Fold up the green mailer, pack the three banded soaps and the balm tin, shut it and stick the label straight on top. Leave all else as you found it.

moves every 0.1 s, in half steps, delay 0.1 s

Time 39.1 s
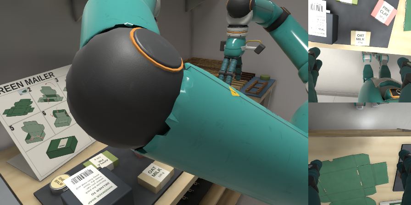C525 R562561412501600500439500421126t500425646i512574647m488574647e616518460 L495551358500600500561500579126t500575645i512426647m488426647e495516288

hold
R500494500e493504503 L500494500e495504503
R500482498e484508509 L502480498e486506507
R502466498502500502500e480502510 L502466498e484498509
R502454498e480490506 L502452498502500502500e485486511
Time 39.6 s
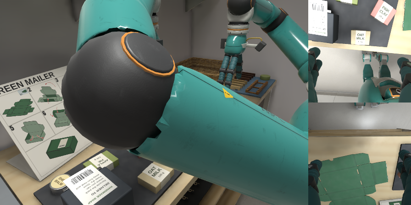C525 R562558411500600500439500421126t500425646i512574647m488574647e614518461 L495547358500600500561500579126t500575645i512426647m488426647e494517288

R502444498e484480501 L502442498e491478513
R502444498e488474498 L502444498e496472511
R502450500500500500500e495470495 L502450498500500500500e500468508
R500452500e499466494 L500452498e505464503
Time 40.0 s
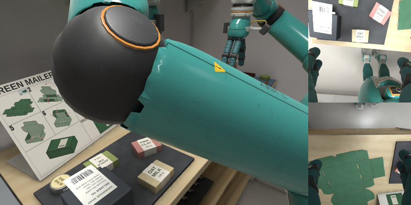C525 R562547411499600501439500421126t500425646i512574647m488574647e611515461 L496537358499600501561500579126t500575645i512426647m488426647e492512291

R500456498502500500500e502466492 L500456500e508464502
R500460498e504468491 L502458500500500502500e507466504
R500460500e506468489 L502460498e510466502
R500460500e509472487 L500462500e514464501
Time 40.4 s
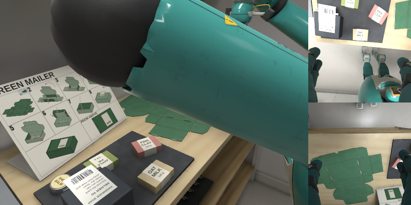C525 R563536411499600502439501421126t500425646i512574647m488574647e611507460 L496525358498600501561500579126t500575645i512426647m488426647e493504292

R498472502498500500500e507480487 L495474503498500498500e516466499
R495488503498500498500e506494489 L493490505e516474499
R493502507499500496500e497510493 L493506507498500498500e508492502
R495506503498500498500 L495508503
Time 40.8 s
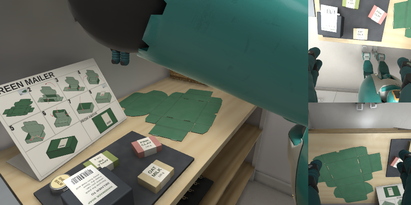C525 R562531411500600501439501421126t500425646i512574647m488574647e612503457 L496520358499600500561500579126t500575645i512426647m488426647e496497292

L496510501498500498500
hold
hold
hold
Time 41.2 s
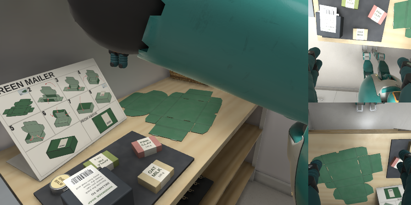C525 R562532412501600500439501421126t500425646i512574647m488574647e612505457 L495522359500600500561500579126t500575645i512426647m488426647e497498292

B501497500
B503492500
L502498502 B505487500
B507482499
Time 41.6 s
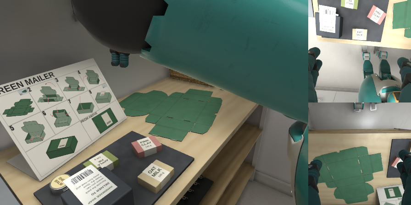C525 R562532413501600500439501421126t500425646i512574647m488574647e612504458 L495522360500600500561500579126t500575645i512426647m488426647e497498293

B509478499
B510474499
R500498502 B511470499
B512467499
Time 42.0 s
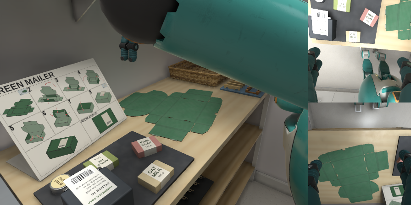C525 R565532424501600500439501421126t500425646i512574647m488574647e615504468 L498522371500600500562500579126t500575645i512426647m488426647e500498303

B513465499
B514464499
B515463498
B514463498
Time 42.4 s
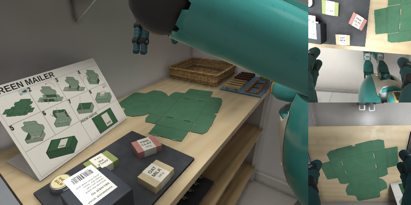C525 R571532440501600500438501421126t500425646i512574647m488574647e620504483 L503522387500600500562500579126t500575645i512426647m488426647e504498319

B514464499
B513465499
B513467499
B512470499
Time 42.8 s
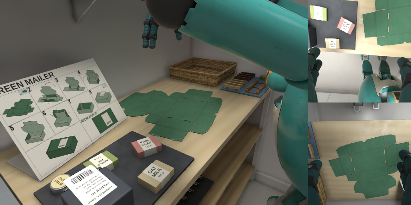C525 R576532456501600500438500422126t500425646i512574647m488574647e626504499 L508522404500600500562500578126t500575645i512426647m488426647e509498335

B510474499
B508477499
B507481499
B506486500
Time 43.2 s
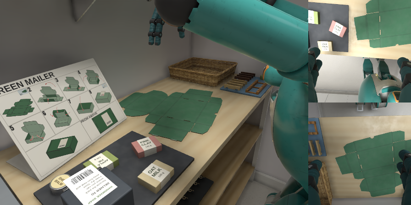C525 R579532468501600500438500422126t500425646i512574647m488574647e630504511 L512522416500600500562500578126t500575645i512426647m488426647e512498348

B504491500
hold
hold
hold
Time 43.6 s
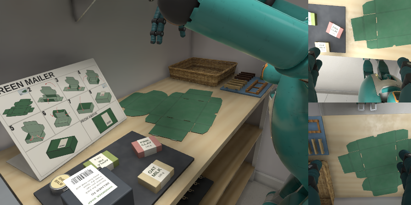C525 R580532471501600500438500422126t500425646i512574647m488574647e631504516 L513522419500600500562500578126t500575645i512426647m488426647e514498352

hold
hold
hold
L502500500
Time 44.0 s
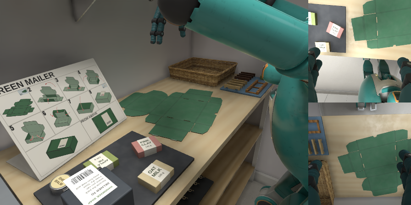C525 R580532471501600500438500422126t500425646i512574647m488574647e631504515 L513522419500600500562500578126t500575645i512426647m488426647e514498352

L504504501503500496500
L509508506506498493500
L513514509508496489500
L518518512511496486500e497508485
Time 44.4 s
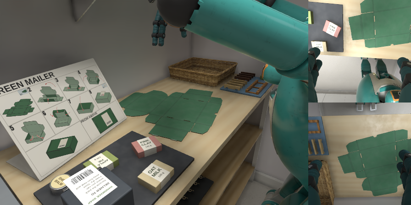C525 R580532471501600500438501422126t500425646i512574647m488574647e631504515 L514523420504600502562496579126t500575645i512426647m488426647e513498352

L526520513512496482500e498508481
L531522517515492478500e496514481
L537524518516490473500e495520476
L543522519517488467500e493524472
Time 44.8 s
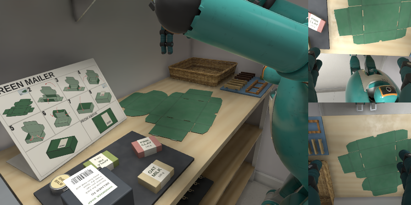C525 R580532471501600500438500422126t500425646i512574647m488574647e631504515 L521528423518598512556480580126t500575645i512426647m488426647e512501348

L549520520520484463500e494524468
L553514521519480459500e497522465
L557504522518476453500e499522463
L556498524517472448500e500526461
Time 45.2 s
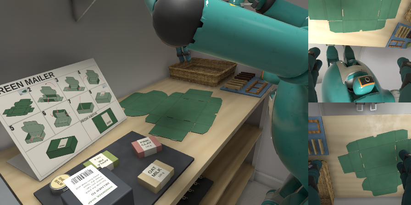C525 R580532471501600500438500422126t500425646i512574647m488574647e631504515 L532531428542587528536456582126t500575645i512426647m488426647e511506342

L554490525515470444500e500526459
L552478527514468440500e502524460
L545466530513464435500e504522462
L536454534512462431500e505518464
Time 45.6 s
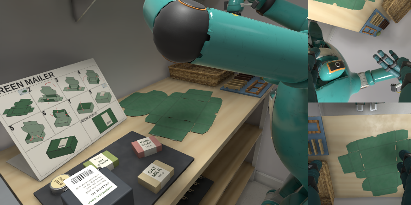C525 R580532471501600500438500422126t500425646i512574647m488574647e631504515 L544527434564560548494441581126t500575645i512426647m488426647e511511334

L523448539510460429500e504518470
L507442544508460428500e505512476
L490440547506458428500e503510484
L474442550504456429500e502508490
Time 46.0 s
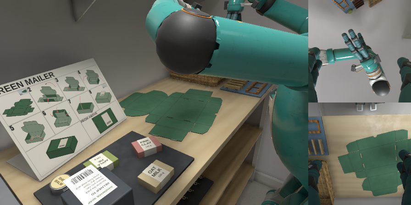C525 R580532471501600500438501422126t500425646i512574647m488574647e631504515 L549514443568521571443454568126t500575645i512426647m488426647e512514328

L459452553500454429500e498510500
L446460554495454432500e497504505
L438484553489454434500e496504511
L435504550484454438500e495502515
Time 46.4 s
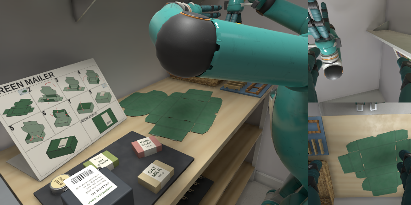C525 R580532471501600500438501422126t500425646i512574647m488574647e631504515 L538504455543494590410496543126t500575645i512426647m488426647e512515327

L438526545477456440500
L441552537468458445500
L450570525462458447500e494498517
L463586513457462452500e494500519
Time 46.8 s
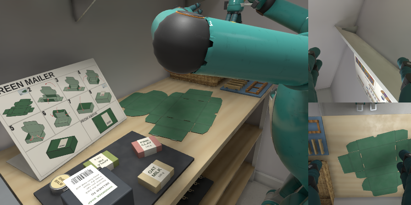C525 R580532471501600500438501422126t500425646i512574647m488574647e631504515 L525512464511502599409541509126t500575645i512426647m488426647e511514331

L476604499452466456500e496500522
L490608488449470461500e496494520
L503610474446474465500e498494520
L516612460444478466500e496496518
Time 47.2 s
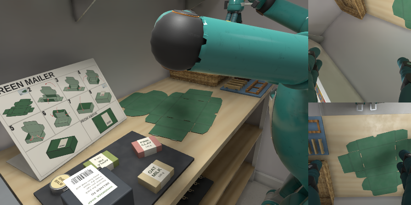C525 R580532471501600500438501422126t500425646i512574647m488574647e631504515 L520535463493538592428562469126t500575645i512426647m488426647e510514335

L526598450445482470500e498492518
L532596443444486472500e496496518
L537578438448492477500e499494516
L542568435449494479500e499496516
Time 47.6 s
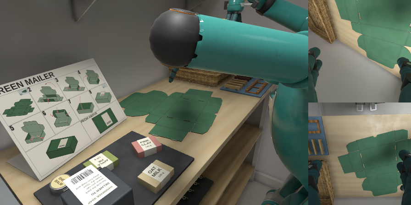C525 R580532471501600500438501422126t500425646i512574647m488574647e631504515 L526557451494573568447556436126t500575645i512426647m488426647e509514339

L542556433453496482500
L539544437456498485500
L534536442462500486500
L531526447467502489500
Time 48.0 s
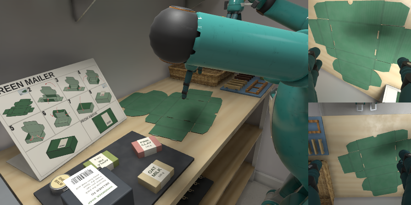C525 R580532471501600500438501422126t500425646i512574647m488574647e631504515 L535569436503592540454537419126t500575645i512426647m488426647e509513341

L526518454471502490500
L522512462477502493500
L516510473483500494500
L509506484489500496500
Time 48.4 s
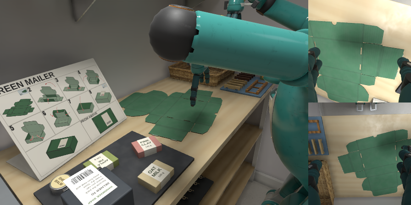C525 R580532471501600500438501422126t500425646i512574647m488574647e631504515 L540573426508597522455523414126t500575645i512426647m488426647e509512343

L504502493
hold
hold
hold
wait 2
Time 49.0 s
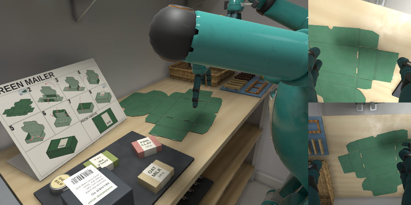C525 R580532471501600500438501422126t500425646i512574647m488574647e631504515 L541573425510598519455521413126t500575645i512426647m488426647e509512344

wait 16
R477530522498498502500t500508500i500492500m500492500e513502507 L480510508t500492500i500509500m500508500
R455558542495494503500t500512500i500488500m500488500e522500511 L458518518t500488500i500512500m500512500
R444572554493494503500t500511500i500489500m500489500e520502510 L451524523t500489500i500511500m500511500
R444568554495494505500t500509499i500490499m500490499e509516508 L451522523t500491499i500511499m500511499
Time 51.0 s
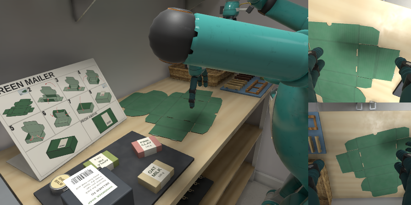C525 R577536474500600499439499421123t500429646i512569647m488569647e634504516 L538575426510598519455521413123t500571646i512431647m488430647e509514344

R445566552494494507500t500507500i500489500m500489500e496534509 L451520521t500493500i500511500m500511500
R445570550494492507500t500506500i500489500m500489500e490544508 L451522521t500494500i500511500m500511500
R445574552495494505500t500506500i500488500m500488500e484546507 L451524521t500494500i500512500m500512500
R445568552495494505500t500507500i500489498m500489498 L451518523t500493500i500512497m500512497
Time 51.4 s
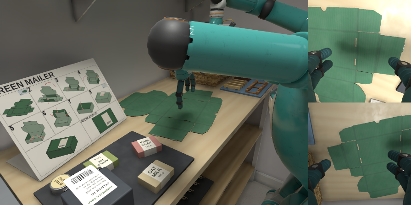C525 R565551485497600494443494418097t500441646i512555647m488555647e633511518 L527579431510598519455521413097t500559646i512445647m488445647e508518347

R445572552495494505500t500507499i500489493m500489493 L453526521t500493500i500512493m500512493
R445568550495494505500t500508499i500488487m500488487 L451522521500500502500t500492500i500512488m500512488
R447570550495494505500t500508498i500495493m500495493 L451520521t500491498i500505493m500505493
R445570552495494505500t500509494i500496493m500496493 L451522521t500491495i500503494m500504494
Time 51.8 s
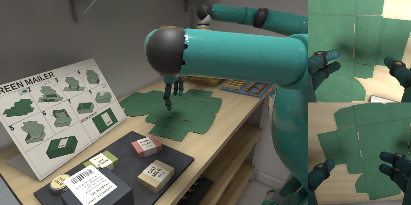C525 R552568498495599489447488416071t500450645i512539641m488539641e628520518 L515585437510598518455521413071t500550646i512462640m488462640e507521351

R445570552495494505500t500509491 L451522523t500491491i500501497m500501497
R445570550495494505500t500506494 L451522523t500494493
R445570550495494505500t500505494 L453522521t500496493
R447564548497494505500 L455520519t500497495
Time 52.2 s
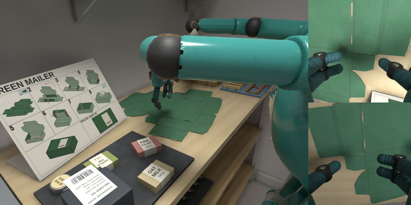C525 R542582508493599484451483414057t500460639i512535634m488535634e619530515 L506589441510598518455521413057t500540640i512466635m488466634e507525357

R467540530499496504500t500502501i500497499m500497499 L473512513t500498501i500502499m500502499e500502518
R488514510t500499501i500500501m500500501 L491504504t500501501i500499500m500499500
Rt500501499i500499500m500499500 Lt500499500i500501500m500501500
Rt500501496i500501500m500501500 Lt500499496i500499500m500499500
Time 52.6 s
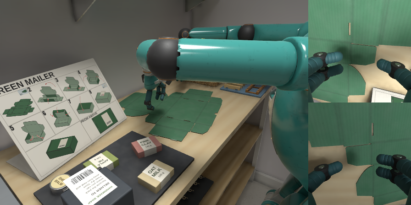C525 R534593516491598481455479413052t500464636i512533633m488533633e612535510 L499592445510598518455521413053t500536636i512467633m488466633e507527361

Rt500501497 Lt500499497
Ri500501500m500501500 Li500499500
hold
L500500500
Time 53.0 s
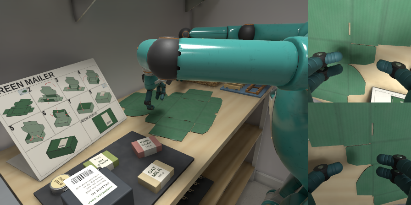C525 R534593516491598482455480413052t500464633i512534634m488534634e612535510 L499592444509598518455521413053t500536633i512466634m488466634e507527360

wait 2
R491536502 L489536504
R480572506 L478570508
R478588506 L476582507
R480572506 L480568508
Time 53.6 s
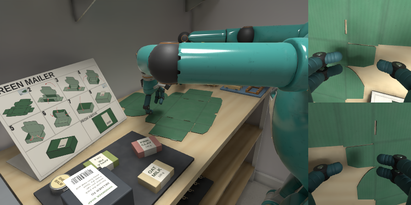C525 R532601516491598482455479413053t500464633i512534634m488534634e609539507 L497600445510598518455521413053t500536633i512466634m488466634e507531362

R491556502 L491554504
R498542500 L498538502
R500520502 L498520500
hold
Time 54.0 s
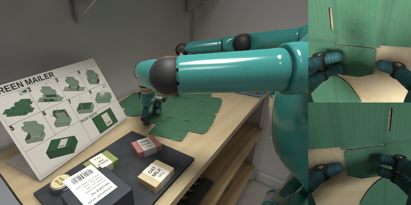C525 R530612517491598482455480413051t500466631i512534634m488534634e604545502 L494611446509598518455521413052t500535632i512466634m488466634e508538365

R498514498498500500500t500498502
Rt500497503
R497512495t500496504 L501508504t500503503
R493508486 L505506513
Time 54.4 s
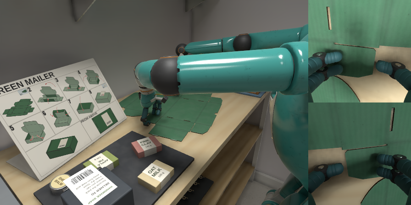C525 R530613518490598483455480413050t500467630i512534634m488534634e604545501 L494612446509598518455520413051t500534631i512466634m488466634e508538365

R488502477 L510502522t500503504
R490494480 L510494520
R497484487496500501500t500499503 L508486512502502498500e501486504
R517484487496506501500 L510486510502508498500
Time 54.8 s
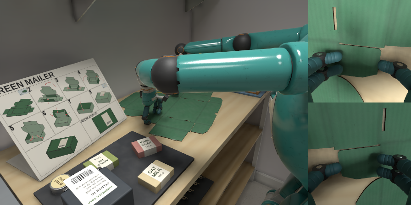C525 R529612515491598483455481413054t500463632i512534634m488534634e604545501 L495611448509598517455519413054t500537632i512466634m488466634e508538367

R538488485498512502500t500502501e560490555 L516488511502512498500t500497501
R550494486498514502500t500504499 L520492510502514498500
R550494486498514502500t500505499 L522492511502516500500t500495499
R548494483498514500500t500506498 L520494512502516500500t500494498
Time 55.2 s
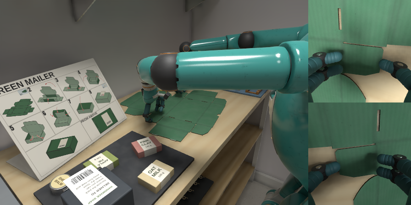C525 R535610513489598483449480417057t500460636i512534634m488534634e614543511 L497609450511598517449520416057t500540636i512466634m488466634e508536368

R548498483498516500500t500506498 L522496513500516498500t500494497
R549498481498516500500t500507497 L524496513500516498500t500493496
R545496481498514500500t500507497 L526492513500516498500
R526490485t500507497 L520488512t500492497
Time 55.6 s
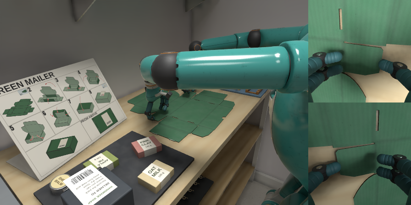C525 R546609510487598485439480423056t500461635i512534634m488534634e627543518 L501608451512598516440520423056t500539634i512466634m488466634e509536370

R504486489t500508497 L514484511
R490476488t500508497 L513476515t500491497
R483470482498500502500t500509497 L518468520
R477468475 L525464528t500490497
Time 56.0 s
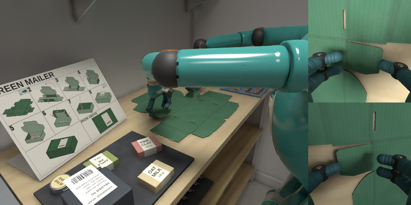C525 R549605508487598485436480425055t500462633i512534634m488534634e631541520 L503605453513598515437520425056t500539633i512466634m488466634e509535371

R474470468t500510497 L528468532502502498500t500489497
R469476463495498503500t500510498 L531476537505502495500t500489498
R467484461491498506500t500509499e479496492 L535484540508502491500t500490499
R469492463486500509500t500505501 L533492537512500490500t500494501
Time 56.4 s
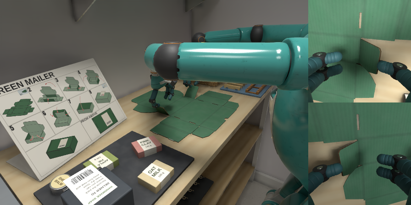C525 R545597503486598485437479425050t500467629i512534634m488534634e627538518 L507596457513598516437521425051t500533629i512466634m488466634e510531375

R472498468485500511500t500500503 L532498535515500489500t500499504e501508504
R472502468485500511500t500497504 L530502533515500487500t500503505e502512502
R472508468485500513500t500494504 L528508532517500485500t500506506
R477520475481500514500t500493504 L523520525520500484500t500508504
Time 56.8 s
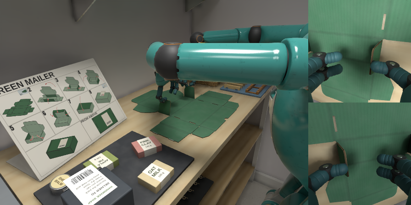C525 R539595496480595477438469427044t500473629i512534634m488534634e625539517 L513595464519595523438530428043t500525629i512466634m488466634e510533377

R481526482478500518500t500493503 L516524522522500484500t500508502
R486528487478500520500t500495502 L511528515522500482500t500506501
R492532490478500518500t500496501 L510532510522500482500t500505500
R495532495483500515500t500497500 L507534506520500484500
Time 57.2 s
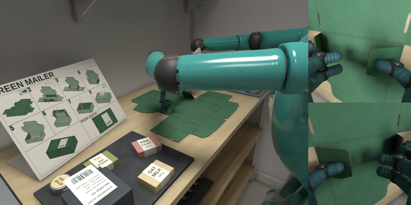C525 R534600490468587462444450434051t500466633i512534634m488534634e627547517 L518599470532587538443549434052t500534634i512466634m488466634e510541374

R496530497485500513500t500497500 L502530502515500487500
R498520500490500508500 L500520502510500492500
R500506500498500502500 L500504500502500498500
R503482505507500493500t500499500 L497484495493500507500
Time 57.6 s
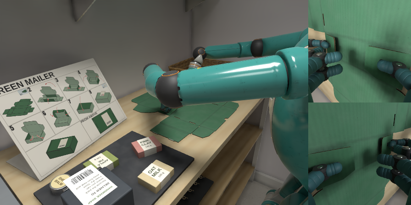C525 R533605489460579453449439440054t500463633i512534634m488534634e631555517 L519604471540579547449561440054t500537633i512466634m488466634e511549371

R512464513515500487500 L492464488485500511500
R535450530522500484500 L479450461478500516500e489434492
R561452543524500480500t500501500e526434524 L469450432476500520500t500499499e486428471
R581460543524500480500t500502499e542438525 L473458413476500520500
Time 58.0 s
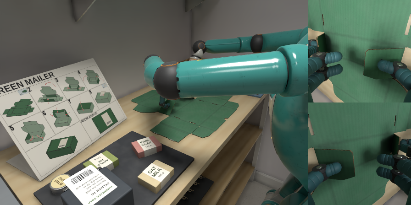C525 R535600491465584459445446436055t500462633i512534634m488534634e631547519 L518599469535584541445554436055t500537633i512466634m488466634e509541371

R591476533520500482500e554454523 L485476403478500518500
R598490522515500485500 L496490399483500515500t500499500
R601504514513500486500t500501500 L507504397486500509500
R601516514513500488500 L507514397486500509500
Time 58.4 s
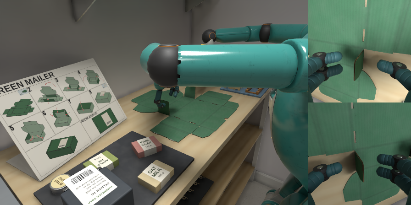C525 R556593500478594475439467428053t500464632i512534634m488534634e643537524 L512592447520595526439533428053t500536632i512466634m488466634e507530357

R596528520513500488500 L500526402486500509500
R584544529513500488500 L487544412484500509500
R568554538513498488500 L476554426486502509500
R540540526508498491500 L482538458491502506500
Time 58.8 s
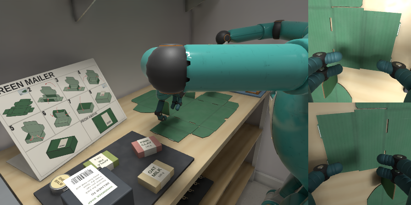C525 R577598504486598485436479426052t500465633i512534634m488534634e658534526 L511598425513598516437520425053t500535633i512466634m488466634e507528342

hold
hold
L500500500
hold
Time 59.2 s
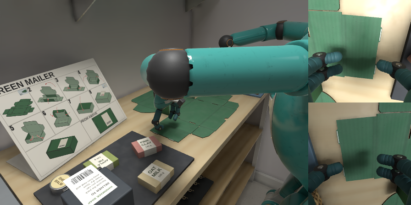C525 R582603508490599488436484425052t500465633i512534634m488534634e661535526 L509603420510599512436516425053t500535633i512466634m488466634e507529340

hold
R503526507 L496526497e499504504
R506550511 L493550494
R507552507 L495552497
R502534502 L498536500
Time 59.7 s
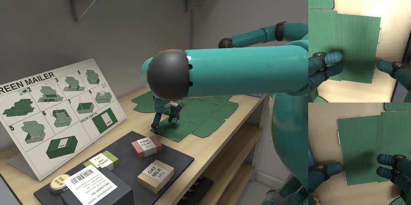C525 R583609509490599488436484425052t500465633i512534634m488534634e661537526 L508608419510599512436516425053t500535633i512466634m488466634e507531340

R500518498500502502500 L500518500502500500500
R498508498498500502500 L504508503502500498500
R495508493 L507508506
R492506488498500502500t500499502 L510508510t500501502
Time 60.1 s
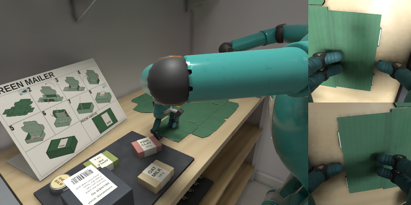C525 R583612509489599488436484425051t500466631i512534634m488534634e662539525 L508612419510599513436516425052t500535631i512466634m488466634e507533340

R491506486t500499502e490500500 L512506513
R490506488t500498503 L512506513t500501503
R492506490
R493506493 L507508507
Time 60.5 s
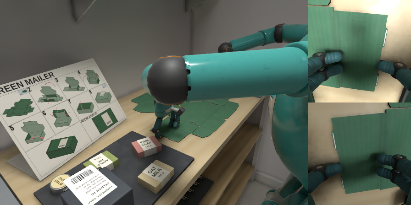C525 R582612508489599488436484425053t500464631i512534634m488534634e660539526 L509612421510599512436516425054t500537632i512466634m488466634e507533342

R493498493t500502502 L507500506t500497502
R493488493t500503502 L507488507503500496500t500496502
R493478493495500503500 L509478508505500495500
R494470491t500506500 L509472508t500494500
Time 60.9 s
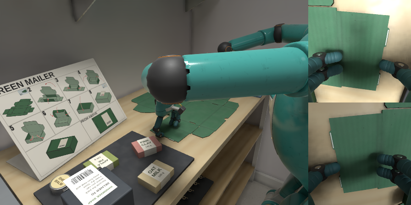C525 R581611507489599488436484425057t500460634i512534634m488534634e660538526 L510610421510599512436516425057t500540634i512466634m488466634e507533342

R492466488495500505500t500508499 L510466510507500497500t500492499
R489468485t500509498 L511466515505502495500t500491498
R484470480495498503500t500511497 L516468520t500489497
R481470474t500512496 L521470527t500488496
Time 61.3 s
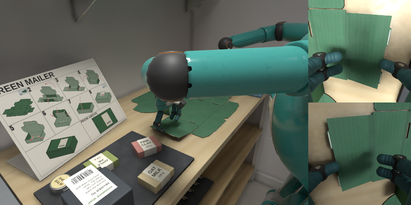C525 R580605506487598486436481426059t500458636i512534634m488534634e660536526 L511604422512598515436519425059t500542636i512466634m488466634e507530341

R476472469495500503500t500514496 L527474530505500497500t500486496
R472476466493500505500t500516496 L530478535507500495500t500484495
R469484461490498508500t500517496 L531484537510502492500t500483495
R470494459486498509500t500517496 L535492540513502488500t500483495e497504514
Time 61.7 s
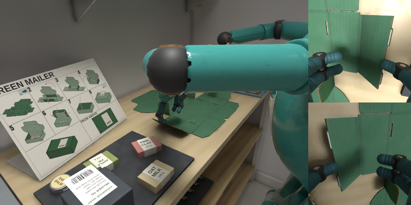C525 R578598503487598485436480426060t500457634i512534634m488534634e657534526 L513598426512598515437520425060t500543634i512466634m488466634e507528343

R471504463483500511500 L531504537513502486500t500488498e498510510
R474506468485500511500t500503501 L528506532515500487500t500496502e499514504
R479506473485500513500t500497504 L523506527517500487500t500502504
R482508478483500515500t500494504 L518508520517500487500t500505504
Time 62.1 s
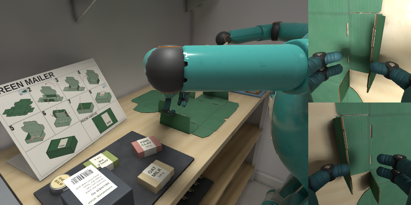C525 R571596495480595477438469428041t500476628i512534634m488534634e655536526 L520596434520595523438531428041t500523628i512466634m488466634e507529346

R490508488488500510500t500493503 L510508512512500490500t500507503
R502502500t500491503 L500502498t500509503
R523480527505500497500t500492502 L477482471495500503500t500508502
R548464544512500492500t500494501 L467464442488500510500t500507501
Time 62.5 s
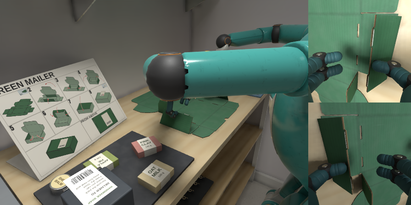C525 R568597492474592470440460430046t500471631i512534634m488534634e657539525 L523597437526592531440540431046t500528631i512466634m488466634e507532344

R568470508512500490500t500495501e545456501 L505470434488500510500t500505501
R576492456510500490500e541466500 L558490434488500508500
R574506427508500491500t500499500 L585504442491500506500t500500501
R567518424507500493500t500501500 L588516450493500507500t500499500
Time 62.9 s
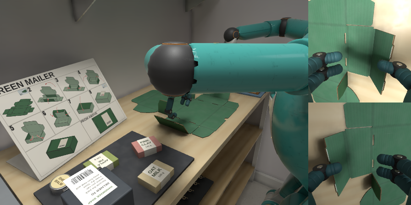C525 R582592493480595477438470427054t500463633i512534634m488534634e665531526 L524591423519595523438530428054t500537633i512466634m488466634e508525335

R539546437508500491500 L568546475491500506500e497508514
R512568453508500489500 L547570497489500506500
R497552475t500501500 L523552507
L507520504498500502500
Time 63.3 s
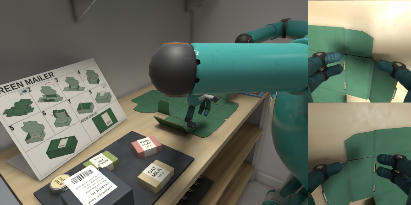C525 R591598480484597483437477426053t500464633i512534634m488534634e663534526 L538598416515597518437523426053t500536633i512466634m488466634e508527337

hold
hold
hold
hold
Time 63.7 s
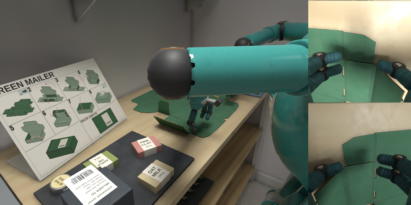C525 R590603478486598484436479426053t500464633i512534634m488534634e662536526 L540602417513598516436521426053t500536633i512466634m488466634e508528339

R500502502
R500502500
R500502500
hold
hold
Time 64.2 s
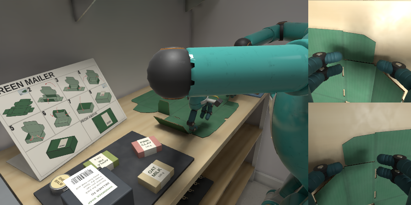C525 R590603478486598484436479426053t500464633i512534634m488534634e662536526 L540602417513598516436521426053t500536633i512466634m488466634e508529339

R500526500 L502526500
R500550500 L502550500
R500550500 L502550500
R498534500 L502534502
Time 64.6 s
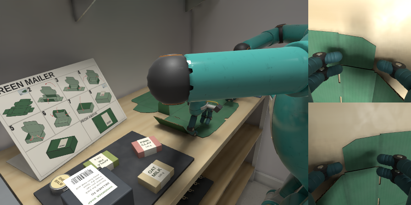C525 R590610478487598484436479426053t500464633i512534634m488534634e662539525 L540609417514598516436521426053t500536633i512466634m488466634e507532339

R494518491 L508518510
R489508482 L515506515
R489496483 L511496515
R492486488t500500502 L508484510
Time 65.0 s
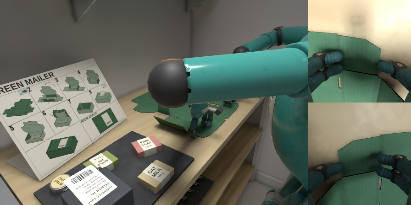C525 R589612477487598485436480426054t500463632i512534634m488534634e659542525 L541611419513598515436520425055t500537632i512466634m488466634e507534342

R494476491 L508474510t500497501
R492466490500498502500t500505500 L508466510t500495500
R491462486t500507499 L512464513t500493499
R486464481t500509498 L515462517t500492499
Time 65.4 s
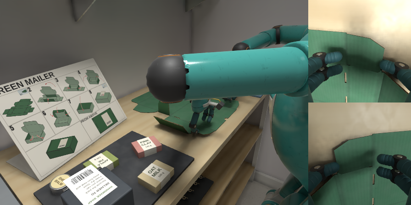C525 R588606476487598485437480425059t500459635i512534634m488534634e658540525 L542606420513598515437520425058t500541634i512466634m488466634e507533343

R480466476t500510497 L520464524t500491498
R477468471498500502500t500512497 L525468529t500489497e498482532
R473472464495500505500t500514496 L530472535505500495500t500487497
R469478461490500508500t500516497 L531478537508500491500t500485496
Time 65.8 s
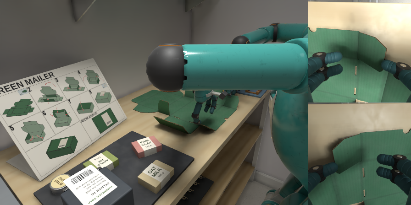C525 R585599472487598486436481425060t500457634i512534634m488534634e653537525 L545598424512598515437519425060t500543634i512466634m488466634e507528348

R466488458483500511500t500516497e478506498 L533490539513502488500t500484497
R468500459481500512500t500511500 L533500539517502485500
R471506463483500513500t500502503 L530504535517500485500t500497503
R474508468483500515500t500497505 L526508532517500485500t500503505
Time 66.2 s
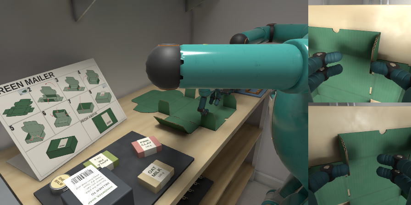C525 R579596465482596478438472427042t500475627i512534634m488534634e647538525 L551595431518596521438528427042t500525627i512466634m488466634e506529352

R479516473480500516500t500494505 L523516527520500484500t500506505
R484524480478500518500t500493503 L518526522522500482500t500508504
R487528485478500520500t500493501 L511530515524500482500t500507502
R492530490478500518500t500494500 L508532510522498482500t500506501
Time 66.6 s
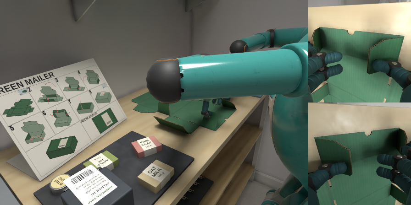C525 R574599459471589466442455432046t500471632i512534634m488534634e650544524 L557598437529590534442545432047t500529633i512466634m488466634e506536351

R495530493480500516500t500495500 L505532505519500486500t500505500
R498528498485500513500t500496500 L502528502515500489500
R500520500t500496501 L500518500510500492500t500503500
R500504502 L500504498502500498500t500503500
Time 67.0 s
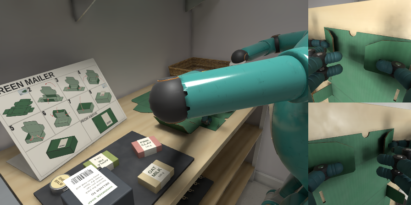C525 R572605457461579454449439439052t500465632i512534634m488534634e658551524 L558604439539580546448561439053t500535633i512466634m488466634e507544344

R503484505505500495500 L497484495493500505500
R508464510513500488500t500498501 L492464490485500511500
R520452522517500487500 L480450478483500513500e495442503
R530450535517500487500 L471448463483500513500t500499500
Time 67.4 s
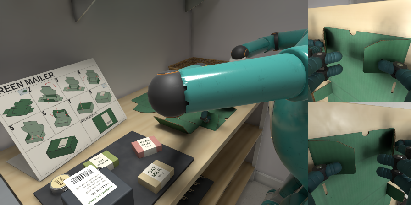C525 R574600459465584458446445436055t500462633i512534634m488534634e657548524 L557599437535584541445554436055t500538633i512466634m488466634e507541344

R534450542517500485500t500502499 L466450456483500513500t500498500
R533454539515500487500 L470454459485500513500
R521472525510500492500t500502499 L480470476490500508500
R508490510
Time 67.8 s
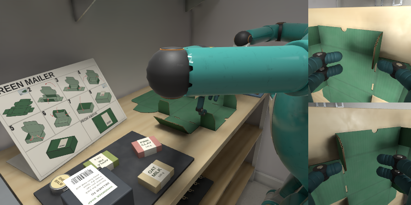C525 R581590467472591469441458431053t500464633i512534634m488534634e659537526 L549589428526591532441541431054t500536633i512466634m488466634e507529340

hold
hold
hold
L500500500
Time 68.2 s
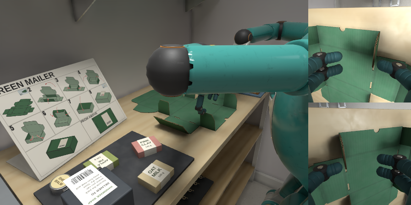C525 R581590468473591469441459430053t500464633i512534634m488534634e660535526 L549589428526591531441541431053t500536633i512466634m488466634e507528340

hold
R500500498
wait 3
R511506484498500502500t500508497i500492497m500492497 L486498538488500510500t500503506i500492512m500492512
R525512468495500503500t500512497i500488497m500488497 L475498574476500518500t500515512i500487512m500487512
R530516463495500503500 L475504595471500521500t500524512i500477511m500477511
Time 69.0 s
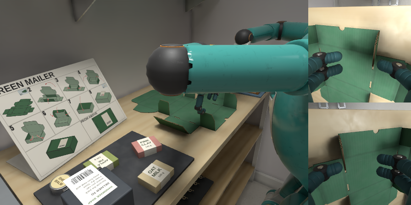C525 R582590466473591469441459430051t500465632i512533633m488533633e660536526 L548589430524593528440537429056t500537634i512464636m488464636e507527345

R530514463495500503500 L477514593473500523500t500522507i500478504m500478504e516488644
R528516461495500503500t500507499i500494499m500494499 L485536585477500522500t500515501e526498632
R526524464495500503500t500505500i500495500m500495500 L495558575482498519500t500508500e533516617
R518534473t500503499i500497499m500497499e511558494 L501572566485498515500e537530599
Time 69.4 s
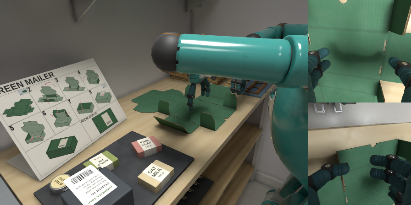C525 R588593458471589466442455432028t500477629i512522631m488522631e663538526 L543592450509599509435513425106t500561646i512439647m488439647e510526375

R511544484498500502500t500499500i500497500m500497500e513578488 L503576556487500512500e537536581
R505548495t500500499i500497499m500497499e513564488 L503568533
R498546502t500506496i500493497m500493497 L502556511
R483528511t500501500i500499500m500499500 L500532500
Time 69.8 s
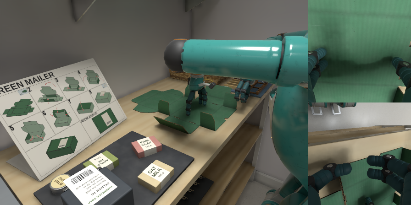C525 R591602454470588464443453433022t500479629i512518630m488518630e665551524 L544608461501600500435500424112t500565646i512436647m488436647e517533392

R476510520t500505499i500496499m500496499 L498522498498500502500
R475494521t500498503i500503502m500503502
R478482518
R480472516
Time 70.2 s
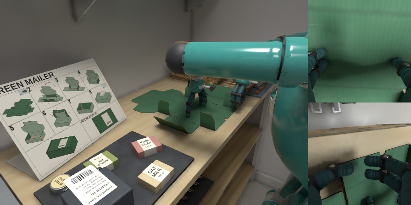C525 R587605457470588464443453433014t500483628i512515629m488515629e664553523 L544609461500600501435501424113t500566645i512436646m488436646e518534393

R475468521
R470468527 Lt500498500
R465468530
R461472533t500499500
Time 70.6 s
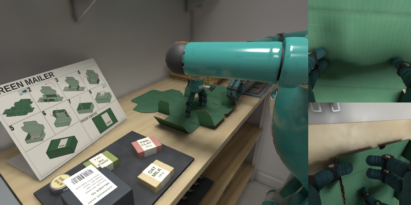C525 R584600459470588464442453433019t500481630i512517631m488517631e662549524 L544609462500600501436501423113t500566645i512436646m488436646e518535393

R456478536 Lt500498501i500500501
R456486538 L501522496m500501501
R456494538
R456504536
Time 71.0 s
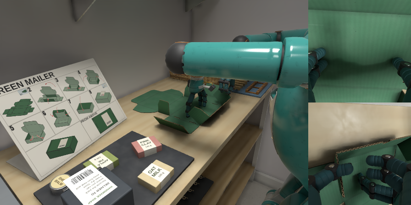C525 R576594466470588464442453433018t500482629i512517631m488517631e658547525 L544609462500600501436501423113t500566645i512436646m488435646e518535393

R458510534
R465514530t500497502
R472516525 Lt500497502
R483512515
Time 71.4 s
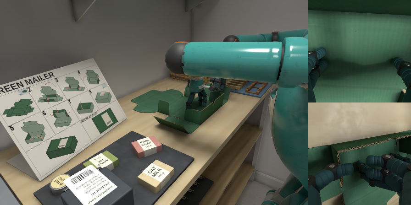C525 R568595473470588464442453433018t500482628i512517631m488517631e654548524 L544609462500600501436501423113t500566645i512436647m488436647e518535393

R495508505t500496503
R515496489 Lt500497501m500501500
R534486474
R544488466t500496503
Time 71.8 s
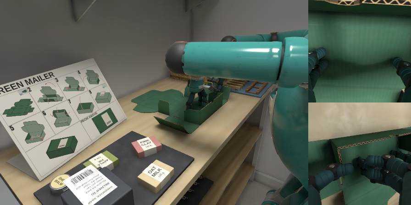C525 R567595474470588465443453433018t500482628i512517631m488517631e653548524 L544609462500600500436500423113t500566646i512436647m488436647e518534393

R544494464t500496503
R542496466
R534494472e518486504
R506476499t500499500 Lt500496500m500502500
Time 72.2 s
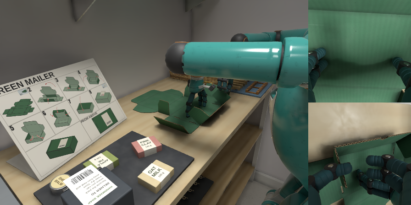C525 R577593466469588465443453433021t500479631i512517631m488517631e658546525 L544609462500600500436500423113t500566646i512436647m488436647e518534393

R474460525t500502498
R455464540t500503498
R448478545 Lm500502501
R443490548
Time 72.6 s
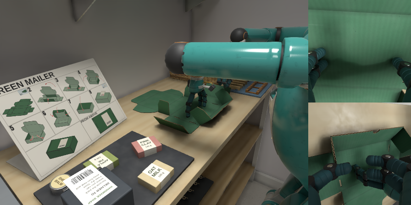C525 R575587468469588465443453433021t500479630i512518631m488518631e657542525 L544609461500600501436501423113t500565645i512435646m488436646e518535393

R446496546 Li500501501
R465500530
R487502512
hold
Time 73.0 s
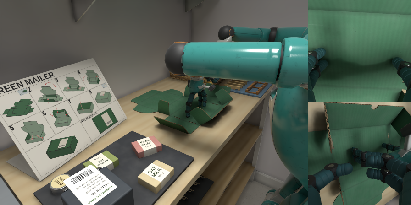C525 R564585478470588464443453433019t500481630i512518631m488518631e651543525 L544609461500600501436501423113t500565645i512435647m488436647e518535393

Lt500496502
hold
hold
Li500501501
R497502504
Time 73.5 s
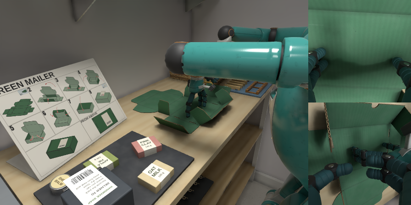C525 R564585478469588464443453433019t500481630i512518631m488518631e651543525 L544609461500600501436501423113t500565646i512436647m488436647e518534393

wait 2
Li500502501
hold
R483504515
R451506539500498500500
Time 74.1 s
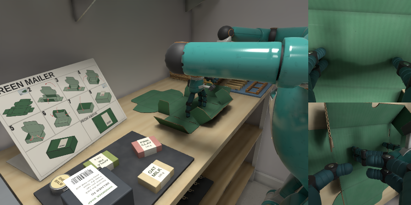C525 R564585478469588464443453433019t500481630i512518631m488518631e651543525 L544609462500600501436501423113t500565646i512436647m488436647e518534393

R430506555
R425506560
R425508560 Li500502500
R425510560
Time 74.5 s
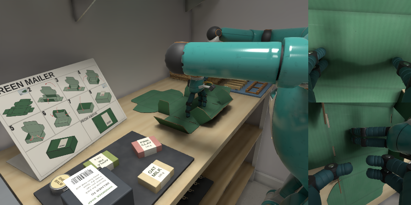C525 R551586488470588464443453432019t500481630i512518631m488518631e641545523 L544609462500600501436501423113t500565646i512436647m488436647e518534393

R426516561 Lm500501500
R427524559e434498472 Lt500495501
R432538552e435502468
R440552543e438510463 Li500502501m500501501
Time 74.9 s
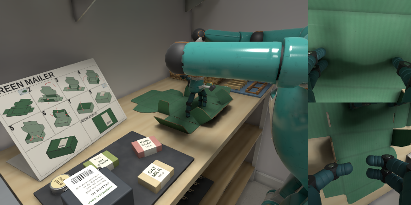C525 R536589501470588463443453432019t500481630i512518631m488518631e627545518 L544609462500600501436500423113t500566646i512436646m488436646e518534393

R457566530e455522468
R479574514e480530480
R502564498
R519530488
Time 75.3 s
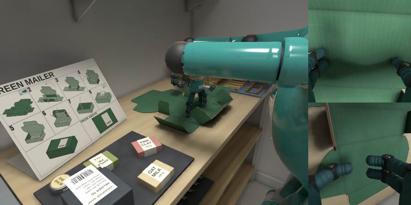C525 R527602507470588463443453432019t500481630i512518631m488518631e617549511 L544609461500600501436500423113t500565646i512435646m488436646e518534393

R524504482
R521488486 Li500503501
R517478487 L501522496498502500500
R517474485 Lt500495501
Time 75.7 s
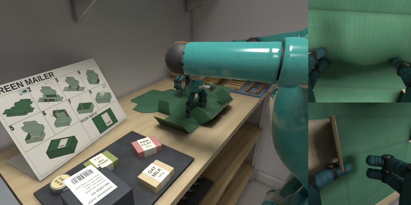C525 R532604504469588464444453432019t500481630i512518631m488518631e623552514 L544609461500600501436500423113t500565646i512435646m488436647e518534393

R522472482500500500500
R529472477502500502500
R534478472503500505500
R539482469506500509500 Lt500495501
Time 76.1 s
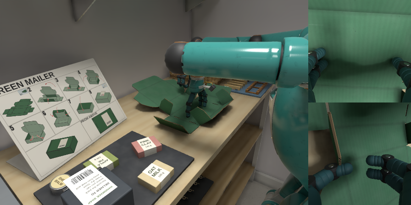C525 R536598500468588466444453431019t500481630i512518631m488518631e629549517 L544609461500600501435501424113t500565645i512435646m488436647e518534393

R541488468510500512500 Li500504502
R542496466510500512500
R542504466510500512500e554496517
R541512468510502512500t500498501e552498515
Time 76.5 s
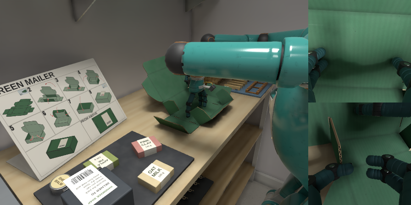C525 R543594494461588472449454427018t500482629i512518631m488518631e640549521 L544609461500600501435501424113t500565645i512435647m488436647e518534393

R539516469508502512500e545504509 Li500504501
R532520474504500509500t500497502
R522518482
R510514492500500502500t500496502
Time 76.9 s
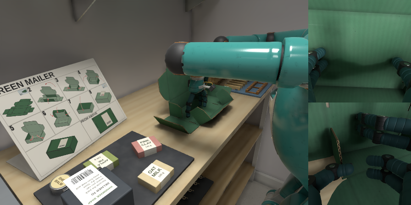C525 R551595488453585479453455424018t500483628i512518631m488518631e649548523 L544609461500600501435501424113t500565645i512435647m488436647e518535393

R492504509496500497500t500496502 Li500505501
R472492525492500490500t500496503
R456488536489500485500
R449492539487500483500t500496503
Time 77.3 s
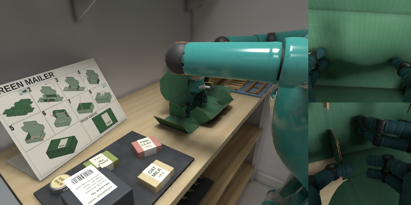C525 R550594489454586477452454425018t500482629i512518631m488518631e648548523 L544609461500600501435501424113t500565645i512435647m488436647e518535393

R452496537487500485500
R456498534488500487500 Lt500495502
R482486519486502489500
R522464494484506489500t500502499
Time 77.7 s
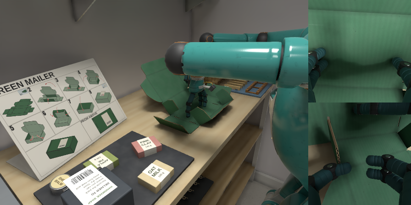C525 R541593496464588469447453429022t500478631i512518631m488518631e636547521 L544609461500600501435501424113t500565645i512435646m488436647e517534393

R542462484482512488500
R535480487482520488500t500503498
R524498495480528486500 Li500505501
R518506500480530486500e523496507
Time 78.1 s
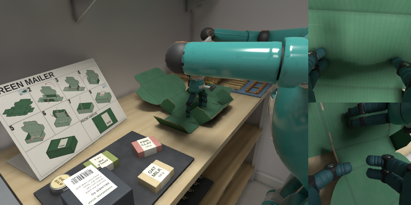C525 R547586494468586461437450441020t500480630i512518631m488518631e639545522 L544609461500600501435500424113t500565646i512436646m488436647e518534393

R518508502482530486500e521496506
R518506502483530484500 Lt500494501
R516508499483528484500
R516508501482528486500
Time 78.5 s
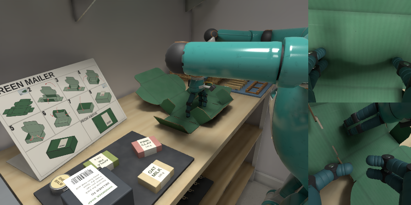C525 R551587493467584457421451464019t500481629i512518631m488518631e644545523 L544609461500600501435500424113t500565646i512436646m488436647e518534393

R516508501482530486500
R518506500482530486500
R514506501486522489500
R506504501493510494500 Li500506502
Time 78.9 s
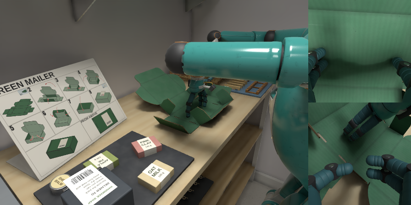C525 R555588493466582454412455486019t500481629i512518631m488518631e649546524 L544609461500600501435501424113t500565645i512435646m488436647e518534393

hold
R498502502
hold
R502504500497506495500 Lm500502500
R510506500490518490500
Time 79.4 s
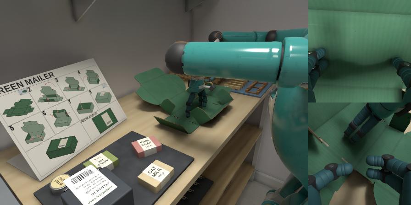C525 R556588493466581453409458494019t500481629i512518631m488518631e650546524 L544609461500600501435501424113t500565645i512435647m488436647e518534393

R516506501484528487500
R518506502482530486500 Li500507502
R518506502482530486500
R518508500482530486500
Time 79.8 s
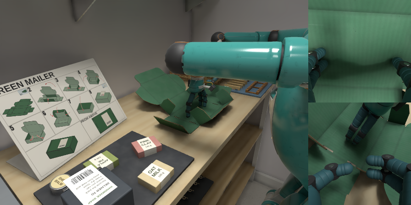C525 R559589492464580451407466514019t500481629i512518631m488518631e655546525 L544609461500600501435501424112t500565645i512435647m488436646e518534393

R516506499482530486500
R516508499483528484500
R516506501483528484500e526490501 Lm500501501
R518508500482530486500e528488502
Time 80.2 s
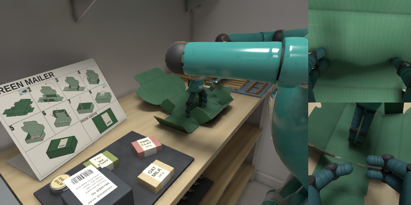C525 R563590492461577450410479538019t500481629i512518631m488518631e660546525 L544609461500600501435501424112t500565645i512435647m488436646e518534393

R518508500482530486500
R518508500482530486500
R512504502488522489500
R506502501493510494500
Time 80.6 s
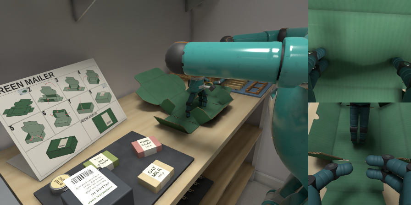C525 R567591491457575449420494559019t500481629i512518631m488518631e667544525 L544609461500600501435501424112t500565645i512436647m488436647e518534393

Li500507501
R498502502
Lt500494502
hold
Rt500499500i500501500m500501500 Lm500500501
Rt500489507i500511507m500511507 Lm500500501
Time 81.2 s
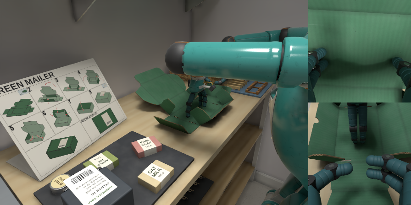C525 R568591491457574449422498563019t500481629i512518631m488518631e668543525 L544609461500600501435501424112t500565646i512436646m488436647e518534393

Rt500462513i500538514m500538514 Lm500499500
Rt500435505i500567506m500567506 Lm500500499
Rt500431491i500571493m500571493 Lt500494501
Rt500452485i500549486m500549486
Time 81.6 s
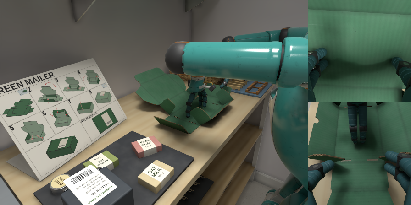C525 R568591491457574449422498563112t500435642i512564645m488564645e668543525 L544609461500600501435500424111t500565646i512437646m488436647e518534393

Ri500523488m500523488 Li500505502
Rt500490493i500510493m500510493
Ri500505496m500505496 Li500505502
R500508502 Li500505502
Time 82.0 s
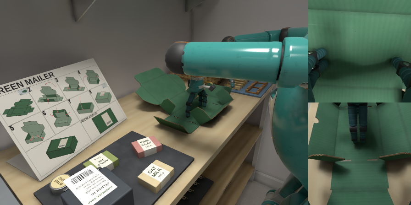C525 R568591491457574449422498563126t500401628i512600631m488600631e668543525 L544609461500600500435500424111t500565646i512437646m488436646e518534393

R502542502494502501500t500499499
R499578504487504502500 Lt500495501i500504502
R488584510485504501500
R474566517488500500500
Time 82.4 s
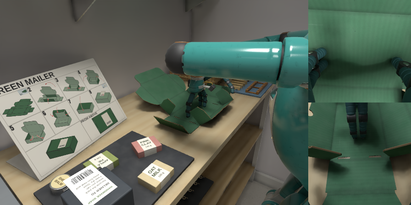C525 R568602492455571445423501564126t500398626i512602629m488602629e668549524 L544609461500600501435501424111t500565646i512437647m488436646e518534393

R465542520492496498500
R464524515496492499500
R469512502500484502500
R478508489501478504500 Li500503502
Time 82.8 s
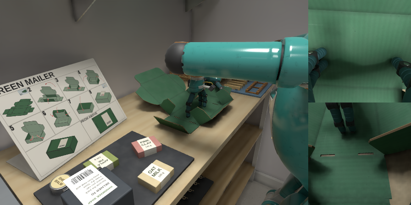C525 R562610495458568440421505561126t500398626i512602629m488602629e661558522 L544609461500600501435501424111t500565645i512437647m488436646e518534393

R491502482503484513500
R506496481506492520500 Lt500496501
R518496479508496522500e544498503
R523498478506498520500 Li500503501
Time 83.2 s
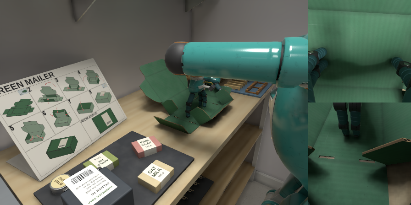C525 R561609491457565438415494553126t500398626i512603628m488602629e658560521 L544609461501600501435501424111t500565645i512437647m488436646e517534392

R521502476501504516500 Li500502501
R517504475496508511500
R508504479494514507500i500498502
R500502482493516505500 Li500502500
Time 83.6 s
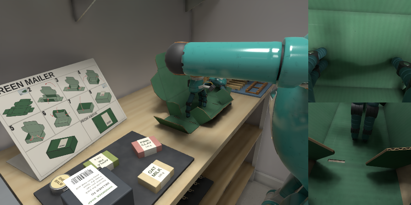C525 R565609487447560441419485557126t500398626i512604627m488602629e668561521 L544609461501600501435501424111t500565645i512437647m488436646e518534392

R493502482495518503500i500497502 Lt500496501
R489498485496516501500i500496503 Li500501500
R491494492492508500500i500495504
R494490499487498502500 Li500501501
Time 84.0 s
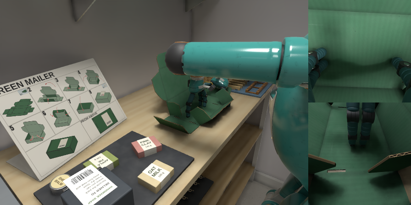C525 R563609484439557446427486567126t500398625i512603628m488602629e672561520 L544609461500600500435501424111t500565645i512437646m488436646e518534393

R493488503485494503500 Lt500497501
R493488507485494503500
R493490505
Li500500501
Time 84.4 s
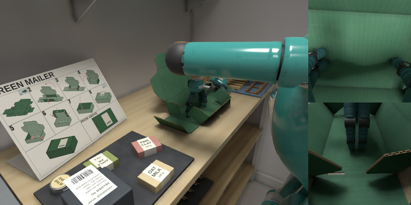C525 R562607485439550438426491566126t500397625i512602629m488602629e671565519 L544609461500600501435501424112t500565645i512437646m488436646e518534393

Rt500501501
hold
Ri500499501m500495503
hold
Rt500501500i500499500m500494503 Li500499501
Ri500499500m500494503
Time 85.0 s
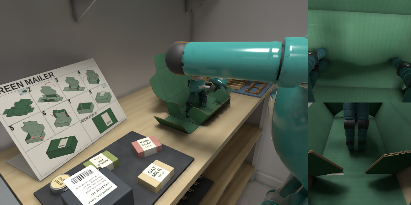C525 R562607485439550438425491566126t500397625i512602628m488597632e671565519 L544609461500600501435501424111t500565645i512437646m488436646e518534393

Rm500494503
Ri500501499m500495504 Lt500498502
Rm500495504
Li500498501
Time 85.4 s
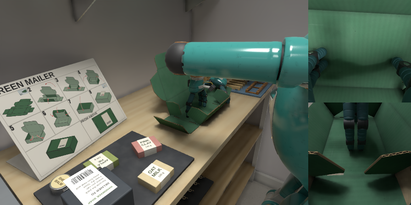C525 R562607485439550438426491566126t500398625i512600630m488591635e671565519 L544609461500600501435501424111t500565646i512437647m488436646e518534392

Rm500494504 Lt500498501
Rm500494504
Lt500499500i500497500
Rt500508506i500494505m500493503
Rt500517511i500487509m500485506 Li500497499
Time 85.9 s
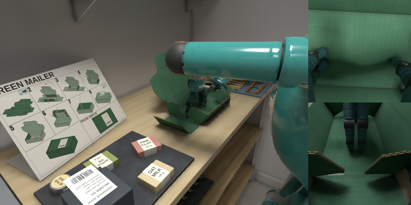C525 R562607485439550438426491566126t500398626i512601629m488587639e671565519 L544609461500600501435501424111t500565646i512437648m488436646e518534393

Rt500525515i500480513m500478508
Rm500479508 Lt500500499i500496499
Rt500521511i500485508m500478508 Li500496499
R495504497t500522511i500487505m500475508
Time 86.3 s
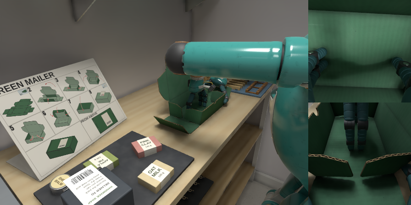C525 R562606485439550438425491566126t500411634i512587639m488578643e671565519 L544609461500600501435501424112t500565646i512437647m488436646e518534393

Rt500526512i500485505m500470509 Li500496499
Rm500470509
Rt500524510i500492503m500469508 Lt500500501i500495500
Rt500530512i500488506m500464507 Li500495500
Ri500488505m500464506
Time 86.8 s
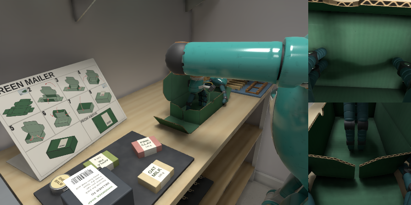C525 R563606486440550438425491566126t500414638i512577643m488574646e671564519 L544609461500600501435501424112t500565645i512437647m488436646e518535392

Ri500489505m500463506
Li500494499
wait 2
Ri500491504m500462506 Li500493499
Lt500495500i500501500m500506500
R493508493 L500516500t500488500i500511500m500514500
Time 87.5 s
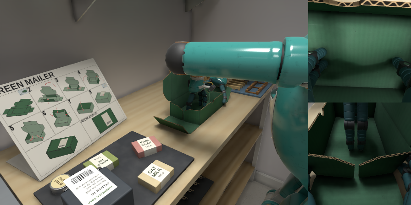C525 R563606486440550438425491565126t500413638i512577644m488573646e671564519 L544609461500600501435501424112t500565646i512437647m488436646e518534393

R495508495 L500508502i500512500
R496508497t500530511i500492503m500460506 L498502502t500487501i500514501m500514501
L498494500t500490501i500514501m500514498
R500508500500502500500 L498480498i500514498m500514494
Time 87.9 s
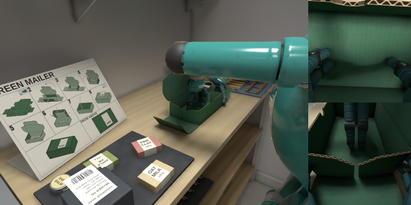C525 R562606486440550438425491565126t500413639i512577644m488573646e671565519 L544609462500600500435500424094t500557645i512444646m488447646e518534393

Ri500493502m500459505 L498460500t500496500i500512494m500513489
L500436500t500495499i500512487m500513486
L499420496t500492498i500512486m500511490
Rt500529510i500494502m500458505 L486422481503500496500t500490494i500511490m500510495e486454467
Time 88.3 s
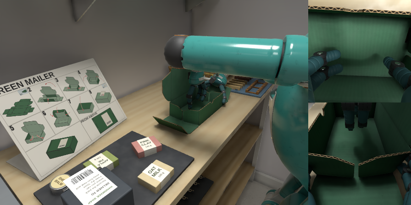C525 R562606486440550438425491566126t500413639i512577644m488573646e671565519 L544600462500600500435500424069t500550646i512462641m488466636e517530392

L471432463507500493500t500490490i500511495m500508499e475462442
Ri500495502m500457505 L457446450510500490500t500488486i500508499e467474420
L452460443510500490500t500489489
Rm500456505 L469478463506500493500t500491494i500503500
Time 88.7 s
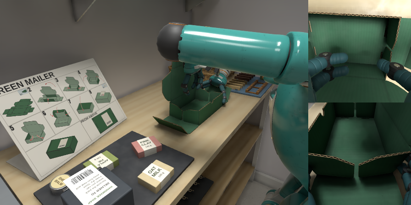C525 R562606486440550438425491566126t500413638i512577643m488573646e671565519 L537584453505600506435508424041t500534634i512476631m488476631e512521381

Lt500493498
Rt500528510i500496501m500455505 L500502502t500494500
Lt500502501i500503499m500503499
Ri500497501m500454505 L497504493502500498500t500497500i500500499m500500499
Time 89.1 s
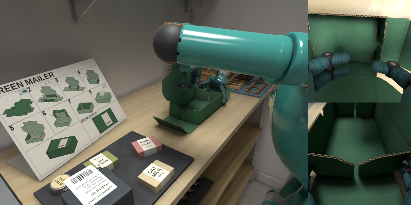C525 R562606486440550438425491566126t500413638i512577643m488573646e671565519 L534581451507599508435510424031t500526630i512477631m488477631e510521374

L482510458509500494500i500499500
L466516418515500487500i500499500m500499500
L458518397520500482500
L458520396520502482500
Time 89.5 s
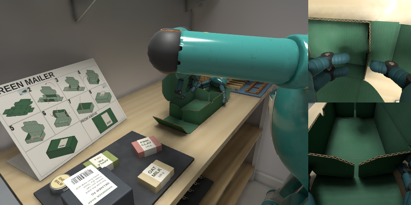C525 R562606486439550438425491566126t500413638i512577643m488573646e671565519 L529583439513598516436521426029t500524630i512478630m488478630e507523361

L457528399520502484500e517512358
L458536404517500485500e528506373
L458544408515500485500e532506390
L460548416515500487500
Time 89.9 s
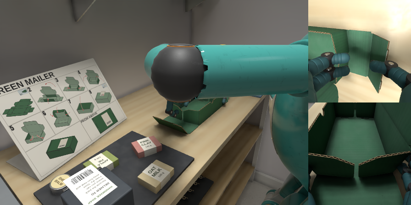C525 R562606486439550438425491566126t500413638i512577643m488573646e671565519 L520589418525592530440539430029t500524630i512478630m488477630e510526330

L481554453512500490500
L505554495507500493500
R500508500 L520554520
L523550527500500498500
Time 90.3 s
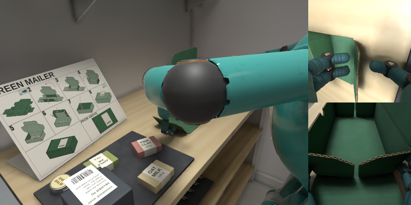C525 R562606486440550438425491566126t500413638i512577643m488573646e671565519 L518601411531588536443548434029t500524630i512478630m488477630e513529318

Rt500527510i500498501m500453505 L527546530
L524542533500500500500
L512524539
L498508542
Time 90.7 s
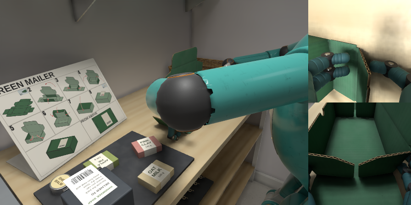C525 R562606486440550438425491566126t500413638i512578643m488573646e671565519 L523609418532588537443548434028t500523629i512478630m488477630e511536324

L487508544
L479508545e489512543
L472506545502500498500t500502501e490512541
L472506545505500497500e492516537
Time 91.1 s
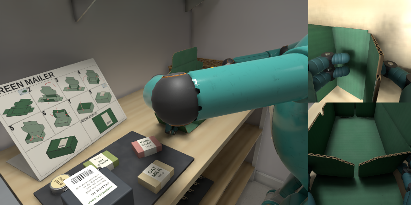C525 R562606486439550438425491566126t500413638i512578643m488573646e671565519 L520609426531588536443547433028t500523629i512478630m488477630e509539332

L473506543507502495500
L475506542507502495500
L477506542507502495500
L480504539507502495500
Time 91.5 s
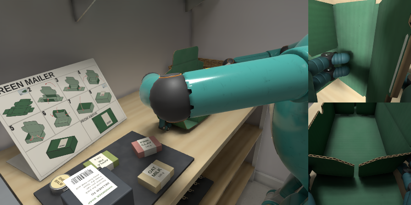C525 R562606486439550438426491567126t500413638i512578643m488573646e671565519 L516609434532587538444550434030t500524629i512478630m488477630e508541340

L492490529507500493500t500501501
L504472519510500492500t500501501
L516454522512500492500t500500501
L521448527509500494500t500499500
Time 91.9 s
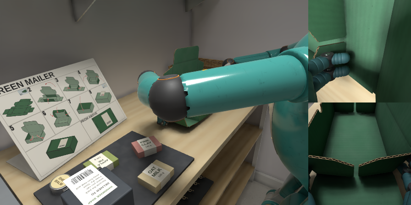C525 R562606486439550438426491566126t500413638i512578643m488573646e672565519 L514606440536584541446555436031t500525630i512478630m488477630e507543344

Rt500526510m500454505 L526456532t500498500e496482518
L528466534t500497499e497482526
L526480532500502500500t500494498
L521490525498502502500t500491496
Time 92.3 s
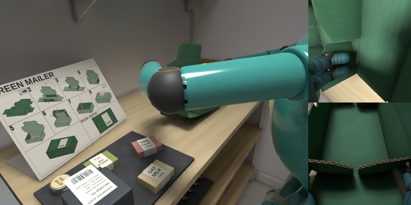C525 R562606487439550438426491566126t500412638i512579642m488573646e672565519 L518597445538581544447558438036t500530633i512478630m488478630e507540346

L519498518t500489496
Lt500487495
Rt500535512i500478507m500471505 Lt500486494m500499501
Lt500484494
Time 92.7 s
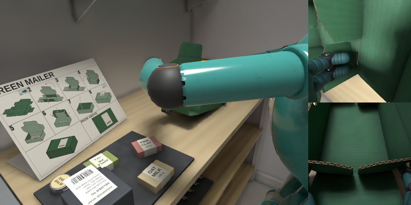C525 R563606487439550438426491567126t500412638i512579642m488573646e672564519 L519596447536583542446556437037t500531632i512478630m488478630e507538348

Lt500483493
Lt500483492
Lt500483492
Lt500483491
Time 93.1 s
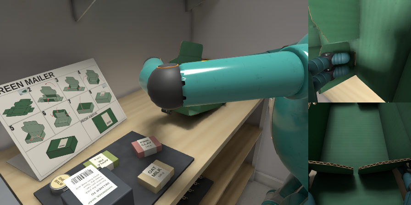C525 R563606487439550438426492567126t500412638i512577643m488573646e672564519 L519596447536583542446556437034t500528631i512478630m488477631e507538348

Lt500483491
Lm500500499
Lt500484492
hold
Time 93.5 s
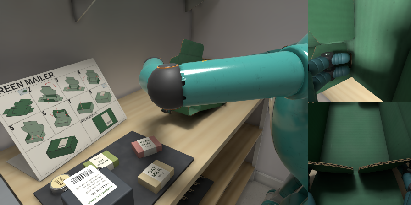C525 R563606488439549438426492567126t500412638i512577642m488573646e673565519 L519596447536583542446556437030t500524629i512478630m488477631e507538348

hold
hold
hold
L501490494505500495500t500490494i500498500m500498500
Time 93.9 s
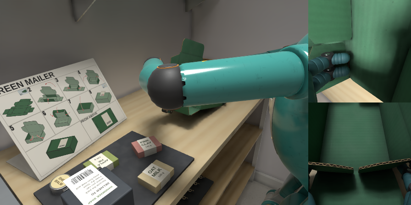C525 R564606488439549438426492567126t500412638i512578642m488573646e673565519 L519596447536583542446556437027t500522628i512478630m488477630e507538348

L487476473510500492500t500491495
L472458456510500492500t500493496
Rt500538510i500472509m500475499 L462448447507502493500t500497497
Rt500527503i500478504m500482496 L449458439506500493500t500499498e509480447
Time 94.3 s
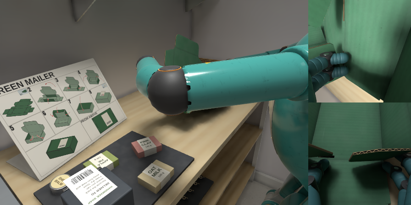C525 R562606486439549438425492566096t500442649i512563648m488546651e671565519 L515589440540579547448562441024t500517627i512476630m488475630e507538341

Rt500520500i500481502m500486496 L446482434507500493500t500501498e510490449
Rt500515497i500486499m500490497 L451520441507500493500t500501498
Rt500514493i500485496m500488496 L464548456507500493500t500502498
Rt500515493i500485495m500486496 L486572481508500491500t500501499
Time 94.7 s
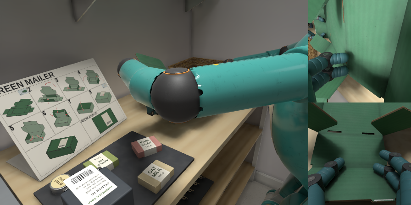C525 R562607486439550438425491566052t500466649i512541650m488530646e671565519 L504588428544574551451567444028t500521628i512476630m488475630e509536331

Rt500532485i500466489m500466491 L500564500507500493500t500502499
Rt500525489i500473491m500472493 L503534505t500502500
Rt500512496i500484496m500482497 Lt500502501
Rt500505500i500491499m500489499 Lt500502501
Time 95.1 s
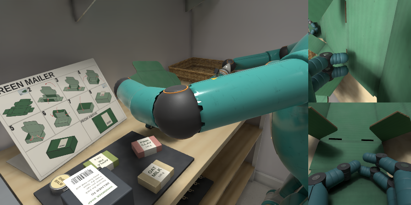C525 R562607486439550438425491566000t500494637i512510641m488502640e671565519 L504598427547570554454571447031t500523627i512476630m488475630e510544330

Rt500507499i500493500m500488498 Lt500502501
R500500500t500511496i500491498m500486496 L500500500t500502501
Rt500512494i500491497m500485493 Lt500501501
Rt500513494i500491497m500485493
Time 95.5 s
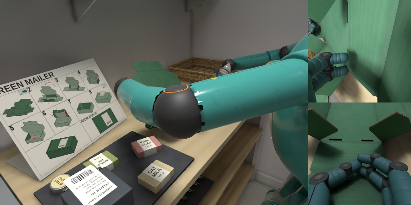C525 R562607486439550438425491566000t500495639i512504641m488499643e671565519 L504598427546571553454571447033t500525628i512476630m488475630e510544330

Rt500512495i500493498m500487493 L500504500t500500501
R502500498t500506498i500498500m500492496 L502512500502500498500
R503502496t500501501i500502502m500497499 L512522511505498495500
Rt500495502i500506503m500502501 L528532532510498492500
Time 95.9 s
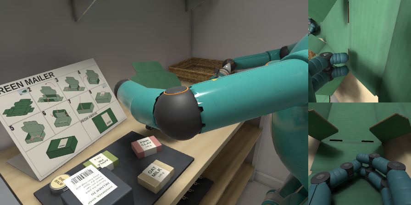C525 R563606485439550438425491566000t500495640i512503642m488498644e671565519 L504599427547570554454572448033t500526630i512476630m488475630e510544330

Rt500491503i500508503m500505502 L539526549513500488500
L538506553515500489500
Rt500496503i500500502m500506502 L533482550512500492500
Rt500498502i500499502m500504502 L529468539507500495500e494494517
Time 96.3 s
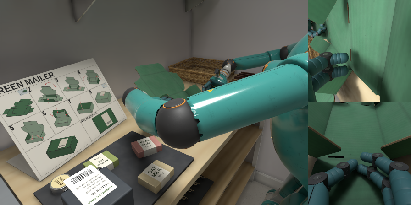C525 R563607485439550438425491566001t500488643i512510645m488502645e671565519 L512602437552560560461580454034t500526630i512476630m488475630e510552334

Ri500498501m500502501 L526462532
Rt500502501i500496501 L526464532498500502500
Ri500495500 L530472535495500503500t500499499
Rt500503500i500496500 L531482537495500505500t500498499
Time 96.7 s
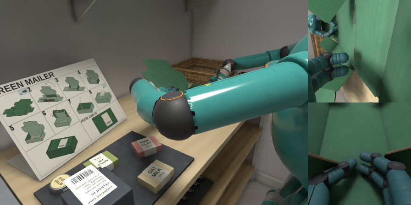C525 R563607485439550438425491566001t500488645i512507647m488505646e672565519 L518595444552560561461580455034t500527630i512476630m488475630e509550337

Rt500504500m500499500 L529498530491500506500
Rt500504500m500501501 L524510521483500511500
Rt500504500 L517518516478500516500t500496498
Rt500503499i500497499m500500501 L514516513474500519500t500495498e491460543
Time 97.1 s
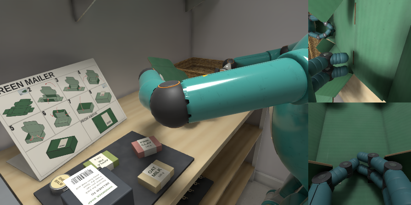C525 R563606486439550438426491566000t500491645i512504647m488502645e672565519 L522595449548567556457574449036t500528630i512476630m488475630e508546343

Rt500513493i500489495m500492497 L510514510471502521500e492456549
Rt500522486i500482490m500485492 L508512510469502520500
Rt500525484i500481488m500482490 L505514507469500522500
L505512505467500522500t500496499
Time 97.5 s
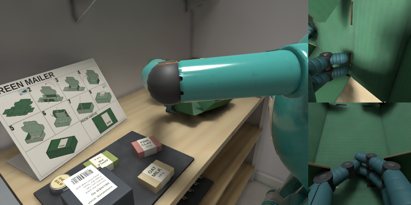C525 R563606486439550438426491566000t500496643i512500645m488499644e672565519 L524599450536585538445552435033t500526629i512476630m488475630e506538353

Rt500521487i500484491 L504512503467502524500
Ri500484491m500485492 L503514505467502524500
L502512502465502523500
L500512500465502523500t500499499
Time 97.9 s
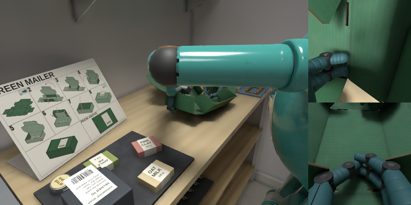C525 R563607485439550438425491566000t500497643i512499644m488499643e672565519 L524602450520597517437525426031t500523629i512476630m488475630e507532365

L500508500472502519500m500500501
L500504500483500511500t500501500
Lt500502501
hold
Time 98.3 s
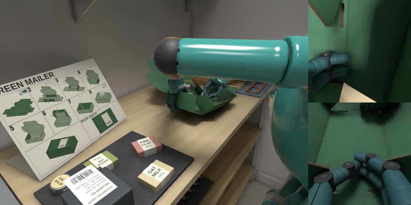C525 R563607485439550438425491566000t500497643i512499644m488499644e672565519 L524603450509600501435507424031t500523628i512476630m488475631e510529376

Lt500502501m500501500
L500502500498500502500i500505500
L500506500491500504500e507492518
L498508498489500506500
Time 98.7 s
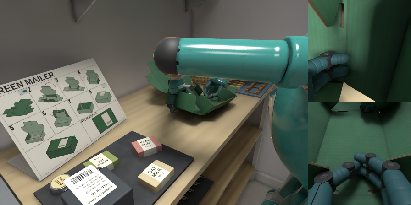C525 R563607485439550438425491566000t500497643i512499644m488499644e672565519 L524603450508600500435505424032t500525629i512477630m488475631e510529377

Rt500516490i500487493m500488494 L496508497493500505500i500505500
Rt500511494i500492496m500492496 L497508495t500497499i500502500m500503499
Rt500507496i500495497m500495498 L497504495t500495498i500502499m500504498
Ri500495497 L497502495t500494498i500502499m500504498
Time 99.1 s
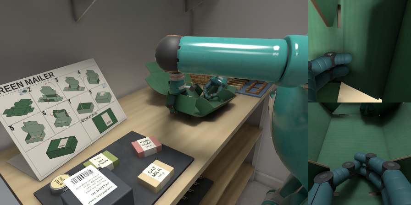C525 R563607485439550438425491566000t500496643i512500645m488500644e672565519 L523605449506600496435500424030t500525630i512481630m488476631e511528379

Rt500508496 L497500495i500503499m500504499
L497500495t500495498i500504499
L497500495t500495498m500504500
Lt500494497i500505498m500504499
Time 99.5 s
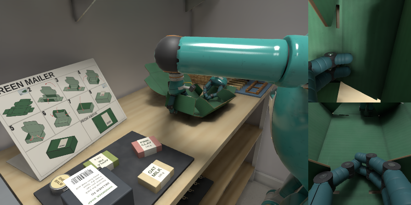C525 R563607485439550438425491566000t500495644i512500645m488500644e672565519 L522605448506600496435501424024t500522629i512482630m488479630e511528378

L496500497t500494497i500505499m500505499
L496500497t500493497i500505499m500505499
Li500505499m500505499
Lt500493497i500505499m500505499
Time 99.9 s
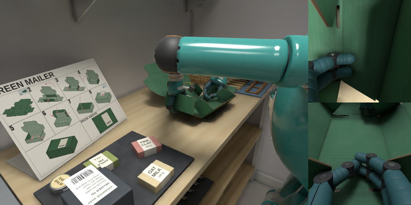C525 R563607485439550438425491566000t500495644i512500645m488500644e672565519 L522605447506600496435501424020t500520629i512485629m488481629e511528377

Lt500492496i500506498m500505498
Lt500492496i500506499m500505499
Lt500491496i500506499m500506499
Lt500491495i500507498
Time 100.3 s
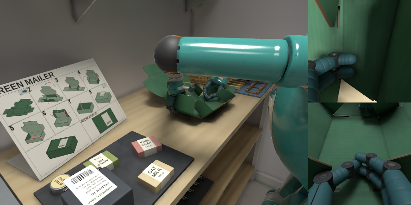C525 R563607485439550438425491566000t500495644i512500645m488500644e672565519 L522605447506600496435501424014t500517629i512487628m488485628e511528377

L502500500t500490494i500508498m500505499
Lt500490494i500508498m500506499
Lt500489494i500508498
Lt500488493i500509497m500506499
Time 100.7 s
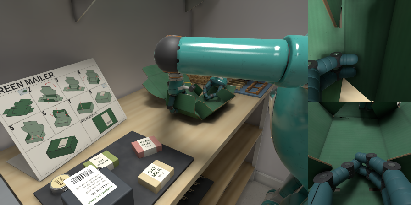C525 R563607485439550438425491566000t500495644i512500645m488500644e672565519 L522605447506600496435501424009t500515629i512490628m488488628e511528378

hold
Lt500487491i500510496m500507498
hold
Lt500485490i500510496m500508497
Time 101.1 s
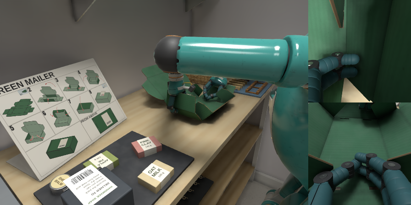C525 R563607485439550438425491566000t500495644i512500645m488500644e672565519 L522605447506600496435501424006t500513630i512491628m488490629e511528378

Rt500508497i500495498m500496498
R499500496t500483506i500520507m500520507 Lt500485489i500511496m500508497
R501500496500502500500t500437503i500563505m500564505
R505500503t500410487i500589491m500590492 Lt500484488i500512495m500509496
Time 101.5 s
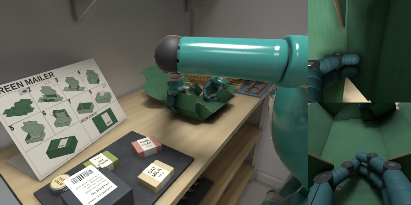C525 R562607485439550438425491566001t500489646i512507648m488507648e671565519 L522605447506600496435501424004t500513630i512492629m488490629e511528378

R516496513500500498500t500418474i500583479m500578482
R540482526502496488500t500445468i500561470m500547480 Lt500483486i500512493
R565468530506492479500t500460465i500530479m500530481
R575466505517488485500t500473473i500509492m500518486
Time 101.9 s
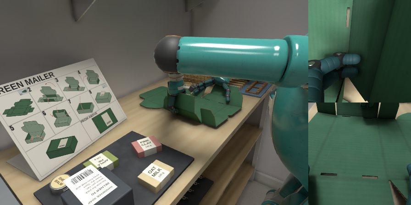C525 R567605488441552439425493566126t500410634i512594635m488588640e674562520 L522605448506600496435501424004t500512630i512493629m488490629e511528378

R569476471525482497500t500475477i500499500m500509493
R551480459527478506500t500488487m500503497
R531478466527476508500t500494492
R509474475527476508500t500497498
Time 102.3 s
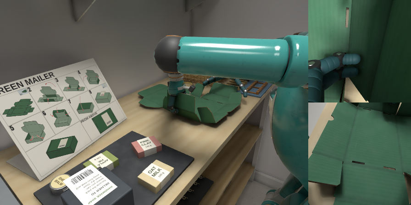C525 R582599484451566443417485553126t500399626i512602629m488603628e683549521 L522605447506600496435501424004t500512630i512493629m488491629e511528378

R495472483525474507500t500498499
R489472485525472509500m500501499
R487472485523472509500e465486509
R485472485523474509500
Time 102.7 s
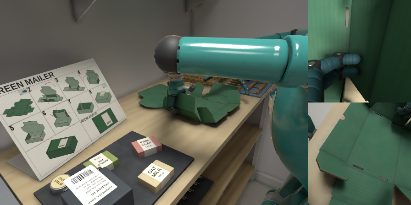C525 R581594480457573447410473535126t500399626i512602629m488601629e680545523 L522605447506600496435500424004t500512630i512493629m488491629e511528378

R485472485523474509500
R485472485525472509500
R484472487525472509500
R484472487523474509500
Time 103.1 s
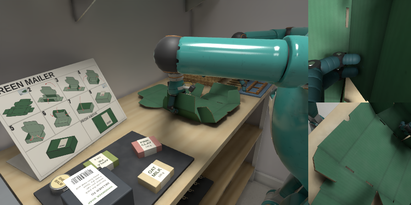C525 R578587477463580453408462507126t500399626i512602629m488601629e672543525 L522605447506600496435500424004t500512630i512493629m488491629e511528378

R484472487523474509500
R485474485523474509500
R487474485521474508500
R492484490513484505500
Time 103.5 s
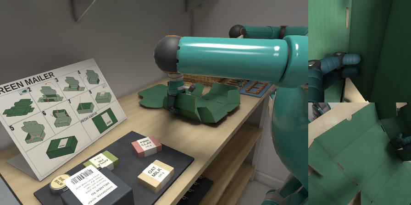C525 R574582474467585460411457482126t500399626i512602629m488601629e663541525 L522605447506600496435500424004t500512630i512493629m488491629e511528378

R496494497
hold
hold
hold
Lt500483484i500511494m500508497
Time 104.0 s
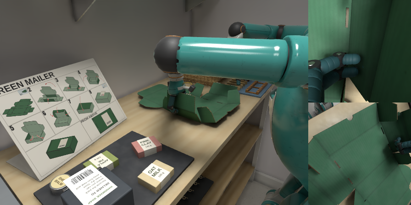C525 R574580474468587462413457476126t500399626i512602629m488601629e660540526 L522605447506600496435500424004t500512630i512493629m488491629e511528378

R500498500
hold
hold
hold
Rt500501501i500499501m500500501
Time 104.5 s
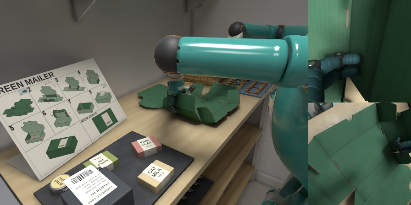C525 R574580474467587462413457476126t500399626i512602629m488601629e660540526 L522605447506600496435500424003t500512630i512493629m488491629e511528378

Rt500507507i500493506m500493506
Rt500516514i500483513m500483513
Rt500523517i500476515m500475515
Rt500520513i500478512m500478512
Rt500513508i500486507
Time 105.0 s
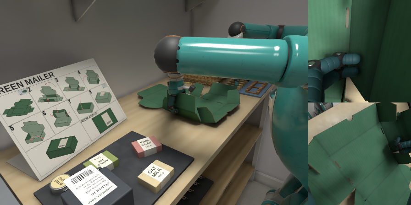C525 R574580474467587462413457476126t500412638i512588639m488588640e660540526 L522605447506600496435500424003t500512630i512493629m488491630e511528378

hold
hold
hold
R493504505508490500500t500509500i500490501m500490501 L494500491500498500500
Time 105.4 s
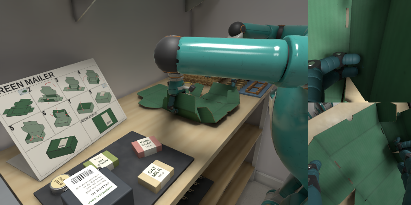C525 R574580474467587462413457476126t500424646i512575646m488574646e660540526 L522605447506600496435500424003t500512630i512493629m488491630e511528378

R485510511517478497500t500512500i500487501m500487501 L489500483500496500500
R479512512521476496500i500488500m500488500 L486502479500494502500
R479512512522476494500t500509499i500490499m500490499 L486502477500492502500
R481510512521476496500t500507499i500490499m500490499 L490500480498494500500
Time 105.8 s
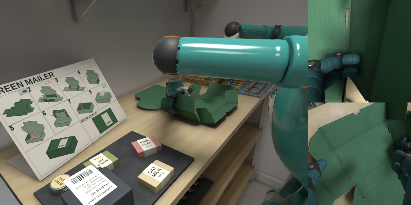C525 R571582475473591467416461462110t500435646i512562647m488562647e654540525 L520605445505600496437501423003t500512630i512492629m488491630e510528374

R483510515521476496500t500506500i500489500m500489500 L491500484498494500500
R483510515521476496500t500506500i500488500m500488500 L494500491
R481510512519478496500t500507500i500488497m500487496
R488508508513486497500t500508500i500488493m500488492 Li500511494m500507497
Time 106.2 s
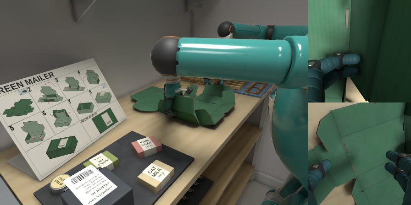C525 R568584478481595476423470444093t500442646i512552647m488552647e645539524 L518605441506600496440500420003t500512630i512492629m488491630e509528371

Rt500509500i500488488m500490490
Rt500509498i500495493m500495493
Rt500509494i500497493m500497494
Rt500509491i500499497
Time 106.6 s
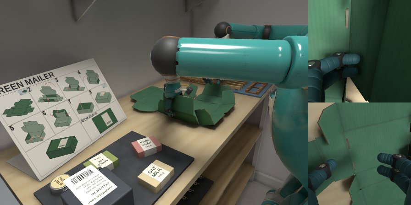C525 R566585480485597482427476436068t500451646i512536638m488537638e641539523 L518605441506600496440500420003t500512630i512492629m488491630e509528371

Rt500505494m500499498
Rt500504493
Rt500503496 Lt500487489i500508496m500505498
Rt500503501i500497499m500497499 Lt500496497i500503499m500502500
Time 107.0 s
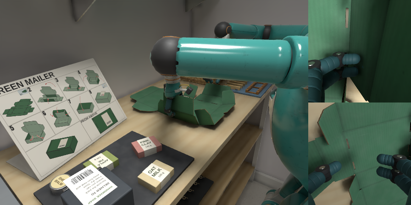C525 R566585480485597482427476436056t500462638i512534634m488534634e641539523 L518605441506600496440500420003t500512630i512492629m488491630e509528371

Rt500499501i500501500m500500499 Lt500501500i500499500m500499500
Rt500501500i500499500m500499500 Lt500502500i500498500m500498500
Rt500501496i500501500m500501500 Lt500503499i500496500m500496500
Rt500501497i500501500 Lt500504498i500494500m500495500
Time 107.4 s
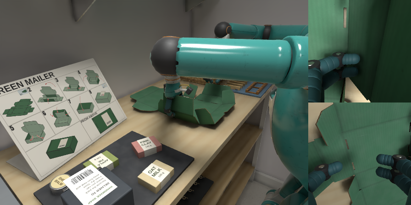C525 R566585480485597482427476436053t500464636i512534634m488533633e641539523 L518605441506600496440500420006t500514631i512492629m488490629e509528371

Lt500512498i500485501m500485501
Lt500513500i500484501m500485501
Lt500508501i500489501m500490501
Lt500502500m500497500
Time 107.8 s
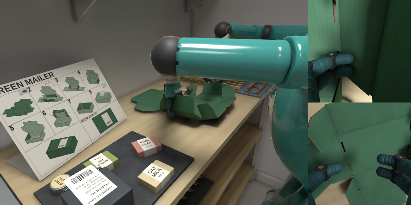C525 R566585480485597482427476436052t500465633i512534634m488534633e641539523 L518605441506600496440500420028t500524630i512480630m488479630e509528371

hold
hold
Lt500499500
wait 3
R489520494507494497500t500498503i500505507m500505507
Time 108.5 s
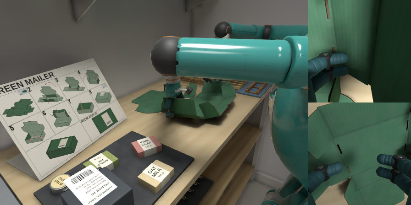C525 R566585480485597482427476436052t500465633i512534634m488534633e641539523 L518605441506600496440500420034t500526630i512475630m488475630e509528371

R478542489512486492500t500489512i500513513m500513513
R472552488514484491500t500483512i500519512m500519512
R472550488514484491500t500485509
R474550489516484491500t500491503
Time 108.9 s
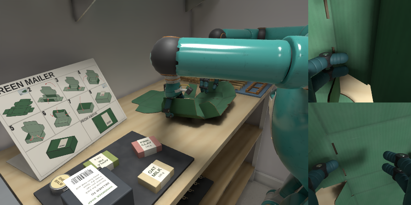C525 R562593478491599488433485428081t500452644i512550646m488550646e634541521 L518605441506600496440500420033t500526630i512475630m488475630e509528371

R474550489516486491500i500502500
R476550489514488493500
R480548490511488494500t500498500
R487546493e479512483
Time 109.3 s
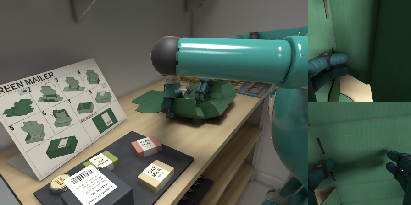C525 R557604476499600498440498420091t500446646i512554647m488554647e623545515 L518605441506600496440500420033t500526630i512475630m488475630e509528371

R494540499502498498500
R500522502
R502512500
hold
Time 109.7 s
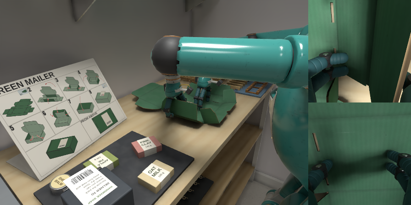C525 R555609476500600500442500419092t500444646i512554646m488554647e620547513 L518605441505600496440500420034t500526630i512475630m488475630e509528371

L500500502
R502512500m500501500 L502498502502500500500
R499512496500502500500t500501499 L503494505516502499500t500499499
R496512489500504500500 L505488507529502496500
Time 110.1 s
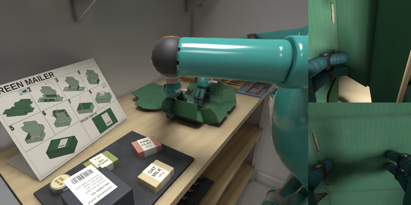C525 R555609476500600500442500419092t500444646i512554646m488554646e619547513 L519605441506600498440502420034t500526630i512475630m488475630e509528371

R493512484500506500500 L503484507531502488500
R490512480500506498500t500502500i500503501m500503500 L498482508528504481500e494504450
R490510480500506498500t500503501i500506501m500503500 L496480507529506479500
R491510482500506498500i500509501m500503500 L498476512529506477500
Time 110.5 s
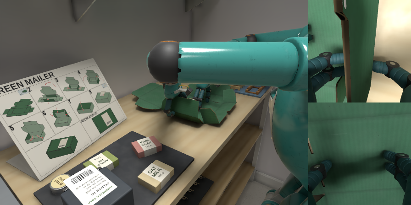C525 R554610473499600500439499421090t500443645i512548646m488553646e618548512 L520602443514598517439522424033t500526629i512475630m488475630e507529360

R493512486t500503501i500511500m500501500 L507476516529504477500
R496512491502504498500i500512500m500499500 L514476523529502477500
Rt500504501i500512500m500499500 L521480529527500479500
R502512498i500512500 L522486531522500482500
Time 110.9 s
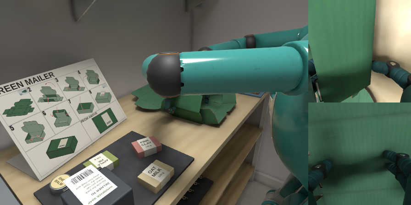C525 R552609471500600500437500423091t500444645i512550647m488555646e616548510 L522596448532587538444550434034t500526629i512475630m488476630e506533352

R502512498500500500500i500513500 L518492524515500489500
L510500512i500501500
R500512498i500506499 L494504491
Ri500503499m500499500 L477502471498500500500
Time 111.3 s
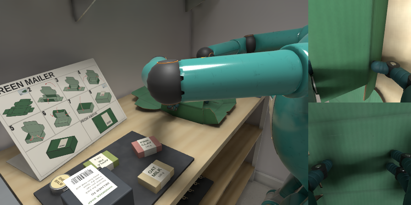C525 R552610471500600500437500422096t500444645i512561647m488554646e616548510 L525594452538581545448559438034t500526629i512475630m488475630e507537351

Rt500506501i500497501m500496501 L461480449495500503500e502476460
Rt500510501i500492502m500493501 L455454438490500508500t500499500e503454456
R502512498498500500500t500515501i500488502m500489501 L466434446483500513500e504440472
R502512500t500520500i500485502m500486501 L485430464476500518500
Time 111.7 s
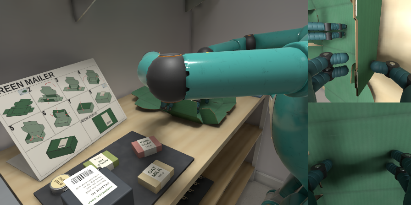C525 R552609471500600500437500422096t500444645i512561647m488554646e615548510 L517588440534584541446554436033t500525629i512476630m488476630e507532343

R502512500m500487500 L505432485473500523500
Rt500513500i500489501m500492501 L519444496473500523500
Rt500504500i500493500m500499500 L516466501481500512500t500501500
Rt500498500i500495500m500505500
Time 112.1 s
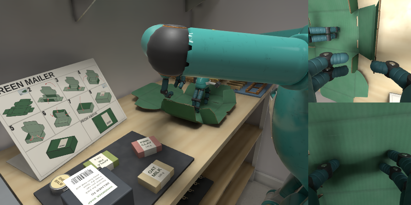C525 R552609471500600500437500422075t500456646i512554648m488542647e615548510 L519575437520595525439532428032t500525629i512476630m488476630e507520346

Rt500495500m500507500 L498500500498500500500
Rt500494500m500508500
Rt500493500i500499500m500508500 L500500502
Rt500493500
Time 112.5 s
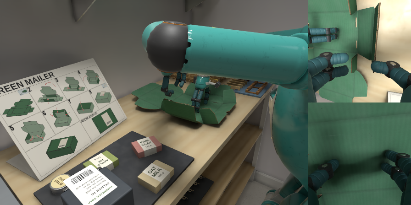C525 R552609470500600500437500422077t500455645i512552647m488547647e615548510 L518575436520595524439531427033t500526629i512476630m488476630e508519348

Rt500492501i500501500m500504500 L499502504
Rt500492500m500503500
hold
Ri500502500m500502500 L500500502
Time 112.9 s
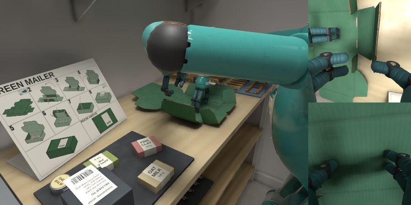C525 R552609470500600500437500422083t500451646i512552647m488551647e615548510 L518575437520595524439531427033t500526629i512476630m488476630e508519348

Rt500496500
L500500502
R504490503t500513500i500494500m500488500 L507498507498500502500t500508501i500491501m500492501
R504452503t500524498i500485500m500479499 L516496520495498503500t500511507i500483513m500483513
R498424520498500502500t500534494i500477499m500472497 L525492528493496507500t500520515i500476516m500477516
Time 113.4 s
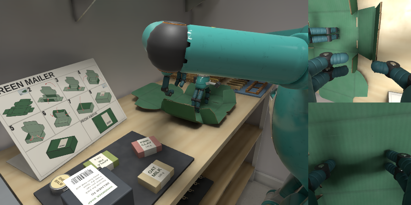C525 R553609471500600500437500422084t500450646i512552647m488551647e616548510 L519575437520595523439530427035t500527629i512475631m488475631e507519349

R496428548495498505500t500528493i500479498m500477496 L529492528493496507500t500525515i500474513m500474513
R495452573493498507500t500487498i500499493m500504493 L534494533491496506500t500525509i500479505m500479505
R494472589491498506500t500482495i500505493 L536500542488496508500t500520503i500484501m500484501e509482565
R493484595489498506500t500482494i500507493m500512494 L543512552488496510500t500511500m500490500e512484580
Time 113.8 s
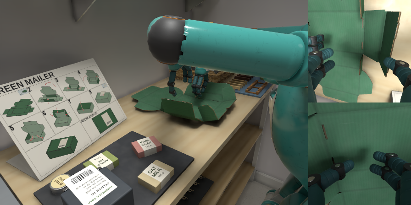C525 R552595480497600497438496422030t500480641i512530645m488525643e620541515 L525573443514597518439523424091t500554646i512445647m488446647e508516358

R493488596488498508500t500495494i500501493m500503493 L547528561485496511500e519496596
R494496591490498508500t500500496i500498494 L550546567485498511500e525510607
R496500579492498509500 L546550566488500510500e532514602
R499508545495498505500 L527538540491500506500
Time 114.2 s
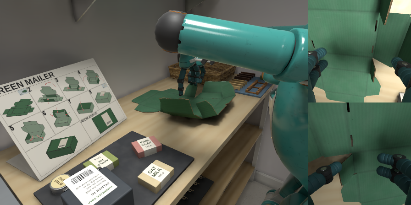C525 R551592500492599488439486422054t500463635i512535635m488535635e629540519 L535578456506599508440510421111t500565646i512436647m488436647e513515378

Rt500500499 L507512514
Rt500506502i500494498m500494498 L498500498502500500500
Rt500498503i500501500m500500499
Rt500500499i500501500m500501500
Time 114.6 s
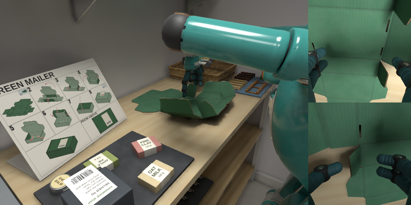C525 R550592506489598486441482422053t500464633i512534634m488534634e631540520 L538583461503600504440505420112t500565646i512436647m488436647e516516386

Ri500503501
R499502504t500500497 L502502502
R500504510 L506510509498500502500
R500512518498500502500 L512528519495500503500
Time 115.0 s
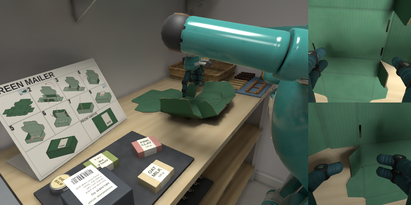C525 R550592506489598486440483422052t500465633i512534634m488534633e631540520 L538583461503600505440506420112t500565646i512436647m488436647e516516386

R503528523495500503500 L520560531493500505500
R504534519495500503500 L520586533493500505500
R504522509 L512598519
R495510497 L503590505e507546516
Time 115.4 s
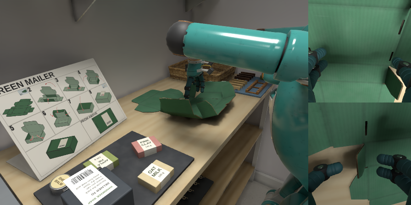C525 R551596509488598484441480422052t500465633i512534634m488534633e633543520 L542592465501600501440501420112t500565646i512436647m488436647e520523395

R480514478 L498576498e505536507
R473516464498500502500 L500554498
R471500460495500503500 L500528498
R473488462493500505500
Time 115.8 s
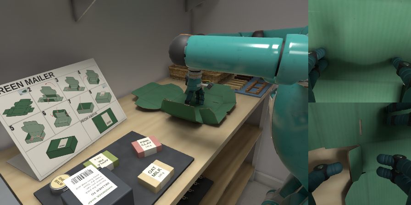C525 R549600507487598483441479422052t500465633i512534634m488534633e630545518 L542609467500600500440500420113t500565646i512436646m488435646e521530397

R473484464488500508500
R474488468485500511500
R475498471483500513500
R477508475481500514500
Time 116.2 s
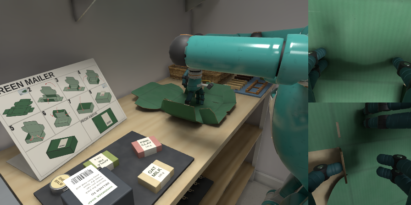C525 R543598498483596477442471424052t500465633i512534634m488534633e627546517 L542609467500600501440501420113t500566645i512436646m488436646e521531397

R477514481478500516500 Li500499501
R480516486478500516500 Lt500498501
R486520491480500516500 Lm500501501
R489520496481500514500
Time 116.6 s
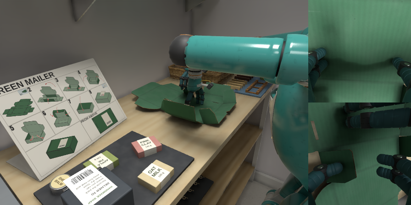C525 R538600492472588462447452430052t500465633i512534634m488534633e628553516 L542609467500600501440501420113t500566645i512436646m488435646e521531397

R492518500483500513500 Lm500501500
R493514503488500510500 Lt500498501m500501500
R495508503493500505500
R500498502500500500500
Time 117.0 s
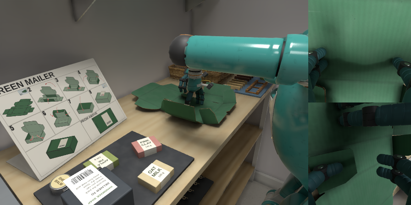C525 R536604491464580452452440436052t500465632i512534634m488534633e631560515 L542609467500600501440501420113t500566645i512436647m488436647e521531397

R505484505512500492500t500499501 Lt500497501m500501500
R515466515519500486500e493450515
R529446537524500482500
R545440550522500482500
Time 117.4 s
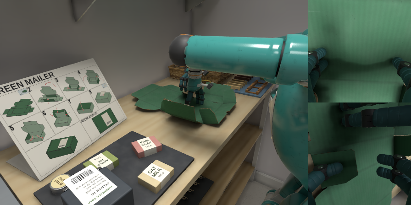C525 R537600493468584457449446433053t500464633i512534634m488534633e631555517 L542609467500600501440501420113t500566645i512436647m488436647e521531397

R561444541520500484500
R574462515517500487500
R587482485514500491500t500501499 Lt500497501
R593498466510500492500
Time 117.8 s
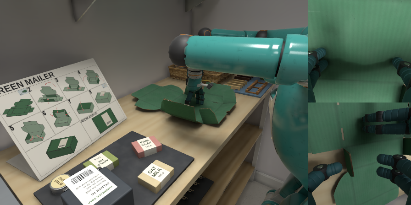C525 R551589500477593471444463426053t500464633i512534634m488534633e637544522 L542609467500600501440501420113t500566645i512436647m488436647e521531397

R594502458508500491500
R592502458508498491500e563478513
R592504458508498491500
R588516457507500493500
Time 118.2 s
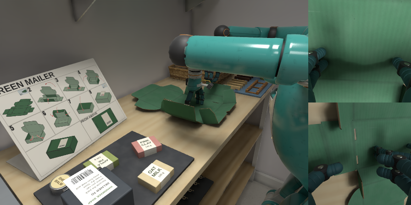C525 R571589491483596478442472423052t500465632i512534634m488534633e652541525 L542609467500600501440501420113t500566645i512436647m488436647e521531397

R578542459506500493500
R553554460503500495500 L500522498
R515546458
R482524458 Lt500496501
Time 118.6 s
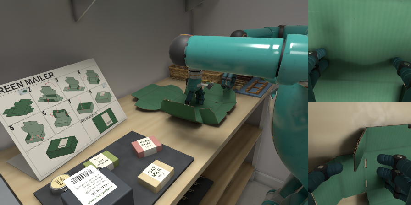C525 R587595483487598483441479422052t500465632i512534634m488534633e661541525 L542609467500600501440501420113t500566645i512436647m488436647e521531397

R465498460496500501500
R462482464491500504500
R468480467488498508500 Lm500500501
R472490468485500511500
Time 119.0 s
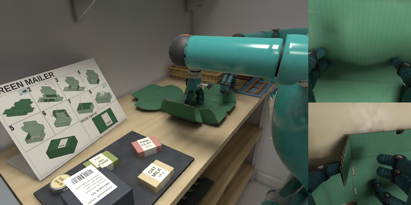C525 R583598474486597482441477423052t500465632i512534634m488534633e653545525 L542609467500600501440501420113t500565645i512436647m488436647e521531397

R478500469483500513500
R482510470479500514500
R487514475478500516500
R492518480478500516500 Lm500500499
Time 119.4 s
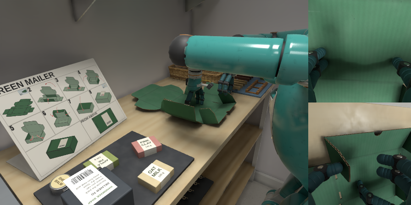C525 R577596467478593471444464426052t500465632i512534634m488534633e653549524 L542609467500600501440501420112t500565645i512436647m488436647e521531397

R497520485478500516500t500500501
R500518490483500513500
R501512496491500506500t500499501
Lt500496502
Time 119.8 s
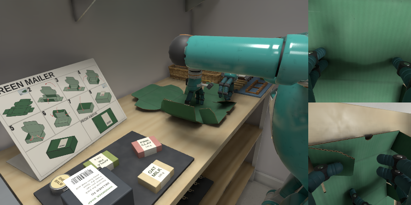C525 R576600462467584457449445433052t500465633i512534634m488534633e660555523 L542609467500600501440501420112t500565645i512436647m488436646e521531397

Li500500499
hold
hold
Li500500501m500500501
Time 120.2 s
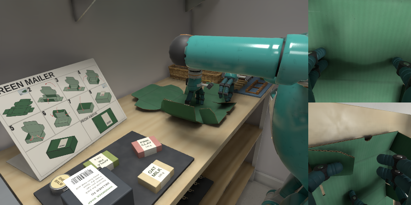C525 R576600461466583455450444434052t500465633i512534634m488534633e661555523 L542609467500600500440500420113t500566646i512436646m488436646e521531398

R498502502 Li500500501
R498504502t500499500 Lt500496501
hold
hold
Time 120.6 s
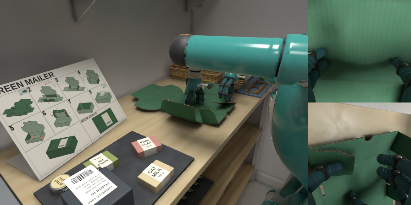C525 R576600461466583456450444434052t500465633i512534634m488534633e661556523 L542609467500600501440500420113t500565646i512436646m488436647e521531398

hold
R500508498493500505500 Lt500496500
R501512496488500508500
R500510500491500506500
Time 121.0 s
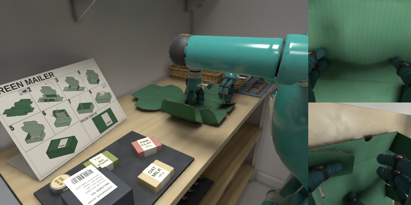C525 R576601461465581453451441436053t500464633i512534634m488534633e662556523 L542609467500600501440500420113t500565646i512436646m488436647e521531398

R500502502498500502500
R498490508509500494500 Lt500495501i500501501
R499476516517500487500
R514460531519500488500
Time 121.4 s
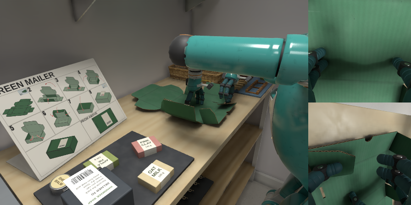C525 R576600462466582455450443434053t500464633i512534634m488534633e663556522 L542609467500600501440501420113t500565645i512435646m488436647e521531397

R532448543517500487500t500500499
R541442549515500489500t500501500
R539444547513500488500 Lt500495502
R525466529508500491500
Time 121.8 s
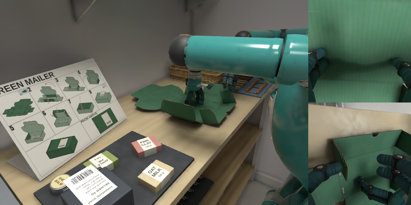C525 R582590469472589464446455429053t500464632i512534634m488534633e664545525 L542609467500600501440501420113t500565645i512435647m488436647e521531397

R508490512 Lt500495502
hold
hold
hold
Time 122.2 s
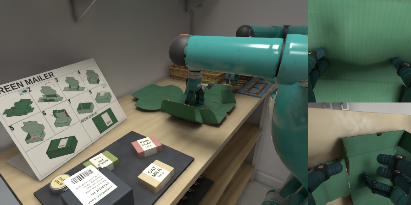C525 R586586473475591467445459427052t500465633i512534634m488534633e667540525 L542609467500600501440501420113t500565645i512436647m488436647e521531397

R509510486498500502500t500503497i500496497m500496497 Li500502501
R519522469497500504500t500512497i500488497m500488497e515502499
R524526462495498503500
R526526462495498503500i500491499m500490499
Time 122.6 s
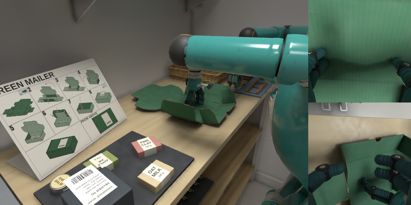C525 R589589469474591466445457428040t500471631i512528631m488528631e668541525 L542609467500600501440501420113t500565645i512436647m488436647e521531397

R526530464495500503500t500508499i500494499
R521534468495500503500i500495500m500495500
R515540478t500502500i500496500m500496500
R507548487498500502500t500501500
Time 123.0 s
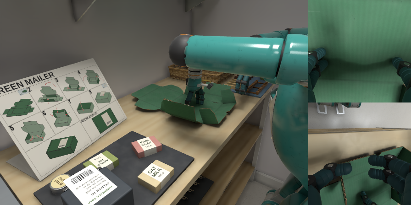C525 R594595461472589463447454429023t500480630i512520631m488520631e671544524 L542609467500600501440501420113t500565645i512436647m488436647e521531397

R501552494t500498499i500499499
R495550503t500503498i500496498m500496498
R483532513t500500499i500499500m500499500
R474510519t500503499i500497499m500497499
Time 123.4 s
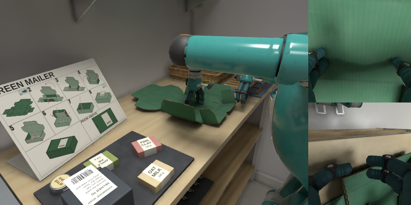C525 R594606460472588463447453429019t500481628i512517630m488517630e672551523 L542609467500600501440501420113t500565645i512436647m488436647e521531397

R473492521t500500501i500501501m500501501
R478482518
R481474514m500502501
R478470516 Lt500494502
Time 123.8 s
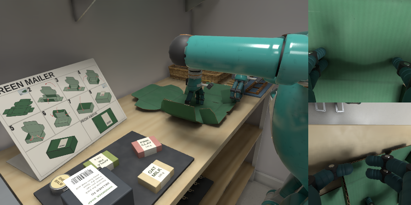C525 R589604463472588463447453429018t500482629i512517630m488517630e670551523 L542609467500600501440501420113t500565645i512436647m488436647e521531397

R474470519
R469474524
R464478527
R459482530t500499501
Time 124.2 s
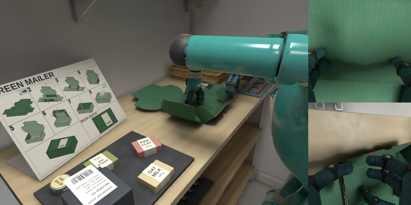C525 R583597468472588463447453429018t500482629i512517630m488518631e666548524 L542609467500600501440500420113t500565646i512436647m488436647e521531398

R457488532 Li500503500
R455496532
R455506532
R459512530 Lt500494501
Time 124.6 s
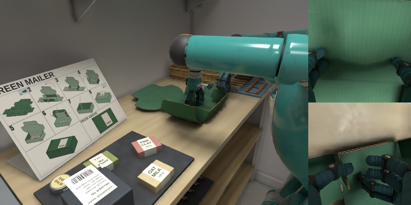C525 R575594474472588463447453429018t500482629i512517630m488518631e661548524 L542609467500600501440500420112t500565646i512436646m488436647e521531398

R464516525t500497502
R471518523 Li500502501
R483516513
R495508503
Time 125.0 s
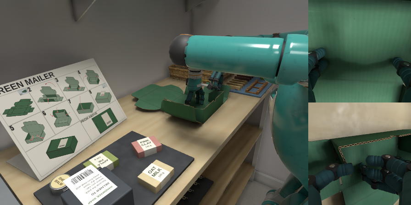C525 R568596479472588463447453429018t500482628i512517630m488518631e656549524 L542609467500600501440500420113t500565645i512436646m488436647e521531398

R517496489t500496503 Lm500501500
R535488477
R545488468t500496503
R546494466t500496503 Li500503502
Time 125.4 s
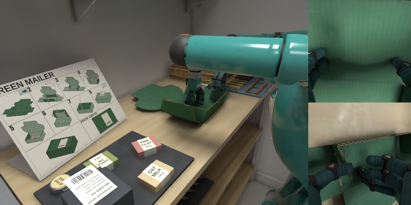C525 R573594475471588463447453429018t500482629i512517630m488518631e658548524 L542609467500600501440500420113t500565645i512436646m488436646e521531398

R543500468
R538498475e524486503
R509480498
R475462523t500501499
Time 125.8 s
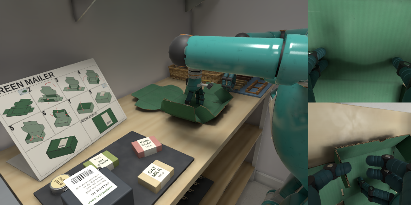C525 R581592469471588463447453429022t500478632i512517630m488518631e664546525 L542609467500600501440501420112t500565645i512436647m488436646e521531397

R451464539t500502498 Lm500499500
R444478544t500503498 Li500503501
R442490545
R445498542
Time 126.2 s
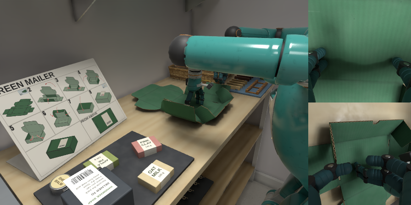C525 R571585477472588463447453429020t500480630i512517630m488518631e658544525 L542609467500600501440501420113t500565645i512436647m488436646e520531397

R464502525
R486502509
R497502504 Lm500501500
hold
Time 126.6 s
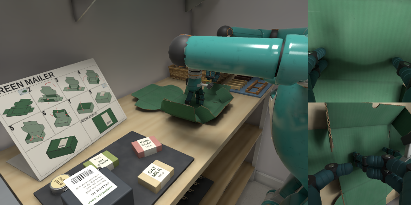C525 R565585482472588463447453429019t500481630i512517630m488518631e653544525 L542609467500600501440501420113t500565645i512436647m488435646e521531398

R495502505
R467504524
R437506546
R423508556
R421508557
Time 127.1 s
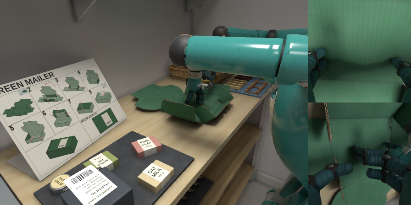C525 R559585487472588463447453429019t500481630i512517630m488518631e648545524 L542609467500600501440501420112t500565645i512436647m488436646e521531398

R421510555
R423514556e431494478 Li500504501
R424522554
R425530550
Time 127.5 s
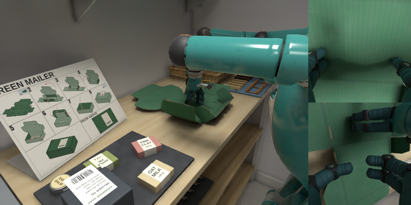C525 R545587497472588462447453429019t500481630i512517630m488518631e633546520 L542609467500600501440501420112t500565645i512436647m488436646e521531398

R434546544
R446558536 Lm500499500
R469572522
R491572506
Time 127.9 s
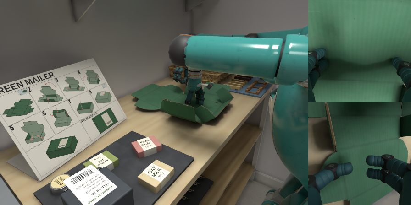C525 R529596508472588462447453429019t500481630i512517630m488518631e618547512 L542609467500600501440500420112t500565645i512436646m488436646e521531398

R512548492
R524516484
R523494486
R519486488
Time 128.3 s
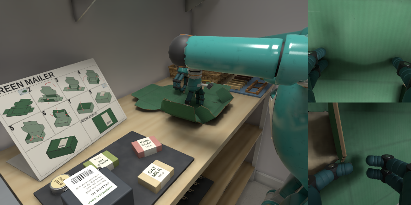C525 R531606507472588463447453429019t500481630i512517630m488518631e620553512 L542609467500600501440500420112t500565645i512436646m488436646e521531398

R517478487e523486517
R521474486
R526472481500500500500 Lm500499501
R531474478502500502500t500499500
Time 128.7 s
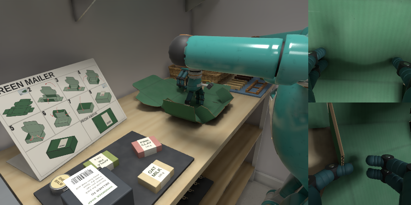C525 R535601504471588463447453429019t500482629i512517630m488518631e625551515 L542609467500600501440500420112t500565645i512436646m488436646e521531398

R533480476504500509500
R538484475507500514500
R540490471509500514500
R543498470509500514500
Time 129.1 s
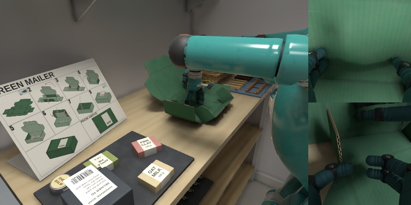C525 R541596500467588466450453427019t500482629i512517630m488518631e636550520 L542609467500600501440501420112t500565645i512436647m488436647e521531397

R541506470509500514500t500498501
R539512471507500514500
R534516474506500511500t500497502
R528518481505500507500
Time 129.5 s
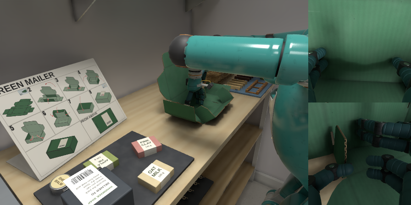C525 R550595492457586474455454423018t500482628i512517630m488518631e648550523 L542609467500600501440501420112t500565645i512436647m488436647e521531397

R515514489 Lm500500499
R500508500t500497503
R478496516495502495500
R459486530490502488500
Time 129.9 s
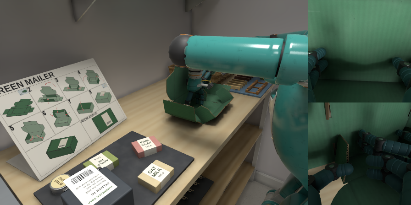C525 R554596489454585476457455422018t500482628i512517630m488518631e652551523 L542609467500600501440501420112t500565645i512436646m488436646e521531398

R449488539487500483500t500496503
R449494539487498483500 Li500504502
R452500535489500485500t500495503
R461496529490500488500
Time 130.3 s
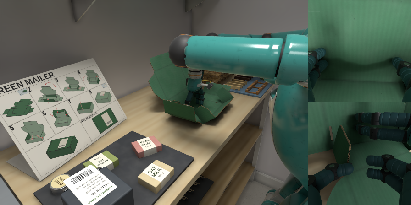C525 R547593495461587471452454425018t500482629i512517630m488518631e641549522 L542609467500600501440500420112t500565645i512436646m488436646e521531398

R498478508486504489500
R535460487482508488500t500500501e522478511
R544468486482516488500t500502499
R530488494482524486500t500503498
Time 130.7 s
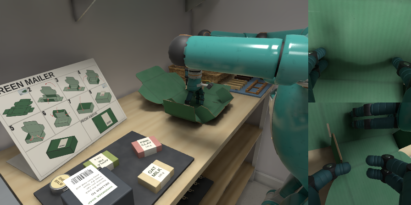C525 R545588497469587461446451432022t500478632i512517630m488518631e637547521 L542609467500600501440501420112t500565645i512436647m488436646e521531398

R520506500481530484500
R518506502483530484500
R518506502483530484500
R518506502483530484500
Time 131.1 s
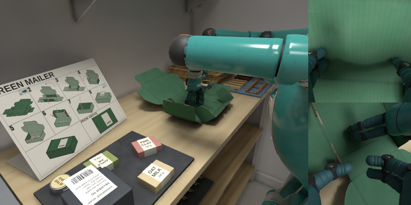C525 R551587496470585457428450452020t500480630i512517630m488518631e643546523 L542609467500600501440501420112t500565645i512436647m488436646e521531397

R516508501483528484500 Lt500495502
R516508503485528485500 Li500504501
R518508504485530485500
R516508501484528487500 Li500504501
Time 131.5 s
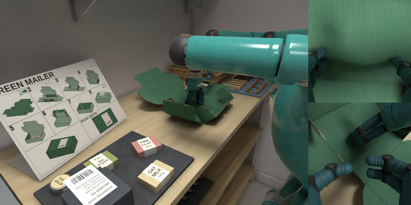C525 R555588496469583453415454475020t500481630i512517630m488518631e647547523 L542609467500600501440501420112t500565646i512436647m488436646e521531398

R510506500489518492500
hold
hold
Lt500494501
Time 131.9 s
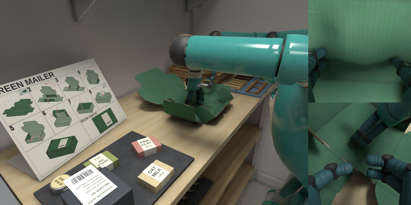C525 R558588496468581452410458490020t500481630i512517630m488518631e651547524 L542609467500600501440500420113t500566646i512436647m488436646e521531398

R500502502498500498500
R505504503493512493500 Li500503501
R514506503486524487500 Lt500495501
R518508502482528486500
R518506502482530486500
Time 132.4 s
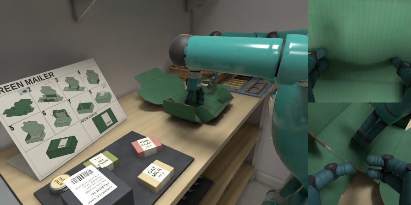C525 R559589496467580450407463500020t500481630i512517630m488518631e652547524 L542609467500600501440500420112t500565646i512436646m488436646e521531398

R518506502485530485500e528492504
R518508502485530485500e528490504
R518508500483530484500
R518508502483530484500
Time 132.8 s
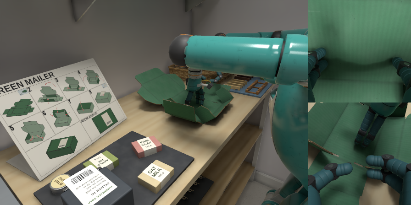C525 R563590496464578449407474525020t500481630i512517630m488518631e659546525 L542609467500600501440501420113t500566645i512436646m488436646e521531398

R518506502483528484500
R518506502483528484500
R518508502483530484500 Li500503502
R516506501484528487500
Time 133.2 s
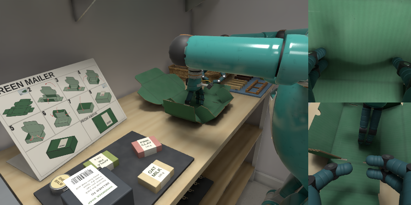C525 R568591495462576447413489548020t500481630i512517630m488518631e664546525 L542609467500600501440500420113t500566645i512436646m488436646e521531398

R510504502491516492500
hold
R498502502
hold
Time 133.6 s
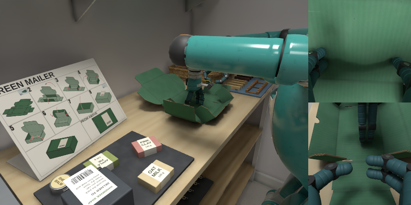C525 R570591495459574447419498559020t500481630i512517630m488518631e668545525 L542609467500600501440501420112t500565645i512436647m488436646e521531397

Ri500501500
Rt500490506i500511507m500511507
Rt500462512i500538514m500538514 Li500503501
Rt500435504i500567506m500567506
Rt500431492i500571493m500570493
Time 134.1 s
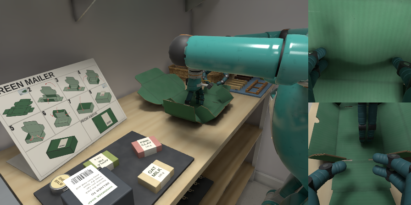C525 R570592495459574447419498559061t500460640i512538642m488538642e668545525 L542609467500600501440501420112t500565645i512436647m488436646e521531397

Rt500452486i500549486m500549486
Rt500477488m500523488 Li500503501
Rt500490493i500510493m500510493
hold
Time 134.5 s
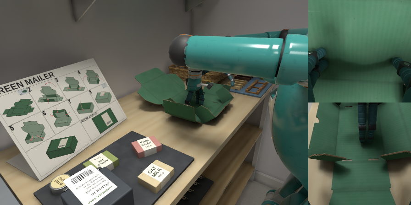C525 R570592495459574447419498559126t500402628i512598632m488598632e668545525 L542609467500600501440501420112t500565645i512436647m488436646e521531397

R500508502498502500500
R499544504494502501500 Li500503501
R498578508487502502500
R487584512486502499500
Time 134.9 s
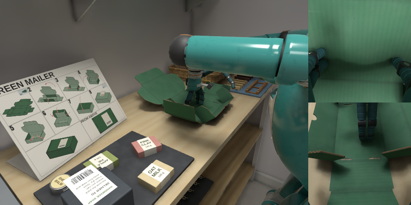C525 R570597495458572445420499560126t500398626i512602629m488602629e668547524 L542609467500600501440501420112t500565645i512436647m488436646e521531398

R474566517486500497500
R464542517492496498500e455530493
R462524515498492500500
R467512501500484502500
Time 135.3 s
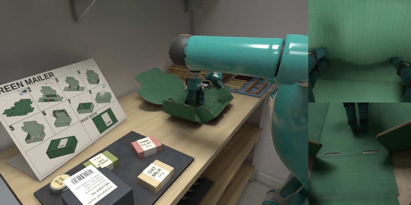C525 R566609498459568439419505559126t500398626i512602629m488602629e662557522 L542609467500600501440501420113t500565645i512436646m488436646e521531398

R478508487499478506500
R493502482503484513500
R508496483506492520500
R518496479506496522500
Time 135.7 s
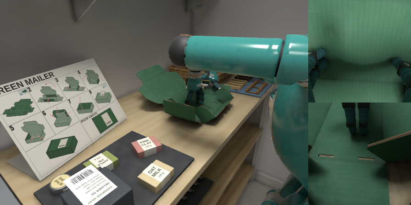C525 R562610496463566435413498548126t500398626i512604628m488602629e655560521 L542609467500600501440501420113t500566645i512436646m488436646e521531398

R523498478504500519500
R521502476501504516500i500497502
R517504477496508511500 Lt500494502
R510504480492512509500i500496503
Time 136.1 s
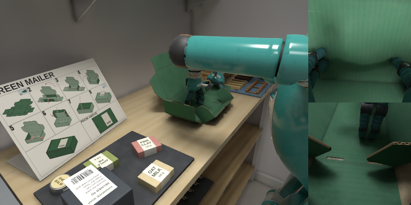C525 R566610492452562438415486551126t500398626i512604627m488602629e665562521 L542609467500600501440501420113t500566645i512436646m488436646e521531398

R502502480493516505500
R494502480496518501500
R491500484496516501500
R492494490492508500500
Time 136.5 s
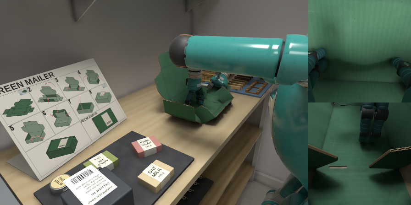C525 R565610489444558441422485560126t500398626i512602628m488602629e671563520 L542609467500600501440500420113t500566646i512436646m488436646e521531398

R494490499486498499500e492504500
R493488505485494501500
R491488506487494503500
R493490505491496502500
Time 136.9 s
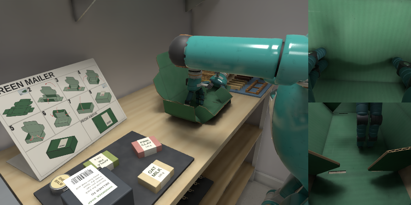C525 R564608489442553438423490563126t500397625i512602629m488602629e671564520 L542609467500600501440500420113t500566646i512436646m488436646e520531398

Rt500501500
hold
hold
Li500502502
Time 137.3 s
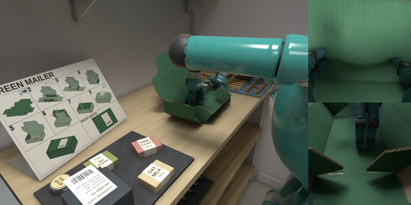C525 R564607489442550435422491562126t500398625i512601629m488602629e670565519 L542609467500600501440500420112t500566646i512436646m488436646e520531398

Ri500501500
Ri500499500m500496502
Ri500499500m500495503 Lt500495501
Ri500499501m500495503
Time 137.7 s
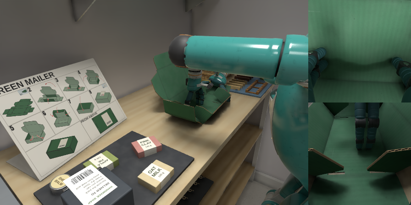C525 R564607489443550435422491562126t500398626i512603628m488600630e670565519 L542609467500600501440501420112t500565646i512436647m488436646e520531397

Rm500494503 Li500502501
Rm500494503
Rm500495503 Lt500495501
Rm500494504
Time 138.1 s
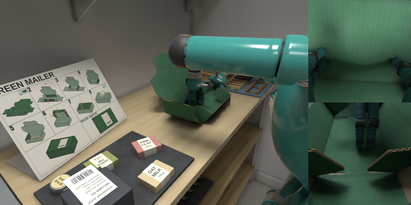C525 R564607489443550435422491562126t500398626i512604627m488592634e670565519 L542609467500600501440501420112t500565646i512436647m488436646e520531397

Rm500495504 Li500502500
hold
Rm500496503
Rm500495504
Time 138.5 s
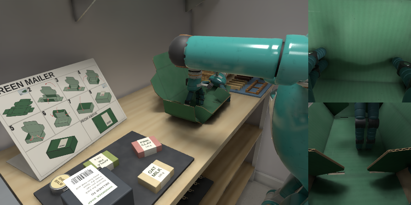C525 R564607489443550435422491562126t500398626i512604627m488588638e670565519 L542609467500600501440501420113t500566645i512436646m488436646e520531398

Rm500494504
Rm500493504
Rt500504504i500495504m500494503
Rt500513509i500489508m500486506
Rt500522514i500483512m500478509
Rt500524514i500482512m500476509
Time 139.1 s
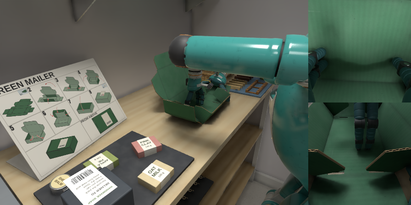C525 R564607490442550435423491563126t500401628i512600630m488585640e670565519 L542609467500600501440500420113t500566645i512436646m488436646e520531398

R497504495t500523513i500484510m500476509
Rt500520510i500488507m500476508
Rt500522511i500487506m500472509
Rt500525511i500485505m500468509
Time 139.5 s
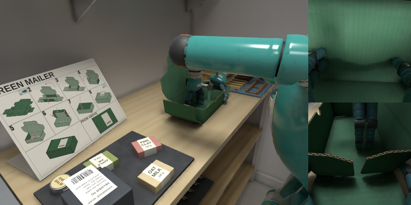C525 R564606490442550436423491563126t500413636i512587639m488576644e671565519 L542609467500600501440501420113t500566645i512436646m488436646e520531397

Rm500468508
Rt500524510m500467508
Rt500529511i500490505m500464505 Li500501502
Rt500530511i500490505m500462504 Lt500494502
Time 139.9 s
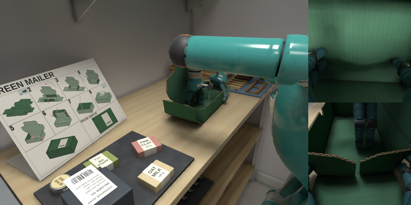C525 R564606490442550436423491563126t500415638i512578642m488573646e671564519 L542609467500600501440501420113t500566645i512436646m488436646e520531397

Rt500533512i500479508m500468504
hold
hold
hold
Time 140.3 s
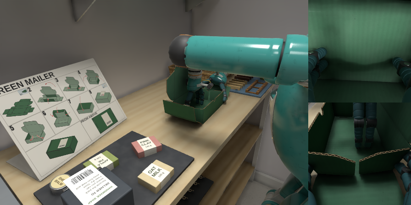C525 R565606491442550436423492563126t500415639i512577644m488570646e671564520 L542609467500600501440501420113t500566646i512437647m488436646e520531397

Rt500525509i500485505m500478504 Lt500493501
Rt500508504i500495502m500493502 Li500499500
R491510486500498502500t500499499i500501500m500501500
Rt500498498i500502500m500502500
Rt500498498i500503500m500502501
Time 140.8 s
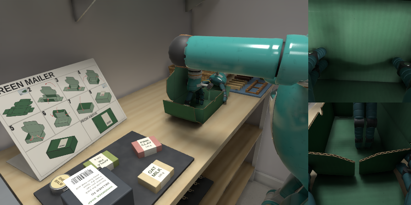C525 R564606490442550435423492563126t500411637i512579643m488573645e671564519 L542609467500600501440501420112t500565645i512436647m488436646e520531397

Rt500499499i500501500m500500501 Lt500494502
Rt500496496i500508494m500512493
Rt500496496i500508493m500515490 Li500501500
Ri500506494m500515489
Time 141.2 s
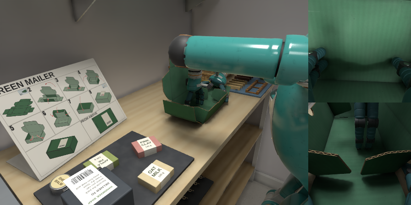C525 R564607489442550435422491562126t500404632i512589638m488583642e670565519 L542609467500600501440501420112t500565646i512436647m488436646e520531397

Ri500502497m500506495
Rt500506504i500497501m500491505
Rt500516510i500490506m500481511 Lm500500501
Rt500525514i500483509m500474512 Li500501501
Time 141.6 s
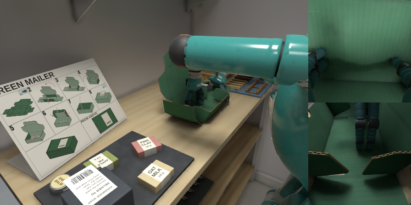C525 R564607489442549435422491562126t500403630i512593634m488588637e670565519 L542609467500600500440500420112t500565646i512435646m488436646e520531398

Rt500526513i500481510m500477509
Rt500520511m500482507
Rt500511506i500494503m500488505 Li500501501
Rt500508505
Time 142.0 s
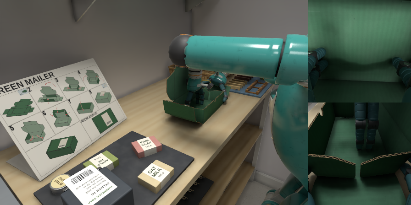C525 R564606489442549435422491562126t500415638i512580641m488577644e670565519 L542609467500600501440501420112t500565646i512436647m488436647e520531397

Rt500505503i500501500m500493504
R495506493t500503502i500503499m500495503 Lt500495501
R494506491t500501501i500504498m500496502 Lm500499500
R492506488500498500500t500500501m500496502
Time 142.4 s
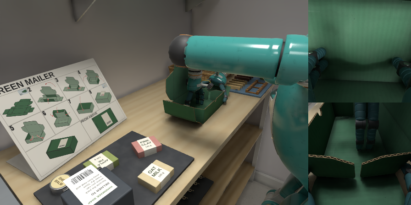C525 R564606489442550435422491562126t500413637i512584640m488579644e670565519 L542609467500600501440501420112t500565646i512436647m488436647e520531397

Rt500501501
Ri500499500m500495502
Rt500504502i500499501m500495502
Rt500503502i500500501m500496502
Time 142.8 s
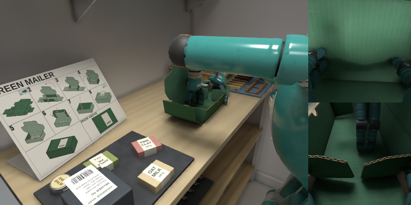C525 R563607488443550435422491562126t500408635i512587638m488581643e670565519 L542609467500600501440501420112t500565645i512436647m488436647e520531397

hold
R495502495
hold
Rt500506504i500494503m500492503
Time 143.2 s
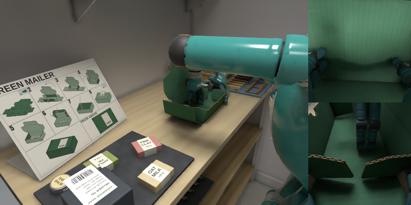C525 R563607488443550435422491562126t500407634i512590637m488582642e670566519 L542609467500600501440501420112t500565645i512436647m488436647e520531397

Rt500515508i500487506m500485506 Li500501500
Rt500525512i500479509m500476508 Lm500498499
Rt500530513i500476509m500472509
Rt500527511i500482507m500473508
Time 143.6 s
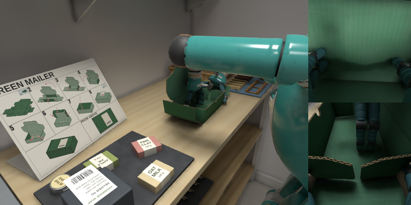C525 R563606488443549435422491562126t500412637i512583640m488579644e670565519 L542609467500600501440501420112t500566645i512436647m488436647e520531397

Rm500473507 Lm500498500
hold
Li500501501m500501500
hold
Lt500494502
Lm500501501
Rt500523509i500485506m500472508
Li500501502
hold
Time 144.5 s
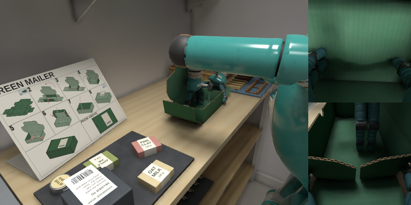C525 R563606489443550435422491562126t500415639i512580641m488577645e670565519 L542609467500600501440500420113t500566646i512436646m488435647e520531398

Li500500501
Rt500522508i500484506m500471507
hold
L500520498t500492501i500505500m500505500
R497506493 L502514498t500487500i500511500m500511500
R499506496 L502508498i500512500
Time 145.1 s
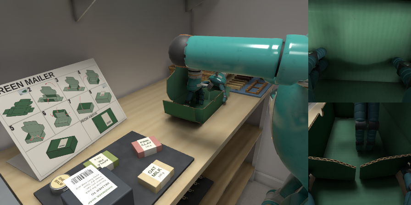C525 R563606489443549435422491562126t500415638i512579642m488576645e670565519 L542609467500600501440501420113t500566645i512436646m488436647e520531397

R501506496 L501500496i500513500m500513500
R502506498 L501492496t500491500i500513500m500513500
L500476498i500513498m500513499
L500452500t500496500i500513493m500513494
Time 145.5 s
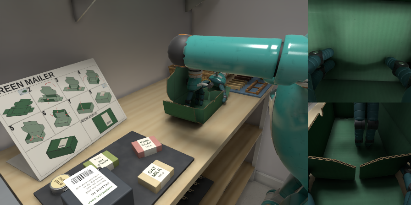C525 R563606489443549435422491562126t500414638i512579642m488576645e670565519 L543608466500600500440500420085t500553645i512451646m488450646e520530397

L502426498t500495500i500513487m500513488
L500412490500500498500t500493499i500513487m500513486e496446481
Rt500521508m500471507 L488416467507500493500t500491495i500511491m500511490e478450447
L472430445515500489500t500490492i500509496m500510495e461464410
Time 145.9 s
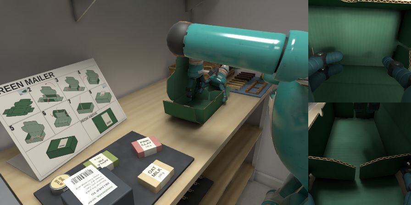C525 R563606489443549435422491562126t500414638i512579642m488576645e670565519 L542591465501600502440502420062t500547645i512468633m488467634e519522395

L464444427517500485500t500490488i500502498m500503498
L465456432517500487500t500488488i500504499m500504499
L479476461510500492500t500490492
L494496489t500492496
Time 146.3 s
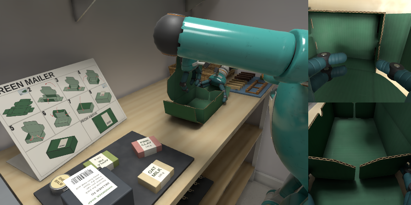C525 R563606489443550435422491562126t500414638i512578642m488575645e670565519 L535579451509599514441517421042t500532632i512474631m488474631e511516373

Lt500498501i500501500
L500502502t500498502i500506498m500507498
Lt500498500i500501500m500501500
Li500499500
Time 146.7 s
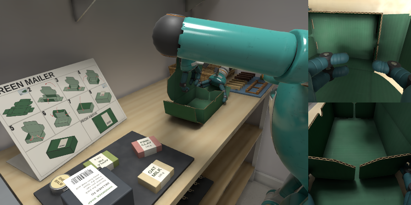C525 R563606489443549435422491562126t500414638i512578642m488575645e670565519 L535579451510598514440517422033t500528631i512477630m488478630e510516371

L498502500m500497501
Li500498501
L498502498
Rt500521509i500486505m500470507
hold
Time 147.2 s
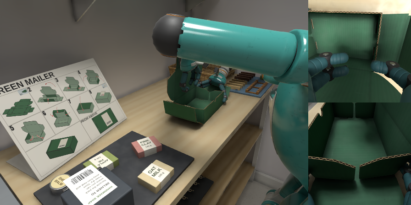C525 R563606489443549435422491562126t500414638i512578642m488575645e670565519 L535579451510599514440517422033t500526630i512475631m488476631e510516370

hold
L482498480505500495500
L457494448515500487500
L443494427522500482500
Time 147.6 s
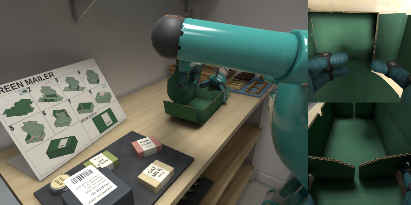C525 R563606489443549434422491562126t500413638i512578643m488575646e670565519 L533579448513598517441521422033t500526630i512475631m488476631e509517368

L442494425524500482500e497516373
L441502431524500482500e505516383
L440512435526500483500e513522395
L441528439524500480500e516530409
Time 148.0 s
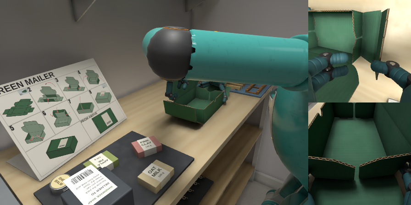C525 R563606489443549435422491562126t500413638i512578643m488575646e670565519 L520578433526591534445542428033t500526630i512475631m488476631e508520341

L443532450526500481500
L453556468526500481500
L464572485526500483500
L483578503521500486500
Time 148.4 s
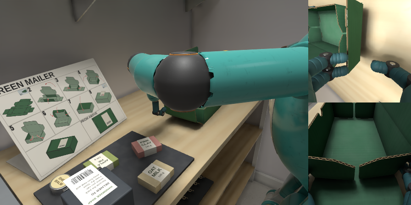C525 R563606489443549435422491562126t500413638i512578643m488575646e670565519 L509587425538578550453563438033t500526630i512475631m488476631e511528326

Rt500521509i500488505m500470507 L504574519515500489500
L525564536512500490500e494548521
L537550550514500491500e494544527
L539526557514500491500
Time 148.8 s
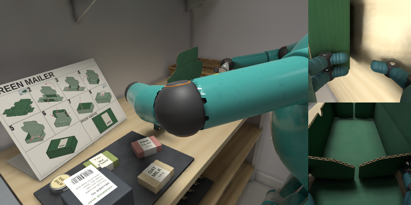C525 R563606489443549435422491562126t500413638i512578643m488575646e670565519 L511602430545567559460574446033t500526630i512475631m488476631e510541327

L535496558514500491500
L531478549512500492500
L527466540
L525462536500500500500
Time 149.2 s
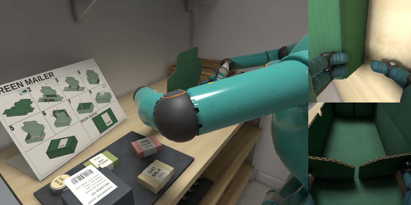C525 R563606489443549435422491562126t500413637i512578643m488574646e670565519 L519600441549559565465581453033t500526630i512476630m488476630e510547333

L527466536497500504500
L529478539495500503500e489474533
L527486538493500505500
L517494526m500499501
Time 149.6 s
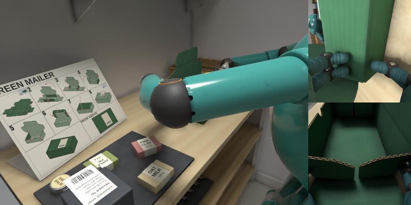C525 R563606489443549435422491562126t500413637i512578643m488574646e670565519 L525594449548561563463579451033t500526630i512476630m488476630e508543338

L508498512498500502500
hold
L502500502t500499500
Rt500520509i500488504m500469507
L507508506493500505500
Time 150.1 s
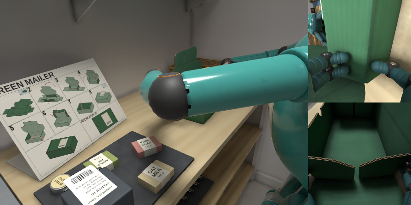C525 R563606489442549435422491562126t500413637i512578643m488574646e670565519 L526593451547563562462578450034t500527630i512476631m488476631e507541341

L513518509483500511500t500498500
L514520511474502515500t500498500
L514520513470502516500
Ri500490503 L512518513468502518500m500501500
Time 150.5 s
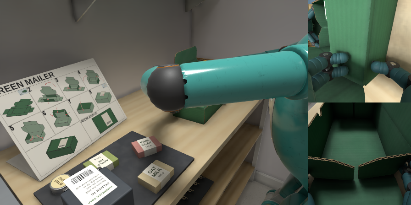C525 R563606489442550435422490562126t500412637i512577643m488574646e670565519 L527595451543570557458571444034t500526628i512475631m488475631e507537346

L507518507467500520500t500499501
L505518507467500520500e505462566
L505518505465502520500t500499502e508464573
L503518505465502521500
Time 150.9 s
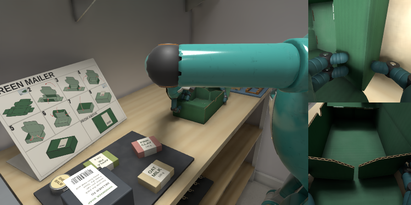C525 R564606489442550435422491562126t500412637i512576643m488574646e670565519 L528599452530588536448547429034t500526629i512475631m488475630e507529359

L504522503463502521500t500498501
L502518500463502521500
L500516500465502520500
L498512500474502515500t500498499
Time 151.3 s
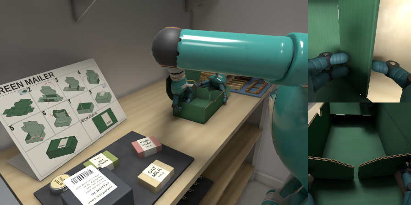C525 R564606489442550435422491562126t500412637i512577643m488574646e670565519 L528602452515598512442519421034t500526631i512475631m488475630e510523374

hold
hold
L498504498
Lt500499499i500502500m500500501
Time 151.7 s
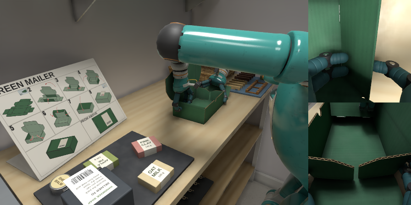C525 R564606489442550435422491562126t500412637i512577643m488574646e670565519 L528603452508600502440506420033t500525630i512475631m488475630e512522380

Rt500522509i500491503 L498506498494500501500t500500499i500505500
L498508498489500506500i500505500
L496510497491500506500t500497499i500503499m500503499
L495512495i500501499
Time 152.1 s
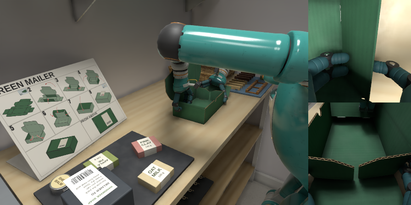C525 R564606489442550435422491562126t500412637i512577643m488574646e670565519 L528603452508600499440504420032t500525629i512477631m488475631e513522383

L493512493498500500500t500496499m500503499
L495508493i500501500
L495506493
L495504493i500502500m500502500
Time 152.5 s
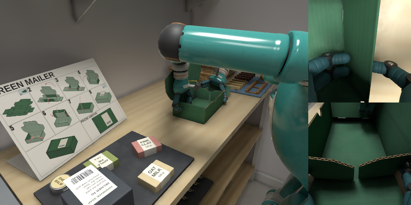C525 R564606489442550435422491562126t500412637i512577642m488574646e670565519 L527605451505600496440500420028t500522628i512478630m488477630e513522383

L495504493t500499500
L495502495t500499500
L493502494t500498500i500503499m500502499
L493502494m500503499
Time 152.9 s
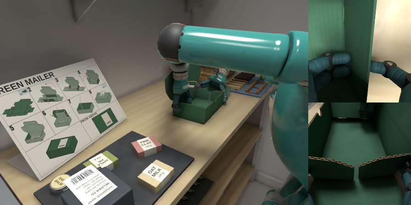C525 R563606489443549435422491562126t500412637i512577642m488574646e670565519 L527605450506600496440500420027t500521628i512478630m488477630e513522382

hold
hold
L496500497
Le502492500
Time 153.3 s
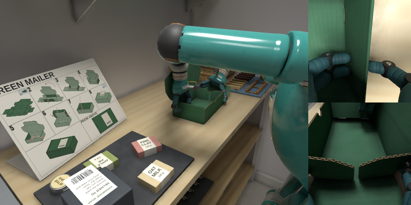C525 R563606489442549435422491562126t500412637i512577642m488574646e670565519 L526605450506600496440500420025t500520628i512478630m488478630e513522382

hold
Rt500519508i500492503m500470506
Rt500513506i500498501m500476506
Rt500510505i500501500m500480506
Rt500508505i500502500m500484505
Rt500507504i500503499m500486504
Rt500506504m500487504
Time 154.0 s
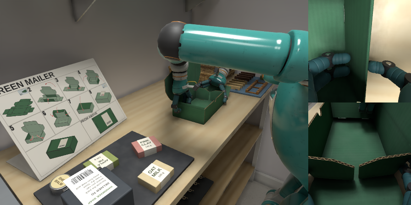C525 R563606489442549435422491562126t500412637i512580642m488575646e670565519 L526605450505600496440500420025t500520628i512478630m488478630e513521382

Ri500502499m500488504
Rt500506503i500499500m500490503
Rt500505503m500491503
R500504500t500507504i500497502m500489504
Ri500497502
Rm500489504
hold
Rm500490504 Li500503500
Ri500497502 L496502497
R497504493500502498500i500496502m500491504 L491502492500502500500
R495504483500506498500 L484502487500506500500
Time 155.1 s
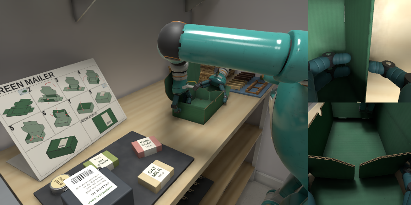C525 R563607488443549435422491562126t500412637i512580642m488576646e670565519 L526605449505600496440500420024t500520628i512479630m488479630e513521382

R493504476500506500500 L481502484498508500500t500499500i500503499m500502500
R494504480500506500500i500495502 L484502487m500502500
L491502492500502500500
Lm500502500
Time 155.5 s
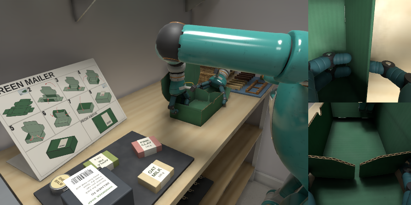C525 R562607484440550437425491565126t500412637i512580642m488576646e670565519 L523605447505600495436500423023t500519628i512480630m488479630e512521380

hold
R500500500 L500500500
Rm500492502
Li500503499
Lt500498499m500503499
Li500504499
R500500500 L498502500t500497499m500504499
R499502496 L495502497500502500500t500497499i500505499
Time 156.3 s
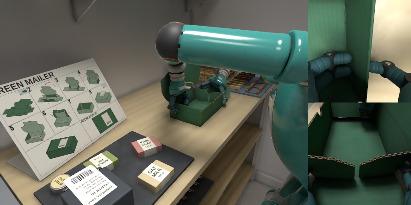C525 R562607484440550437425491565126t500412637i512579642m488576645e670565519 L523605447505600496436500423022t500519628i512480630m488480630e512521379

R500502492500502500500 L493502494t500496499m500505499
Lt500496498i500506498m500505498
R500502498 Lt500495498m500506498
Li500507497
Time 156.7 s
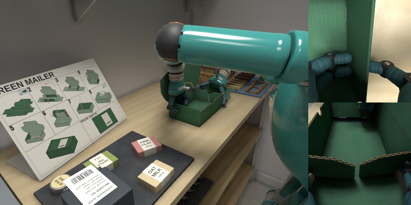C525 R561607483439550438425492566126t500412637i512580642m488576645e670565519 L522605446505600496435500424020t500518628i512481631m488481630e512521378

L498502500t500494497m500507497
Li500507497
Lt500493497i500508497m500507497
Lm500508496
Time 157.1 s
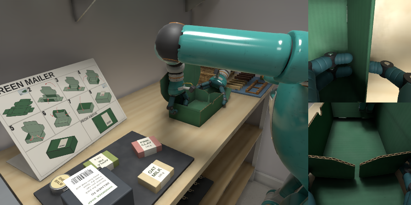C525 R561607483439550438425492566126t500412637i512580642m488576645e670565519 L522605446505600496435500424019t500517628i512482630m488481630e512521378

R502502500t500503502i500497502m500497502 Lt500493497i500509496
R506502501t500501500i500500501m500500501
R509502506t500498499i500501499m500501499 Lt500492496i500510495m500509496
R512500513t500497497i500502498m500502498
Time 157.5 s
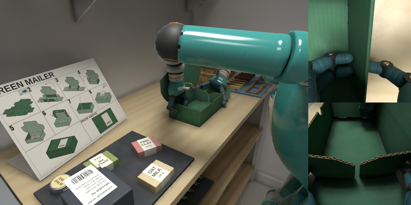C525 R562607483439550438425492566126t500412638i512581642m488577645e671565519 L522605446505600496435500424018t500517628i512482631m488482630e512521378

R526488522501498494500t500495496i500504497m500504497 Lt500490495i500510495m500509496
R552472533506494483500t500492493i500510494m500513491
R569464520512490482500t500488490i500519489m500523485
R572472488522486494500i500517490m500521487 Lt500489495i500511495m500510496
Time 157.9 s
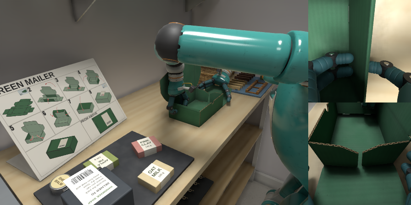C525 R569604488444554438424495564126t500408634i512585639m488581642e675560520 L522605446505600496435500424017t500516628i512483630m488483630e512521378

R560480465528480504500i500512492m500514491
R540478463529478506500 Lt500488494i500512494m500511495
R520476471527476508500
R502474478525474507500m500501499 Lt500487493i500513493m500512494
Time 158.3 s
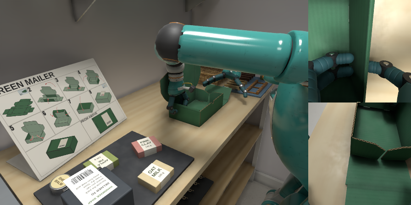C525 R581599483452566443416484552126t500398626i512601629m488601629e683549521 L522605446505600496436500424016t500516628i512483630m488483630e512521378

R493474482523472509500e472482509
R487472483523472509500
R485472485523474509500 Lt500486492i500514492m500513493
R484472487523474509500
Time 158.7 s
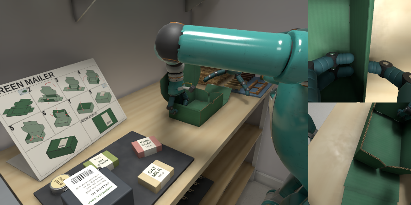C525 R581593479459574446409471531126t500398625i512602629m488602629e678544523 L522605446505600496436500424015t500516628i512484630m488483630e512521378

R484472487525472509500
R484472487525472509500
R485472485523474509500
R485472485523474509500
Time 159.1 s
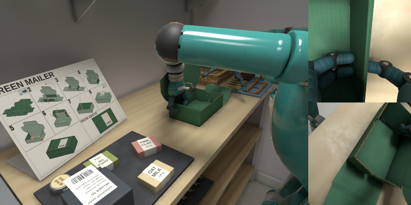C525 R577587476464580452408462506126t500398625i512602629m488602629e670543525 L522605446505600496436500424015t500515628i512484630m488484630e512521378

R485472485523474509500
R484474487523474509500
R490480490519478508500
R495490495
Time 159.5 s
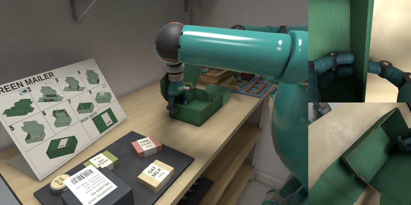C525 R574582473467586460412457481126t500398625i512602629m488602629e661540525 L522605446505600496436500424014t500515628i512484630m488484630e512521378

hold
hold
hold
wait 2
R502498498
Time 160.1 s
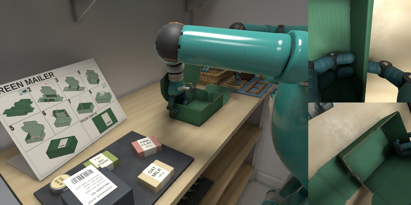C525 R573580473468587462413457475126t500398625i512602629m488602629e660540525 L522605446505600496436500424014t500515628i512484630m488484630e512521378

hold
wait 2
Rt500501501i500499501m500499501
Rt500507507i500493506m500492506
Rt500517514i500482513m500482513
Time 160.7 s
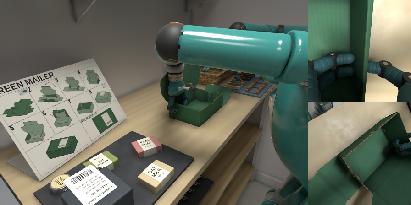C525 R574580472468587462413457475126t500398626i512602629m488602629e660540525 L522605446505600496436500424014t500515628i512484630m488484630e512521378

Rt500523518i500476516m500476516
Rt500521514i500478513m500478513
hold
Rm500493503
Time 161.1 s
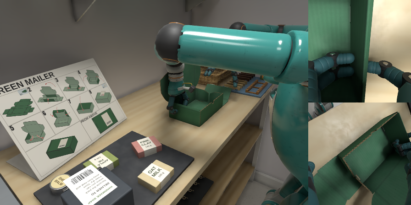C525 R574580472468587462413457475126t500415640i512584642m488584642e660540525 L522605446505600496436500424014t500515628i512484630m488484630e512521378

hold
hold
R491500484508492512500t500509500i500491500m500491500
R480498467514484521500t500512500i500487500m500488500
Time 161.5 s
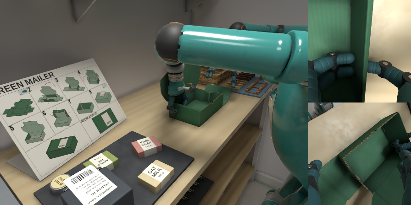C525 R573580472467587462414456474126t500425646i512574647m488574647e660540525 L522605446505600496436500424014t500515628i512484630m488484630e512521378

R477498461515482526500t500511500m500488500
R477498461517482526500t500509499i500490499m500489499 L498502498
R477498463517482528500t500507500i500489500m500489500
R477496461515482528500t500506500i500488500m500488500
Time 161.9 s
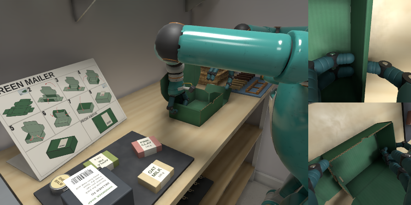C525 R569580465457584467426447459105t500438646i512561647m488560647e655542525 L522605446505600496436500424013t500515628i512484630m488484630e512521378

R477498461515482526500t500506500i500488500m500488500 Lt500488494i500514492m500513493
R477498461517482526500t500507500i500488497m500488496
R477498463517482526500t500507499i500488492m500488491
R475498460517482528500t500508500i500487487m500488486
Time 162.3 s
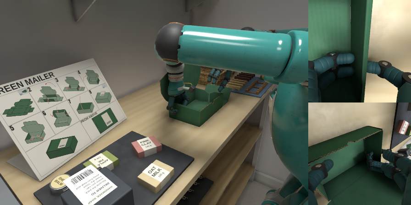C525 R563579456444578471446440441080t500447646i512544645m488543645e649545524 L522605446505600496436500424013t500514628i512484630m488484630e512522378

R474498458515482528500t500509497i500495493m500495493
R472500456513480527500t500509494i500496493m500496493
R466502448509480528500t500509491i500498496
R459504441505482527500t500508491
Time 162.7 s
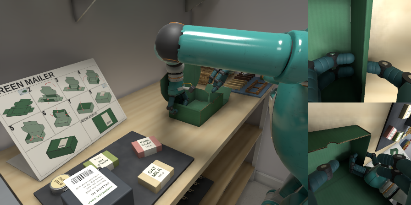C525 R557578448435570471465438429061t500456643i512535636m488535635e642550522 L522605446505600496436500424013t500514628i512484630m488484630e512521378

R455506440496486522500m500500499
R455510442491488516500t500503495
R454510444487488514500t500502498m500499500
R455510448487490514500t500502501i500497499m500497499
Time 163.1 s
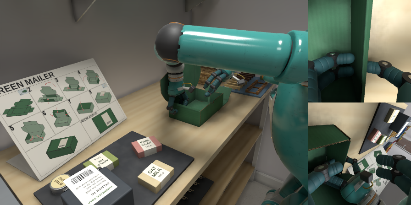C525 R547580435428558462484433427051t500464634i512533632m488533632e633560516 L522605446505600496435500424013t500514628i512484630m488484630e512521378

R461512461490494510500t500501499i500501500m500500501
R464514474493496505500t500500498i500501500m500501500
R470514486
R475514493t500500499m500501500
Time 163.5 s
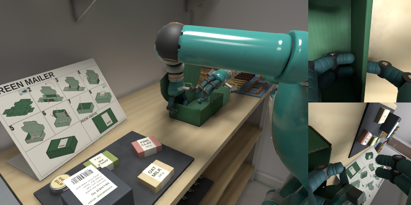C525 R538582426427550454493427432049t500466632i512533632m488532632e627567510 L522605446505600496435500424013t500514628i512484630m488484630e512521378

R484516497500500502500
R494520501
R500522500
R500520500
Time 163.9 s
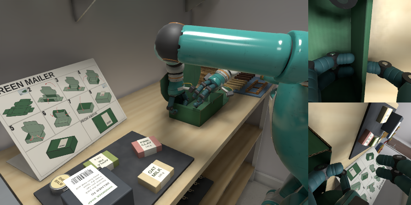C525 R535586425426549454494427432050t500466631i512533632m488533632e626570508 L522605446505600496435500424013t500514628i512484630m488484630e512521378

R500518500
R502520502t500499500 Lt500487494i500515491m500514492
R502522500
R502524498t500495502
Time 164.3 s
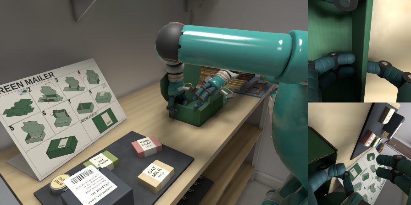C525 R535588426426549454494427432046t500470629i512533632m488533632e627571508 L522605446505600496435500424012t500514628i512486630m488485630e512521378

R502526498t500493503 L500500500
R502528498t500491504
R500526498t500489505
R500526498t500487506
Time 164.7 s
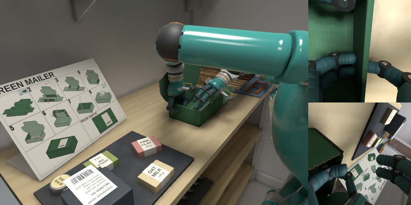C525 R535590426426549454495428431042t500473627i512533632m488533632e628572508 L521605446505600496436500424010t500514628i512487630m488487629e512522378

Rt500485507
Rt500483507
Rt500481508
Rt500479508
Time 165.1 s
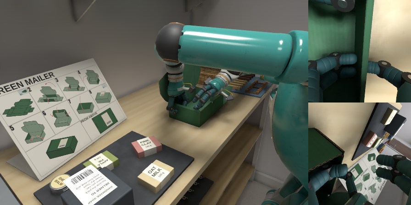C525 R535590426426549454495428431042t500473627i512533632m488533632e628572508 L521605446505600495436500424008t500513628i512489629m488488629e511522378

Rt500478508
Rt500476508 Li500510493
Rt500475507
R498530500t500474507
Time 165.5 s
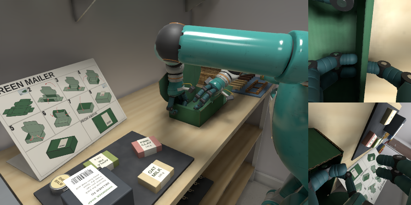C525 R536590426426549454495428431044t500472629i512533632m488533632e628572508 L521605445505600495436500424007t500513628i512489629m488489629e511522378

R498534500t500473506 Lt500486494i500511494m500511494
R500538502t500473506
R500540502t500472506
R499542504t500471506
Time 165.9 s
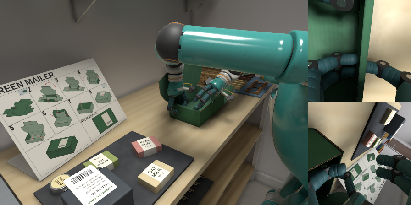C525 R536590426425548454496428431045t500471629i512533632m488533632e628572508 L521605445505600495435500424004t500511628i512490629m488490629e511522378

Rt500470505 Li500512494m500511493
Rt500469505
Rt500468505
hold
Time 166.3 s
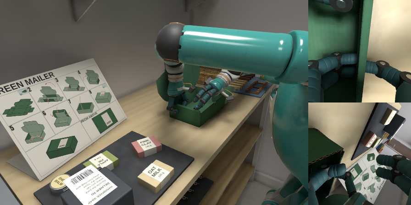C525 R536590426425548454496428431045t500471628i512533632m488533632e629572508 L521605445505600495435500424004t500511628i512490630m488489629e511522378

R498540502 Lt500490495i500510494m500510494
Lt500494498i500507496m500507496
Lt500496500i500505497m500505497
Lt500498500i500503497m500503497
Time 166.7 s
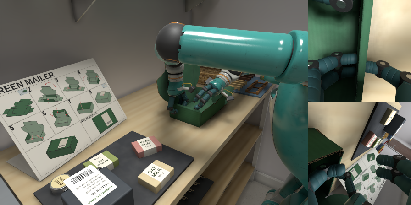C525 R536590426425548454496428431046t500470628i512533632m488533632e629572508 L521605446505600495435500424004t500511628i512490630m488490629e512522378

Lt500499501i500502498m500502498
Lt500499500
Li500501499m500501499
Lm500501500
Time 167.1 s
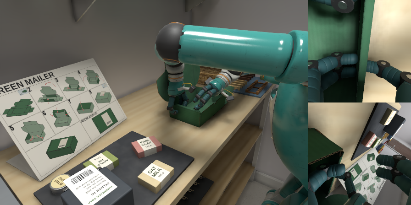C525 R536590426425548454496428431046t500470628i512533632m488533632e628572508 L522605446505600495436500424006t500513630i512490629m488490629e511522378

Rt500470505
Lt500498499
Li500501500m500501500
Rt500471506 Lt500499499i500500501
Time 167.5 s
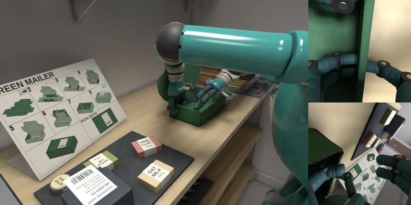C525 R536590426425548454496428431047t500469627i512533632m488533632e629572508 L522605446505600496436500424006t500513630i512490629m488489629e512522378

Lt500499500i500501500m500500499
Rt500472506 Lt500499500i500500499m500500499
Lt500501500i500499499m500498500
L498502502t500503500i500497500m500497501
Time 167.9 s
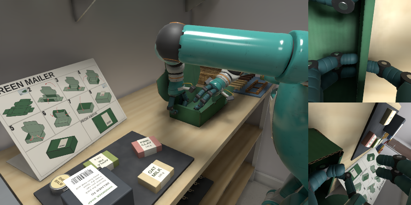C525 R536590426425548454496428431047t500469628i512533632m488533632e629572508 L522605446505600496436500424007t500514630i512490629m488489629e512522378

Lt500504500i500496500m500496500
Li500496500
Rt500472505 Lt500503500i500497500
Lt500501500i500497501m500498501
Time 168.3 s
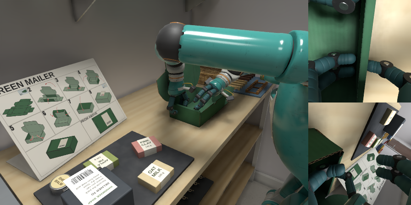C525 R536590426425548454496428431046t500469627i512533632m488533632e629572508 L522605446505600496435500424015t500517630i512486629m488485629e512522378

Lm500498501
hold
Lm500499501
Rt500473505
hold
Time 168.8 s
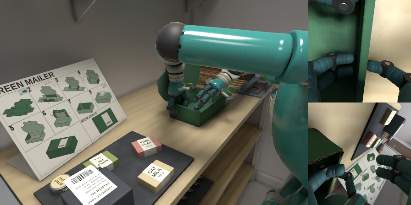C525 R536590426425548454496428431047t500469627i512533632m488533632e629572508 L522605446505600496435500424018t500518630i512484630m488483630e512522378

hold
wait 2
Rt500474506 L496502501
hold
hold
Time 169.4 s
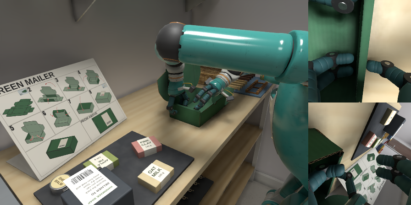C525 R536590426426548454496428431047t500469627i512533632m488533632e629572508 L522605446505600496436500424018t500518630i512484630m488483631e512522378

hold
R498518502 Lt500502500i500497501m500498500
R496498499
R495480497
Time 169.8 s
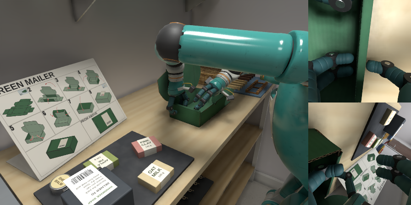C525 R536589426426549454495428431051t500465629i512533632m488533632e628572508 L522605446505600496436500424019t500519630i512482630m488482631e511522378

R492472500 Li500499500
R496476499t500489501
R500484502t500498500
R500492500t500514499
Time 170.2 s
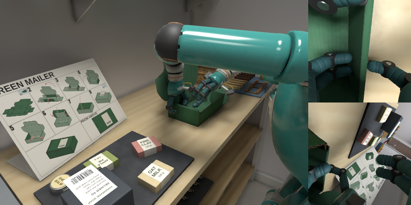C525 R535583425426550454494427432071t500445633i512533632m488533632e625569508 L521605446505600496435500424022t500520630i512481631m488481631e511521378

Rt500519499 L500506498
Rt500517498 Lt500500499
Rt500510499
Rt500504500
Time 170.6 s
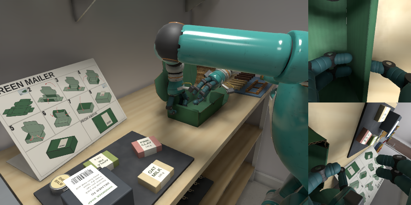C525 R535583425426549454494427432053t500463632i512533632m488533632e625568508 L521605446505600496435500424023t500520630i512481631m488480631e511521378

hold
R500504500t500501500 L502506498
R500506500
L502506498
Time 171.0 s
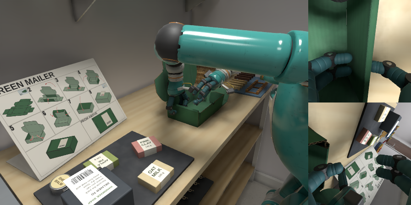C525 R535583425426549454494427432050t500466631i512533632m488533632e625568508 L521605446505600496435500424023t500521629i512481631m488480631e511521378

hold
hold
R494506499 L500504498i500503500
R489508496 Li500505500
R491506496 L498504498i500501500
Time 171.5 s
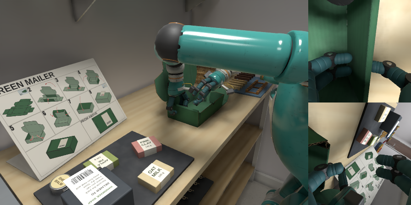C525 R535583425426549454494427432049t500466631i512533632m488533632e625568508 L522605446505600496435500424023t500521629i512481631m488480631e511522378

R496502499500502500500 L498502498t500493497i500504497m500505497
L498502498500502500500t500487494i500509495m500510495
Lt500483490i500513492m500513493
Lt500487493i500512494m500512495
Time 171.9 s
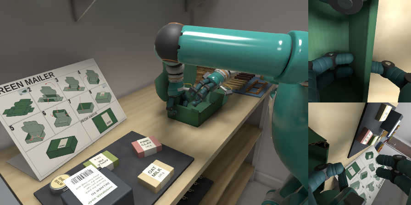C525 R533584425426549454493427432049t500466631i512533632m488533632e624569507 L521605445505600496435500424017t500517628i512483630m488483629e511522378

L500502498t500487494i500513494m500512495
R500502500 L498502498m500513495
R500504500 Lt500487493i500514493m500513494
R500512500 Lt500486492i500515492m500514493
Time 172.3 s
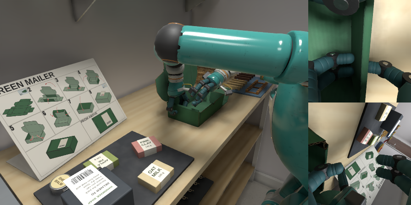C525 R533584425426549454493427432049t500466631i512533632m488533632e624569507 L521605445505600496435500424013t500515628i512484630m488484630e511522377

R500520500 L498500498
R500522500
R500520500
R500518500
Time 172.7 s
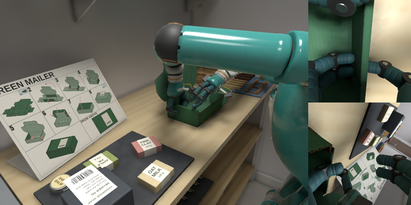C525 R533587425426549454493427432049t500466631i512533632m488533632e625571507 L521605445505600496435500424013t500515628i512485631m488485630e511522377

R500520500t500499500
R500522500t500497501
R502526498
R502528498t500493503
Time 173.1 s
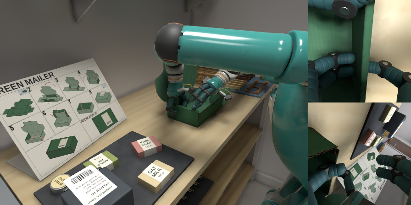C525 R533589425425549455494427432045t500470629i512533632m488533632e626572507 L521605445505600496435500424013t500515628i512485631m488485630e511522377

R502528498t500491504
R500526498t500489505
R501526496t500487505
R501526496t500485506
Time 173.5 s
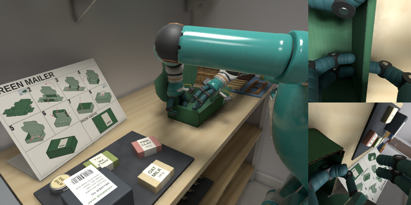C525 R534590426425549455494428431042t500473627i512533632m488533632e627573507 L521605445505600496435500424013t500515628i512486630m488485630e511522377

R501526496t500483506
Rt500482507
Rt500480507
Rt500478507
R500534498t500477507
R500540500t500475508
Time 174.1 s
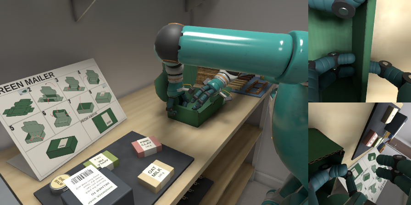C525 R534590426425549455495428431043t500473627i512533632m488533632e627573507 L521606445505600496435500424012t500515628i512486630m488485630e511522377

R502544500t500474508
R502546500t500472508
Rt500470508
Rt500468508
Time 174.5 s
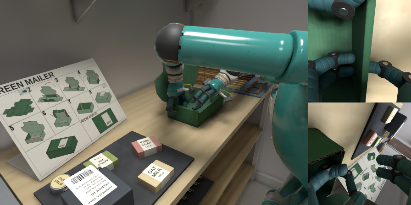C525 R534591426425548455496428430042t500473627i512533632m488533632e627573507 L521606445505600496435500424012t500515628i512486630m488485630e511522377

R498502500500500500500i500499499m500498499 L498502500500500500500t500486492m500514491
Rt500467508
Rt500471504
R492520511t500476502
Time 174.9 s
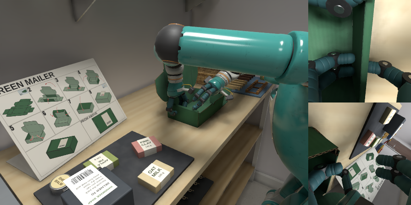C525 R534588425425548455497429429051t500464632i512532631m488532631e626572507 L521606445506600496435501424012t500515628i512486630m488485630e511522377

R492522511t500478502
Rt500480502
R492514511t500481502
R494502511t500482502
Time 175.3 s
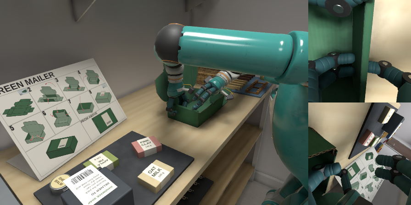C525 R534588425425548455497429430052t500462632i512532631m488531631e626572507 L521606445505600496435501424012t500515628i512486631m488485630e511522377

R494494511t500484502
R498490510t500489501
R501492506t500494500
Rt500502500
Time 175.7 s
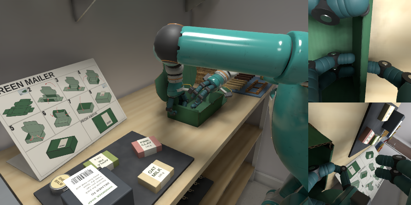C525 R534586426425548455496429430065t500450634i512532631m488531631e626570508 L521606445505600496435501424012t500514628i512486630m488486630e511522377

Rt500515497
R498502500t500516497
Rt500513497
hold
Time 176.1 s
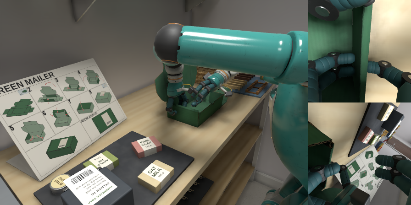C525 R534585426425548455496429430052t500463631i512532631m488531631e626570508 L521605445505600496435501424012t500514628i512486630m488486630e511522377

L500502500t500487493
hold
Rt500501499 Lt500492496i500509495m500509495
R498502498 Lt500499499i500502499m500502499
R499500496498500498500 Lt500501500i500499500m500499500
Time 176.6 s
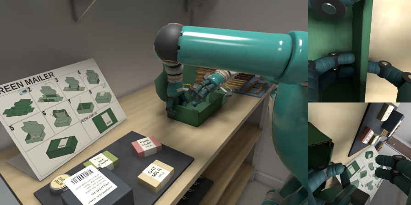C525 R534585426425548455496428430047t500467630i512532631m488531631e626570508 L521605445505600496435501424012t500514628i512486631m488486630e511522377

R497500493495500495500 Lt500502500i500497500m500497500
R497498495495500493500 Lt500503500i500496500m500496500
R498492498
R500490500
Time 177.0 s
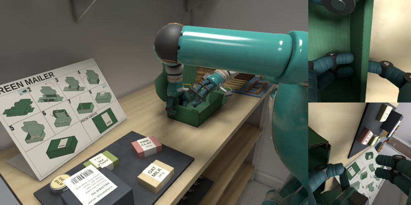C525 R533585425426549454494427432047t500468629i512532631m488531631e624569507 L521605445505600496435500424017t500517629i512483631m488483630e511522377

Li500499500m500499500
hold
hold
hold
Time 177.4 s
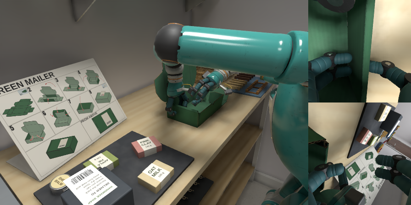C525 R533583425426550454493427432047t500468629i512532631m488531631e624568508 L521605445505600496435500424021t500519629i512481631m488480630e511522377

hold
hold
R500498500 L500500500
L500498500i500500499m500501499
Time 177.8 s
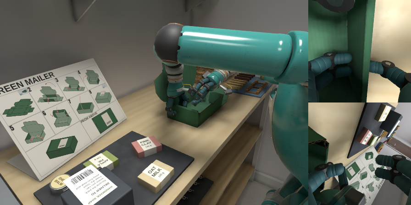C525 R533583425426550454493427432047t500468629i512532631m488531631e624568508 L521606445505600496435500424021t500519629i512480631m488480630e511522377

hold
hold
Lt500500499
R500502500 Li500500501
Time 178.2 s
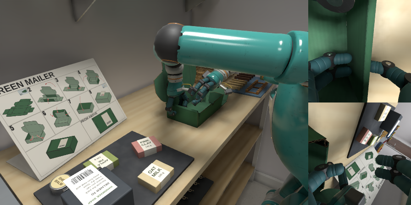C525 R533583425426550454493427432047t500468629i512532631m488531631e624568508 L521605445505600496435500424022t500519629i512481630m488480630e511522377

R496512499
R493524496 Lm500501500
R493526494 Lt500499499
R496520497
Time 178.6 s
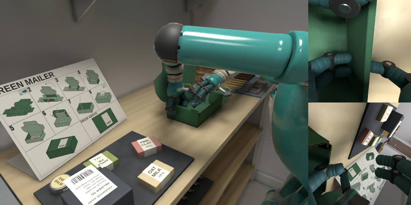C525 R532586424427550454493427432047t500468629i512532631m488531631e624569507 L521605445505600496435500424022t500520628i512480631m488481630e511522377

R500518500
R502518500 Lt500499500m500502500
R502522500
R500524500t500497502
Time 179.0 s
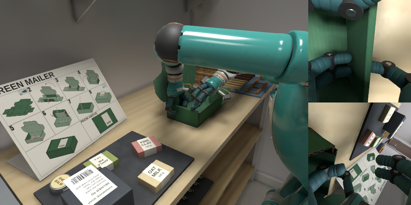C525 R532589424426549454494427432044t500470628i512532631m488531631e624571506 L521605445505600496435500424022t500520628i512480631m488481630e511522377

R500522500t500495503 L500502502
R500520500 Lt500498499
R502522500t500492504 Lt500497499
R502524500t500490505
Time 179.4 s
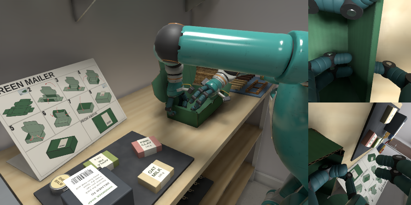C525 R532590425426549454494428431041t500473627i512532631m488531631e625572506 L521605444505600496435500424022t500520628i512480631m488482630e511522377

R502526498t500488505 Lm500499500
R500530498t500486506
R500530498t500484506
Rt500483507
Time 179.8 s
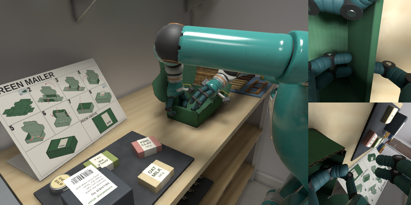C525 R532591425426549454495428431040t500475626i512532631m488531631e626573506 L521605444505600496435500424022t500520628i512480631m488481630e511522377

Rt500481507 Lt500497500
Rt500479507 Lm500501500
Rt500478507
R504530501t500478507 Lt500497499
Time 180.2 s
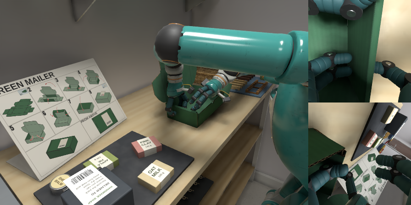C525 R532591425426549454495428431040t500474626i512532631m488531631e626573506 L521606444505600496435500424022t500519629i512480631m488481630e511522377

R505530505t500477507
R507532506 Lt500497499
R505534505t500477506 L500498502
R503534505t500476506
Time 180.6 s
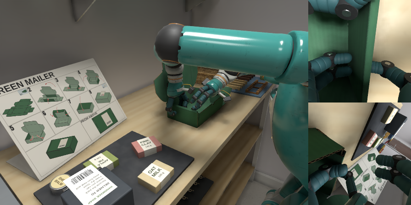C525 R533591426426549454495428431041t500473626i512532631m488531631e626572507 L521606445505600496435500424021t500518628i512480631m488481630e511522377

R504534503
Rt500475506
Lt500499499
Rt500475506 Lt500501501i500503500
Rt500475506 Lt500502501i500505500m500500501
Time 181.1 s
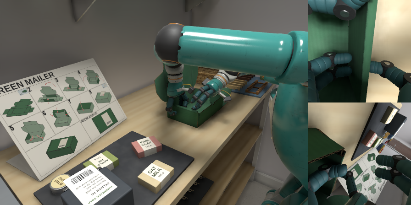C525 R533591426426549454496428431042t500473626i512532631m488531631e627572507 L521605445505600496435500424020t500518628i512480631m488481630e511522377

Rt500475506 L496500499i500505500
Lt500499500i500502499m500501500
Rt500474506 Lt500492497i500506496m500507497
Lt500486493i500511493m500512494
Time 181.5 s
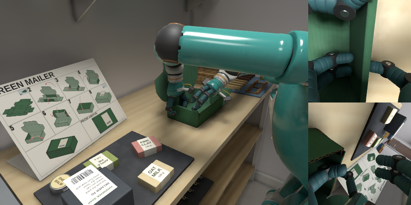C525 R533591426426549454496428431042t500472626i512532631m488531631e627572507 L521605445505600496435500424020t500519629i512483632m488481631e511522377

Lt500485491i500513492m500513493
Li500511494m500510494
Rt500474506 L498498502t500487493i500512495m500511495
L498496502t500487493
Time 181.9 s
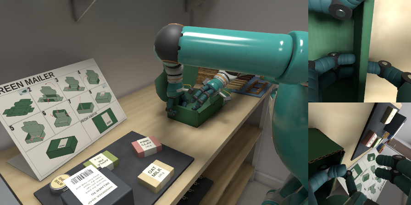C525 R533591426426549454496428431043t500472626i512532631m488531631e627572507 L520606444505600496435500424011t500514627i512486629m488486629e511522376

Li500512494m500512494
L498498502t500486491i500513493m500513493
Li500514493
hold
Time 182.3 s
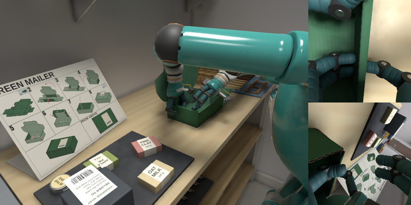C525 R533590426426549454496428431043t500471626i512532631m488531631e627572507 L520606444505600496435500424009t500513628i512487630m488486630e511522376

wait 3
Rt500474507 L498498502
L495496503
hold
hold
R501532504
R499526504
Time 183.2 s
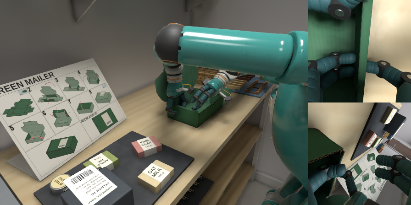C525 R534590426426548454496428431044t500471626i512532631m488531631e627572507 L520605444505600496435501424008t500513628i512487631m488487630e511522376

R499522504
R499518504
hold
Lt500485491i500514492m500513493
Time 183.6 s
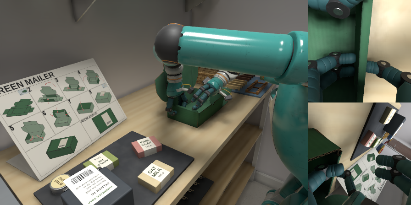C525 R534589425426549454495428431047t500468628i512532631m488531631e626572507 L520605444506600496435501424008t500513628i512487631m488487630e511522376

hold
Rt500480505
Rt500481505 Lt500486491i500513492
Lt500490493i500510494m500510494
Rt500482505 Lt500493496i500508496m500508496
Lt500494497i500506497m500506497
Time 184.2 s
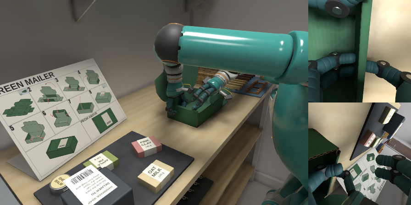C525 R534589425426549454495427431049t500466629i512532631m488531631e626572507 L520605444505600496435501424008t500512629i512487631m488487631e511522376

Rt500483505 Lt500495497i500505497m500505497
Lt500496497
Rt500483505 Li500504497m500504497
Lt500497498i500504498
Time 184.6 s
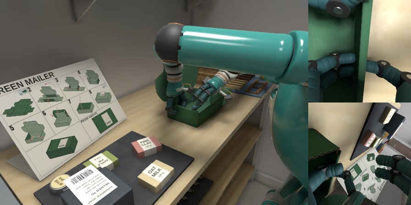C525 R534589425426549454495427431048t500467629i512532631m488531631e626572507 L520605444505600496435501424010t500513630i512487632m488487631e511522376

R499530506t500483505 Lm500503498
R499538506
R501542506t500483505 Lt500497498i500503498
R501544504t500482505
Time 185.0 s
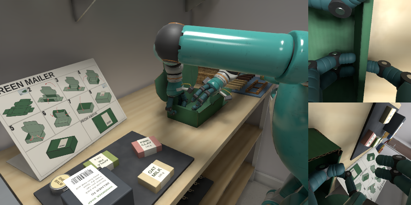C525 R534589425426549454495428431046t500469629i512532631m488531631e627572507 L520605444505600496435500424010t500514630i512487632m488486631e511522376

R502544502t500481505
Rt500479505
R502540500t500477506 Li500503499
Rt500476506 Lm500502499
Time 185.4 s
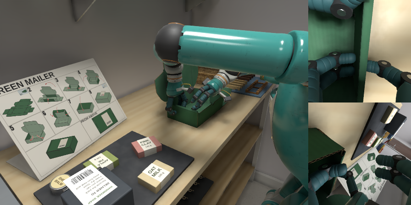C525 R533591426425548454496428431042t500473627i512532631m488531631e627572507 L520605444505600496435500424010t500514630i512487631m488487631e511522376

hold
Rt500475506
hold
Rt500474506
R502540500t500473506
Rt500473505
Rt500472505
Rt500472505
R502542502t500472506
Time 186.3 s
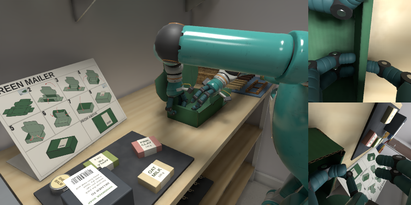C525 R533591426425548454496428431043t500472627i512532631m488531631e627572507 L520605444505600496435500424010t500514630i512487632m488486631e511522376

Rt500471506
hold
R502540502 Lt500495497i500504498m500503498
R502530502t500470506 Lt500490494i500508496m500508496
R502518502 Lt500485489i500513493m500512493
R500510502t500471505 Lt500484488i500514492m500514492
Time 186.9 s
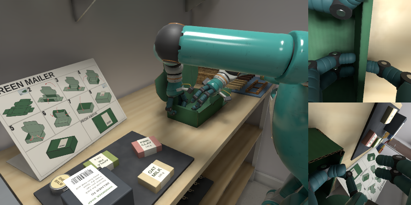C525 R533590426426549454496428431044t500470627i512532631m488531631e627572507 L520605444505600496435500424009t500513629i512487631m488487630e511522376

R499506504 Lt500484489i500514492m500513493
R496508507
R496512509t500481503 Lm500513493
Rt500484503
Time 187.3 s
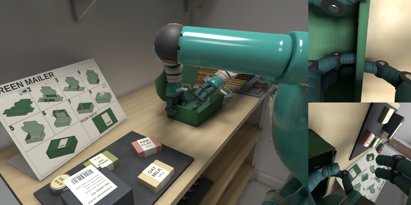C525 R534587425426549454495427432055t500459631i512532631m488531631e625571507 L520605444505600496435500424005t500510628i512489631m488488630e511522376

Rt500487503
Rt500489502
Rt500491501
Rt500492501
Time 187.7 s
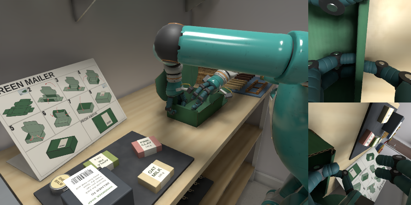C525 R534587425426549454494427432055t500460632i512532631m488531631e625571507 L520605445505600496435500424004t500510629i512489631m488489630e511522376

Rt500493502
R499516506t500493502
R499520504t500494502
R500526502t500495502 L500504500
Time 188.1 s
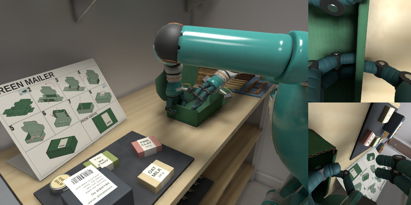C525 R534588425426549454494427432052t500462631i512532631m488531631e626571507 L520605445505600496435500424004t500510629i512489631m488489630e511522376

R500530500t500495502 L500506500
R500530498t500494502 L500506500
Rt500493503 L500506500
R503524495t500492503 L500508502
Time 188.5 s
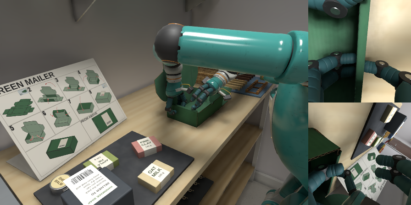C525 R533589426426549455495428431047t500468629i512532631m488531631e626572507 L520605445505600496435500424004t500510628i512489631m488489630e511522376

hold
hold
Rt500491504
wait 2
R503526495
R503532496 L498508502
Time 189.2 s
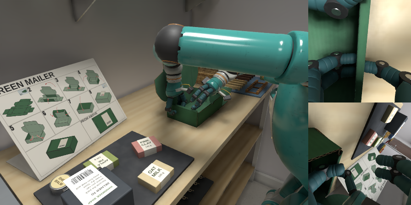C525 R533590426426549455495428430046t500469628i512532631m488531631e626572507 L520605445505600496435500424004t500510628i512489630m488489630e511522377

R503536496 L498510502
R503536496
L498510502
hold
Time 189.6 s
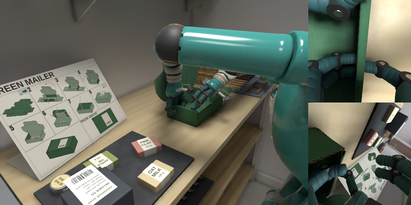C525 R533591427425549455495428430042t500473627i512532631m488531631e627572507 L520605445505600496435501424004t500511628i512489630m488489630e511522376

R505532495t500486506
Rt500485506
hold
Rt500484506
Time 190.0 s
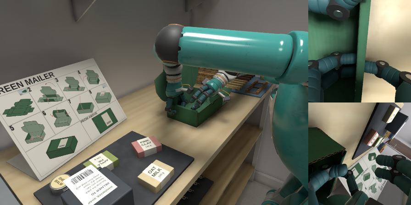C525 R533591427425549455495428430041t500473627i512532631m488531631e627572507 L520606445505600496435501424004t500511628i512489630m488489630e511522377

R504532493t500483506
R503536495
R503538496t500482506
R504540499t500482506
R504540499t500481506
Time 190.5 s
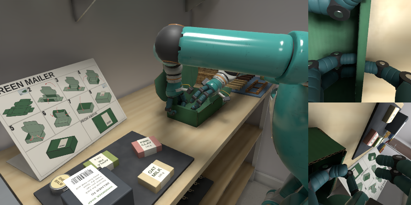C525 R533591427425549455496428430041t500474626i512532631m488531631e627572507 L520606445505600496435501424004t500511628i512489630m488489630e511522377

Rt500480506
R503540496
Rt500479507
Rt500478507
Rt500477507 Lt500487491i500511494m500511494
Lt500488493i500510496m500509496
Rt500476507 Lt500490494i500508496m500508496
Lt500491495i500508497m500507497
Rt500476507 Lt500492495i500507497
Rt500475507 Lt500492496m500506497
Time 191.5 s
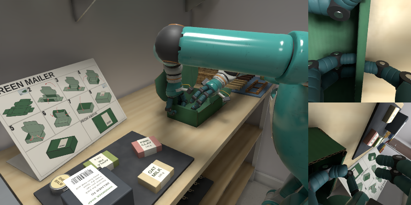C525 R533591427425549454496428430041t500473625i512532631m488531631e627572507 L520606445505600496435501424005t500511628i512489630m488489630e511522377

Li500506497
Rt500475507 Lt500493496
Rt500475507 Lm500505498
Rt500474507 Li500506498
hold
Lt500494497i500505498
Rt500474507 L496510501t500495498i500504499m500504499
L496512501m500503499
L496512499t500496498i500503499
Rt500474508
Lt500496499m500502500
Rt500473508
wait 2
Lt500497499
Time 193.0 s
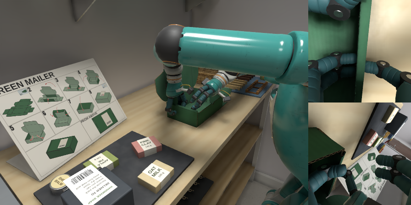C525 R533591427425548454496428430043t500472626i512532631m488531631e627572507 L520606445505600496435501424006t500511628i512489630m488489630e511523377

hold
Li500502500
Rt500473508 Lt500499500i500501500m500501500
Lt500501500i500499500m500499500
Lt500502500i500498500m500498500
Rt500472508 Lt500503500i500497500m500496500
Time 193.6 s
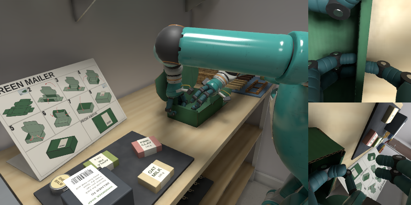C525 R533591427425548454496428430043t500472626i512532631m488531631e627572507 L520606445505600496435501424008t500513628i512488631m488488630e511523377

Rt500472507 Lt500504501i500496500m500495500
Rt500471507 Lt500505501i500495500
hold
Rt500471507
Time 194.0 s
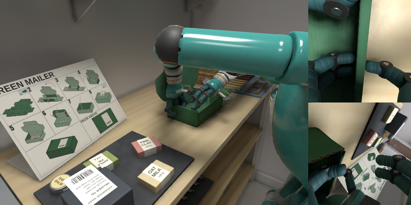C525 R533591427425549454496428430043t500471626i512532631m488531631e627572507 L520607445505600496435500424016t500517629i512484631m488483630e511523377

Lt500501501
Rt500470507
L498502502
Rt500469507 L498500502
L498498502
Rt500469507 L496498501
Rt500468507
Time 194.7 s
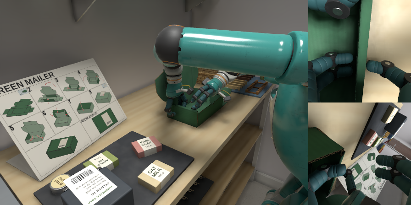C525 R533590427425548454496428430043t500471627i512532631m488531631e627572507 L520606445505600496435500424019t500519630i512482631m488483630e511523377

hold
L498502500
Rt500468507
R500544502t500467507
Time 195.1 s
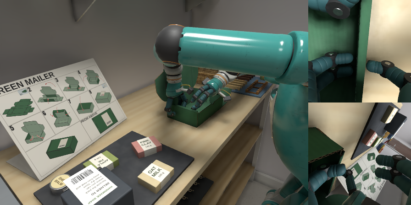C525 R533590426425548454496428430044t500470627i512532631m488531631e627572507 L520606445505600496435500424019t500519630i512482631m488483630e511523377

R496524499t500467506
R493504494
R489486494495504495500
R487474495495506497500t500475503
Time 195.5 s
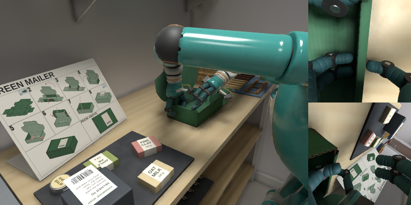C525 R533588425426550454494428431055t500459632i512532631m488531631e625571507 L520606445505600496435500424019t500519630i512482631m488483630e511523377

R490480498496504499500t500484501
R496488499t500495500
R500494502t500504500
Rt500518498
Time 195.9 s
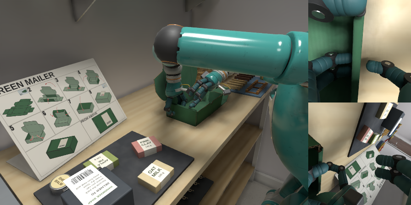C525 R531583425425550456492427432073t500441634i512532631m488531631e622569506 L519606445505600496435500424019t500519630i512482631m488482630e511522377

Rt500522497
Rt500519497
Rt500511498 L500506500
Rt500505499
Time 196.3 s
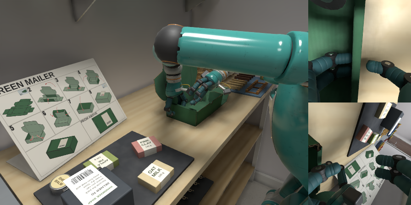C525 R531583425425549456492427432051t500464631i512532631m488531631e622569506 L519606445505600496435500424019t500519630i512482631m488482630e511522377

R500506500
hold
R500506498t500501499
hold
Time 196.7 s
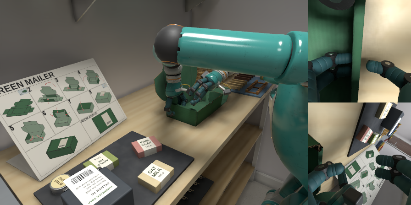C525 R531583425425549456492427432048t500467631i512532631m488531631e623569506 L519606445505600496435500424019t500519630i512482631m488482630e511522377

hold
hold
R529490530503504495500t500507500i500495500m500496500 L503502507503502505500t500509500i500492500m500492500
R555478562510510490500t500509500 L507500514506504509500t500516502i500485501m500485502
R561478580517514485500t500507500m500495500 L509500514507504507500
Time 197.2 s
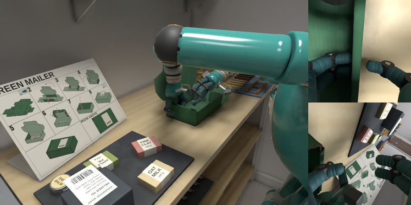C525 R534582427426551457490428432045t500469630i512531631m488531631e624568508 L519606445504600497434500425022t500520630i512481631m488481630e511522377

R557488583520514482500t500504500i500495500m500495500 L508506510t500509501
R554494586521516478500t500497500i500499500m500499500 L507510507500500500500t500503500
R553496588519514475500t500502498i500496498m500496498 L505514507
R554502586512512472500t500500499i500497500m500497500 L505518505
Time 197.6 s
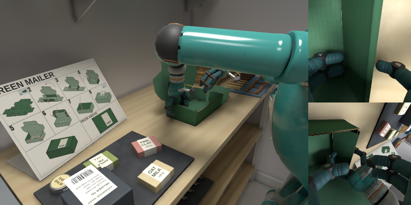C525 R545579442428563470477438425033t500476630i512526631m488526631e634556518 L521606448500600500433500426049t500534631i512468632m488468632e512522378

R556510587504508468500t500502499i500496499m500496499 L504524503
R556516587499506465500t500507498i500493498m500493498 L502524502
R554518586495504464500t500500501i500499500m500499500 L500520500
R554520584495504464500t500504499i500496499m500496499 L500516500
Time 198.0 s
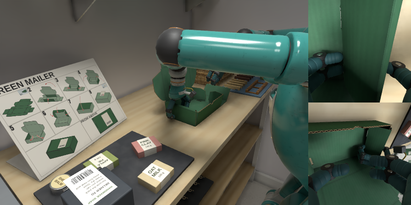C525 R560581464444580480457451424027t500477628i512522630m488521630e648544524 L522610449500600500433500426050t500534631i512467632m488467632e512525380

R554522584493504464500t500497502i500503502m500503502 L500510500
R554522584493504466500i500502501
R557524583492504468500m500503501e547476501 L500504498
R562530578492504478500
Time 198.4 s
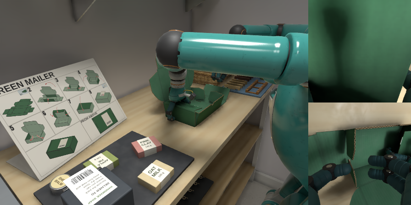C525 R572585481465591476443460428026t500478629i512521630m488521631e661538526 L522612449500600500433500426050t500534631i512467632m488467632e512526380

R567536571490502490500
R575544562487500502500
R571548553488500510500
R540552522490500510500
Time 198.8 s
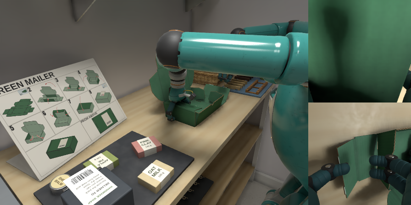C525 R587592496473591469439459433028t500476630i512522630m488522631e677535524 L522612449500600500433500426050t500534631i512467632m488467632e512526380

R506554493493500507500 Lm500499500
R482552476
R475548472 Lm500499501
R473544470500500500500 Li500500501
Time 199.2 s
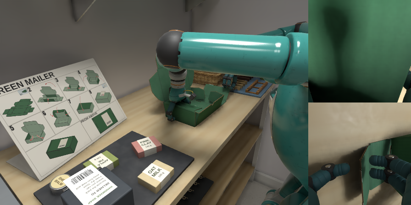C525 R591604497468588464441452435029t500476630i512522630m488522631e683538523 L522612449501600500433500426050t500534631i512467632m488467631e512526380

R471538470e467530503
R463524480
R458512494
R454510505
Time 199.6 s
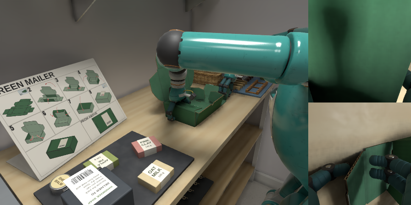C525 R585610492468588465441452435028t500477629i512522630m488522631e676545523 L522612449500600500433500426050t500534631i512467632m488467632e512526380

R450510514
R451508519495500503500t500498502
R453508521495500505500t500497502
R455508521495498505500t500496502
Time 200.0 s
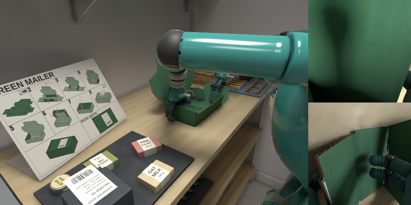C525 R575610494468588465440452435026t500478628i512522630m488522631e667548524 L522612449501600500433500426050t500534631i512467632m488467632e512526380

R455508519495498505500
R456508518493500507500t500495503 Li500499501
R460506514493500507500
R471492502493498507500
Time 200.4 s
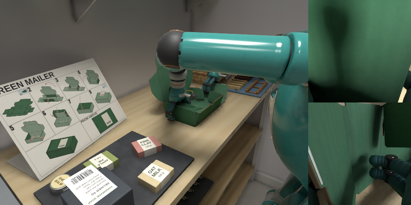C525 R566610498466586462441450437028t500477628i512522630m488522631e660551524 L522612449500600500433500426049t500534631i512468632m488468632e512526380

R480476490492498509500
R480458480490498510500 Li500498501m500498501
R477446473492500509500
R474454468495500505500t500503499 Li500497501
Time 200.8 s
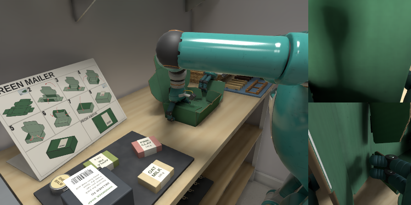C525 R561605497463583458444444439033t500472632i512522630m488522631e657552523 L522612449501600500433500426050t500535631i512468632m488468632e512526380

R472466468t500504499e473486501 Lt500498499
R477482473500500500500t500505498 Lm500497502
R483490482502500498500
R491496492t500505498 Li500497502
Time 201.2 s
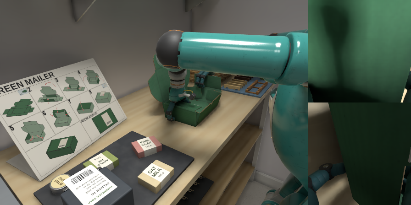C525 R556598491461581457445442440032t500473631i512522630m488523631e653549524 L522612449501600500433500426050t500535631i512468632m488468632e512526380

R496500497t500506498 Lm500497502
Rt500507497
Lt500498500m500497502
Rt500507497 Li500497501
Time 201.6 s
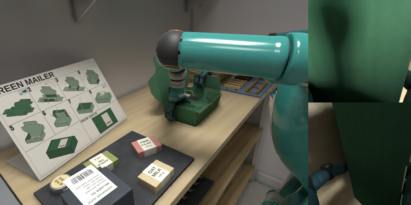C525 R555597490462582458445443439031t500474631i512522630m488523631e652549523 L522612449500600500433500426050t500535631i512467632m488467632e512526380

Rt500506497 Lm500497501
hold
Rt500505497 Lt500498499
hold
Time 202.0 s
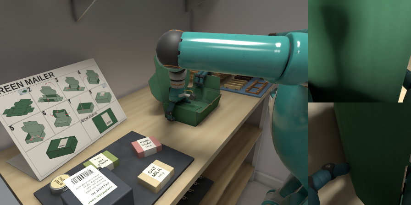C525 R555597490462582458445443439029t500477630i512522630m488523631e652549523 L522612449500600500433500426051t500534631i512466632m488467632e512526380

Rm500499500 Li500499501
hold
R501494506498498500500t500503498 Lm500498501
R509470537495492503500t500503499
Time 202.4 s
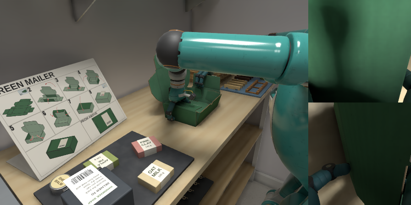C525 R555597490462582458445443439028t500478629i512522630m488523631e652549523 L522612449500600500433500426051t500534631i512466632m488466632e512526380

R516446562491488506500t500502499
R525440558487498502500t500500501 Li500500501m500499501
R527450538485512493500t500499501
R523470519482522486500t500497501m500501500
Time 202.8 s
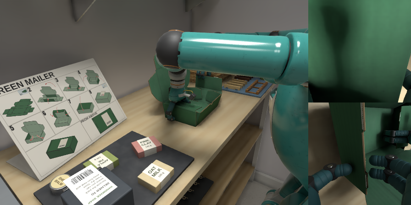C525 R558587499462578451449438441025t500480628i512522630m488522631e655546524 L522612449501600500433500426051t500534631i512466632m488466632e512526380

R515486507481526484500t500497501 Li500501500
R510496500479528483500 Lt500499500
R508498500479528483500
R508500500481528484500
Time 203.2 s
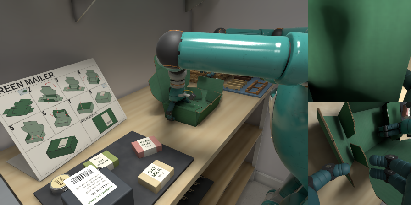C525 R562583501460575447433437460028t500477629i512522630m488523631e659544525 L522612449501600500433501426051t500534631i512466632m488466632e512526380

R509498498481528484500e514490503
R509500496479528482500e514490503
R507500495479528482500e514494501 Le503494507
R507500495479528483500 Lm500499501
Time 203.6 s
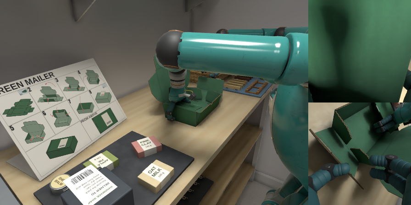C525 R564582500458572445420442485029t500477629i512522630m488523631e663542525 L522612449501600500433500426051t500534631i512466632m488467632e512526380

R507500497481528484500 Li500501500
R507504495479526483500
R507502495479526483500
R507502495481528482500
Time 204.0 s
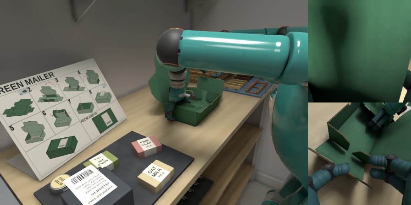C525 R565582499455569443413452511029t500477629i512522630m488523631e666542525 L522612449500600500433500426051t500534631i512467632m488466632e512525380

R507500495481528482500
R507502495479528483500 Lm500500501
R507502497479528483500
R507502495479528483500
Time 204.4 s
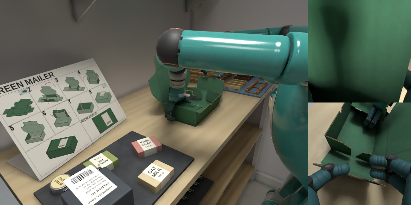C525 R567582498452567443412467536029t500477629i512522630m488523631e669541525 L522612449500600500433500426051t500534631i512467632m488466632e512525380

R507500495481528482500
R507502495481528482500e516482499 Lt500498499m500500501
R507500495483524484500 Lm500500501
R505500497489514492500 Lm500500501
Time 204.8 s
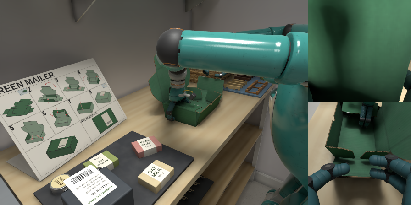C525 R568583497448565444419485557029t500477629i512522630m488523631e673538525 L522612449500600500433500426051t500534631i512467632m488467632e512525380

Lt500498500m500500501
Lm500501500
Lm500501500
Lm500501500
hold
R498498502
R498496502
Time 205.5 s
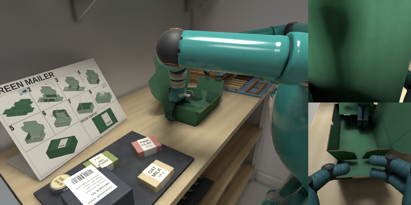C525 R569583497447564444423491563029t500477629i512522630m488523631e674537525 L522612449500600500433500426050t500534631i512467632m488467632e512525380

hold
R500500500
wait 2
Rt500495503i500505503m500504503
Rt500476511i500524512m500524512
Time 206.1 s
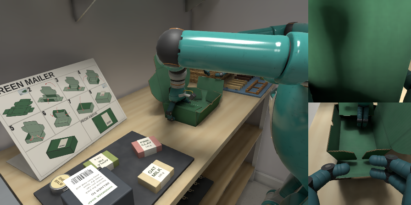C525 R569582497447564444423491563029t500476629i512522630m488523631e674537525 L522612449500600500433500426050t500534631i512467632m488467632e512525380

Rt500448509i500554510m500554510 Lt500497500m500500501
Rt500433496i500566499m500565499 Li500500501
Rt500444486i500555488m500555488
Ri500531487
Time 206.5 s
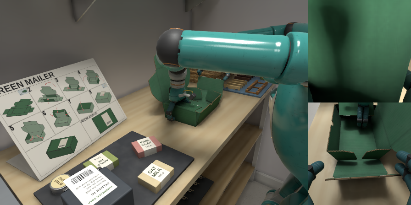C525 R569582497447564444423491563126t500420638i512579641m488579641e674537525 L522612449500600500433500426050t500534631i512467632m488467632e512525380

Rt500486491i500516490m500516490 Lt500498499
Ri500507495m500507495
Rt500498499i500505497 Li500499500
R496528501495500503500
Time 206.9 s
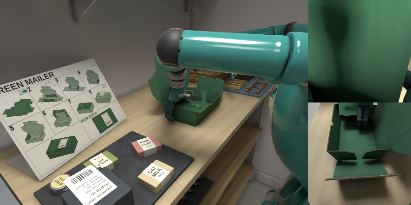C525 R569582497447564444423491563126t500398626i512599631m488601629e674537525 L522612449500600500433500426050t500534631i512467632m488467632e512525380

R489572504488498508500
R485602503486496509500 Lm500501500
R482606500486498509500
R476584487488498510500e474568487
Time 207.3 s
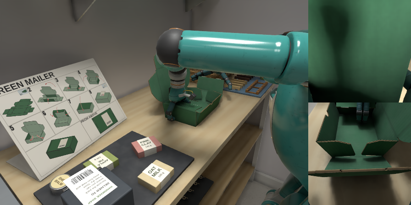C525 R566598497445556438422492562126t500398626i512603629m488602629e672548524 L522612449500600500433500426050t500534631i512467632m488467632e512525380

R468554469493500507500
R464528458495500503500
R466516454498500502500
R470510457
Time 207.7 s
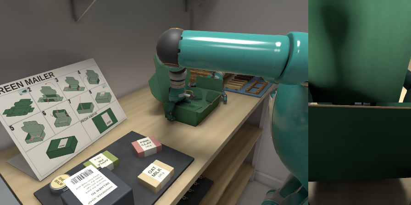C525 R559608490443550435422492562126t500398626i512604628m488602629e665560521 L522612449500600500433500426050t500534631i512467632m488467632e512525380

R473506460500500500500i500498501 Li500500501
R482502470
R491498484i500498502 Lm500500501
hold
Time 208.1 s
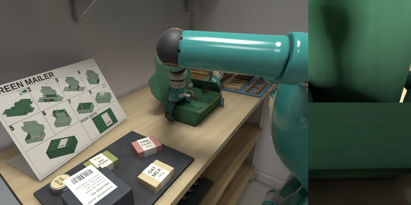C525 R555609484442549435422492562126t500398626i512601629m488602629e661562521 L522612449500600500433500426050t500534631i512467632m488467632e512525380

Ri500501500 Lt500498500
Ri500499501m500499501
Ri500499501m500494504
R500496498 Lt500498500
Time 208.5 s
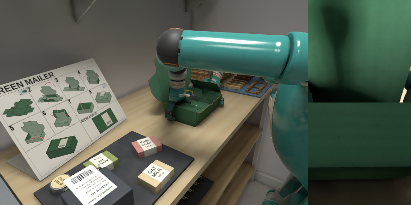C525 R554609484442549435422491562126t500398626i512604628m488602629e661562521 L522612449500600500433500426050t500534631i512467632m488467632e512525380

R502492498m500495503
R500492500m500495503 Li500499501
Rm500495503 Lm500499501
Rm500495503
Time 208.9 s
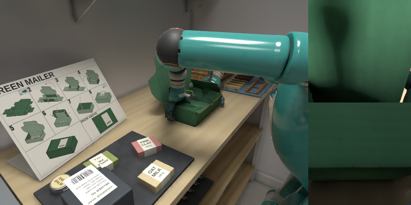C525 R555607483443550435422492562126t500398626i512603628m488595633e661561521 L522612449500600500433500426050t500534631i512467632m488467632e512525380

Rm500496503
Rm500496503
Rm500494505 Lt500498499
Rm500493505
Rm500493505
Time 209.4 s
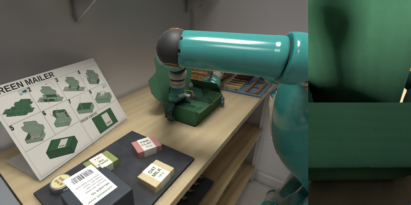C525 R555607483443550435422492562126t500398626i512603628m488588638e661561521 L522612449500600500433500426050t500534631i512467632m488467632e512525380

Rm500492505
Rm500492504
Rm500492504
Rt500504503i500496503m500495502
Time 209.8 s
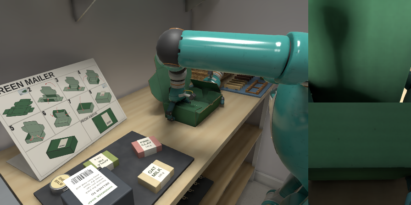C525 R555607483443549435422492562126t500398626i512603628m488581643e661561521 L522612449501600500433500426050t500534631i512467632m488467632e512525380

R513498515t500502502i500498502m500499501
R531496539502500498500t500499500i500501499m500502499 Lm500498501
R544492556505502497500t500498499m500504498e537474508
R549490559505502497500m500506497e539468508
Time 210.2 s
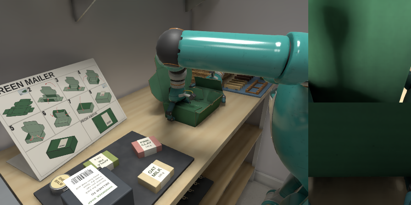C525 R559607489443551435422492562126t500398627i512602629m488580644e664560521 L522612449501600500433500426050t500534631i512467632m488467632e512525380

R544466544505500495500m500506496
R537434518510500492500m500510493
R529410496515500489500i500499500m500516488
R528406483515500487500m500517488 Li500498501
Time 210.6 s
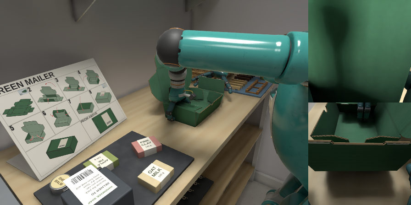C525 R568596496445557439423491563126t500398626i512603628m488588638e672550523 L522612449500600500433500426050t500534631i512467632m488467632e512525380

R515418466514500482500m500512492
R497442444515500475500
R486482440513498474500m500501499 Lt500498500
R487522453510498480500i500503498 Lm500499501
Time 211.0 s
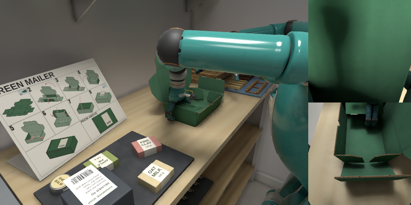C525 R570582487454571447422496562126t500398626i512600630m488603628e672535525 L522612449500600500433500426050t500534631i512467632m488467632e512525380

R500550482502500490500
R512560511494500501500e512524500
R523560535486500509500 Lt500499500
R525552550481500514500
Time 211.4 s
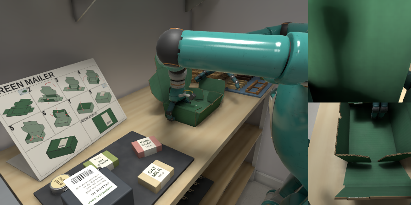C525 R571592485459573446421501561126t500398626i512603628m488602629e667537525 L522612449501600500433500426050t500534631i512467632m488467632e512525380

R503542546480500516500
R467540530480500516500
R445538509483500515500 Li500499500
R443534490489502516500m500501499 Lm500500501
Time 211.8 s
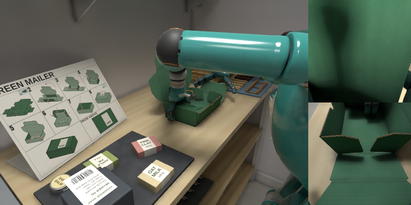C525 R569601492451559436421500561126t500398626i512603628m488602629e671548524 L522612449500600500433500426050t500534631i512467632m488466632e512525380

R448530475494502517500 Lt500499500
R456528465498504518500
R463520462500504512500
R472508466e478510496 Li500500501
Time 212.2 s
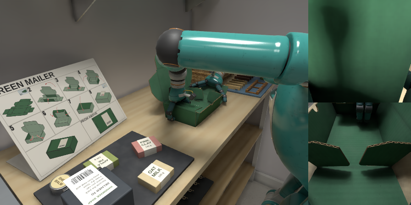C525 R558607487443550435422493562126t500398626i512603628m488602629e664560521 L522612449500600500433500426050t500534631i512466632m488467632e512525380

R482500478500500502500e484498499
R494500491
R498502498 Lt500499500i500501500
Lt500499500
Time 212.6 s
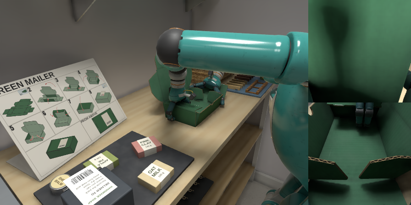C525 R555608483442550435423491563126t500398626i512603628m488601629e661561521 L522612449500600500433500426050t500534631i512466632m488467632e512525380

Rt500501500i500499501m500499501 Lt500500499
Rt500505504i500494504m500494504 Lt500500499
R500498500t500505504 Lm500500501
R500496500t500500499 Lt500499500m500499500
R498494500t500499499i500502499m500495503 Lm500499500
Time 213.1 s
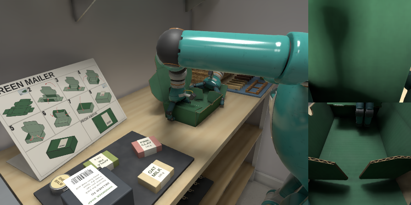C525 R555608483442550435422492563126t500399627i512600630m488599631e661561521 L522612449500600500433500426051t500535631i512467632m488467632e512525380

Ri500503498m500495502
Rm500495503
Rm500496503
Rm500495504
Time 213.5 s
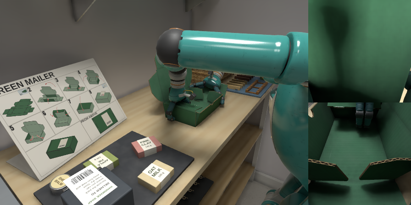C525 R555607483442549435423492563126t500398626i512601629m488592635e661561521 L522612449500600500433500426051t500534631i512467632m488467632e512525380

Rm500494504
Rm500494504
Rm500494504 Lt500499501m500500501
Rm500495503
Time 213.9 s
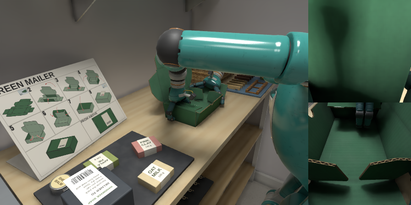C525 R555607483442549435423492563126t500398626i512601629m488587639e661561521 L522612449500600500433500426051t500534631i512467632m488467632e512525380

Rm500495503
Rt500505504i500496503m500496502
Rt500514509i500489508m500488505
R502500502500502500500t500523514i500482512m500479508
R501500506500504500500t500523514i500483511m500477508
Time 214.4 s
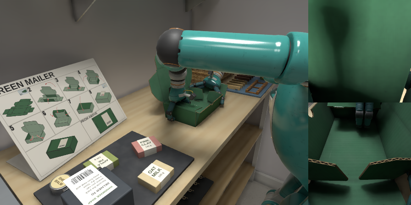C525 R555607483442549435423491563126t500400627i512599631m488583641e661561521 L522612449500600500433500426051t500535632i512467632m488467632e512525380

Rt500522512i500486508m500477507 Lt500498499
R497504504500504500500t500526513i500479508m500474508
R498504502t500527513i500481506
R500504500i500486504m500476507
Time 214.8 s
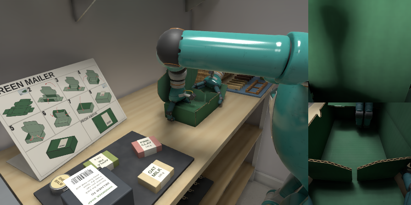C525 R555606483441549436423491564126t500410634i512580643m488572646e662560521 L522612449500600500433500426051t500534632i512467632m488467632e512525380

R501506496i500491503m500475506
R501506494t500526511m500474506
R501506494t500525511
hold
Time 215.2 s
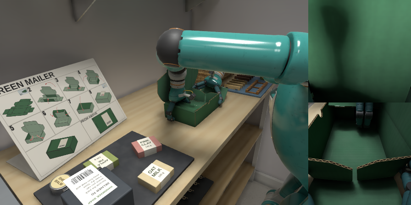C525 R556606483441549436423492564126t500411636i512575643m488573647e663560521 L521612449500600500433500426050t500535632i512467632m488467632e512525380

R501506496t500524510i500490503
Lm500499500
Rt500523510i500489504
R499506496500502500500
Lm500499501
Rt500522510i500488504 Lt500498500i500499502m500498502
L498496500500498500500t500501508i500489514m500488514
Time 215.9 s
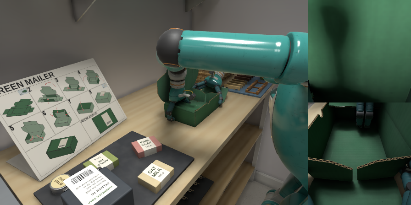C525 R556606483441549436423492564126t500410636i512575643m488573647e663560521 L521612449501600500433500426051t500535632i512467632m488467632e512525380

L492484498502494498500t500511517i500486517m500485517
Rt500521509i500487504 L489476496505494497500t500512516i500486516m500485516
L489474492505496497500t500508507i500489509m500489509
L491462492505498495500t500506501i500494504
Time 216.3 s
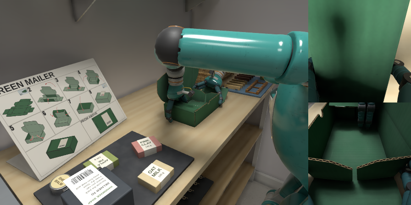C525 R556606483441549436424492564126t500410636i512574644m488572647e663560521 L520608448503600503435504424075t500545648i512454649m488452649e511523377

Rt500520509i500487505 L489446492509500494500t500503498i500502498m500501501
R502506500 L494436491512500490500t500499497i500504496m500501500
L496424491513500488500i500504496m500502499
Rt500519509i500485505m500475506 L497416487517500485500m500505497e497468444
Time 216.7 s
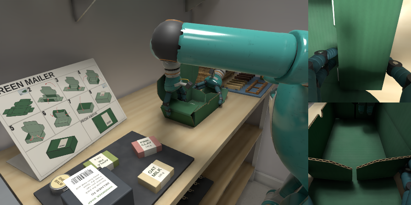C525 R556606483441549436424492564126t500410635i512574644m488572647e663560521 L519598446507599509436511424079t500548647i512454649m488450651e509519369

L493412484522500482500m500505496
L493434486517500485500m500504497
L495472493
Rt500518509i500484505
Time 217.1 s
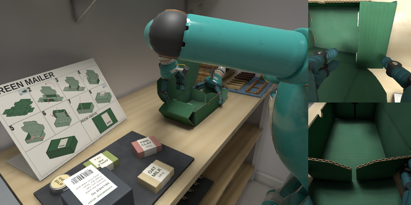C525 R556606483440549436424492565126t500409635i512573644m488571647e663560521 L517580444518596522438529427073t500545645i512456647m488456647e509514357

L500502500500500498500
hold
Lt500499499i500501499m500501499
Rt500518508m500478505 L488504489507500495500t500493493i500509488m500509488
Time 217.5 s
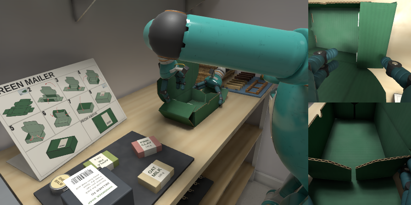C525 R556606483440549437424491565126t500408635i512573645m488571648e663560521 L518580443519596522439529427073t500545645i512456647m488456647e509514356

L471508474517500487500t500489488i500512484m500512484
L460514463524500480500t500489486i500511486m500511486
L460518463527500479500t500491490i500510493m500510493
Ri500484505 L466522467527500479500t500494495i500503498m500503498
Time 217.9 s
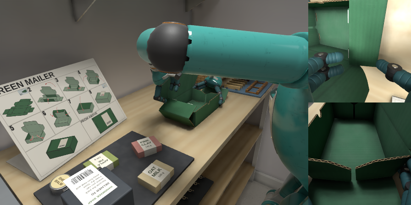C525 R556606483440549437424491565126t500408634i512572645m488570648e663560521 L512582438529589534442545432048t500534633i512469632m488469632e508519347

L473526472525500479500i500505499m500505499
L482534478525500479500t500498500i500504500e503542464
L487540485527500479500t500503504i500501500m500502500e504546472
L495550493527500479500t500497500i500502500m500502500e502558480
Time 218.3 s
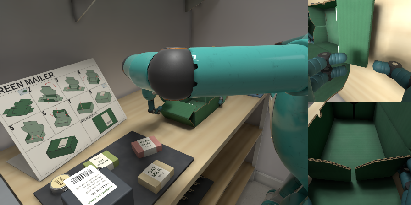C525 R556606483440549437424491565126t500408634i512572645m488570648e663560521 L507588433543576550451566442038t500529630i512474631m488474630e508528336

L502558502527500479500e504568491
L514546521520500484500e501558506
L526516542512500492500e498530520
L537496550e494506527
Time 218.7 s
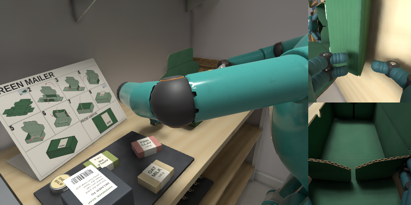C525 R556606483440549437424491565126t500408634i512572645m488570648e663560521 L507597435551561561461579453034t500527630i512475631m488475631e509540334

L534478546500500502500
L529478537495500503500
L528486534493500505500
L527498530488500508500t500499500
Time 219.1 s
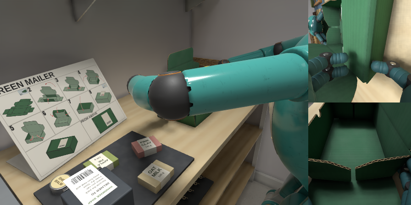C525 R556606483440549437424491565126t500408634i512572645m488570648e663560521 L515594444552561561461579454034t500526630i512475631m488475631e508540340

L523512519483500513500
L518518514478500516500
L514518511472500519500e497458546
R499506496 L512516511469502520500t500499502e499454555
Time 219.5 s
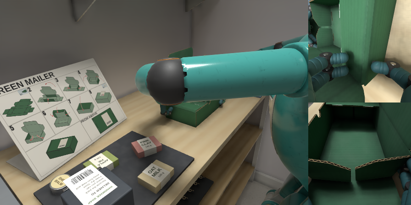C525 R556606483440549437424491565126t500408633i512572645m488570648e664560521 L518596448544574551453567443034t500526628i512475631m488475631e507535346

L510516510469502520500t500498502e501458557
L508518510469502520500
Rt500518510i500483505 L509518508467502522500
L507516507467502524500
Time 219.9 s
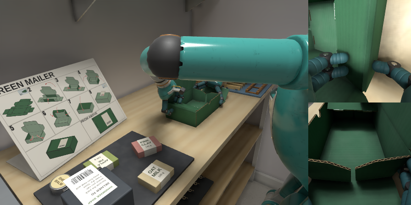C525 R556606483440549437424491565126t500408633i512572645m488570648e664560521 L519599448531590532443544431035t500528630i512475631m488475630e507525357

L505516505467502522500t500495500
L504516503467502522500
L502514500467502524500e522476574
L500510500474502517500t500496499e519480559
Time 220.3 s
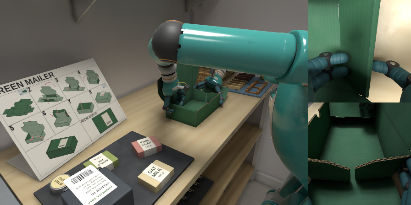C525 R556606483440549437424491565126t500406633i512571645m488569648e664560521 L519602448517598512437520425034t500526630i512475631m488475630e510520371

hold
Rt500519509i500484504m500481504 L500504500m500501501
hold
Lt500498499
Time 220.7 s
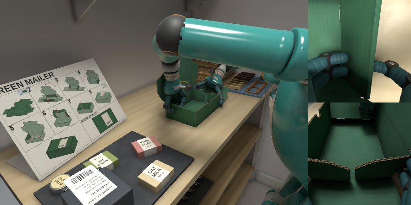C525 R556606483440549437424491565126t500407633i512571645m488569648e664560521 L519603448509600501436507424032t500525630i512475631m488475631e512517378

hold
Li500501500m500501500
L500504500495500503500t500500499i500505500
L498508498491500506500
L496510497491500506500t500501500i500505500
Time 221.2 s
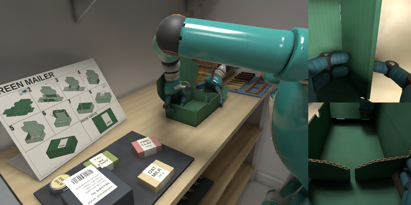C525 R556606483440549437425491565126t500407633i512571645m488569648e664560521 L519603448508600500436505424032t500525630i512476631m488476631e512517378

L497510495t500496499i500502499m500504499
L495508495498500502500t500489496i500506497m500509496
L495506495t500484492i500511494m500513493
L497502495t500486493i500512494m500512494
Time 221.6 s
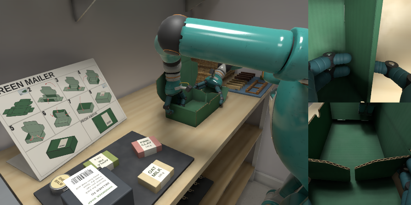C525 R556606483440549437425491565126t500407633i512571645m488569648e664560521 L519605447505600496435500424028t500524629i512480630m488478631e513517381

L498498498t500487495i500511496m500510497
L500498500t500489496
L500498502t500489496i500507499m500506500
Rt500519510m500483504 L500500502t500488495i500508498m500507499
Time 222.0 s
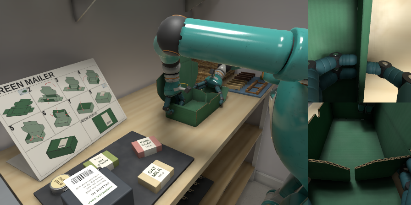C525 R556606483440549437425491565126t500407633i512571645m488569648e664560521 L518605446505600495436500423007t500514626i512489627m488489626e513518380

L498500500t500487494i500510497m500509498
Lt500487493i500511496m500510497
Lt500486492i500512494m500511495
Li500513494m500511495
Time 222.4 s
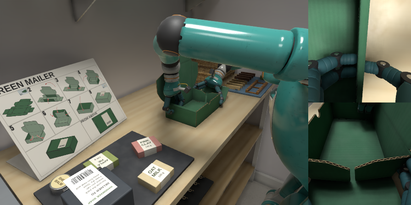C525 R556606483440549437425491565126t500407633i512571645m488569648e664560521 L517605445505600496436500424005t500512627i512490629m488490628e512517379

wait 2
Rt500516509i500492503m500491503
Rt500514508i500497501m500494502
Rt500512507i500501500m500494502
Rt500510507i500501500m500494502
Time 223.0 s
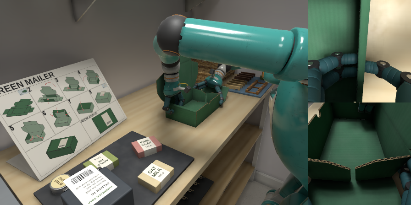C525 R556606483440549437424491565126t500407633i512573644m488571647e664560521 L517605446505600496436500423004t500512628i512491630m488491629e512517379

Rt500509506i500501500m500494502
Rt500508505m500494502
Ri500501500m500494502
Rt500507504m500494502
Rm500495502
Rm500494502 L500504500498502502500
L500508500493500507500
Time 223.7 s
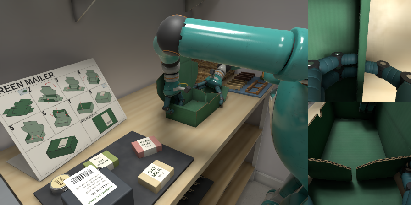C525 R556606483441549436424492564126t500408634i512578643m488573647e663560521 L517605446505600496436500424004t500512628i512491630m488491629e512517379

L500512500488500508500
L500514500488500508500
Ri500499500m500494502 L500518500488500508500
L500520500490500508500
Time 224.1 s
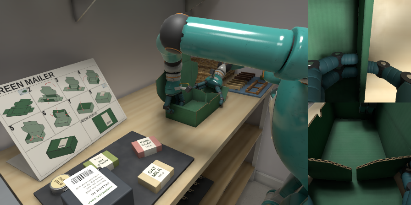C525 R556606483441549436424492564126t500408634i512578643m488573646e663560521 L517605446499599489436491424004t500512628i512491629m488491628e514517383

L498520500493500507500
L498520498
hold
hold
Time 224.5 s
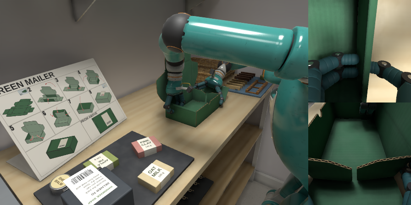C525 R556606483441549436424492564126t500409634i512578643m488574646e663560521 L517605446496599486436487424005t500513628i512492628m488492628e515517386

Rt500504503m500495502 L498518498
Rt500501501i500499500m500499501 L498516498498500500500
R500504502500504500500t500499499i500501499m500501500 L498512498500500498500
R505502503t500498498i500503498m500502499 L498510498503500495500
R510502510502504500500t500497497i500505497m500503498 L498508498505500495500
R517496518502502498500t500495496i500507496m500505497 L498508498505500495500
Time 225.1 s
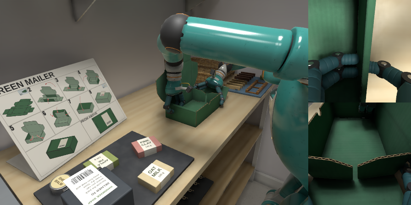C525 R557607483440549437425492566126t500407633i512580641m488576646e664560521 L517605446499599488436490424004t500513628i512491628m488491628e515517384

R541482529502498488500t500493494i500518491m500522486
R563468531506492481500t500494495i500518490m500525484 Lt500484491m500511495
R570468506517486487500t500495496i500515491
R567476473527482497500e540434506
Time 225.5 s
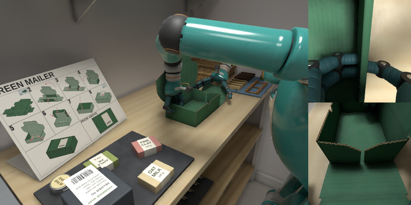C525 R567602488446557438423496563126t500400627i512597633m488596633e670553523 L517605446501600491436493424004t500512628i512491629m488491629e514517382

R551480461530480504500
R529478467527478508500
R511478476525474507500i500501499
R495474483525474507500
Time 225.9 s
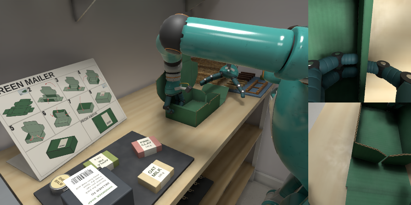C525 R577598481453568444414481548126t500398626i512601629m488602629e676542524 L517605446500600491436493424004t500512628i512491629m488491629e514517382

R487472485525474509500
R485474485523472509500 Li500512492m500512493
R484472487523472509500
R484472487523472509500
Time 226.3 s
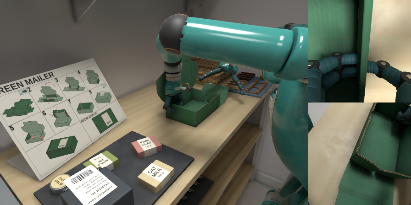C525 R575592478459574447409470529126t500398626i512602629m488602629e671538525 L517605446501600491436493424004t500512628i512491629m488491629e514517382

R484472487523474509500
R484474487523474509500
R484474487523474509500
R485474485525472509500
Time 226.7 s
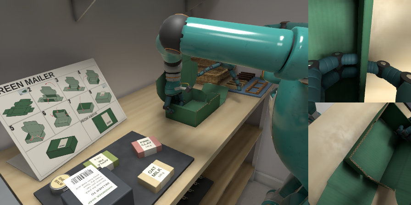C525 R572586475464581454408460501126t500398626i512602629m488602629e664536525 L517605446500600491436493424004t500512628i512491629m488491629e514517382

R485474485525472509500
R484474487521476508500
R489484492513486505500
hold
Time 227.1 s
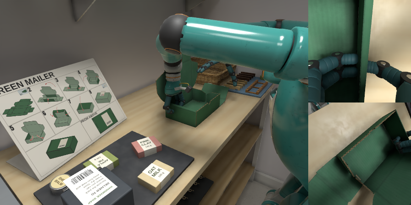C525 R568580472467586461413457477126t500398626i512602629m488602629e656533525 L517605446500600491436493424004t500512628i512491629m488491629e514517382

hold
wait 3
Rt500503503i500497503m500496503
Rt500512510i500488509m500488509
Rt500521516i500478515m500478515
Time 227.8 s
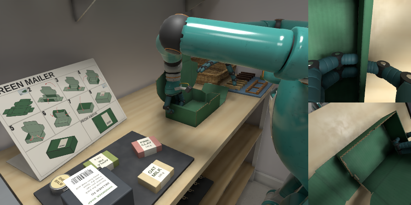C525 R568580472468587462413457476126t500398626i512602629m488602629e655533525 L517605446500600491436493424004t500512628i512491629m488491629e514517382

Rt500523516i500476515m500476515
Rt500517511i500482510
hold
hold
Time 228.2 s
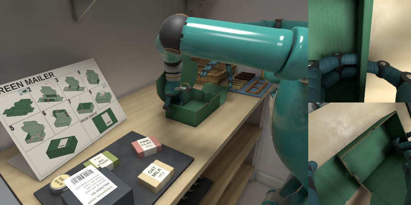C525 R568580472468587462413457476126t500419642i512581643m488581643e655533525 L517605446500600491436493424004t500512628i512491629m488491629e514517382

Rm500498501
R498500500502498502500t500505500i500495500m500495500 Lt500486492
R491500486506492509500t500512500i500487500m500487500
R482498470512486521500t500512500i500488500
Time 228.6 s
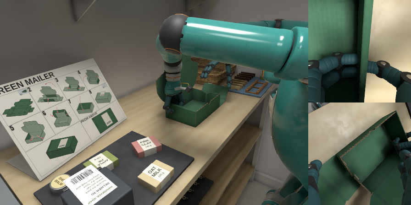C525 R568580472467587462414456475126t500426645i512573646m488574647e655533525 L517605446500600491436493424004t500512628i512491629m488491629e514517382

R477498461515482526500t500510500i500488500m500489500e480498498
R480498459517480526500t500507500i500488500m500489500
R479498461517480526500t500506500i500488500m500488500
R479496461517482528500t500505500i500488500m500488500
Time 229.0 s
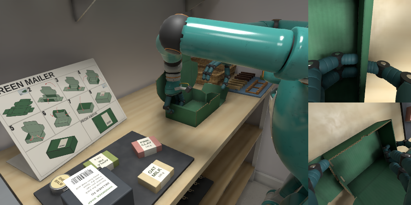C525 R564580465458584467426447460102t500439646i512558647m488559647e651533525 L517605446500600491436493424004t500512628i512491629m488491629e514517382

R477496461515482528500t500506500i500488497m500488499
R477498461515482526500t500507500i500488493m500488494
R479500461517482526500t500508500i500487487m500488489
R479498461517482526500t500509499i500495493m500491489
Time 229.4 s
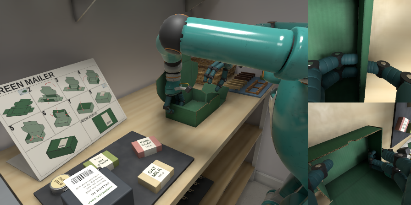C525 R559579456446579470444440443079t500446646i512542644m488543645e646536524 L517605446500600491436493424004t500512628i512491629m488491629e514517382

R476498458515482528500t500509495i500496493m500496493
R472500456513480527500t500510492i500498496m500497495
R468502449509480528500t500510489
R461504443503482527500t500505493
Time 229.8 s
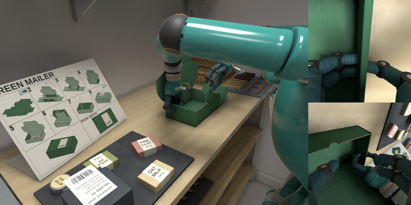C525 R553578447435570471465438429059t500458642i512534634m488534634e639541522 L517605446500600491436493424004t500512628i512491629m488491629e514517382

R455508440496484522500t500503494m500500499
R453510441491488516500t500502496
R454512444487490514500t500502502i500498499m500498499
R455512448487490514500t500499502i500500499m500501500
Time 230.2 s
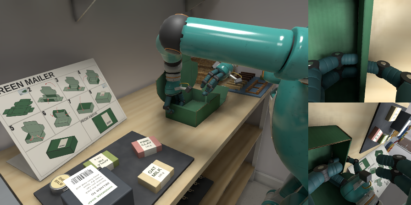C525 R544579434428558462484433427051t500464633i512533632m488533632e629551517 L517605446500600491436493424004t500512628i512491629m488491629e514517382

R459512461490492510500t500501500m500499500
R464512476493496505500t500501496i500501500m500501500
R470514488
R475516493498500502500
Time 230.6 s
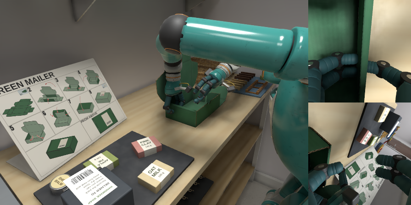C525 R535582426427550454493427432050t500466633i512533631m488532632e623558511 L517605446500600491436493424004t500512628i512491629m488491629e514517382

R484518499
R494522501
R500522500
R500520502
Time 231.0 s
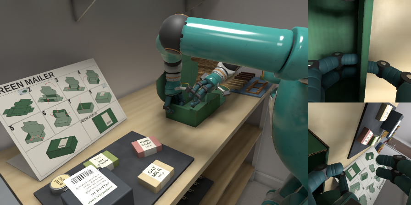C525 R531586425427549453494427432050t500466631i512533632m488533632e622561509 L517605446500600491436493424004t500512628i512491629m488491629e514517382

R500518502e502504500
R500518502
R500522502
R500524500t500496502 L500512500
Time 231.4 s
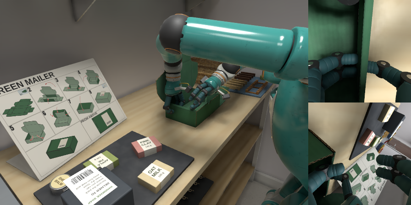C525 R531588425426549454494427432047t500469629i512533632m488533632e622562509 L517605446500600491436493424004t500512628i512491629m488491629e514517382

R502526500t500494504
R502526498t500491505 L500514500
R500528498t500489506
R499528496t500487506 L500514500
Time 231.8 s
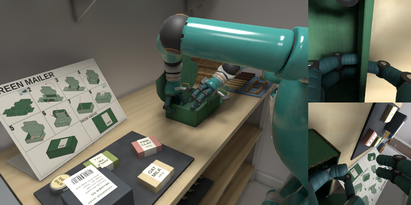C525 R532590426426549454494428431042t500473627i512533632m488533632e623563510 L517605446500600491436493424004t500512628i512491629m488491628e514517383

R499526496t500485506 L500514500
Rt500483507
Rt500481508
Rt500480508
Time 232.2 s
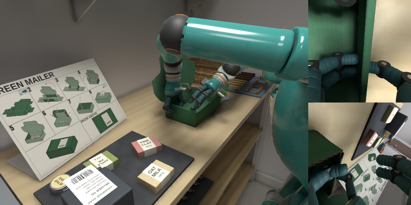C525 R532590426426549454494428431042t500473627i512533632m488533632e623563510 L517605445500600491436493424005t500513628i512491628m488491628e514518382

Rt500478508
R498530498t500477507
R498536500t500476507
R498540502t500475507
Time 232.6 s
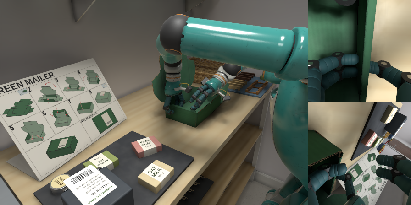C525 R532590426426549454495428431044t500472629i512533632m488533632e623563510 L517605445500600491436493424005t500513628i512491628m488491628e514518382

R498540500t500474507
Rt500472507
Rt500471507
Rt500470507
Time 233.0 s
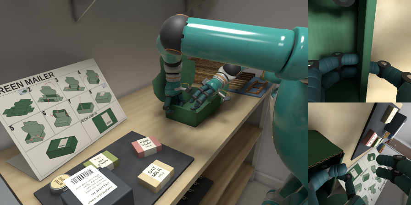C525 R533590426426549454495428431044t500472628i512533632m488533632e624564510 L517606445500600491436493424005t500513628i512491629m488491628e514518382

Rt500469507
Rt500468506 Lt500487495m500511494
Rt500467506 Lt500490497i500509495m500508495
Rt500467505 Lt500492499i500507496m500507496
Lt500494500i500506497m500505497
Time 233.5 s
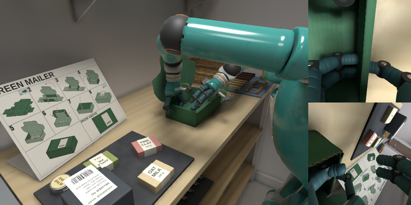C525 R533590426426549454496428431045t500470628i512533632m488533632e624563510 L517606445500600491436493424005t500513628i512491629m488491628e514518382

Lt500495500i500505498
Li500503499m500503499
R497542504 Lt500495498
Rt500470505 Li500502499m500502499
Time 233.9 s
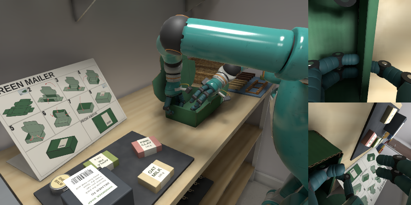C525 R532590425426549454496428431047t500469628i512533632m488533632e623564510 L517606446500600490436493424005t500514630i512492628m488492628e514518383

R497542504 Lt500495498m500502500
Lt500496499i500501500m500501500
Rt500471505 Lt500499500i500501500
Lt500501500i500499500m500499500
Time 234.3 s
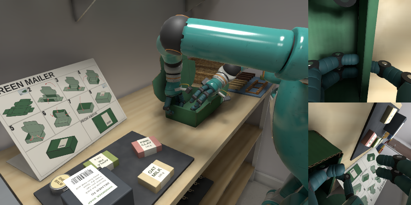C525 R532590425426549454496428431047t500469628i512533632m488533632e623564510 L517606445500600490436493424006t500514630i512492628m488491628e514518383

Lt500502500i500498500m500498500
Rt500472505 Lt500503500i500496500m500496500
Lt500504500i500495500m500495500
Lt500505499i500493501m500494501
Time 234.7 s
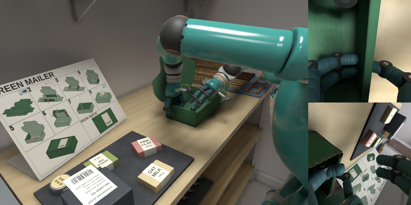C525 R532590425426549454496428431047t500469628i512533632m488533632e623564510 L518607445500600490436493424010t500517630i512490628m488490628e514518383

Rt500473505 Lt500502499i500494502m500494502
Li500495502
Lm500497502
hold
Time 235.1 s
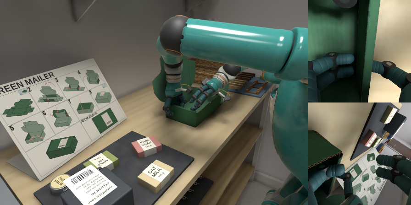C525 R532590425426549454496428431047t500469627i512533632m488533632e623564510 L518607445500600490436493424020t500520629i512483629m488483629e514518383

Rt500474505
hold
L496502501m500499500
L496500501
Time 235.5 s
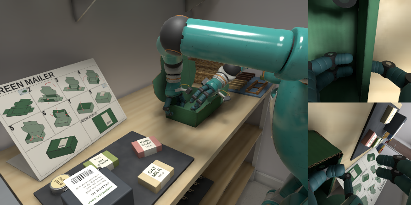C525 R532590425426549454496428431047t500469627i512533632m488533632e623564510 L518607445500600490436493424021t500520629i512482630m488482630e514518383

Rt500474506
L498502500
L498502500
hold
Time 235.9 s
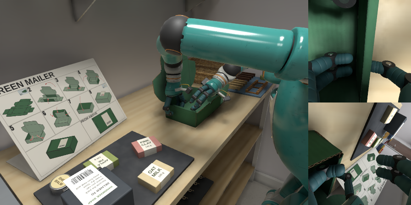C525 R532590425426549454496428431046t500469627i512533632m488533632e623564510 L518606445500600490436493424021t500520629i512482630m488481630e514518383

Rt500473506
hold
L496506501
L496508499
Rt500472506
hold
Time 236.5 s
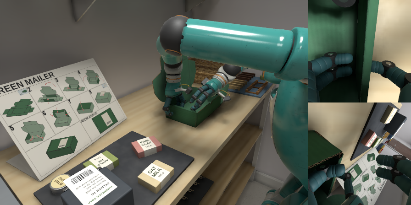C525 R532590425426549454496428431046t500469627i512533632m488533632e623564510 L517607445500600490436493424021t500520629i512482630m488481630e514518383

hold
R500528502
R500516502
R498502500
R496492501
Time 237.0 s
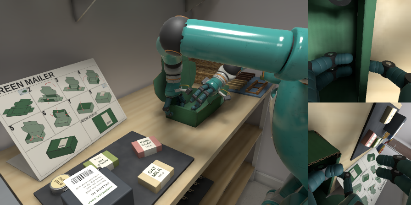C525 R533589425426549454495428431050t500465628i512533632m488533632e623563510 L517607445500600490436493424021t500520629i512482630m488481630e514518383

R495486505t500480503
R499484504t500487501
R500490502t500495500
Rt500502500 Li500500501
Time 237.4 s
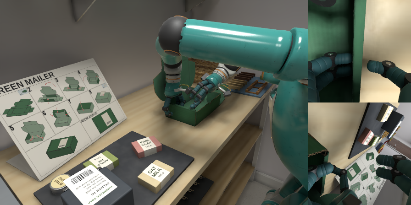C525 R532585425427550454494427432068t500448633i512533632m488533632e622560510 L517607445500600490436493424022t500520629i512482630m488481631e514518383

Rt500515499
Rt500518498
Rt500515498 L500506500
hold
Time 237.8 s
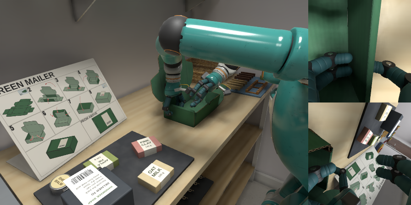C525 R532584425426549454494427432062t500454633i512533632m488533632e622560510 L517606445500600490436493424022t500520629i512481631m488481630e514518383

hold
R500506500t500502500
Rt500501500 Li500500499
Lm500501500
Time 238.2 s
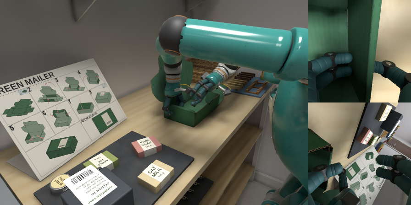C525 R532584425426549454494427432050t500465631i512533632m488533632e622560510 L517607445500600490436493424022t500520629i512481631m488481630e514518383

hold
Lt500499500
L498504500503500496500t500495500i500505500m500500501
L494504499508498491500t500498500
L494502499513498488500t500501500i500499500m500501500
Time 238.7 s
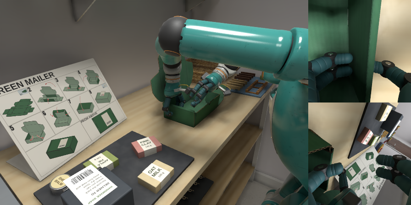C525 R532585425426549453494427432050t500466631i512533632m488533632e622560510 L517607446502600492435495424020t500518630i512482631m488481631e514518382

L496502497513498488500t500495497i500504497m500505497
L498502500510500490500t500489493i500508494m500510494e492502478
L500504500507500493500t500484490i500513493m500514493
L502502500507500495500t500487493i500511495m500511495
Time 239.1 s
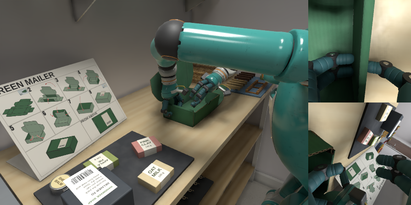C525 R532585425427549453494427432050t500466631i512533632m488533632e622560510 L516607446510600500436506423012t500514627i512485628m488485629e511520377

Lt500489495i500511496m500511496
Lt500490496i500510496m500510496
Li500511495m500511495
Lt500489495i500512495m500512495
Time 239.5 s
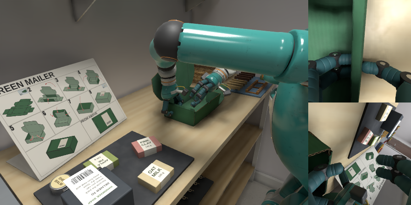C525 R532585425427549453494427432050t500466631i512533632m488533632e622560510 L516607446511599502436509423005t500511626i512488629m488488629e511520375

Lt500488494i500512494m500512494
hold
Lt500487493i500513493m500513493
hold
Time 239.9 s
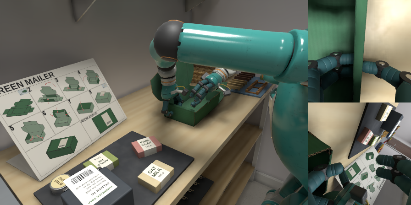C525 R532585425427549453494427432050t500466631i512533632m488533632e622560510 L516607446511599502436509423004t500510627i512489629m488489630e511520375

hold
hold
L502500498
L504498499
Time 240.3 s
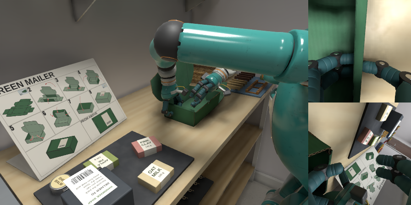C525 R532585425427549453494427432050t500466631i512533632m488533632e622560510 L516607446511599502436509423004t500510628i512489630m488489630e511520375

Li500514491
L500500500
hold
R500502500
R494506501
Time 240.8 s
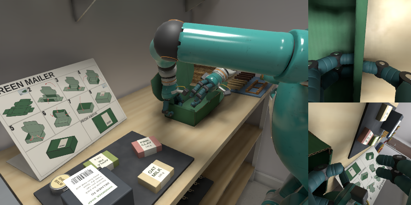C525 R532585425427549453494427432050t500466631i512533632m488533632e622560510 L517607445511599502436509423004t500510628i512489630m488489630e511520375

R488512500
R488518500 L500502500498500502500
R492522500 L500502500493500505500
R496520501 L500502500493500507500
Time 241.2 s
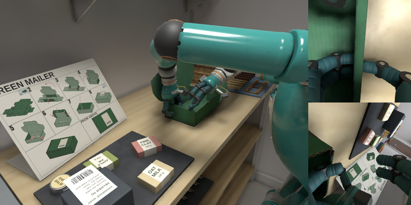C525 R530588425427549453493427432049t500466631i512533632m488533632e621561510 L517607445510599501436507423004t500510628i512489630m488489630e511520375

R500520502 L502504502493500505500
R500524502t500497502 L502506502493500507500
R500526500t500495503 L500508502490500508500
R502528500t500492504 L500512500488500510500
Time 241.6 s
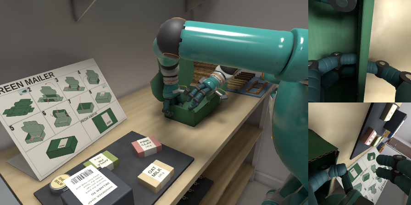C525 R530589426426549454494427432043t500472628i512533632m488533632e622562509 L517607445505600495436499423004t500511628i512490629m488490630e512519379

R502530498t500490505 L500514500488498508500
R500530498t500488505 L500516500490498508500
R498528498t500486506 L500518500491500506500
R498526498t500484506 Li500511494m500511495
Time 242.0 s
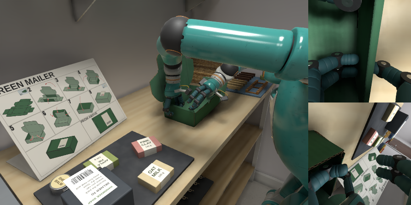C525 R530591427426549454495428431042t500474626i512533632m488533632e623563509 L517608445499599489437490423005t500513628i512491628m488490629e514519384

Rt500482507 Lt500483490i500510496m500511495
R497526495t500480507
Rt500479508
Rt500477508
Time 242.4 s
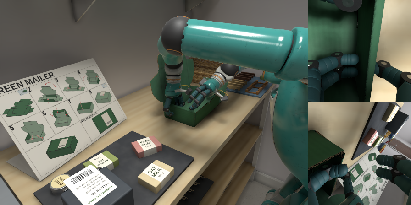C525 R531591427426549454495428431042t500473626i512533632m488533632e623563509 L517608445498599487436489424005t500513628i512491628m488490628e515519385

R498532498t500476508 L498518498495498503500
R500538500t500474508 L498520500493498507500
R500540502t500473508 L498520500491500504500
R498542500t500471508 L498522498491500502500
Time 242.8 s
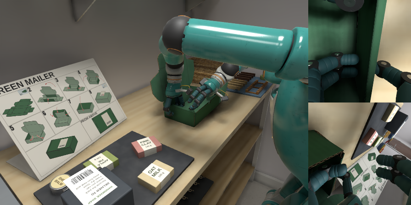C525 R531591427426549454495428431043t500472627i512533632m488533632e623563509 L517608445495599485437486424005t500513628i512491628m488490628e515519386

Rt500470508
Rt500469508
Rt500468507
R496544499t500467507
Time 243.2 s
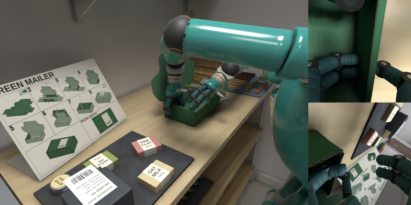C525 R531590427426549454496428430044t500471627i512533632m488533632e623563510 L517608445495598483437484424005t500513628i512491627m488490628e516519388

hold
Rt500466506
Rt500465506 Lt500487493i500508497m500509496
L496516497t500496498i500503499m500503499
L496512497t500501500i500499500m500499500
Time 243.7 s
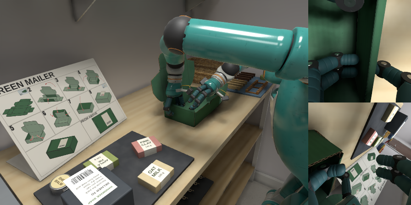C525 R531590426426549454496428430046t500470628i512533632m488533632e623563510 L517608445495598483437484424006t500513628i512491627m488490628e516519388

L496508497503500496500t500502500i500498500m500498500
Rt500467505 L498502498507500493500t500503500i500496500m500496500
Rt500468505 L498494500512500490500t500504500i500495501m500496501
L496486501513500488500t500513501i500485502m500486502e490490469
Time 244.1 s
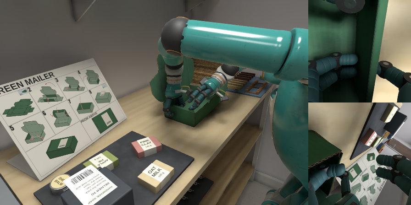C525 R531590426426549454496428431047t500469628i512533632m488533632e622563509 L517608445498599487436489424011t500516628i512488627m488488628e515519386

Rt500469505 L489452504515500487500t500519503i500479505m500479505e490476459
Rt500470505 L485418505520498484500t500516504i500481505e490466447
L481422494520490482500i500488504m500488503e486472436
Rt500471504 L480450480518480481500e485486432
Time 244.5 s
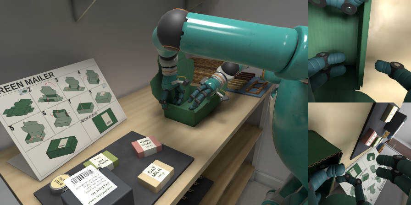C525 R531590426426548454496428431047t500469628i512533632m488533632e623563509 L516595446508600500437505422048t500534632i512469632m488469633e512514377

Rt500472504 L479474471516472483500m500498501
L479478471515468485500
Rt500472505 L483490472514468482500
Rt500473505 L485492474512468480500
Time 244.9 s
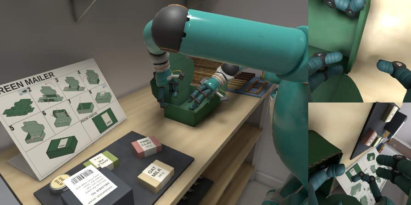C525 R531590426426548454496428431046t500469627i512533632m488533632e623563509 L512589440519597515456522413053t500536633i512466634m488466634e509512362

L488496477508468479500
Rt500473505 L489496482506468479500
L491500484506468479500
L493502486505470476500e500506467
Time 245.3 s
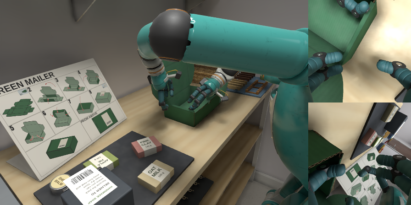C525 R531590426426549454496428431046t500470627i512533632m488533632e623563509 L511587436528592527482532407053t500536633i512466634m488466634e508514350

L495504487503470476500
L494504489503470476500
L494504489503470474500
L496506489501470474500
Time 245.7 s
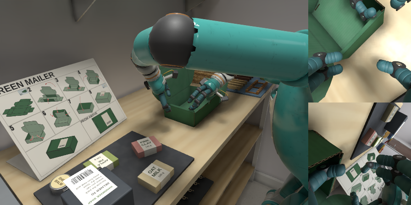C525 R531590426426549454496428431046t500470627i512533632m488533632e623563509 L510586433537586536510535407053t500536633i512466634m488466634e508516344

L496506491501472476500
L498508491501472476500
L498508491501470474500
L499508494501470474500
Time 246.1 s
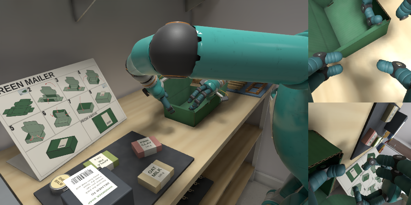C525 R531590426426549454496428431046t500470627i512533632m488533632e623563509 L510587431543578545536531412053t500536633i512466634m488466634e509519338

L500508492499472473500
L498508491499472473500
L498508491501472474500
L498508491501470474500e506524469
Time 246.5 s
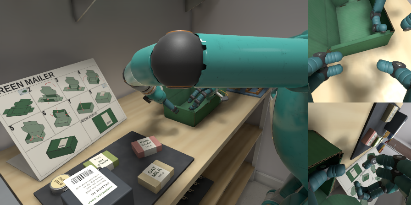C525 R531590426426549454496428431046t500470627i512533632m488533632e623563509 L511588430546570555559522422053t500536633i512466634m488466634e509522333

L500508492501470474500e507532465
L499508494500474478500e509532467
L499506496501484486500e506522481
L496502499501494494500
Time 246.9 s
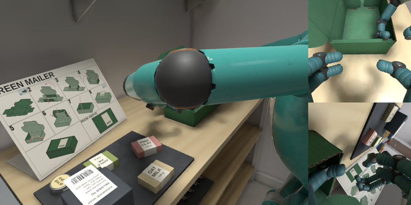C525 R531590426426549454496428431046t500470626i512533632m488533632e623563509 L511588428546561564576510436053t500536633i512466634m488466634e511527326

hold
Rt500472506
hold
hold
L495502503
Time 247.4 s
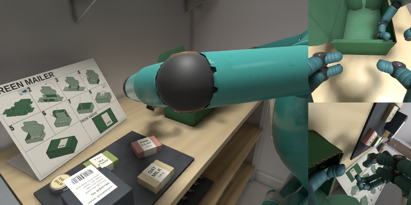C525 R531590426426549454496428431046t500470626i512533632m488533632e623563509 L511589428546561565577509437053t500536633i512466634m488466634e511528325

L493504503
hold
Rt500471506
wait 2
Lt500503502i500496502m500497502
Lt500519506i500480507m500481507
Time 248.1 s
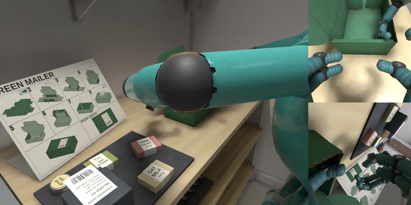C525 R531590426426549454496428431046t500470626i512533632m488533632e623563509 L511589428546561565577509437053t500536633i512466634m488466634e511529325

Lt500542504i500455506m500456506
Lt500557494i500446498m500445498
Lt500549487i500454490m500453490
hold
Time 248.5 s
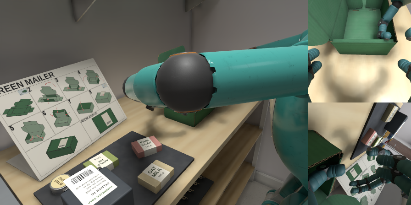C525 R531590426426549454496428431046t500470626i512533632m488533632e623563509 L511589428546561565577509437126t500573639i512427642m488428642e511529325

Li500485491m500486491
Li500493495
hold
L501526504501500494500
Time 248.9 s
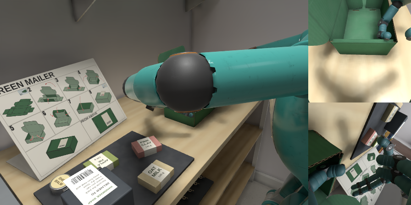C525 R531590426426549454496428431046t500470626i512533632m488533632e623563509 L511589428546561565577509437126t500601626i512399629m488399629e511529325

Rt500470506 L507570507504500482500e496574509
L516588520506500479500e499604514
L528568534505500485500e503592517
L534534546506500493500e504564519
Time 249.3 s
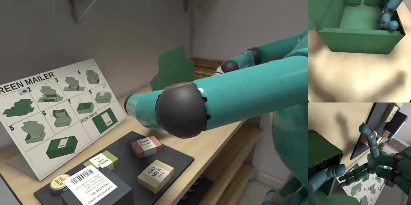C525 R531590426426549454496428431046t500470626i512533632m488533632e623563509 L514601431552553567578503437126t500602626i512399629m488399629e511541327

L536520546503498495500e502542521
L530510543
L527506540
L520504531
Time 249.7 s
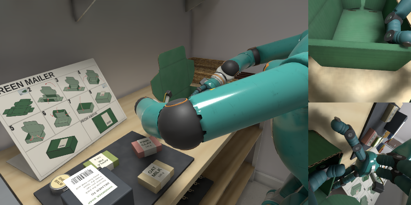C525 R531590426426549454496428431046t500470627i512533632m488533632e623563509 L522605440553550568578502437126t500602626i512399629m488399629e511551332

L507502514
hold
hold
hold
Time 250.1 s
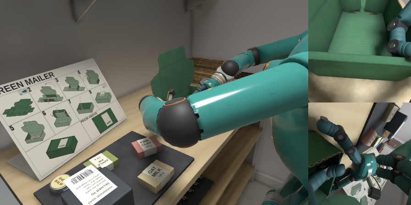C525 R531590426426549454496428431046t500470627i512533632m488533632e623563509 L524605443553551568578502438126t500602626i512399629m488399629e510552334

Lt500495505i500506504m500506504
Rt500471506
Lt500495504i500506503
Lt500493505i500499499m500505502
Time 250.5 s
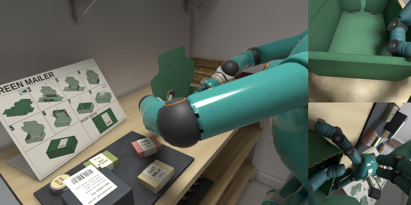C525 R531590426426549454496428431046t500470627i512533632m488533632e623563509 L524604443553551568578502438126t500599629i512402631m488402632e510552334

Lt500493505m500505502
Lt500496504m500505503
Lt500497503m500506504
Lt500502499
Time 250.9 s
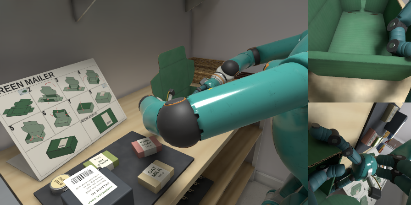C525 R531590426426549454496428431046t500470627i512533632m488533632e623563509 L524605443553550568578502438126t500592634i512402632m488408635e511552334

Lm500504503
Lm500504503
Lt500492505i500504503m500503502
Lm500502501
Lm500502501
Lt500496503m500504502
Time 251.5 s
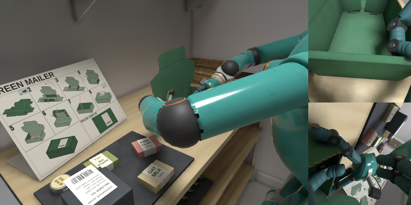C525 R531590426426549454496428431046t500470627i512533632m488533632e623563509 L524604443553551568578502438126t500590636i512403632m488412638e511552334

Lt500497502
Li500503502m500505502
hold
hold
hold
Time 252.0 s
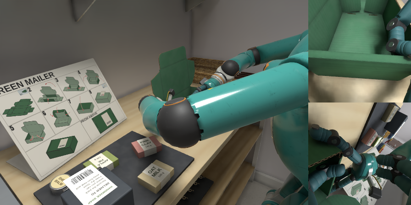C525 R531590426426549454496428431046t500470627i512533632m488533632e623563509 L524604443553550568578502437126t500590636i512404633m488413638e511552334

hold
hold
Lt500498502m500505503
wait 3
L498502502t500498501i500501501m500503502
L496500501t500499500i500500501m500500499
L495496497t500502499i500498499m500498499
L491494494t500503498i500497498m500497498
L493496494t500505496i500496496m500495497
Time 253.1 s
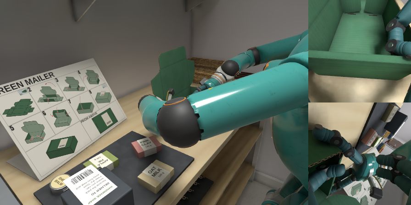C525 R531590426426549454496428431046t500470627i512533632m488533632e623563509 L524603442553550568578502438126t500592635i512403632m488412637e510552334

L494502499500500500500t500507494i500496497m500493496
Lt500505495i500498499
Li500501500m500495497
L496502499t500492506i500506503m500504502
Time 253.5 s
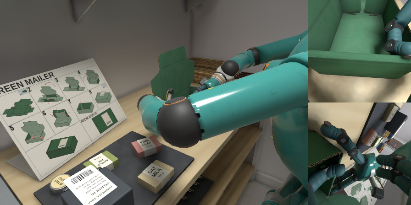C525 R531590426426549454496428431046t500470627i512533632m488533632e623563509 L523603442553550568578502437126t500598630i512399630m488405633e511551333

Lt500494505i500505503
Li500506503
Lt500495504i500505503m500504503
Lt500495504i500505504m500505504
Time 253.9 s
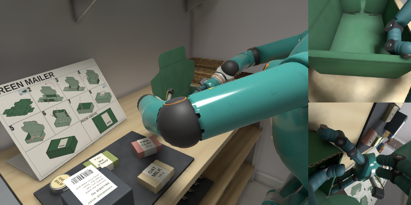C525 R531590426426549454496428431046t500470627i512533632m488533632e623563509 L523603442553550568578502437126t500592634i512405633m488409635e511551333

Lt500495504i500499500
Lt500499501m500506504
Li500499499m500506504
Lt500497502m500501501
Lt500486507i500506504m500508504
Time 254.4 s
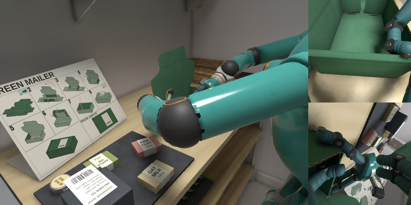C525 R531590426426549454496428431046t500470627i512533632m488533632e623563509 L523603442553550568578502438126t500589637i512406634m488414639e511551333

Lt500475511i500514508m500517507
Lt500468512i500520511m500525509
Lt500471510m500525509
Lt500472509i500518508m500527510
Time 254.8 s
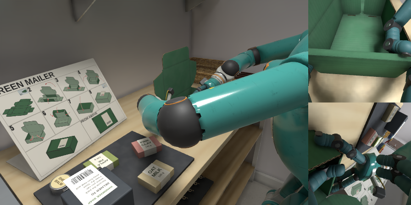C525 R531590426426549454496428430046t500469627i512533632m488533632e623563509 L523603441553550568578502437126t500580641i512412638m488416640e511551333

Lm500527509
Lt500474508m500528509
Li500515506
hold
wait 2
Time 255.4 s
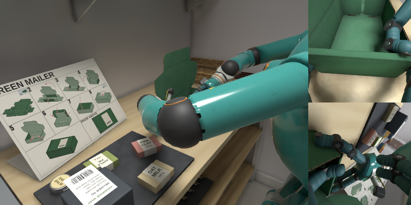C525 R531590426426549454496428430046t500470627i512533632m488533632e623563509 L523603441553550568578502438126t500580641i512414638m488417641e511551333

Rt500472506
hold
Li500513506m500529509
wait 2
Lt500487505i500506503m500514506
Lt500499500i500500501m500500501
Lt500501499i500498499m500498499
Lt500502499i500497499m500498498
Lt500503498i500497498m500497497
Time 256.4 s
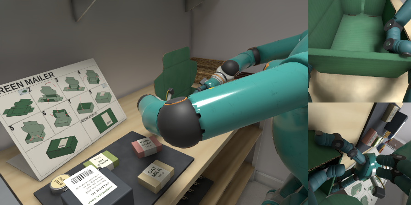C525 R531590426426549454496428431046t500470627i512533632m488533632e623563509 L523603441553550568578502438126t500582640i512411637m488414640e511551333

Lt500510493i500491495m500490493
Lt500519484i500488492m500484489
Lt500518486i500488492m500486491
Lt500510492i500495496
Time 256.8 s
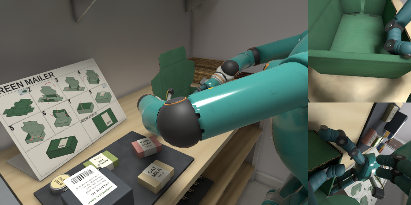C525 R531590426426549454496428431046t500470627i512533632m488533632e623563509 L523603442553550568578502438126t500596630i512400630m488403632e511551333

hold
Li500502501
L495502497
L488502489
L478504479
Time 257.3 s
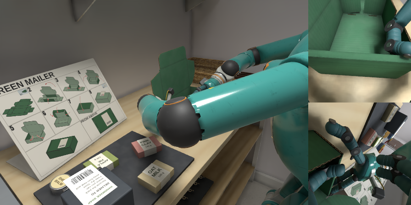C525 R531590426426549454496428431046t500470627i512533632m488533632e623563509 L523603442553550568578502437126t500601626i512400630m488398628e511551333

L463498460498502502500
L447486440493502507500e503466466
L449470441489506516500e500446469
L466456465489512524500e497440487
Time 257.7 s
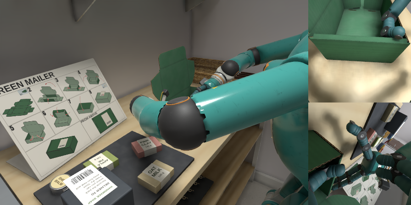C525 R531590426426549454496428431046t500470627i512533632m488533632e623563509 L516602433552553566578502437126t500601626i512400630m488398628e511548328

L484446487488516528500
L491444496488518530500
L492458498489516524500
L494480501
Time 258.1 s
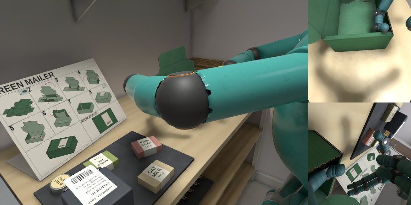C525 R531590426426549454496428431046t500470627i512533632m488533632e623563509 L512591428546568556569512429126t500601626i512400630m488398628e510535326

Li500497498
L498502500500500500500
Li500497498
hold
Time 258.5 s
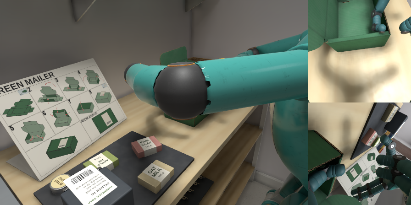C525 R531590426426549454496428431046t500470627i512533632m488533632e623563509 L511588427544572553566514426126t500601626i512398628m488398628e510533327

L496504501t500499501i500502502m500501501
Lt500493506i500509507m500508506
Lt500484514i500519514m500518513
Lt500477518i500523515m500525516
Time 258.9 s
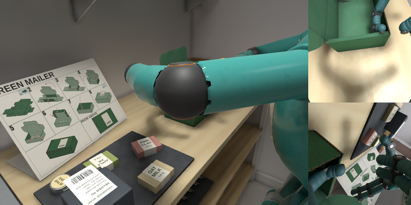C525 R531590426426549454496428431046t500470627i512533632m488533632e623563509 L511588427544572553566514426126t500598629i512400631m488401631e510533327

Lt500479514i500522513m500522513
Li500517509
Lt500494503i500513506
Li500512505
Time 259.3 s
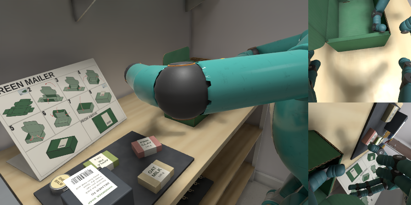C525 R531590426426549454496428431046t500470627i512533632m488533632e623563509 L511588428544572553566514426126t500576645i512419643m488425646e510533327

Li500511505
Li500510504
Li500510504
Lt500498500i500507503m500502500
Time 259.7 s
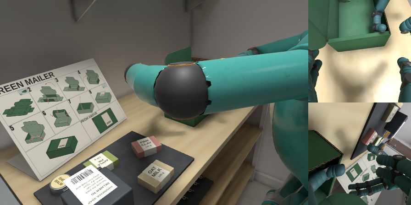C525 R531590426426549454496428431046t500470627i512533632m488533632e623563509 L511588427544572553566514426126t500575646i512425646m488426647e510533327

L497502504498510508500t500490500i500503501m500510500
L495498505498522518500t500488500i500501500m500512500
L494496509498528522500t500489500m500511500
L492494509497530524500t500492500i500501501m500511500
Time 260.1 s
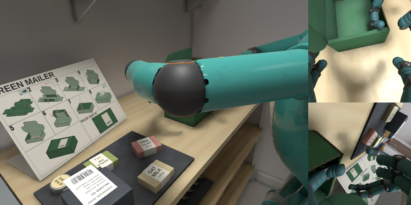C525 R531590426426549454496428431046t500470627i512533632m488533632e623563509 L511588428543575550560518422120t500567646i512425646m488435647e510532329

L492496509497530526500t500494500i500502501m500504500
L492496509497530526500t500495500m500504500
L494496509497530526500t500499500i500504502m500499500
L494498507497530526500t500499502i500510504m500507501
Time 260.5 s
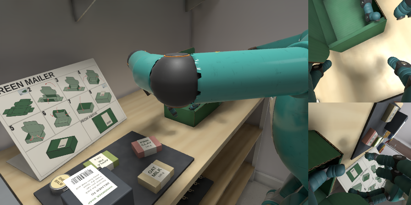C525 R531590426426549454496428431046t500470627i512533632m488533632e623563509 L509586429537584539536526410107t500557646i512423645m488443647e508531334

L496498507497532524500t500488502i500520506m500515501
L496498509496532522500t500475501i500529507m500524500e494484527
L496500509494534521500t500476500
R496544501495502495500t500471506 L500502508494536521500t500479497i500529503m500517498
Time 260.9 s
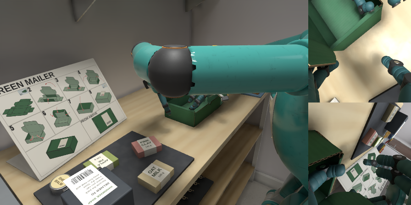C525 R531590426426549454495428431046t500470626i512533632m488533632e623563509 L508585431529591531512529405080t500542648i512431648m488460648e508528339

L505504507492536521500t500488497i500529502m500511498
R496544501 L507508506490538520500t500492497i500529501m500508498
L511512506488540520500t500527499i500508498m500475500
L511516504486542520500i500512499m500473501
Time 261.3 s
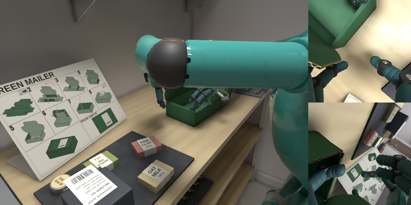C525 R532590426426549455495428431046t500470626i512533632m488533632e623564509 L506584433520595523488526404056t500527645i512434647m488473646e507526345

L513516505484544517500t500525500i500517499
L509514504484544517500i500525501
Rt500470507 L510516502482544517500i500530503
L512520500482544519500i500534504
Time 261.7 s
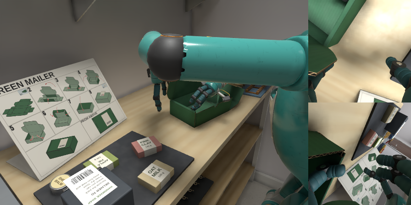C525 R532590426426550455494428431046t500470625i512533632m488533632e623564509 L506584436512598514464517408101t500555646i512427641m488446647e507525352

L515524499480548518500i500537505
Rt500508500 L500498512488540520500i500506502e507480538
Rt500521499 L502500511491528513500i500491502
Rt500522498 Li500487501
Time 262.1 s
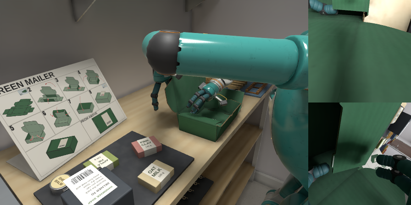C525 R530595426426550454493427432068t500448633i512533632m488533632e623566509 L507586436501600501438502421086t500555646i512458646m488446647e507523360

hold
Li500495500
hold
Rt500501500 Li500499500
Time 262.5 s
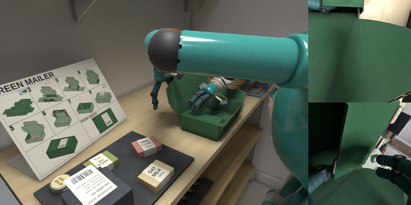C525 R531595426426549454493427432050t500465631i512533632m488533632e624566509 L507586437500600500436500423092t500555646i512446647m488446647e508523362

L502506500
L504508499
hold
hold
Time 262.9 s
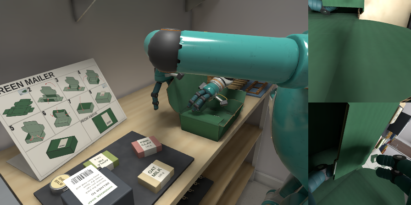C525 R531596427426549454493427432050t500466631i512533632m488533632e624566509 L508586437500600500436500423092t500555646i512446647m488446647e508523362

hold
L472496466t500492500i500507500m500507500
L445488430t500488497i500512498m500512498
L432484413i500512496m500512497
L436484414t500493496i500512490m500512490
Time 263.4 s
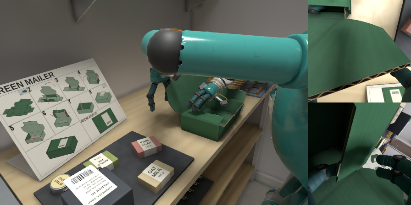C525 R531596427426549454493427432050t500466631i512533632m488533632e624566509 L502585430500600500436500423081t500549645i512452646m488451646e507522355

L448484414502500498500t500496496i500513485m500513485
L471486410507500495500t500493492i500511488m500511487e516484411
L515490415515498489500t500488488i500510493m500510493e527482397
L559494422520498484500i500503498m500503498e537484389
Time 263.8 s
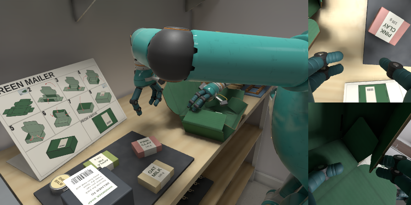C525 R531596427426549454493427432050t500466631i512533632m488533632e624567509 L491581411502600503436503423055t500540640i512469633m488468633e509520337

L581498431522498480500t500493494i500505500m500505500e547482389
L588506440525498479500t500496498i500503500
Ri500499501 L588510461529498477500t500496500
L588522481529498475500t500502503i500504499m500504499
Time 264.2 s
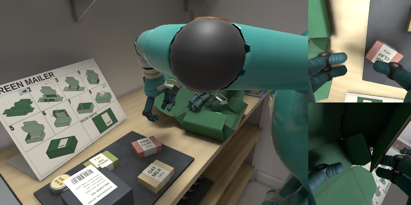C525 R531596426426549454493427432050t500466631i512534632m488533632e624566509 L503580397513598517439521424039t500529630i512473631m488473631e518516313

L581528504530500473500t500498500i500501500m500501500
Ri500498500 L576534519530500473500
L574538525531500476500
Ri500497499 L572538525531500478500t500498499
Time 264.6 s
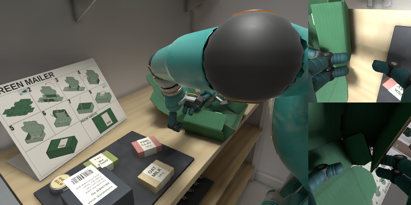C525 R531596426426549454493427432050t500466631i512534633m488533632e624566509 L524585395531586540447551432034t500527630i512476631m488476631e525515303

L568536528529500479500
L561534531524500480500
L549528532517500485500
Ri500497500 L534520531512500490500
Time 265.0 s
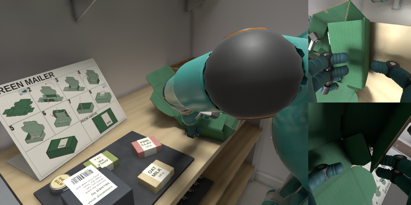C525 R531596426426550454493427432050t500466631i512534632m488533632e624566509 L539592402544570556457571445033t500526629i512476631m488476631e525520302

L528516532510500492500
L525516529509500494500e482522521
Ri500499500 L514510519e489516516
Ri500501500 L505504507502500498500e497508505
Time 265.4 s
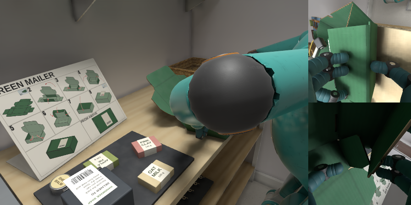C525 R531596426427550454493427432049t500466631i512531632m488533632e624567509 L546596408548563562461578451032t500525629i512476631m488476631e521526306

Ri500502500 Le500500502
hold
hold
L500500500
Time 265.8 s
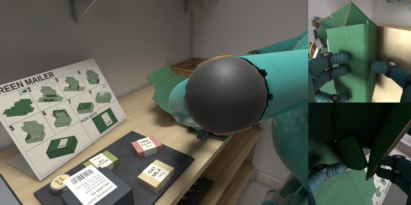C525 R531596426427550454493427432049t500466631i512532632m488533632e624567509 L547597409549561562462579452033t500525629i512476631m488475631e520526306

R503496505 L498496498t500505500i500495500m500497500
R525474528501498496500 L488470487496498501500t500510504i500487507m500487507
R550450553502496492500 L478442479491498504500t500514512i500480516m500479516
R568448567504494480500 L480438488486494509500t500523515i500475514m500475514
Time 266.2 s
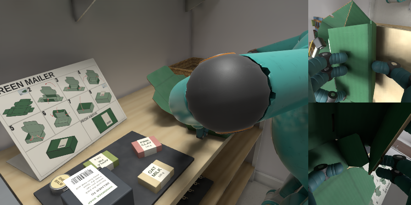C525 R533594429427550454493427432050t500466631i512533632m488533632e626564511 L545594408548562562462578451041t500529630i512472632m488472632e521524305

R574462568506490469500 L491454504479492512500t500525512
R572466570505492464500 L495466515476490516500i500486502m500488502
R567468571502498462500 L496472522474490515500
R556476564497506463500 L501474527474490515500
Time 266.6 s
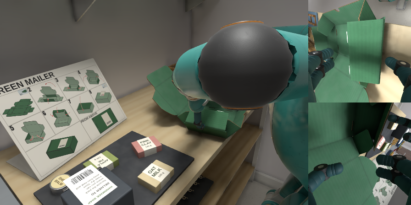C525 R548584443440564452483432429050t500466631i512533632m488533632e637538522 L542584408538574555458567439092t500556646i512447646m488447646e523517304

R543482558493512464500 L504478531474490515500
R532488551491518465500 L510484539474490517500
R525490548490522469500 L515488546472492517500
R521494545489524471500e526478501 L524492554472494517500e455490621
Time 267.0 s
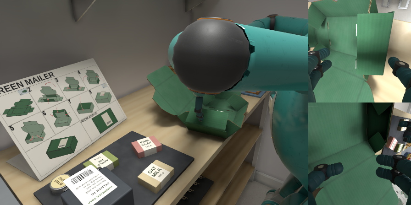C525 R558581455453575453463435434050t500466631i512533632m488533632e647527524 L543580413527586543456551426099t500559646i512442646m488443646e516516317

R521494545489524471500 L528498561472496515500e464486638
R521494545489524471500 L535506566472498515500
R519496545489526471500 L537514567472500515500
R519494545489526471500 L540520565472500515500
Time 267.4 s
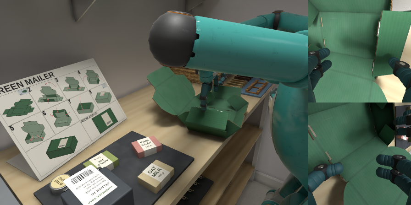C525 R564579465463581454436442450050t500466631i512533632m488533632e653523525 L549579426513597523453526415099t500559646i512442646m488443646e508514346

R520494543489524471500 L541532559475500513500
R519496545489524471500 L539546547479500512500
R518496540491524474500 L534552533484500509500
R511498525495514485500 L519536518491500506500
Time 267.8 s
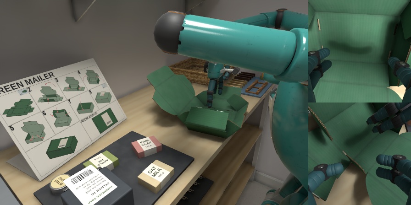C525 R568578474470584454419452466050t500466631i512533632m488533632e656521525 L556585437503600506452507413099t500559646i512442646m488443646e512516376

R505498507499504494500
L500500500
R498500500500500500500
hold
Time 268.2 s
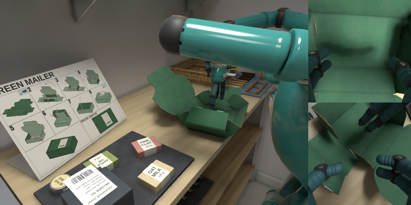C525 R571577478475585453412460475050t500466631i512533632m488533632e657520525 L560591440499600500452499412099t500559646i512442646m488443646e514518383

hold
hold
L500498500
R500498500 L498496500
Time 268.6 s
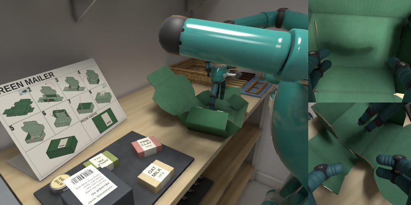C525 R571577478474585453412460475050t500466631i512533632m488533632e657520525 L560591440499600500452500412099t500559646i512442646m488443646e514518383

L498496500
R500498500 L500498500
hold
hold
L500534500e499514504
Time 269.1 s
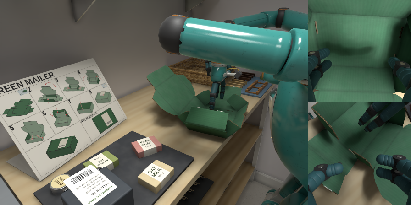C525 R571577478474585453412460475050t500466631i512533632m488533632e657520525 L559590440499600500452500412099t500559646i512442646m488443646e514517382

L500568498e498534508
L500580498e498544510
L500570498500502500500
L500556498
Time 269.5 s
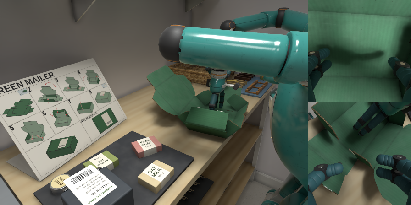C525 R571577478475585453412460475050t500466631i512533632m488533632e657520525 L560603440500600500452500413099t500559646i512442646m488443646e514523384

L500540500
L500520500
L498510498
hold
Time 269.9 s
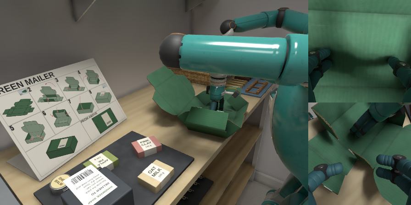C525 R571577478474585453412460475050t500466631i512533632m488533632e657520525 L560609440500600501451500413099t500559646i512443646m488444646e514528385

Lm500498501
R498500502500502500500 L498510500i500499501
R495506505495514495500 L488510508498502500500
R494514511488526489500 L478510518498504500500
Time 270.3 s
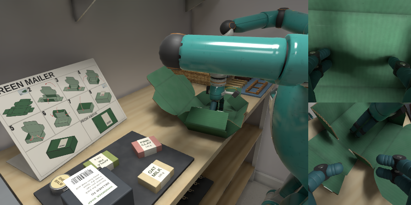C525 R570577478474585453411460476050t500466631i512533632m488533632e657520525 L560609440500600501450501413099t500559646i512443646m488444647e514528385

R491520513484532487500e504502501 L473510523498504502500t500499500m500498500
R491520513484534487500 L472510525498506502500
R491520513484534487500 L471510525498506502500
R491520513484532487500 L471510523498504502500t500497500i500501500
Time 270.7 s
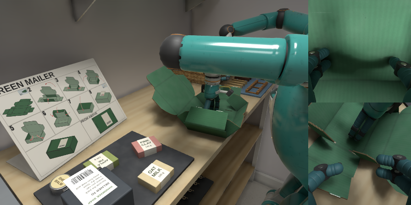C525 R569581480471582451405468503050t500466631i512533632m488533632e658521525 L555609445501600501446501416102t500560645i512441647m488441647e514529385

R491522513484532487500 L471510523498504502500
R492520511484532487500 L471510525500506502500i500502500
R492520511484532489500 L471510525500506502500t500497501i500502501m500501501
R489520512484532489500 L472510525498506502500i500502501m500502501
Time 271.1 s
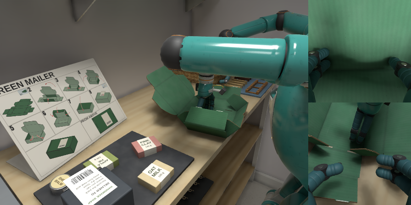C525 R567585483466579449407479529050t500466631i512533632m488533632e659523525 L550609450501600501443501418102t500560645i512441646m488441646e514529386

R490520510482532488500 L473510523498504502500i500502501
R490520510482532488500 L471510525500504502500m500501501
R490522510484532489500e502502500 L471510523500504502500t500495501i500504501m500504501
R490518510484530489500 L473512521500506502500t500492501i500507501m500507501
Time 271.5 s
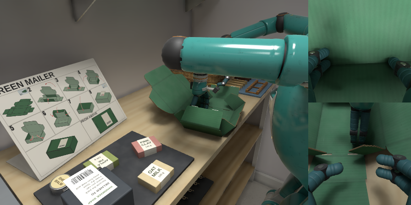C525 R565590485460575448415492552050t500466631i512533632m488533632e660526525 L545609455501600501439501421101t500559645i512442647m488441647e515530388

R494510507489518494500 L481516514t500489501i500509501m500509501
R497506504496506497500 L491522506e504504509
hold
Lt500491501i500506501m500506501
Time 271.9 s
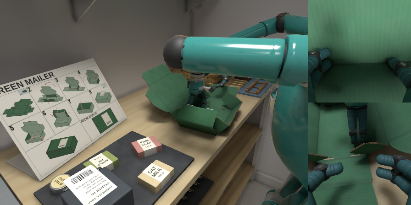C525 R565592486458574448421499562050t500466631i512533632m488533632e660526525 L543609457500600501437501422099t500559645i512443647m488442647e516530390

Lt500493501i500504501m500504501
Lt500495501i500503501m500503501
Li500502500m500502500
Lt500497500i500501500
Lm500501500
R495498503 L494522499i500500501
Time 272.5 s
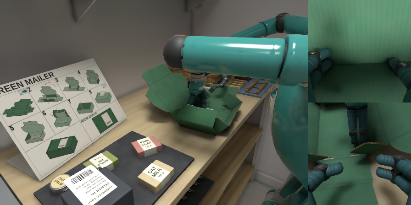C525 R565592486458574448421499562050t500466631i512533632m488533632e660526525 L543609458500600501437501422099t500560645i512444646m488443646e516530390

Lt500497501
Lt500498501
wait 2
Rt500497502i500503502m500503502
Rt500481507i500519508m500519508
Rt500458506i500545508m500545508
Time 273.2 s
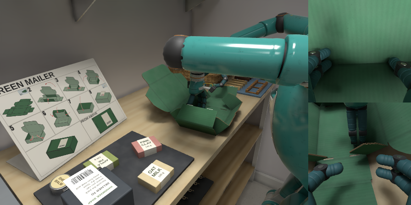C525 R564592486458574448421499562051t500466631i512533632m488533632e659526525 L543609458501600501437501422099t500560645i512444646m488443646e516530390

Rt500445497i500560497m500560497
Rt500453490i500551488m500551488
Rt500471489
Rt500485491
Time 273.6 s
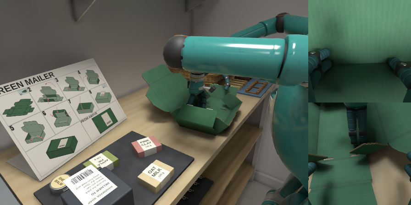C525 R564592486458574448421499562126t500413634i512590636m488590636e659526525 L543609458501600501437501422099t500560645i512444646m488443646e516530390

Ri500504497m500504497
hold
L494514499
L494500499
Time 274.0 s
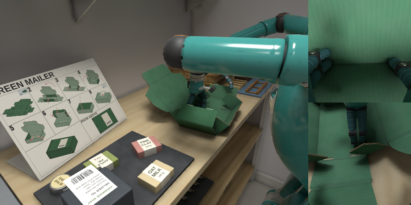C525 R564592486458574448421499562126t500399626i512601630m488600630e659526525 L543609458501600501437501422099t500560645i512444646m488443646e516530390

L491494504498500502500m500501500
L485494513500502502500
L482496521500506502500t500501500i500499500m500499500
L476500526500506500500m500499500
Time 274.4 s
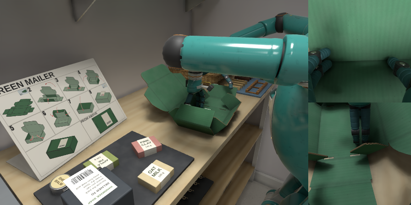C525 R564591486458574448421499562126t500399626i512601630m488600630e659526526 L540608459500600500437500423097t500558645i512444647m488443646e516530391

L476502528500506500500
L474504527500508500500
L476504526500508500500
L477502524500506500500
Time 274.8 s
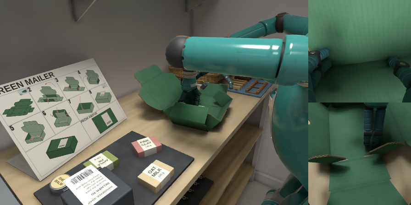C525 R564591486458574448421499562126t500399626i512601630m488600630e659526525 L535608465500600500432500426099t500559645i512443647m488443647e518531394

L482502521500504500500
L487502516500504500500
L492504509
L497502504
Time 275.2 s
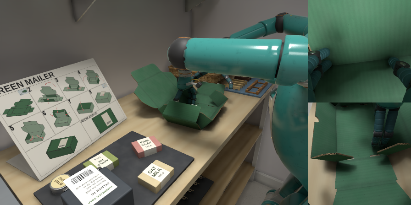C525 R564592486458574448421499562126t500399626i512601630m488600630e659526525 L532608469500600500430500428099t500559645i512443647m488443647e520532397

L504500489500496500500
L514496470500490500500
L521496455500486500500e480482467
L526496452500488500500
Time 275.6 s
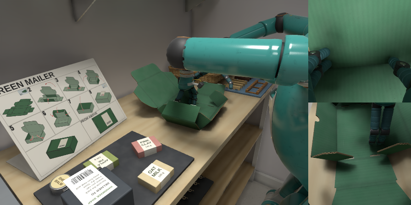C525 R564592486458574448421499562126t500399626i512601630m488600630e659526525 L533607467499600500433500426099t500559645i512443647m488443647e519532395

L531500459500492498500
L535506466
L529516475
L515528489
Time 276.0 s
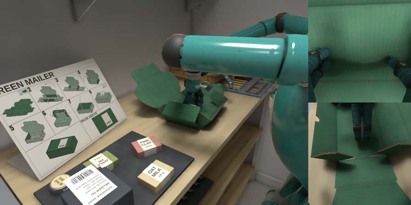C525 R564592486458574448421499562126t500399626i512601630m488600630e659526525 L540607457500600501437500422099t500559645i512443647m488443647e516529389

L505528497
L500522498
L500522498
hold
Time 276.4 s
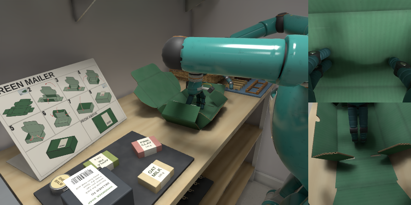C525 R564592486458574448421499562126t500399626i512601630m488600630e659526525 L541609456500600501437501422099t500560645i512443646m488443646e515530388

hold
R485540501494492501500 Lt500498501i500498500
R471578500487486502500 Lm500499500
R464586505485488501500
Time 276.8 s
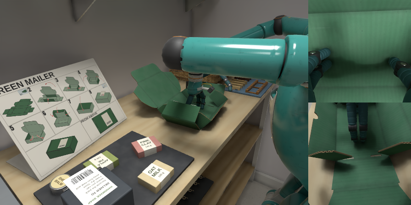C525 R563598485460572444419501559126t500399626i512601630m488600630e658529526 L541609456500600501437501422099t500560645i512443646m488443646e515530388

R463562513488496500500
R464538515494496499500 Lt500497501i500497501
R463522513498492500500e455520489 Lm500499501
R467512500500484502500
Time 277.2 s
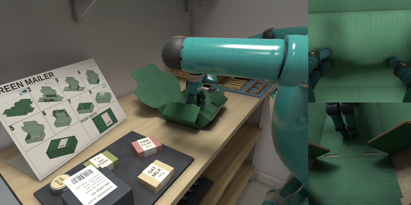C525 R555609488464568436416505554126t500399626i512601630m488600630e648543524 L541609456500600501437501422099t500559645i512443646m488443646e515530388

R478506485499478506500 Lm500499501
R495500483501484515500
R509496484504492521500 Li500497500m500499500
R520494484504498521500 Lt500497501
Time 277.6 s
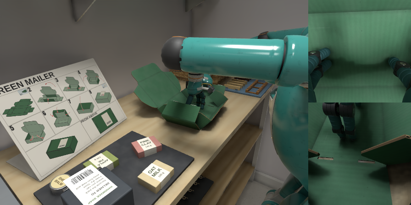C525 R552610485467566432410499543126t500399626i512601629m488600630e641547522 L541609456500600501437501422099t500559645i512443647m488443647e515530388

R524496480504500519500
R522502480499504516500i500501499
R518504481496510511500i500501499 Li500496500
R509502484494514507500
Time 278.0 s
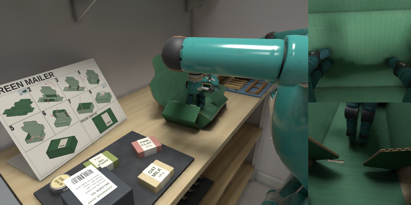C525 R557610481457561434412486545126t500399626i512602629m488600630e651548524 L541609456500600501437501422099t500559646i512443647m488442647e515530388

R501500484493518505500i500501499
R495500485493518503500
R491498486496516501500i500501499
R489494492492508498500
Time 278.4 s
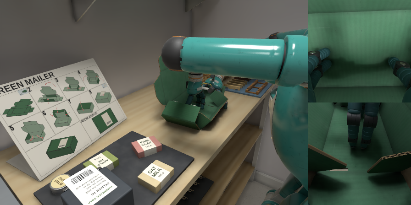C525 R557610478447557437418486556126t500399626i512602628m488600630e656549524 L541609456500600501437501422099t500559646i512443647m488442647e515530388

R492488500488500500500e495508497
R491488506485494501500
R490490508487494503500 Li500496500
R493494507491496502500
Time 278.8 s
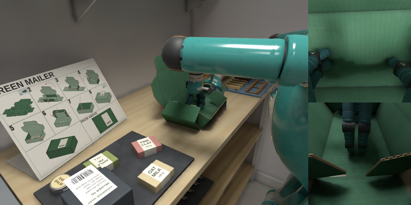C525 R555608477446551433419491558126t500399626i512603628m488600630e656551524 L541609456500600501437501422099t500559646i512443647m488442647e515530388

hold
Rt500498500 Lt500497500m500499499
Rt500498500
Rt500499500m500495503
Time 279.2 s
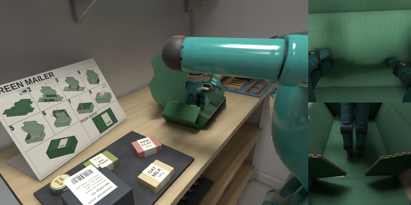C525 R555607478446549431419492558126t500397625i512603628m488600630e656553523 L541609456500600501437501422099t500559645i512443647m488442646e515530388

Rt500502501m500494504 Li500496500m500501500
Rm500494503
Ri500499500m500494503
Rm500495503 Lt500497501
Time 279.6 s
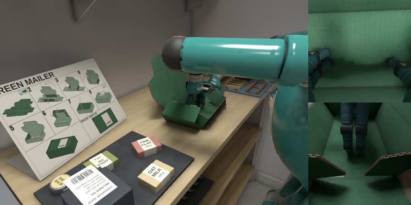C525 R554607478446549431419492558126t500397625i512603628m488594633e656553523 L541609456500600501437501422099t500559645i512442646m488442646e515530388

Rm500495504
Ri500502499m500495504
Rm500495504
Rm500494504
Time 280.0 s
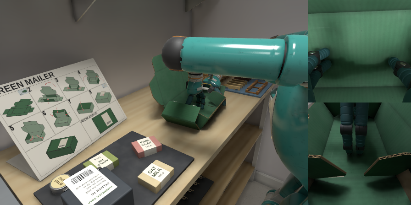C525 R554607478446549432419491558126t500398625i512602628m488589637e656553523 L541609456500600501437501422099t500559645i512442646m488442646e515530388

Rt500504503i500496503m500496502
Rt500512509i500488509m500488506 Lt500497501
Rt500521513i500482512m500480508
Rt500523514i500481513m500477509
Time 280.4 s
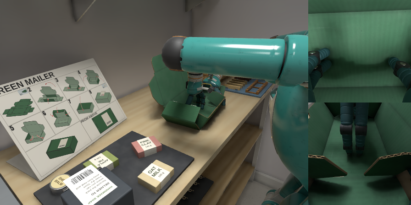C525 R554607478446549432419491558126t500401628i512600631m488586639e656553523 L541609456500600501437501422099t500559645i512443646m488443646e515530388

Rt500522512i500483510m500477509 Li500496501
Rt500522511i500485506m500474509
Rt500525512i500483506m500470510
R497506495t500525511i500488504m500469509 Lt500496501
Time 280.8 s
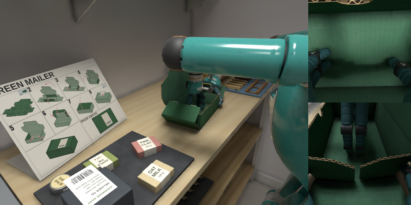C525 R555606479446549432419491558126t500414637i512581641m488576644e656552523 L541609456500600501437501422099t500559645i512443647m488443646e515530388

Ri500491503m500468508 Li500495500
Rt500525510i500493503m500467508
Rm500466508
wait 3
Ri500494502m500464508 Li500494500
hold
Lt500493501i500501500m500506501
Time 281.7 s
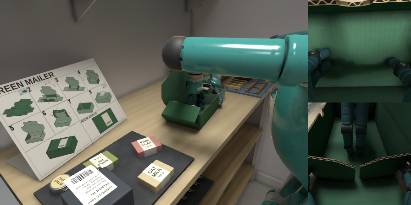C525 R555606479447550431418492557126t500415638i512579642m488576645e656552523 L541609456501600501437501422099t500559645i512443647m488443646e515530388

R495506495t500524509i500495502m500462508 L500516500t500487500i500510500m500513500
R497506495 L500508500i500511500m500513500
R498506498 L500502498i500512500m500513498
L500494498t500492500i500513497m500513491
R500506500i500496502m500461508 L498480500t500495499i500512492m500514485
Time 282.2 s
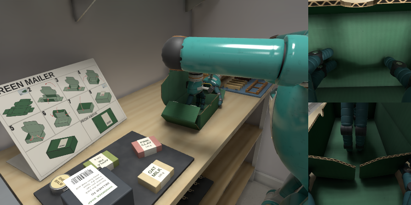C525 R555606479447549431418491557126t500415638i512579642m488575646e656552523 L541609456500600500437501422084t500551645i512448646m488452646e515530388

L500460502t500496498i500513486m500512487
L500430500t500494494i500512487m500510492e501454496
Rt500523509i500496501m500460507 L496408497500498500500t500493490i500511491m500503497e498442487
L480410480507496495500t500488486i500509496m500504499e487452454
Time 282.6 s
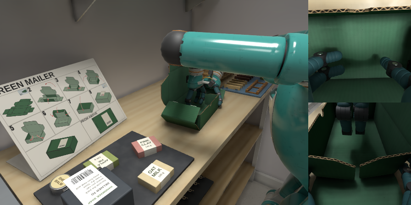C525 R555606479446549431419491557126t500414638i512579642m488575646e656552523 L541599456500600500437500422057t500543643i512467634m488470632e515524387

Ri500497501m500459507 L459428459515494489500t500490490i500503499m500504500
L439454439520492484500t500492494i500503500
L429478428524490480500t500494498
Ri500498501m500458507 L431494429529492479500t500499502i500503499m500502499
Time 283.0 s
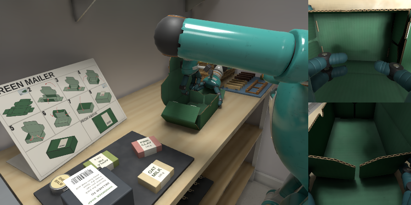C525 R555606479446549431419491557126t500414638i512579642m488575646e656552523 L533583449506599510441512420039t500530630i512474631m488475631e510517371

L437502436531496478500t500496501i500509497m500508497e495522366
L446510444531498478500t500498500i500501500m500500499
Rt500522509m500456507 L455514450531500478500i500498501m500498501
L462522456531500478500
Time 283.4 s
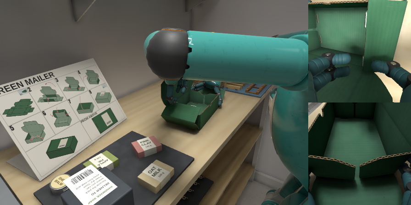C525 R555606479446549431419491557126t500414638i512579642m488575646e656552523 L520582436521592532449539423030t500526631i512480629m488479629e508522342

L467528463531500478500m500498501
L475534471533500480500i500499500
Rt500522508i500499500m500456506 L484538476530500482500
L491526486519500488500
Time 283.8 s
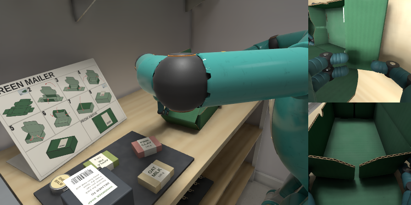C525 R555606479446549432419491557126t500414638i512579642m488574646e656552523 L514586428534580550456560434033t500526630i512476631m488476631e511530326

hold
hold
hold
hold
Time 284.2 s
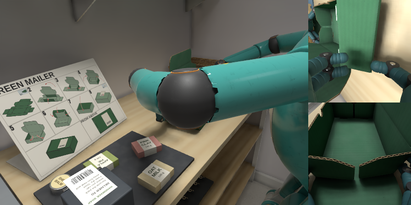C525 R555606479446549432419491558126t500414638i512579642m488574646e656552523 L512590426539571559461571441033t500526630i512475630m488476631e512534322

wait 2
Rt500522509i500501500m500455506 L502504500
hold
L500502500
Rt500519508i500484506m500461507
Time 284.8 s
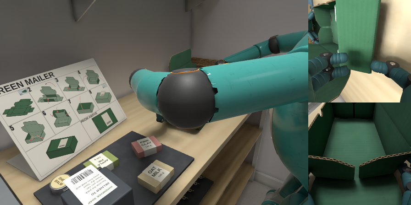C525 R555606479446549432419491558126t500413638i512580641m488574647e656552523 L512590426539571559461571441033t500526630i512475630m488476631e512534322

hold
L500514498507500495500
L499538496519500488500
L502544502521500486500e506546493
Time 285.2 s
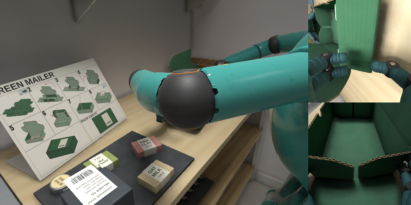C525 R555606479446549432419491558126t500412637i512576643m488573647e656552523 L512591426540569560461572443033t500526630i512475630m488476631e512535322

Rt500519508i500488504m500464506 L506526520516500491500e498530508
L515502536
Rt500519508i500487504m500465506 L523486539500500500500
L525478540495500503500
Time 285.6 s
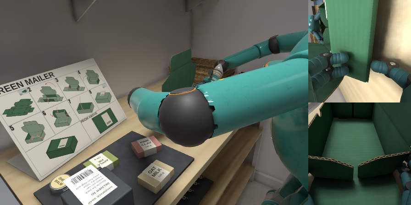C525 R554606479446549432419491558126t500411636i512575644m488572647e656552523 L514597430545559567467581451033t500526630i512475630m488476631e512542323

L525484540493500505500
Rt500518509i500487505m500467506 L522496533488500508500
L520512522482500511500
Ri500486505m500468506 L517518516475500513500t500499500
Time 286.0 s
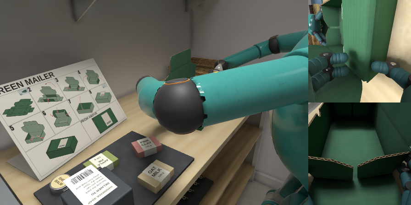C525 R555606479446549432419491558126t500411636i512574644m488572648e656552523 L519594437543564564464577447034t500527629i512475630m488476631e510539329

L512518513471500514500
Rt500519509i500486504m500471505 L508516510468500516500t500499501e489462553
L507516507468500518500
Ri500485504 L505514507466502518500t500498501
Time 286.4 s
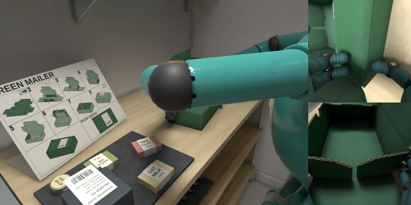C525 R555606479446549432419490558126t500409636i512573645m488571648e657552523 L521597439535580549457560433034t500526629i512475630m488476631e507533338

L503518505463502519500
L503516505463502519500
Ri500484505m500473505 L502516502463502519500
L502516502463502519500
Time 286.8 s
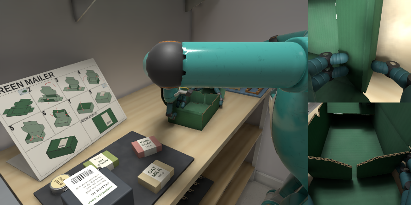C525 R555606479446549432419490558126t500409635i512573645m488570648e657552523 L521600439524593530450538422034t500526630i512475630m488475630e507527351

L500514500463502519500
Ri500482505m500474505 L500510500472502515500
L498506500486500507500
hold
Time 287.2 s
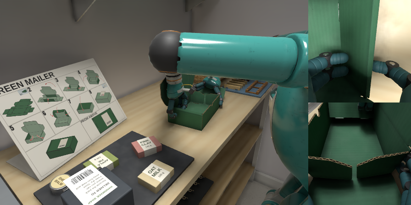C525 R555606479446549432419490558126t500409635i512573645m488570648e657552523 L521603439510599503445508417033t500525630i512475630m488475630e508524365

hold
hold
hold
Rm500476505 L500504500493500503500i500504500e505492517
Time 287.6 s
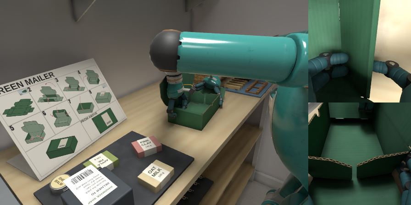C525 R555606479445549432419490558126t500409635i512573645m488571648e657552523 L521603439509600502445506417033t500525630i512475630m488475631e508524366

L500508498489502506500t500501500i500505500
L498508498491502504500i500502500
L497510495t500497498i500501499m500503499
L495506495
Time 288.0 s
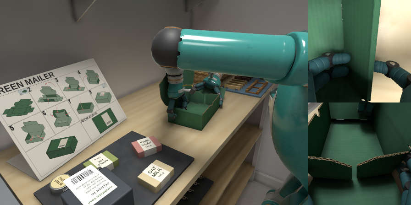C525 R555606479445549432419490558126t500409635i512573645m488571648e657552523 L521604438506600496444500417032t500526630i512478630m488475630e509523370

L495504495i500501499
Rm500477505 L497502495t500498500i500502500m500502500
L497500495
L495500495t500499500
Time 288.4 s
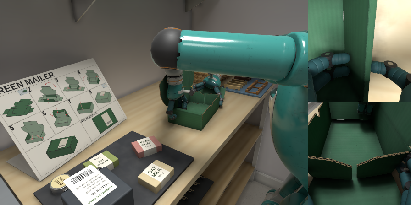C525 R555606479445549432419490558126t500409635i512573645m488571648e657552523 L520605438506600496444500417027t500522628i512478630m488478630e509524369

L495500495t500498500i500502500m500502500
L497500495
L497500495i500503499m500502499
Lt500499500m500503499
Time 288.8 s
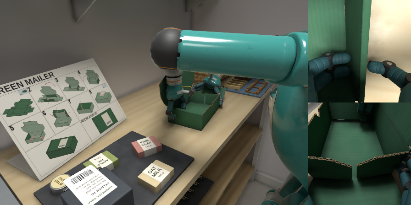C525 R555606479445549432419490558126t500409635i512573645m488571648e657552523 L519605437506600496444500417025t500520628i512478630m488478630e509523368

Lt500498499i500503499
Ri500481505m500478505 Lt500498499i500504499m500503499
Lt500497499i500504499m500503499
R500500500500500500500 Li500504499m500504499
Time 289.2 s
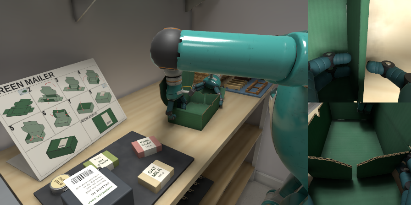C525 R555606479445549432419490558126t500409635i512573645m488571648e657552523 L519605436506600496444500417021t500519628i512480630m488480630e509523368

Lt500497499i500505498m500504499
Lt500497499m500504499
Lt500496499i500505498m500504499
Li500505499m500505499
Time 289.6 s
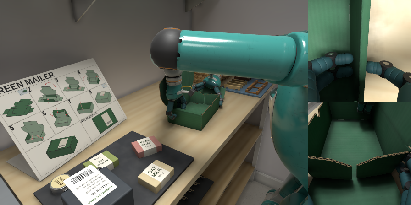C525 R554606479445549432419490558126t500409635i512573645m488570648e657552523 L519605436506600496444500417015t500515627i512483629m488483629e509523368

Rt500519509i500480505m500480504 Lt500496499i500506499
Lt500496499m500505499
Lt500495498i500506498m500505498
R502504500 Lt500494498i500506497m500506498
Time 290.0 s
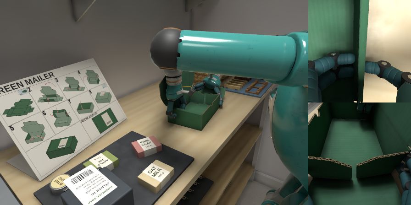C525 R554606479445549432419491558126t500409635i512572645m488570648e657552523 L519605436506600496444500417010t500513627i512486629m488486629e509523368

R504508499500498498500 Lt500494497i500507497m500506498
R504510499501496496500 L498500500t500494497i500507497m500506498
Lt500493497i500507497m500506498
Lt500492497i500508497m500507497
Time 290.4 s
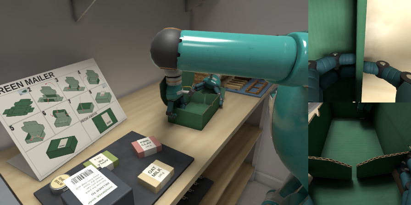C525 R555606479446549432419491558126t500409635i512572645m488571648e656552523 L519605436506600496444500417006t500511626i512488629m488488629e509523368

Li500509496
Lt500491496m500508496
Lt500491495i500510495m500509496
Rt500515508i500487504m500487504 Lt500490495i500511495
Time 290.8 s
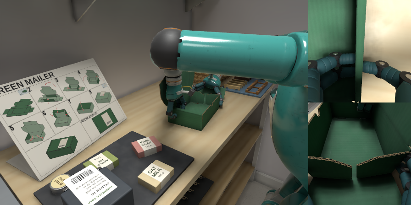C525 R555606479446549432419491558126t500409635i512572645m488571648e656552523 L519605436506600496444500417005t500510627i512488630m488488629e509523367

Rt500513507i500493503m500491503 Lt500490494i500512494m500510495
Rt500511506i500496502m500493502
R504508499t500510505i500497501m500494502 Lt500488493i500512493m500511494
Rt500508505i500497501m500495502
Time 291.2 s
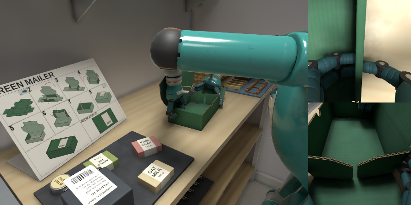C525 R555606479446549432419491558126t500410636i512575644m488573647e656552523 L519605436506600496444500417004t500510627i512489630m488489630e509523367

Ri500497501m500495502 Li500513492
Rt500513507i500491504m500490501 Lt500487492m500512493
Rt500513508i500490505m500488502
hold
Ri500491504
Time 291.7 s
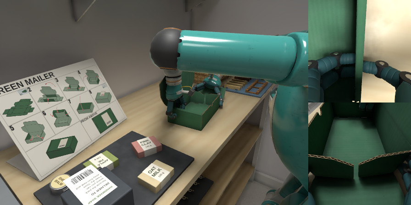C525 R555606479447550431418492557126t500411637i512577644m488574645e656552523 L519605436506600496444500417004t500510627i512489630m488489630e509523367

hold
R500506498t500506504i500495502m500495502
R503508496t500500499i500499500m500501500
R506508499t500499499i500502499m500502500
R511506506t500497498i500503498m500502500 Li500514492m500513493
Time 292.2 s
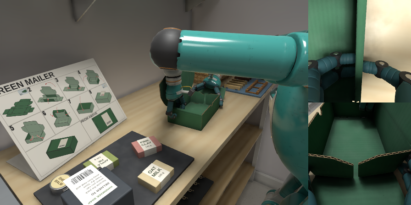C525 R555606479447550431418492557126t500410637i512577644m488574645e656552523 L519605436506600496444500417004t500510627i512489630m488489630e509523367

R526492524503496495500t500496497i500504498m500503500
R549472541508494483500t500494495i500508494m500510494
R566464528513490484500t500489489i500518489m500521486
R573472494523486497500i500520488m500524484
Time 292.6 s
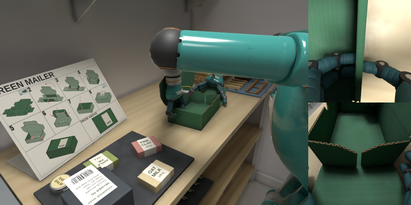C525 R562605484452554431417495555126t500407634i512582641m488579644e660548524 L519605436506600496444500417004t500510627i512489630m488489630e509523367

R565480470527480506500e540444504
R545478468527478509500t500498498i500507495
R524476474527476509500
R506476479524474511500
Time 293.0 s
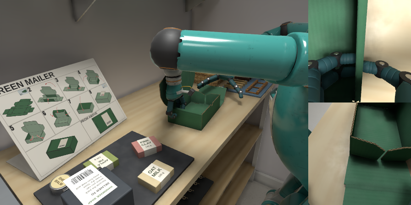C525 R575599480459566437411485542126t500398626i512602630m488602629e669536525 L519605436506600496444500417004t500510627i512489630m488489630e509523367

R493474482522474511500
R489472483522472511500
R487472483522472511500
R485472483522472513500
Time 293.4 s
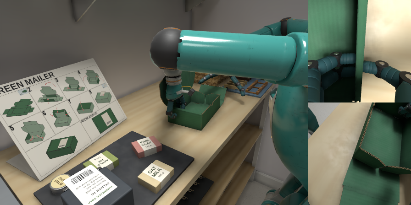C525 R575595477464573442407473523126t500398625i512602629m488603628e666531525 L519605436506600496444500417004t500510627i512489630m488489630e509523367

R485472483522474513500
R487472483522474511500
R487472483522474511500
R487472485522472513500
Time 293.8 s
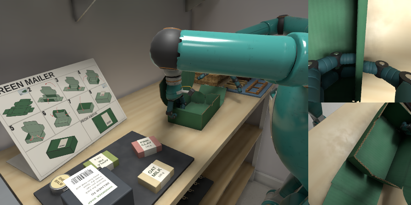C525 R572588473470580449407462495126t500398625i512602629m488603628e660528525 L519605436506600496444500417004t500510627i512489630m488489630e509523368

R487472485522472513500e470476496
R487472483522474511500
R489480485517480508500
R493490494
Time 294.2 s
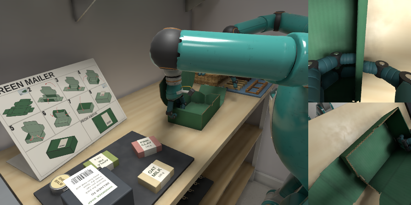C525 R570583470472585456413458473126t500398625i512602629m488603628e653523525 L519605436506600496444500417004t500510627i512489630m488489630e509523367

R498498500502498502500
hold
R500500500500500500500
Rt500501501i500499500m500498501
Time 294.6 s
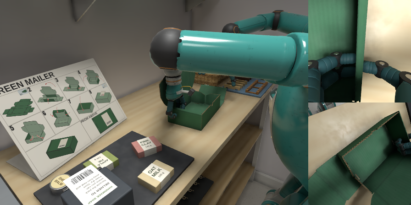C525 R568581469472587459417457465126t500398625i512602629m488603628e652523525 L519605436506600496444500417004t500510627i512489630m488489630e509523367

Rt500508507i500493506m500492506
Rt500517514i500483512m500482513
Rt500523517i500476515m500476515
Rt500521514i500478513m500478513
Li500514490
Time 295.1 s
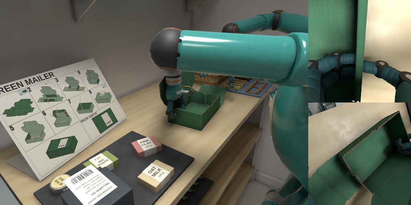C525 R568581469473587459417457465126t500412637i512588639m488588639e652523525 L519605436506600496444500417004t500510627i512489630m488489630e509523367

hold
hold
hold
R491500482506492511500t500508500i500491500m500491500
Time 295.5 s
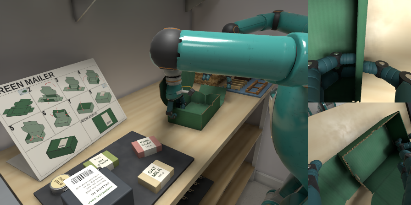C525 R568581469473587459417457465126t500425645i512574646m488574646e652523525 L519605436506600496444500417004t500510627i512489630m488489630e509523367

R483498464511484525500t500512500i500488500m500488500
R481496453514480529500t500511500i500489500m500489500
R481496455514480529500t500509500i500489500m500489500
R480498457514482529500t500507500i500489500m500489500
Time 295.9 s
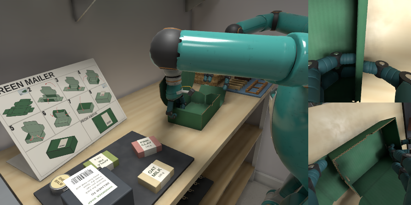C525 R566581464466586461425450456113t500434646i512564647m488564647e649523524 L519605436506600496444500417004t500510627i512489630m488489630e509523367

R481498455514482529500t500506500i500489500m500489500
R481498455514480531500t500506500i500489500m500489500
R481498455512480531500t500506500i500489498m500489498
R480498457512482529500t500507500i500489494m500489494
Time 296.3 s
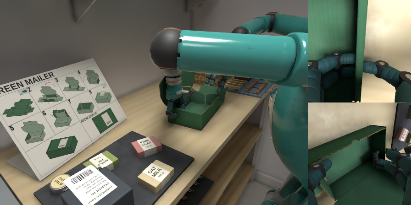C525 R560580453451580465448441439090t500444646i512551647m488551647e644525524 L519605436506600496444500417004t500510627i512489630m488489630e509523367

R479498455514482529500t500508499i500488488m500488488e469516494
R477500451512480531500t500509498i500493491m500493491
R472502445508480530500t500509494i500496493m500496493
R466504438503482527500t500509492i500497495m500497495
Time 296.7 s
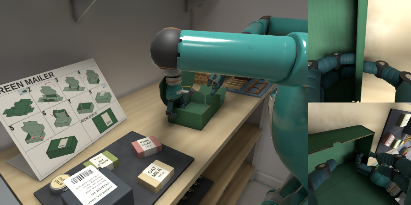C525 R555579444439571465471439426066t500453645i512536637m488536637e637529522 L519605436506600496444500417004t500510627i512489630m488489630e509523367

R461506433495484525500t500509489
R459510432488486520500t500505494
R458512434485488515500t500503495
R459512443485490511500t500502498
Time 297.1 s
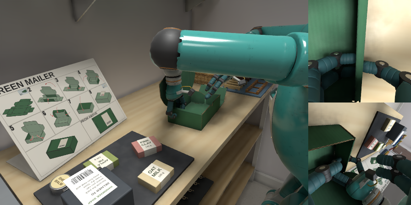C525 R547580429432559455492434426051t500464635i512533632m488533632e627541518 L519605436506600496444500417004t500510627i512489630m488489630e509523367

R461516453488492508500t500501502i500498499m500498499
R463520470493496505500t500499501i500500499m500501500
R468522487t500500499m500500499
R480514496t500501496i500501500m500501500
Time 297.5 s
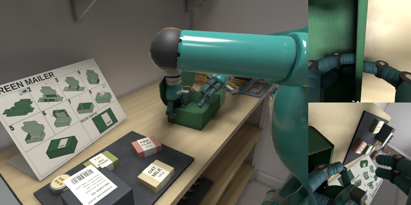C525 R538583419432550447500428431050t500465635i512532632m488532632e620551512 L519605436506600496444500417004t500510627i512489630m488489630e509523367

hold
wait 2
R500500502
hold
R502500500
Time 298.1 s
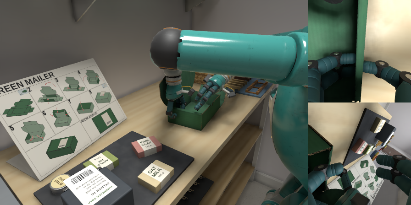C525 R535585419432550447500427431049t500466631i512533632m488533632e618552511 L519605436506600496444500417004t500510627i512489630m488489630e509523367

hold
hold
hold
R496510497
R495518497
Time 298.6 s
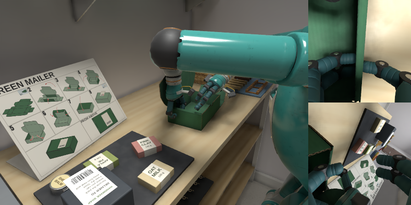C525 R536585418432550447500427431049t500466631i512533632m488533632e618552511 L519605436506600496444500417004t500510627i512489630m488489630e509523367

R495520497
R496518499
R498518500
R500522500498500500500t500498502
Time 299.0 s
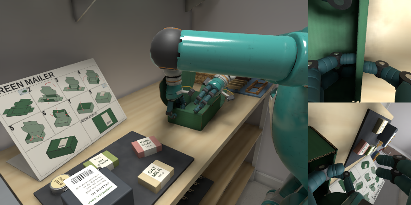C525 R535589418431550447501428431047t500469629i512533632m488533632e618555510 L519605436506600496444500417004t500510627i512489630m488489630e509523367

R500524498t500496503
R502528498t500493504
R503528496t500490505
R503530496t500488505
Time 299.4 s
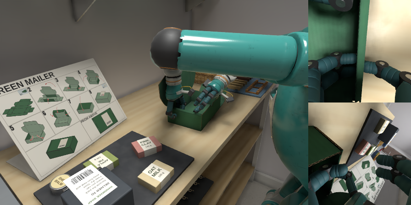C525 R535590419431550447501428431042t500474627i512533632m488533632e619556510 L519605436506600496444500417004t500510628i512489630m488489630e509523367

R501526496t500486506
R501528496t500484507
Rt500482508 Lt500487493m500513492
Rt500480508
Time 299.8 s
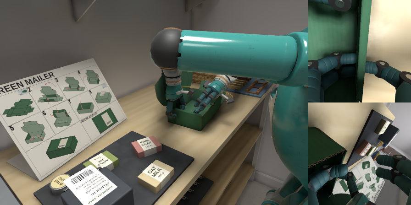C525 R535591419431549447502428430041t500474626i512533632m488533632e619557510 L519605436506600496444500417004t500510627i512489630m488489630e509523367

Rt500478508
Rt500476508
R500528498t500475508
R500534500t500473508
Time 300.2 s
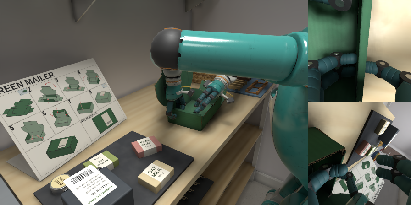C525 R535591419431549447502428430042t500473627i512533632m488533632e619557510 L519605436506600496444500417004t500511628i512489630m488489630e509524367

R502540500t500472508
R502542502t500470508
R502544502t500469508
Rt500467507
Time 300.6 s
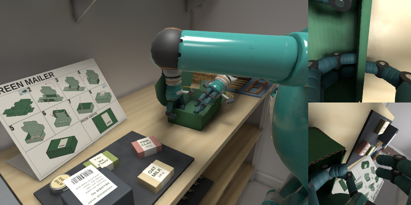C525 R535591419431549447503428430043t500473628i512533632m488533632e620557510 L519605436506600496444500417004t500511628i512489630m488489630e509524367

Rt500466507
Rt500465506
Rt500464506
Lt500488494i500513491m500512492
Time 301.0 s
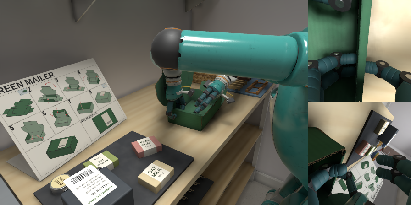C525 R535591419431549447503428430043t500472628i512533632m488533632e620557510 L519605436506600496444500417004t500510627i512489630m488489630e509524367

Lt500492497i500510493m500509494
Lt500494498i500509494m500507495
Lt500496499i500507495m500506496
Rt500465506 Lt500497500i500506496m500505497
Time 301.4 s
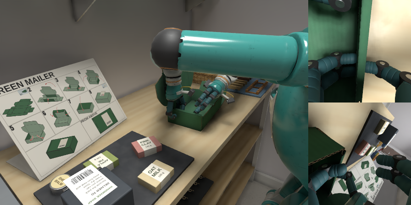C525 R535591419431549447503428430044t500472628i512533632m488533632e620557510 L519605436506600496444500417005t500511628i512489630m488489630e509524367

Li500505496m500504497
Lt500498501i500504497m500503498
hold
Rt500466505
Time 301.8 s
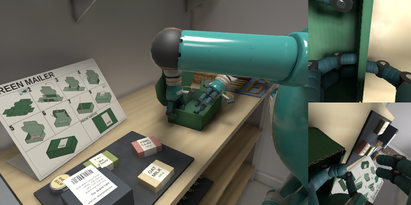C525 R535591419431549447503428430044t500472628i512533632m488533632e620557510 L519605436506600496444500417006t500512629i512490630m488489630e509524367

L500500502i500503498
Lt500495498i500504498
R500542502t500467506 Lt500490494i500507496m500507496
R500536502t500468506 Lt500484490i500512493m500511493
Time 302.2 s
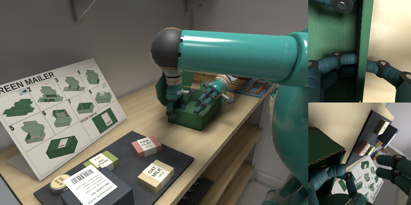C525 R535591419431549447503428430045t500471627i512533632m488533632e620557510 L519605436506600496444500417006t500512630i512490629m488489630e509523367

R498524500 Lt500484489m500512492
R496512499t500470506 Li500513493m500512493
R494502499t500472505e494492499
R490496498t500476504e494488499
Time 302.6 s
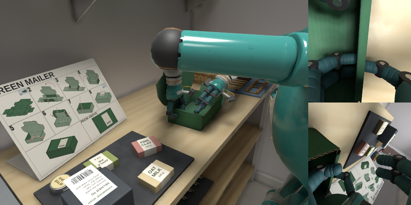C525 R536589418431550447501428431052t500463630i512533632m488533632e619556510 L519605436506600496444500417004t500511629i512490629m488489630e509524367

R488500500t500481502e496498497
R490506500t500487501
R496516499t500492501
R496522501t500496501
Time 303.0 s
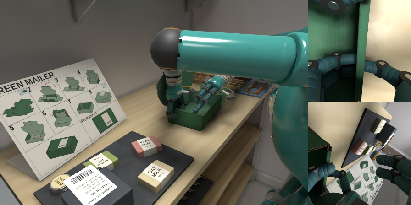C525 R535586417431550447501428431062t500453632i512533632m488533632e617553510 L519605436506600496444500417004t500511629i512490630m488489630e508523367

R497528504t500498501
R499532504t500499501
R502536502t500498502
R504538503t500497503
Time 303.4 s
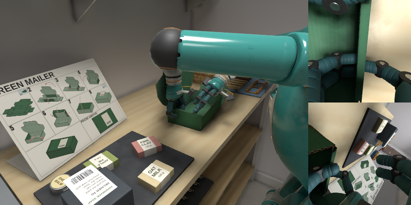C525 R534588418431550447501428431055t500460630i512533632m488533632e617554510 L519605436506600496444500417004t500511629i512490630m488490630e509523367

R504540501t500495504
R507540497t500493505 Lt500484488
R507540495t500490507
R507538493t500487508
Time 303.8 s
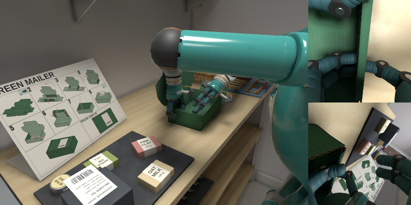C525 R534591419430549448502429430044t500472627i512533632m488533632e619555510 L519605436506600496444500417004t500511629i512490630m488489630e509523367

Rt500483508
R508534491t500480508
Rt500478507
Rt500477507
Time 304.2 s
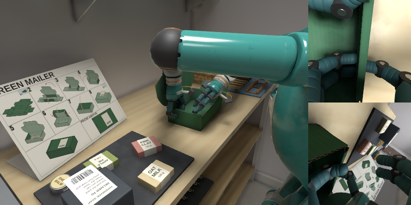C525 R534591420430549448503429430041t500474628i512533632m488533632e619556510 L519605436506600497444501417004t500511629i512490630m488489630e509523367

R508536491495500493500t500476507
R504538491505500487500t500474506
R500542490517502479500t500473506
R498544489521502476500t500472506 Lt500484487i500512493m500512493
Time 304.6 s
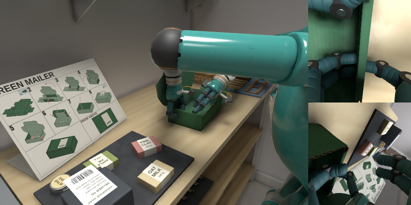C525 R534591419432554450501433426043t500473627i512533632m488533632e617553510 L519605436506600496444500417004t500511629i512490630m488489630e508524367

R497546493521502476500t500471506
R500544498512502482500
R502544500t500471507
Rt500471507
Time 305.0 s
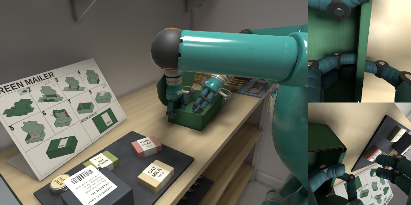C525 R534592419439568459494445417046t500470626i512533632m488533632e608541505 L519605436506600497444501417004t500510629i512490630m488489630e509524367

Rt500471507
Rt500470507
hold
Rt500470507
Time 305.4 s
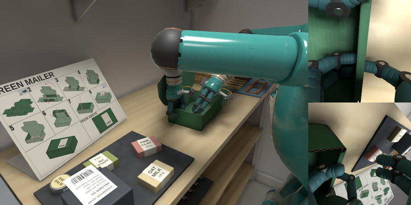C525 R534592418439568460494445417047t500469626i512533632m488533632e608541505 L519605436506600496444500417004t500510629i512489630m488489630e509524368

Rt500470507
hold
Rt500470507
Rt500470507
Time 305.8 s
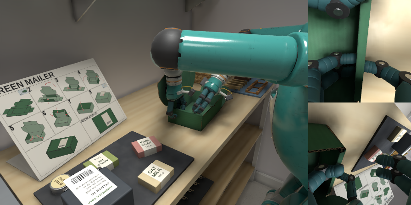C525 R534592418439568460493445417047t500468626i512533632m488533632e607541505 L519605436506600496444500417004t500510629i512489630m488489631e509524368

hold
hold
hold
hold
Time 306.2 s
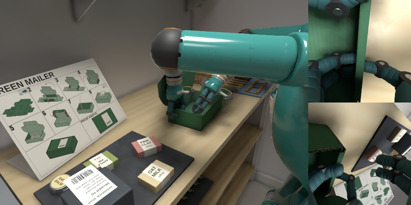C525 R534592418439568460493445417048t500467626i512533632m488533632e607541505 L519605436506600496444500417004t500510629i512489630m488489631e509524368

hold
Rt500471506
Rt500472506
Lt500486489i500511494m500512493
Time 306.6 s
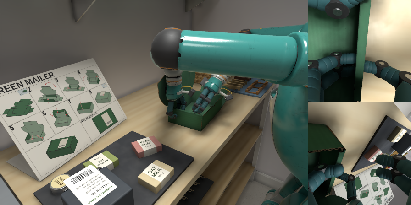C525 R534592418439568460493445417048t500467626i512533632m488533632e607541505 L519605436506600496444500417004t500510628i512489630m488489631e509524368

Lt500489492i500508496m500509495
Lt500492493i500506497m500507496
Rt500473506 Lt500493495i500505498m500505497
Lt500494496i500504499m500504498
Rt500474506 Lt500495496i500503499
Lt500496497m500504498
Lt500497497i500503499m500503498
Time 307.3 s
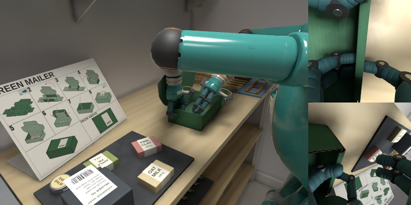C525 R534592418439568460493445417049t500467626i512533632m488533632e607541505 L519605436506600496444500417006t500511629i512488631m488488631e509524368

Rt500475506 Lt500497498i500502499
Lt500498499m500502499
Rt500476506 Lt500499500i500501500m500501500
Lt500501500i500499500m500499500
Lt500502500i500498500m500498500
Lt500503499i500496499m500496499
Rt500476507 Lt500505500i500495500m500495500
Lt500513500i500488499m500488499
Rt500477507 Lt500519502i500481501m500482502
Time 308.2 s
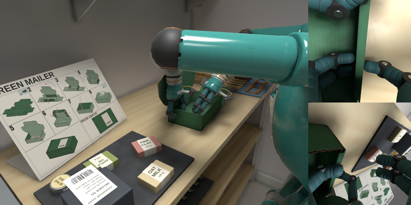C525 R534592418439568460493445417048t500467625i512533632m488533632e607541505 L519605436506600496444500417015t500516629i512484631m488483631e509523367

Lt500520508i500476512m500476513
Rt500476507 Lt500522516i500481514m500478515
Lt500516514m500486511
Li500493505m500494504
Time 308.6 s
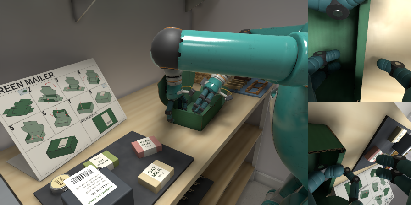C525 R534592418439568460493445417048t500468625i512533632m488533632e607541505 L519605436506600496444500417065t500540641i512459643m488457644e509523367

hold
Li500497502m500499501
Rt500475508 Lt500501500i500499501
Lt500501500
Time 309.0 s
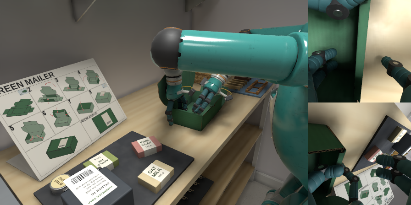C525 R534592418439568460493445417048t500468625i512533632m488533632e607541505 L519605436506600496444500417076t500547646i512454646m488454646e509523367

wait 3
Rt500474508
L498500502
L498490502
Rt500474508 L498476502
L496466499
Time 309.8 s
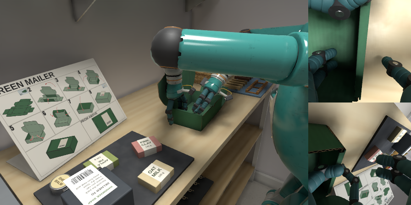C525 R534592418439568460493445417048t500468626i512533632m488533632e607541505 L519603436506600496444500417077t500547646i512454647m488453647e509523367

L496464499
Rt500473508 L496464501
L498466502
L498472502
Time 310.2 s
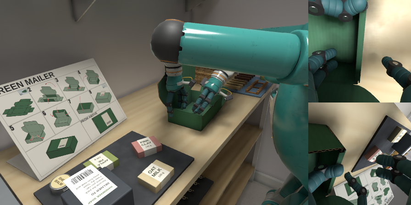C525 R534592418439568460493445417048t500468626i512533632m488533632e607541505 L519595436506600496444500417077t500547646i512454647m488453647e509519366

Rt500473509 L496478499
L493486494500500500500
L490494490502500502500
L488498487
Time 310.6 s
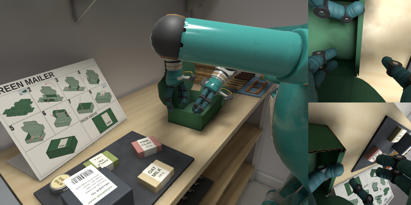C525 R534592418439568460494445417048t500468626i512533632m488533632e607541505 L519590435505600497444500417077t500547646i512454647m488453647e509517365

Rt500472508 L488498487502500502500
L488496487
L488496489502500502500
L488498489502502502500e501488486
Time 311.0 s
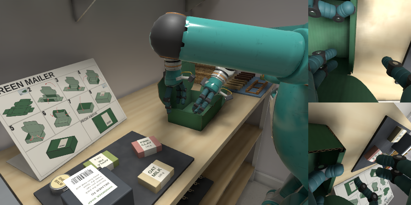C525 R534592418439568460494445417048t500468627i512533632m488533632e607541505 L517589433503600498444500417077t500547646i512454647m488453647e509516361

R499544504 L486498487502502502500
L488496487
L488496487502500502500
L488498487
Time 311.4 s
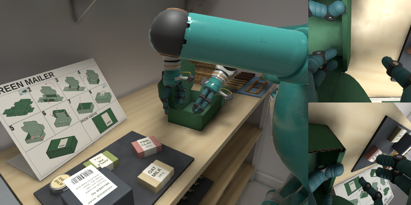C525 R534592418439568460493445417048t500468627i512533632m488533632e607541505 L515588430501600499443500418077t500547646i512454647m488453647e509514358

Rt500472508 L488498487502500502500
hold
hold
hold
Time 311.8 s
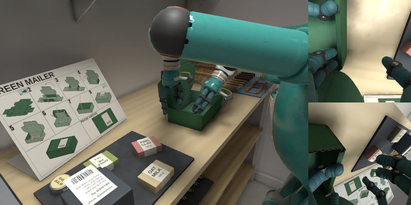C525 R534592418439568460493445417048t500467627i512533632m488533632e607541505 L514587427500600500443500418077t500547646i512454647m488453647e509513354

hold
hold
L494502501
Rt500472507 L491504502
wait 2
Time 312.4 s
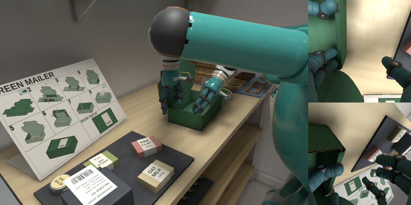C525 R534592418439568460493445417048t500467627i512533632m488533632e607541505 L513587428500600500443500418077t500547646i512454647m488453647e509513354

hold
L496514499
L496524499
L496526499
L496522501
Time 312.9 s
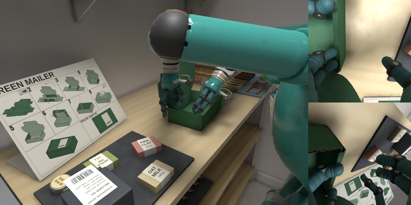C525 R534592418439568460493445417048t500467627i512533632m488533632e607541505 L513590427500600500443500418077t500547646i512454647m488453647e508514355

L496518501
L496514501
hold
hold
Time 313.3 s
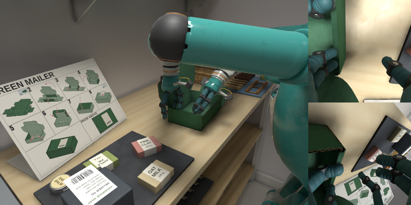C525 R534592418439568460493445417048t500467627i512533632m488533632e607541505 L513592428500600501443501418076t500547646i512455646m488454646e508516355

hold
L494518499i500499500
L494524499
L494524499i500498501
Lm500498501
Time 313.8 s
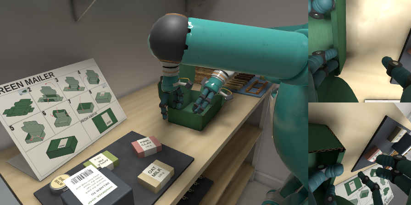C525 R534592418439568460494445417048t500467627i512533632m488533632e607541505 L513592428500600503443502418076t500547646i512455646m488455646e508516354

Li500497502
hold
hold
R498532502t500472506 Lm500497501
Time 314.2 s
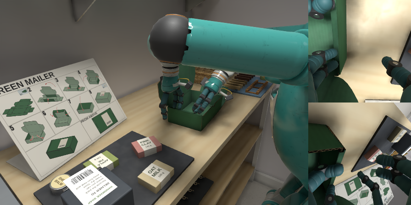C525 R534592418439568460494445417048t500467627i512533632m488533632e607541505 L513592428501600503443503418076t500547646i512455646m488455646e508516354

R498522502 Li500496502
R498512502t500473506
R497504505t500476505
R494502509t500480503 L496518499
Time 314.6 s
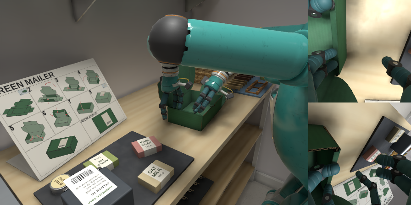C525 R534590417440569459493445417055t500461630i512533632m488533632e607540505 L513592428501600503443504418077t500547646i512454646m488454646e508517353

R494500509t500485502 L498514502
R495502503t500496502 L498514502
Rt500517499 Lm500498501
Rt500521498 L498514500
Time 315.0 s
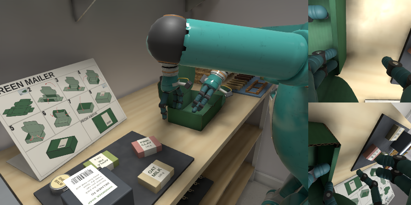C525 R533589418440568459492443418071t500445634i512533632m488533632e607539505 L513592428501600502443503418077t500547646i512454647m488453647e508516354

Rt500518497
Rt500512497 Lm500501501
Rt500504499
Li500502500m500503500
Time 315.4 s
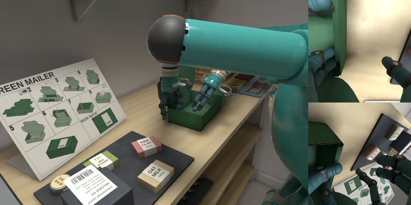C525 R533589418440568458492443418051t500465631i512533632m488533632e608539506 L513593428500600501443501418080t500547646i512450648m488451647e508516355

Li500503499
Lm500503499
hold
R500506500
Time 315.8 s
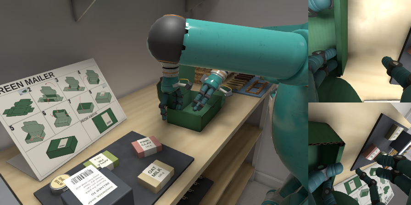C525 R533589418440568458492443418050t500466631i512533632m488533632e608539506 L513593428500600501443500418077t500547646i512453647m488453647e508516355

R500508498 L502508498
R500508498
L502506498
hold
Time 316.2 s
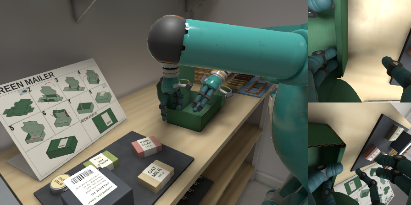C525 R533590418440568458492443418050t500466631i512533632m488533632e608540505 L513594428500600500443500418077t500547646i512453647m488454647e508517355

hold
R523478517500504498500t500504499i500496499m500496499 L507502507t500498500i500504498m500504498
R548456536502510498500t500507499i500493499m500493499 L515500517t500492492i500512487m500512487
R555458562504514499500t500504499i500496499m500496499 L520500522t500490489i500512486m500512485
R551476580507516497500t500500499i500497499m500497499 L520506520t500490487i500504493m500504493
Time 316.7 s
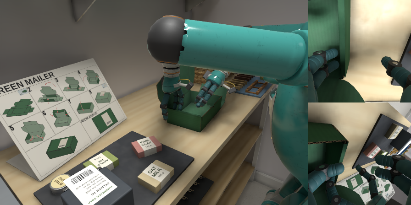C525 R538585422439569461489444418044t500469630i512530631m488530631e611536509 L514594429500600501443500418069t500545645i512459644m488459644e508517357

R550484588505518495500t500506500i500495500m500495500e574464546 L516518520t500497494i500502495m500502495
R550488588504516493500t500506500 L514530519500502500500t500499497
R549496590501512484500t500505500 L515536517
R547502591499508475500t500501499i500498499m500498499 L513538517500502500500t500499498e501516525
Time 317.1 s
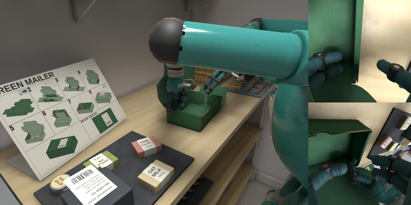C525 R550580440437572471477447418033t500474630i512525631m488525631e628529518 L518597433500600500443500418053t500536634i512466633m488467633e508518362

R547508591496506469500t500507496i500493497m500493497 L510542512t500499501i500501499m500501499e502516523
R547512591495504466500t500499499i500499499m500498499 L505546507t500497502i500503499m500503499
R545514591493504466500t500503499i500495499m500495499 L503548505t500499499i500500499m500499500
R545514589493504464500t500497502i500503502m500503502 L502544502i500499500
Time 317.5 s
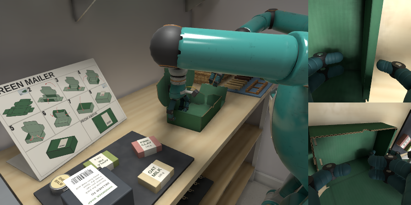C525 R560581457449581473464451421025t500478628i512521629m488521629e645520523 L520604436500600500442500418051t500535633i512467632m488468632e508522366

R547516589493502466500 L500538500t500500497
R550520588494502470500 L500530498m500499500
R552528584494502480500 L500516500
R555538581494500491500
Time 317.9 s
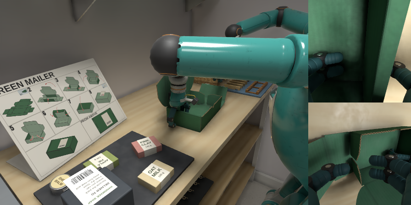C525 R572584478471590468450457425028t500476629i512522631m488522631e657519524 L521613437500600501442500418049t500534631i512468631m488468631e508527368

R556546577495500497500e567508499 L498510498498500500500m500499502
R553544570496500501500 Li500498502m500498502
R532528543
R511510517 Li500497503
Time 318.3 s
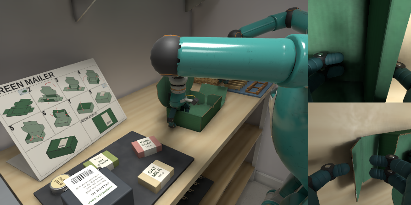C525 R583592493474590464448456427029t500476629i512523631m488523631e671521524 L521613437500600501442501419049t500534631i512468630m488468631e508527367

Lm500497503
hold
R498500500500500500500 Li500496503m500497503
Li500496503m500496503
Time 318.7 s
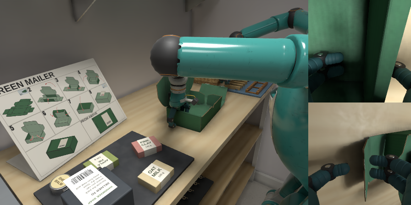C525 R586594496474589464448455427029t500476629i512523631m488523631e673521524 L521613437500600501442501419049t500534631i512468631m488468631e508527367

R495508493498500502500
R488520481493500503500 L498514498i500495503m500496503
R481536474493500503500 Li500495503
R477546471 Li500495504m500496503
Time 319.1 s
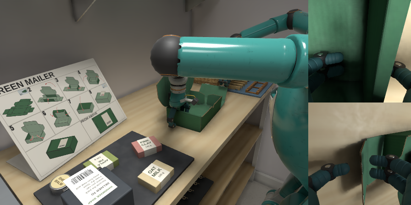C525 R585597493472588461449452429029t500476629i512523631m488523631e672523524 L521613437500600502442502419049t500534631i512468631m488468631e508527367

R472554468
R468560467 Lm500495503
R462552474e451528502 Li500494504
R458528487500500502500
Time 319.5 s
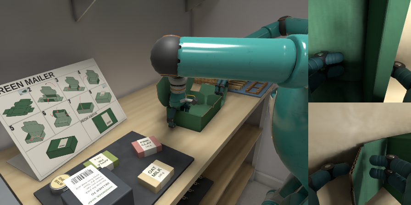C525 R579608487472588460449452429029t500476629i512523631m488523631e664530525 L521613437501600502442502419049t500534631i512468631m488468632e508527367

R451510500 Li500493504m500494503
R443510509496500501500
R442508515493500503500 Lm500494503
R448508516493500505500t500498502
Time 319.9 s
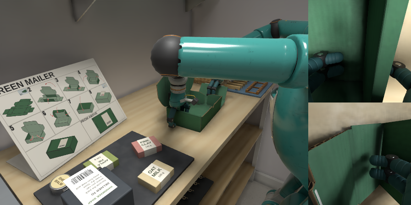C525 R568610487472587460449451429027t500478628i512523631m488523631e654533525 L521612437501600502442502419049t500534631i512468632m488468632e508527367

R454508513t500497503 Li500493504
R457508512495498505500
R464498507493498507500t500496503
R478484498491498506500t500496503e496500499 L500516500i500492504m500494503
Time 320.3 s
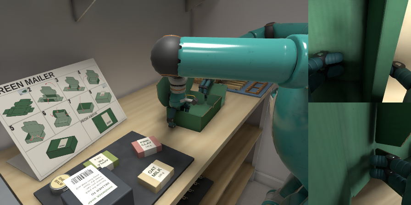C525 R559610489470586458450449430027t500478629i512523631m488523631e647537524 L521612437501600502442502419049t500534631i512468632m488467632e508527367

R485466485490500508500t500496502
R482448476490500508500 Lm500493503
R477450471493500507500
R474462466t500502499
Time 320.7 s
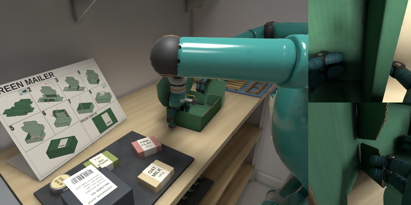C525 R555602486466582453452442434034t500472632i512523631m488523631e646535524 L521612437501600502442502419049t500534631i512468632m488467632e508527367

R476474469498500500500t500504498 Li500491504
R482484476500500498500t500506497
R489492485502500498500t500507497
Rt500507497 Lm500493503
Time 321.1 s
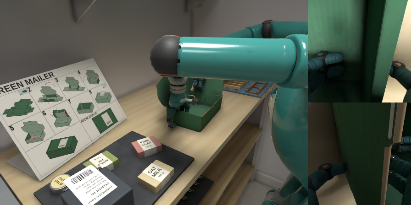C525 R551597480466582453452442434032t500473631i512523631m488523631e642533523 L521612437501600502442502419050t500534631i512467632m488467632e508527367

Rt500506497
Li500491504
Rt500505497 Lm500492503
hold
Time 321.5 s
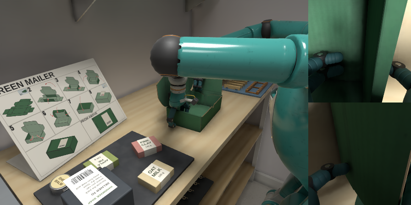C525 R551597479467582453452443433030t500476629i512523631m488523631e641533523 L521612437501600502442502419050t500534631i512467632m488467632e508527367

Li500490504
hold
Rt500501499i500502500m500502500
R507494516498500502500m500502499
R523484535493500503500t500500499
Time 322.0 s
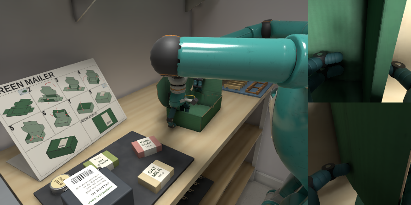C525 R551597479466582453452443433028t500477628i512523631m488523631e641533523 L521612437501600502442502419050t500534631i512467632m488467632e508527367

R534466552493500505500t500499500m500501500e555486511
R539450559493500505500e559478510
R542452564493500505500t500498501e562482508
R547476571491500504500e560494506
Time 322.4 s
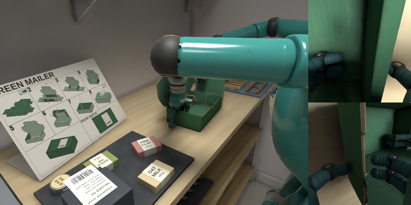C525 R556591487464579450454439436031t500477628i512525631m488525630e651530525 L521612437501600502442502419051t500534631i512467632m488466632e508527367

R542510566491500504500t500498501
R534542554491498506500
R518568530491498506500 Lm500494503
R499578506491500506500
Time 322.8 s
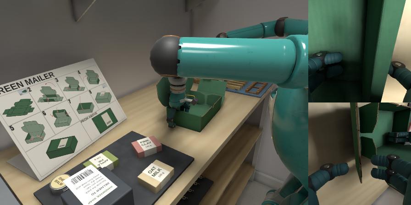C525 R566588500461574446456433440033t500475629i512525631m488525631e662532526 L521612437501600502442502419051t500534631i512467632m488466632e508527367

R480570478488502508500
R470554459486500509500e479546494
R461526449486500509500
R457500450486500509500
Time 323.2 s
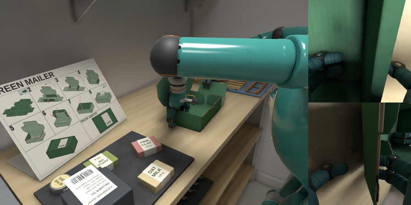C525 R564604498456566439462425447033t500474629i512525631m488525631e660543525 L521612437501600502442502419051t500534631i512467632m488466632e508527367

R464480458488500508500
R472464466 L502516500496500501500m500495503
R476460469500502500500
R475468464502500498500e477474502
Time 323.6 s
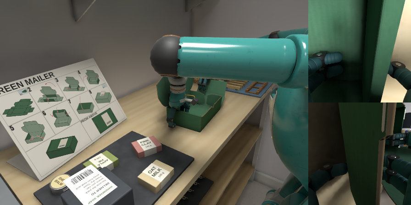C525 R557601489453559434466419452033t500474629i512525631m488525631e655547524 L521612437501600502442502419051t500534631i512466632m488466632e508527367

R473478462505500497500
R473486462507500495500t500501500 Li500491504
R480502469510500490500 Lm500495503
R488516477517500485500t500502500m500499500
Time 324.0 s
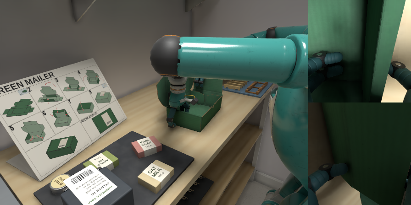C525 R551595480454562436464422449035t500473629i512525631m488525631e650541524 L521612437501600502442502419050t500534631i512467632m488466632e508527367

R493522482522500482500
R497524487525500477500t500500501m500499500 Li500491504
R496528489528498475500t500501501i500498499m500497499e444456486
R496532489528498475500t500503501i500496499m500495499
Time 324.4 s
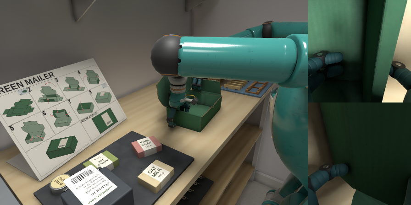C525 R549596478463576448455436438036t500474628i512525631m488528631e641533523 L521612437500600502442502419050t500534631i512467632m488467632e508527367

R498534491528500473500t500504501
R497534493528500471500t500504501
R499536496528500471500
R498536498528500473500
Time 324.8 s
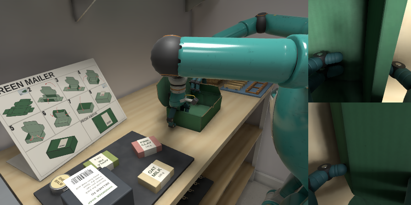C525 R549599477479592467446461426038t500472628i512525630m488529630e629524519 L521612437501600502442502419050t500534631i512467632m488467632e508527367

R498530498528500475500
R498520498528500475500t500508499i500499500m500496500e439482457
R498514498518500481500t500508498e456486467
R498510500508500491500i500499499
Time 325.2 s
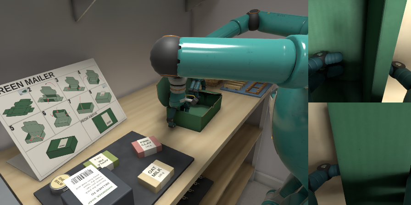C525 R549604477498599488442489420036t500471629i512522630m488526630e615520511 L521612437501600502442502419050t500534631i512467632m488467632e508527367

R500508500500500498500t500508498i500498499m500496499 Li500491503m500495502
hold
R498506500i500498500m500495499
Rt500508497
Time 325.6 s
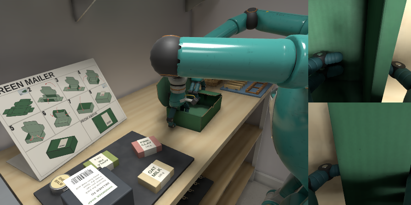C525 R550604477501600492442494419034t500472629i512521629m488525630e613518509 L521612437501600502442502419050t500534631i512467632m488467632e508527367

R498508500501500496500t500509497
R500510500506500493500i500498499m500496499
R500514502506500493500t500510497i500497499m500495499
R502516502
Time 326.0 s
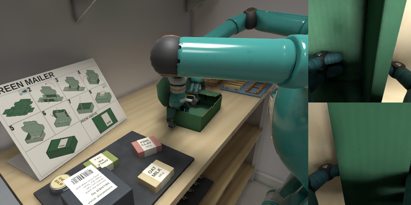C525 R550604478504600496442499419032t500473628i512520629m488524629e611518508 L521612437501600502442502419050t500534631i512467632m488466632e508527367

R502516502t500510497m500495499
R502514502
R502510502
R502508502t500510497i500497499m500495499
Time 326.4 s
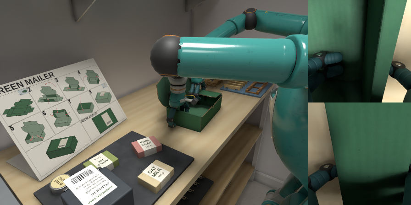C525 R550605479506600497442500419029t500475627i512519629m488523629e611519507 L521612437501600502442502419050t500534631i512467632m488467632e508527367

R500508502
R500508502t500512497i500495499m500493499 Li500491504
R500508502t500513496i500495499m500493499 Lm500496503
R500508502m500493499
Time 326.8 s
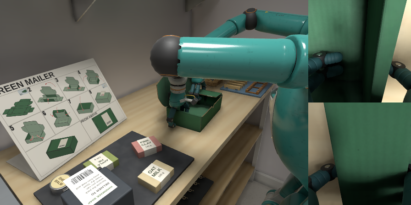C525 R551606480506600497442500419025t500477627i512517628m488521628e611519508 L521612437501600502442502419050t500534631i512467632m488467632e508527367

R500506500t500513495
Rt500513495i500497500m500494499
Rt500513494
hold
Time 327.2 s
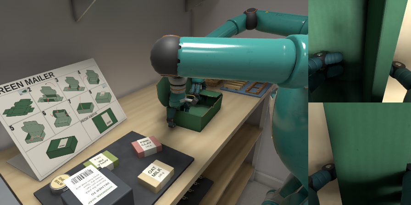C525 R552606480506600497442501419021t500478628i512515628m488519628e612519508 L521612437501600502442502419050t500534631i512467632m488467632e508527367

Rt500514493i500497499m500494499
hold
Rt500515492i500496498m500494498
hold
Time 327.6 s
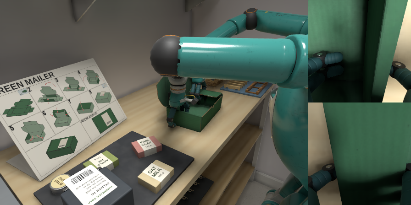C525 R552606481506600497442501419020t500478627i512514628m488518628e612519508 L521612437501600502442502419050t500534631i512467632m488467632e508527367

hold
hold
hold
R497500495t500513494i500498500
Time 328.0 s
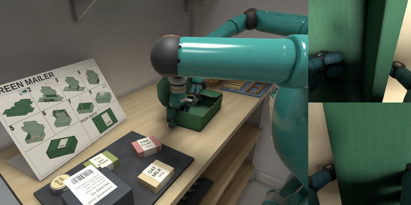C525 R552606481506600497442501419019t500479627i512513627m488517627e612519508 L521612437501600502442502419050t500534631i512467632m488467632e508527367

R498494500495502503500t500505498i500499500m500498500
R505476505491502514500t500499500i500501500m500501500 Lm500495502
R512456513485502525500t500498499i500502500m500502500
R520438524476500528500t500498498i500504500m500504500
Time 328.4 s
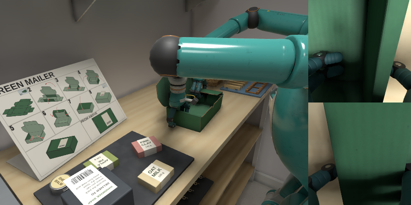C525 R552602481499600493442494419023t500476629i512514627m488518627e615518511 L521612437501600502442502419051t500534631i512466632m488466632e508527367

R524434531471500525500t500499498e599486547
R523434537469500522500m500502500e598492538
R523438539469500520500i500505501m500501501
R529452547467500520500t500500501i500506502m500502502
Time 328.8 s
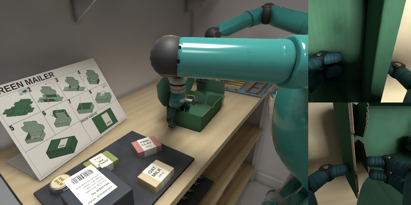C525 R557588487480594473445467423028t500474627i512517627m488521627e636514520 L521612437501600502442502419051t500534631i512466632m488466632e508527367

R534476552467500520500t500500502 Lm500497502
R532506551469500520500i500504502m500502502 Li500492504
R526526544474500517500
R515524528484500509500i500502501 Li500492504
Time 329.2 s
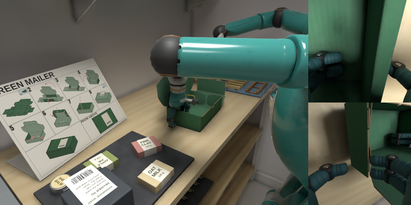C525 R564584496466582454452443434032t500474629i512523629m488523630e655520525 L521612437501600502442502419051t500534631i512466632m488466632e508527367

Rm500501501
hold
R500502500500500500500 Li500492504
R500502502
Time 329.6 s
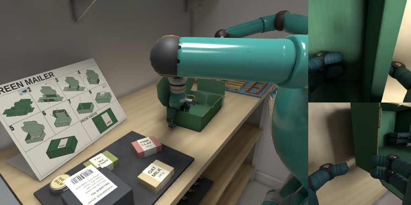C525 R565586498464579450454438436033t500474629i512524630m488524631e659524525 L521612437501600502442502419051t500534631i512466632m488466632e508527367

Lm500497502
R500508502498500502500
R504534509491500506500e510520502
R509562518483502511500e516542503
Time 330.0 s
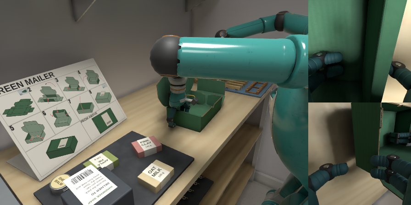C525 R565587499463577449455437437033t500474629i512524630m488524631e659524525 L521612437501600502442502419050t500534631i512467632m488466632e508527367

R505574513481502512500e510558502
R496570497481500512500e500560500
R482554478483500511500 Lm500497502
R471540461486500509500 Li500492504
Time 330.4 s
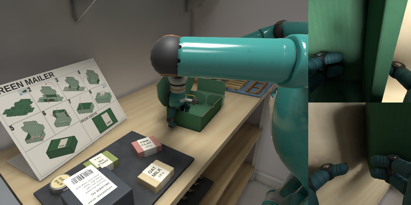C525 R566600500457568440460426446033t500474629i512524630m488524631e661535526 L521612437501600502442502419050t500534631i512467632m488467632e508527367

R464514456488500508500
R462494458491500506500
R467476463i500500501
R474464466
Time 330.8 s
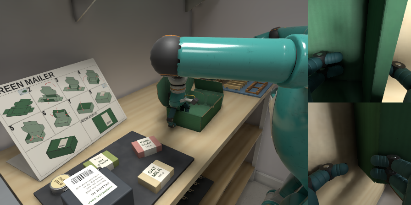C525 R558603490453559434465419453033t500474629i512524630m488524631e656543525 L521612437501600502442502419050t500534631i512467632m488467632e508527367

R476464467e482470500
R475472464502500498500e474470499
R473480464505500495500i500501500e470476498
R473490464509500494500
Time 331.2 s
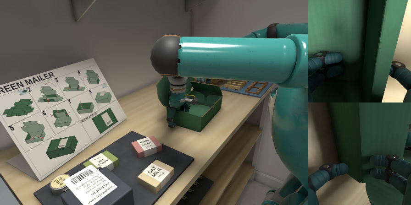C525 R553595483453560435465420452032t500474629i512523630m488524631e652538525 L521612437501600502442502419050t500534631i512467632m488467632e508527367

R481506472515500489500i500502501 Lm500497502
R490516480519500486500
R495520487524500480500
R494520489527500477500
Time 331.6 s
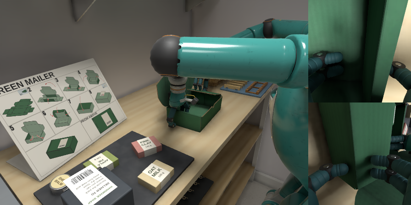C525 R550597478459571443458430443033t500474629i512525631m488524631e644532524 L521612437501600502442502419050t500534631i512467632m488467632e508527367

R494520489528500475500m500501500e439448477 Lm500497502
R494520491528500475500e436450473
R493518493530498473500t500501501i500499499
R495518493530498473500t500502501
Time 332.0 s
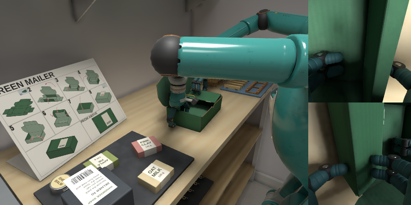C525 R549600477473587459447451430035t500473629i512525631m488525630e633521520 L521612437501600502442502419050t500534631i512467632m488467632e508527367

R495518495532498474500t500503501
R496518497532498474500t500502501
R498516500532498474500t500503499i500498500m500498500 Li500491503
R500516500529498475500t500504498m500497499e439480451
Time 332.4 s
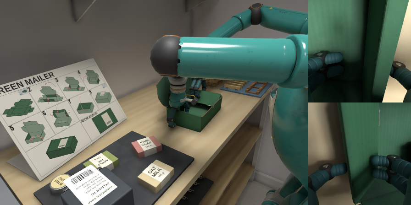C525 R549603477490597478442476422035t500473630i512524630m488526630e619514512 L521612437501600502442502419050t500534631i512467632m488467632e508527367

R500510500518500483500i500497499
Lm500497502
hold
Rt500502500i500499500m500499500
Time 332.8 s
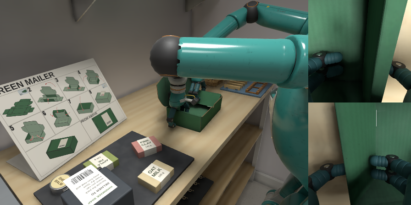C525 R550604477501600491440494420031t500475629i512523630m488524630e611511506 L521612437501600502442502419051t500534631i512467632m488467632e508527367

Rt500501500
R498504500t500502499m500498500
R500506500505498495500t500506498i500496499m500496499
R500510502510498492500m500496499
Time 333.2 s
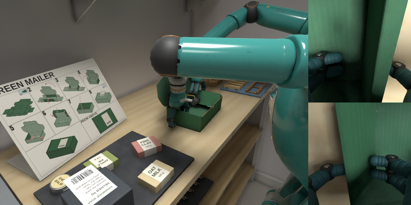C525 R550604477501600491440494420031t500475629i512522630m488524630e611511506 L521612437501600502442502419051t500534631i512467632m488467632e508527367

R500510502t500507498i500495499m500495499 Li500491504
R502510502502500498500t500507499i500495499m500495499
R501510504t500507499m500495499
Rt500507499i500495499m500495499
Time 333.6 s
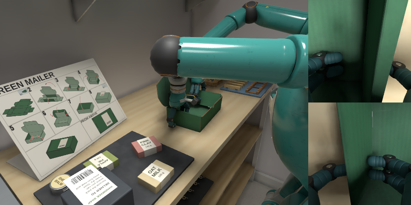C525 R551606478505600496441499419022t500479627i512518629m488519629e609512504 L521612437501600502442502419050t500534631i512467632m488467632e508527367

R502504502t500507498i500494498m500495499
R501504504t500507498m500494498
R503504505t500508497i500492497m500493497 Li500492504
R503504507m500492497
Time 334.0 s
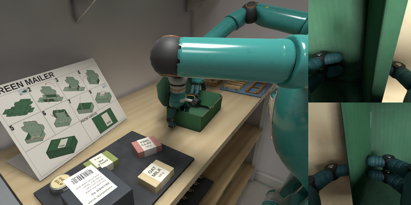C525 R551606479505600495441499419020t500481627i512518630m488519630e609512504 L521612437501600502442502419051t500534631i512467632m488467632e508527367

R503504507t500508497i500491496m500491497
R503504507t500508497i500490495m500490496
R503504507t500508497i500489495
Rt500509497m500489495
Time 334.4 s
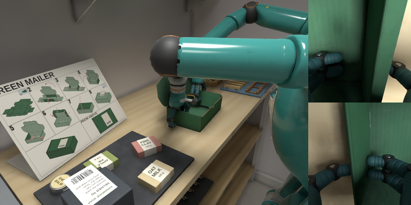C525 R551606479505600495441499419017t500484627i512518630m488518630e610512505 L521612437501600502442502419051t500534631i512467632m488467632e508527367

Ri500488495m500488495
hold
Rt500509496i500487494m500487494 Lm500498502
Rt500510496i500486493m500487493
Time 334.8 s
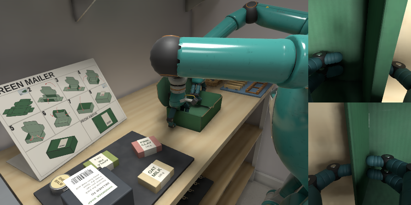C525 R551606479505600495441499419015t500484627i512517630m488518630e610512505 L521612437501600502442502419051t500534631i512467632m488467632e508527367

hold
Rt500511495i500486492m500486493
hold
Rt500512494i500485491m500486492
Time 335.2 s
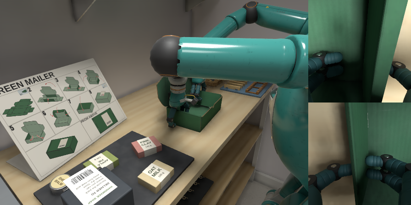C525 R551606479505600495441499419014t500485627i512516630m488516630e610512505 L521612437501600502442502419051t500534631i512467632m488467632e508527367

hold
hold
hold
R500508502t500512495i500485491m500485492 Li500492505m500498503
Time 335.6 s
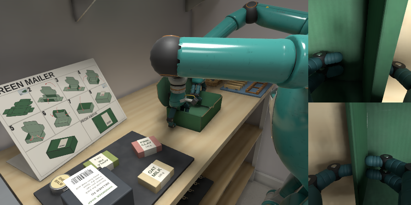C525 R551606479505600495441499419013t500485627i512515630m488516630e610512505 L521612437501600502442502419050t500534631i512467632m488467632e508527367

R500514502
R500520502
R500524502 Lm500498502
R500524502
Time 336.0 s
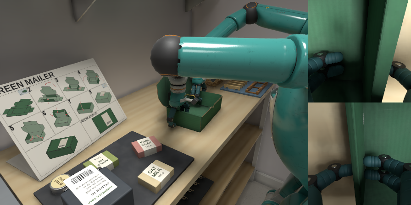C525 R552607480505600496441499419009t500486627i512512628m488512628e610512505 L521612437501600502442502419050t500534631i512467633m488467633e508527367

R500522502i500490495m500491495 Li500491504
hold
R501516504t500512495i500492497m500493497
Li500491503
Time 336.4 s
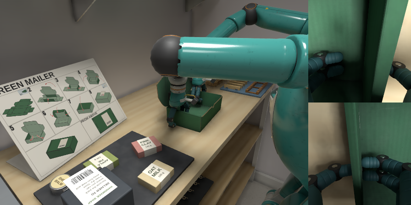C525 R552609480505600496441499419006t500486627i512510626m488510626e609513505 L521612437501600502442502419050t500534631i512467632m488467633e508527367

Rt500513494i500491497m500492497 Lm500497501
hold
hold
hold
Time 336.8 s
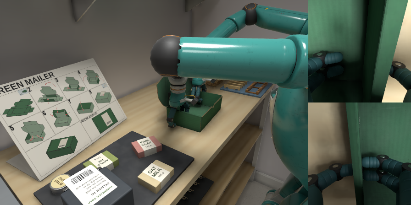C525 R552609480505600496441499419005t500488627i512510627m488510627e609514505 L521612437501600502442502419050t500534631i512467632m488467632e508527367

hold
R500510502 L500474498494500501500
R500506500 L500434498494500499500e502458498
R500502500 L502404502498502498500i500500499m500501500e505444487
R500502500t500513493i500489496m500490497 L507402493503502495500i500506497m500502499e506450473
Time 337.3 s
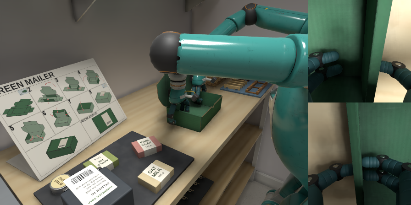C525 R552609480505600495441499419005t500488627i512510627m488510627e610513505 L521606436501600500442501419055t500534631i512460635m488465633e508523367

R500502502 L522416480514500493500i500507497e501458443
Rt500514492i500488494m500489495 L540438471524500491500
L553462488531504496500
L559474512534506503500
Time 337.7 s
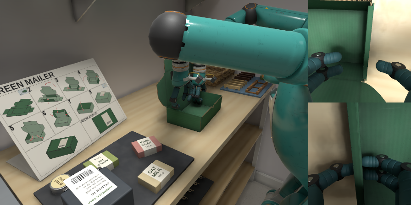C525 R552608480505600495441499419004t500488628i512509629m488510628e610513505 L524589434505600507441509419051t500534631i512465632m488466633e508514355

L562486527532506504500i500501500
L561490531532506504500
L563492531534506505500
L563490531533506507500
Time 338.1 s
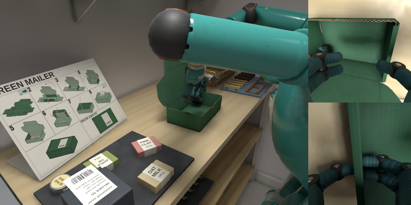C525 R552608480505600495441499419004t500489629i512510629m488510629e610513505 L537583437504595531438527426051t500534631i512466632m488466632e508514350

L565490534533506507500
Rt500515490i500487493m500489494 L563492533533506507500
L563492531533506507500e496530528
L559490530533506507500e496534532
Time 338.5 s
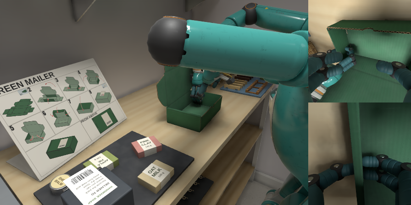C525 R552608480505600495441499419004t500489629i512510629m488510629e610513505 L553580445502583556433542439051t500534631i512467632m488466632e508518353

L537494520522504502500
hold
hold
hold
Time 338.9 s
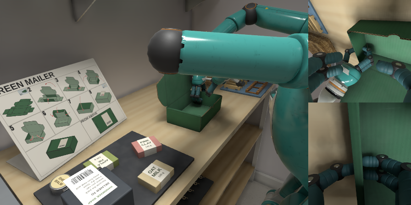C525 R552608480505600495441499419004t500489629i512510629m488510629e610513505 L561579449501573568430550448051t500534631i512467632m488466632e507522357

L500502500
hold
L500498500
hold
hold
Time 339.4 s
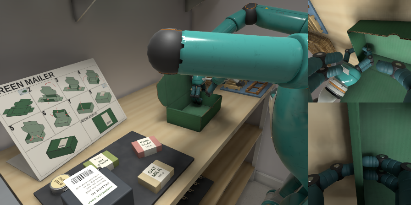C525 R552608480505600495441499419004t500489629i512510629m488510629e610513505 L561578449502573568430550448051t500534631i512467632m488466632e507522357

L500500502
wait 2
L519508528505502497500
L538514555512506492500
L546518566514508491500
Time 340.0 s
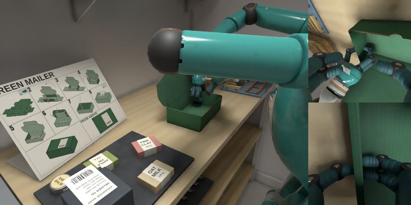C525 R552608480505600496441499419004t500489629i512510629m488510629e610513505 L562579451503572569430551450051t500534631i512467632m488466632e507524360

L544518566514508493500
L537520561512506492500
L526520554507504493500
L514520544505502497500
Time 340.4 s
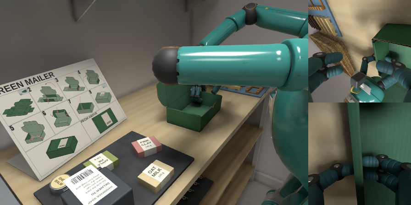C525 R552608480505600495441499419004t500489629i512510629m488510629e610513505 L572582465511565575431560458051t500534631i512467632m488466632e509535372

L504520531
L498514518
Rt500515489i500488494m500489495
hold
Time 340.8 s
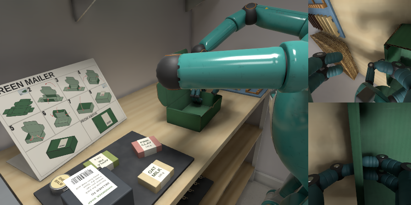C525 R552608480505600495441499419004t500489629i512510629m488510629e610513505 L574586472513564576432561460051t500534631i512467632m488466632e511540378

hold
L500500500
hold
L500498500
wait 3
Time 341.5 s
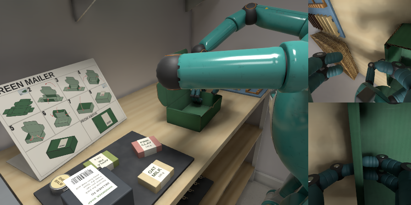C525 R552608480505600495441499419004t500489629i512510629m488510629e610513505 L574586472513563576432561460051t500534631i512467632m488466632e511540378

L501506504
L500512508e503502507
L501516506
L498516502
L498518500
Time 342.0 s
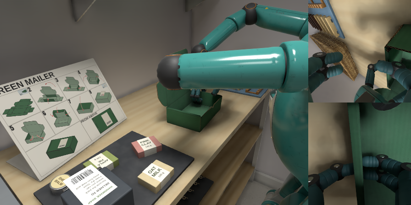C525 R552608480505600495441499419004t500489629i512510629m488510629e610513505 L574588473513563576432561460051t500534631i512467632m488466632e512540379

L498522500t500501501
L500528500
L500532498t500505503
L503532496t500508505
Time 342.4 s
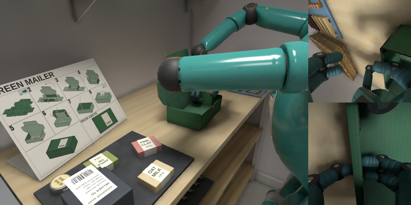C525 R552608480505600496441499419004t500489629i512509629m488510629e610513505 L574590473512563577431561461044t500528627i512467632m488466632e512542378

L503534496t500511506
Lt500514507
Lt500517508
Lt500519509
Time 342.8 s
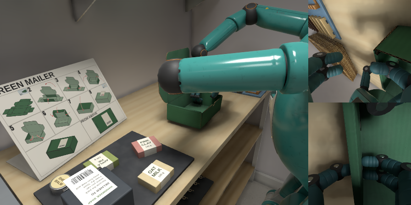C525 R552608480505600495441499419004t500488629i512510629m488510629e610513505 L573591473511563577430560461041t500524625i512467632m488466632e512543378

Lt500521509
Lt500523509
Lt500524509
L502528500t500525508
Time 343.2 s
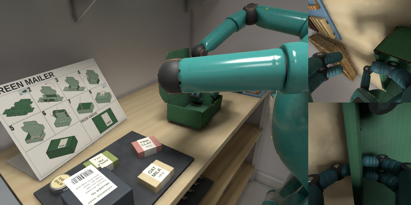C525 R552609481505600495441499419004t500489628i512510630m488510630e610513505 L574591473511563576430560461043t500527627i512467632m488466632e512543378

L500536500t500526508
L498542500499500494500t500527508
L498544500t500528508
L496546499t500530508
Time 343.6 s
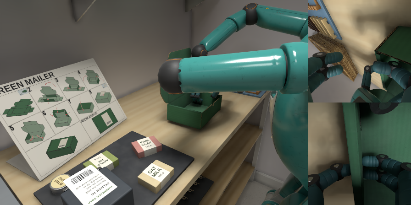C525 R552609481505600495441499419004t500489628i512510630m488510630e610514505 L574591473512563577430560461045t500528627i512467632m488466632e512543378

Lt500531508
Lt500532508
Lt500533508
Lt500534508
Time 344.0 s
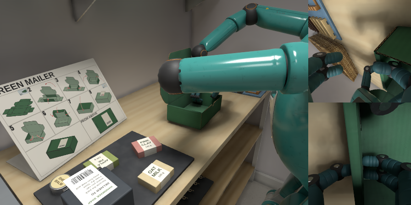C525 R552609481505600495441499419004t500489628i512510630m488511630e610514505 L574591473512563577430560461045t500528627i512467632m488466632e512543378

Ri500486491 Lt500535508
R497502504 L497502504500500500500i500501499m500501499
Lt500536507
hold
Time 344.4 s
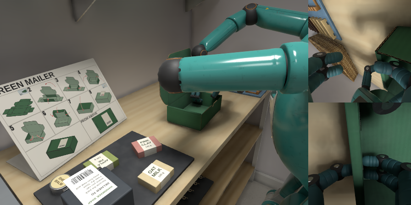C525 R552609480505600495441499419004t500489628i512510630m488511630e610514505 L574591472511564576429559461046t500530627i512467632m488466632e512541379

Lt500523502
R499502504 Lt500520502
Rt500512493i500487492m500489494 Lt500518502
Rt500509495i500490494m500491495 Lt500515502
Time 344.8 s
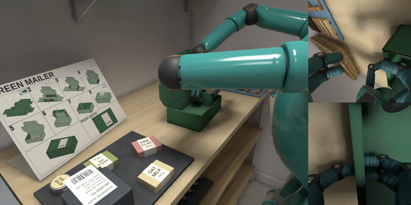C525 R552609480505600496441499419004t500490627i512511631m488511631e610514505 L575588472511564576428558462057t500542632i512468631m488467632e512541379

Rt500506498i500492496m500494497 Lt500514502
Rt500504498i500494496m500495497 Lt500513502
Rt500503499i500495497m500496498 Lt500512503
Rt500502499m500497498 Lt500511503
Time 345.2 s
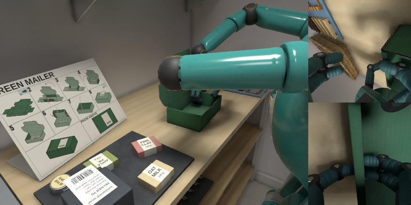C525 R552609480505600496441499419005t500489628i512511631m488511631e610514505 L575589473511564576429559461055t500539630i512468631m488467632e512541379

Rt500502500i500496497 L491520502t500511504
Rt500501501m500497499 Lt500510504
Ri500496498 Lt500509504
Rt500501500i500497498m500498499 Lt500509504
Ri500499500m500499500 Lt500509504
Rt500500499i500501500m500501500 Lt500509504
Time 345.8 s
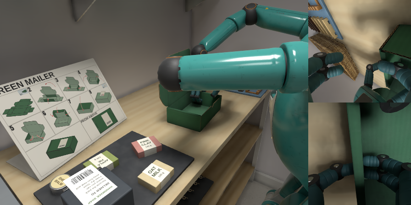C525 R552609480505600496441499419006t500488629i512511630m488512631e610514505 L574589472511563576429559461052t500536630i512468631m488467632e512541379

Rt500498499i500502500m500502500 Lt500509504
Rt500496500i500503500m500503500 Lt500508504
Rt500495500i500504500m500504500
Rt500495501i500505500m500505500
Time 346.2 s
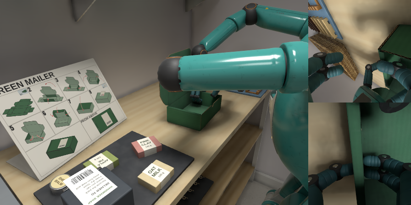C525 R552609481505600496441500419010t500487628i512513631m488514631e610513505 L574589472511563576429559461050t500535631i512468631m488467632e512541379

Lt500509504
hold
Lt500508504
Rt500499500m500500499
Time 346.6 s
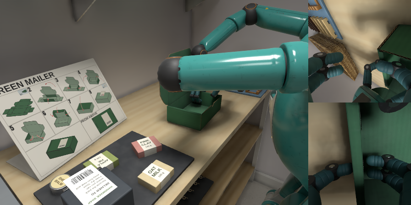C525 R552609481505600496441499419019t500482629i512518631m488518631e610514505 L574589472511563577429559461050t500534631i512468631m488467632e512541379

hold
hold
Lt500509503
L497512504
L497502504
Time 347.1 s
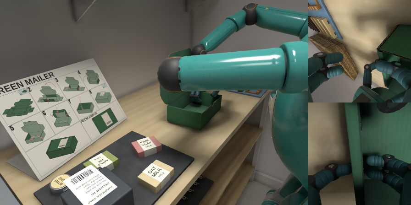C525 R552609481505600496441499419020t500481629i512518631m488518630e610514505 L574589472511563577429559461049t500533631i512468631m488467632e512541379

L497490504
L497480505
L499472504t500503501
L502470500t500495498
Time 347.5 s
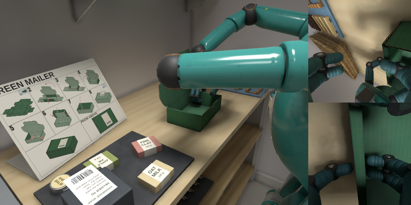C525 R552609481505600495441499419020t500481629i512518631m488518630e610514505 L574586473511564576429559461057t500542634i512468631m488467632e512540379

L502476500t500492497
L500488500t500493497
L500496500
hold
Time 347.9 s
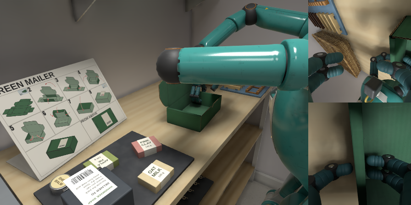C525 R552609481505600495441499419020t500481629i512518631m488518630e610513505 L574582473511563577429559461050t500535631i512468631m488467632e512536379

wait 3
R500500498 L500504500
R500498498
hold
L500502500
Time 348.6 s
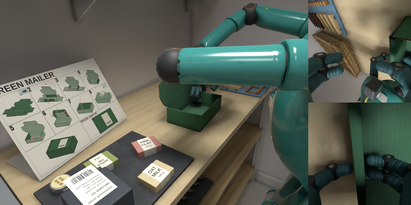C525 R552608481505600495441499419020t500481629i512518631m488518630e610513505 L574582473511563577429559461049t500534631i512468631m488467632e512536379

hold
hold
Rt500496500i500503499m500503500 L480492467491494504500
L461484433482488507500e486444456
Ri500503500 L451480419480486508500e487432444
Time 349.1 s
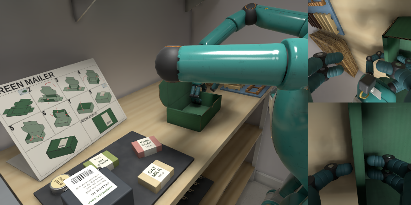C525 R552608481505600495441499419022t500480629i512519630m488519630e610513505 L571581469508567574429556457049t500534631i512468631m488467632e511534377

R502494498 L451484421476486507500
R509462494503500505500 L447488430472486507500
R520424492506498509500 L444488442469486502500
R537410499502498513500e561434521 L447490450468488498500
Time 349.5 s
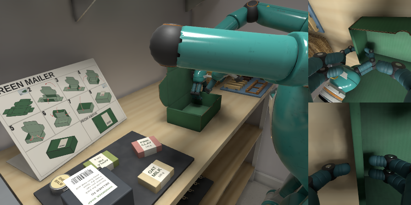C525 R553603480503600497441499419026t500477629i512521631m488521630e611511506 L559578453497579562432544441049t500534631i512468631m488467632e509521366

R553418511494498511500e583442531 L449494459466488495500
R560434524490488510500 L451496468467488493500
R559446532490478508500 L451496472467488493500
R552462533495470505500 L451498472467488493500
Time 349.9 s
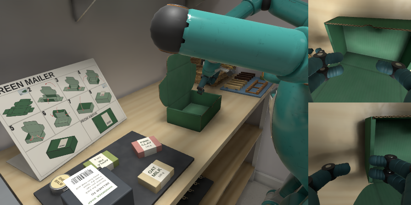C525 R564586483494600493447491416027t500477629i512521631m488521630e628499511 L548577444496591541439530427049t500534631i512468631m488467632e509512359

R545470532501466504500 L451496470467488493500
R543474531504464503500 L451496470469488494500
R541474531504464503500 L453496470469490494500
R543476531501464504500e556494507 L453496472467490493500
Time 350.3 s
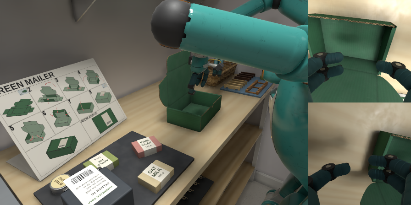C525 R574579489492599492470490405027t500477629i512521631m488521630e644498517 L538576437498598518447514416049t500534631i512468631m488467632e510509358

R542476533501466504500 L455498472469490494500
R541474531503466505500 L471500482482492498500
R541476531504464503500
R543476531504464503500 L500500500498500500500
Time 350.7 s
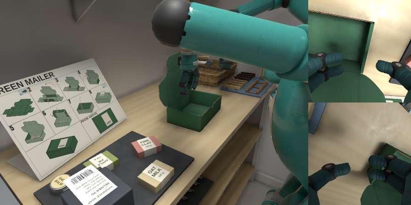C525 R583574496491599491496491401027t500477629i512521631m488521630e657497518 L530576432500600500452500412049t500534631i512468631m488467632e510509360

R543476531501466504500
R541476531501466504500 L500500502500500500500
R537476528504466503500
R525486517502478500500
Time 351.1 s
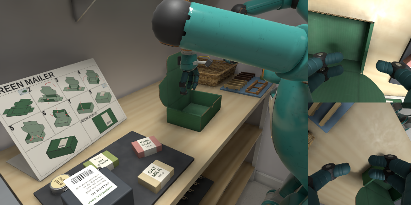C525 R592568502490599490522492403027t500477629i512521631m488521630e670499518 L530576432501600500452500412049t500534631i512468631m488467632e510509360

hold
R500500502500500500500
hold
hold
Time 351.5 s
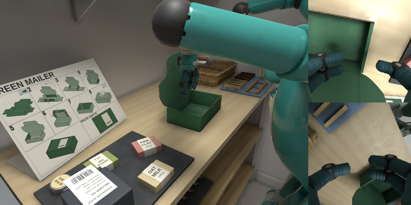C525 R594567504491599490529493404027t500477629i512521631m488521630e673499518 L530576432501600500452500412049t500534631i512468631m488467632e510509360

hold
R498498500
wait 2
L500498500
hold
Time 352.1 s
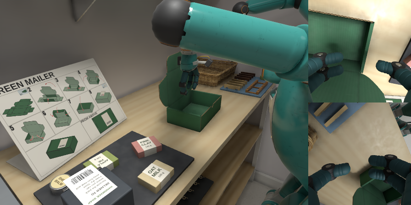C525 R594567504491599490528493404027t500477629i512521631m488521630e673499518 L530576432500600500452500412049t500534631i512468631m488467632e510509360

hold
B500500505
B500500519
B500500536
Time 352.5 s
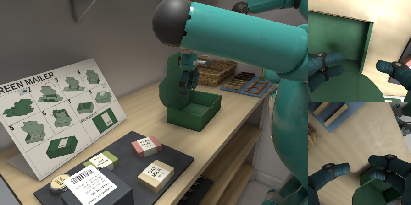C525 R593567503491599490529493405027t500477629i512521631m488521630e673499518 L530575431500600500453500412049t500534631i512468631m488467632e511508360

B500500546
B500500542
B500500527
hold
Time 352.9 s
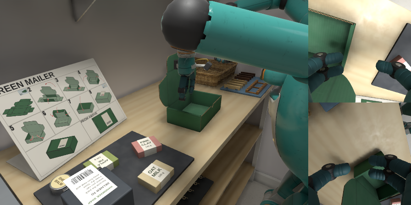C525 R580567498492599489541493409027t500477629i512521631m488521630e658499522 L526575419501600500464500407049t500534631i512468631m488467632e515508346

hold
hold
hold
hold
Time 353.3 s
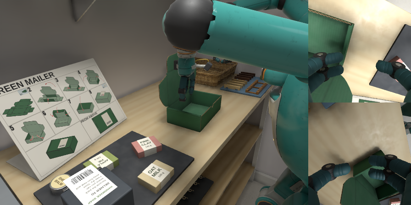C525 R579567498492599489541493409027t500477629i512521631m488521630e656499522 L526575418501600500465500406049t500534631i512468631m488467632e516508344

Lt500501501i500498501m500499501
Lt500508508i500490508m500491508
Lt500520514i500476515m500476515
Lt500532514i500465514m500465514
Lt500531507i500469507m500469507
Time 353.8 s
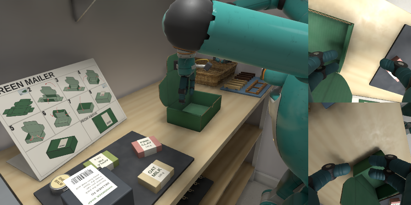C525 R579567498492599489541493409027t500477629i512521631m488521630e656499522 L526575418500600500465500406078t500547641i512451643m488452643e516508344

hold
Lt500511499m500493499
Li500498500
Lm500499500
hold
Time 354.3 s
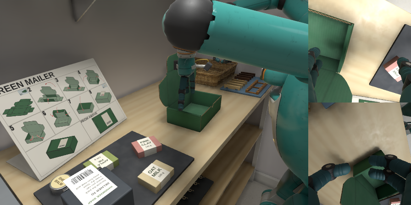C525 R579567498492599489541493409027t500477629i512521631m488521630e656499522 L526575418500600500465500406126t500575645i512426646m488427646e516508344

L489502492500494500500t500491500i500509500m500508500
L468508477500480500500t500488500i500513500m500513500
L450514463500468500500t500488500i500512500m500512500
L443516458500464500500t500491500i500511500m500511500
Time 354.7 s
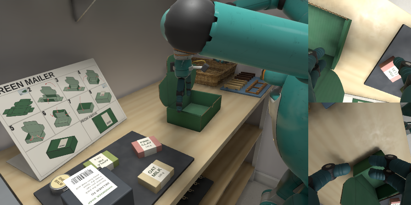C525 R579567498492599489541493409027t500477629i512521631m488521630e656499522 L521576415501600500474500403113t500566646i512436647m488436647e516509342

L443516458500464500500t500493500i500512500m500511500
L445514460500464500500t500494500i500512500m500512500
L445514460500464502500t500494500i500504500m500504500
L445516458500464502500t500494500i500504500m500504500e506502471
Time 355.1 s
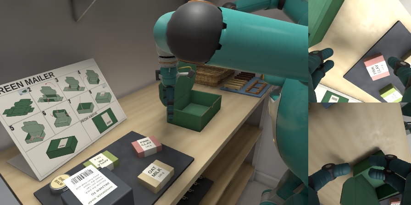C525 R579567498492599489541493409027t500477629i512521631m488521630e656499522 L509580406501600500501500400091t500557646i512449647m488449647e516511333

L445516458500464500500t500493500m500503500e505500475
L445514460500464500500t500498500i500506500m500506500
L445514460500464500500t500501500i500502500m500502500
L445512460500464502500t500500499i500501500m500501500
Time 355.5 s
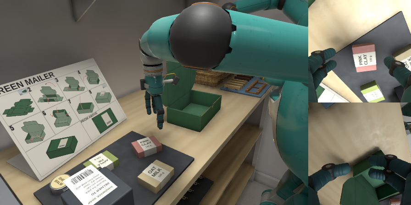C525 R579567498492599489541493409027t500477629i512521631m488521630e655499523 L497583398501600500528500404082t500551646i512453647m488453647e517512327

L456512467500470502500t500487500i500509500m500509500
L477506483t500497500i500499500m500499500
Lt500499500
L500500500
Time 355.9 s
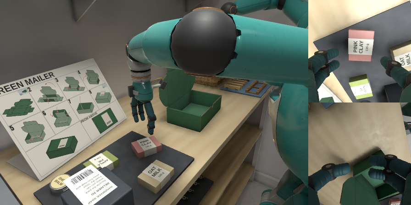C525 R579567498492599489541493409027t500477629i512521631m488521630e656499523 L489585393500600500543500410073t500546646i512456647m488456647e518514324

hold
L500516500
L502548498
L504572499
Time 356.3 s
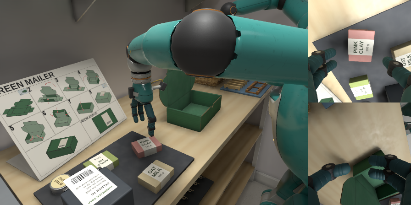C525 R579567498492599489541493409027t500477629i512521631m488521630e656499523 L489586393500600500543500410079t500549646i512453647m488452647e518514324

L502578498
L500568500500502500500e494524509
L500554500
L502536500
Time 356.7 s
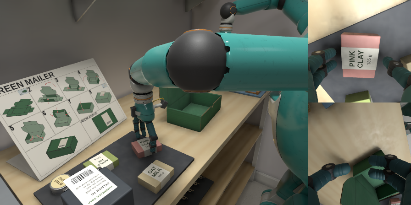C525 R579567498492599489541493409027t500477629i512521631m488521630e656499523 L490602392500600500543500410079t500549646i512452647m488452647e516521326

L502520498
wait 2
Lt500497500i500503500m500503500
Lt500495500i500505500m500505500
hold
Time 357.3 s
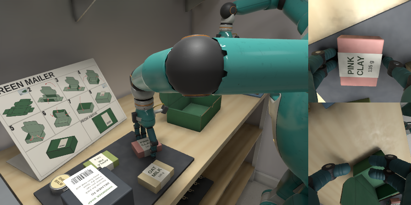C525 R579567498492599489541493409027t500477629i512521631m488521630e656499523 L490606392500600500542500409079t500548646i512453647m488452647e516523326

Li500505500m500505500
Lt500498500i500505500m500505500
Lt500496500i500505500m500505500
Lt500496500i500505500m500505500
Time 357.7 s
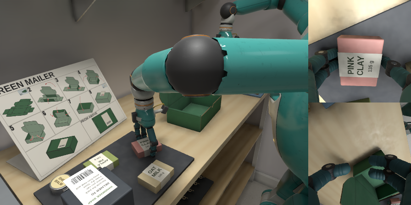C525 R579567498492599489541493409027t500477629i512521631m488521630e656499523 L490606392500600500542500409068t500544646i512458647m488458647e516523326

Lt500495500i500505500m500505500
Lt500495500i500500499m500505500
Lt500498500i500501500m500501500
Lt500493499i500505499m500505499
Lt500488498i500510499m500509499
Lt500486497i500512498m500511498
Lt500486497i500512498m500512498
hold
Lt500486498i500512499
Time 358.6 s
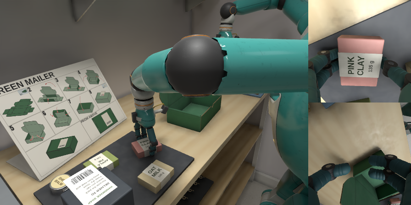C525 R579567498492599489541493409027t500477629i512521631m488521630e656499523 L490606392500600500542500409059t500539645i512463646m488463647e516523326

hold
L500494500
L500458500
L500416502
L509396508500498500500
L525400515500494500500e511452498
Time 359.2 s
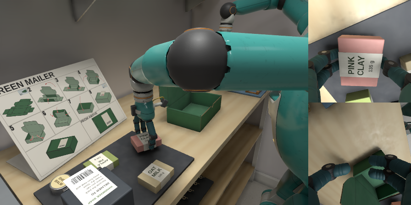C525 R579567498492599489541493409027t500477629i512521631m488521630e656499523 L490598392500600500543500409059t500539645i512463647m488463647e516519325

L551428533500490500500e506460509
L574460550500486500500e499474524
L586484560498484498500e492486537
L585492564500484498500e492490549
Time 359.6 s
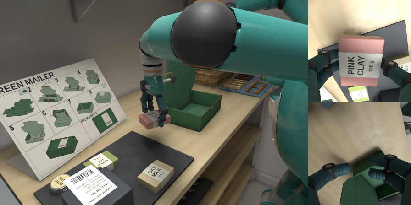C525 R579567498492599489541493409027t500477629i512521631m488521630e655499522 L500582399499600500549501413059t500539645i512463647m488463647e518511327

L581496572500484500500e492492562
L576498579500482500500e491492576
L568502585500482498500e493496586
L559500590500484498500
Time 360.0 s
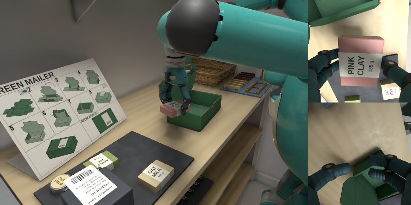C525 R579567498492599489541493409027t500477629i512521631m488521630e655499522 L518581413499600500559500419059t500539645i512463647m488463647e516509340

L556494595502484500500
L554500595500482500500
L552500594500482500500
L552500594502484500500e525498597
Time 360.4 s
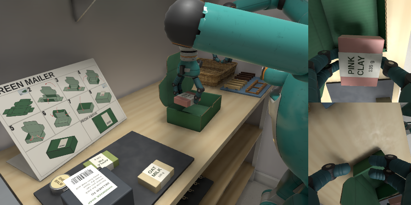C525 R579567498492599489541493409027t500477629i512521631m488521630e655499522 L531581433500600499569500428059t500539645i512463647m488463647e517509361

L552498594502484500500e534496595
L552500594502484500500e538504593
L546516583502486500500e536516583
L537534567500488500500e533526570
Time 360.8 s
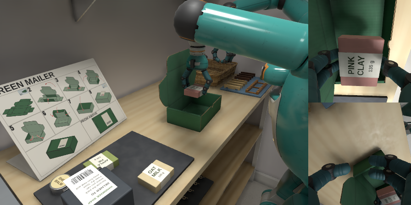C525 R579567498492599489541493409027t500477629i512521631m488521630e656499522 L542581453500600500578500437059t500539645i512463647m488463647e524509382

L520528541502492500500e520518541
hold
L500500500
hold
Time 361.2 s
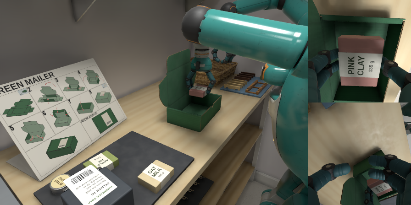C525 R579567498492599489541493409027t500477629i512521631m488521630e655499522 L548586463500600500581500442059t500539645i512463647m488463647e529513392

hold
hold
L494536499
L490574498
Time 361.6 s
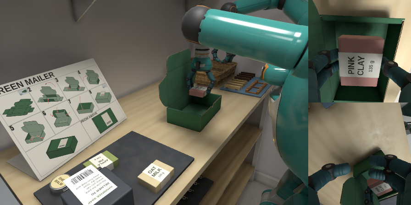C525 R579567498492599489541493409027t500477629i512521631m488521630e656499522 L548586463500600501581501442059t500539645i512463647m488463646e529513391

L493588496
L498578500500500500500
L500560500e502530509
L500542500
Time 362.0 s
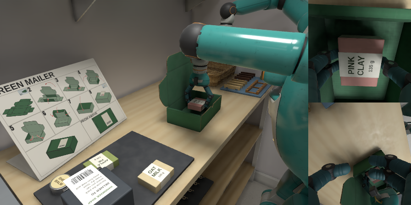C525 R579567498492599489541493409027t500477629i512521631m488521630e656499522 L547604462500600500581500442059t500539645i512463647m488463646e528523393

L500520500
hold
hold
L500500500t500489499i500509499m500508499
Lt500496500i500503500m500503500
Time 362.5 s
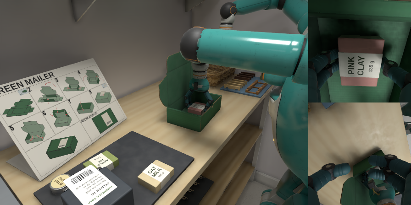C525 R579567498492599489541493409027t500477629i512521631m488521630e656499522 L547608462500600500581500442059t500539645i512463647m488463646e528526393

Lt500501500i500499500m500499500
Lt500502500i500498500m500498500
Lt500503500i500497500m500497500
Lt500504500i500496500m500496500
Lt500508500i500491500m500491500
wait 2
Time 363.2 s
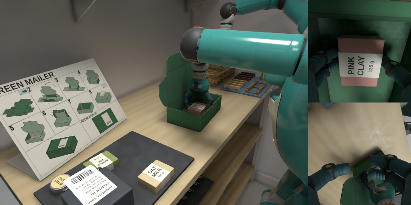C525 R579567498492599489541493409027t500477629i512521631m488521630e655499522 L547608462500600500581500442070t500545646i512458647m488458647e528526393

hold
L500498500
L500494500
L500482500
L500446500
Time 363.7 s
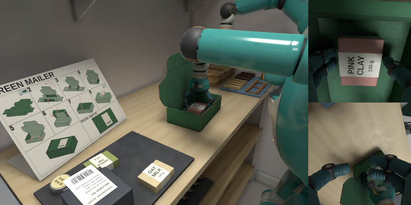C525 R579567498492599489541493409027t500477629i512521631m488521630e656499522 L547608462500600500581500442080t500549646i512452647m488453647e528526393

L498410500
L497392495e499436484
L491400482e495438474
L475430452498502500500e480454449
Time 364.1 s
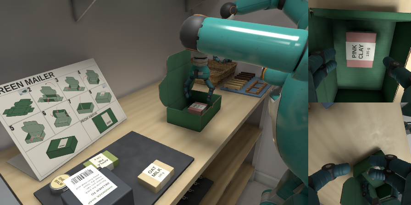C525 R579567498492599489541493409027t500477629i512521631m488521630e656499522 L546591462500600501581501442080t500549646i512452647m488452647e528516391

L458462424498504500500e467474422
L447484408500504500500e462486407
L446496403500504500500e467490401
L449504402e471496402
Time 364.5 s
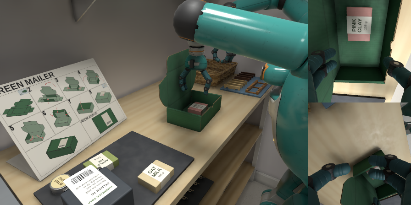C525 R579567498492599489541493409027t500477629i512521631m488521630e656499522 L540581451499600501580501440080t500549646i512452647m488452647e522509376

L448500406498504500500e479496402
L448502404498504500500e485500403
L444498405498504500500e493498403
L439502408498504500500e498502408
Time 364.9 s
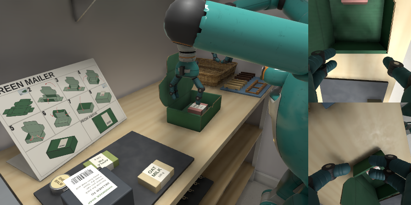C525 R579567498492599489541493409027t500477629i512521631m488521630e656499522 L526581427500600501578501438080t500549646i512452647m488452647e516508354

L434502413500504500500e503504413
L428504420500504500500e507506424
L421504425498504500500
L416504432498504500500
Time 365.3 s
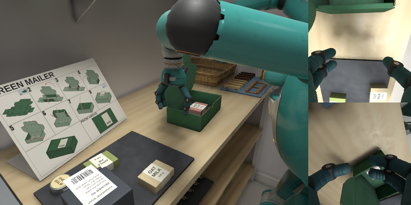C525 R579567498492599489541493409027t500477629i512521631m488521630e656499523 L512581409500600501576501435080t500549646i512452647m488452647e517509335

L413508435498504500500
L408506439
L408504442500504502500
L408506442e503506486
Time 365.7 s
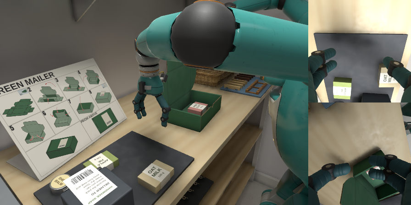C525 R579567498492599489541493409027t500477629i512521631m488521630e656499522 L495582396500600500575500433080t500549646i512452647m488452647e518512325

L408506442500504500500
L406506442500504500500
L407506444500504502500
L407506444500504502500
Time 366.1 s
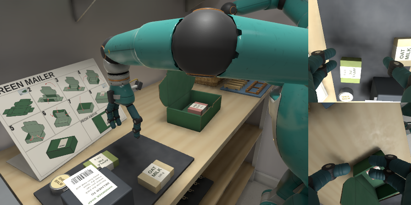C525 R579567498492599489541493409027t500477629i512521631m488521630e656499522 L472584383501600500573500431080t500549646i512452647m488452647e518515324

L415506446500504502500
L448504467
L482502488
hold
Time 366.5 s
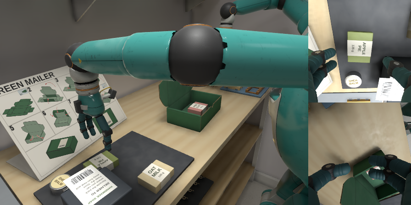C525 R579567498492599489541493409027t500477629i512521631m488521630e656499522 L456585373501600501571500430080t500549646i512452647m488452647e516519329

hold
L498536500
L498570498e495524505
L501586496
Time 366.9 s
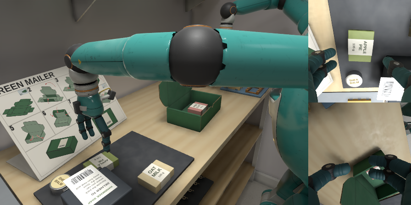C525 R579567498492599489541493409027t500477629i512521631m488521630e656499522 L455585373500600501571501430080t500549646i512452647m488452647e515520329

L498574498500502500500
L500564498
L500548500
L500526500
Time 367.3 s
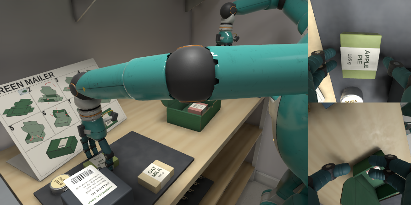C525 R579567498492599489541493409027t500477629i512521631m488521630e656499522 L455604372500600500570500429080t500549646i512452647m488452647e514528330

hold
hold
hold
Lt500494500i500504500m500504500
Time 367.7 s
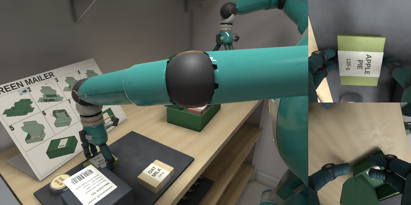C525 R579567498492599489541493409027t500477629i512521631m488521630e656499522 L455607372500600501570501429080t500549646i512453647m488453647e514529330

Li500505500m500505500
Li500505500m500505500
Li500505500m500505500
Lt500497500i500505500m500505500
Lt500496500i500505500m500505500
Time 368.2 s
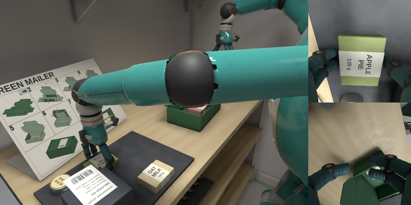C525 R579567498492599489541493409027t500477629i512521631m488521630e655499522 L455607372500600501570501429072t500545645i512455646m488456646e514529330

Lt500495500i500505500m500505500
Li500505500m500505500
Lt500495500i500505500m500505500
Lt500495500i500505500m500505500
Lt500497500i500502500m500502500
Lt500493499i500505500m500505500
Lt500488498i500509499m500509499
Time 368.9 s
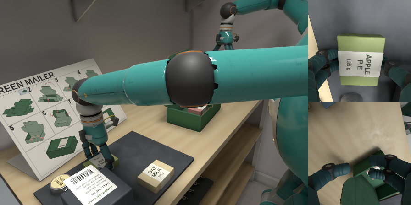C525 R579567498492599489541493409027t500477629i512521631m488521630e656499522 L455607372500600501570501429064t500541646i512460646m488460646e514529330

Lt500487498i500510499m500510499
Lt500486498i500512499m500512499
Li500512499m500513499
hold
Li500512499
hold
L502496498
L502460498
L502418500
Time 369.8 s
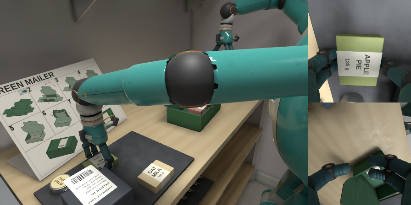C525 R579567498492599489541493409027t500477629i512521631m488521630e655499522 L455607372500600501570501429059t500538645i512461646m488462646e514529330

L507396506e508444489
L518402510500498500500
L542426525
L565452542498496500500
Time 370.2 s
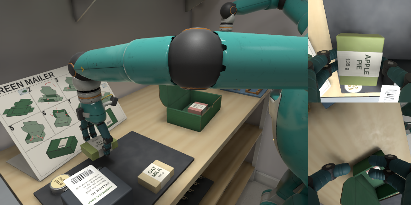C525 R579567498492599489541493409027t500477629i512521631m488521630e656499522 L457588373499600501571501429059t500538645i512462646m488462647e516519327

L579478551498496498500
L585492554500494498500
L589500555e505482495
L587498556500496500500e504480503
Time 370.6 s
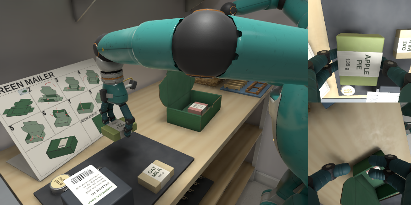C525 R579567498492599489541493409027t500477629i512521631m488521630e656499522 L473582383500600500573500431059t500538645i512462646m488462647e518514323

L587498556500496500500e500486508
L587498556500496498500e499490514
L587498556500494498500e498490522
L584496558e496490530
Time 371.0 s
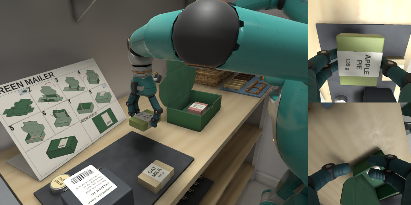C525 R579567498492599489541493409027t500477629i512521631m488521630e656499523 L490581393499600500575500433059t500538645i512462646m488462647e518511325

L583502562500496498500e492494541
L578500567502496498500e490494551
L571498574500496498500e491494564
L566498579500494500500e493496576
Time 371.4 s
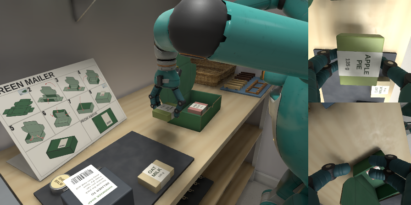C525 R579567498492599489541493409027t500477629i512521631m488521630e655499522 L508581405500600500577500436059t500538645i512462646m488462647e517509334

L558496585e497496583
L554504586500496498500e498502589
L547498591500496498500e506500591
L543502590500496500500
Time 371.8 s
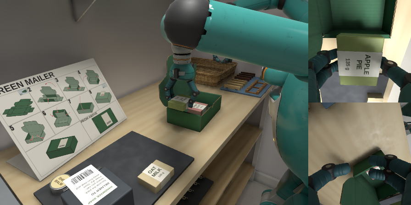C525 R579567498492599489541493409027t500477629i512521631m488521630e656499522 L524581425500600500579500439059t500538645i512462646m488462647e516508352

L539516581502496500500
L532534564
L515526536502498500500
L503508513
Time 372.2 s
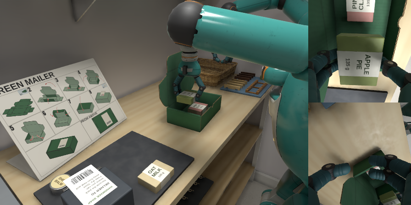C525 R579567498492599489541493409027t500477629i512521631m488521630e655499522 L532585442500600499581499441059t500538645i512462646m488462647e519511370

hold
hold
L500538498
L502574498e496536511
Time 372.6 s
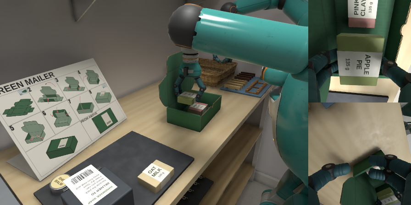C525 R579567498492599489541493409027t500477629i512521631m488521630e656499522 L533586443500600500581500442059t500538645i512462646m488462647e519512371

L502588498e495542513
L500578500e498540512
L500562500
L500540500
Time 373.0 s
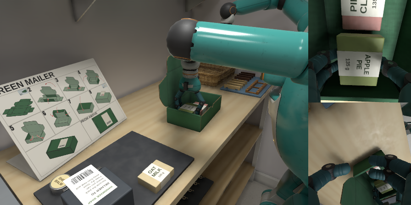C525 R579567498492599489541493409027t500477629i512521631m488521630e655499522 L533600443500600500581500442059t500538645i512462646m488462647e518521374

L500520500
hold
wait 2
Lt500493499i500506499m500506499
Lt500499500i500501500m500501500
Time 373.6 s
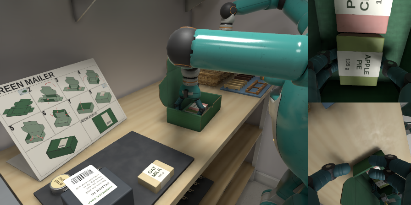C525 R579567498492599489541493409027t500477629i512521631m488521630e656499522 L533608443500600500581500442060t500538645i512462646m488462647e518524374

Lt500501500i500498500m500498500
Lt500502500i500497500m500497500
Lt500503500i500496500m500496500
Lt500509500i500492500m500492500
Lt500509500
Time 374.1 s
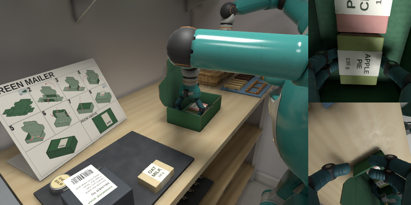C525 R579567498492599489541493409027t500477629i512521631m488521630e656499522 L533608443500600500581500442065t500541646i512459647m488459647e518524374

Lt500506500i500495500
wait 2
L500498500
L500492500
L500466500
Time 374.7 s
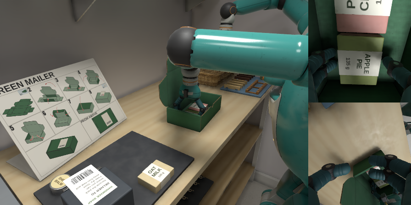C525 R579567498492599489541493409027t500477629i512521631m488521630e656499522 L533608443500600500581500442079t500548646i512453647m488453647e518524374

L500430500
L498404498
L497398493498502500500e506440483
L489414475498508500500
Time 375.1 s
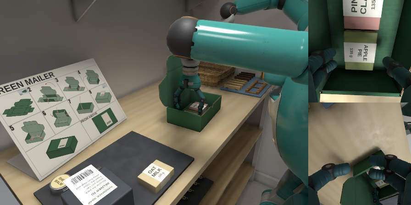C525 R579567498492599489541493409027t500477629i512521631m488521630e656499522 L533595443500600501581501442079t500548646i512452647m488453647e518517372

L474440446498514502500
L461470419497518504500
L455488409497522504500
L453498409497524504500e494492411
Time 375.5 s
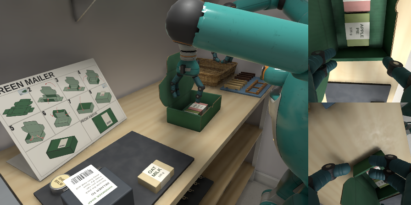C525 R579567498492599489541493409027t500477629i512521631m488521630e656499522 L529582435499600500577501436079t500548646i512452647m488452647e517509360

L451502410497524505500e499492412
L444502413497522505500e503498415
L437502418497522504500e506504422
L430502423497524504500e510502431
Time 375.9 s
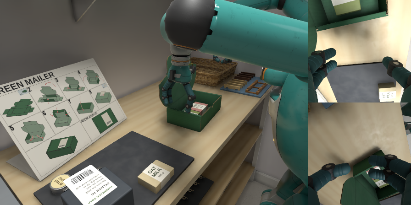C525 R579567498492599489541493409027t500477629i512521631m488521630e656499523 L517581414494600499563503422079t500548646i512452647m488452647e516508341

L427504428497524505500e510506439
L423504435497524505500e510508449
L419506439497522505500
L416502440497522505500
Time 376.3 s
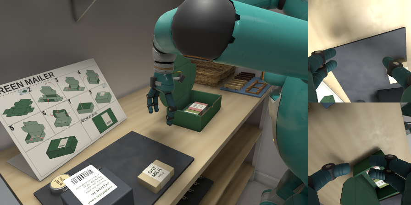C525 R579567498492599489541493409027t500477629i512521631m488521630e656499523 L501582398491600499548503412079t500548646i512452647m488452647e518509327

L416504440497524504500
L416504440497524505500
L416504440497522505500
L416504442497522505500e505506485
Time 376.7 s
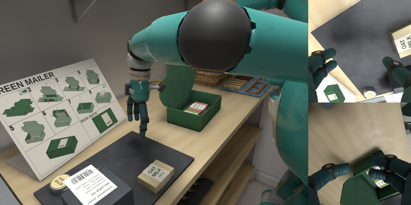C525 R579567498492599489541493409027t500477629i512521631m488521630e656499522 L482583386488599499532503405079t500548646i512452647m488452647e520512319

L416504442497524505500e502506490
L416504442497524505500e501508494
L416508440497524505500
L416502440499524506500
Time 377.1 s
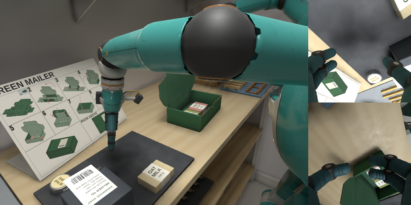C525 R579567498492599489541493409027t500477629i512521631m488521630e655499523 L464584373485599499516502401079t500548646i512452647m488452647e520514317

L418506441497522505500
L416504440497522505500
L416504442497524505500
L436504454497518504500
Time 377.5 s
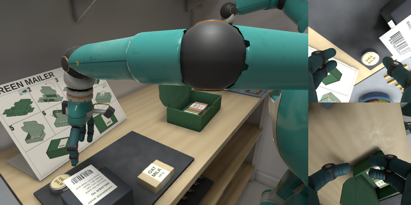C525 R579567498492599489541493409027t500477629i512521631m488521630e656499522 L445584361481598501499501400079t500548646i512452647m488452647e518518320

L470502478499510504500
hold
hold
hold
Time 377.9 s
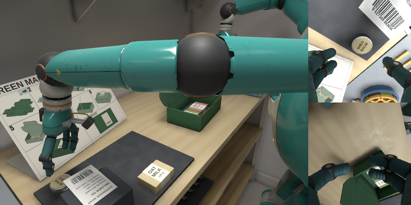C525 R579567498492599489541493409027t500477629i512521631m488521630e656499522 L436585355480598502490500401079t500548646i512452647m488452647e517522323

L493534496t500498500i500501500m500501500
L487568493t500493500i500505500m500504500
L485582493t500498500i500501500m500501500e489540524
L486572497t500494500i500505500m500505500e491536527
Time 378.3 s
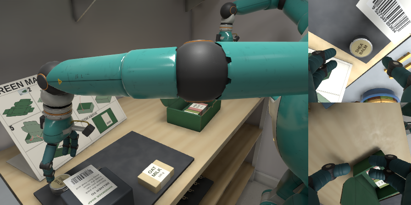C525 R579567498492599489541493409027t500477629i512521631m488521630e655499522 L435592354479598502490500401076t500547646i512453647m488453647e516525325

L488560500t500501500i500501500m500501500e493536525
L492548500m500501500
L494526501
hold
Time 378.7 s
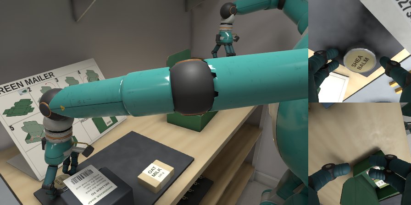C525 R579567498492599489541493409027t500477629i512521631m488521630e655499522 L433606354479598502490500401071t500544646i512456647m488456647e514533330

hold
hold
Lt500496500i500504500m500504500
Lt500495500i500505500m500505500
hold
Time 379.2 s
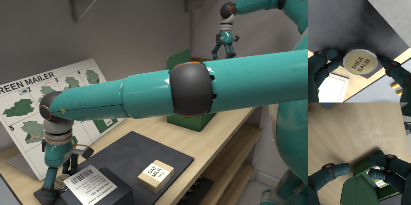C525 R579567498492599489541493409027t500477629i512521631m488521630e656499522 L432606354479598503490501401070t500544646i512457646m488457647e514534331

L500502498t500495500i500505500m500505500
Lt500495500i500505500m500505500
Lt500495500i500505500m500505500
Lt500495500i500501500m500505500
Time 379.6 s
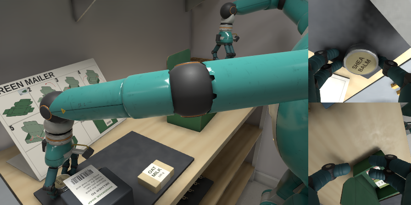C525 R579567498492599489541493409027t500477629i512521631m488521630e655499522 L432606354479598503490501401061t500538646i512458646m488463647e514534330

Lt500495500m500505500
Lt500495500m500505500
L500502498498500500500t500499500m500501500
Lt500495499i500505500m500504499
Lt500490498i500509500m500508499
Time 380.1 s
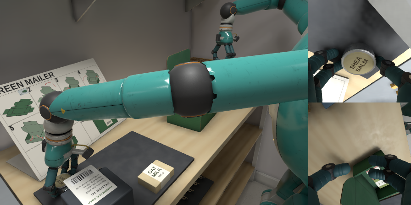C525 R579567498492599489541493409027t500477629i512521631m488521630e655499522 L432606354479598503490501401055t500534646i512457646m488466647e514534330

Lt500486497i500513500m500511498
Li500512499m500511498
Lt500487497i500511499m500515497
Li500507499m500518496
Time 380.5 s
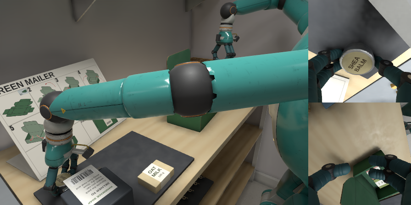C525 R579567498492599489541493409027t500477629i512521631m488521630e656499522 L432606354479598503490501401049t500530645i512464646m488466647e514534331

Lt500487497
L500494498
L498458498
L500416502
L509394508500498500500
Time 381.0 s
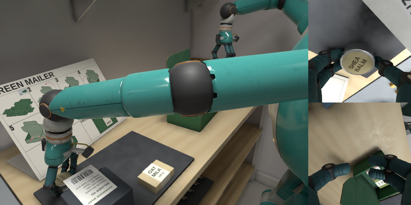C525 R579567498492599489541493409027t500477629i512521631m488521630e655499522 L433605354480598502490500401048t500530645i512465646m488466647e514532330

L523402519500494500500
L546432536500488500500e513444468
L567462554500484498500e519450465
L581484561500482498500
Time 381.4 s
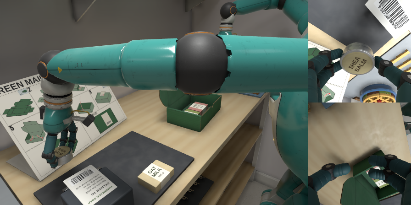C525 R579567498492599489541493409027t500477629i512521631m488521630e656499522 L437583358479598501494500400048t500530645i512465646m488466647e517520324

L583494566500480500500
L585500566500480500500
L585500566500480498500
L583500566500480498500
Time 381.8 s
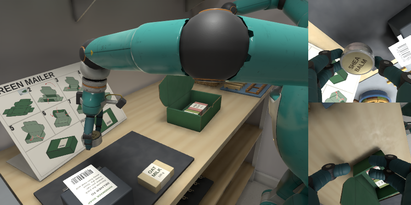C525 R579567498492599489541493409027t500477629i512521631m488521630e656499522 L453581369478598498507500400048t500530645i512465646m488466647e519514319

L583500566502478498500e498482518
L583498566502478498500
L585498566500480498500
L585502566500480498500
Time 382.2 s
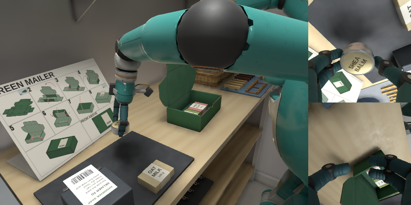C525 R579567498492599489541493409027t500477629i512521631m488521630e656499522 L474581385479598495524500403048t500530645i512465646m488466647e519510322

L582498568500480500500
L583498566500480500500e490488551
L583500566500480498500e490488557
L582500568500480498500e491492564
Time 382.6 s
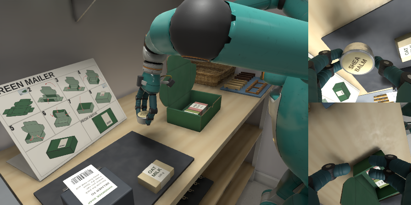C525 R579567498492599489541493409027t500477629i512521631m488521630e655499522 L492581398480598492538500407048t500530645i512465646m488466647e517509331

L579496573500480500500e495492573
L575500574500480500500e498496581
L572498578502480498500e501496586
L569502581500478498500e504500591
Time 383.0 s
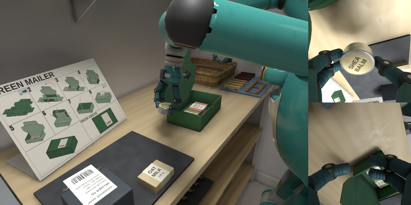C525 R579567498492599489541493409027t500477629i512521631m488521630e656499522 L509581413481598489551500414048t500530645i512465646m488466647e516507347

L564500585500480498500e511502594
L562496586502480500500
L560498586502480500500
L560500588500480500500
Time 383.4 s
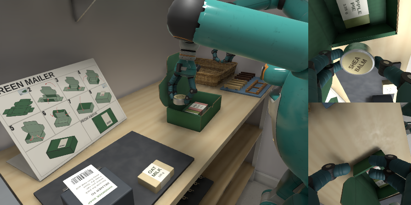C525 R579567498492599489541493409027t500477629i512521631m488521630e656499522 L524580431484598487564500423048t500530645i512465646m488466647e519507367

L560500588500480500500
L560498588500480500500e546504593
L558502585502482500500e552506588
L552518576502484500500e548518577
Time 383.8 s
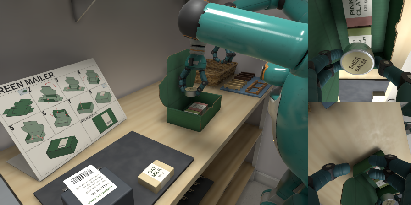C525 R579567498492599489541493409027t500477629i512521631m488521630e655499522 L537581449486598484575499434048t500530645i512465646m488466647e528509387

L541534559502486500500
L522526533
L506508511
hold
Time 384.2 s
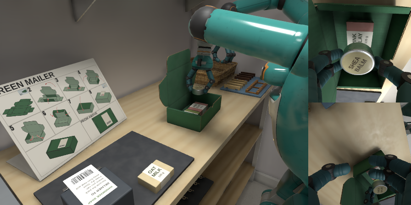C525 R579567498492599489541493409027t500477629i512521631m488521630e655499522 L547585462488598483581500441048t500530645i512465646m488466647e536514400

hold
L498528498500498500500
L496556497
L498566498
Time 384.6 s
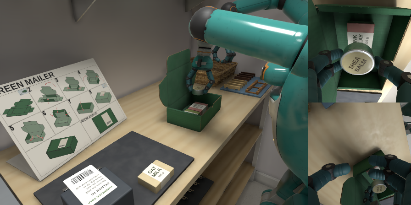C525 R579567498492599489541493409027t500477629i512521631m488521630e656499522 L546586462487598484581501441048t500530645i512465646m488466647e536515400

L498554500
L500540500
L500526500
L500512500
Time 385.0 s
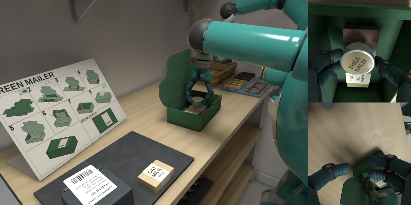C525 R579567498492599489541493409027t500477629i512521631m488521630e656499522 L546599462488598483582500442048t500530645i512465646m488466647e535522402

L500504500
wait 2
Lt500493499i500502500m500509499
Lt500501500i500501500m500501500
L500500500t500501500i500498500m500498500
Lt500502500i500497500m500497500
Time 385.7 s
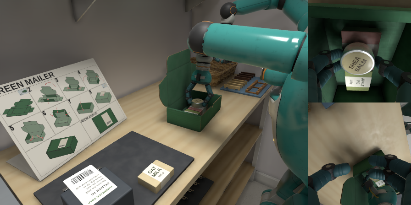C525 R579567498492599489541493409027t500477629i512521631m488521630e656499522 L546601462488598483581500442049t500531646i512464646m488466647e536523402

Lt500503500i500496500m500496500
Lt500511500i500492500m500493500
Lt500518500i500484501m500485500
Lt500524500i500478501m500479500
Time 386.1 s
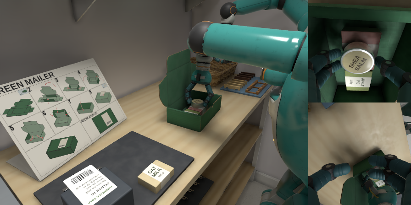C525 R579567498492599489541493409027t500477629i512521631m488521630e656499522 L546601462488598483581500442058t500536646i512460646m488462647e535523402

Li500484500
Li500492499m500490499
Li500497498
Li500498499
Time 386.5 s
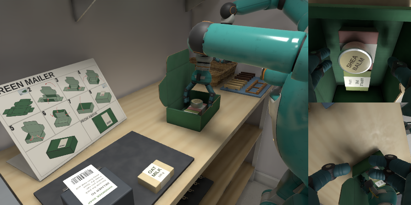C525 R579567498492599489541493409027t500477629i512521631m488521630e656499522 L546601462488598483582500442099t500559646i512442647m488443647e535523402

hold
Li500497500m500498500
L500496500
L500492500
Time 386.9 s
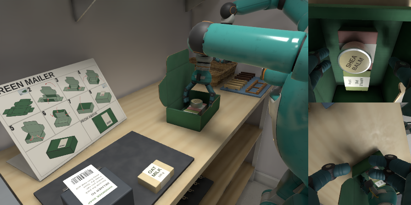C525 R579567498492599489541493409027t500477629i512521631m488521630e656499522 L546601462488598483581500442101t500560646i512441647m488442647e535523402

L500466500e502474498
L500428500e503452495
L494410489500506498500i500500499
L483420464498516498500i500501500m500501500
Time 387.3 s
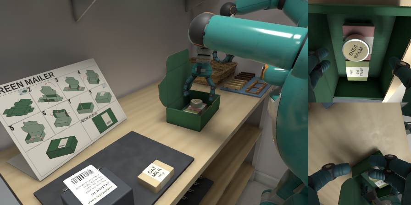C525 R579567498492599489541493409027t500477629i512521631m488521630e656499522 L546590462488598484581501442102t500560646i512440647m488441647e536518401

L473446441499526496500
L466474428501532494500
L461496419501536494500e452488415
L462504417499536494500e459490412
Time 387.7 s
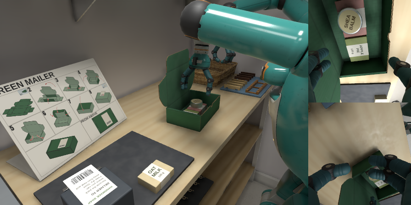C525 R579567498492599489541493409027t500477629i512521631m488521630e656499522 L541581451488598486570499429102t500560646i512441646m488441647e528510388

L462504417499536496500
L461504419499536496500
L461504419499536494500
L461504419499536494500
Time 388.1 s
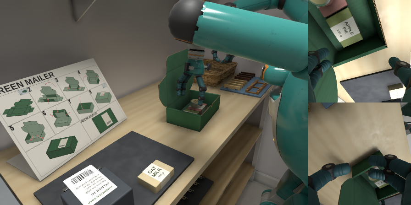C525 R579567498492599489541493409027t500477629i512521631m488521630e656499522 L532582433488599490548497412102t500560646i512441646m488441647e519509369

L462504417501536494500
L462504417501536494500e493500403
L462502417499536496500e501498406
L463504419499538496500e507502407
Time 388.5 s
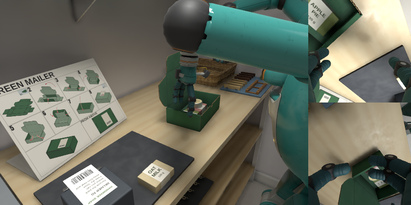C525 R579567498492599489541493409027t500477629i512521631m488521630e656499522 L523583413490599494519496402102t500560646i512441646m488441647e516510347

L461502419499538494500e513502407
L462504417499536494500
L462504417499536494500
L461502419501536496500
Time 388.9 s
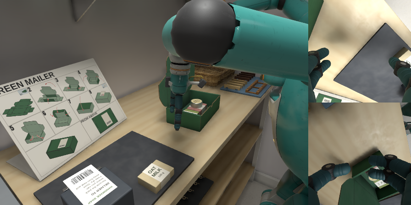C525 R579567498492599489541493409027t500477629i512521631m488521630e656499523 L514583396493600497491496400102t500560646i512441646m488441647e518510327

L461504419501536496500
L461504419499538496500
L461504419499538494500
L462502417501538494500
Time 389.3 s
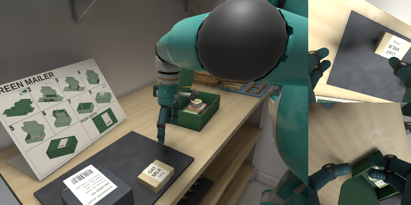C525 R579567498492599489541493409027t500477629i512521631m488521630e656499523 L505584379496600499464497407102t500560646i512441646m488441647e524511309

L462504417501536494500
L462504417499536496500e533494460
L470502437498530498500
L486500471
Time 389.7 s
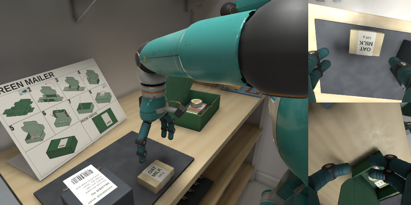C525 R579567498492599489541493409027t500477629i512521631m488521630e656499523 L497585361499600500441500419102t500560646i512441646m488441647e532511298

hold
L500500502500500500500
hold
hold
L504536499
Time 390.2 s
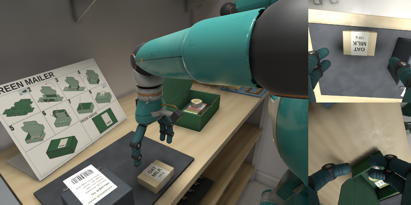C525 R579567498492599489541493409027t500477629i512521631m488521630e656499522 L496585359500600500438500421102t500560646i512441646m488441647e533511296

L507572497
L505584497
L502574498500502500500
L502562498
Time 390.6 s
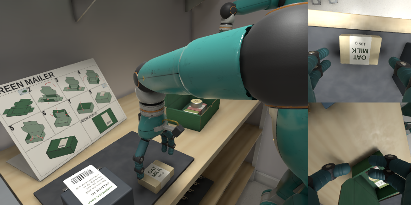C525 R579567498492599489541493409027t500477629i512521631m488521630e656499522 L497597359500600500438500421102t500560646i512441646m488441647e532514297

L500548498
L500526500
hold
L500500500
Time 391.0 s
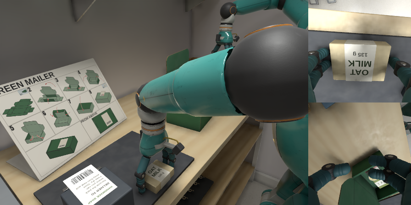C525 R579567498492599489541493409027t500477629i512521631m488521630e656499522 L497607359500600500438500422102t500560646i512441646m488441647e529518298

hold
Lt500497500i500505500m500504500
Lt500496500m500505500
Li500505500
Lt500497500i500505500m500505500
Li500506500m500505500
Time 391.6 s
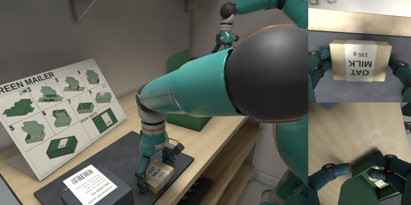C525 R579567498492599489541493409027t500477629i512521631m488521630e656499522 L497607359500600500437500422095t500557646i512445646m488444646e530518298

Lt500498500m500505500
Lt500497500i500506500m500506500
Lt500497500i500506500m500506500
Lt500496500i500501500m500506500
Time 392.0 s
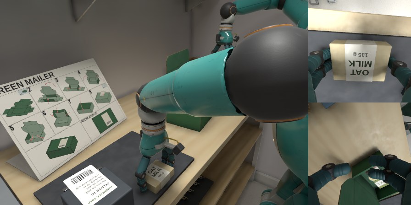C525 R579567498492599489541493409027t500477629i512521631m488521630e656499522 L497607359500600500438500422087t500554646i512450646m488450646e530518298

Lm500506500
Lt500500499i500502500m500501500
Lt500495500i500506500m500505500
Lt500489500i500511500m500509500
Lt500486500i500512500m500512500
hold
Lt500485500i500513500m500513500
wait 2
L498458500
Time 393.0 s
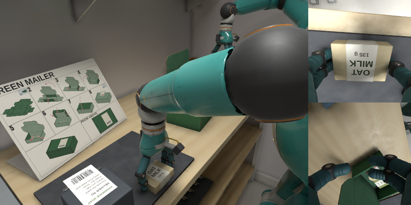C525 R579567498492599489541493409027t500477629i512521631m488521630e656499522 L497607359500600500437500422081t500551645i512453646m488453646e530518298

L500414500
L504394511500504500500e518462489
L510402520500510500500e507468504
L516426542500520500500
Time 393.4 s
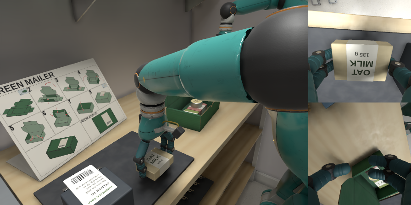C525 R579567498492599489541493409027t500477629i512521631m488521630e656499522 L497592359500600500437500423081t500552645i512454647m488454647e532513296

L524458562498530498500
L526478573500536500500
L528494573500538500500
L530498573500538500500
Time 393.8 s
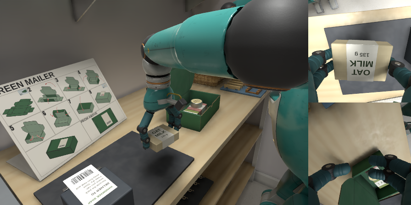C525 R579567498492599489541493409027t500477629i512521631m488521630e656499523 L502581371500600500422500437081t500552645i512454647m488454647e529511302

L530498573500536500500
L528498571500536500500e472498558
L528500571500536498500e474498560
L528500573502536498500e475500562
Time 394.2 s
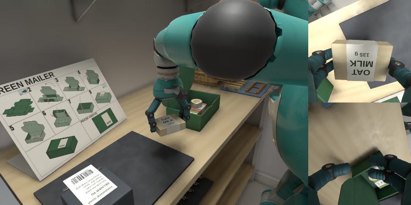C525 R579567498492599489541493409027t500477629i512521631m488521630e655499522 L508581384500600500409500457081t500552645i512454647m488454647e522511314

L530502571500536500500
L528498571500536500500
L528496573502538500500
L530498571502538500500
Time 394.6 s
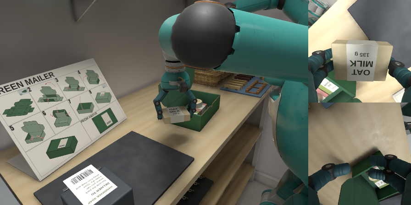C525 R579567498492599489541493409027t500477629i512521631m488521630e656499522 L515581402500600499401500487081t500552645i512454647m488454647e517512328

L530498571500536500500
L528500571500536500500
L528500571500536500500e495500573
L528498571502536500500e501498574
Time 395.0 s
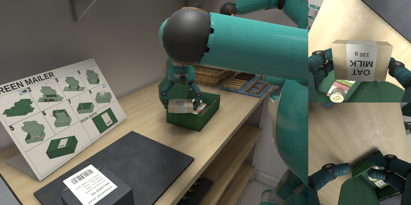C525 R579567498492599489541493409027t500477629i512521631m488521630e655499522 L522581417500600500401500515081t500552645i512454647m488454647e515514343

L528498571502536500500
L528496571502536500500
L528504571500536500500
L526518564500532500500
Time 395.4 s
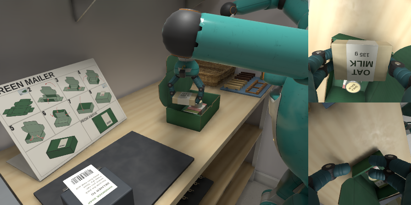C525 R579567498492599489541493409027t500477629i512521631m488521630e656499522 L528581432500600500409500541081t500552645i512454647m488454647e516514359

L522532551500526500500
L512526529502516500500
hold
hold
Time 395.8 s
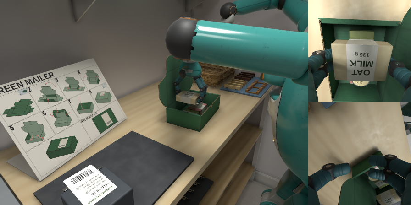C525 R579567498492599489541493409027t500477629i512521631m488521630e655499522 L533586443500600500418500558081t500552645i512454647m488454647e518519370

hold
L501528504
L502556511e501524516
L503564507
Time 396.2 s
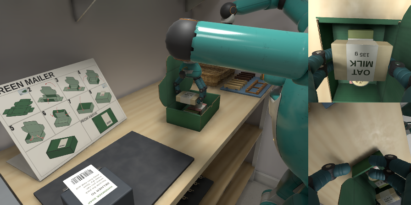C525 R579567498492599489541493409027t500477629i512521631m488521630e656499522 L533588444500600501418500558081t500552645i512454647m488454647e518520370

L500552502500500502500
L500540500
L498528500
L498514500
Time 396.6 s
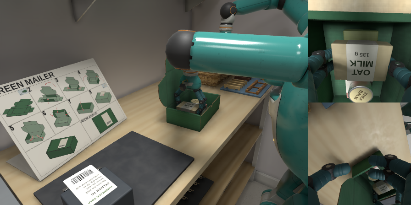C525 R579567498492599489541493409027t500477629i512521631m488521630e656499522 L534600444500600500419500558081t500552645i512454647m488454647e518526373

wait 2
Lt500488500i500509500m500509500
Lt500496500i500503500m500503500
Lt500501500i500499500m500499500
Lt500502500i500498500m500498500
Lt500503500i500497500m500497500
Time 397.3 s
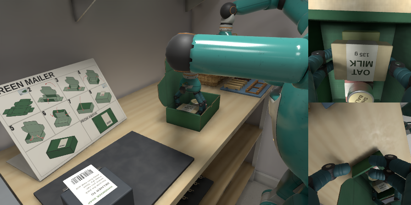C525 R579567498492599489541493409027t500477629i512521631m488521630e656499522 L533601444499600500419499558083t500553645i512453647m488453647e518527373

Lt500504500i500496500m500496500
Lt500505500i500494500m500494500
hold
hold
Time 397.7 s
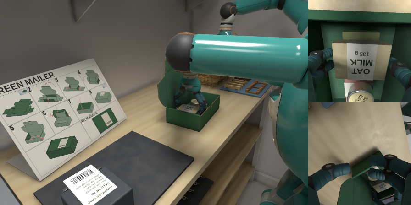C525 R579567498492599489541493409027t500477629i512521631m488521630e656499522 L533601444500600500418499558090t500556646i512449647m488449647e518527373

hold
Lt500501499
L500494500t500500499
L500484500
L500454502
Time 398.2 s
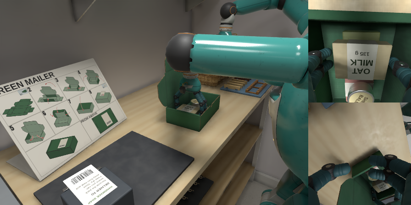C525 R579567498492599489541493409027t500477629i512521631m488521630e656499522 L533601444500600500419500558095t500558645i512446647m488446647e518526373

L500426502
L500412500e505448495
L500418498t500499500
L500448500t500498501
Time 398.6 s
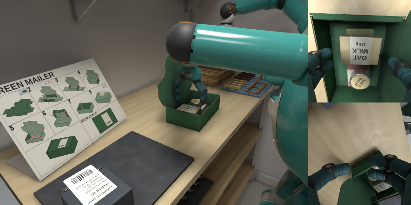C525 R579567498492599489541493409027t500477629i512521631m488521630e656499522 L533587445499600500418499558095t500558645i512446647m488446647e518519372

hold
L500500500
hold
hold
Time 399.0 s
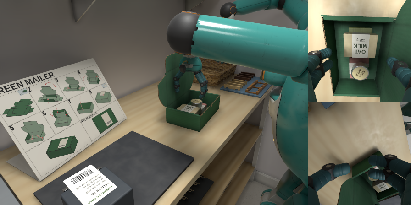C525 R579567498492599489541493409027t500477629i512521631m488521630e655499522 L533581444500600500419500558093t500556646i512446647m488446647e518515371

R494500501 L496500499 B499500498
R484500501500498500500 L489500496500498500500 B497501494
R476500499500496500500 L483500492500494500500 B494501490
R468498498500494500500 L480500490500494500500 B492502486
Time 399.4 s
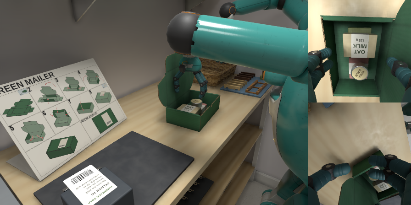C525 R578567498492599489541493409027t500477629i512521631m488521630e655499522 L533581445500600500419500558093t500556646i512446647m488446647e518516371

R462498498500492500500 L476500487500494500500 B490502483
R458500498500492500500 L472500486500492500500 B489503480
R453500499500492500500 L468500485500492500500 B489503479
R453500499500492500500 L468500487500492500500 B489503479
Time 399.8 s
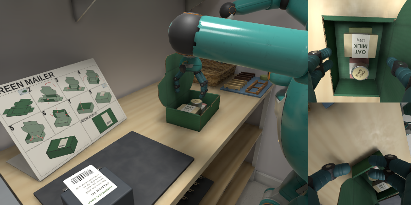C525 R579567498493599488541492409027t500477629i512521631m488521630e656499518 L533581444500600500418500558093t500556646i512446647m488446647e519516371

R453500499500492500500 L468500487500492500500 B489502480
R459500500502492500500 L472500488500492500500 B489502482
R465500501502494502500e467496493 L477500491500494500500 B491502484
R471500500500496502500 L481500492500494500500 B493502487
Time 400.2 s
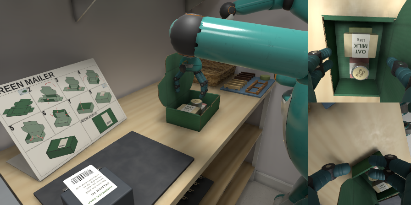C525 R579567498493599489541493409027t500477629i512521631m488521630e657499512 L534581444500600500418500558093t500556646i512446647m488446647e520517371

R478500500500496500500 L485500495 B495501491
R488502500 L490502498 B497501495
L498500500
hold
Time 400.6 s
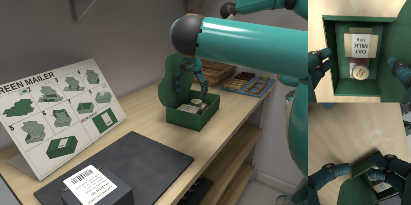C525 R579567498492599489541493409027t500477629i512521631m488521630e658499509 L534581444500600500419500558093t500556646i512446647m488446647e521517371

hold
hold
hold
R474494497502488502500 L490470478502500498500t500497500i500504500m500504500
R446486493502476502500 L478440457505498497500t500489500i500512500m500512500
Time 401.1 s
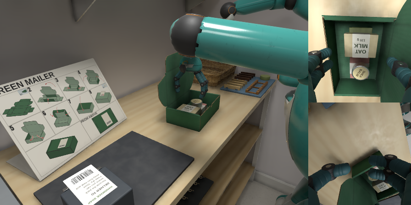C525 R579567498492599489541493409027t500477629i512521631m488521630e658499509 L534581444500600500419500558093t500556646i512446647m488446647e521517371

R435484491502470502500 L470426445505498495500
R434484493502470502500 L470428447505498495500t500491500i500512500m500512500
R438484495503470505500 L464428454505498495500t500495500i500512500m500512500
R438484494503470505500 L454434464505498495500t500496500i500512500m500512500e501474453
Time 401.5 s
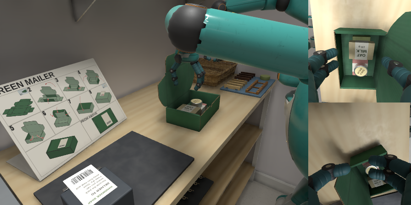C525 R569564497493599488556494418027t500477629i512521631m488521630e645500507 L529569436503600503418500557074t500546646i512456647m488456647e518511358

R438484494503470505500 L436452483505498495500t500495500i500512500m500512500e503484476
R436484493502472502500 L420466504507498495500t500492500i500512500m500512500e502496502
R436486495502472502500 L412480519505498495500t500489500i500512500m500512500e500506522
R440488494503472505500 L418486522505498497500t500488500i500506500m500506500e501506533
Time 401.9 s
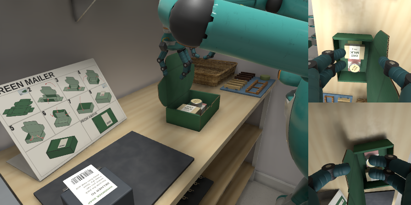C525 R553560495493599488575497434027t500477629i512521631m488521630e632502501 L515555431507599509417501556052t500540646i512470647m488471647e519508352

R464490497503482505500 L448492514t500487500i500505500m500505500
R488490498502494502500 Lt500498499
Lt500495498i500506498m500506498
Lt500498500i500501500m500501500
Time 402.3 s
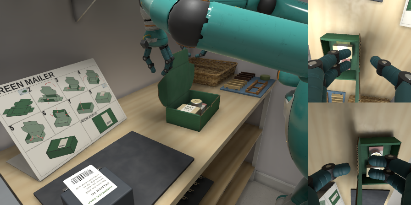C525 R545558495493599488583500445027t500477629i512521631m488521630e624503497 L503553434509599511417501555033t500527646i512477647m488478647e519509357

Lt500492499i500504499m500504499
Lt500489497i500506498m500506498
R500500502 Lt500499500i500499500m500499500
Lt500501501m500496501
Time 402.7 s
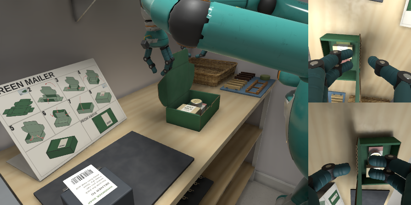C525 R545558495493599488583499445027t500477629i512521631m488521630e624504497 L504553434508599511417501555025t500523645i512481646m488481646e519509357

Lt500504502i500495502
Li500497501m500497501
hold
hold
R492534498498496498500 L503534507500504498500
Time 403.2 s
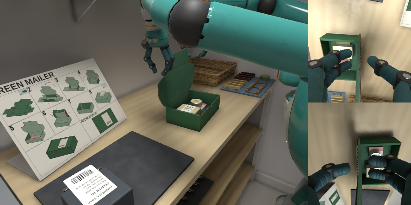C525 R545558495493599488583500445027t500477629i512521631m488521630e624504497 L504553434508599511417501555026t500522645i512479647m488479647e519509357

R487566495498494498500e480530496 L505566513499508496500
R489574496498496498500e484532501 L506574511
R495552497e495522505 L503552507
R501530496e497514504 L504532501
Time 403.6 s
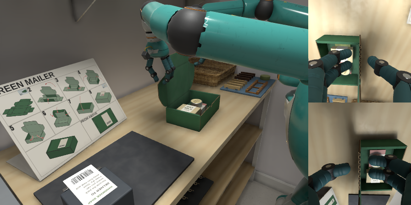C525 R543569494495599487585498447027t500477629i512521631m488521630e621509496 L505564436510599510419503558026t500522645i512479647m488479647e518514358

hold
R500500500
hold
hold
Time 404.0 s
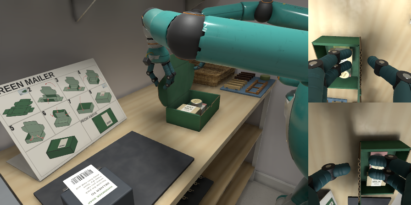C525 R543572494494599487585498447027t500477629i512521631m488521630e621510497 L505568436510599510419502558026t500522645i512479647m488479647e518515358

hold
R500496498
L500498500
hold
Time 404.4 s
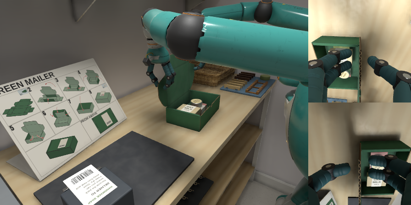C525 R543573494494599487585498447027t500477629i512521631m488521630e621510497 L505568436510599510419503558026t500522645i512479647m488479647e518516358

hold
hold
Rt500506500i500495500m500495500 Lt500495500i500505500m500505500
hold
Ri500495500 Li500505500m500505500
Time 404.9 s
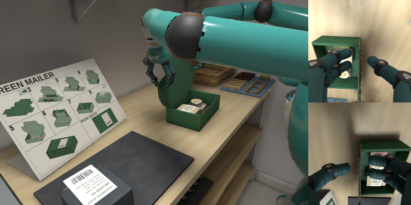C525 R543572494494599487585498447025t500478629i512521631m488520630e621510497 L505568436510599510419502558025t500522645i512479647m488479647e518516358

Rt500503500i500495500m500495500 Lt500495500i500505500m500505500
Ri500495500m500495500 Lt500495500i500505500m500505500
Rt500502500i500495500m500495500 Li500505500m500505500
Rt500503500i500495500m500495500 Lt500495500i500505500m500505500
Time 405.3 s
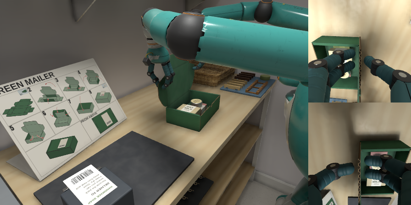C525 R543572494494599487585498447013t500484629i512514631m488514630e621510497 L505568436510599510419502558012t500515645i512486647m488486647e518516358

Rt500504500i500495500m500495500 Lt500495500i500505500m500505500
Rt500504500i500495500m500495500 Li500505500m500505500
Rt500504500i500495500m500495500 Lt500495500i500506500m500506500
Rt500504500i500495500m500495500 Lt500499499i500501499m500501499
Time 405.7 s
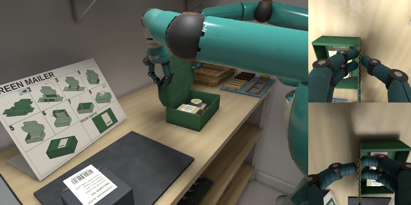C525 R543572494494599487585498447004t500487629i512509631m488509630e621510497 L505568436510599510419502558002t500510645i512491647m488491647e518516358

Rt500504500i500499500 Lt500489495i500508496m500507496
Rt500502498i500497498m500498498 Lt500480488i500516491m500515492
Rt500508494i500493495m500493495 Lt500473483i500521488m500520489
Rt500513489i500488491m500489491 Lt500475484i500520489
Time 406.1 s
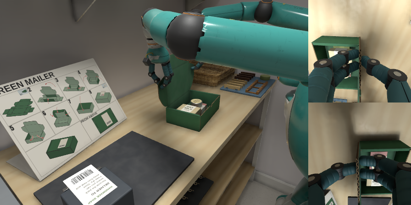C525 R543572494494599487585498447000t500490630i512507631m488506631e621510497 L505568436510599510419503558000t500509645i512492646m488493646e518516358

Rt500514489i500487491m500488491 Li500520489
Rt500515490i500487492m500487492 Lt500476485m500519490
L498498500
hold
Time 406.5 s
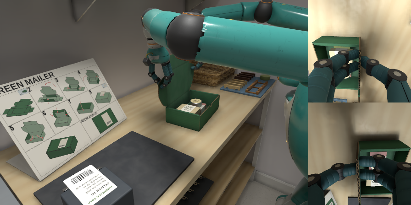C525 R543573494494599487585498447000t500491628i512506630m488506630e621510497 L505568436510599510419503558000t500507644i512493646m488494646e518516358

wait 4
R502502500
hold
hold
hold
R505500497498514498500 L505498497498486500500
R509500494499530496500 L509498494496470497500
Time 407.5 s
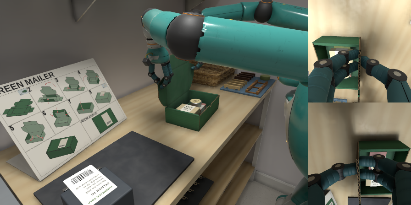C525 R543573494494599487584498446000t500491629i512506630m488506630e621510497 L505568436510599510418503557000t500507644i512493646m488494646e518516358

R512500492499536496500 L511498494496464497500
R512500492497536495500 L511498494497464495500
R510500492497538495500e509488504 L511498494497464495500
R510500492497538495500e509486504 L513498495499464496500e500490488
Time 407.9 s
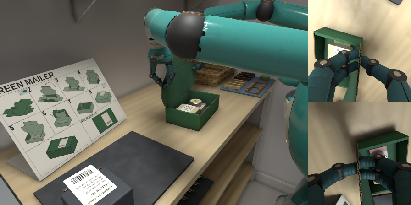C525 R545573492494599487567494426000t500491629i512505630m488506630e623509498 L507568435510599510406506534000t500507644i512494646m488493646e517515356

R510502492495538497500e509488504 L513498497499464496500e500488488
R508502489495536497500 L513498497499462496500
R508502489495536497500 L513500498499462494500
R508502489495538497500 L513500498501464494500
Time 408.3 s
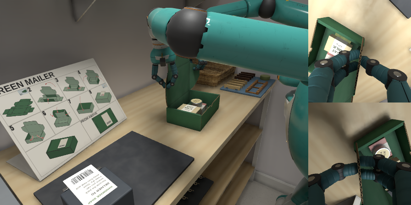C525 R547573490492599486544491411000t500491629i512505630m488506630e625506499 L510568434510599512401509507000t500507644i512494645m488493646e517513353

R506502489494538499500 L513500498501464494500
R506502489492536498500 L514500501501464494500i500518491m500522489
R504502489492536498500 L514500501501464494500
R504502489492536500500 L512500502503464495500
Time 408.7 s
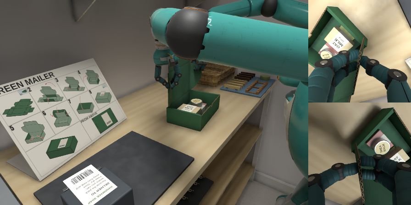C525 R548573487489598485518487403000t500491629i512506631m488506630e628505500 L513568434511598516403514481000t500507644i512494646m488493646e517513351

R503502486492538500500e513488505 L512502502503464495500e501492486
R503504486490538500500e514486503 L514500503504464493500e501490486
R502504488489536502500 L511500504506464493500
R500502488491536504500t500514490i500486491m500485490 L511500504505464495500
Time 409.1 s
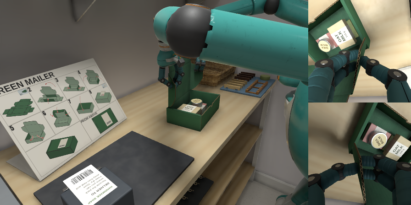C525 R548573485484597483491482402000t500491629i512506631m488506631e631503501 L515568434510597522412519456000t500507644i512494646m488493646e517512348

R500504488491536504500 L511500504505464495500
R500504490491536504500 L511500506507464493500
R498504489489536504500 L511500506507464493500
R498504487489536504500e512488500 L509500506507464495500
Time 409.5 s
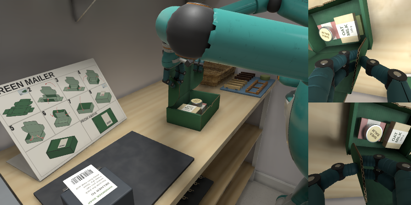C525 R548573483477596484470477408000t500490629i512506631m488506631e634501502 L517568435508596527426524438000t500507644i512494646m488492646e517512344

R498504489491536506500e513484498 L509500508509464496500
R498504489490534508500e514486501 L509500506511466496500
R502506488493528513500 L512504500513472498500
R509510486496522518500 L517508495516480503500
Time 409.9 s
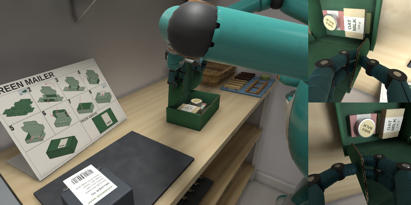C525 R547573480468593486446469422000t500490628i512506631m488507631e636497502 L519569436502593536447531421000t500507644i512494646m488492646e517511341

R520516484501510525500 L525514489522492513500
R526524481506498532500 L530522482527502520500t500477487i500519489m500523487e507502444
R528528481508492532500 L531526480525506519500
R528530481506490530500t500514492i500485489m500484489 L526526481523508519500
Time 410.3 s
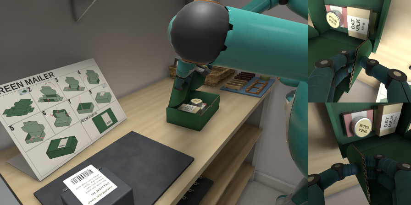C525 R551576477449586491449462423000t500490628i512507632m488507631e643493503 L524572434491585551447539425000t500506643i512493646m488492646e518511332

R524532482507490528500e531532527 L524528484521508518500
R522534482507488526500e535564540 L521532486520510520500
R517536485509488528500e534584544 L517534489520510520500
R509538487510486531500i500484487 L509536494522512523500t500479488i500522488
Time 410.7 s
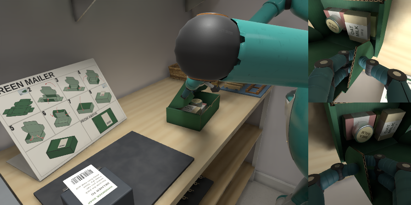C525 R556581474434575493462459417000t500490628i512507633m488507631e651499507 L529577430482574565436541435000t500506643i512493647m488492646e519515323

R504542493512484531500 L505542497521514525500
R496542497516484532500 L500542500523514525500
R492542498516486532500t500513494i500483486 L495544503521514525500i500524486m500522488
R485540505515486528500 L488542510518514524500
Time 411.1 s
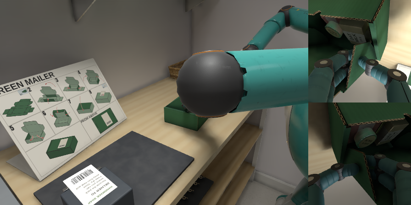C525 R557589473419559494479462410000t500490627i512507633m488508631e657518514 L530585429477558578423539449000t500505643i512491648m488493646e519527317

R480534508512488523500 L483534513512510521500
R483522505 L487520512506506511500
R492510498501494504500t500513496i500483485m500483488 Lt500481490i500526485
hold
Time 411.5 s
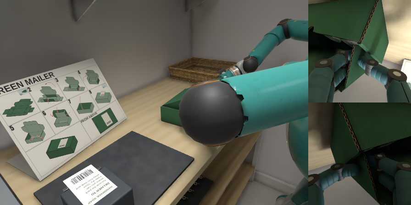C525 R554594475413549494488467407000t500490626i512507633m488508631e661533516 L528591430475549584417533456000t500505643i512491648m488493646e519537315

L499502506
Rt500508498i500488491m500488493
Rt500502500i500497498m500497499
Rt500499500i500501500m500501500
Rt500498500i500502500m500502500 Li500526483
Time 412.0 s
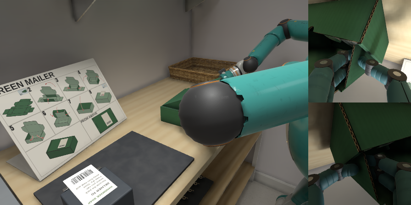C525 R554594474413548493489467406001t500489627i512508633m488508632e661533516 L528590431475548584416533456000t500505643i512491648m488493646e519537315

Rt500496500i500503499m500503499
R496500499t500494501i500507499m500507500
Rt500484503i500516498m500515499
Rt500475505i500517499m500521500 L499504504t500482491i500527483
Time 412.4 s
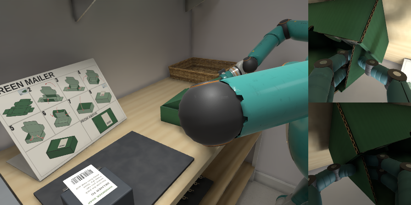C525 R554594474413549492490467406011t500484627i512513633m488513631e661533516 L528590431475548584416533456000t500505643i512491648m488493646e519537315

Rt500468513i500526510m500526511
Rt500455514i500526514m500524514
Rt500452511i500527513m500524513
Rt500477505i500517506
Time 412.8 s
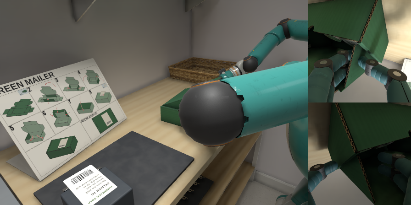C525 R554594474413549492490467406079t500445642i512542643m488542643e660532516 L528590431475548584416533456000t500505643i512491648m488493646e519537315

Rt500505503m500509503
Rm500503501
Rt500514502m500501500
Rt500507500
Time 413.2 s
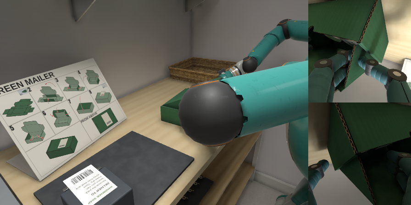C525 R554594474413548492490467406097t500440646i512554647m488554647e660533516 L528590431475548584416533456000t500505643i512491648m488492646e519537315

hold
Lt500483492
Li500528482
hold
R507498497500498500500
R529486489497490504500
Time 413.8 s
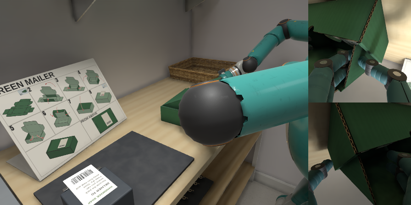C525 R554594474413548492490467406092t500445645i512554647m488554647e660533516 L528590431475548584416533456000t500505643i512491647m488492646e519537315

R551476488494484509500
R567474501491480514500
R570478518490482518500
R560482528491488514500e602520488
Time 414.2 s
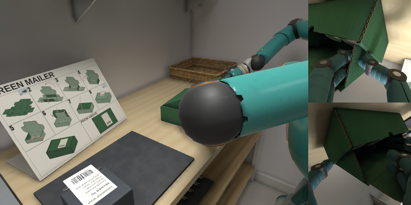C525 R565589473411541480504462407092t500445645i512554647m488554647e674533516 L528590431475548584416533456000t500505643i512491647m488492646e519537315

R545484530492492511500e580516486
R535484528492494509500
R532486525493496505500 Lt500484493i500528481m500523487
R517480518493502496500
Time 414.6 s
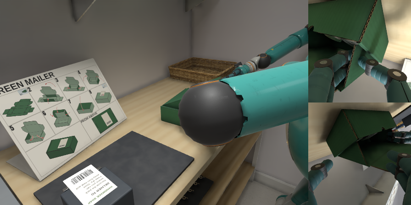C525 R574585478410533473511458410092t500445645i512554647m488554647e693537513 L528590431475548584416533456000t500505643i512491647m488492646e519537315

R500476510490506488500
R493474505489508483500
R493476505491508482500
R493478505493508484500
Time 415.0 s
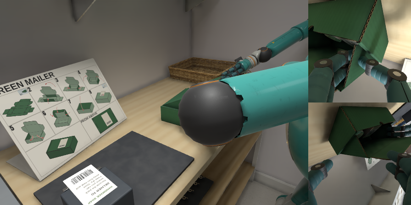C525 R575580480411539474504451413092t500445645i512554647m488554647e694528513 L528590431475548584416533456000t500506643i512492647m488492646e519537315

R491480502493506484500
R493482503493506484500
R491478502493508482500
R489478502492508480500 Li500529480
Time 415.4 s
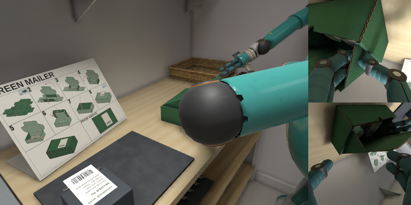C525 R574576481415547476494446416092t500445645i512554647m488554647e688514512 L528590431475548584416533456000t500506643i512492647m488492646e519537315

R487476502492508480500
R487472503490510478500
R485466503489512473500
R485464503491510476500
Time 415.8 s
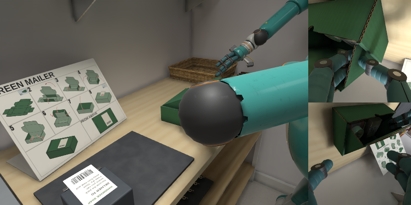C525 R572570481422558478479442421092t500445645i512554647m488554647e679497508 L528590431475548584416533456000t500506643i512492647m488492646e519537315

R487472502492508480500e463434462 Lt500485494
R489482502493508482500e475460474
R489486502493508482500e479472482
R487484502493510482500e481474482
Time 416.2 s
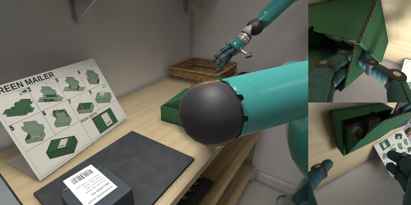C525 R570565481428566478469441426092t500445645i512554647m488554647e671482500 L528590431475548584416533456000t500506643i512492647m488492646e519537315

R480478496490512478500e472472478
R470470488488512471500e457466471
R458470475488514469500e441472470
R448474463486514469500e428482471
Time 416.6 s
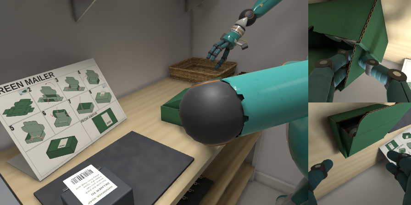C525 R565560480440577478451443434092t500445645i512554647m488554647e665476496 L528590431475548584416533456000t500506643i512492647m488492646e519537315

R442482454486514469500e420490472
R437480448486514471500e415494466
R435482448486514471500e410496459
R435482448486514471500e409502455 Li500530479
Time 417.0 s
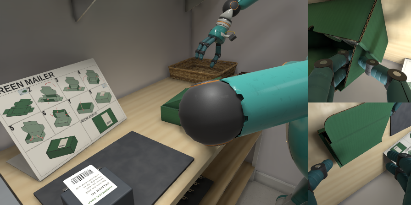C525 R552555470456586475432450446092t500445645i512554647m488554647e648473489 L528590431475548584416533456000t500506643i512492647m488492646e519537315

R435482446486514469500e410512453
R439484449488514471500 Le499494504
R462488468493508484500
hold
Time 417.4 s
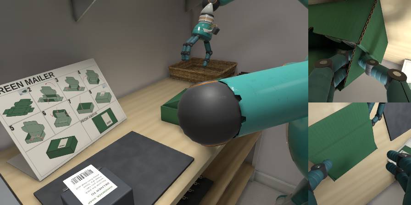C525 R539552459473591470418462458092t500445645i512554647m488554647e628475479 L528590431475548584416533456000t500506643i512492647m488492646e519537315

hold
R499502504500500500500
hold
hold
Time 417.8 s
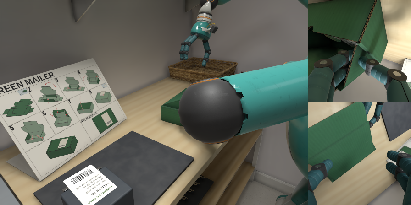C525 R539552459473591469417462458092t500445645i512554647m488554647e626475477 L528590431475548584416533456000t500506643i512492647m488492646e519536316

hold
Lt500488495i500522487m500519490
Lt500496499i500508496m500507497
Lt500501500i500499500m500499500
Lt500502500i500498500m500498500
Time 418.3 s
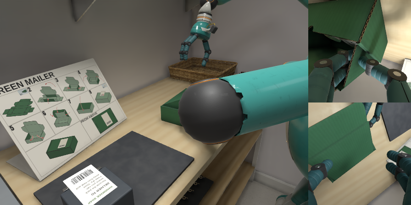C525 R539552459473591469417462458092t500445645i512554647m488554647e626475477 L528590431475548584416533456000t500506643i512491647m488491647e519536316

Lt500504500i500498499m500497499
Lt500504500i500497499m500496499
Lt500515502i500487499m500488500
Lt500527501i500480499m500481500
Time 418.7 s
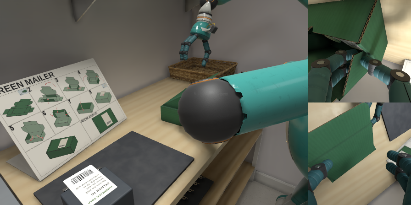C525 R539552459473591469417462458092t500445645i512554647m488554647e626475477 L528591431475549584416533456006t500511644i512488647m488488646e519536316

Lt500537500i500475500m500475501
Lt500533499i500474500m500474500
Lt500516500m500481500
Lt500504501
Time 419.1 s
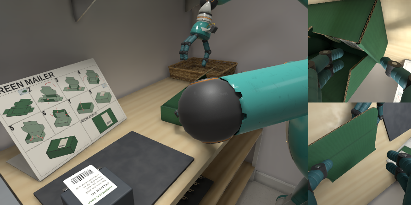C525 R539552459473591469417462458092t500445645i512554647m488554647e626475477 L528591431476549584416533456062t500544645i512465647m488465647e519536316

Lt500498501
hold
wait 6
L503498496502502500500
L520488482504508499500
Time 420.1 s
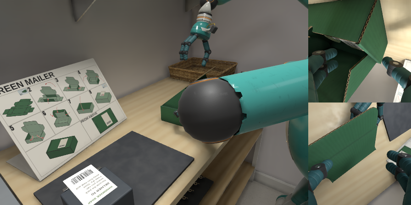C525 R539552459473591469417462458092t500445645i512554647m488554647e626475477 L528591431475549584416533456077t500548645i512454646m488454647e519536316

L534476464509516498500
L525474446515518499500
L511478435518516500500
L502484439516514499500
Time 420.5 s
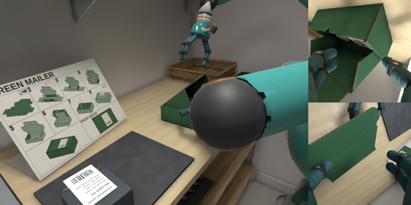C525 R539552459473591469417462458092t500445645i512554647m488554647e626475477 L533586424484543589413536466077t500548645i512454646m488454647e524533305

R500500500 L495492454511510498500
L488496467507506497500e528490465
L487494473505504495500e522486470
L487492473505504495500e524494470
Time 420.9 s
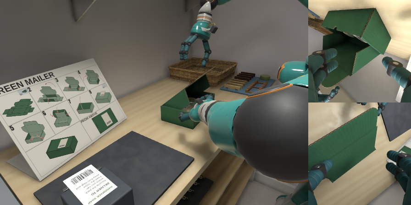C525 R539552459473591469417462458092t500445645i512554647m488554647e626475477 L532584414491536593412540476077t500548645i512454646m488454647e532530292

L488494471505504497500e530508465
L484496476499502496500e524506474
L480498488492500490500e507484497
L476498499488498487500
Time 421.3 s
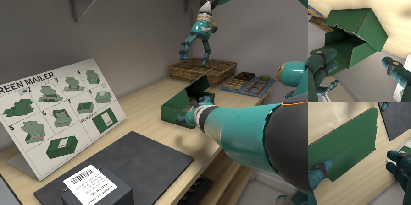C525 R539551459473591469417462458092t500445645i512554647m488554647e626475477 L529583408494534594412543479077t500548645i512454646m488454647e537530286

L473496503486496487500
R504504499 L479498502486498489500
R509508494 L485496501489498492500
R512510492 L488498500491498494500
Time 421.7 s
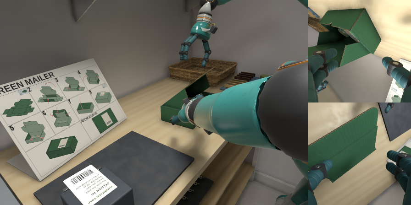C525 R539552458473591469417462458092t500445645i512554647m488554647e626475477 L524582408497544590417549473077t500548645i512454646m488454647e535522289

R512512492 L487500502491498494500
R512512492 L487498503491498492500
R512512492 L487498503491498492500e490468520
R512512492e502496498 L487498502489498494500e491464523
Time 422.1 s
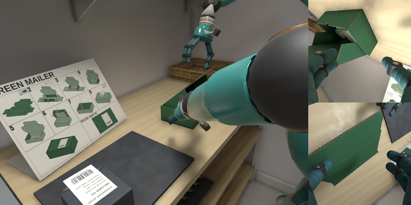C525 R542555457473591469417462458092t500445645i512554647m488554647e627474478 L522582408498549587420551469077t500548645i512454646m488454647e533517293

R516518491e507500507 L483498503486498491500
R521528488 L477502503482496486500
R521526486 L472496507482496486500
R524534484 L468496508477496483500
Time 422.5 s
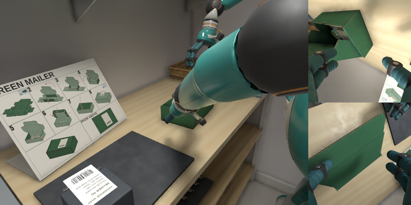C525 R544558455473591469417462458091t500445645i512554647m488554647e628474479 L519582409500557582423553463077t500548645i512454646m488454647e531510298

R526546483 L462498509471494480500
R526552483 L456498514469494480500
R524552484t500499500 L453498519469494480500
R516536491 L451500529469494480500
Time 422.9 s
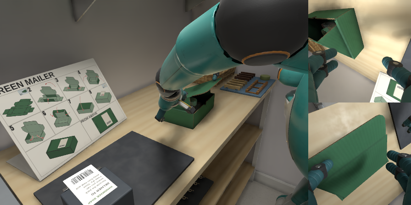C525 R550567451473591469417462458091t500445645i512554647m488554647e628474479 L510582411506572569433554449077t500548645i512454646m488454647e528505308

L447502538469494481500
Rt500498500 L442506556467494483500
R500500500 L436510573466496485500
L444512585470496488500
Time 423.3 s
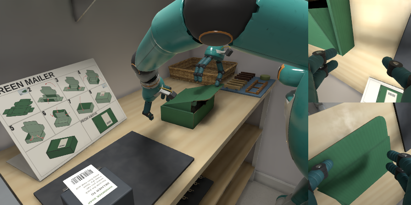C525 R552572450473591470417462458091t500445645i512554647m488554647e628475479 L499583419515585550443549434077t500548645i512454646m488454647e521503328

L453514589473496491500
L479514592481496492500
L511516596487494491500
L533518597493494493500
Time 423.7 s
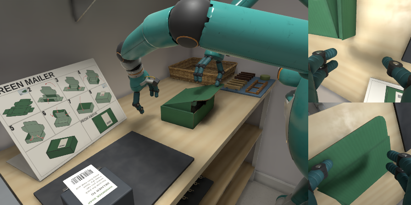C525 R552572450473591469417462458092t500445645i512554647m488554647e628475479 L491586437522592533448540424077t500548645i512454646m488454647e519510360

L544520595497494493500
L547520591499494494500
L549518592501494494500
L537514569501494496500
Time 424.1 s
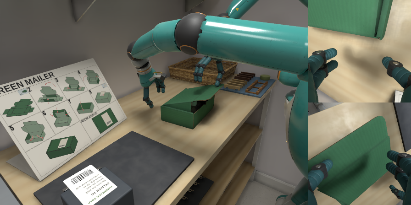C525 R552572450473591469417462458092t500444645i512554647m488554647e628475479 L500590457526592530454539420077t500548645i512454646m488454647e524518379

L518506532
hold
hold
hold
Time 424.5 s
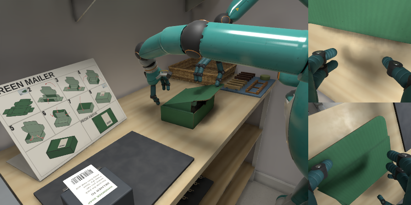C525 R552572450473591469417462458092t500444645i512554647m488554647e628475479 L505592467527591531457540419077t500548645i512454646m488454647e528521387

hold
L500502500
L498502500
hold
Rt500500501
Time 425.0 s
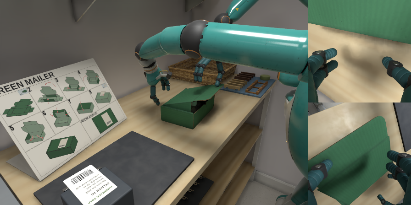C525 R552572450473591469417462458093t500444645i512554647m488554647e628475479 L505592466527591531457540419077t500548645i512454646m488454647e528521386

hold
hold
R511528496 L530506524497500493500
R520556492500502500500 L555514542494502489500
R520574492t500500499 L547528522494502491500
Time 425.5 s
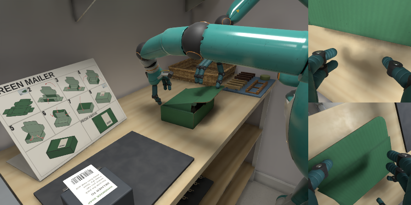C525 R553574449473591470417462458092t500444646i512554647m488554647e627475479 L507592468529591531458541419077t500548645i512454646m488454647e529522388

R513572495t500500499 L517534489497500495500
R510560492 L498538469499500496500
R508544491498500502500 L496536469499500496500
R507542497493500505500 L500522482
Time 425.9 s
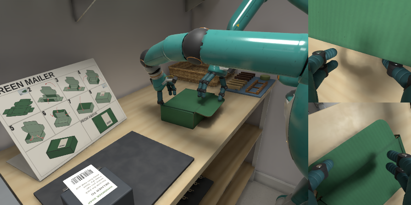C525 R556588448473592470417462459091t500446646i512554647m488554647e622481480 L513599468534590527459540418077t500548645i512454646m488454647e530526390

R505544503488500508500t500498500
R502534509481498512500t500497500
R500522512474498519500
R499514516469498522500
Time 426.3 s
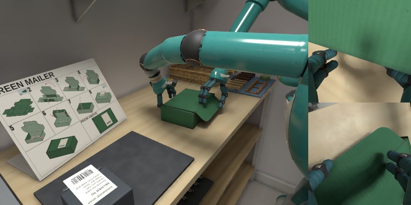C525 R557596447470588462419456462091t500446645i512554647m488554647e622489487 L513602466534590527459540418076t500547645i512454646m488454647e529527388

R498512518471498523500t500498500
R489498522478500520500 L500502500
R481478525483500515500
R477466522490498510500
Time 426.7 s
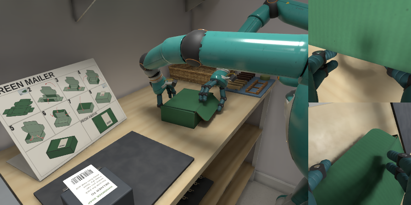C525 R557597450458573445427437473096t500440645i512554647m488554647e634507504 L513602466534590527460540418076t500548645i512454646m488454647e528527388

R478460520494498507500t500505501
R478454520496500507500t500507501
R478454518496500507500t500507501 Li500499500
R478456516t500507501
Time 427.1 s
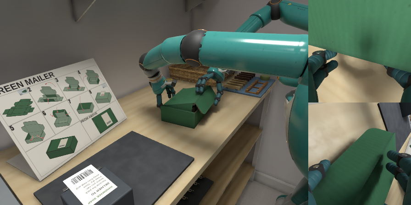C525 R553589454456568442429433476095t500441645i512554647m488554647e639509507 L512602466534590528460540418076t500547645i512454646m488454647e528527388

R477460514502498500500t500506501
R473474511511500494500t500506501
R470490506523500488500e455452460
R469498504528500483500 Li500498501
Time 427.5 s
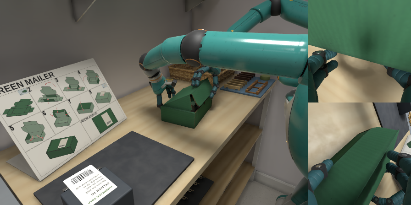C525 R549584456458572445427437473092t500445646i512554647m488554647e637505505 L512602466534590527460540418076t500548645i512454646m488454647e528527388

R471500502528502483500
R478502500528502483500
R486504497528500483500i500496501
R491508494528500485500i500494501
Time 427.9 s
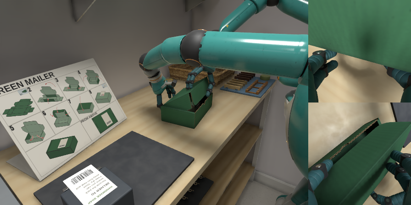C525 R545584456468586460420453464095t500445646i512559646m488554647e626494494 L512602466534590527460540418076t500547645i512454647m488454647e528527388

R493508493528500485500i500493501
R498510491528500483500i500494501
R502514488530500482500t500503500i500494501 Li500499500
R507516485528502481500
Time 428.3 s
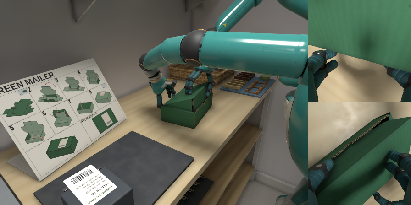C525 R545587455478595477415470457091t500446646i512555646m488554647e617487480 L512602466534590527460540418077t500547645i512454647m488454647e528527388

R509512486526502485500 Li500498499
R508506491516500491500t500502500
R505502497507498495500t500500499
Ri500498500
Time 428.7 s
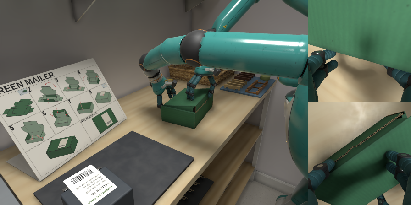C525 R546589453486599490412483455088t500448646i512553647m488554647e611483467 L513602465535590527460540418077t500547645i512453646m488454647e528527388

Rt500498500
R502502498502500498500t500497500 L496494499500500502500t500496500i500504500m500504500
R505506495509500494500 L474464497506500509500t500488500i500513500m500512500
R508512489519500488500 L449432488511502518500
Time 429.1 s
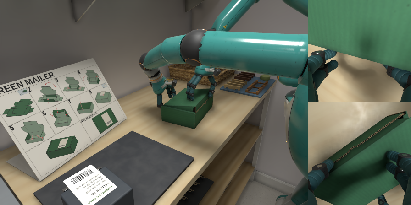C525 R546589453488599492412485455091t500446645i512554646m488554647e610483466 L512601466533590527459540418074t500546645i512454646m488456647e528527388

R509516487522500484500i500498501 L444420462511504517500t500489500i500512500m500512500
R509518487521500486500 L456426436508506510500t500489500i500512500m500512500e477432432
R506518493519502488500 L465432423505510507500t500488500i500512500m500512500
R501516496517502489500 L468434424502514509500t500489500i500511500m500511500
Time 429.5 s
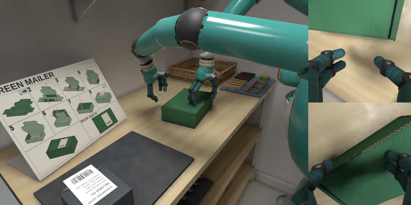C525 R548592451498600506411501454091t500445645i512553647m488554647e605483454 L501585456525591533452541423045t500532646i512470646m488470647e524514377

R502516498510500492500 L471452431498522510500t500489497i500508499m500509498
R504514503506498493500i500500501 L473468441493530513500t500497500i500502500m500503500
R503490507501490494500 L478480457491534514500t500494499i500504500m500505499
R502464511501480494500 L482486466489536514500t500488496i500510497m500510497
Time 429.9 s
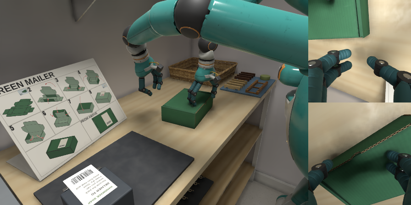C525 R548592451500599511412505454092t500445645i512554646m488554647e603484449 L495575442522594527435535432026t500521644i512478646m488479646e522506365

R497454514501470496500i500499501 L486490467489536514500t500498500i500502500m500502500
R497464516498466498500i500501500 L490490467489534514500t500505502i500498501m500497501
R499476516495464497500 L490494467487534512500
R496480518495462497500 L488496471486536509500
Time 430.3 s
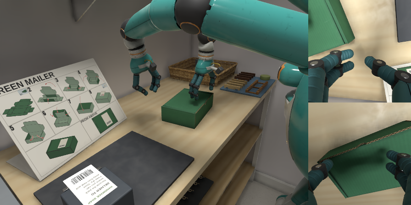C525 R548585453500599510422506438091t500445645i512553647m488554647e607481454 L493573436519597517419525447018t500517644i512482646m488483646e522503365

R496480520494462499500 L486496471486536509500t500502500
R496480518496462499500 L488496469488534510500m500499500
R499480516496464497500 L488496467488534508500
R499480516495464497500 L488496467486536507500
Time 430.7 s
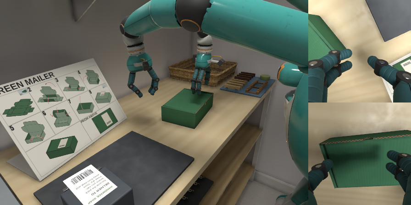C525 R548580457499600506446505416092t500445645i512554647m488554647e610480462 L489572428513599502405513472026t500522645i512479647m488479646e523502366

R496480518494464499500 L488498469485536505500
R496480518494464499500 L488498471485534505500
R497482516494462499500 L486498469485534505500
R497482516496464499500 L488496467485536503500
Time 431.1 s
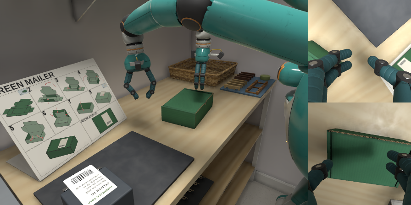C525 R547576460499600502467502406092t500445645i512554647m488554647e613482469 L487572422508599490400508494026t500523645i512479647m488479646e524502366

R498488510498478500500 L488498467484536501500
L488500467484534501500
L486500469484534501500
L486500467482534500500
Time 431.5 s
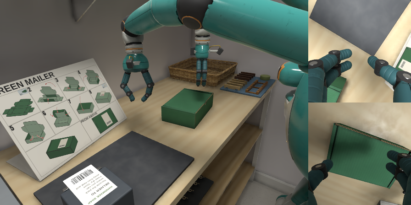C525 R547573463500600500484500401092t500445645i512554647m488554647e614483472 L484571414502597477402507519026t500523645i512479647m488479646e524501367

L488500467482534498500
L488500467480534496500e503496505
L488500469480534496500e505494507
L488502469480532496500
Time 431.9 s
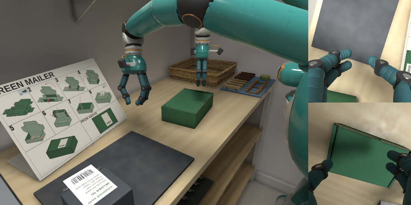C525 R547573462500600500483500401092t500445645i512554647m488554647e614483472 L480571406495593463412513545026t500523645i512479647m488479646e524501367

L488500467480532496500
L486502467479532494500
L486502467479532494500
L486504467479530494500
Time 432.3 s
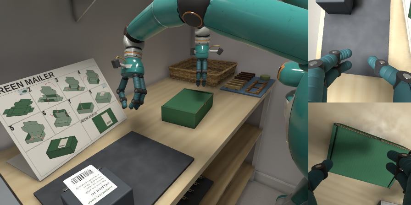C525 R547573462500600500483500401092t500445645i512554647m488554647e614483472 L477571399488587452426524562026t500523645i512479647m488479646e524500367

L488504467479530492500
L488504467478530489500
L486504467476530489500
L486506467475528491500
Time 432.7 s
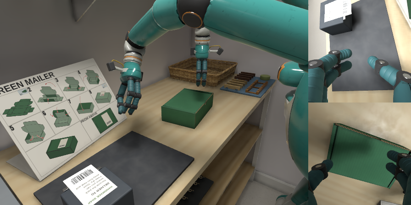C525 R547573462500600500483500401092t500445645i512554647m488554647e614483472 L474571391481579442443539572026t500523645i512479647m488479646e524501366

L488506467478528489500
L487506465476528489500
L487506465476526487500e494510491
L488506467474526487500e490516488
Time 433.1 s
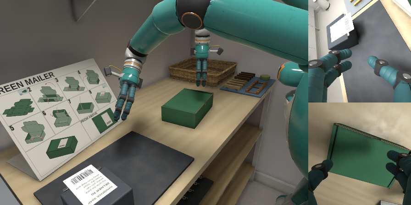C525 R547573462500600500483500401092t500445645i512554647m488554647e614483472 L471572384474569433463557573026t500523645i512479647m488479646e523501365

L487506465474524487500e494512491
L486508467474524487500
L487506465472524486500
L487510465473522484500
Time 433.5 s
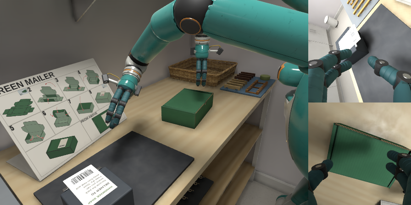C525 R547573462500600500483500401092t500445645i512554647m488554647e614483472 L468573376467559426482573566026t500523645i512479647m488479646e522504363

L487508465473522484500
L488506467474520487500e491516486
L494504480484512491500e491516486
hold
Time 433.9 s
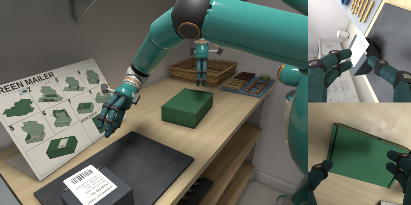C525 R547573463500600500483500401092t500445645i512554647m488554647e614483472 L465575369461548421498585553026t500523645i512479647m488479646e521506362

L500500500
hold
hold
hold
L495512487489508494500
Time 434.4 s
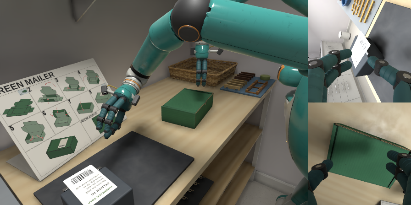C525 R547573463500600500483500401092t500445645i512554647m488554647e614483472 L465575368461547421500586551026t500523645i512479647m488479646e520507361

L491526474476516487500
L490540467473518484500
R500500500 L488548469474518487500e487544493
L489564475484512491500e487556495
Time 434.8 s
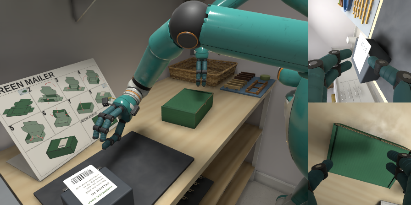C525 R547573463500600500483500401092t500445645i512554647m488554647e614483472 L463581363456538418513592536026t500523645i512479647m488479646e519511362

L493574482493506494500
L495548493498502500500
L500518498
hold
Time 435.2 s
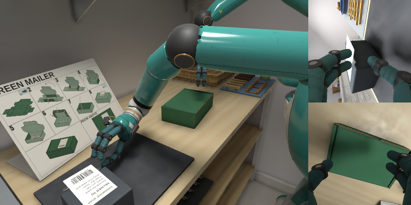C525 R547573463500600500483500401092t500445645i512554647m488554647e614483472 L461593360454534418517594530026t500523645i512479647m488479646e518521362

hold
L491500482e496504481
L480500465e491508462
L476500456
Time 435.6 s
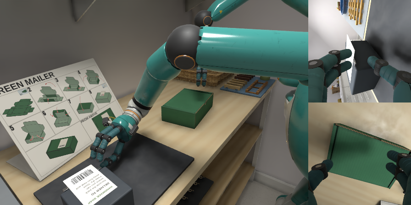C525 R547573463500600500483500401092t500445645i512554647m488554647e614483472 L461593359454534418517594530026t500523645i512479647m488479646e517521361

L479500461
L488498477
L497498493
hold
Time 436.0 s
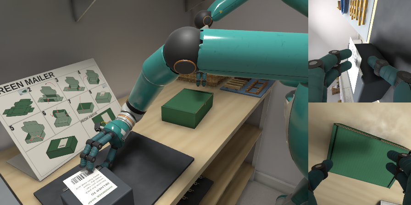C525 R547573462500600500483500401092t500445645i512554647m488554647e614483472 L456592351454534418517594530026t500523645i512479647m488479646e516522355

hold
Lt500496500i500504500m500504500
Lt500495500i500505500m500505500
Li500505500
Lt500495500i500505500m500505500
Lt500495500i500505500m500505500
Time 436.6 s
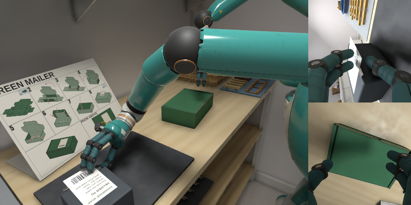C525 R547573463500600500483500401092t500445645i512554647m488554647e614483472 L457592351454534418517594530018t500518645i512483647m488483646e516522354

Li500505500m500505500
Lt500495500i500505500m500505500
Lt500495500i500505500m500505500
Lt500495500i500505500m500505500
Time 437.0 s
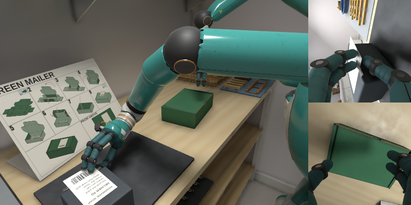C525 R547573463500600500483500401092t500445645i512554647m488554647e614483472 L457592351454534418517594530008t500513645i512488647m488488647e516522354

Lt500495500i500506500m500500499
Lt500495500i500500499m500499499
Lt500499499i500503498m500503499
Lt500496497i500506497m500507498
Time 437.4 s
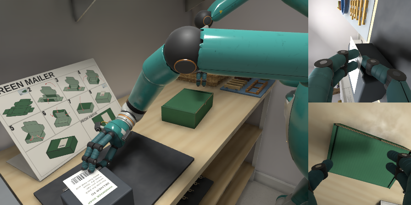C525 R547573463500600500483500401092t500445645i512554647m488554647e614483472 L457592351454534418517594530001t500508645i512491648m488490647e516522354

Lt500493496i500510496m500510497
Lt500492496i500510496
L500498500
L500482500i500508497
L500460500
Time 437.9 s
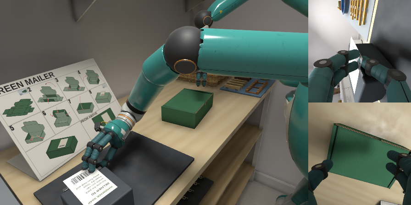C525 R547573462500600500483500401092t500445645i512554647m488554647e614483472 L456592351454534418516594530000t500507644i512492646m488492646e516522354

L500442502m500508497
L499430504
L500426500
L500432498
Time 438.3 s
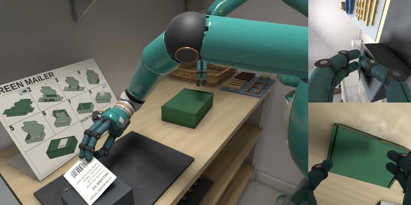C525 R547573463500600500483500401092t500445645i512554647m488554647e614483472 L456581351454534418517594530000t500506644i512493646m488493646e517514351

L500458498
L500484500
hold
hold
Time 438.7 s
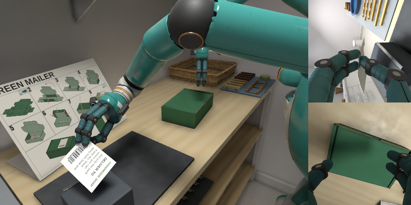C525 R547573462500600500483500401092t500445645i512554647m488554647e614483472 L457571351454534418517594530000t500506644i512493646m488493646e518508348

R501500504502490500500t500505500i500497500m500496500 L505498524505514497500
R500502508502482500500i500496500m500495500 L513498547510530492500
R500504510502478500500t500505500m500495500 L517498558512536490500
R500504512504478501500i500496500m500495500 L515498556512534492500
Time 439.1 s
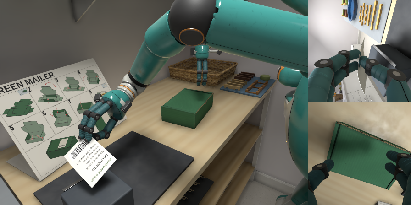C525 R547573463499600501490501401087t500448645i512552647m488551647e614483473 L458571356446539425523592531000t500506644i512493646m488493646e519505347

R500504512504478503500i500496500m500495500 L513498556512534490500
R500504510504478503500t500502500i500496500m500495500 L516498554510536490500e504492470
R500504510504476501500t500503500i500496500m500495498 L517498555510536490500e502496468
R500502510504476501500t500503500i500496499m500495496 L516498554510536490500
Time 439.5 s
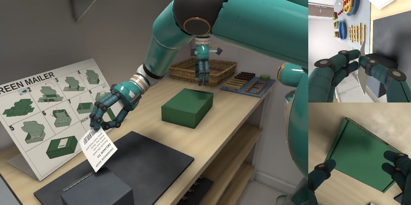C525 R547574466498600503507503400079t500450645i512548647m488546647e615484475 L461571369432548445537588531000t500506644i512493646m488493646e520501342

R500504512502478500500t500503500i500496498m500494493 L516500554508536489500
R500502512502478502500t500503500i500495496m500495494 L517496555506536491500
R500504512504478503500t500503498i500495493m500496493 L520498553504536491500
R500504510504478503500t500504497i500495493m500496493 L520498553504536491500
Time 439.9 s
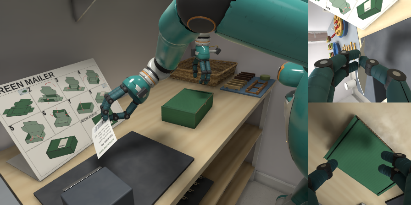C525 R547575468496600505524506403069t500454645i512543645m488538640e616485477 L465571381424556467551583524000t500506644i512493646m488493646e521499337

R500502510504478501500t500505493i500496493m500496493 L522498551504536491500i500506498m500508496
R502504513504478501500t500505493i500496493m500496494 L522500551504538491500
R500504512504478501500t500505493i500496493m500496496 L524500552502538490500
R500504510502478502500t500504494i500495494m500496498 L527498550502538492500
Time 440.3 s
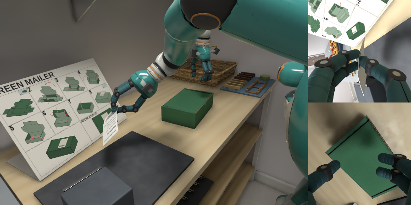C525 R547576471494600507539509409057t500460639i512536636m488533632e617485479 L470570393422562490561578510000t500506644i512493647m488493646e522498334

R500502512502478502500t500503495i500495496m500496499 L529498549501538494500e506492489
R500502512504478501500t500503495i500495498m500495500 L529498549501538496500e506492491
R500502510504476501500t500503496i500495500m500495500 L531498547500538498500e504494491
R500508510504476501500t500504497i500495500m500495500 L534504546500538498500
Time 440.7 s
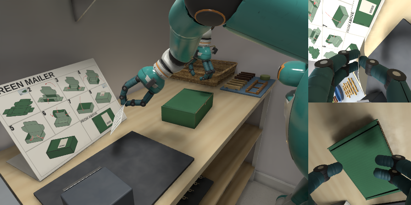C525 R547576473492599508554511417047t500465632i512530630m488528630e618486481 L476570404425565512565576492000t500506644i512493647m488494646e523496331

R500504512504478503500t500504499i500495500m500495500 L534500544500538498500
R500500512504478503500t500504500i500495500m500495500 L536494542502538500500
R502502511504478503500t500505500i500495500m500495500 L539498541502538502500
R500504510502478500500t500506500i500495500m500495500 L541502541502538502500
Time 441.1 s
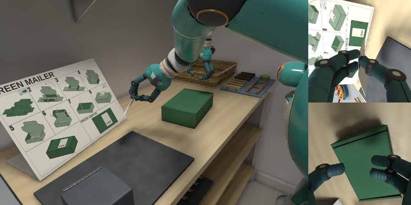C525 R547577476489599509567514427037t500469629i512525630m488522630e620487483 L484570414432566532561575475000t500506644i512493647m488494645e523496329

R500502512502478500500t500505500i500495500m500495500 L541500539504538503500
R500504512504478501500t500505500i500495500m500495500 L541500537504538503500
R500504510504478503500t500504500i500495500m500495500 L544500533505538505500e502502490
R500504510504478503500t500504500i500495500m500495500 L546500534505538505500
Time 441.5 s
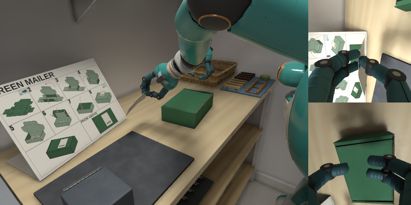C525 R547578478487599509578516440025t500475630i512519630m488517630e621488486 L493570423442564551550577460000t500506644i512493647m488494645e523498327

Rt500505500i500495500m500495500 L549500532507538506500
R502502502500496500500t500505500i500495500m500495500 L549502532509536506500
R500500500t500505500i500495500m500495500 L549502528509536506500e492536480
Rt500505499i500495500m500495500 L549500528509538506500e490546478
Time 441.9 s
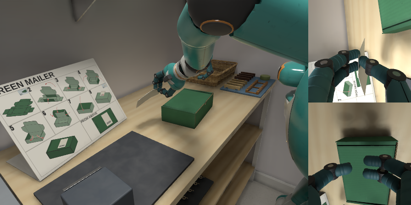C525 R547578480485598509584518448016t500480630i512514630m488512630e622489487 L503570430455559567536581453000t500506644i512493647m488494645e523500325

Rt500505499i500495500m500495500 L550500526511536506500e490548478
Rt500505500i500495500m500496500 L552502527513536505500e491546484
Rt500504500i500495500m500497500 L552500527513536505500e491548484
Rt500505500 L552500527513536505500e492550490
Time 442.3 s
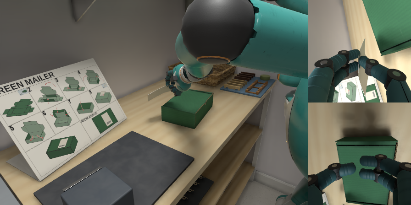C525 R547578480485598509584517449003t500486629i512508630m488506631e622489487 L516570437475551582517586452000t500506644i512493647m488494645e521509321

Rt500505500 L552502525514536503500e491552492
Rt500505500 L552498525516536501500e493550496
Rt500502500 L554504525516536501500e491552502
Rt500503497i500496498m500496498 L554500525516536501500t500494498i500507497e492550509
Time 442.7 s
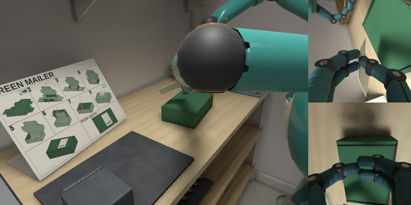C525 R547578480485598509584517449000t500492629i512504630m488504630e622489487 L528570442497542591503591458000t500506644i512493647m488494645e519520319

Rt500508494i500492496m500492496 L554502525516534499500
Rt500513490i500488492m500488492 L552512525515532499500
Ri500490493m500490493 L542532523512526500500
Rt500506496i500495497m500495497 L527554516508516500500
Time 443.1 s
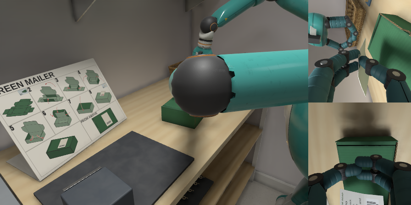C525 R547578480485598509584517449000t500495627i512501629m488501629e622489487 L540570448520531593494595470000t500506645i512493647m488494645e517530323

Rt500501500i500499500m500499500 L515542507
Rt500498501i500502501m500502501 L504514503
Rt500497501i500503501m500503501 L500500500500500500500t500493497i500508497m500509496
Rt500498501
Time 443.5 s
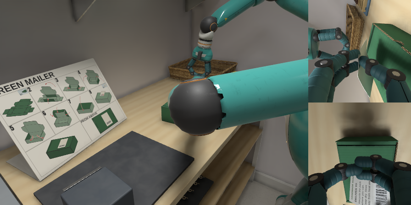C525 R547578480485598509584518449000t500495627i512502629m488502629e622489487 L544577450527527592492596474000t500506645i512493647m488494645e517539325

R498502498 L500502502
R494502491 L496500507
R489504482 L493502513498502502500
R486506477i500499500 L493516507491502502500
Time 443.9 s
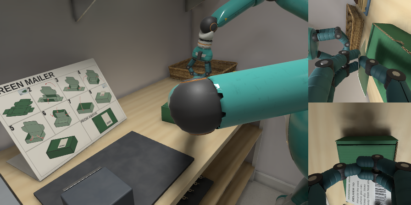C525 R546579479485598509584517449000t500493628i512504630m488504630e622489487 L544578450527527592492596474000t500506645i512493647m488494645e516539326

R485506474t500501500m500499500 L491532496485500503500
R487506475 L494536489478500506500
R486504477 L495532485472500509500
R486504477 L497526483472500509500
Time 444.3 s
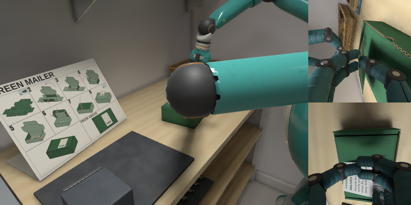C525 R544580474485598509584517449000t500493628i512503630m488503630e618490484 L542582451527535590490594466000t500506645i512493647m488494645e515532330

R486506477 L499522484476500507500
R487506475 L498520487480500506500
R486504477 L498514489485500505500
R486504477 L499508494489500502500
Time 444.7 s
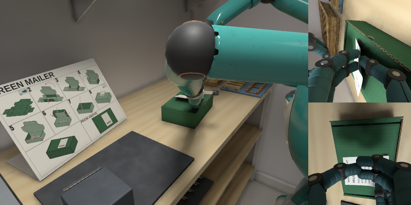C525 R540581469485598509584517449000t500494628i512503630m488503630e614491481 L542589447524554581484584449000t500506645i512493647m488494645e516517337

R488506479
R493504486
hold
hold
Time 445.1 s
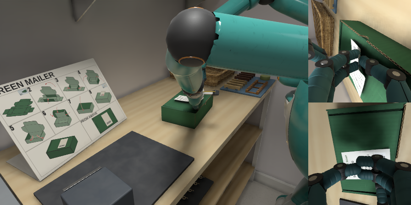C525 R538582465485598509584517449000t500494628i512503630m488503630e611492478 L541590446524557578483582445000t500506645i512493647m488494645e517514339

R500500500
L500498502
L500488508500506500500
L501478515500514500500
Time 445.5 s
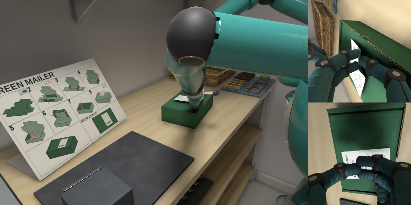C525 R538582465485598509584518449000t500494628i512503630m488503630e611492478 L541590446524558578483582445000t500506645i512493647m488494645e517513339

L501480515500516500500
L500492510500512500500e505480524
L498506502e501494515
L498514498e499504504
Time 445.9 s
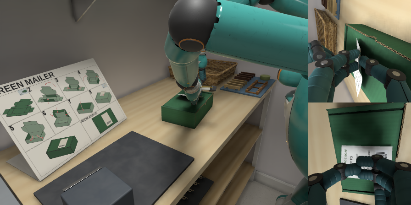C525 R538582465485598509584518449000t500494628i512503630m488503630e611492478 L542586448531558576478582447000t500506645i512493647m488494645e518508344

L497518495e496512499
L497514495e498508500
L497512495e498508500
hold
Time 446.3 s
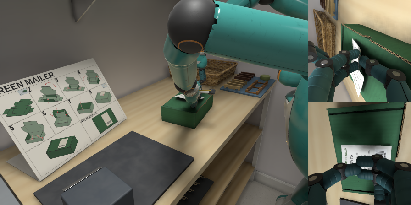C525 R538582464485598509584517449000t500494628i512503630m488503630e611493478 L541590448532558575478582447000t500506645i512493647m488494645e517509345

hold
hold
R511536488
R520570480
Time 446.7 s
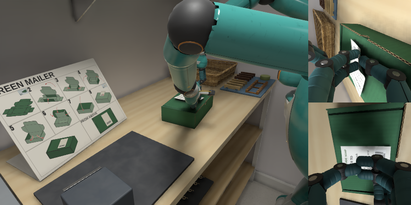C525 R538582465485598509584517449000t500494628i512503630m488503630e611492478 L541590447531557576478582447000t500506645i512493647m488494645e518510345

R518572481
R508552491
R503540496
R500534500
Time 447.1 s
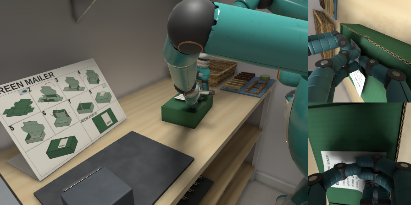C525 R541595461485598509584517449000t500494628i512503630m488503630e608497477 L541590447531557576478582447000t500507645i512493647m488494645e518509345

R502524500 Li500503498
hold
R502520502
hold
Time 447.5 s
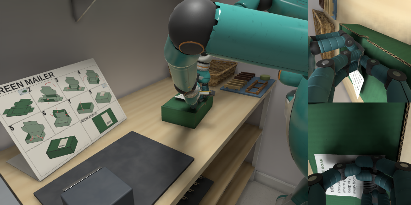C525 R541597461484598509584518449000t500493628i512502629m488501627e608498478 L541590447531558576478582447000t500509646i512496646m488493646e518510345

R500516502
R495496505
R485476511
R459474522
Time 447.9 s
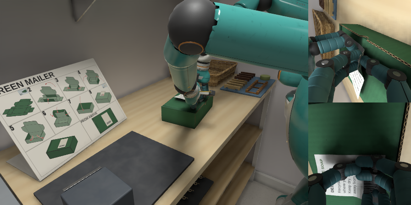C525 R541597461486599508584516449000t500493628i512503630m488502628e608498478 L541590447532558575478582447000t500508645i512496646m488493646e517510345

R441486531
R443506529
R454516523
R475524513
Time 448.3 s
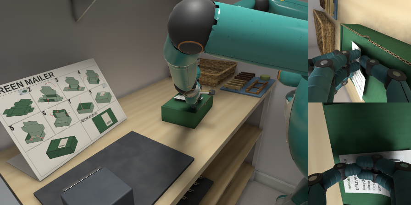C525 R530594467485599509584517449000t500493628i512503630m488503630e605504477 L541590447531557576478582447000t500508645i512494646m488495645e518509345

R493528505
R500520500
Lt500490495m500506497
R500520500
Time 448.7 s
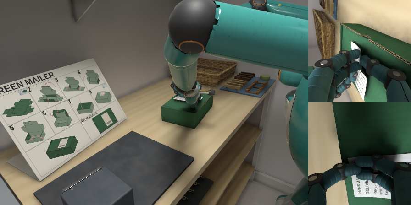C525 R527596469485598509584517449000t500493628i512502629m488502629e603508476 L541590448531558576478582447000t500508645i512494646m488495645e518510345

hold
R500516500
R500498500
R506482501
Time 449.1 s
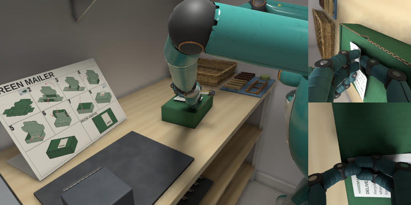C525 R527596468485599508584517449000t500493628i512502629m488502628e603508476 L541590448531558576478582447000t500508645i512493646m488495645e517510345

R529476506
R556480514
R572492517
R574500517e543456529
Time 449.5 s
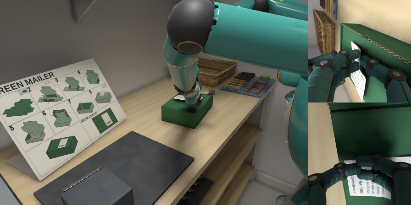C525 R533593470485598509584518449000t500493628i512503630m488503630e607502480 L541590447531557576478582447000t500507645i512493646m488495645e518509345

R564508515
R553516511
R531522506
R512526502
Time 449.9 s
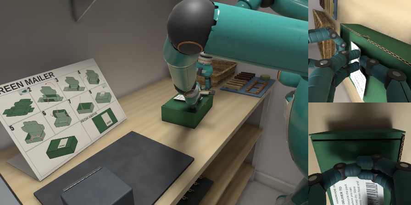C525 R547594473485598509584518449000t500493628i512503630m488503630e616495485 L541590447531557576478582447000t500507645i512493646m488495645e517510345

R502520500
R498508500
L500502500
hold
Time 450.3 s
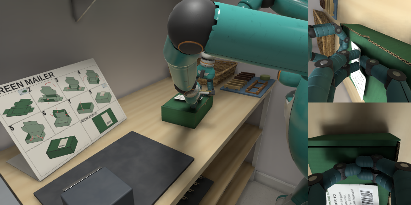C525 R549597473485598509584518449000t500493628i512503630m488503630e616496486 L541590447531557576478582447000t500507645i512493646m488495645e517509345

L500500500500502500500
L502496502500506500500
L501490504500508500500
L501488506500510500500
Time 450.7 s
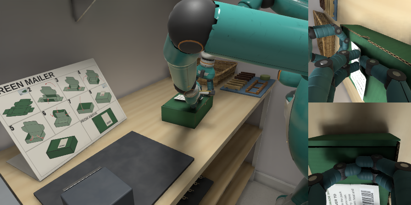C525 R549597473485598509584517449000t500493628i512503630m488503630e616496486 L541590447532557575477582447000t500507645i512493646m488495645e518509346

L503488505500510500500e510474522
L503488505500510500500
L501488504500510500500
L500496502
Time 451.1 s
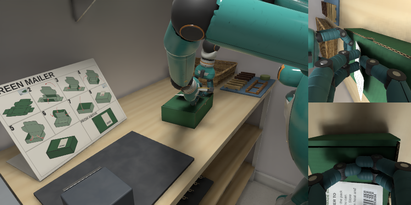C525 R549597473485598509584517449000t500493628i512503630m488503630e616496485 L542587448537557573473582449000t500507645i512493646m488495645e519504350

L500496502
L500500500
Li500504499
R498504500 L498502500
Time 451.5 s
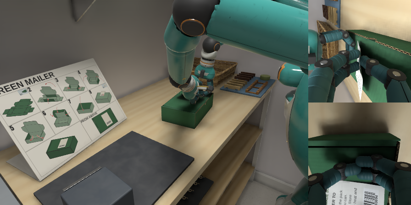C525 R549597473485599509584517449000t500493628i512503629m488503629e616496485 L542586449540557572472582450000t500507645i512493646m488495645e520503351

R498484500 L498506500
R494462499 L496510497
R473448491 L497512495
R452450484 L497514495
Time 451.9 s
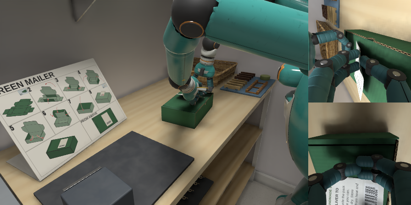C525 R548593473485599509584517449000t500493628i512503630m488503630e617494485 L542587448540557572472582450000t500507645i512493647m488495645e520503351

R437460477 L495514495
R433468478 L495512497
R456482485 L496508497
hold
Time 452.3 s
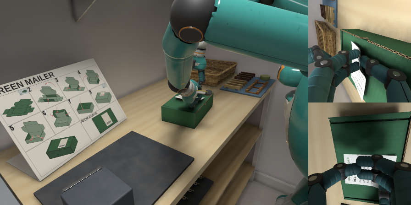C525 R536584469485598509584517449000t500493628i512503630m488503630e611495480 L541590447540557572472582450000t500507645i512493647m488495645e519506350

R500500500 L502500500
hold
hold
hold
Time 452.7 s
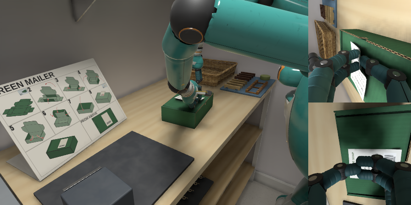C525 R534583468485598509584517449000t500493628i512503630m488503630e610496479 L541590447540557572472582450000t500507645i512493647m488495645e519506350

hold
R498502502
hold
hold
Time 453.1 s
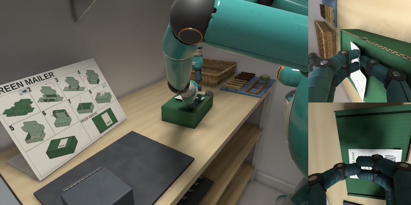C525 R534583468485598509584518449000t500493628i512503630m488503630e610496479 L541590447540557572472582450000t500507645i512493647m488495645e519506350

R500500500
hold
R492516500
R475548501
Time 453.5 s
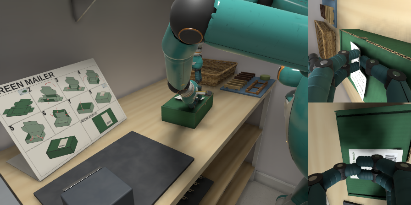C525 R534583468485598509584518449000t500493628i512503630m488503630e610496479 L541590447540557572472582450000t500507645i512493647m488495645e519506350

R471564500
R480554500
R490536500
R498528500
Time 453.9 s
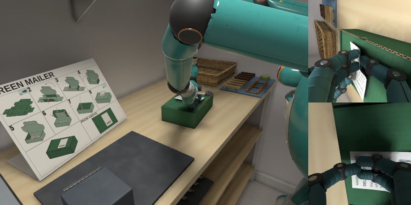C525 R530593469485599509584517449000t500493628i512503630m488503630e604505477 L541590447540557572472582450000t500507645i512493647m488495645e519506350

R500518500
hold
hold
hold
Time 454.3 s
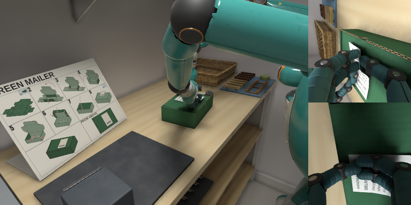C525 R529596469485598509584517449000t500493628i512503630m488502629e604507477 L541590447540557572472582450000t500507645i512493647m488495645e519506350

hold
R507496497
R515484495 Lt500490495i500506498m500505498
R527488489
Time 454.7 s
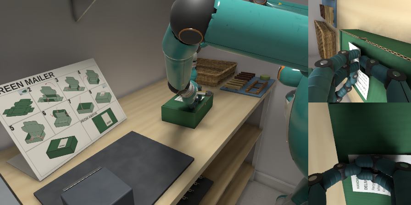C525 R529596468485599509584517449000t500493628i512503630m488502629e604506477 L541590447540557571472582450000t500507645i512493647m488495645e519506350

R533500486
R525516489
R507522495
R500516498
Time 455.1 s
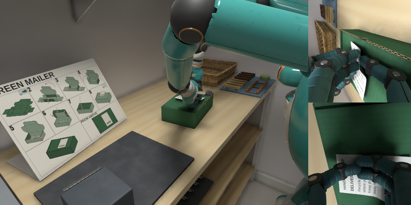C525 R535596466485598509584518449000t500493628i512503630m488503630e606502478 L541590447540557572472582450000t500507645i512493647m488495645e519506350

R500512500
hold
hold
L500496502t500495498i500503499m500503499
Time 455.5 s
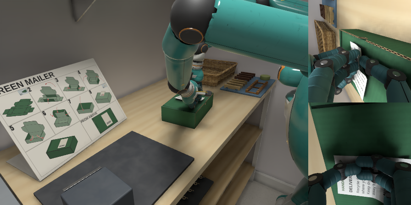C525 R535597466485598509584518449000t500493628i512503630m488502628e606502478 L541590447540557572472582450000t500507645i512493647m488495645e519506350

L502492502t500501500i500500501m500501500
L502490502t500502500i500498500m500498500
L502488500t500503500i500497500m500497500
L504488499t500503499i500495499m500495500
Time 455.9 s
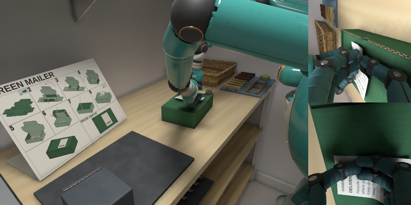C525 R535597466485598509584517449000t500493628i512503629m488502628e606502478 L541589448540557572472582450000t500509645i512492648m488494646e519505350

L505490497t500506499i500491499m500491500
L506492491t500511499i500488500m500488501
L507492485t500510499m500489501
L508494479t500507498i500494500
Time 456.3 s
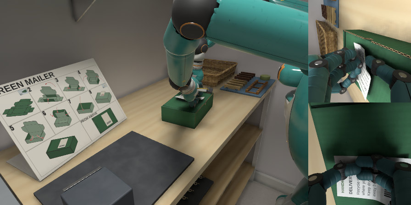C525 R535597466485598508584517449000t500493628i512503629m488502628e606502478 L542587447540557572472582450017t500519646i512485646m488486646e519504350

L507494475
Rt500503498i500498499m500498499 L507492467
Rt500509494i500493496m500494496 L502492462t500499499
Rt500514490i500489493m500489493 L471492463t500498500
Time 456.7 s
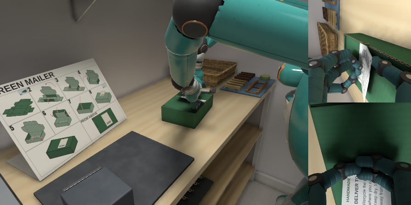C525 R535597466485598509584517449000t500494628i512503629m488502629e606503478 L544586443540557572472582450031t500527645i512479647m488479646e520502345

Ri500489493 L443494470t500497500
L439504477t500497500
Rt500508494i500492495m500493496 L456516485t500497500
Ri500493496m500493497 L475524493
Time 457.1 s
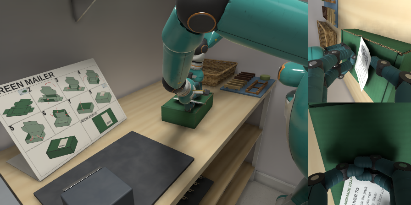C525 R535597465485598509584517449000t500497626i512500628m488500627e606503478 L535585436540557572472582450029t500525645i512479646m488479647e521500340

Rt500505496i500495497m500496498 L490526500t500498501
Rt500502498i500498499m500499499 L498516502
Rt500499500i500501501m500501501
Rt500496502i500503502m500504502
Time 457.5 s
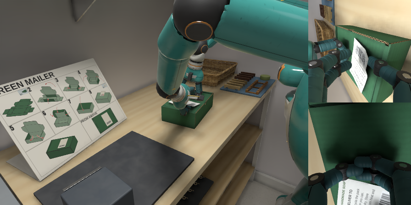C525 R535597465485598509584517449000t500496627i512501628m488500628e606503478 L532589435540557572472582450024t500520645i512479646m488479647e519503341

Lt500503501
R500506502
R501490504i500502501 Lt500504501
R505468507500500498500 Lt500505502
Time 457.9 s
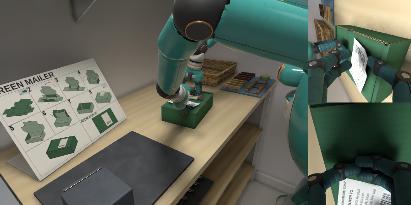C525 R535597466485598509584517449000t500493628i512502629m488502629e606503478 L532589435540557572472582450024t500520645i512479646m488479647e519503341

R505448513495500493500
R508442520491500486500t500502498i500498499m500498499 Lt500506502
R511444527488500481500t500509494i500493496m500493496
R511448527488500479500t500514490i500489493m500488493 Lt500505501
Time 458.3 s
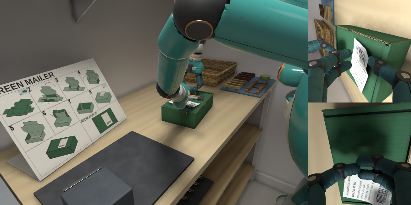C525 R536588468490599506585511448000t500493628i512504630m488504630e609500480 L532588435540557572472582450025t500521646i512479646m488479647e520503341

R507468518493500486500t500512492m500490494
Rt500506496i500495497m500495497 Lt500506501
Rt500501499i500498499m500499499
Rt500497501i500502501m500502501
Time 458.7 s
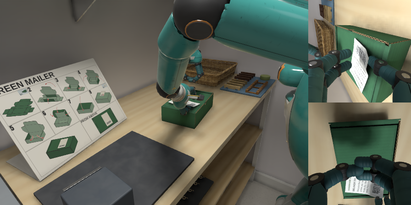C525 R538580472500600500585500448000t500497626i512501628m488501628e609501481 L532588435540557572472582450025t500521646i512479646m488479647e520503341

Rt500495502i500503502m500503502
Rt500490508i500511509m500509507
Rt500472519i500528519m500532519 Lt500506501
Rt500450520i500550519m500549520
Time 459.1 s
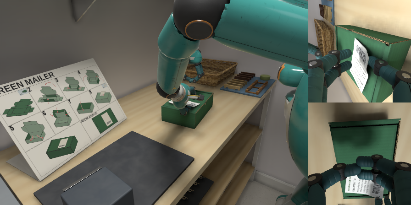C525 R538580472500600500585500448000t500492629i512505631m488504631e609501481 L532588435540557572472582450026t500522646i512479646m488479647e520503341

Rt500441511i500560510m500556513
Rt500459502i500545501m500542501 Lt500507501
Rt500478497i500526496
Rt500490498i500511497m500513496
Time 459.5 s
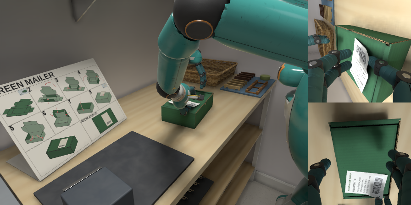C525 R538581472500600500585500448111t500434648i512564650m488561651e609501481 L532588435540557572472582450026t500522645i512479646m488479647e520503341

L500508500
Rt500504500i500498499m500499499 Lt500504501i500504500m500504500
Rt500512499i500488499m500490499 L498508498t500501500i500505500m500505500
Rm500489499 L498510498
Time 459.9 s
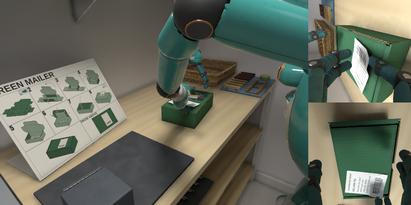C525 R538580472500600500585500448126t500424646i512574647m488573647e609501481 L532588435540557572472582450026t500522645i512479646m488479647e520503341

Rt500509498i500490499m500490499 L498508498i500505500m500505500
Rt500507500i500489500m500489500 Lt500503501i500505500m500505500
Rt500507500i500488500m500488500 Li500505500m500505500
Rt500506500i500488500m500488500 Li500505500m500505500
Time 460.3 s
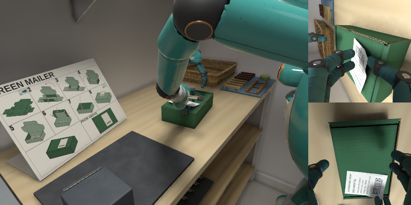C525 R538581472500600500585500448102t500439645i512559646m488558646e609501481 L532589435540557571472582450017t500519644i512485647m488486647e519503341

Rt500506500i500490500m500490500 Li500505500m500505500
Rt500507500i500495500m500495500 Li500505500m500505500
Rt500508500i500496500m500496500 Li500505500m500505500
Rt500506500i500499500m500499500 Li500505500m500505500
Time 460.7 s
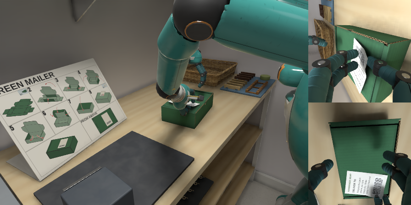C525 R538580472500600500585500448083t500446646i512547647m488546647e609501481 L532589435540557572472582450011t500519644i512491647m488491647e519503341

Rt500500501i500495500m500496500 Lt500500501i500501499m500501499
Rt500500499i500499500m500499500 Lt500497499i500502498m500502498
Rt500500499i500499500m500499500 Lt500494498i500504497m500504497
Rt500506500i500497500m500497500 Lt500494498
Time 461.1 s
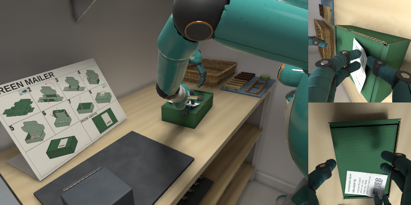C525 R538581472500600500585500448076t500450646i512543646m488544647e609501481 L532589435540558571472582450006t500518644i512494646m488495646e519503341

Rt500504500i500501500m500501500 Lt500495499i500504499m500504499
Ri500501500 Li500503499m500503499
Lt500497499i500503499m500503499
Lt500496499i500504499m500504499
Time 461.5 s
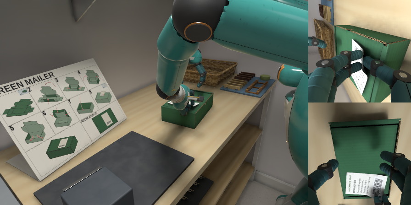C525 R538580472500600500585500448071t500455645i512543647m488543647e609501481 L532589435540557572472582450000t500513643i512497644m488498644e519504341

R500502500500502500500t500496500i500504500m500504500 L500500502
R499502504502516500500t500487500i500512500m500512500e497492493 L505488507
R500502508504530501500t500481500i500520500m500520500 L509478514i500504499m500504499
R500500510504538501500t500480500i500518500m500519500 L516482522500496500500t500495499
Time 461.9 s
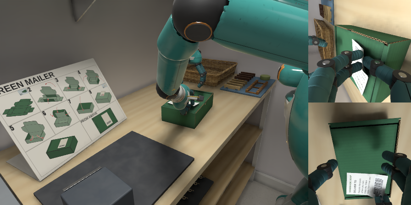C525 R538581472500600501583501444079t500451645i512548647m488548647e609500481 L532588436540557572472582450000t500513643i512498645m488499645e519503341

R500500510504538501500i500515500m500514500 L521490529500492500500
R500502510504538501500t500493500 L526498532500492500500i500504498m500504498
R500502510506538501500t500496500 L526500534500490500500t500494498i500505498m500505498
R500500510506538501500t500499500m500501500 L526498534500490500500i500506498
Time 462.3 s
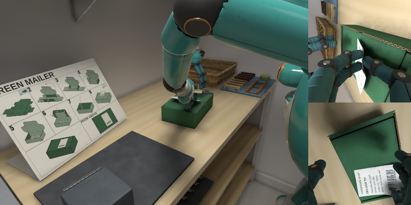C525 R538581474500600504564503423119t500432646i512568647m488568647e609498479 L536586441537557573474582449000t500513644i512498645m488499645e520502343

R498500508504538501500 L522500531500490500500
R498502508504538501500 L518508520m500506498
R500502508504538501500 L508514510500494498500
R500500510506538501500 L500518500t500493498
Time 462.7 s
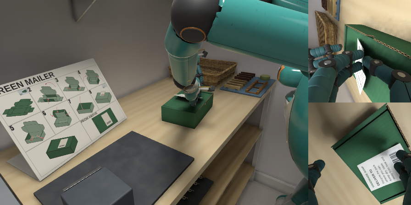C525 R538581476500600507542506410121t500430645i512569647m488569647e608497477 L541586447532558575477582447000t500513644i512499645m488499645e519505346

R500500510506538501500 L497518495t500493497
R500502510504536501500 L497510495
R500502510504536501500
R500502510504538501500
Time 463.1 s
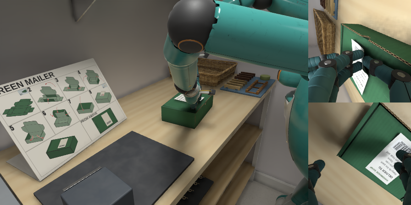C525 R538581479502599510512510401121t500430645i512569647m488569647e607497475 L541589447531557576479582447000t500513644i512499646m488499646e518509345

R500500510506538501500
R498500508506538501500
R498500508504538501500
R498500510504538501500
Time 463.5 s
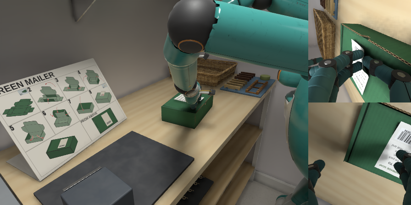C525 R538581481505599513483514402121t500430645i512569647m488569647e605497473 L541589447531557576479582447000t500513644i512499646m488499646e518509345

R500502510504538501500e496510499
R500502510506536501500
R500502510506534501500
R501500506502522500500
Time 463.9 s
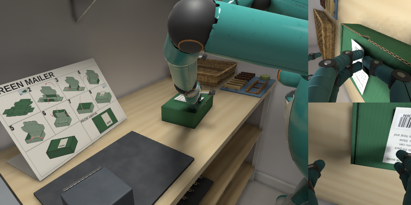C525 R538581483508599515457517411121t500430645i512569647m488569647e604498472 L541589447531557576479582447000t500513644i512499646m488499646e518509345

R500500502500508500500
hold
hold
R501522496
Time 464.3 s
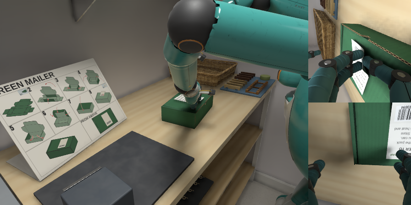C525 R538581484509598515448517416121t500430645i512569647m488569647e603499471 L541589447531557576479582447000t500513644i512499646m488499646e518509345

R503540495
R503542496e498524512
R500528498e499522514
R500520500
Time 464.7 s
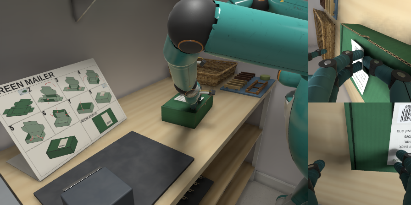C525 R538587483509598515448518416121t500430645i512569647m488569647e602502472 L541589447531557576479582447000t500513644i512499646m488499646e518509345

R500516500
R500514500
hold
hold
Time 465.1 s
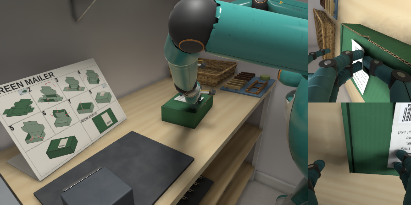C525 R538589483508599514448516416121t500430645i512569647m488568647e603504474 L541589447531557576479582447000t500513644i512499646m488499646e518509345

L500500500
R500510498
R494498491m500501500
R488486479
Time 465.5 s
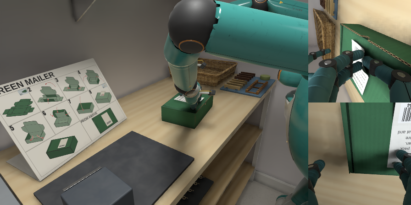C525 R538590483507599513448515416121t500430645i512569647m488568647e603504474 L541590447531557576479582447000t500513644i512499645m488499646e518509345

R477488461m500503499
R472498449m500501500
R481514463
R493520486
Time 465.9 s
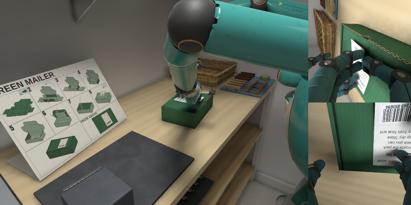C525 R534588476509599515448517416122t500430645i512569647m488569647e599506468 L541589447531557576479582447000t500513644i512499645m488499646e518509345

R500514500m500499500
R502512502
R507500504
R517486506 Lm500507497
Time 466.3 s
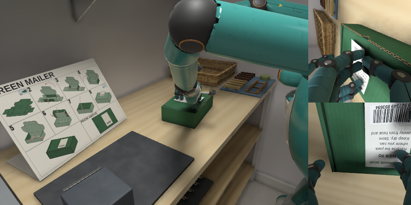C525 R533589474508599514448516416122t500430645i512569647m488569646e598507467 L541589447531557576479582447000t500513644i512499645m488499646e518509345

R538484512
R558492518
R560504516
R548512514
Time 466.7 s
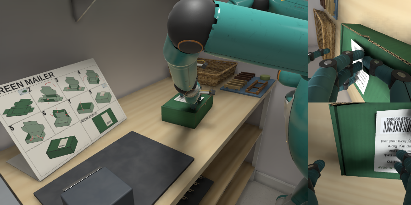C525 R540588476509598515448517416121t500430645i512569647m488569647e603500472 L541589447531557576479582447000t500513644i512499645m488500646e518509345

R527516508
R508518502
R502514500i500499500
R502512500
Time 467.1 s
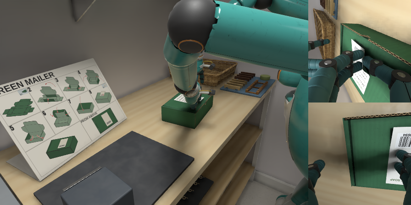C525 R547589478509599515448517416121t500430645i512569647m488569647e607496475 L541589447531557576479582447000t500513644i512499645m488500646e518509345

R500500502
R498488502
R497476504
R497472504
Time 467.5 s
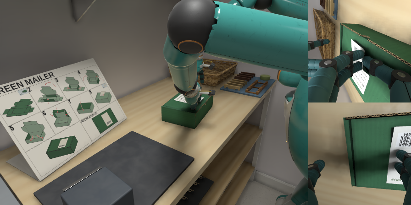C525 R547589478509599514448517416121t500430645i512569647m488569646e607496476 L541590447531557576479582447000t500513644i512499645m488500646e518509345

R498482502
hold
hold
hold
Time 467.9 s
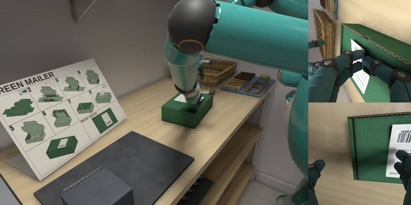C525 R546585479509598515448517416121t500430645i512569647m488569647e608495475 L541589447531557576479582447000t500513644i512499645m488500646e518509345

L500500498
L499500496
L497502493
hold
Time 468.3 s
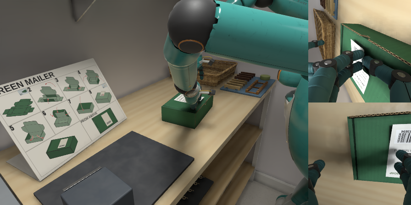C525 R546585479509598515448517416121t500430645i512569647m488569647e608495475 L541589447531557576479582447000t500513644i512499645m488500646e518509344

L499500496
hold
hold
hold
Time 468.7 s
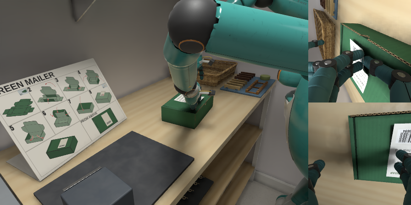C525 R546585479509598515448517416121t500430645i512569647m488569647e608495475 L541589446531557576479582447000t500513644i512499646m488500646e518509344

R493514493 L500502502
R487528485500502500500 L501502506
R488530487
R497522495
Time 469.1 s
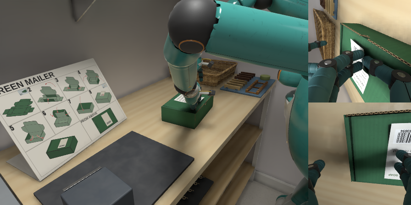C525 R545588477509598515448517416121t500430645i512569647m488569647e606497474 L541590447531557576479582447000t500513644i512499646m488500646e518509344

R500514500
hold
L500500500
hold
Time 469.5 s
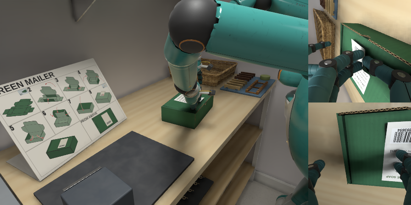C525 R544590476508599514447516416121t500430645i512569647m488569646e606498474 L541590447531557576479582447000t500513644i512499645m488500646e518509345

L500498502t500495498i500504498m500505497
L500496502t500498499i500501499m500502499
L500496502t500501500i500499500m500499500
R502510500 L502494502t500502500i500498500m500498500
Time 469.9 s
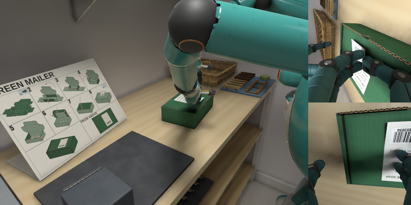C525 R544590476507599513447515416121t500430645i512569647m488568646e606498475 L541589447531557576479582447000t500513644i512499645m488500646e518509345

Rm500501501 L502492500t500503500i500496500m500496500
L500492498t500504500i500495500m500495500
L501492494t500512500i500482501m500482501
L502492488t500513500m500483501
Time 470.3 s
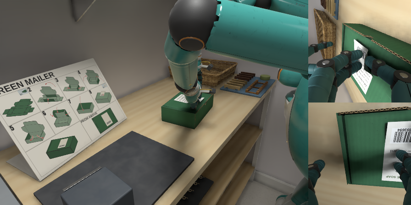C525 R544590476507599513448515416121t500430645i512569647m488568647e606498475 L541588447531557576479582447003t500517645i512497645m488497646e518508345

Rm500501500 L505494485t500512499i500486501
L506494479t500507499m500493500
Rm500496501 L507494475
Rm500494502 L508494469t500502500
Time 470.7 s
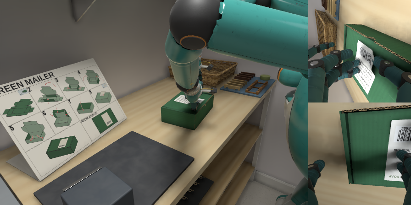C525 R544590476507599513448515416124t500430645i512570646m488574645e606498475 L542587445531557576478582447035t500532645i512480646m488480647e518507342

Rm500492502 L508494469
Ri500496501m500491502 L507496477t500498500
Rm500490503 Lt500496500
Ri500496501m500490503 Lt500495500
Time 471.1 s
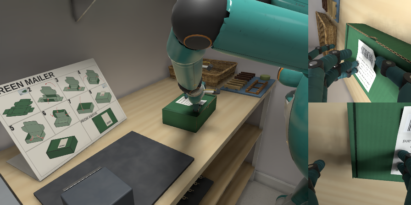C525 R544590476508599513448515416124t500430645i512571646m488573645e606498475 L543586440531557576478582447039t500535645i512479647m488479647e519506337

Rm500490503 Lt500495500
Ri500496501m500489503 Lt500495499
Ri500496502
Ri500496502m500488504 Lt500496499
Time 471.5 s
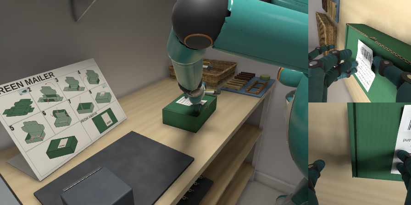C525 R544590476507599513448515416123t500430645i512570646m488572645e606498475 L543586439531557576478582447034t500530646i512479647m488479647e519506337

Ri500496502
Rm500489504
Ri500496501m500489503
Ri500496501m500488503
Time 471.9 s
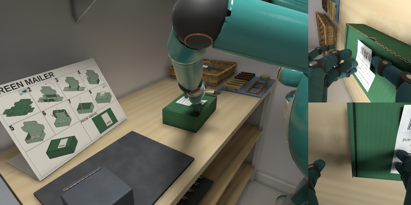C525 R544590476507599513448515416122t500431646i512569647m488570646e606498475 L543586439531557576479582447032t500528645i512479647m488479647e519506337

L498498498
L497496495
R505510507 L495494493t500499500
L492494488
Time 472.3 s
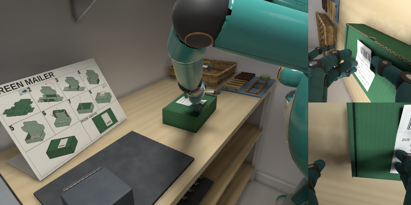C525 R544590476507599512448514416121t500431646i512568647m488569646e606498475 L543585439531557576479582447032t500528645i512479647m488479647e519505337

L493494486
hold
Ri500499500m500490503 Lt500498499
Lt500498500
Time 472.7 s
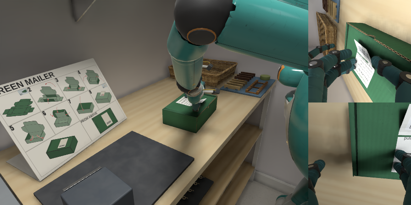C525 R544590476507599513448515416119t500431646i512567647m488568647e606498475 L542584437531557576479582447032t500528646i512479647m488479647e520504335

Rm500491503 Lt500497500
Ri500501500 Lt500495500
Ri500502500m500491503
Rm500492503 L498502502
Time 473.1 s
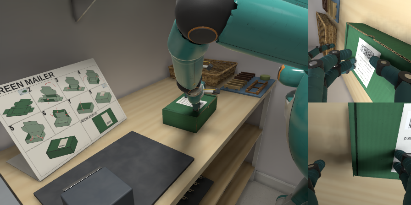C525 R544590476507599513447515416119t500431646i512566647m488568647e606498475 L542584437531557576479582447029t500525645i512479647m488479647e520503335

Ri500501499
Rm500492502
hold
Ri500501500m500492502
Rm500493502 L496500499
L480500490e505486497
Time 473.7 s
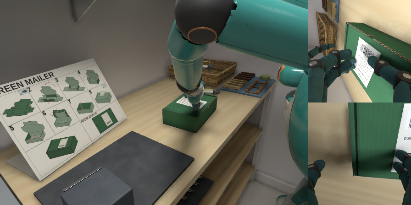C525 R544590476507599513448515416120t500431646i512568646m488567647e606498475 L542585437531557576479582447026t500522645i512479647m488479647e520504335

L461500480
L454500474
Rm500494501 L453502472
L460508476
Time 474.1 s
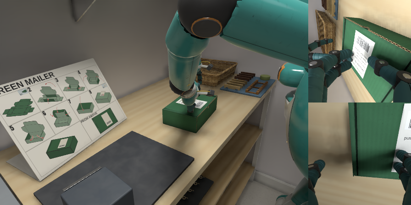C525 R544590476507599513448515416120t500431646i512569647m488568647e606498475 L536584434531557576479582447026t500522645i512479647m488479647e521501334

L469514483
L482522490
R502510502m500494502 L493524496
R490508498505504495500 L500516502
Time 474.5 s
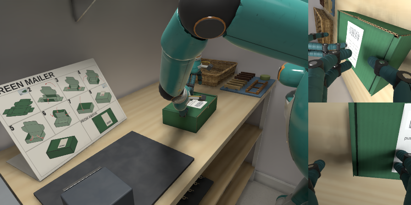C525 R544590476507599513447515416121t500431646i512569647m488568646e606498475 L528587429531557576479582447026t500522645i512479647m488479647e521502332

R475508491505506495500
R469508481503506496500m500496502
R473510472m500500501 L498504500500500500500t500503501
R476512467m500505500 L500504500t500504501
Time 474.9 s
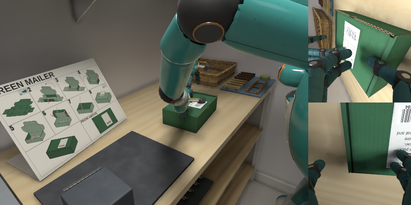C525 R541589475508599514446516417118t500431646i512569647m488562648e603501472 L528589429531557576478582447024t500520645i512479647m488479647e520503333

R477512463m500509498
R480512459m500513497 Lt500505502
R484512460m500515497
R503512464m500516496 Lt500506502
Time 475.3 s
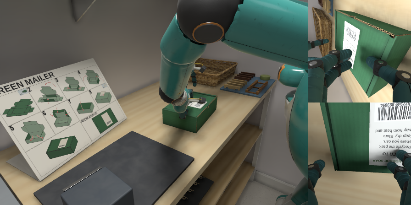C525 R535589467508599513445515418116t500431646i512569647m488558649e599504466 L528589429531557576478582447024t500520645i512479647m488479647e520503332

R524512470m500515496
R536512475m500512496 Lt500507501
R535508477
R526508485m500501500
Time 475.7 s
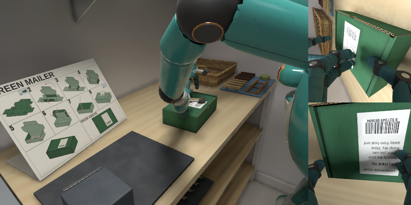C525 R537590461508599513444515418124t500431646i512570646m488574645e599500465 L528589429531557576478582447024t500520645i512479647m488479647e520503332

Ri500498501m500495502 Lt500507502
Ri500497501m500493502 Lt500507502
hold
R504506501i500496501m500493502 Lt500508502
R509508514i500496501
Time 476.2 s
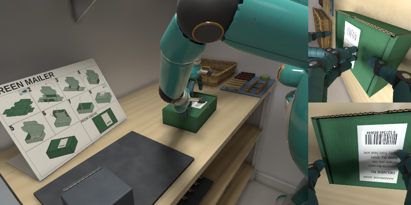C525 R540590459508599513444515418124t500430645i512571646m488573645e600498465 L528588429531557576478582447025t500521645i512479647m488479647e520503332

R516510530m500493502
R523510539i500495501m500492502
R526510542i500493502m500490503
R526510542m500490503 L498508500
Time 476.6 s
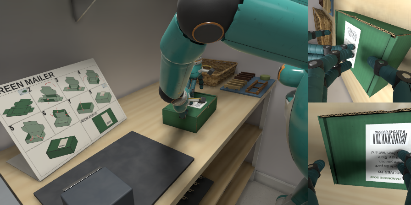C525 R543590463508599513445515418124t500430646i512571646m488573645e603497468 L528588429531557576478582447026t500522645i512479647m488479647e520503332

R527510540i500494502m500489503
R531510529505500495500m500489504 Lt500508502
R536510513i500494503m500489504
R539512498m500489504
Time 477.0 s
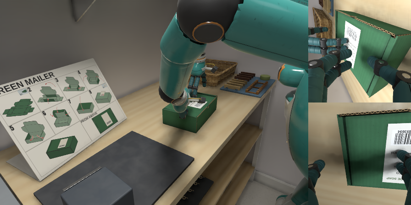C525 R547590469507599512445514418123t500430646i512570646m488572645e607494473 L528588429531557576478582447026t500522645i512479647m488479647e520503332

R540512486i500495502m500489503
R529514477m500490503 Lt500509502
R518514471
R503514466m500495502
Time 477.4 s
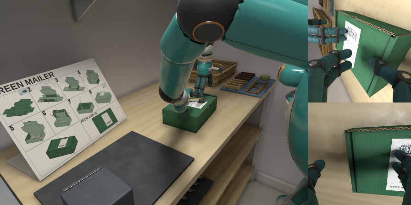C525 R554590467507599513444514418118t500431646i512567648m488565648e610490474 L528588430531557576478582447026t500522646i512479647m488479647e520503332

R489514463i500499500m500499501
R484516460i500502499m500505499
R482516460i500504499m500514498
R489516473i500505499m500522497 Lt500509501
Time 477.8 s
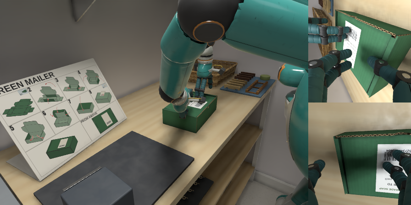C525 R552590461507599513444515419109t500431646i512564648m488549650e607490469 L529588430531557576478582447026t500522646i512479647m488479647e520503333

R497516493m500527495
R506516511i500502499m500531494
R509516524m500534492
R494516527m500534490 Lt500509502
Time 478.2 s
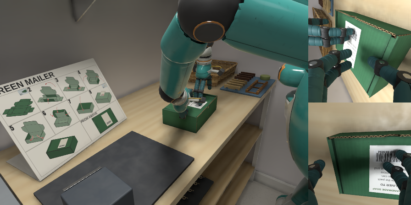C525 R551590459508599514445515418112t500431646i512568647m488552650e606491468 L529588430531557576478582447026t500522645i512479647m488479647e520503333

R476514526m500526490
R464510525m500512494
R462510525i500498501m500491503
R464508525i500496502m500485506
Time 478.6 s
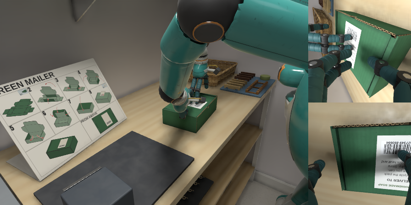C525 R547590464508599512445515418126t500431645i512572645m488585640e605495471 L529588430531557576478582447026t500522645i512479647m488479647e520503332

R464508525i500495502m500485506
R464508527i500494502 Lt500509502
R466510526i500494502m500493502
R478510518i500494502m500493502
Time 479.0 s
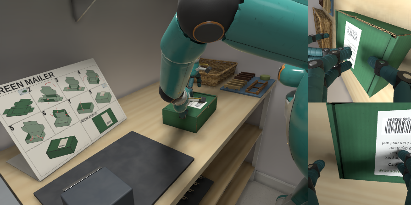C525 R540590469508599513446515417125t500430645i512571646m488573645e602501470 L529588430531557576478582447027t500523645i512479647m488479647e520503332

R492510509m500492503
Ri500495502m500492503
R499512506
Ri500495502m500492503 Lt500508502
R501508506m500492503 L498504498t500512502i500496500m500496500
R501480506m500492503 L495472495t500522501i500488500m500488500
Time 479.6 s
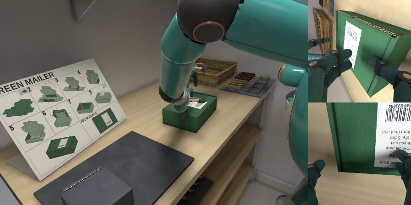C525 R537590470508599512446515417122t500431646i512569647m488571646e601503469 L529588430531557576478582447027t500523645i512479647m488479647e520503332

R505446507m500491503 L490434488t500533499i500480500m500481500
R518424510i500501500m500498501 L482414470
R538428516i500503499m500503499 L472424449t500505499m500489500e535454448
R548438524m500505498 L469448451t500493500i500496500e523484446
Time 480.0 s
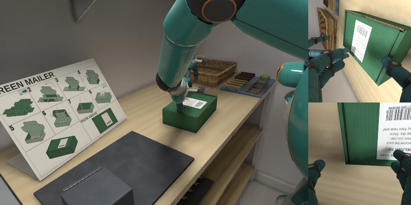C525 R538580472509599514445517418116t500431646i512565648m488563649e603497470 L526576426531557576478582447070t500551646i512463647m488464647e525494328

R550446526e549444520 L481476474t500489500
R533468519i500501499 L493496494
R513490509
hold
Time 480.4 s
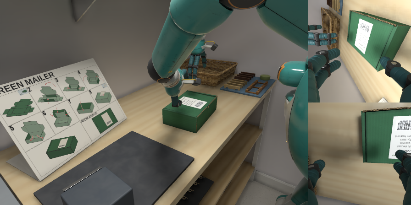C525 R548568476509598515445517418120t500431646i512568647m488568647e613485473 L522569420531557576478582447067t500543645i512459647m488459647e528491320

hold
hold
hold
L502502500
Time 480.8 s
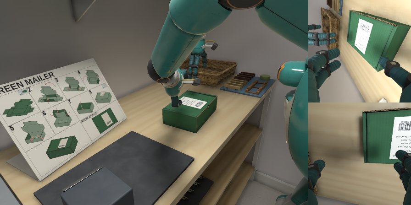C525 R548568476509598515445517418120t500431646i512568647m488568647e613486473 L522569420531557576478582447066t500542645i512459647m488459647e528491321

R500504500 L502504500
hold
hold
hold
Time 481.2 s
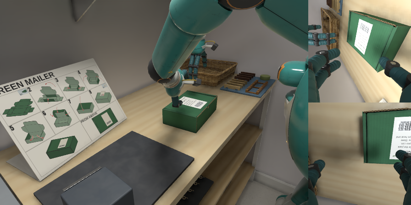C525 R548569476510598515445518418120t500431646i512568647m488568647e613486473 L522569420531557576478582447066t500542645i512459647m488459647e528491321

hold
hold
hold
hold
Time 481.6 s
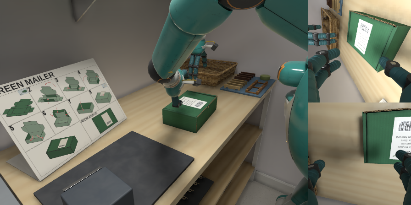C525 R548569476510598515445518418120t500431646i512568647m488568647e613486473 L522569420531557576478582447066t500542645i512459647m488459647e528491321

hold
hold
hold
hold
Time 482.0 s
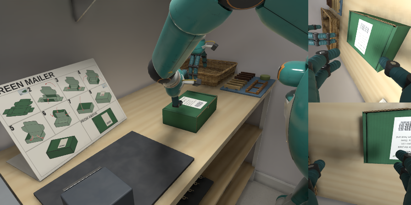C525 R548569476510598515445518418120t500431646i512568647m488568647e613486473 L522569420531557576478582447066t500542645i512459647m488459647e528491321

done
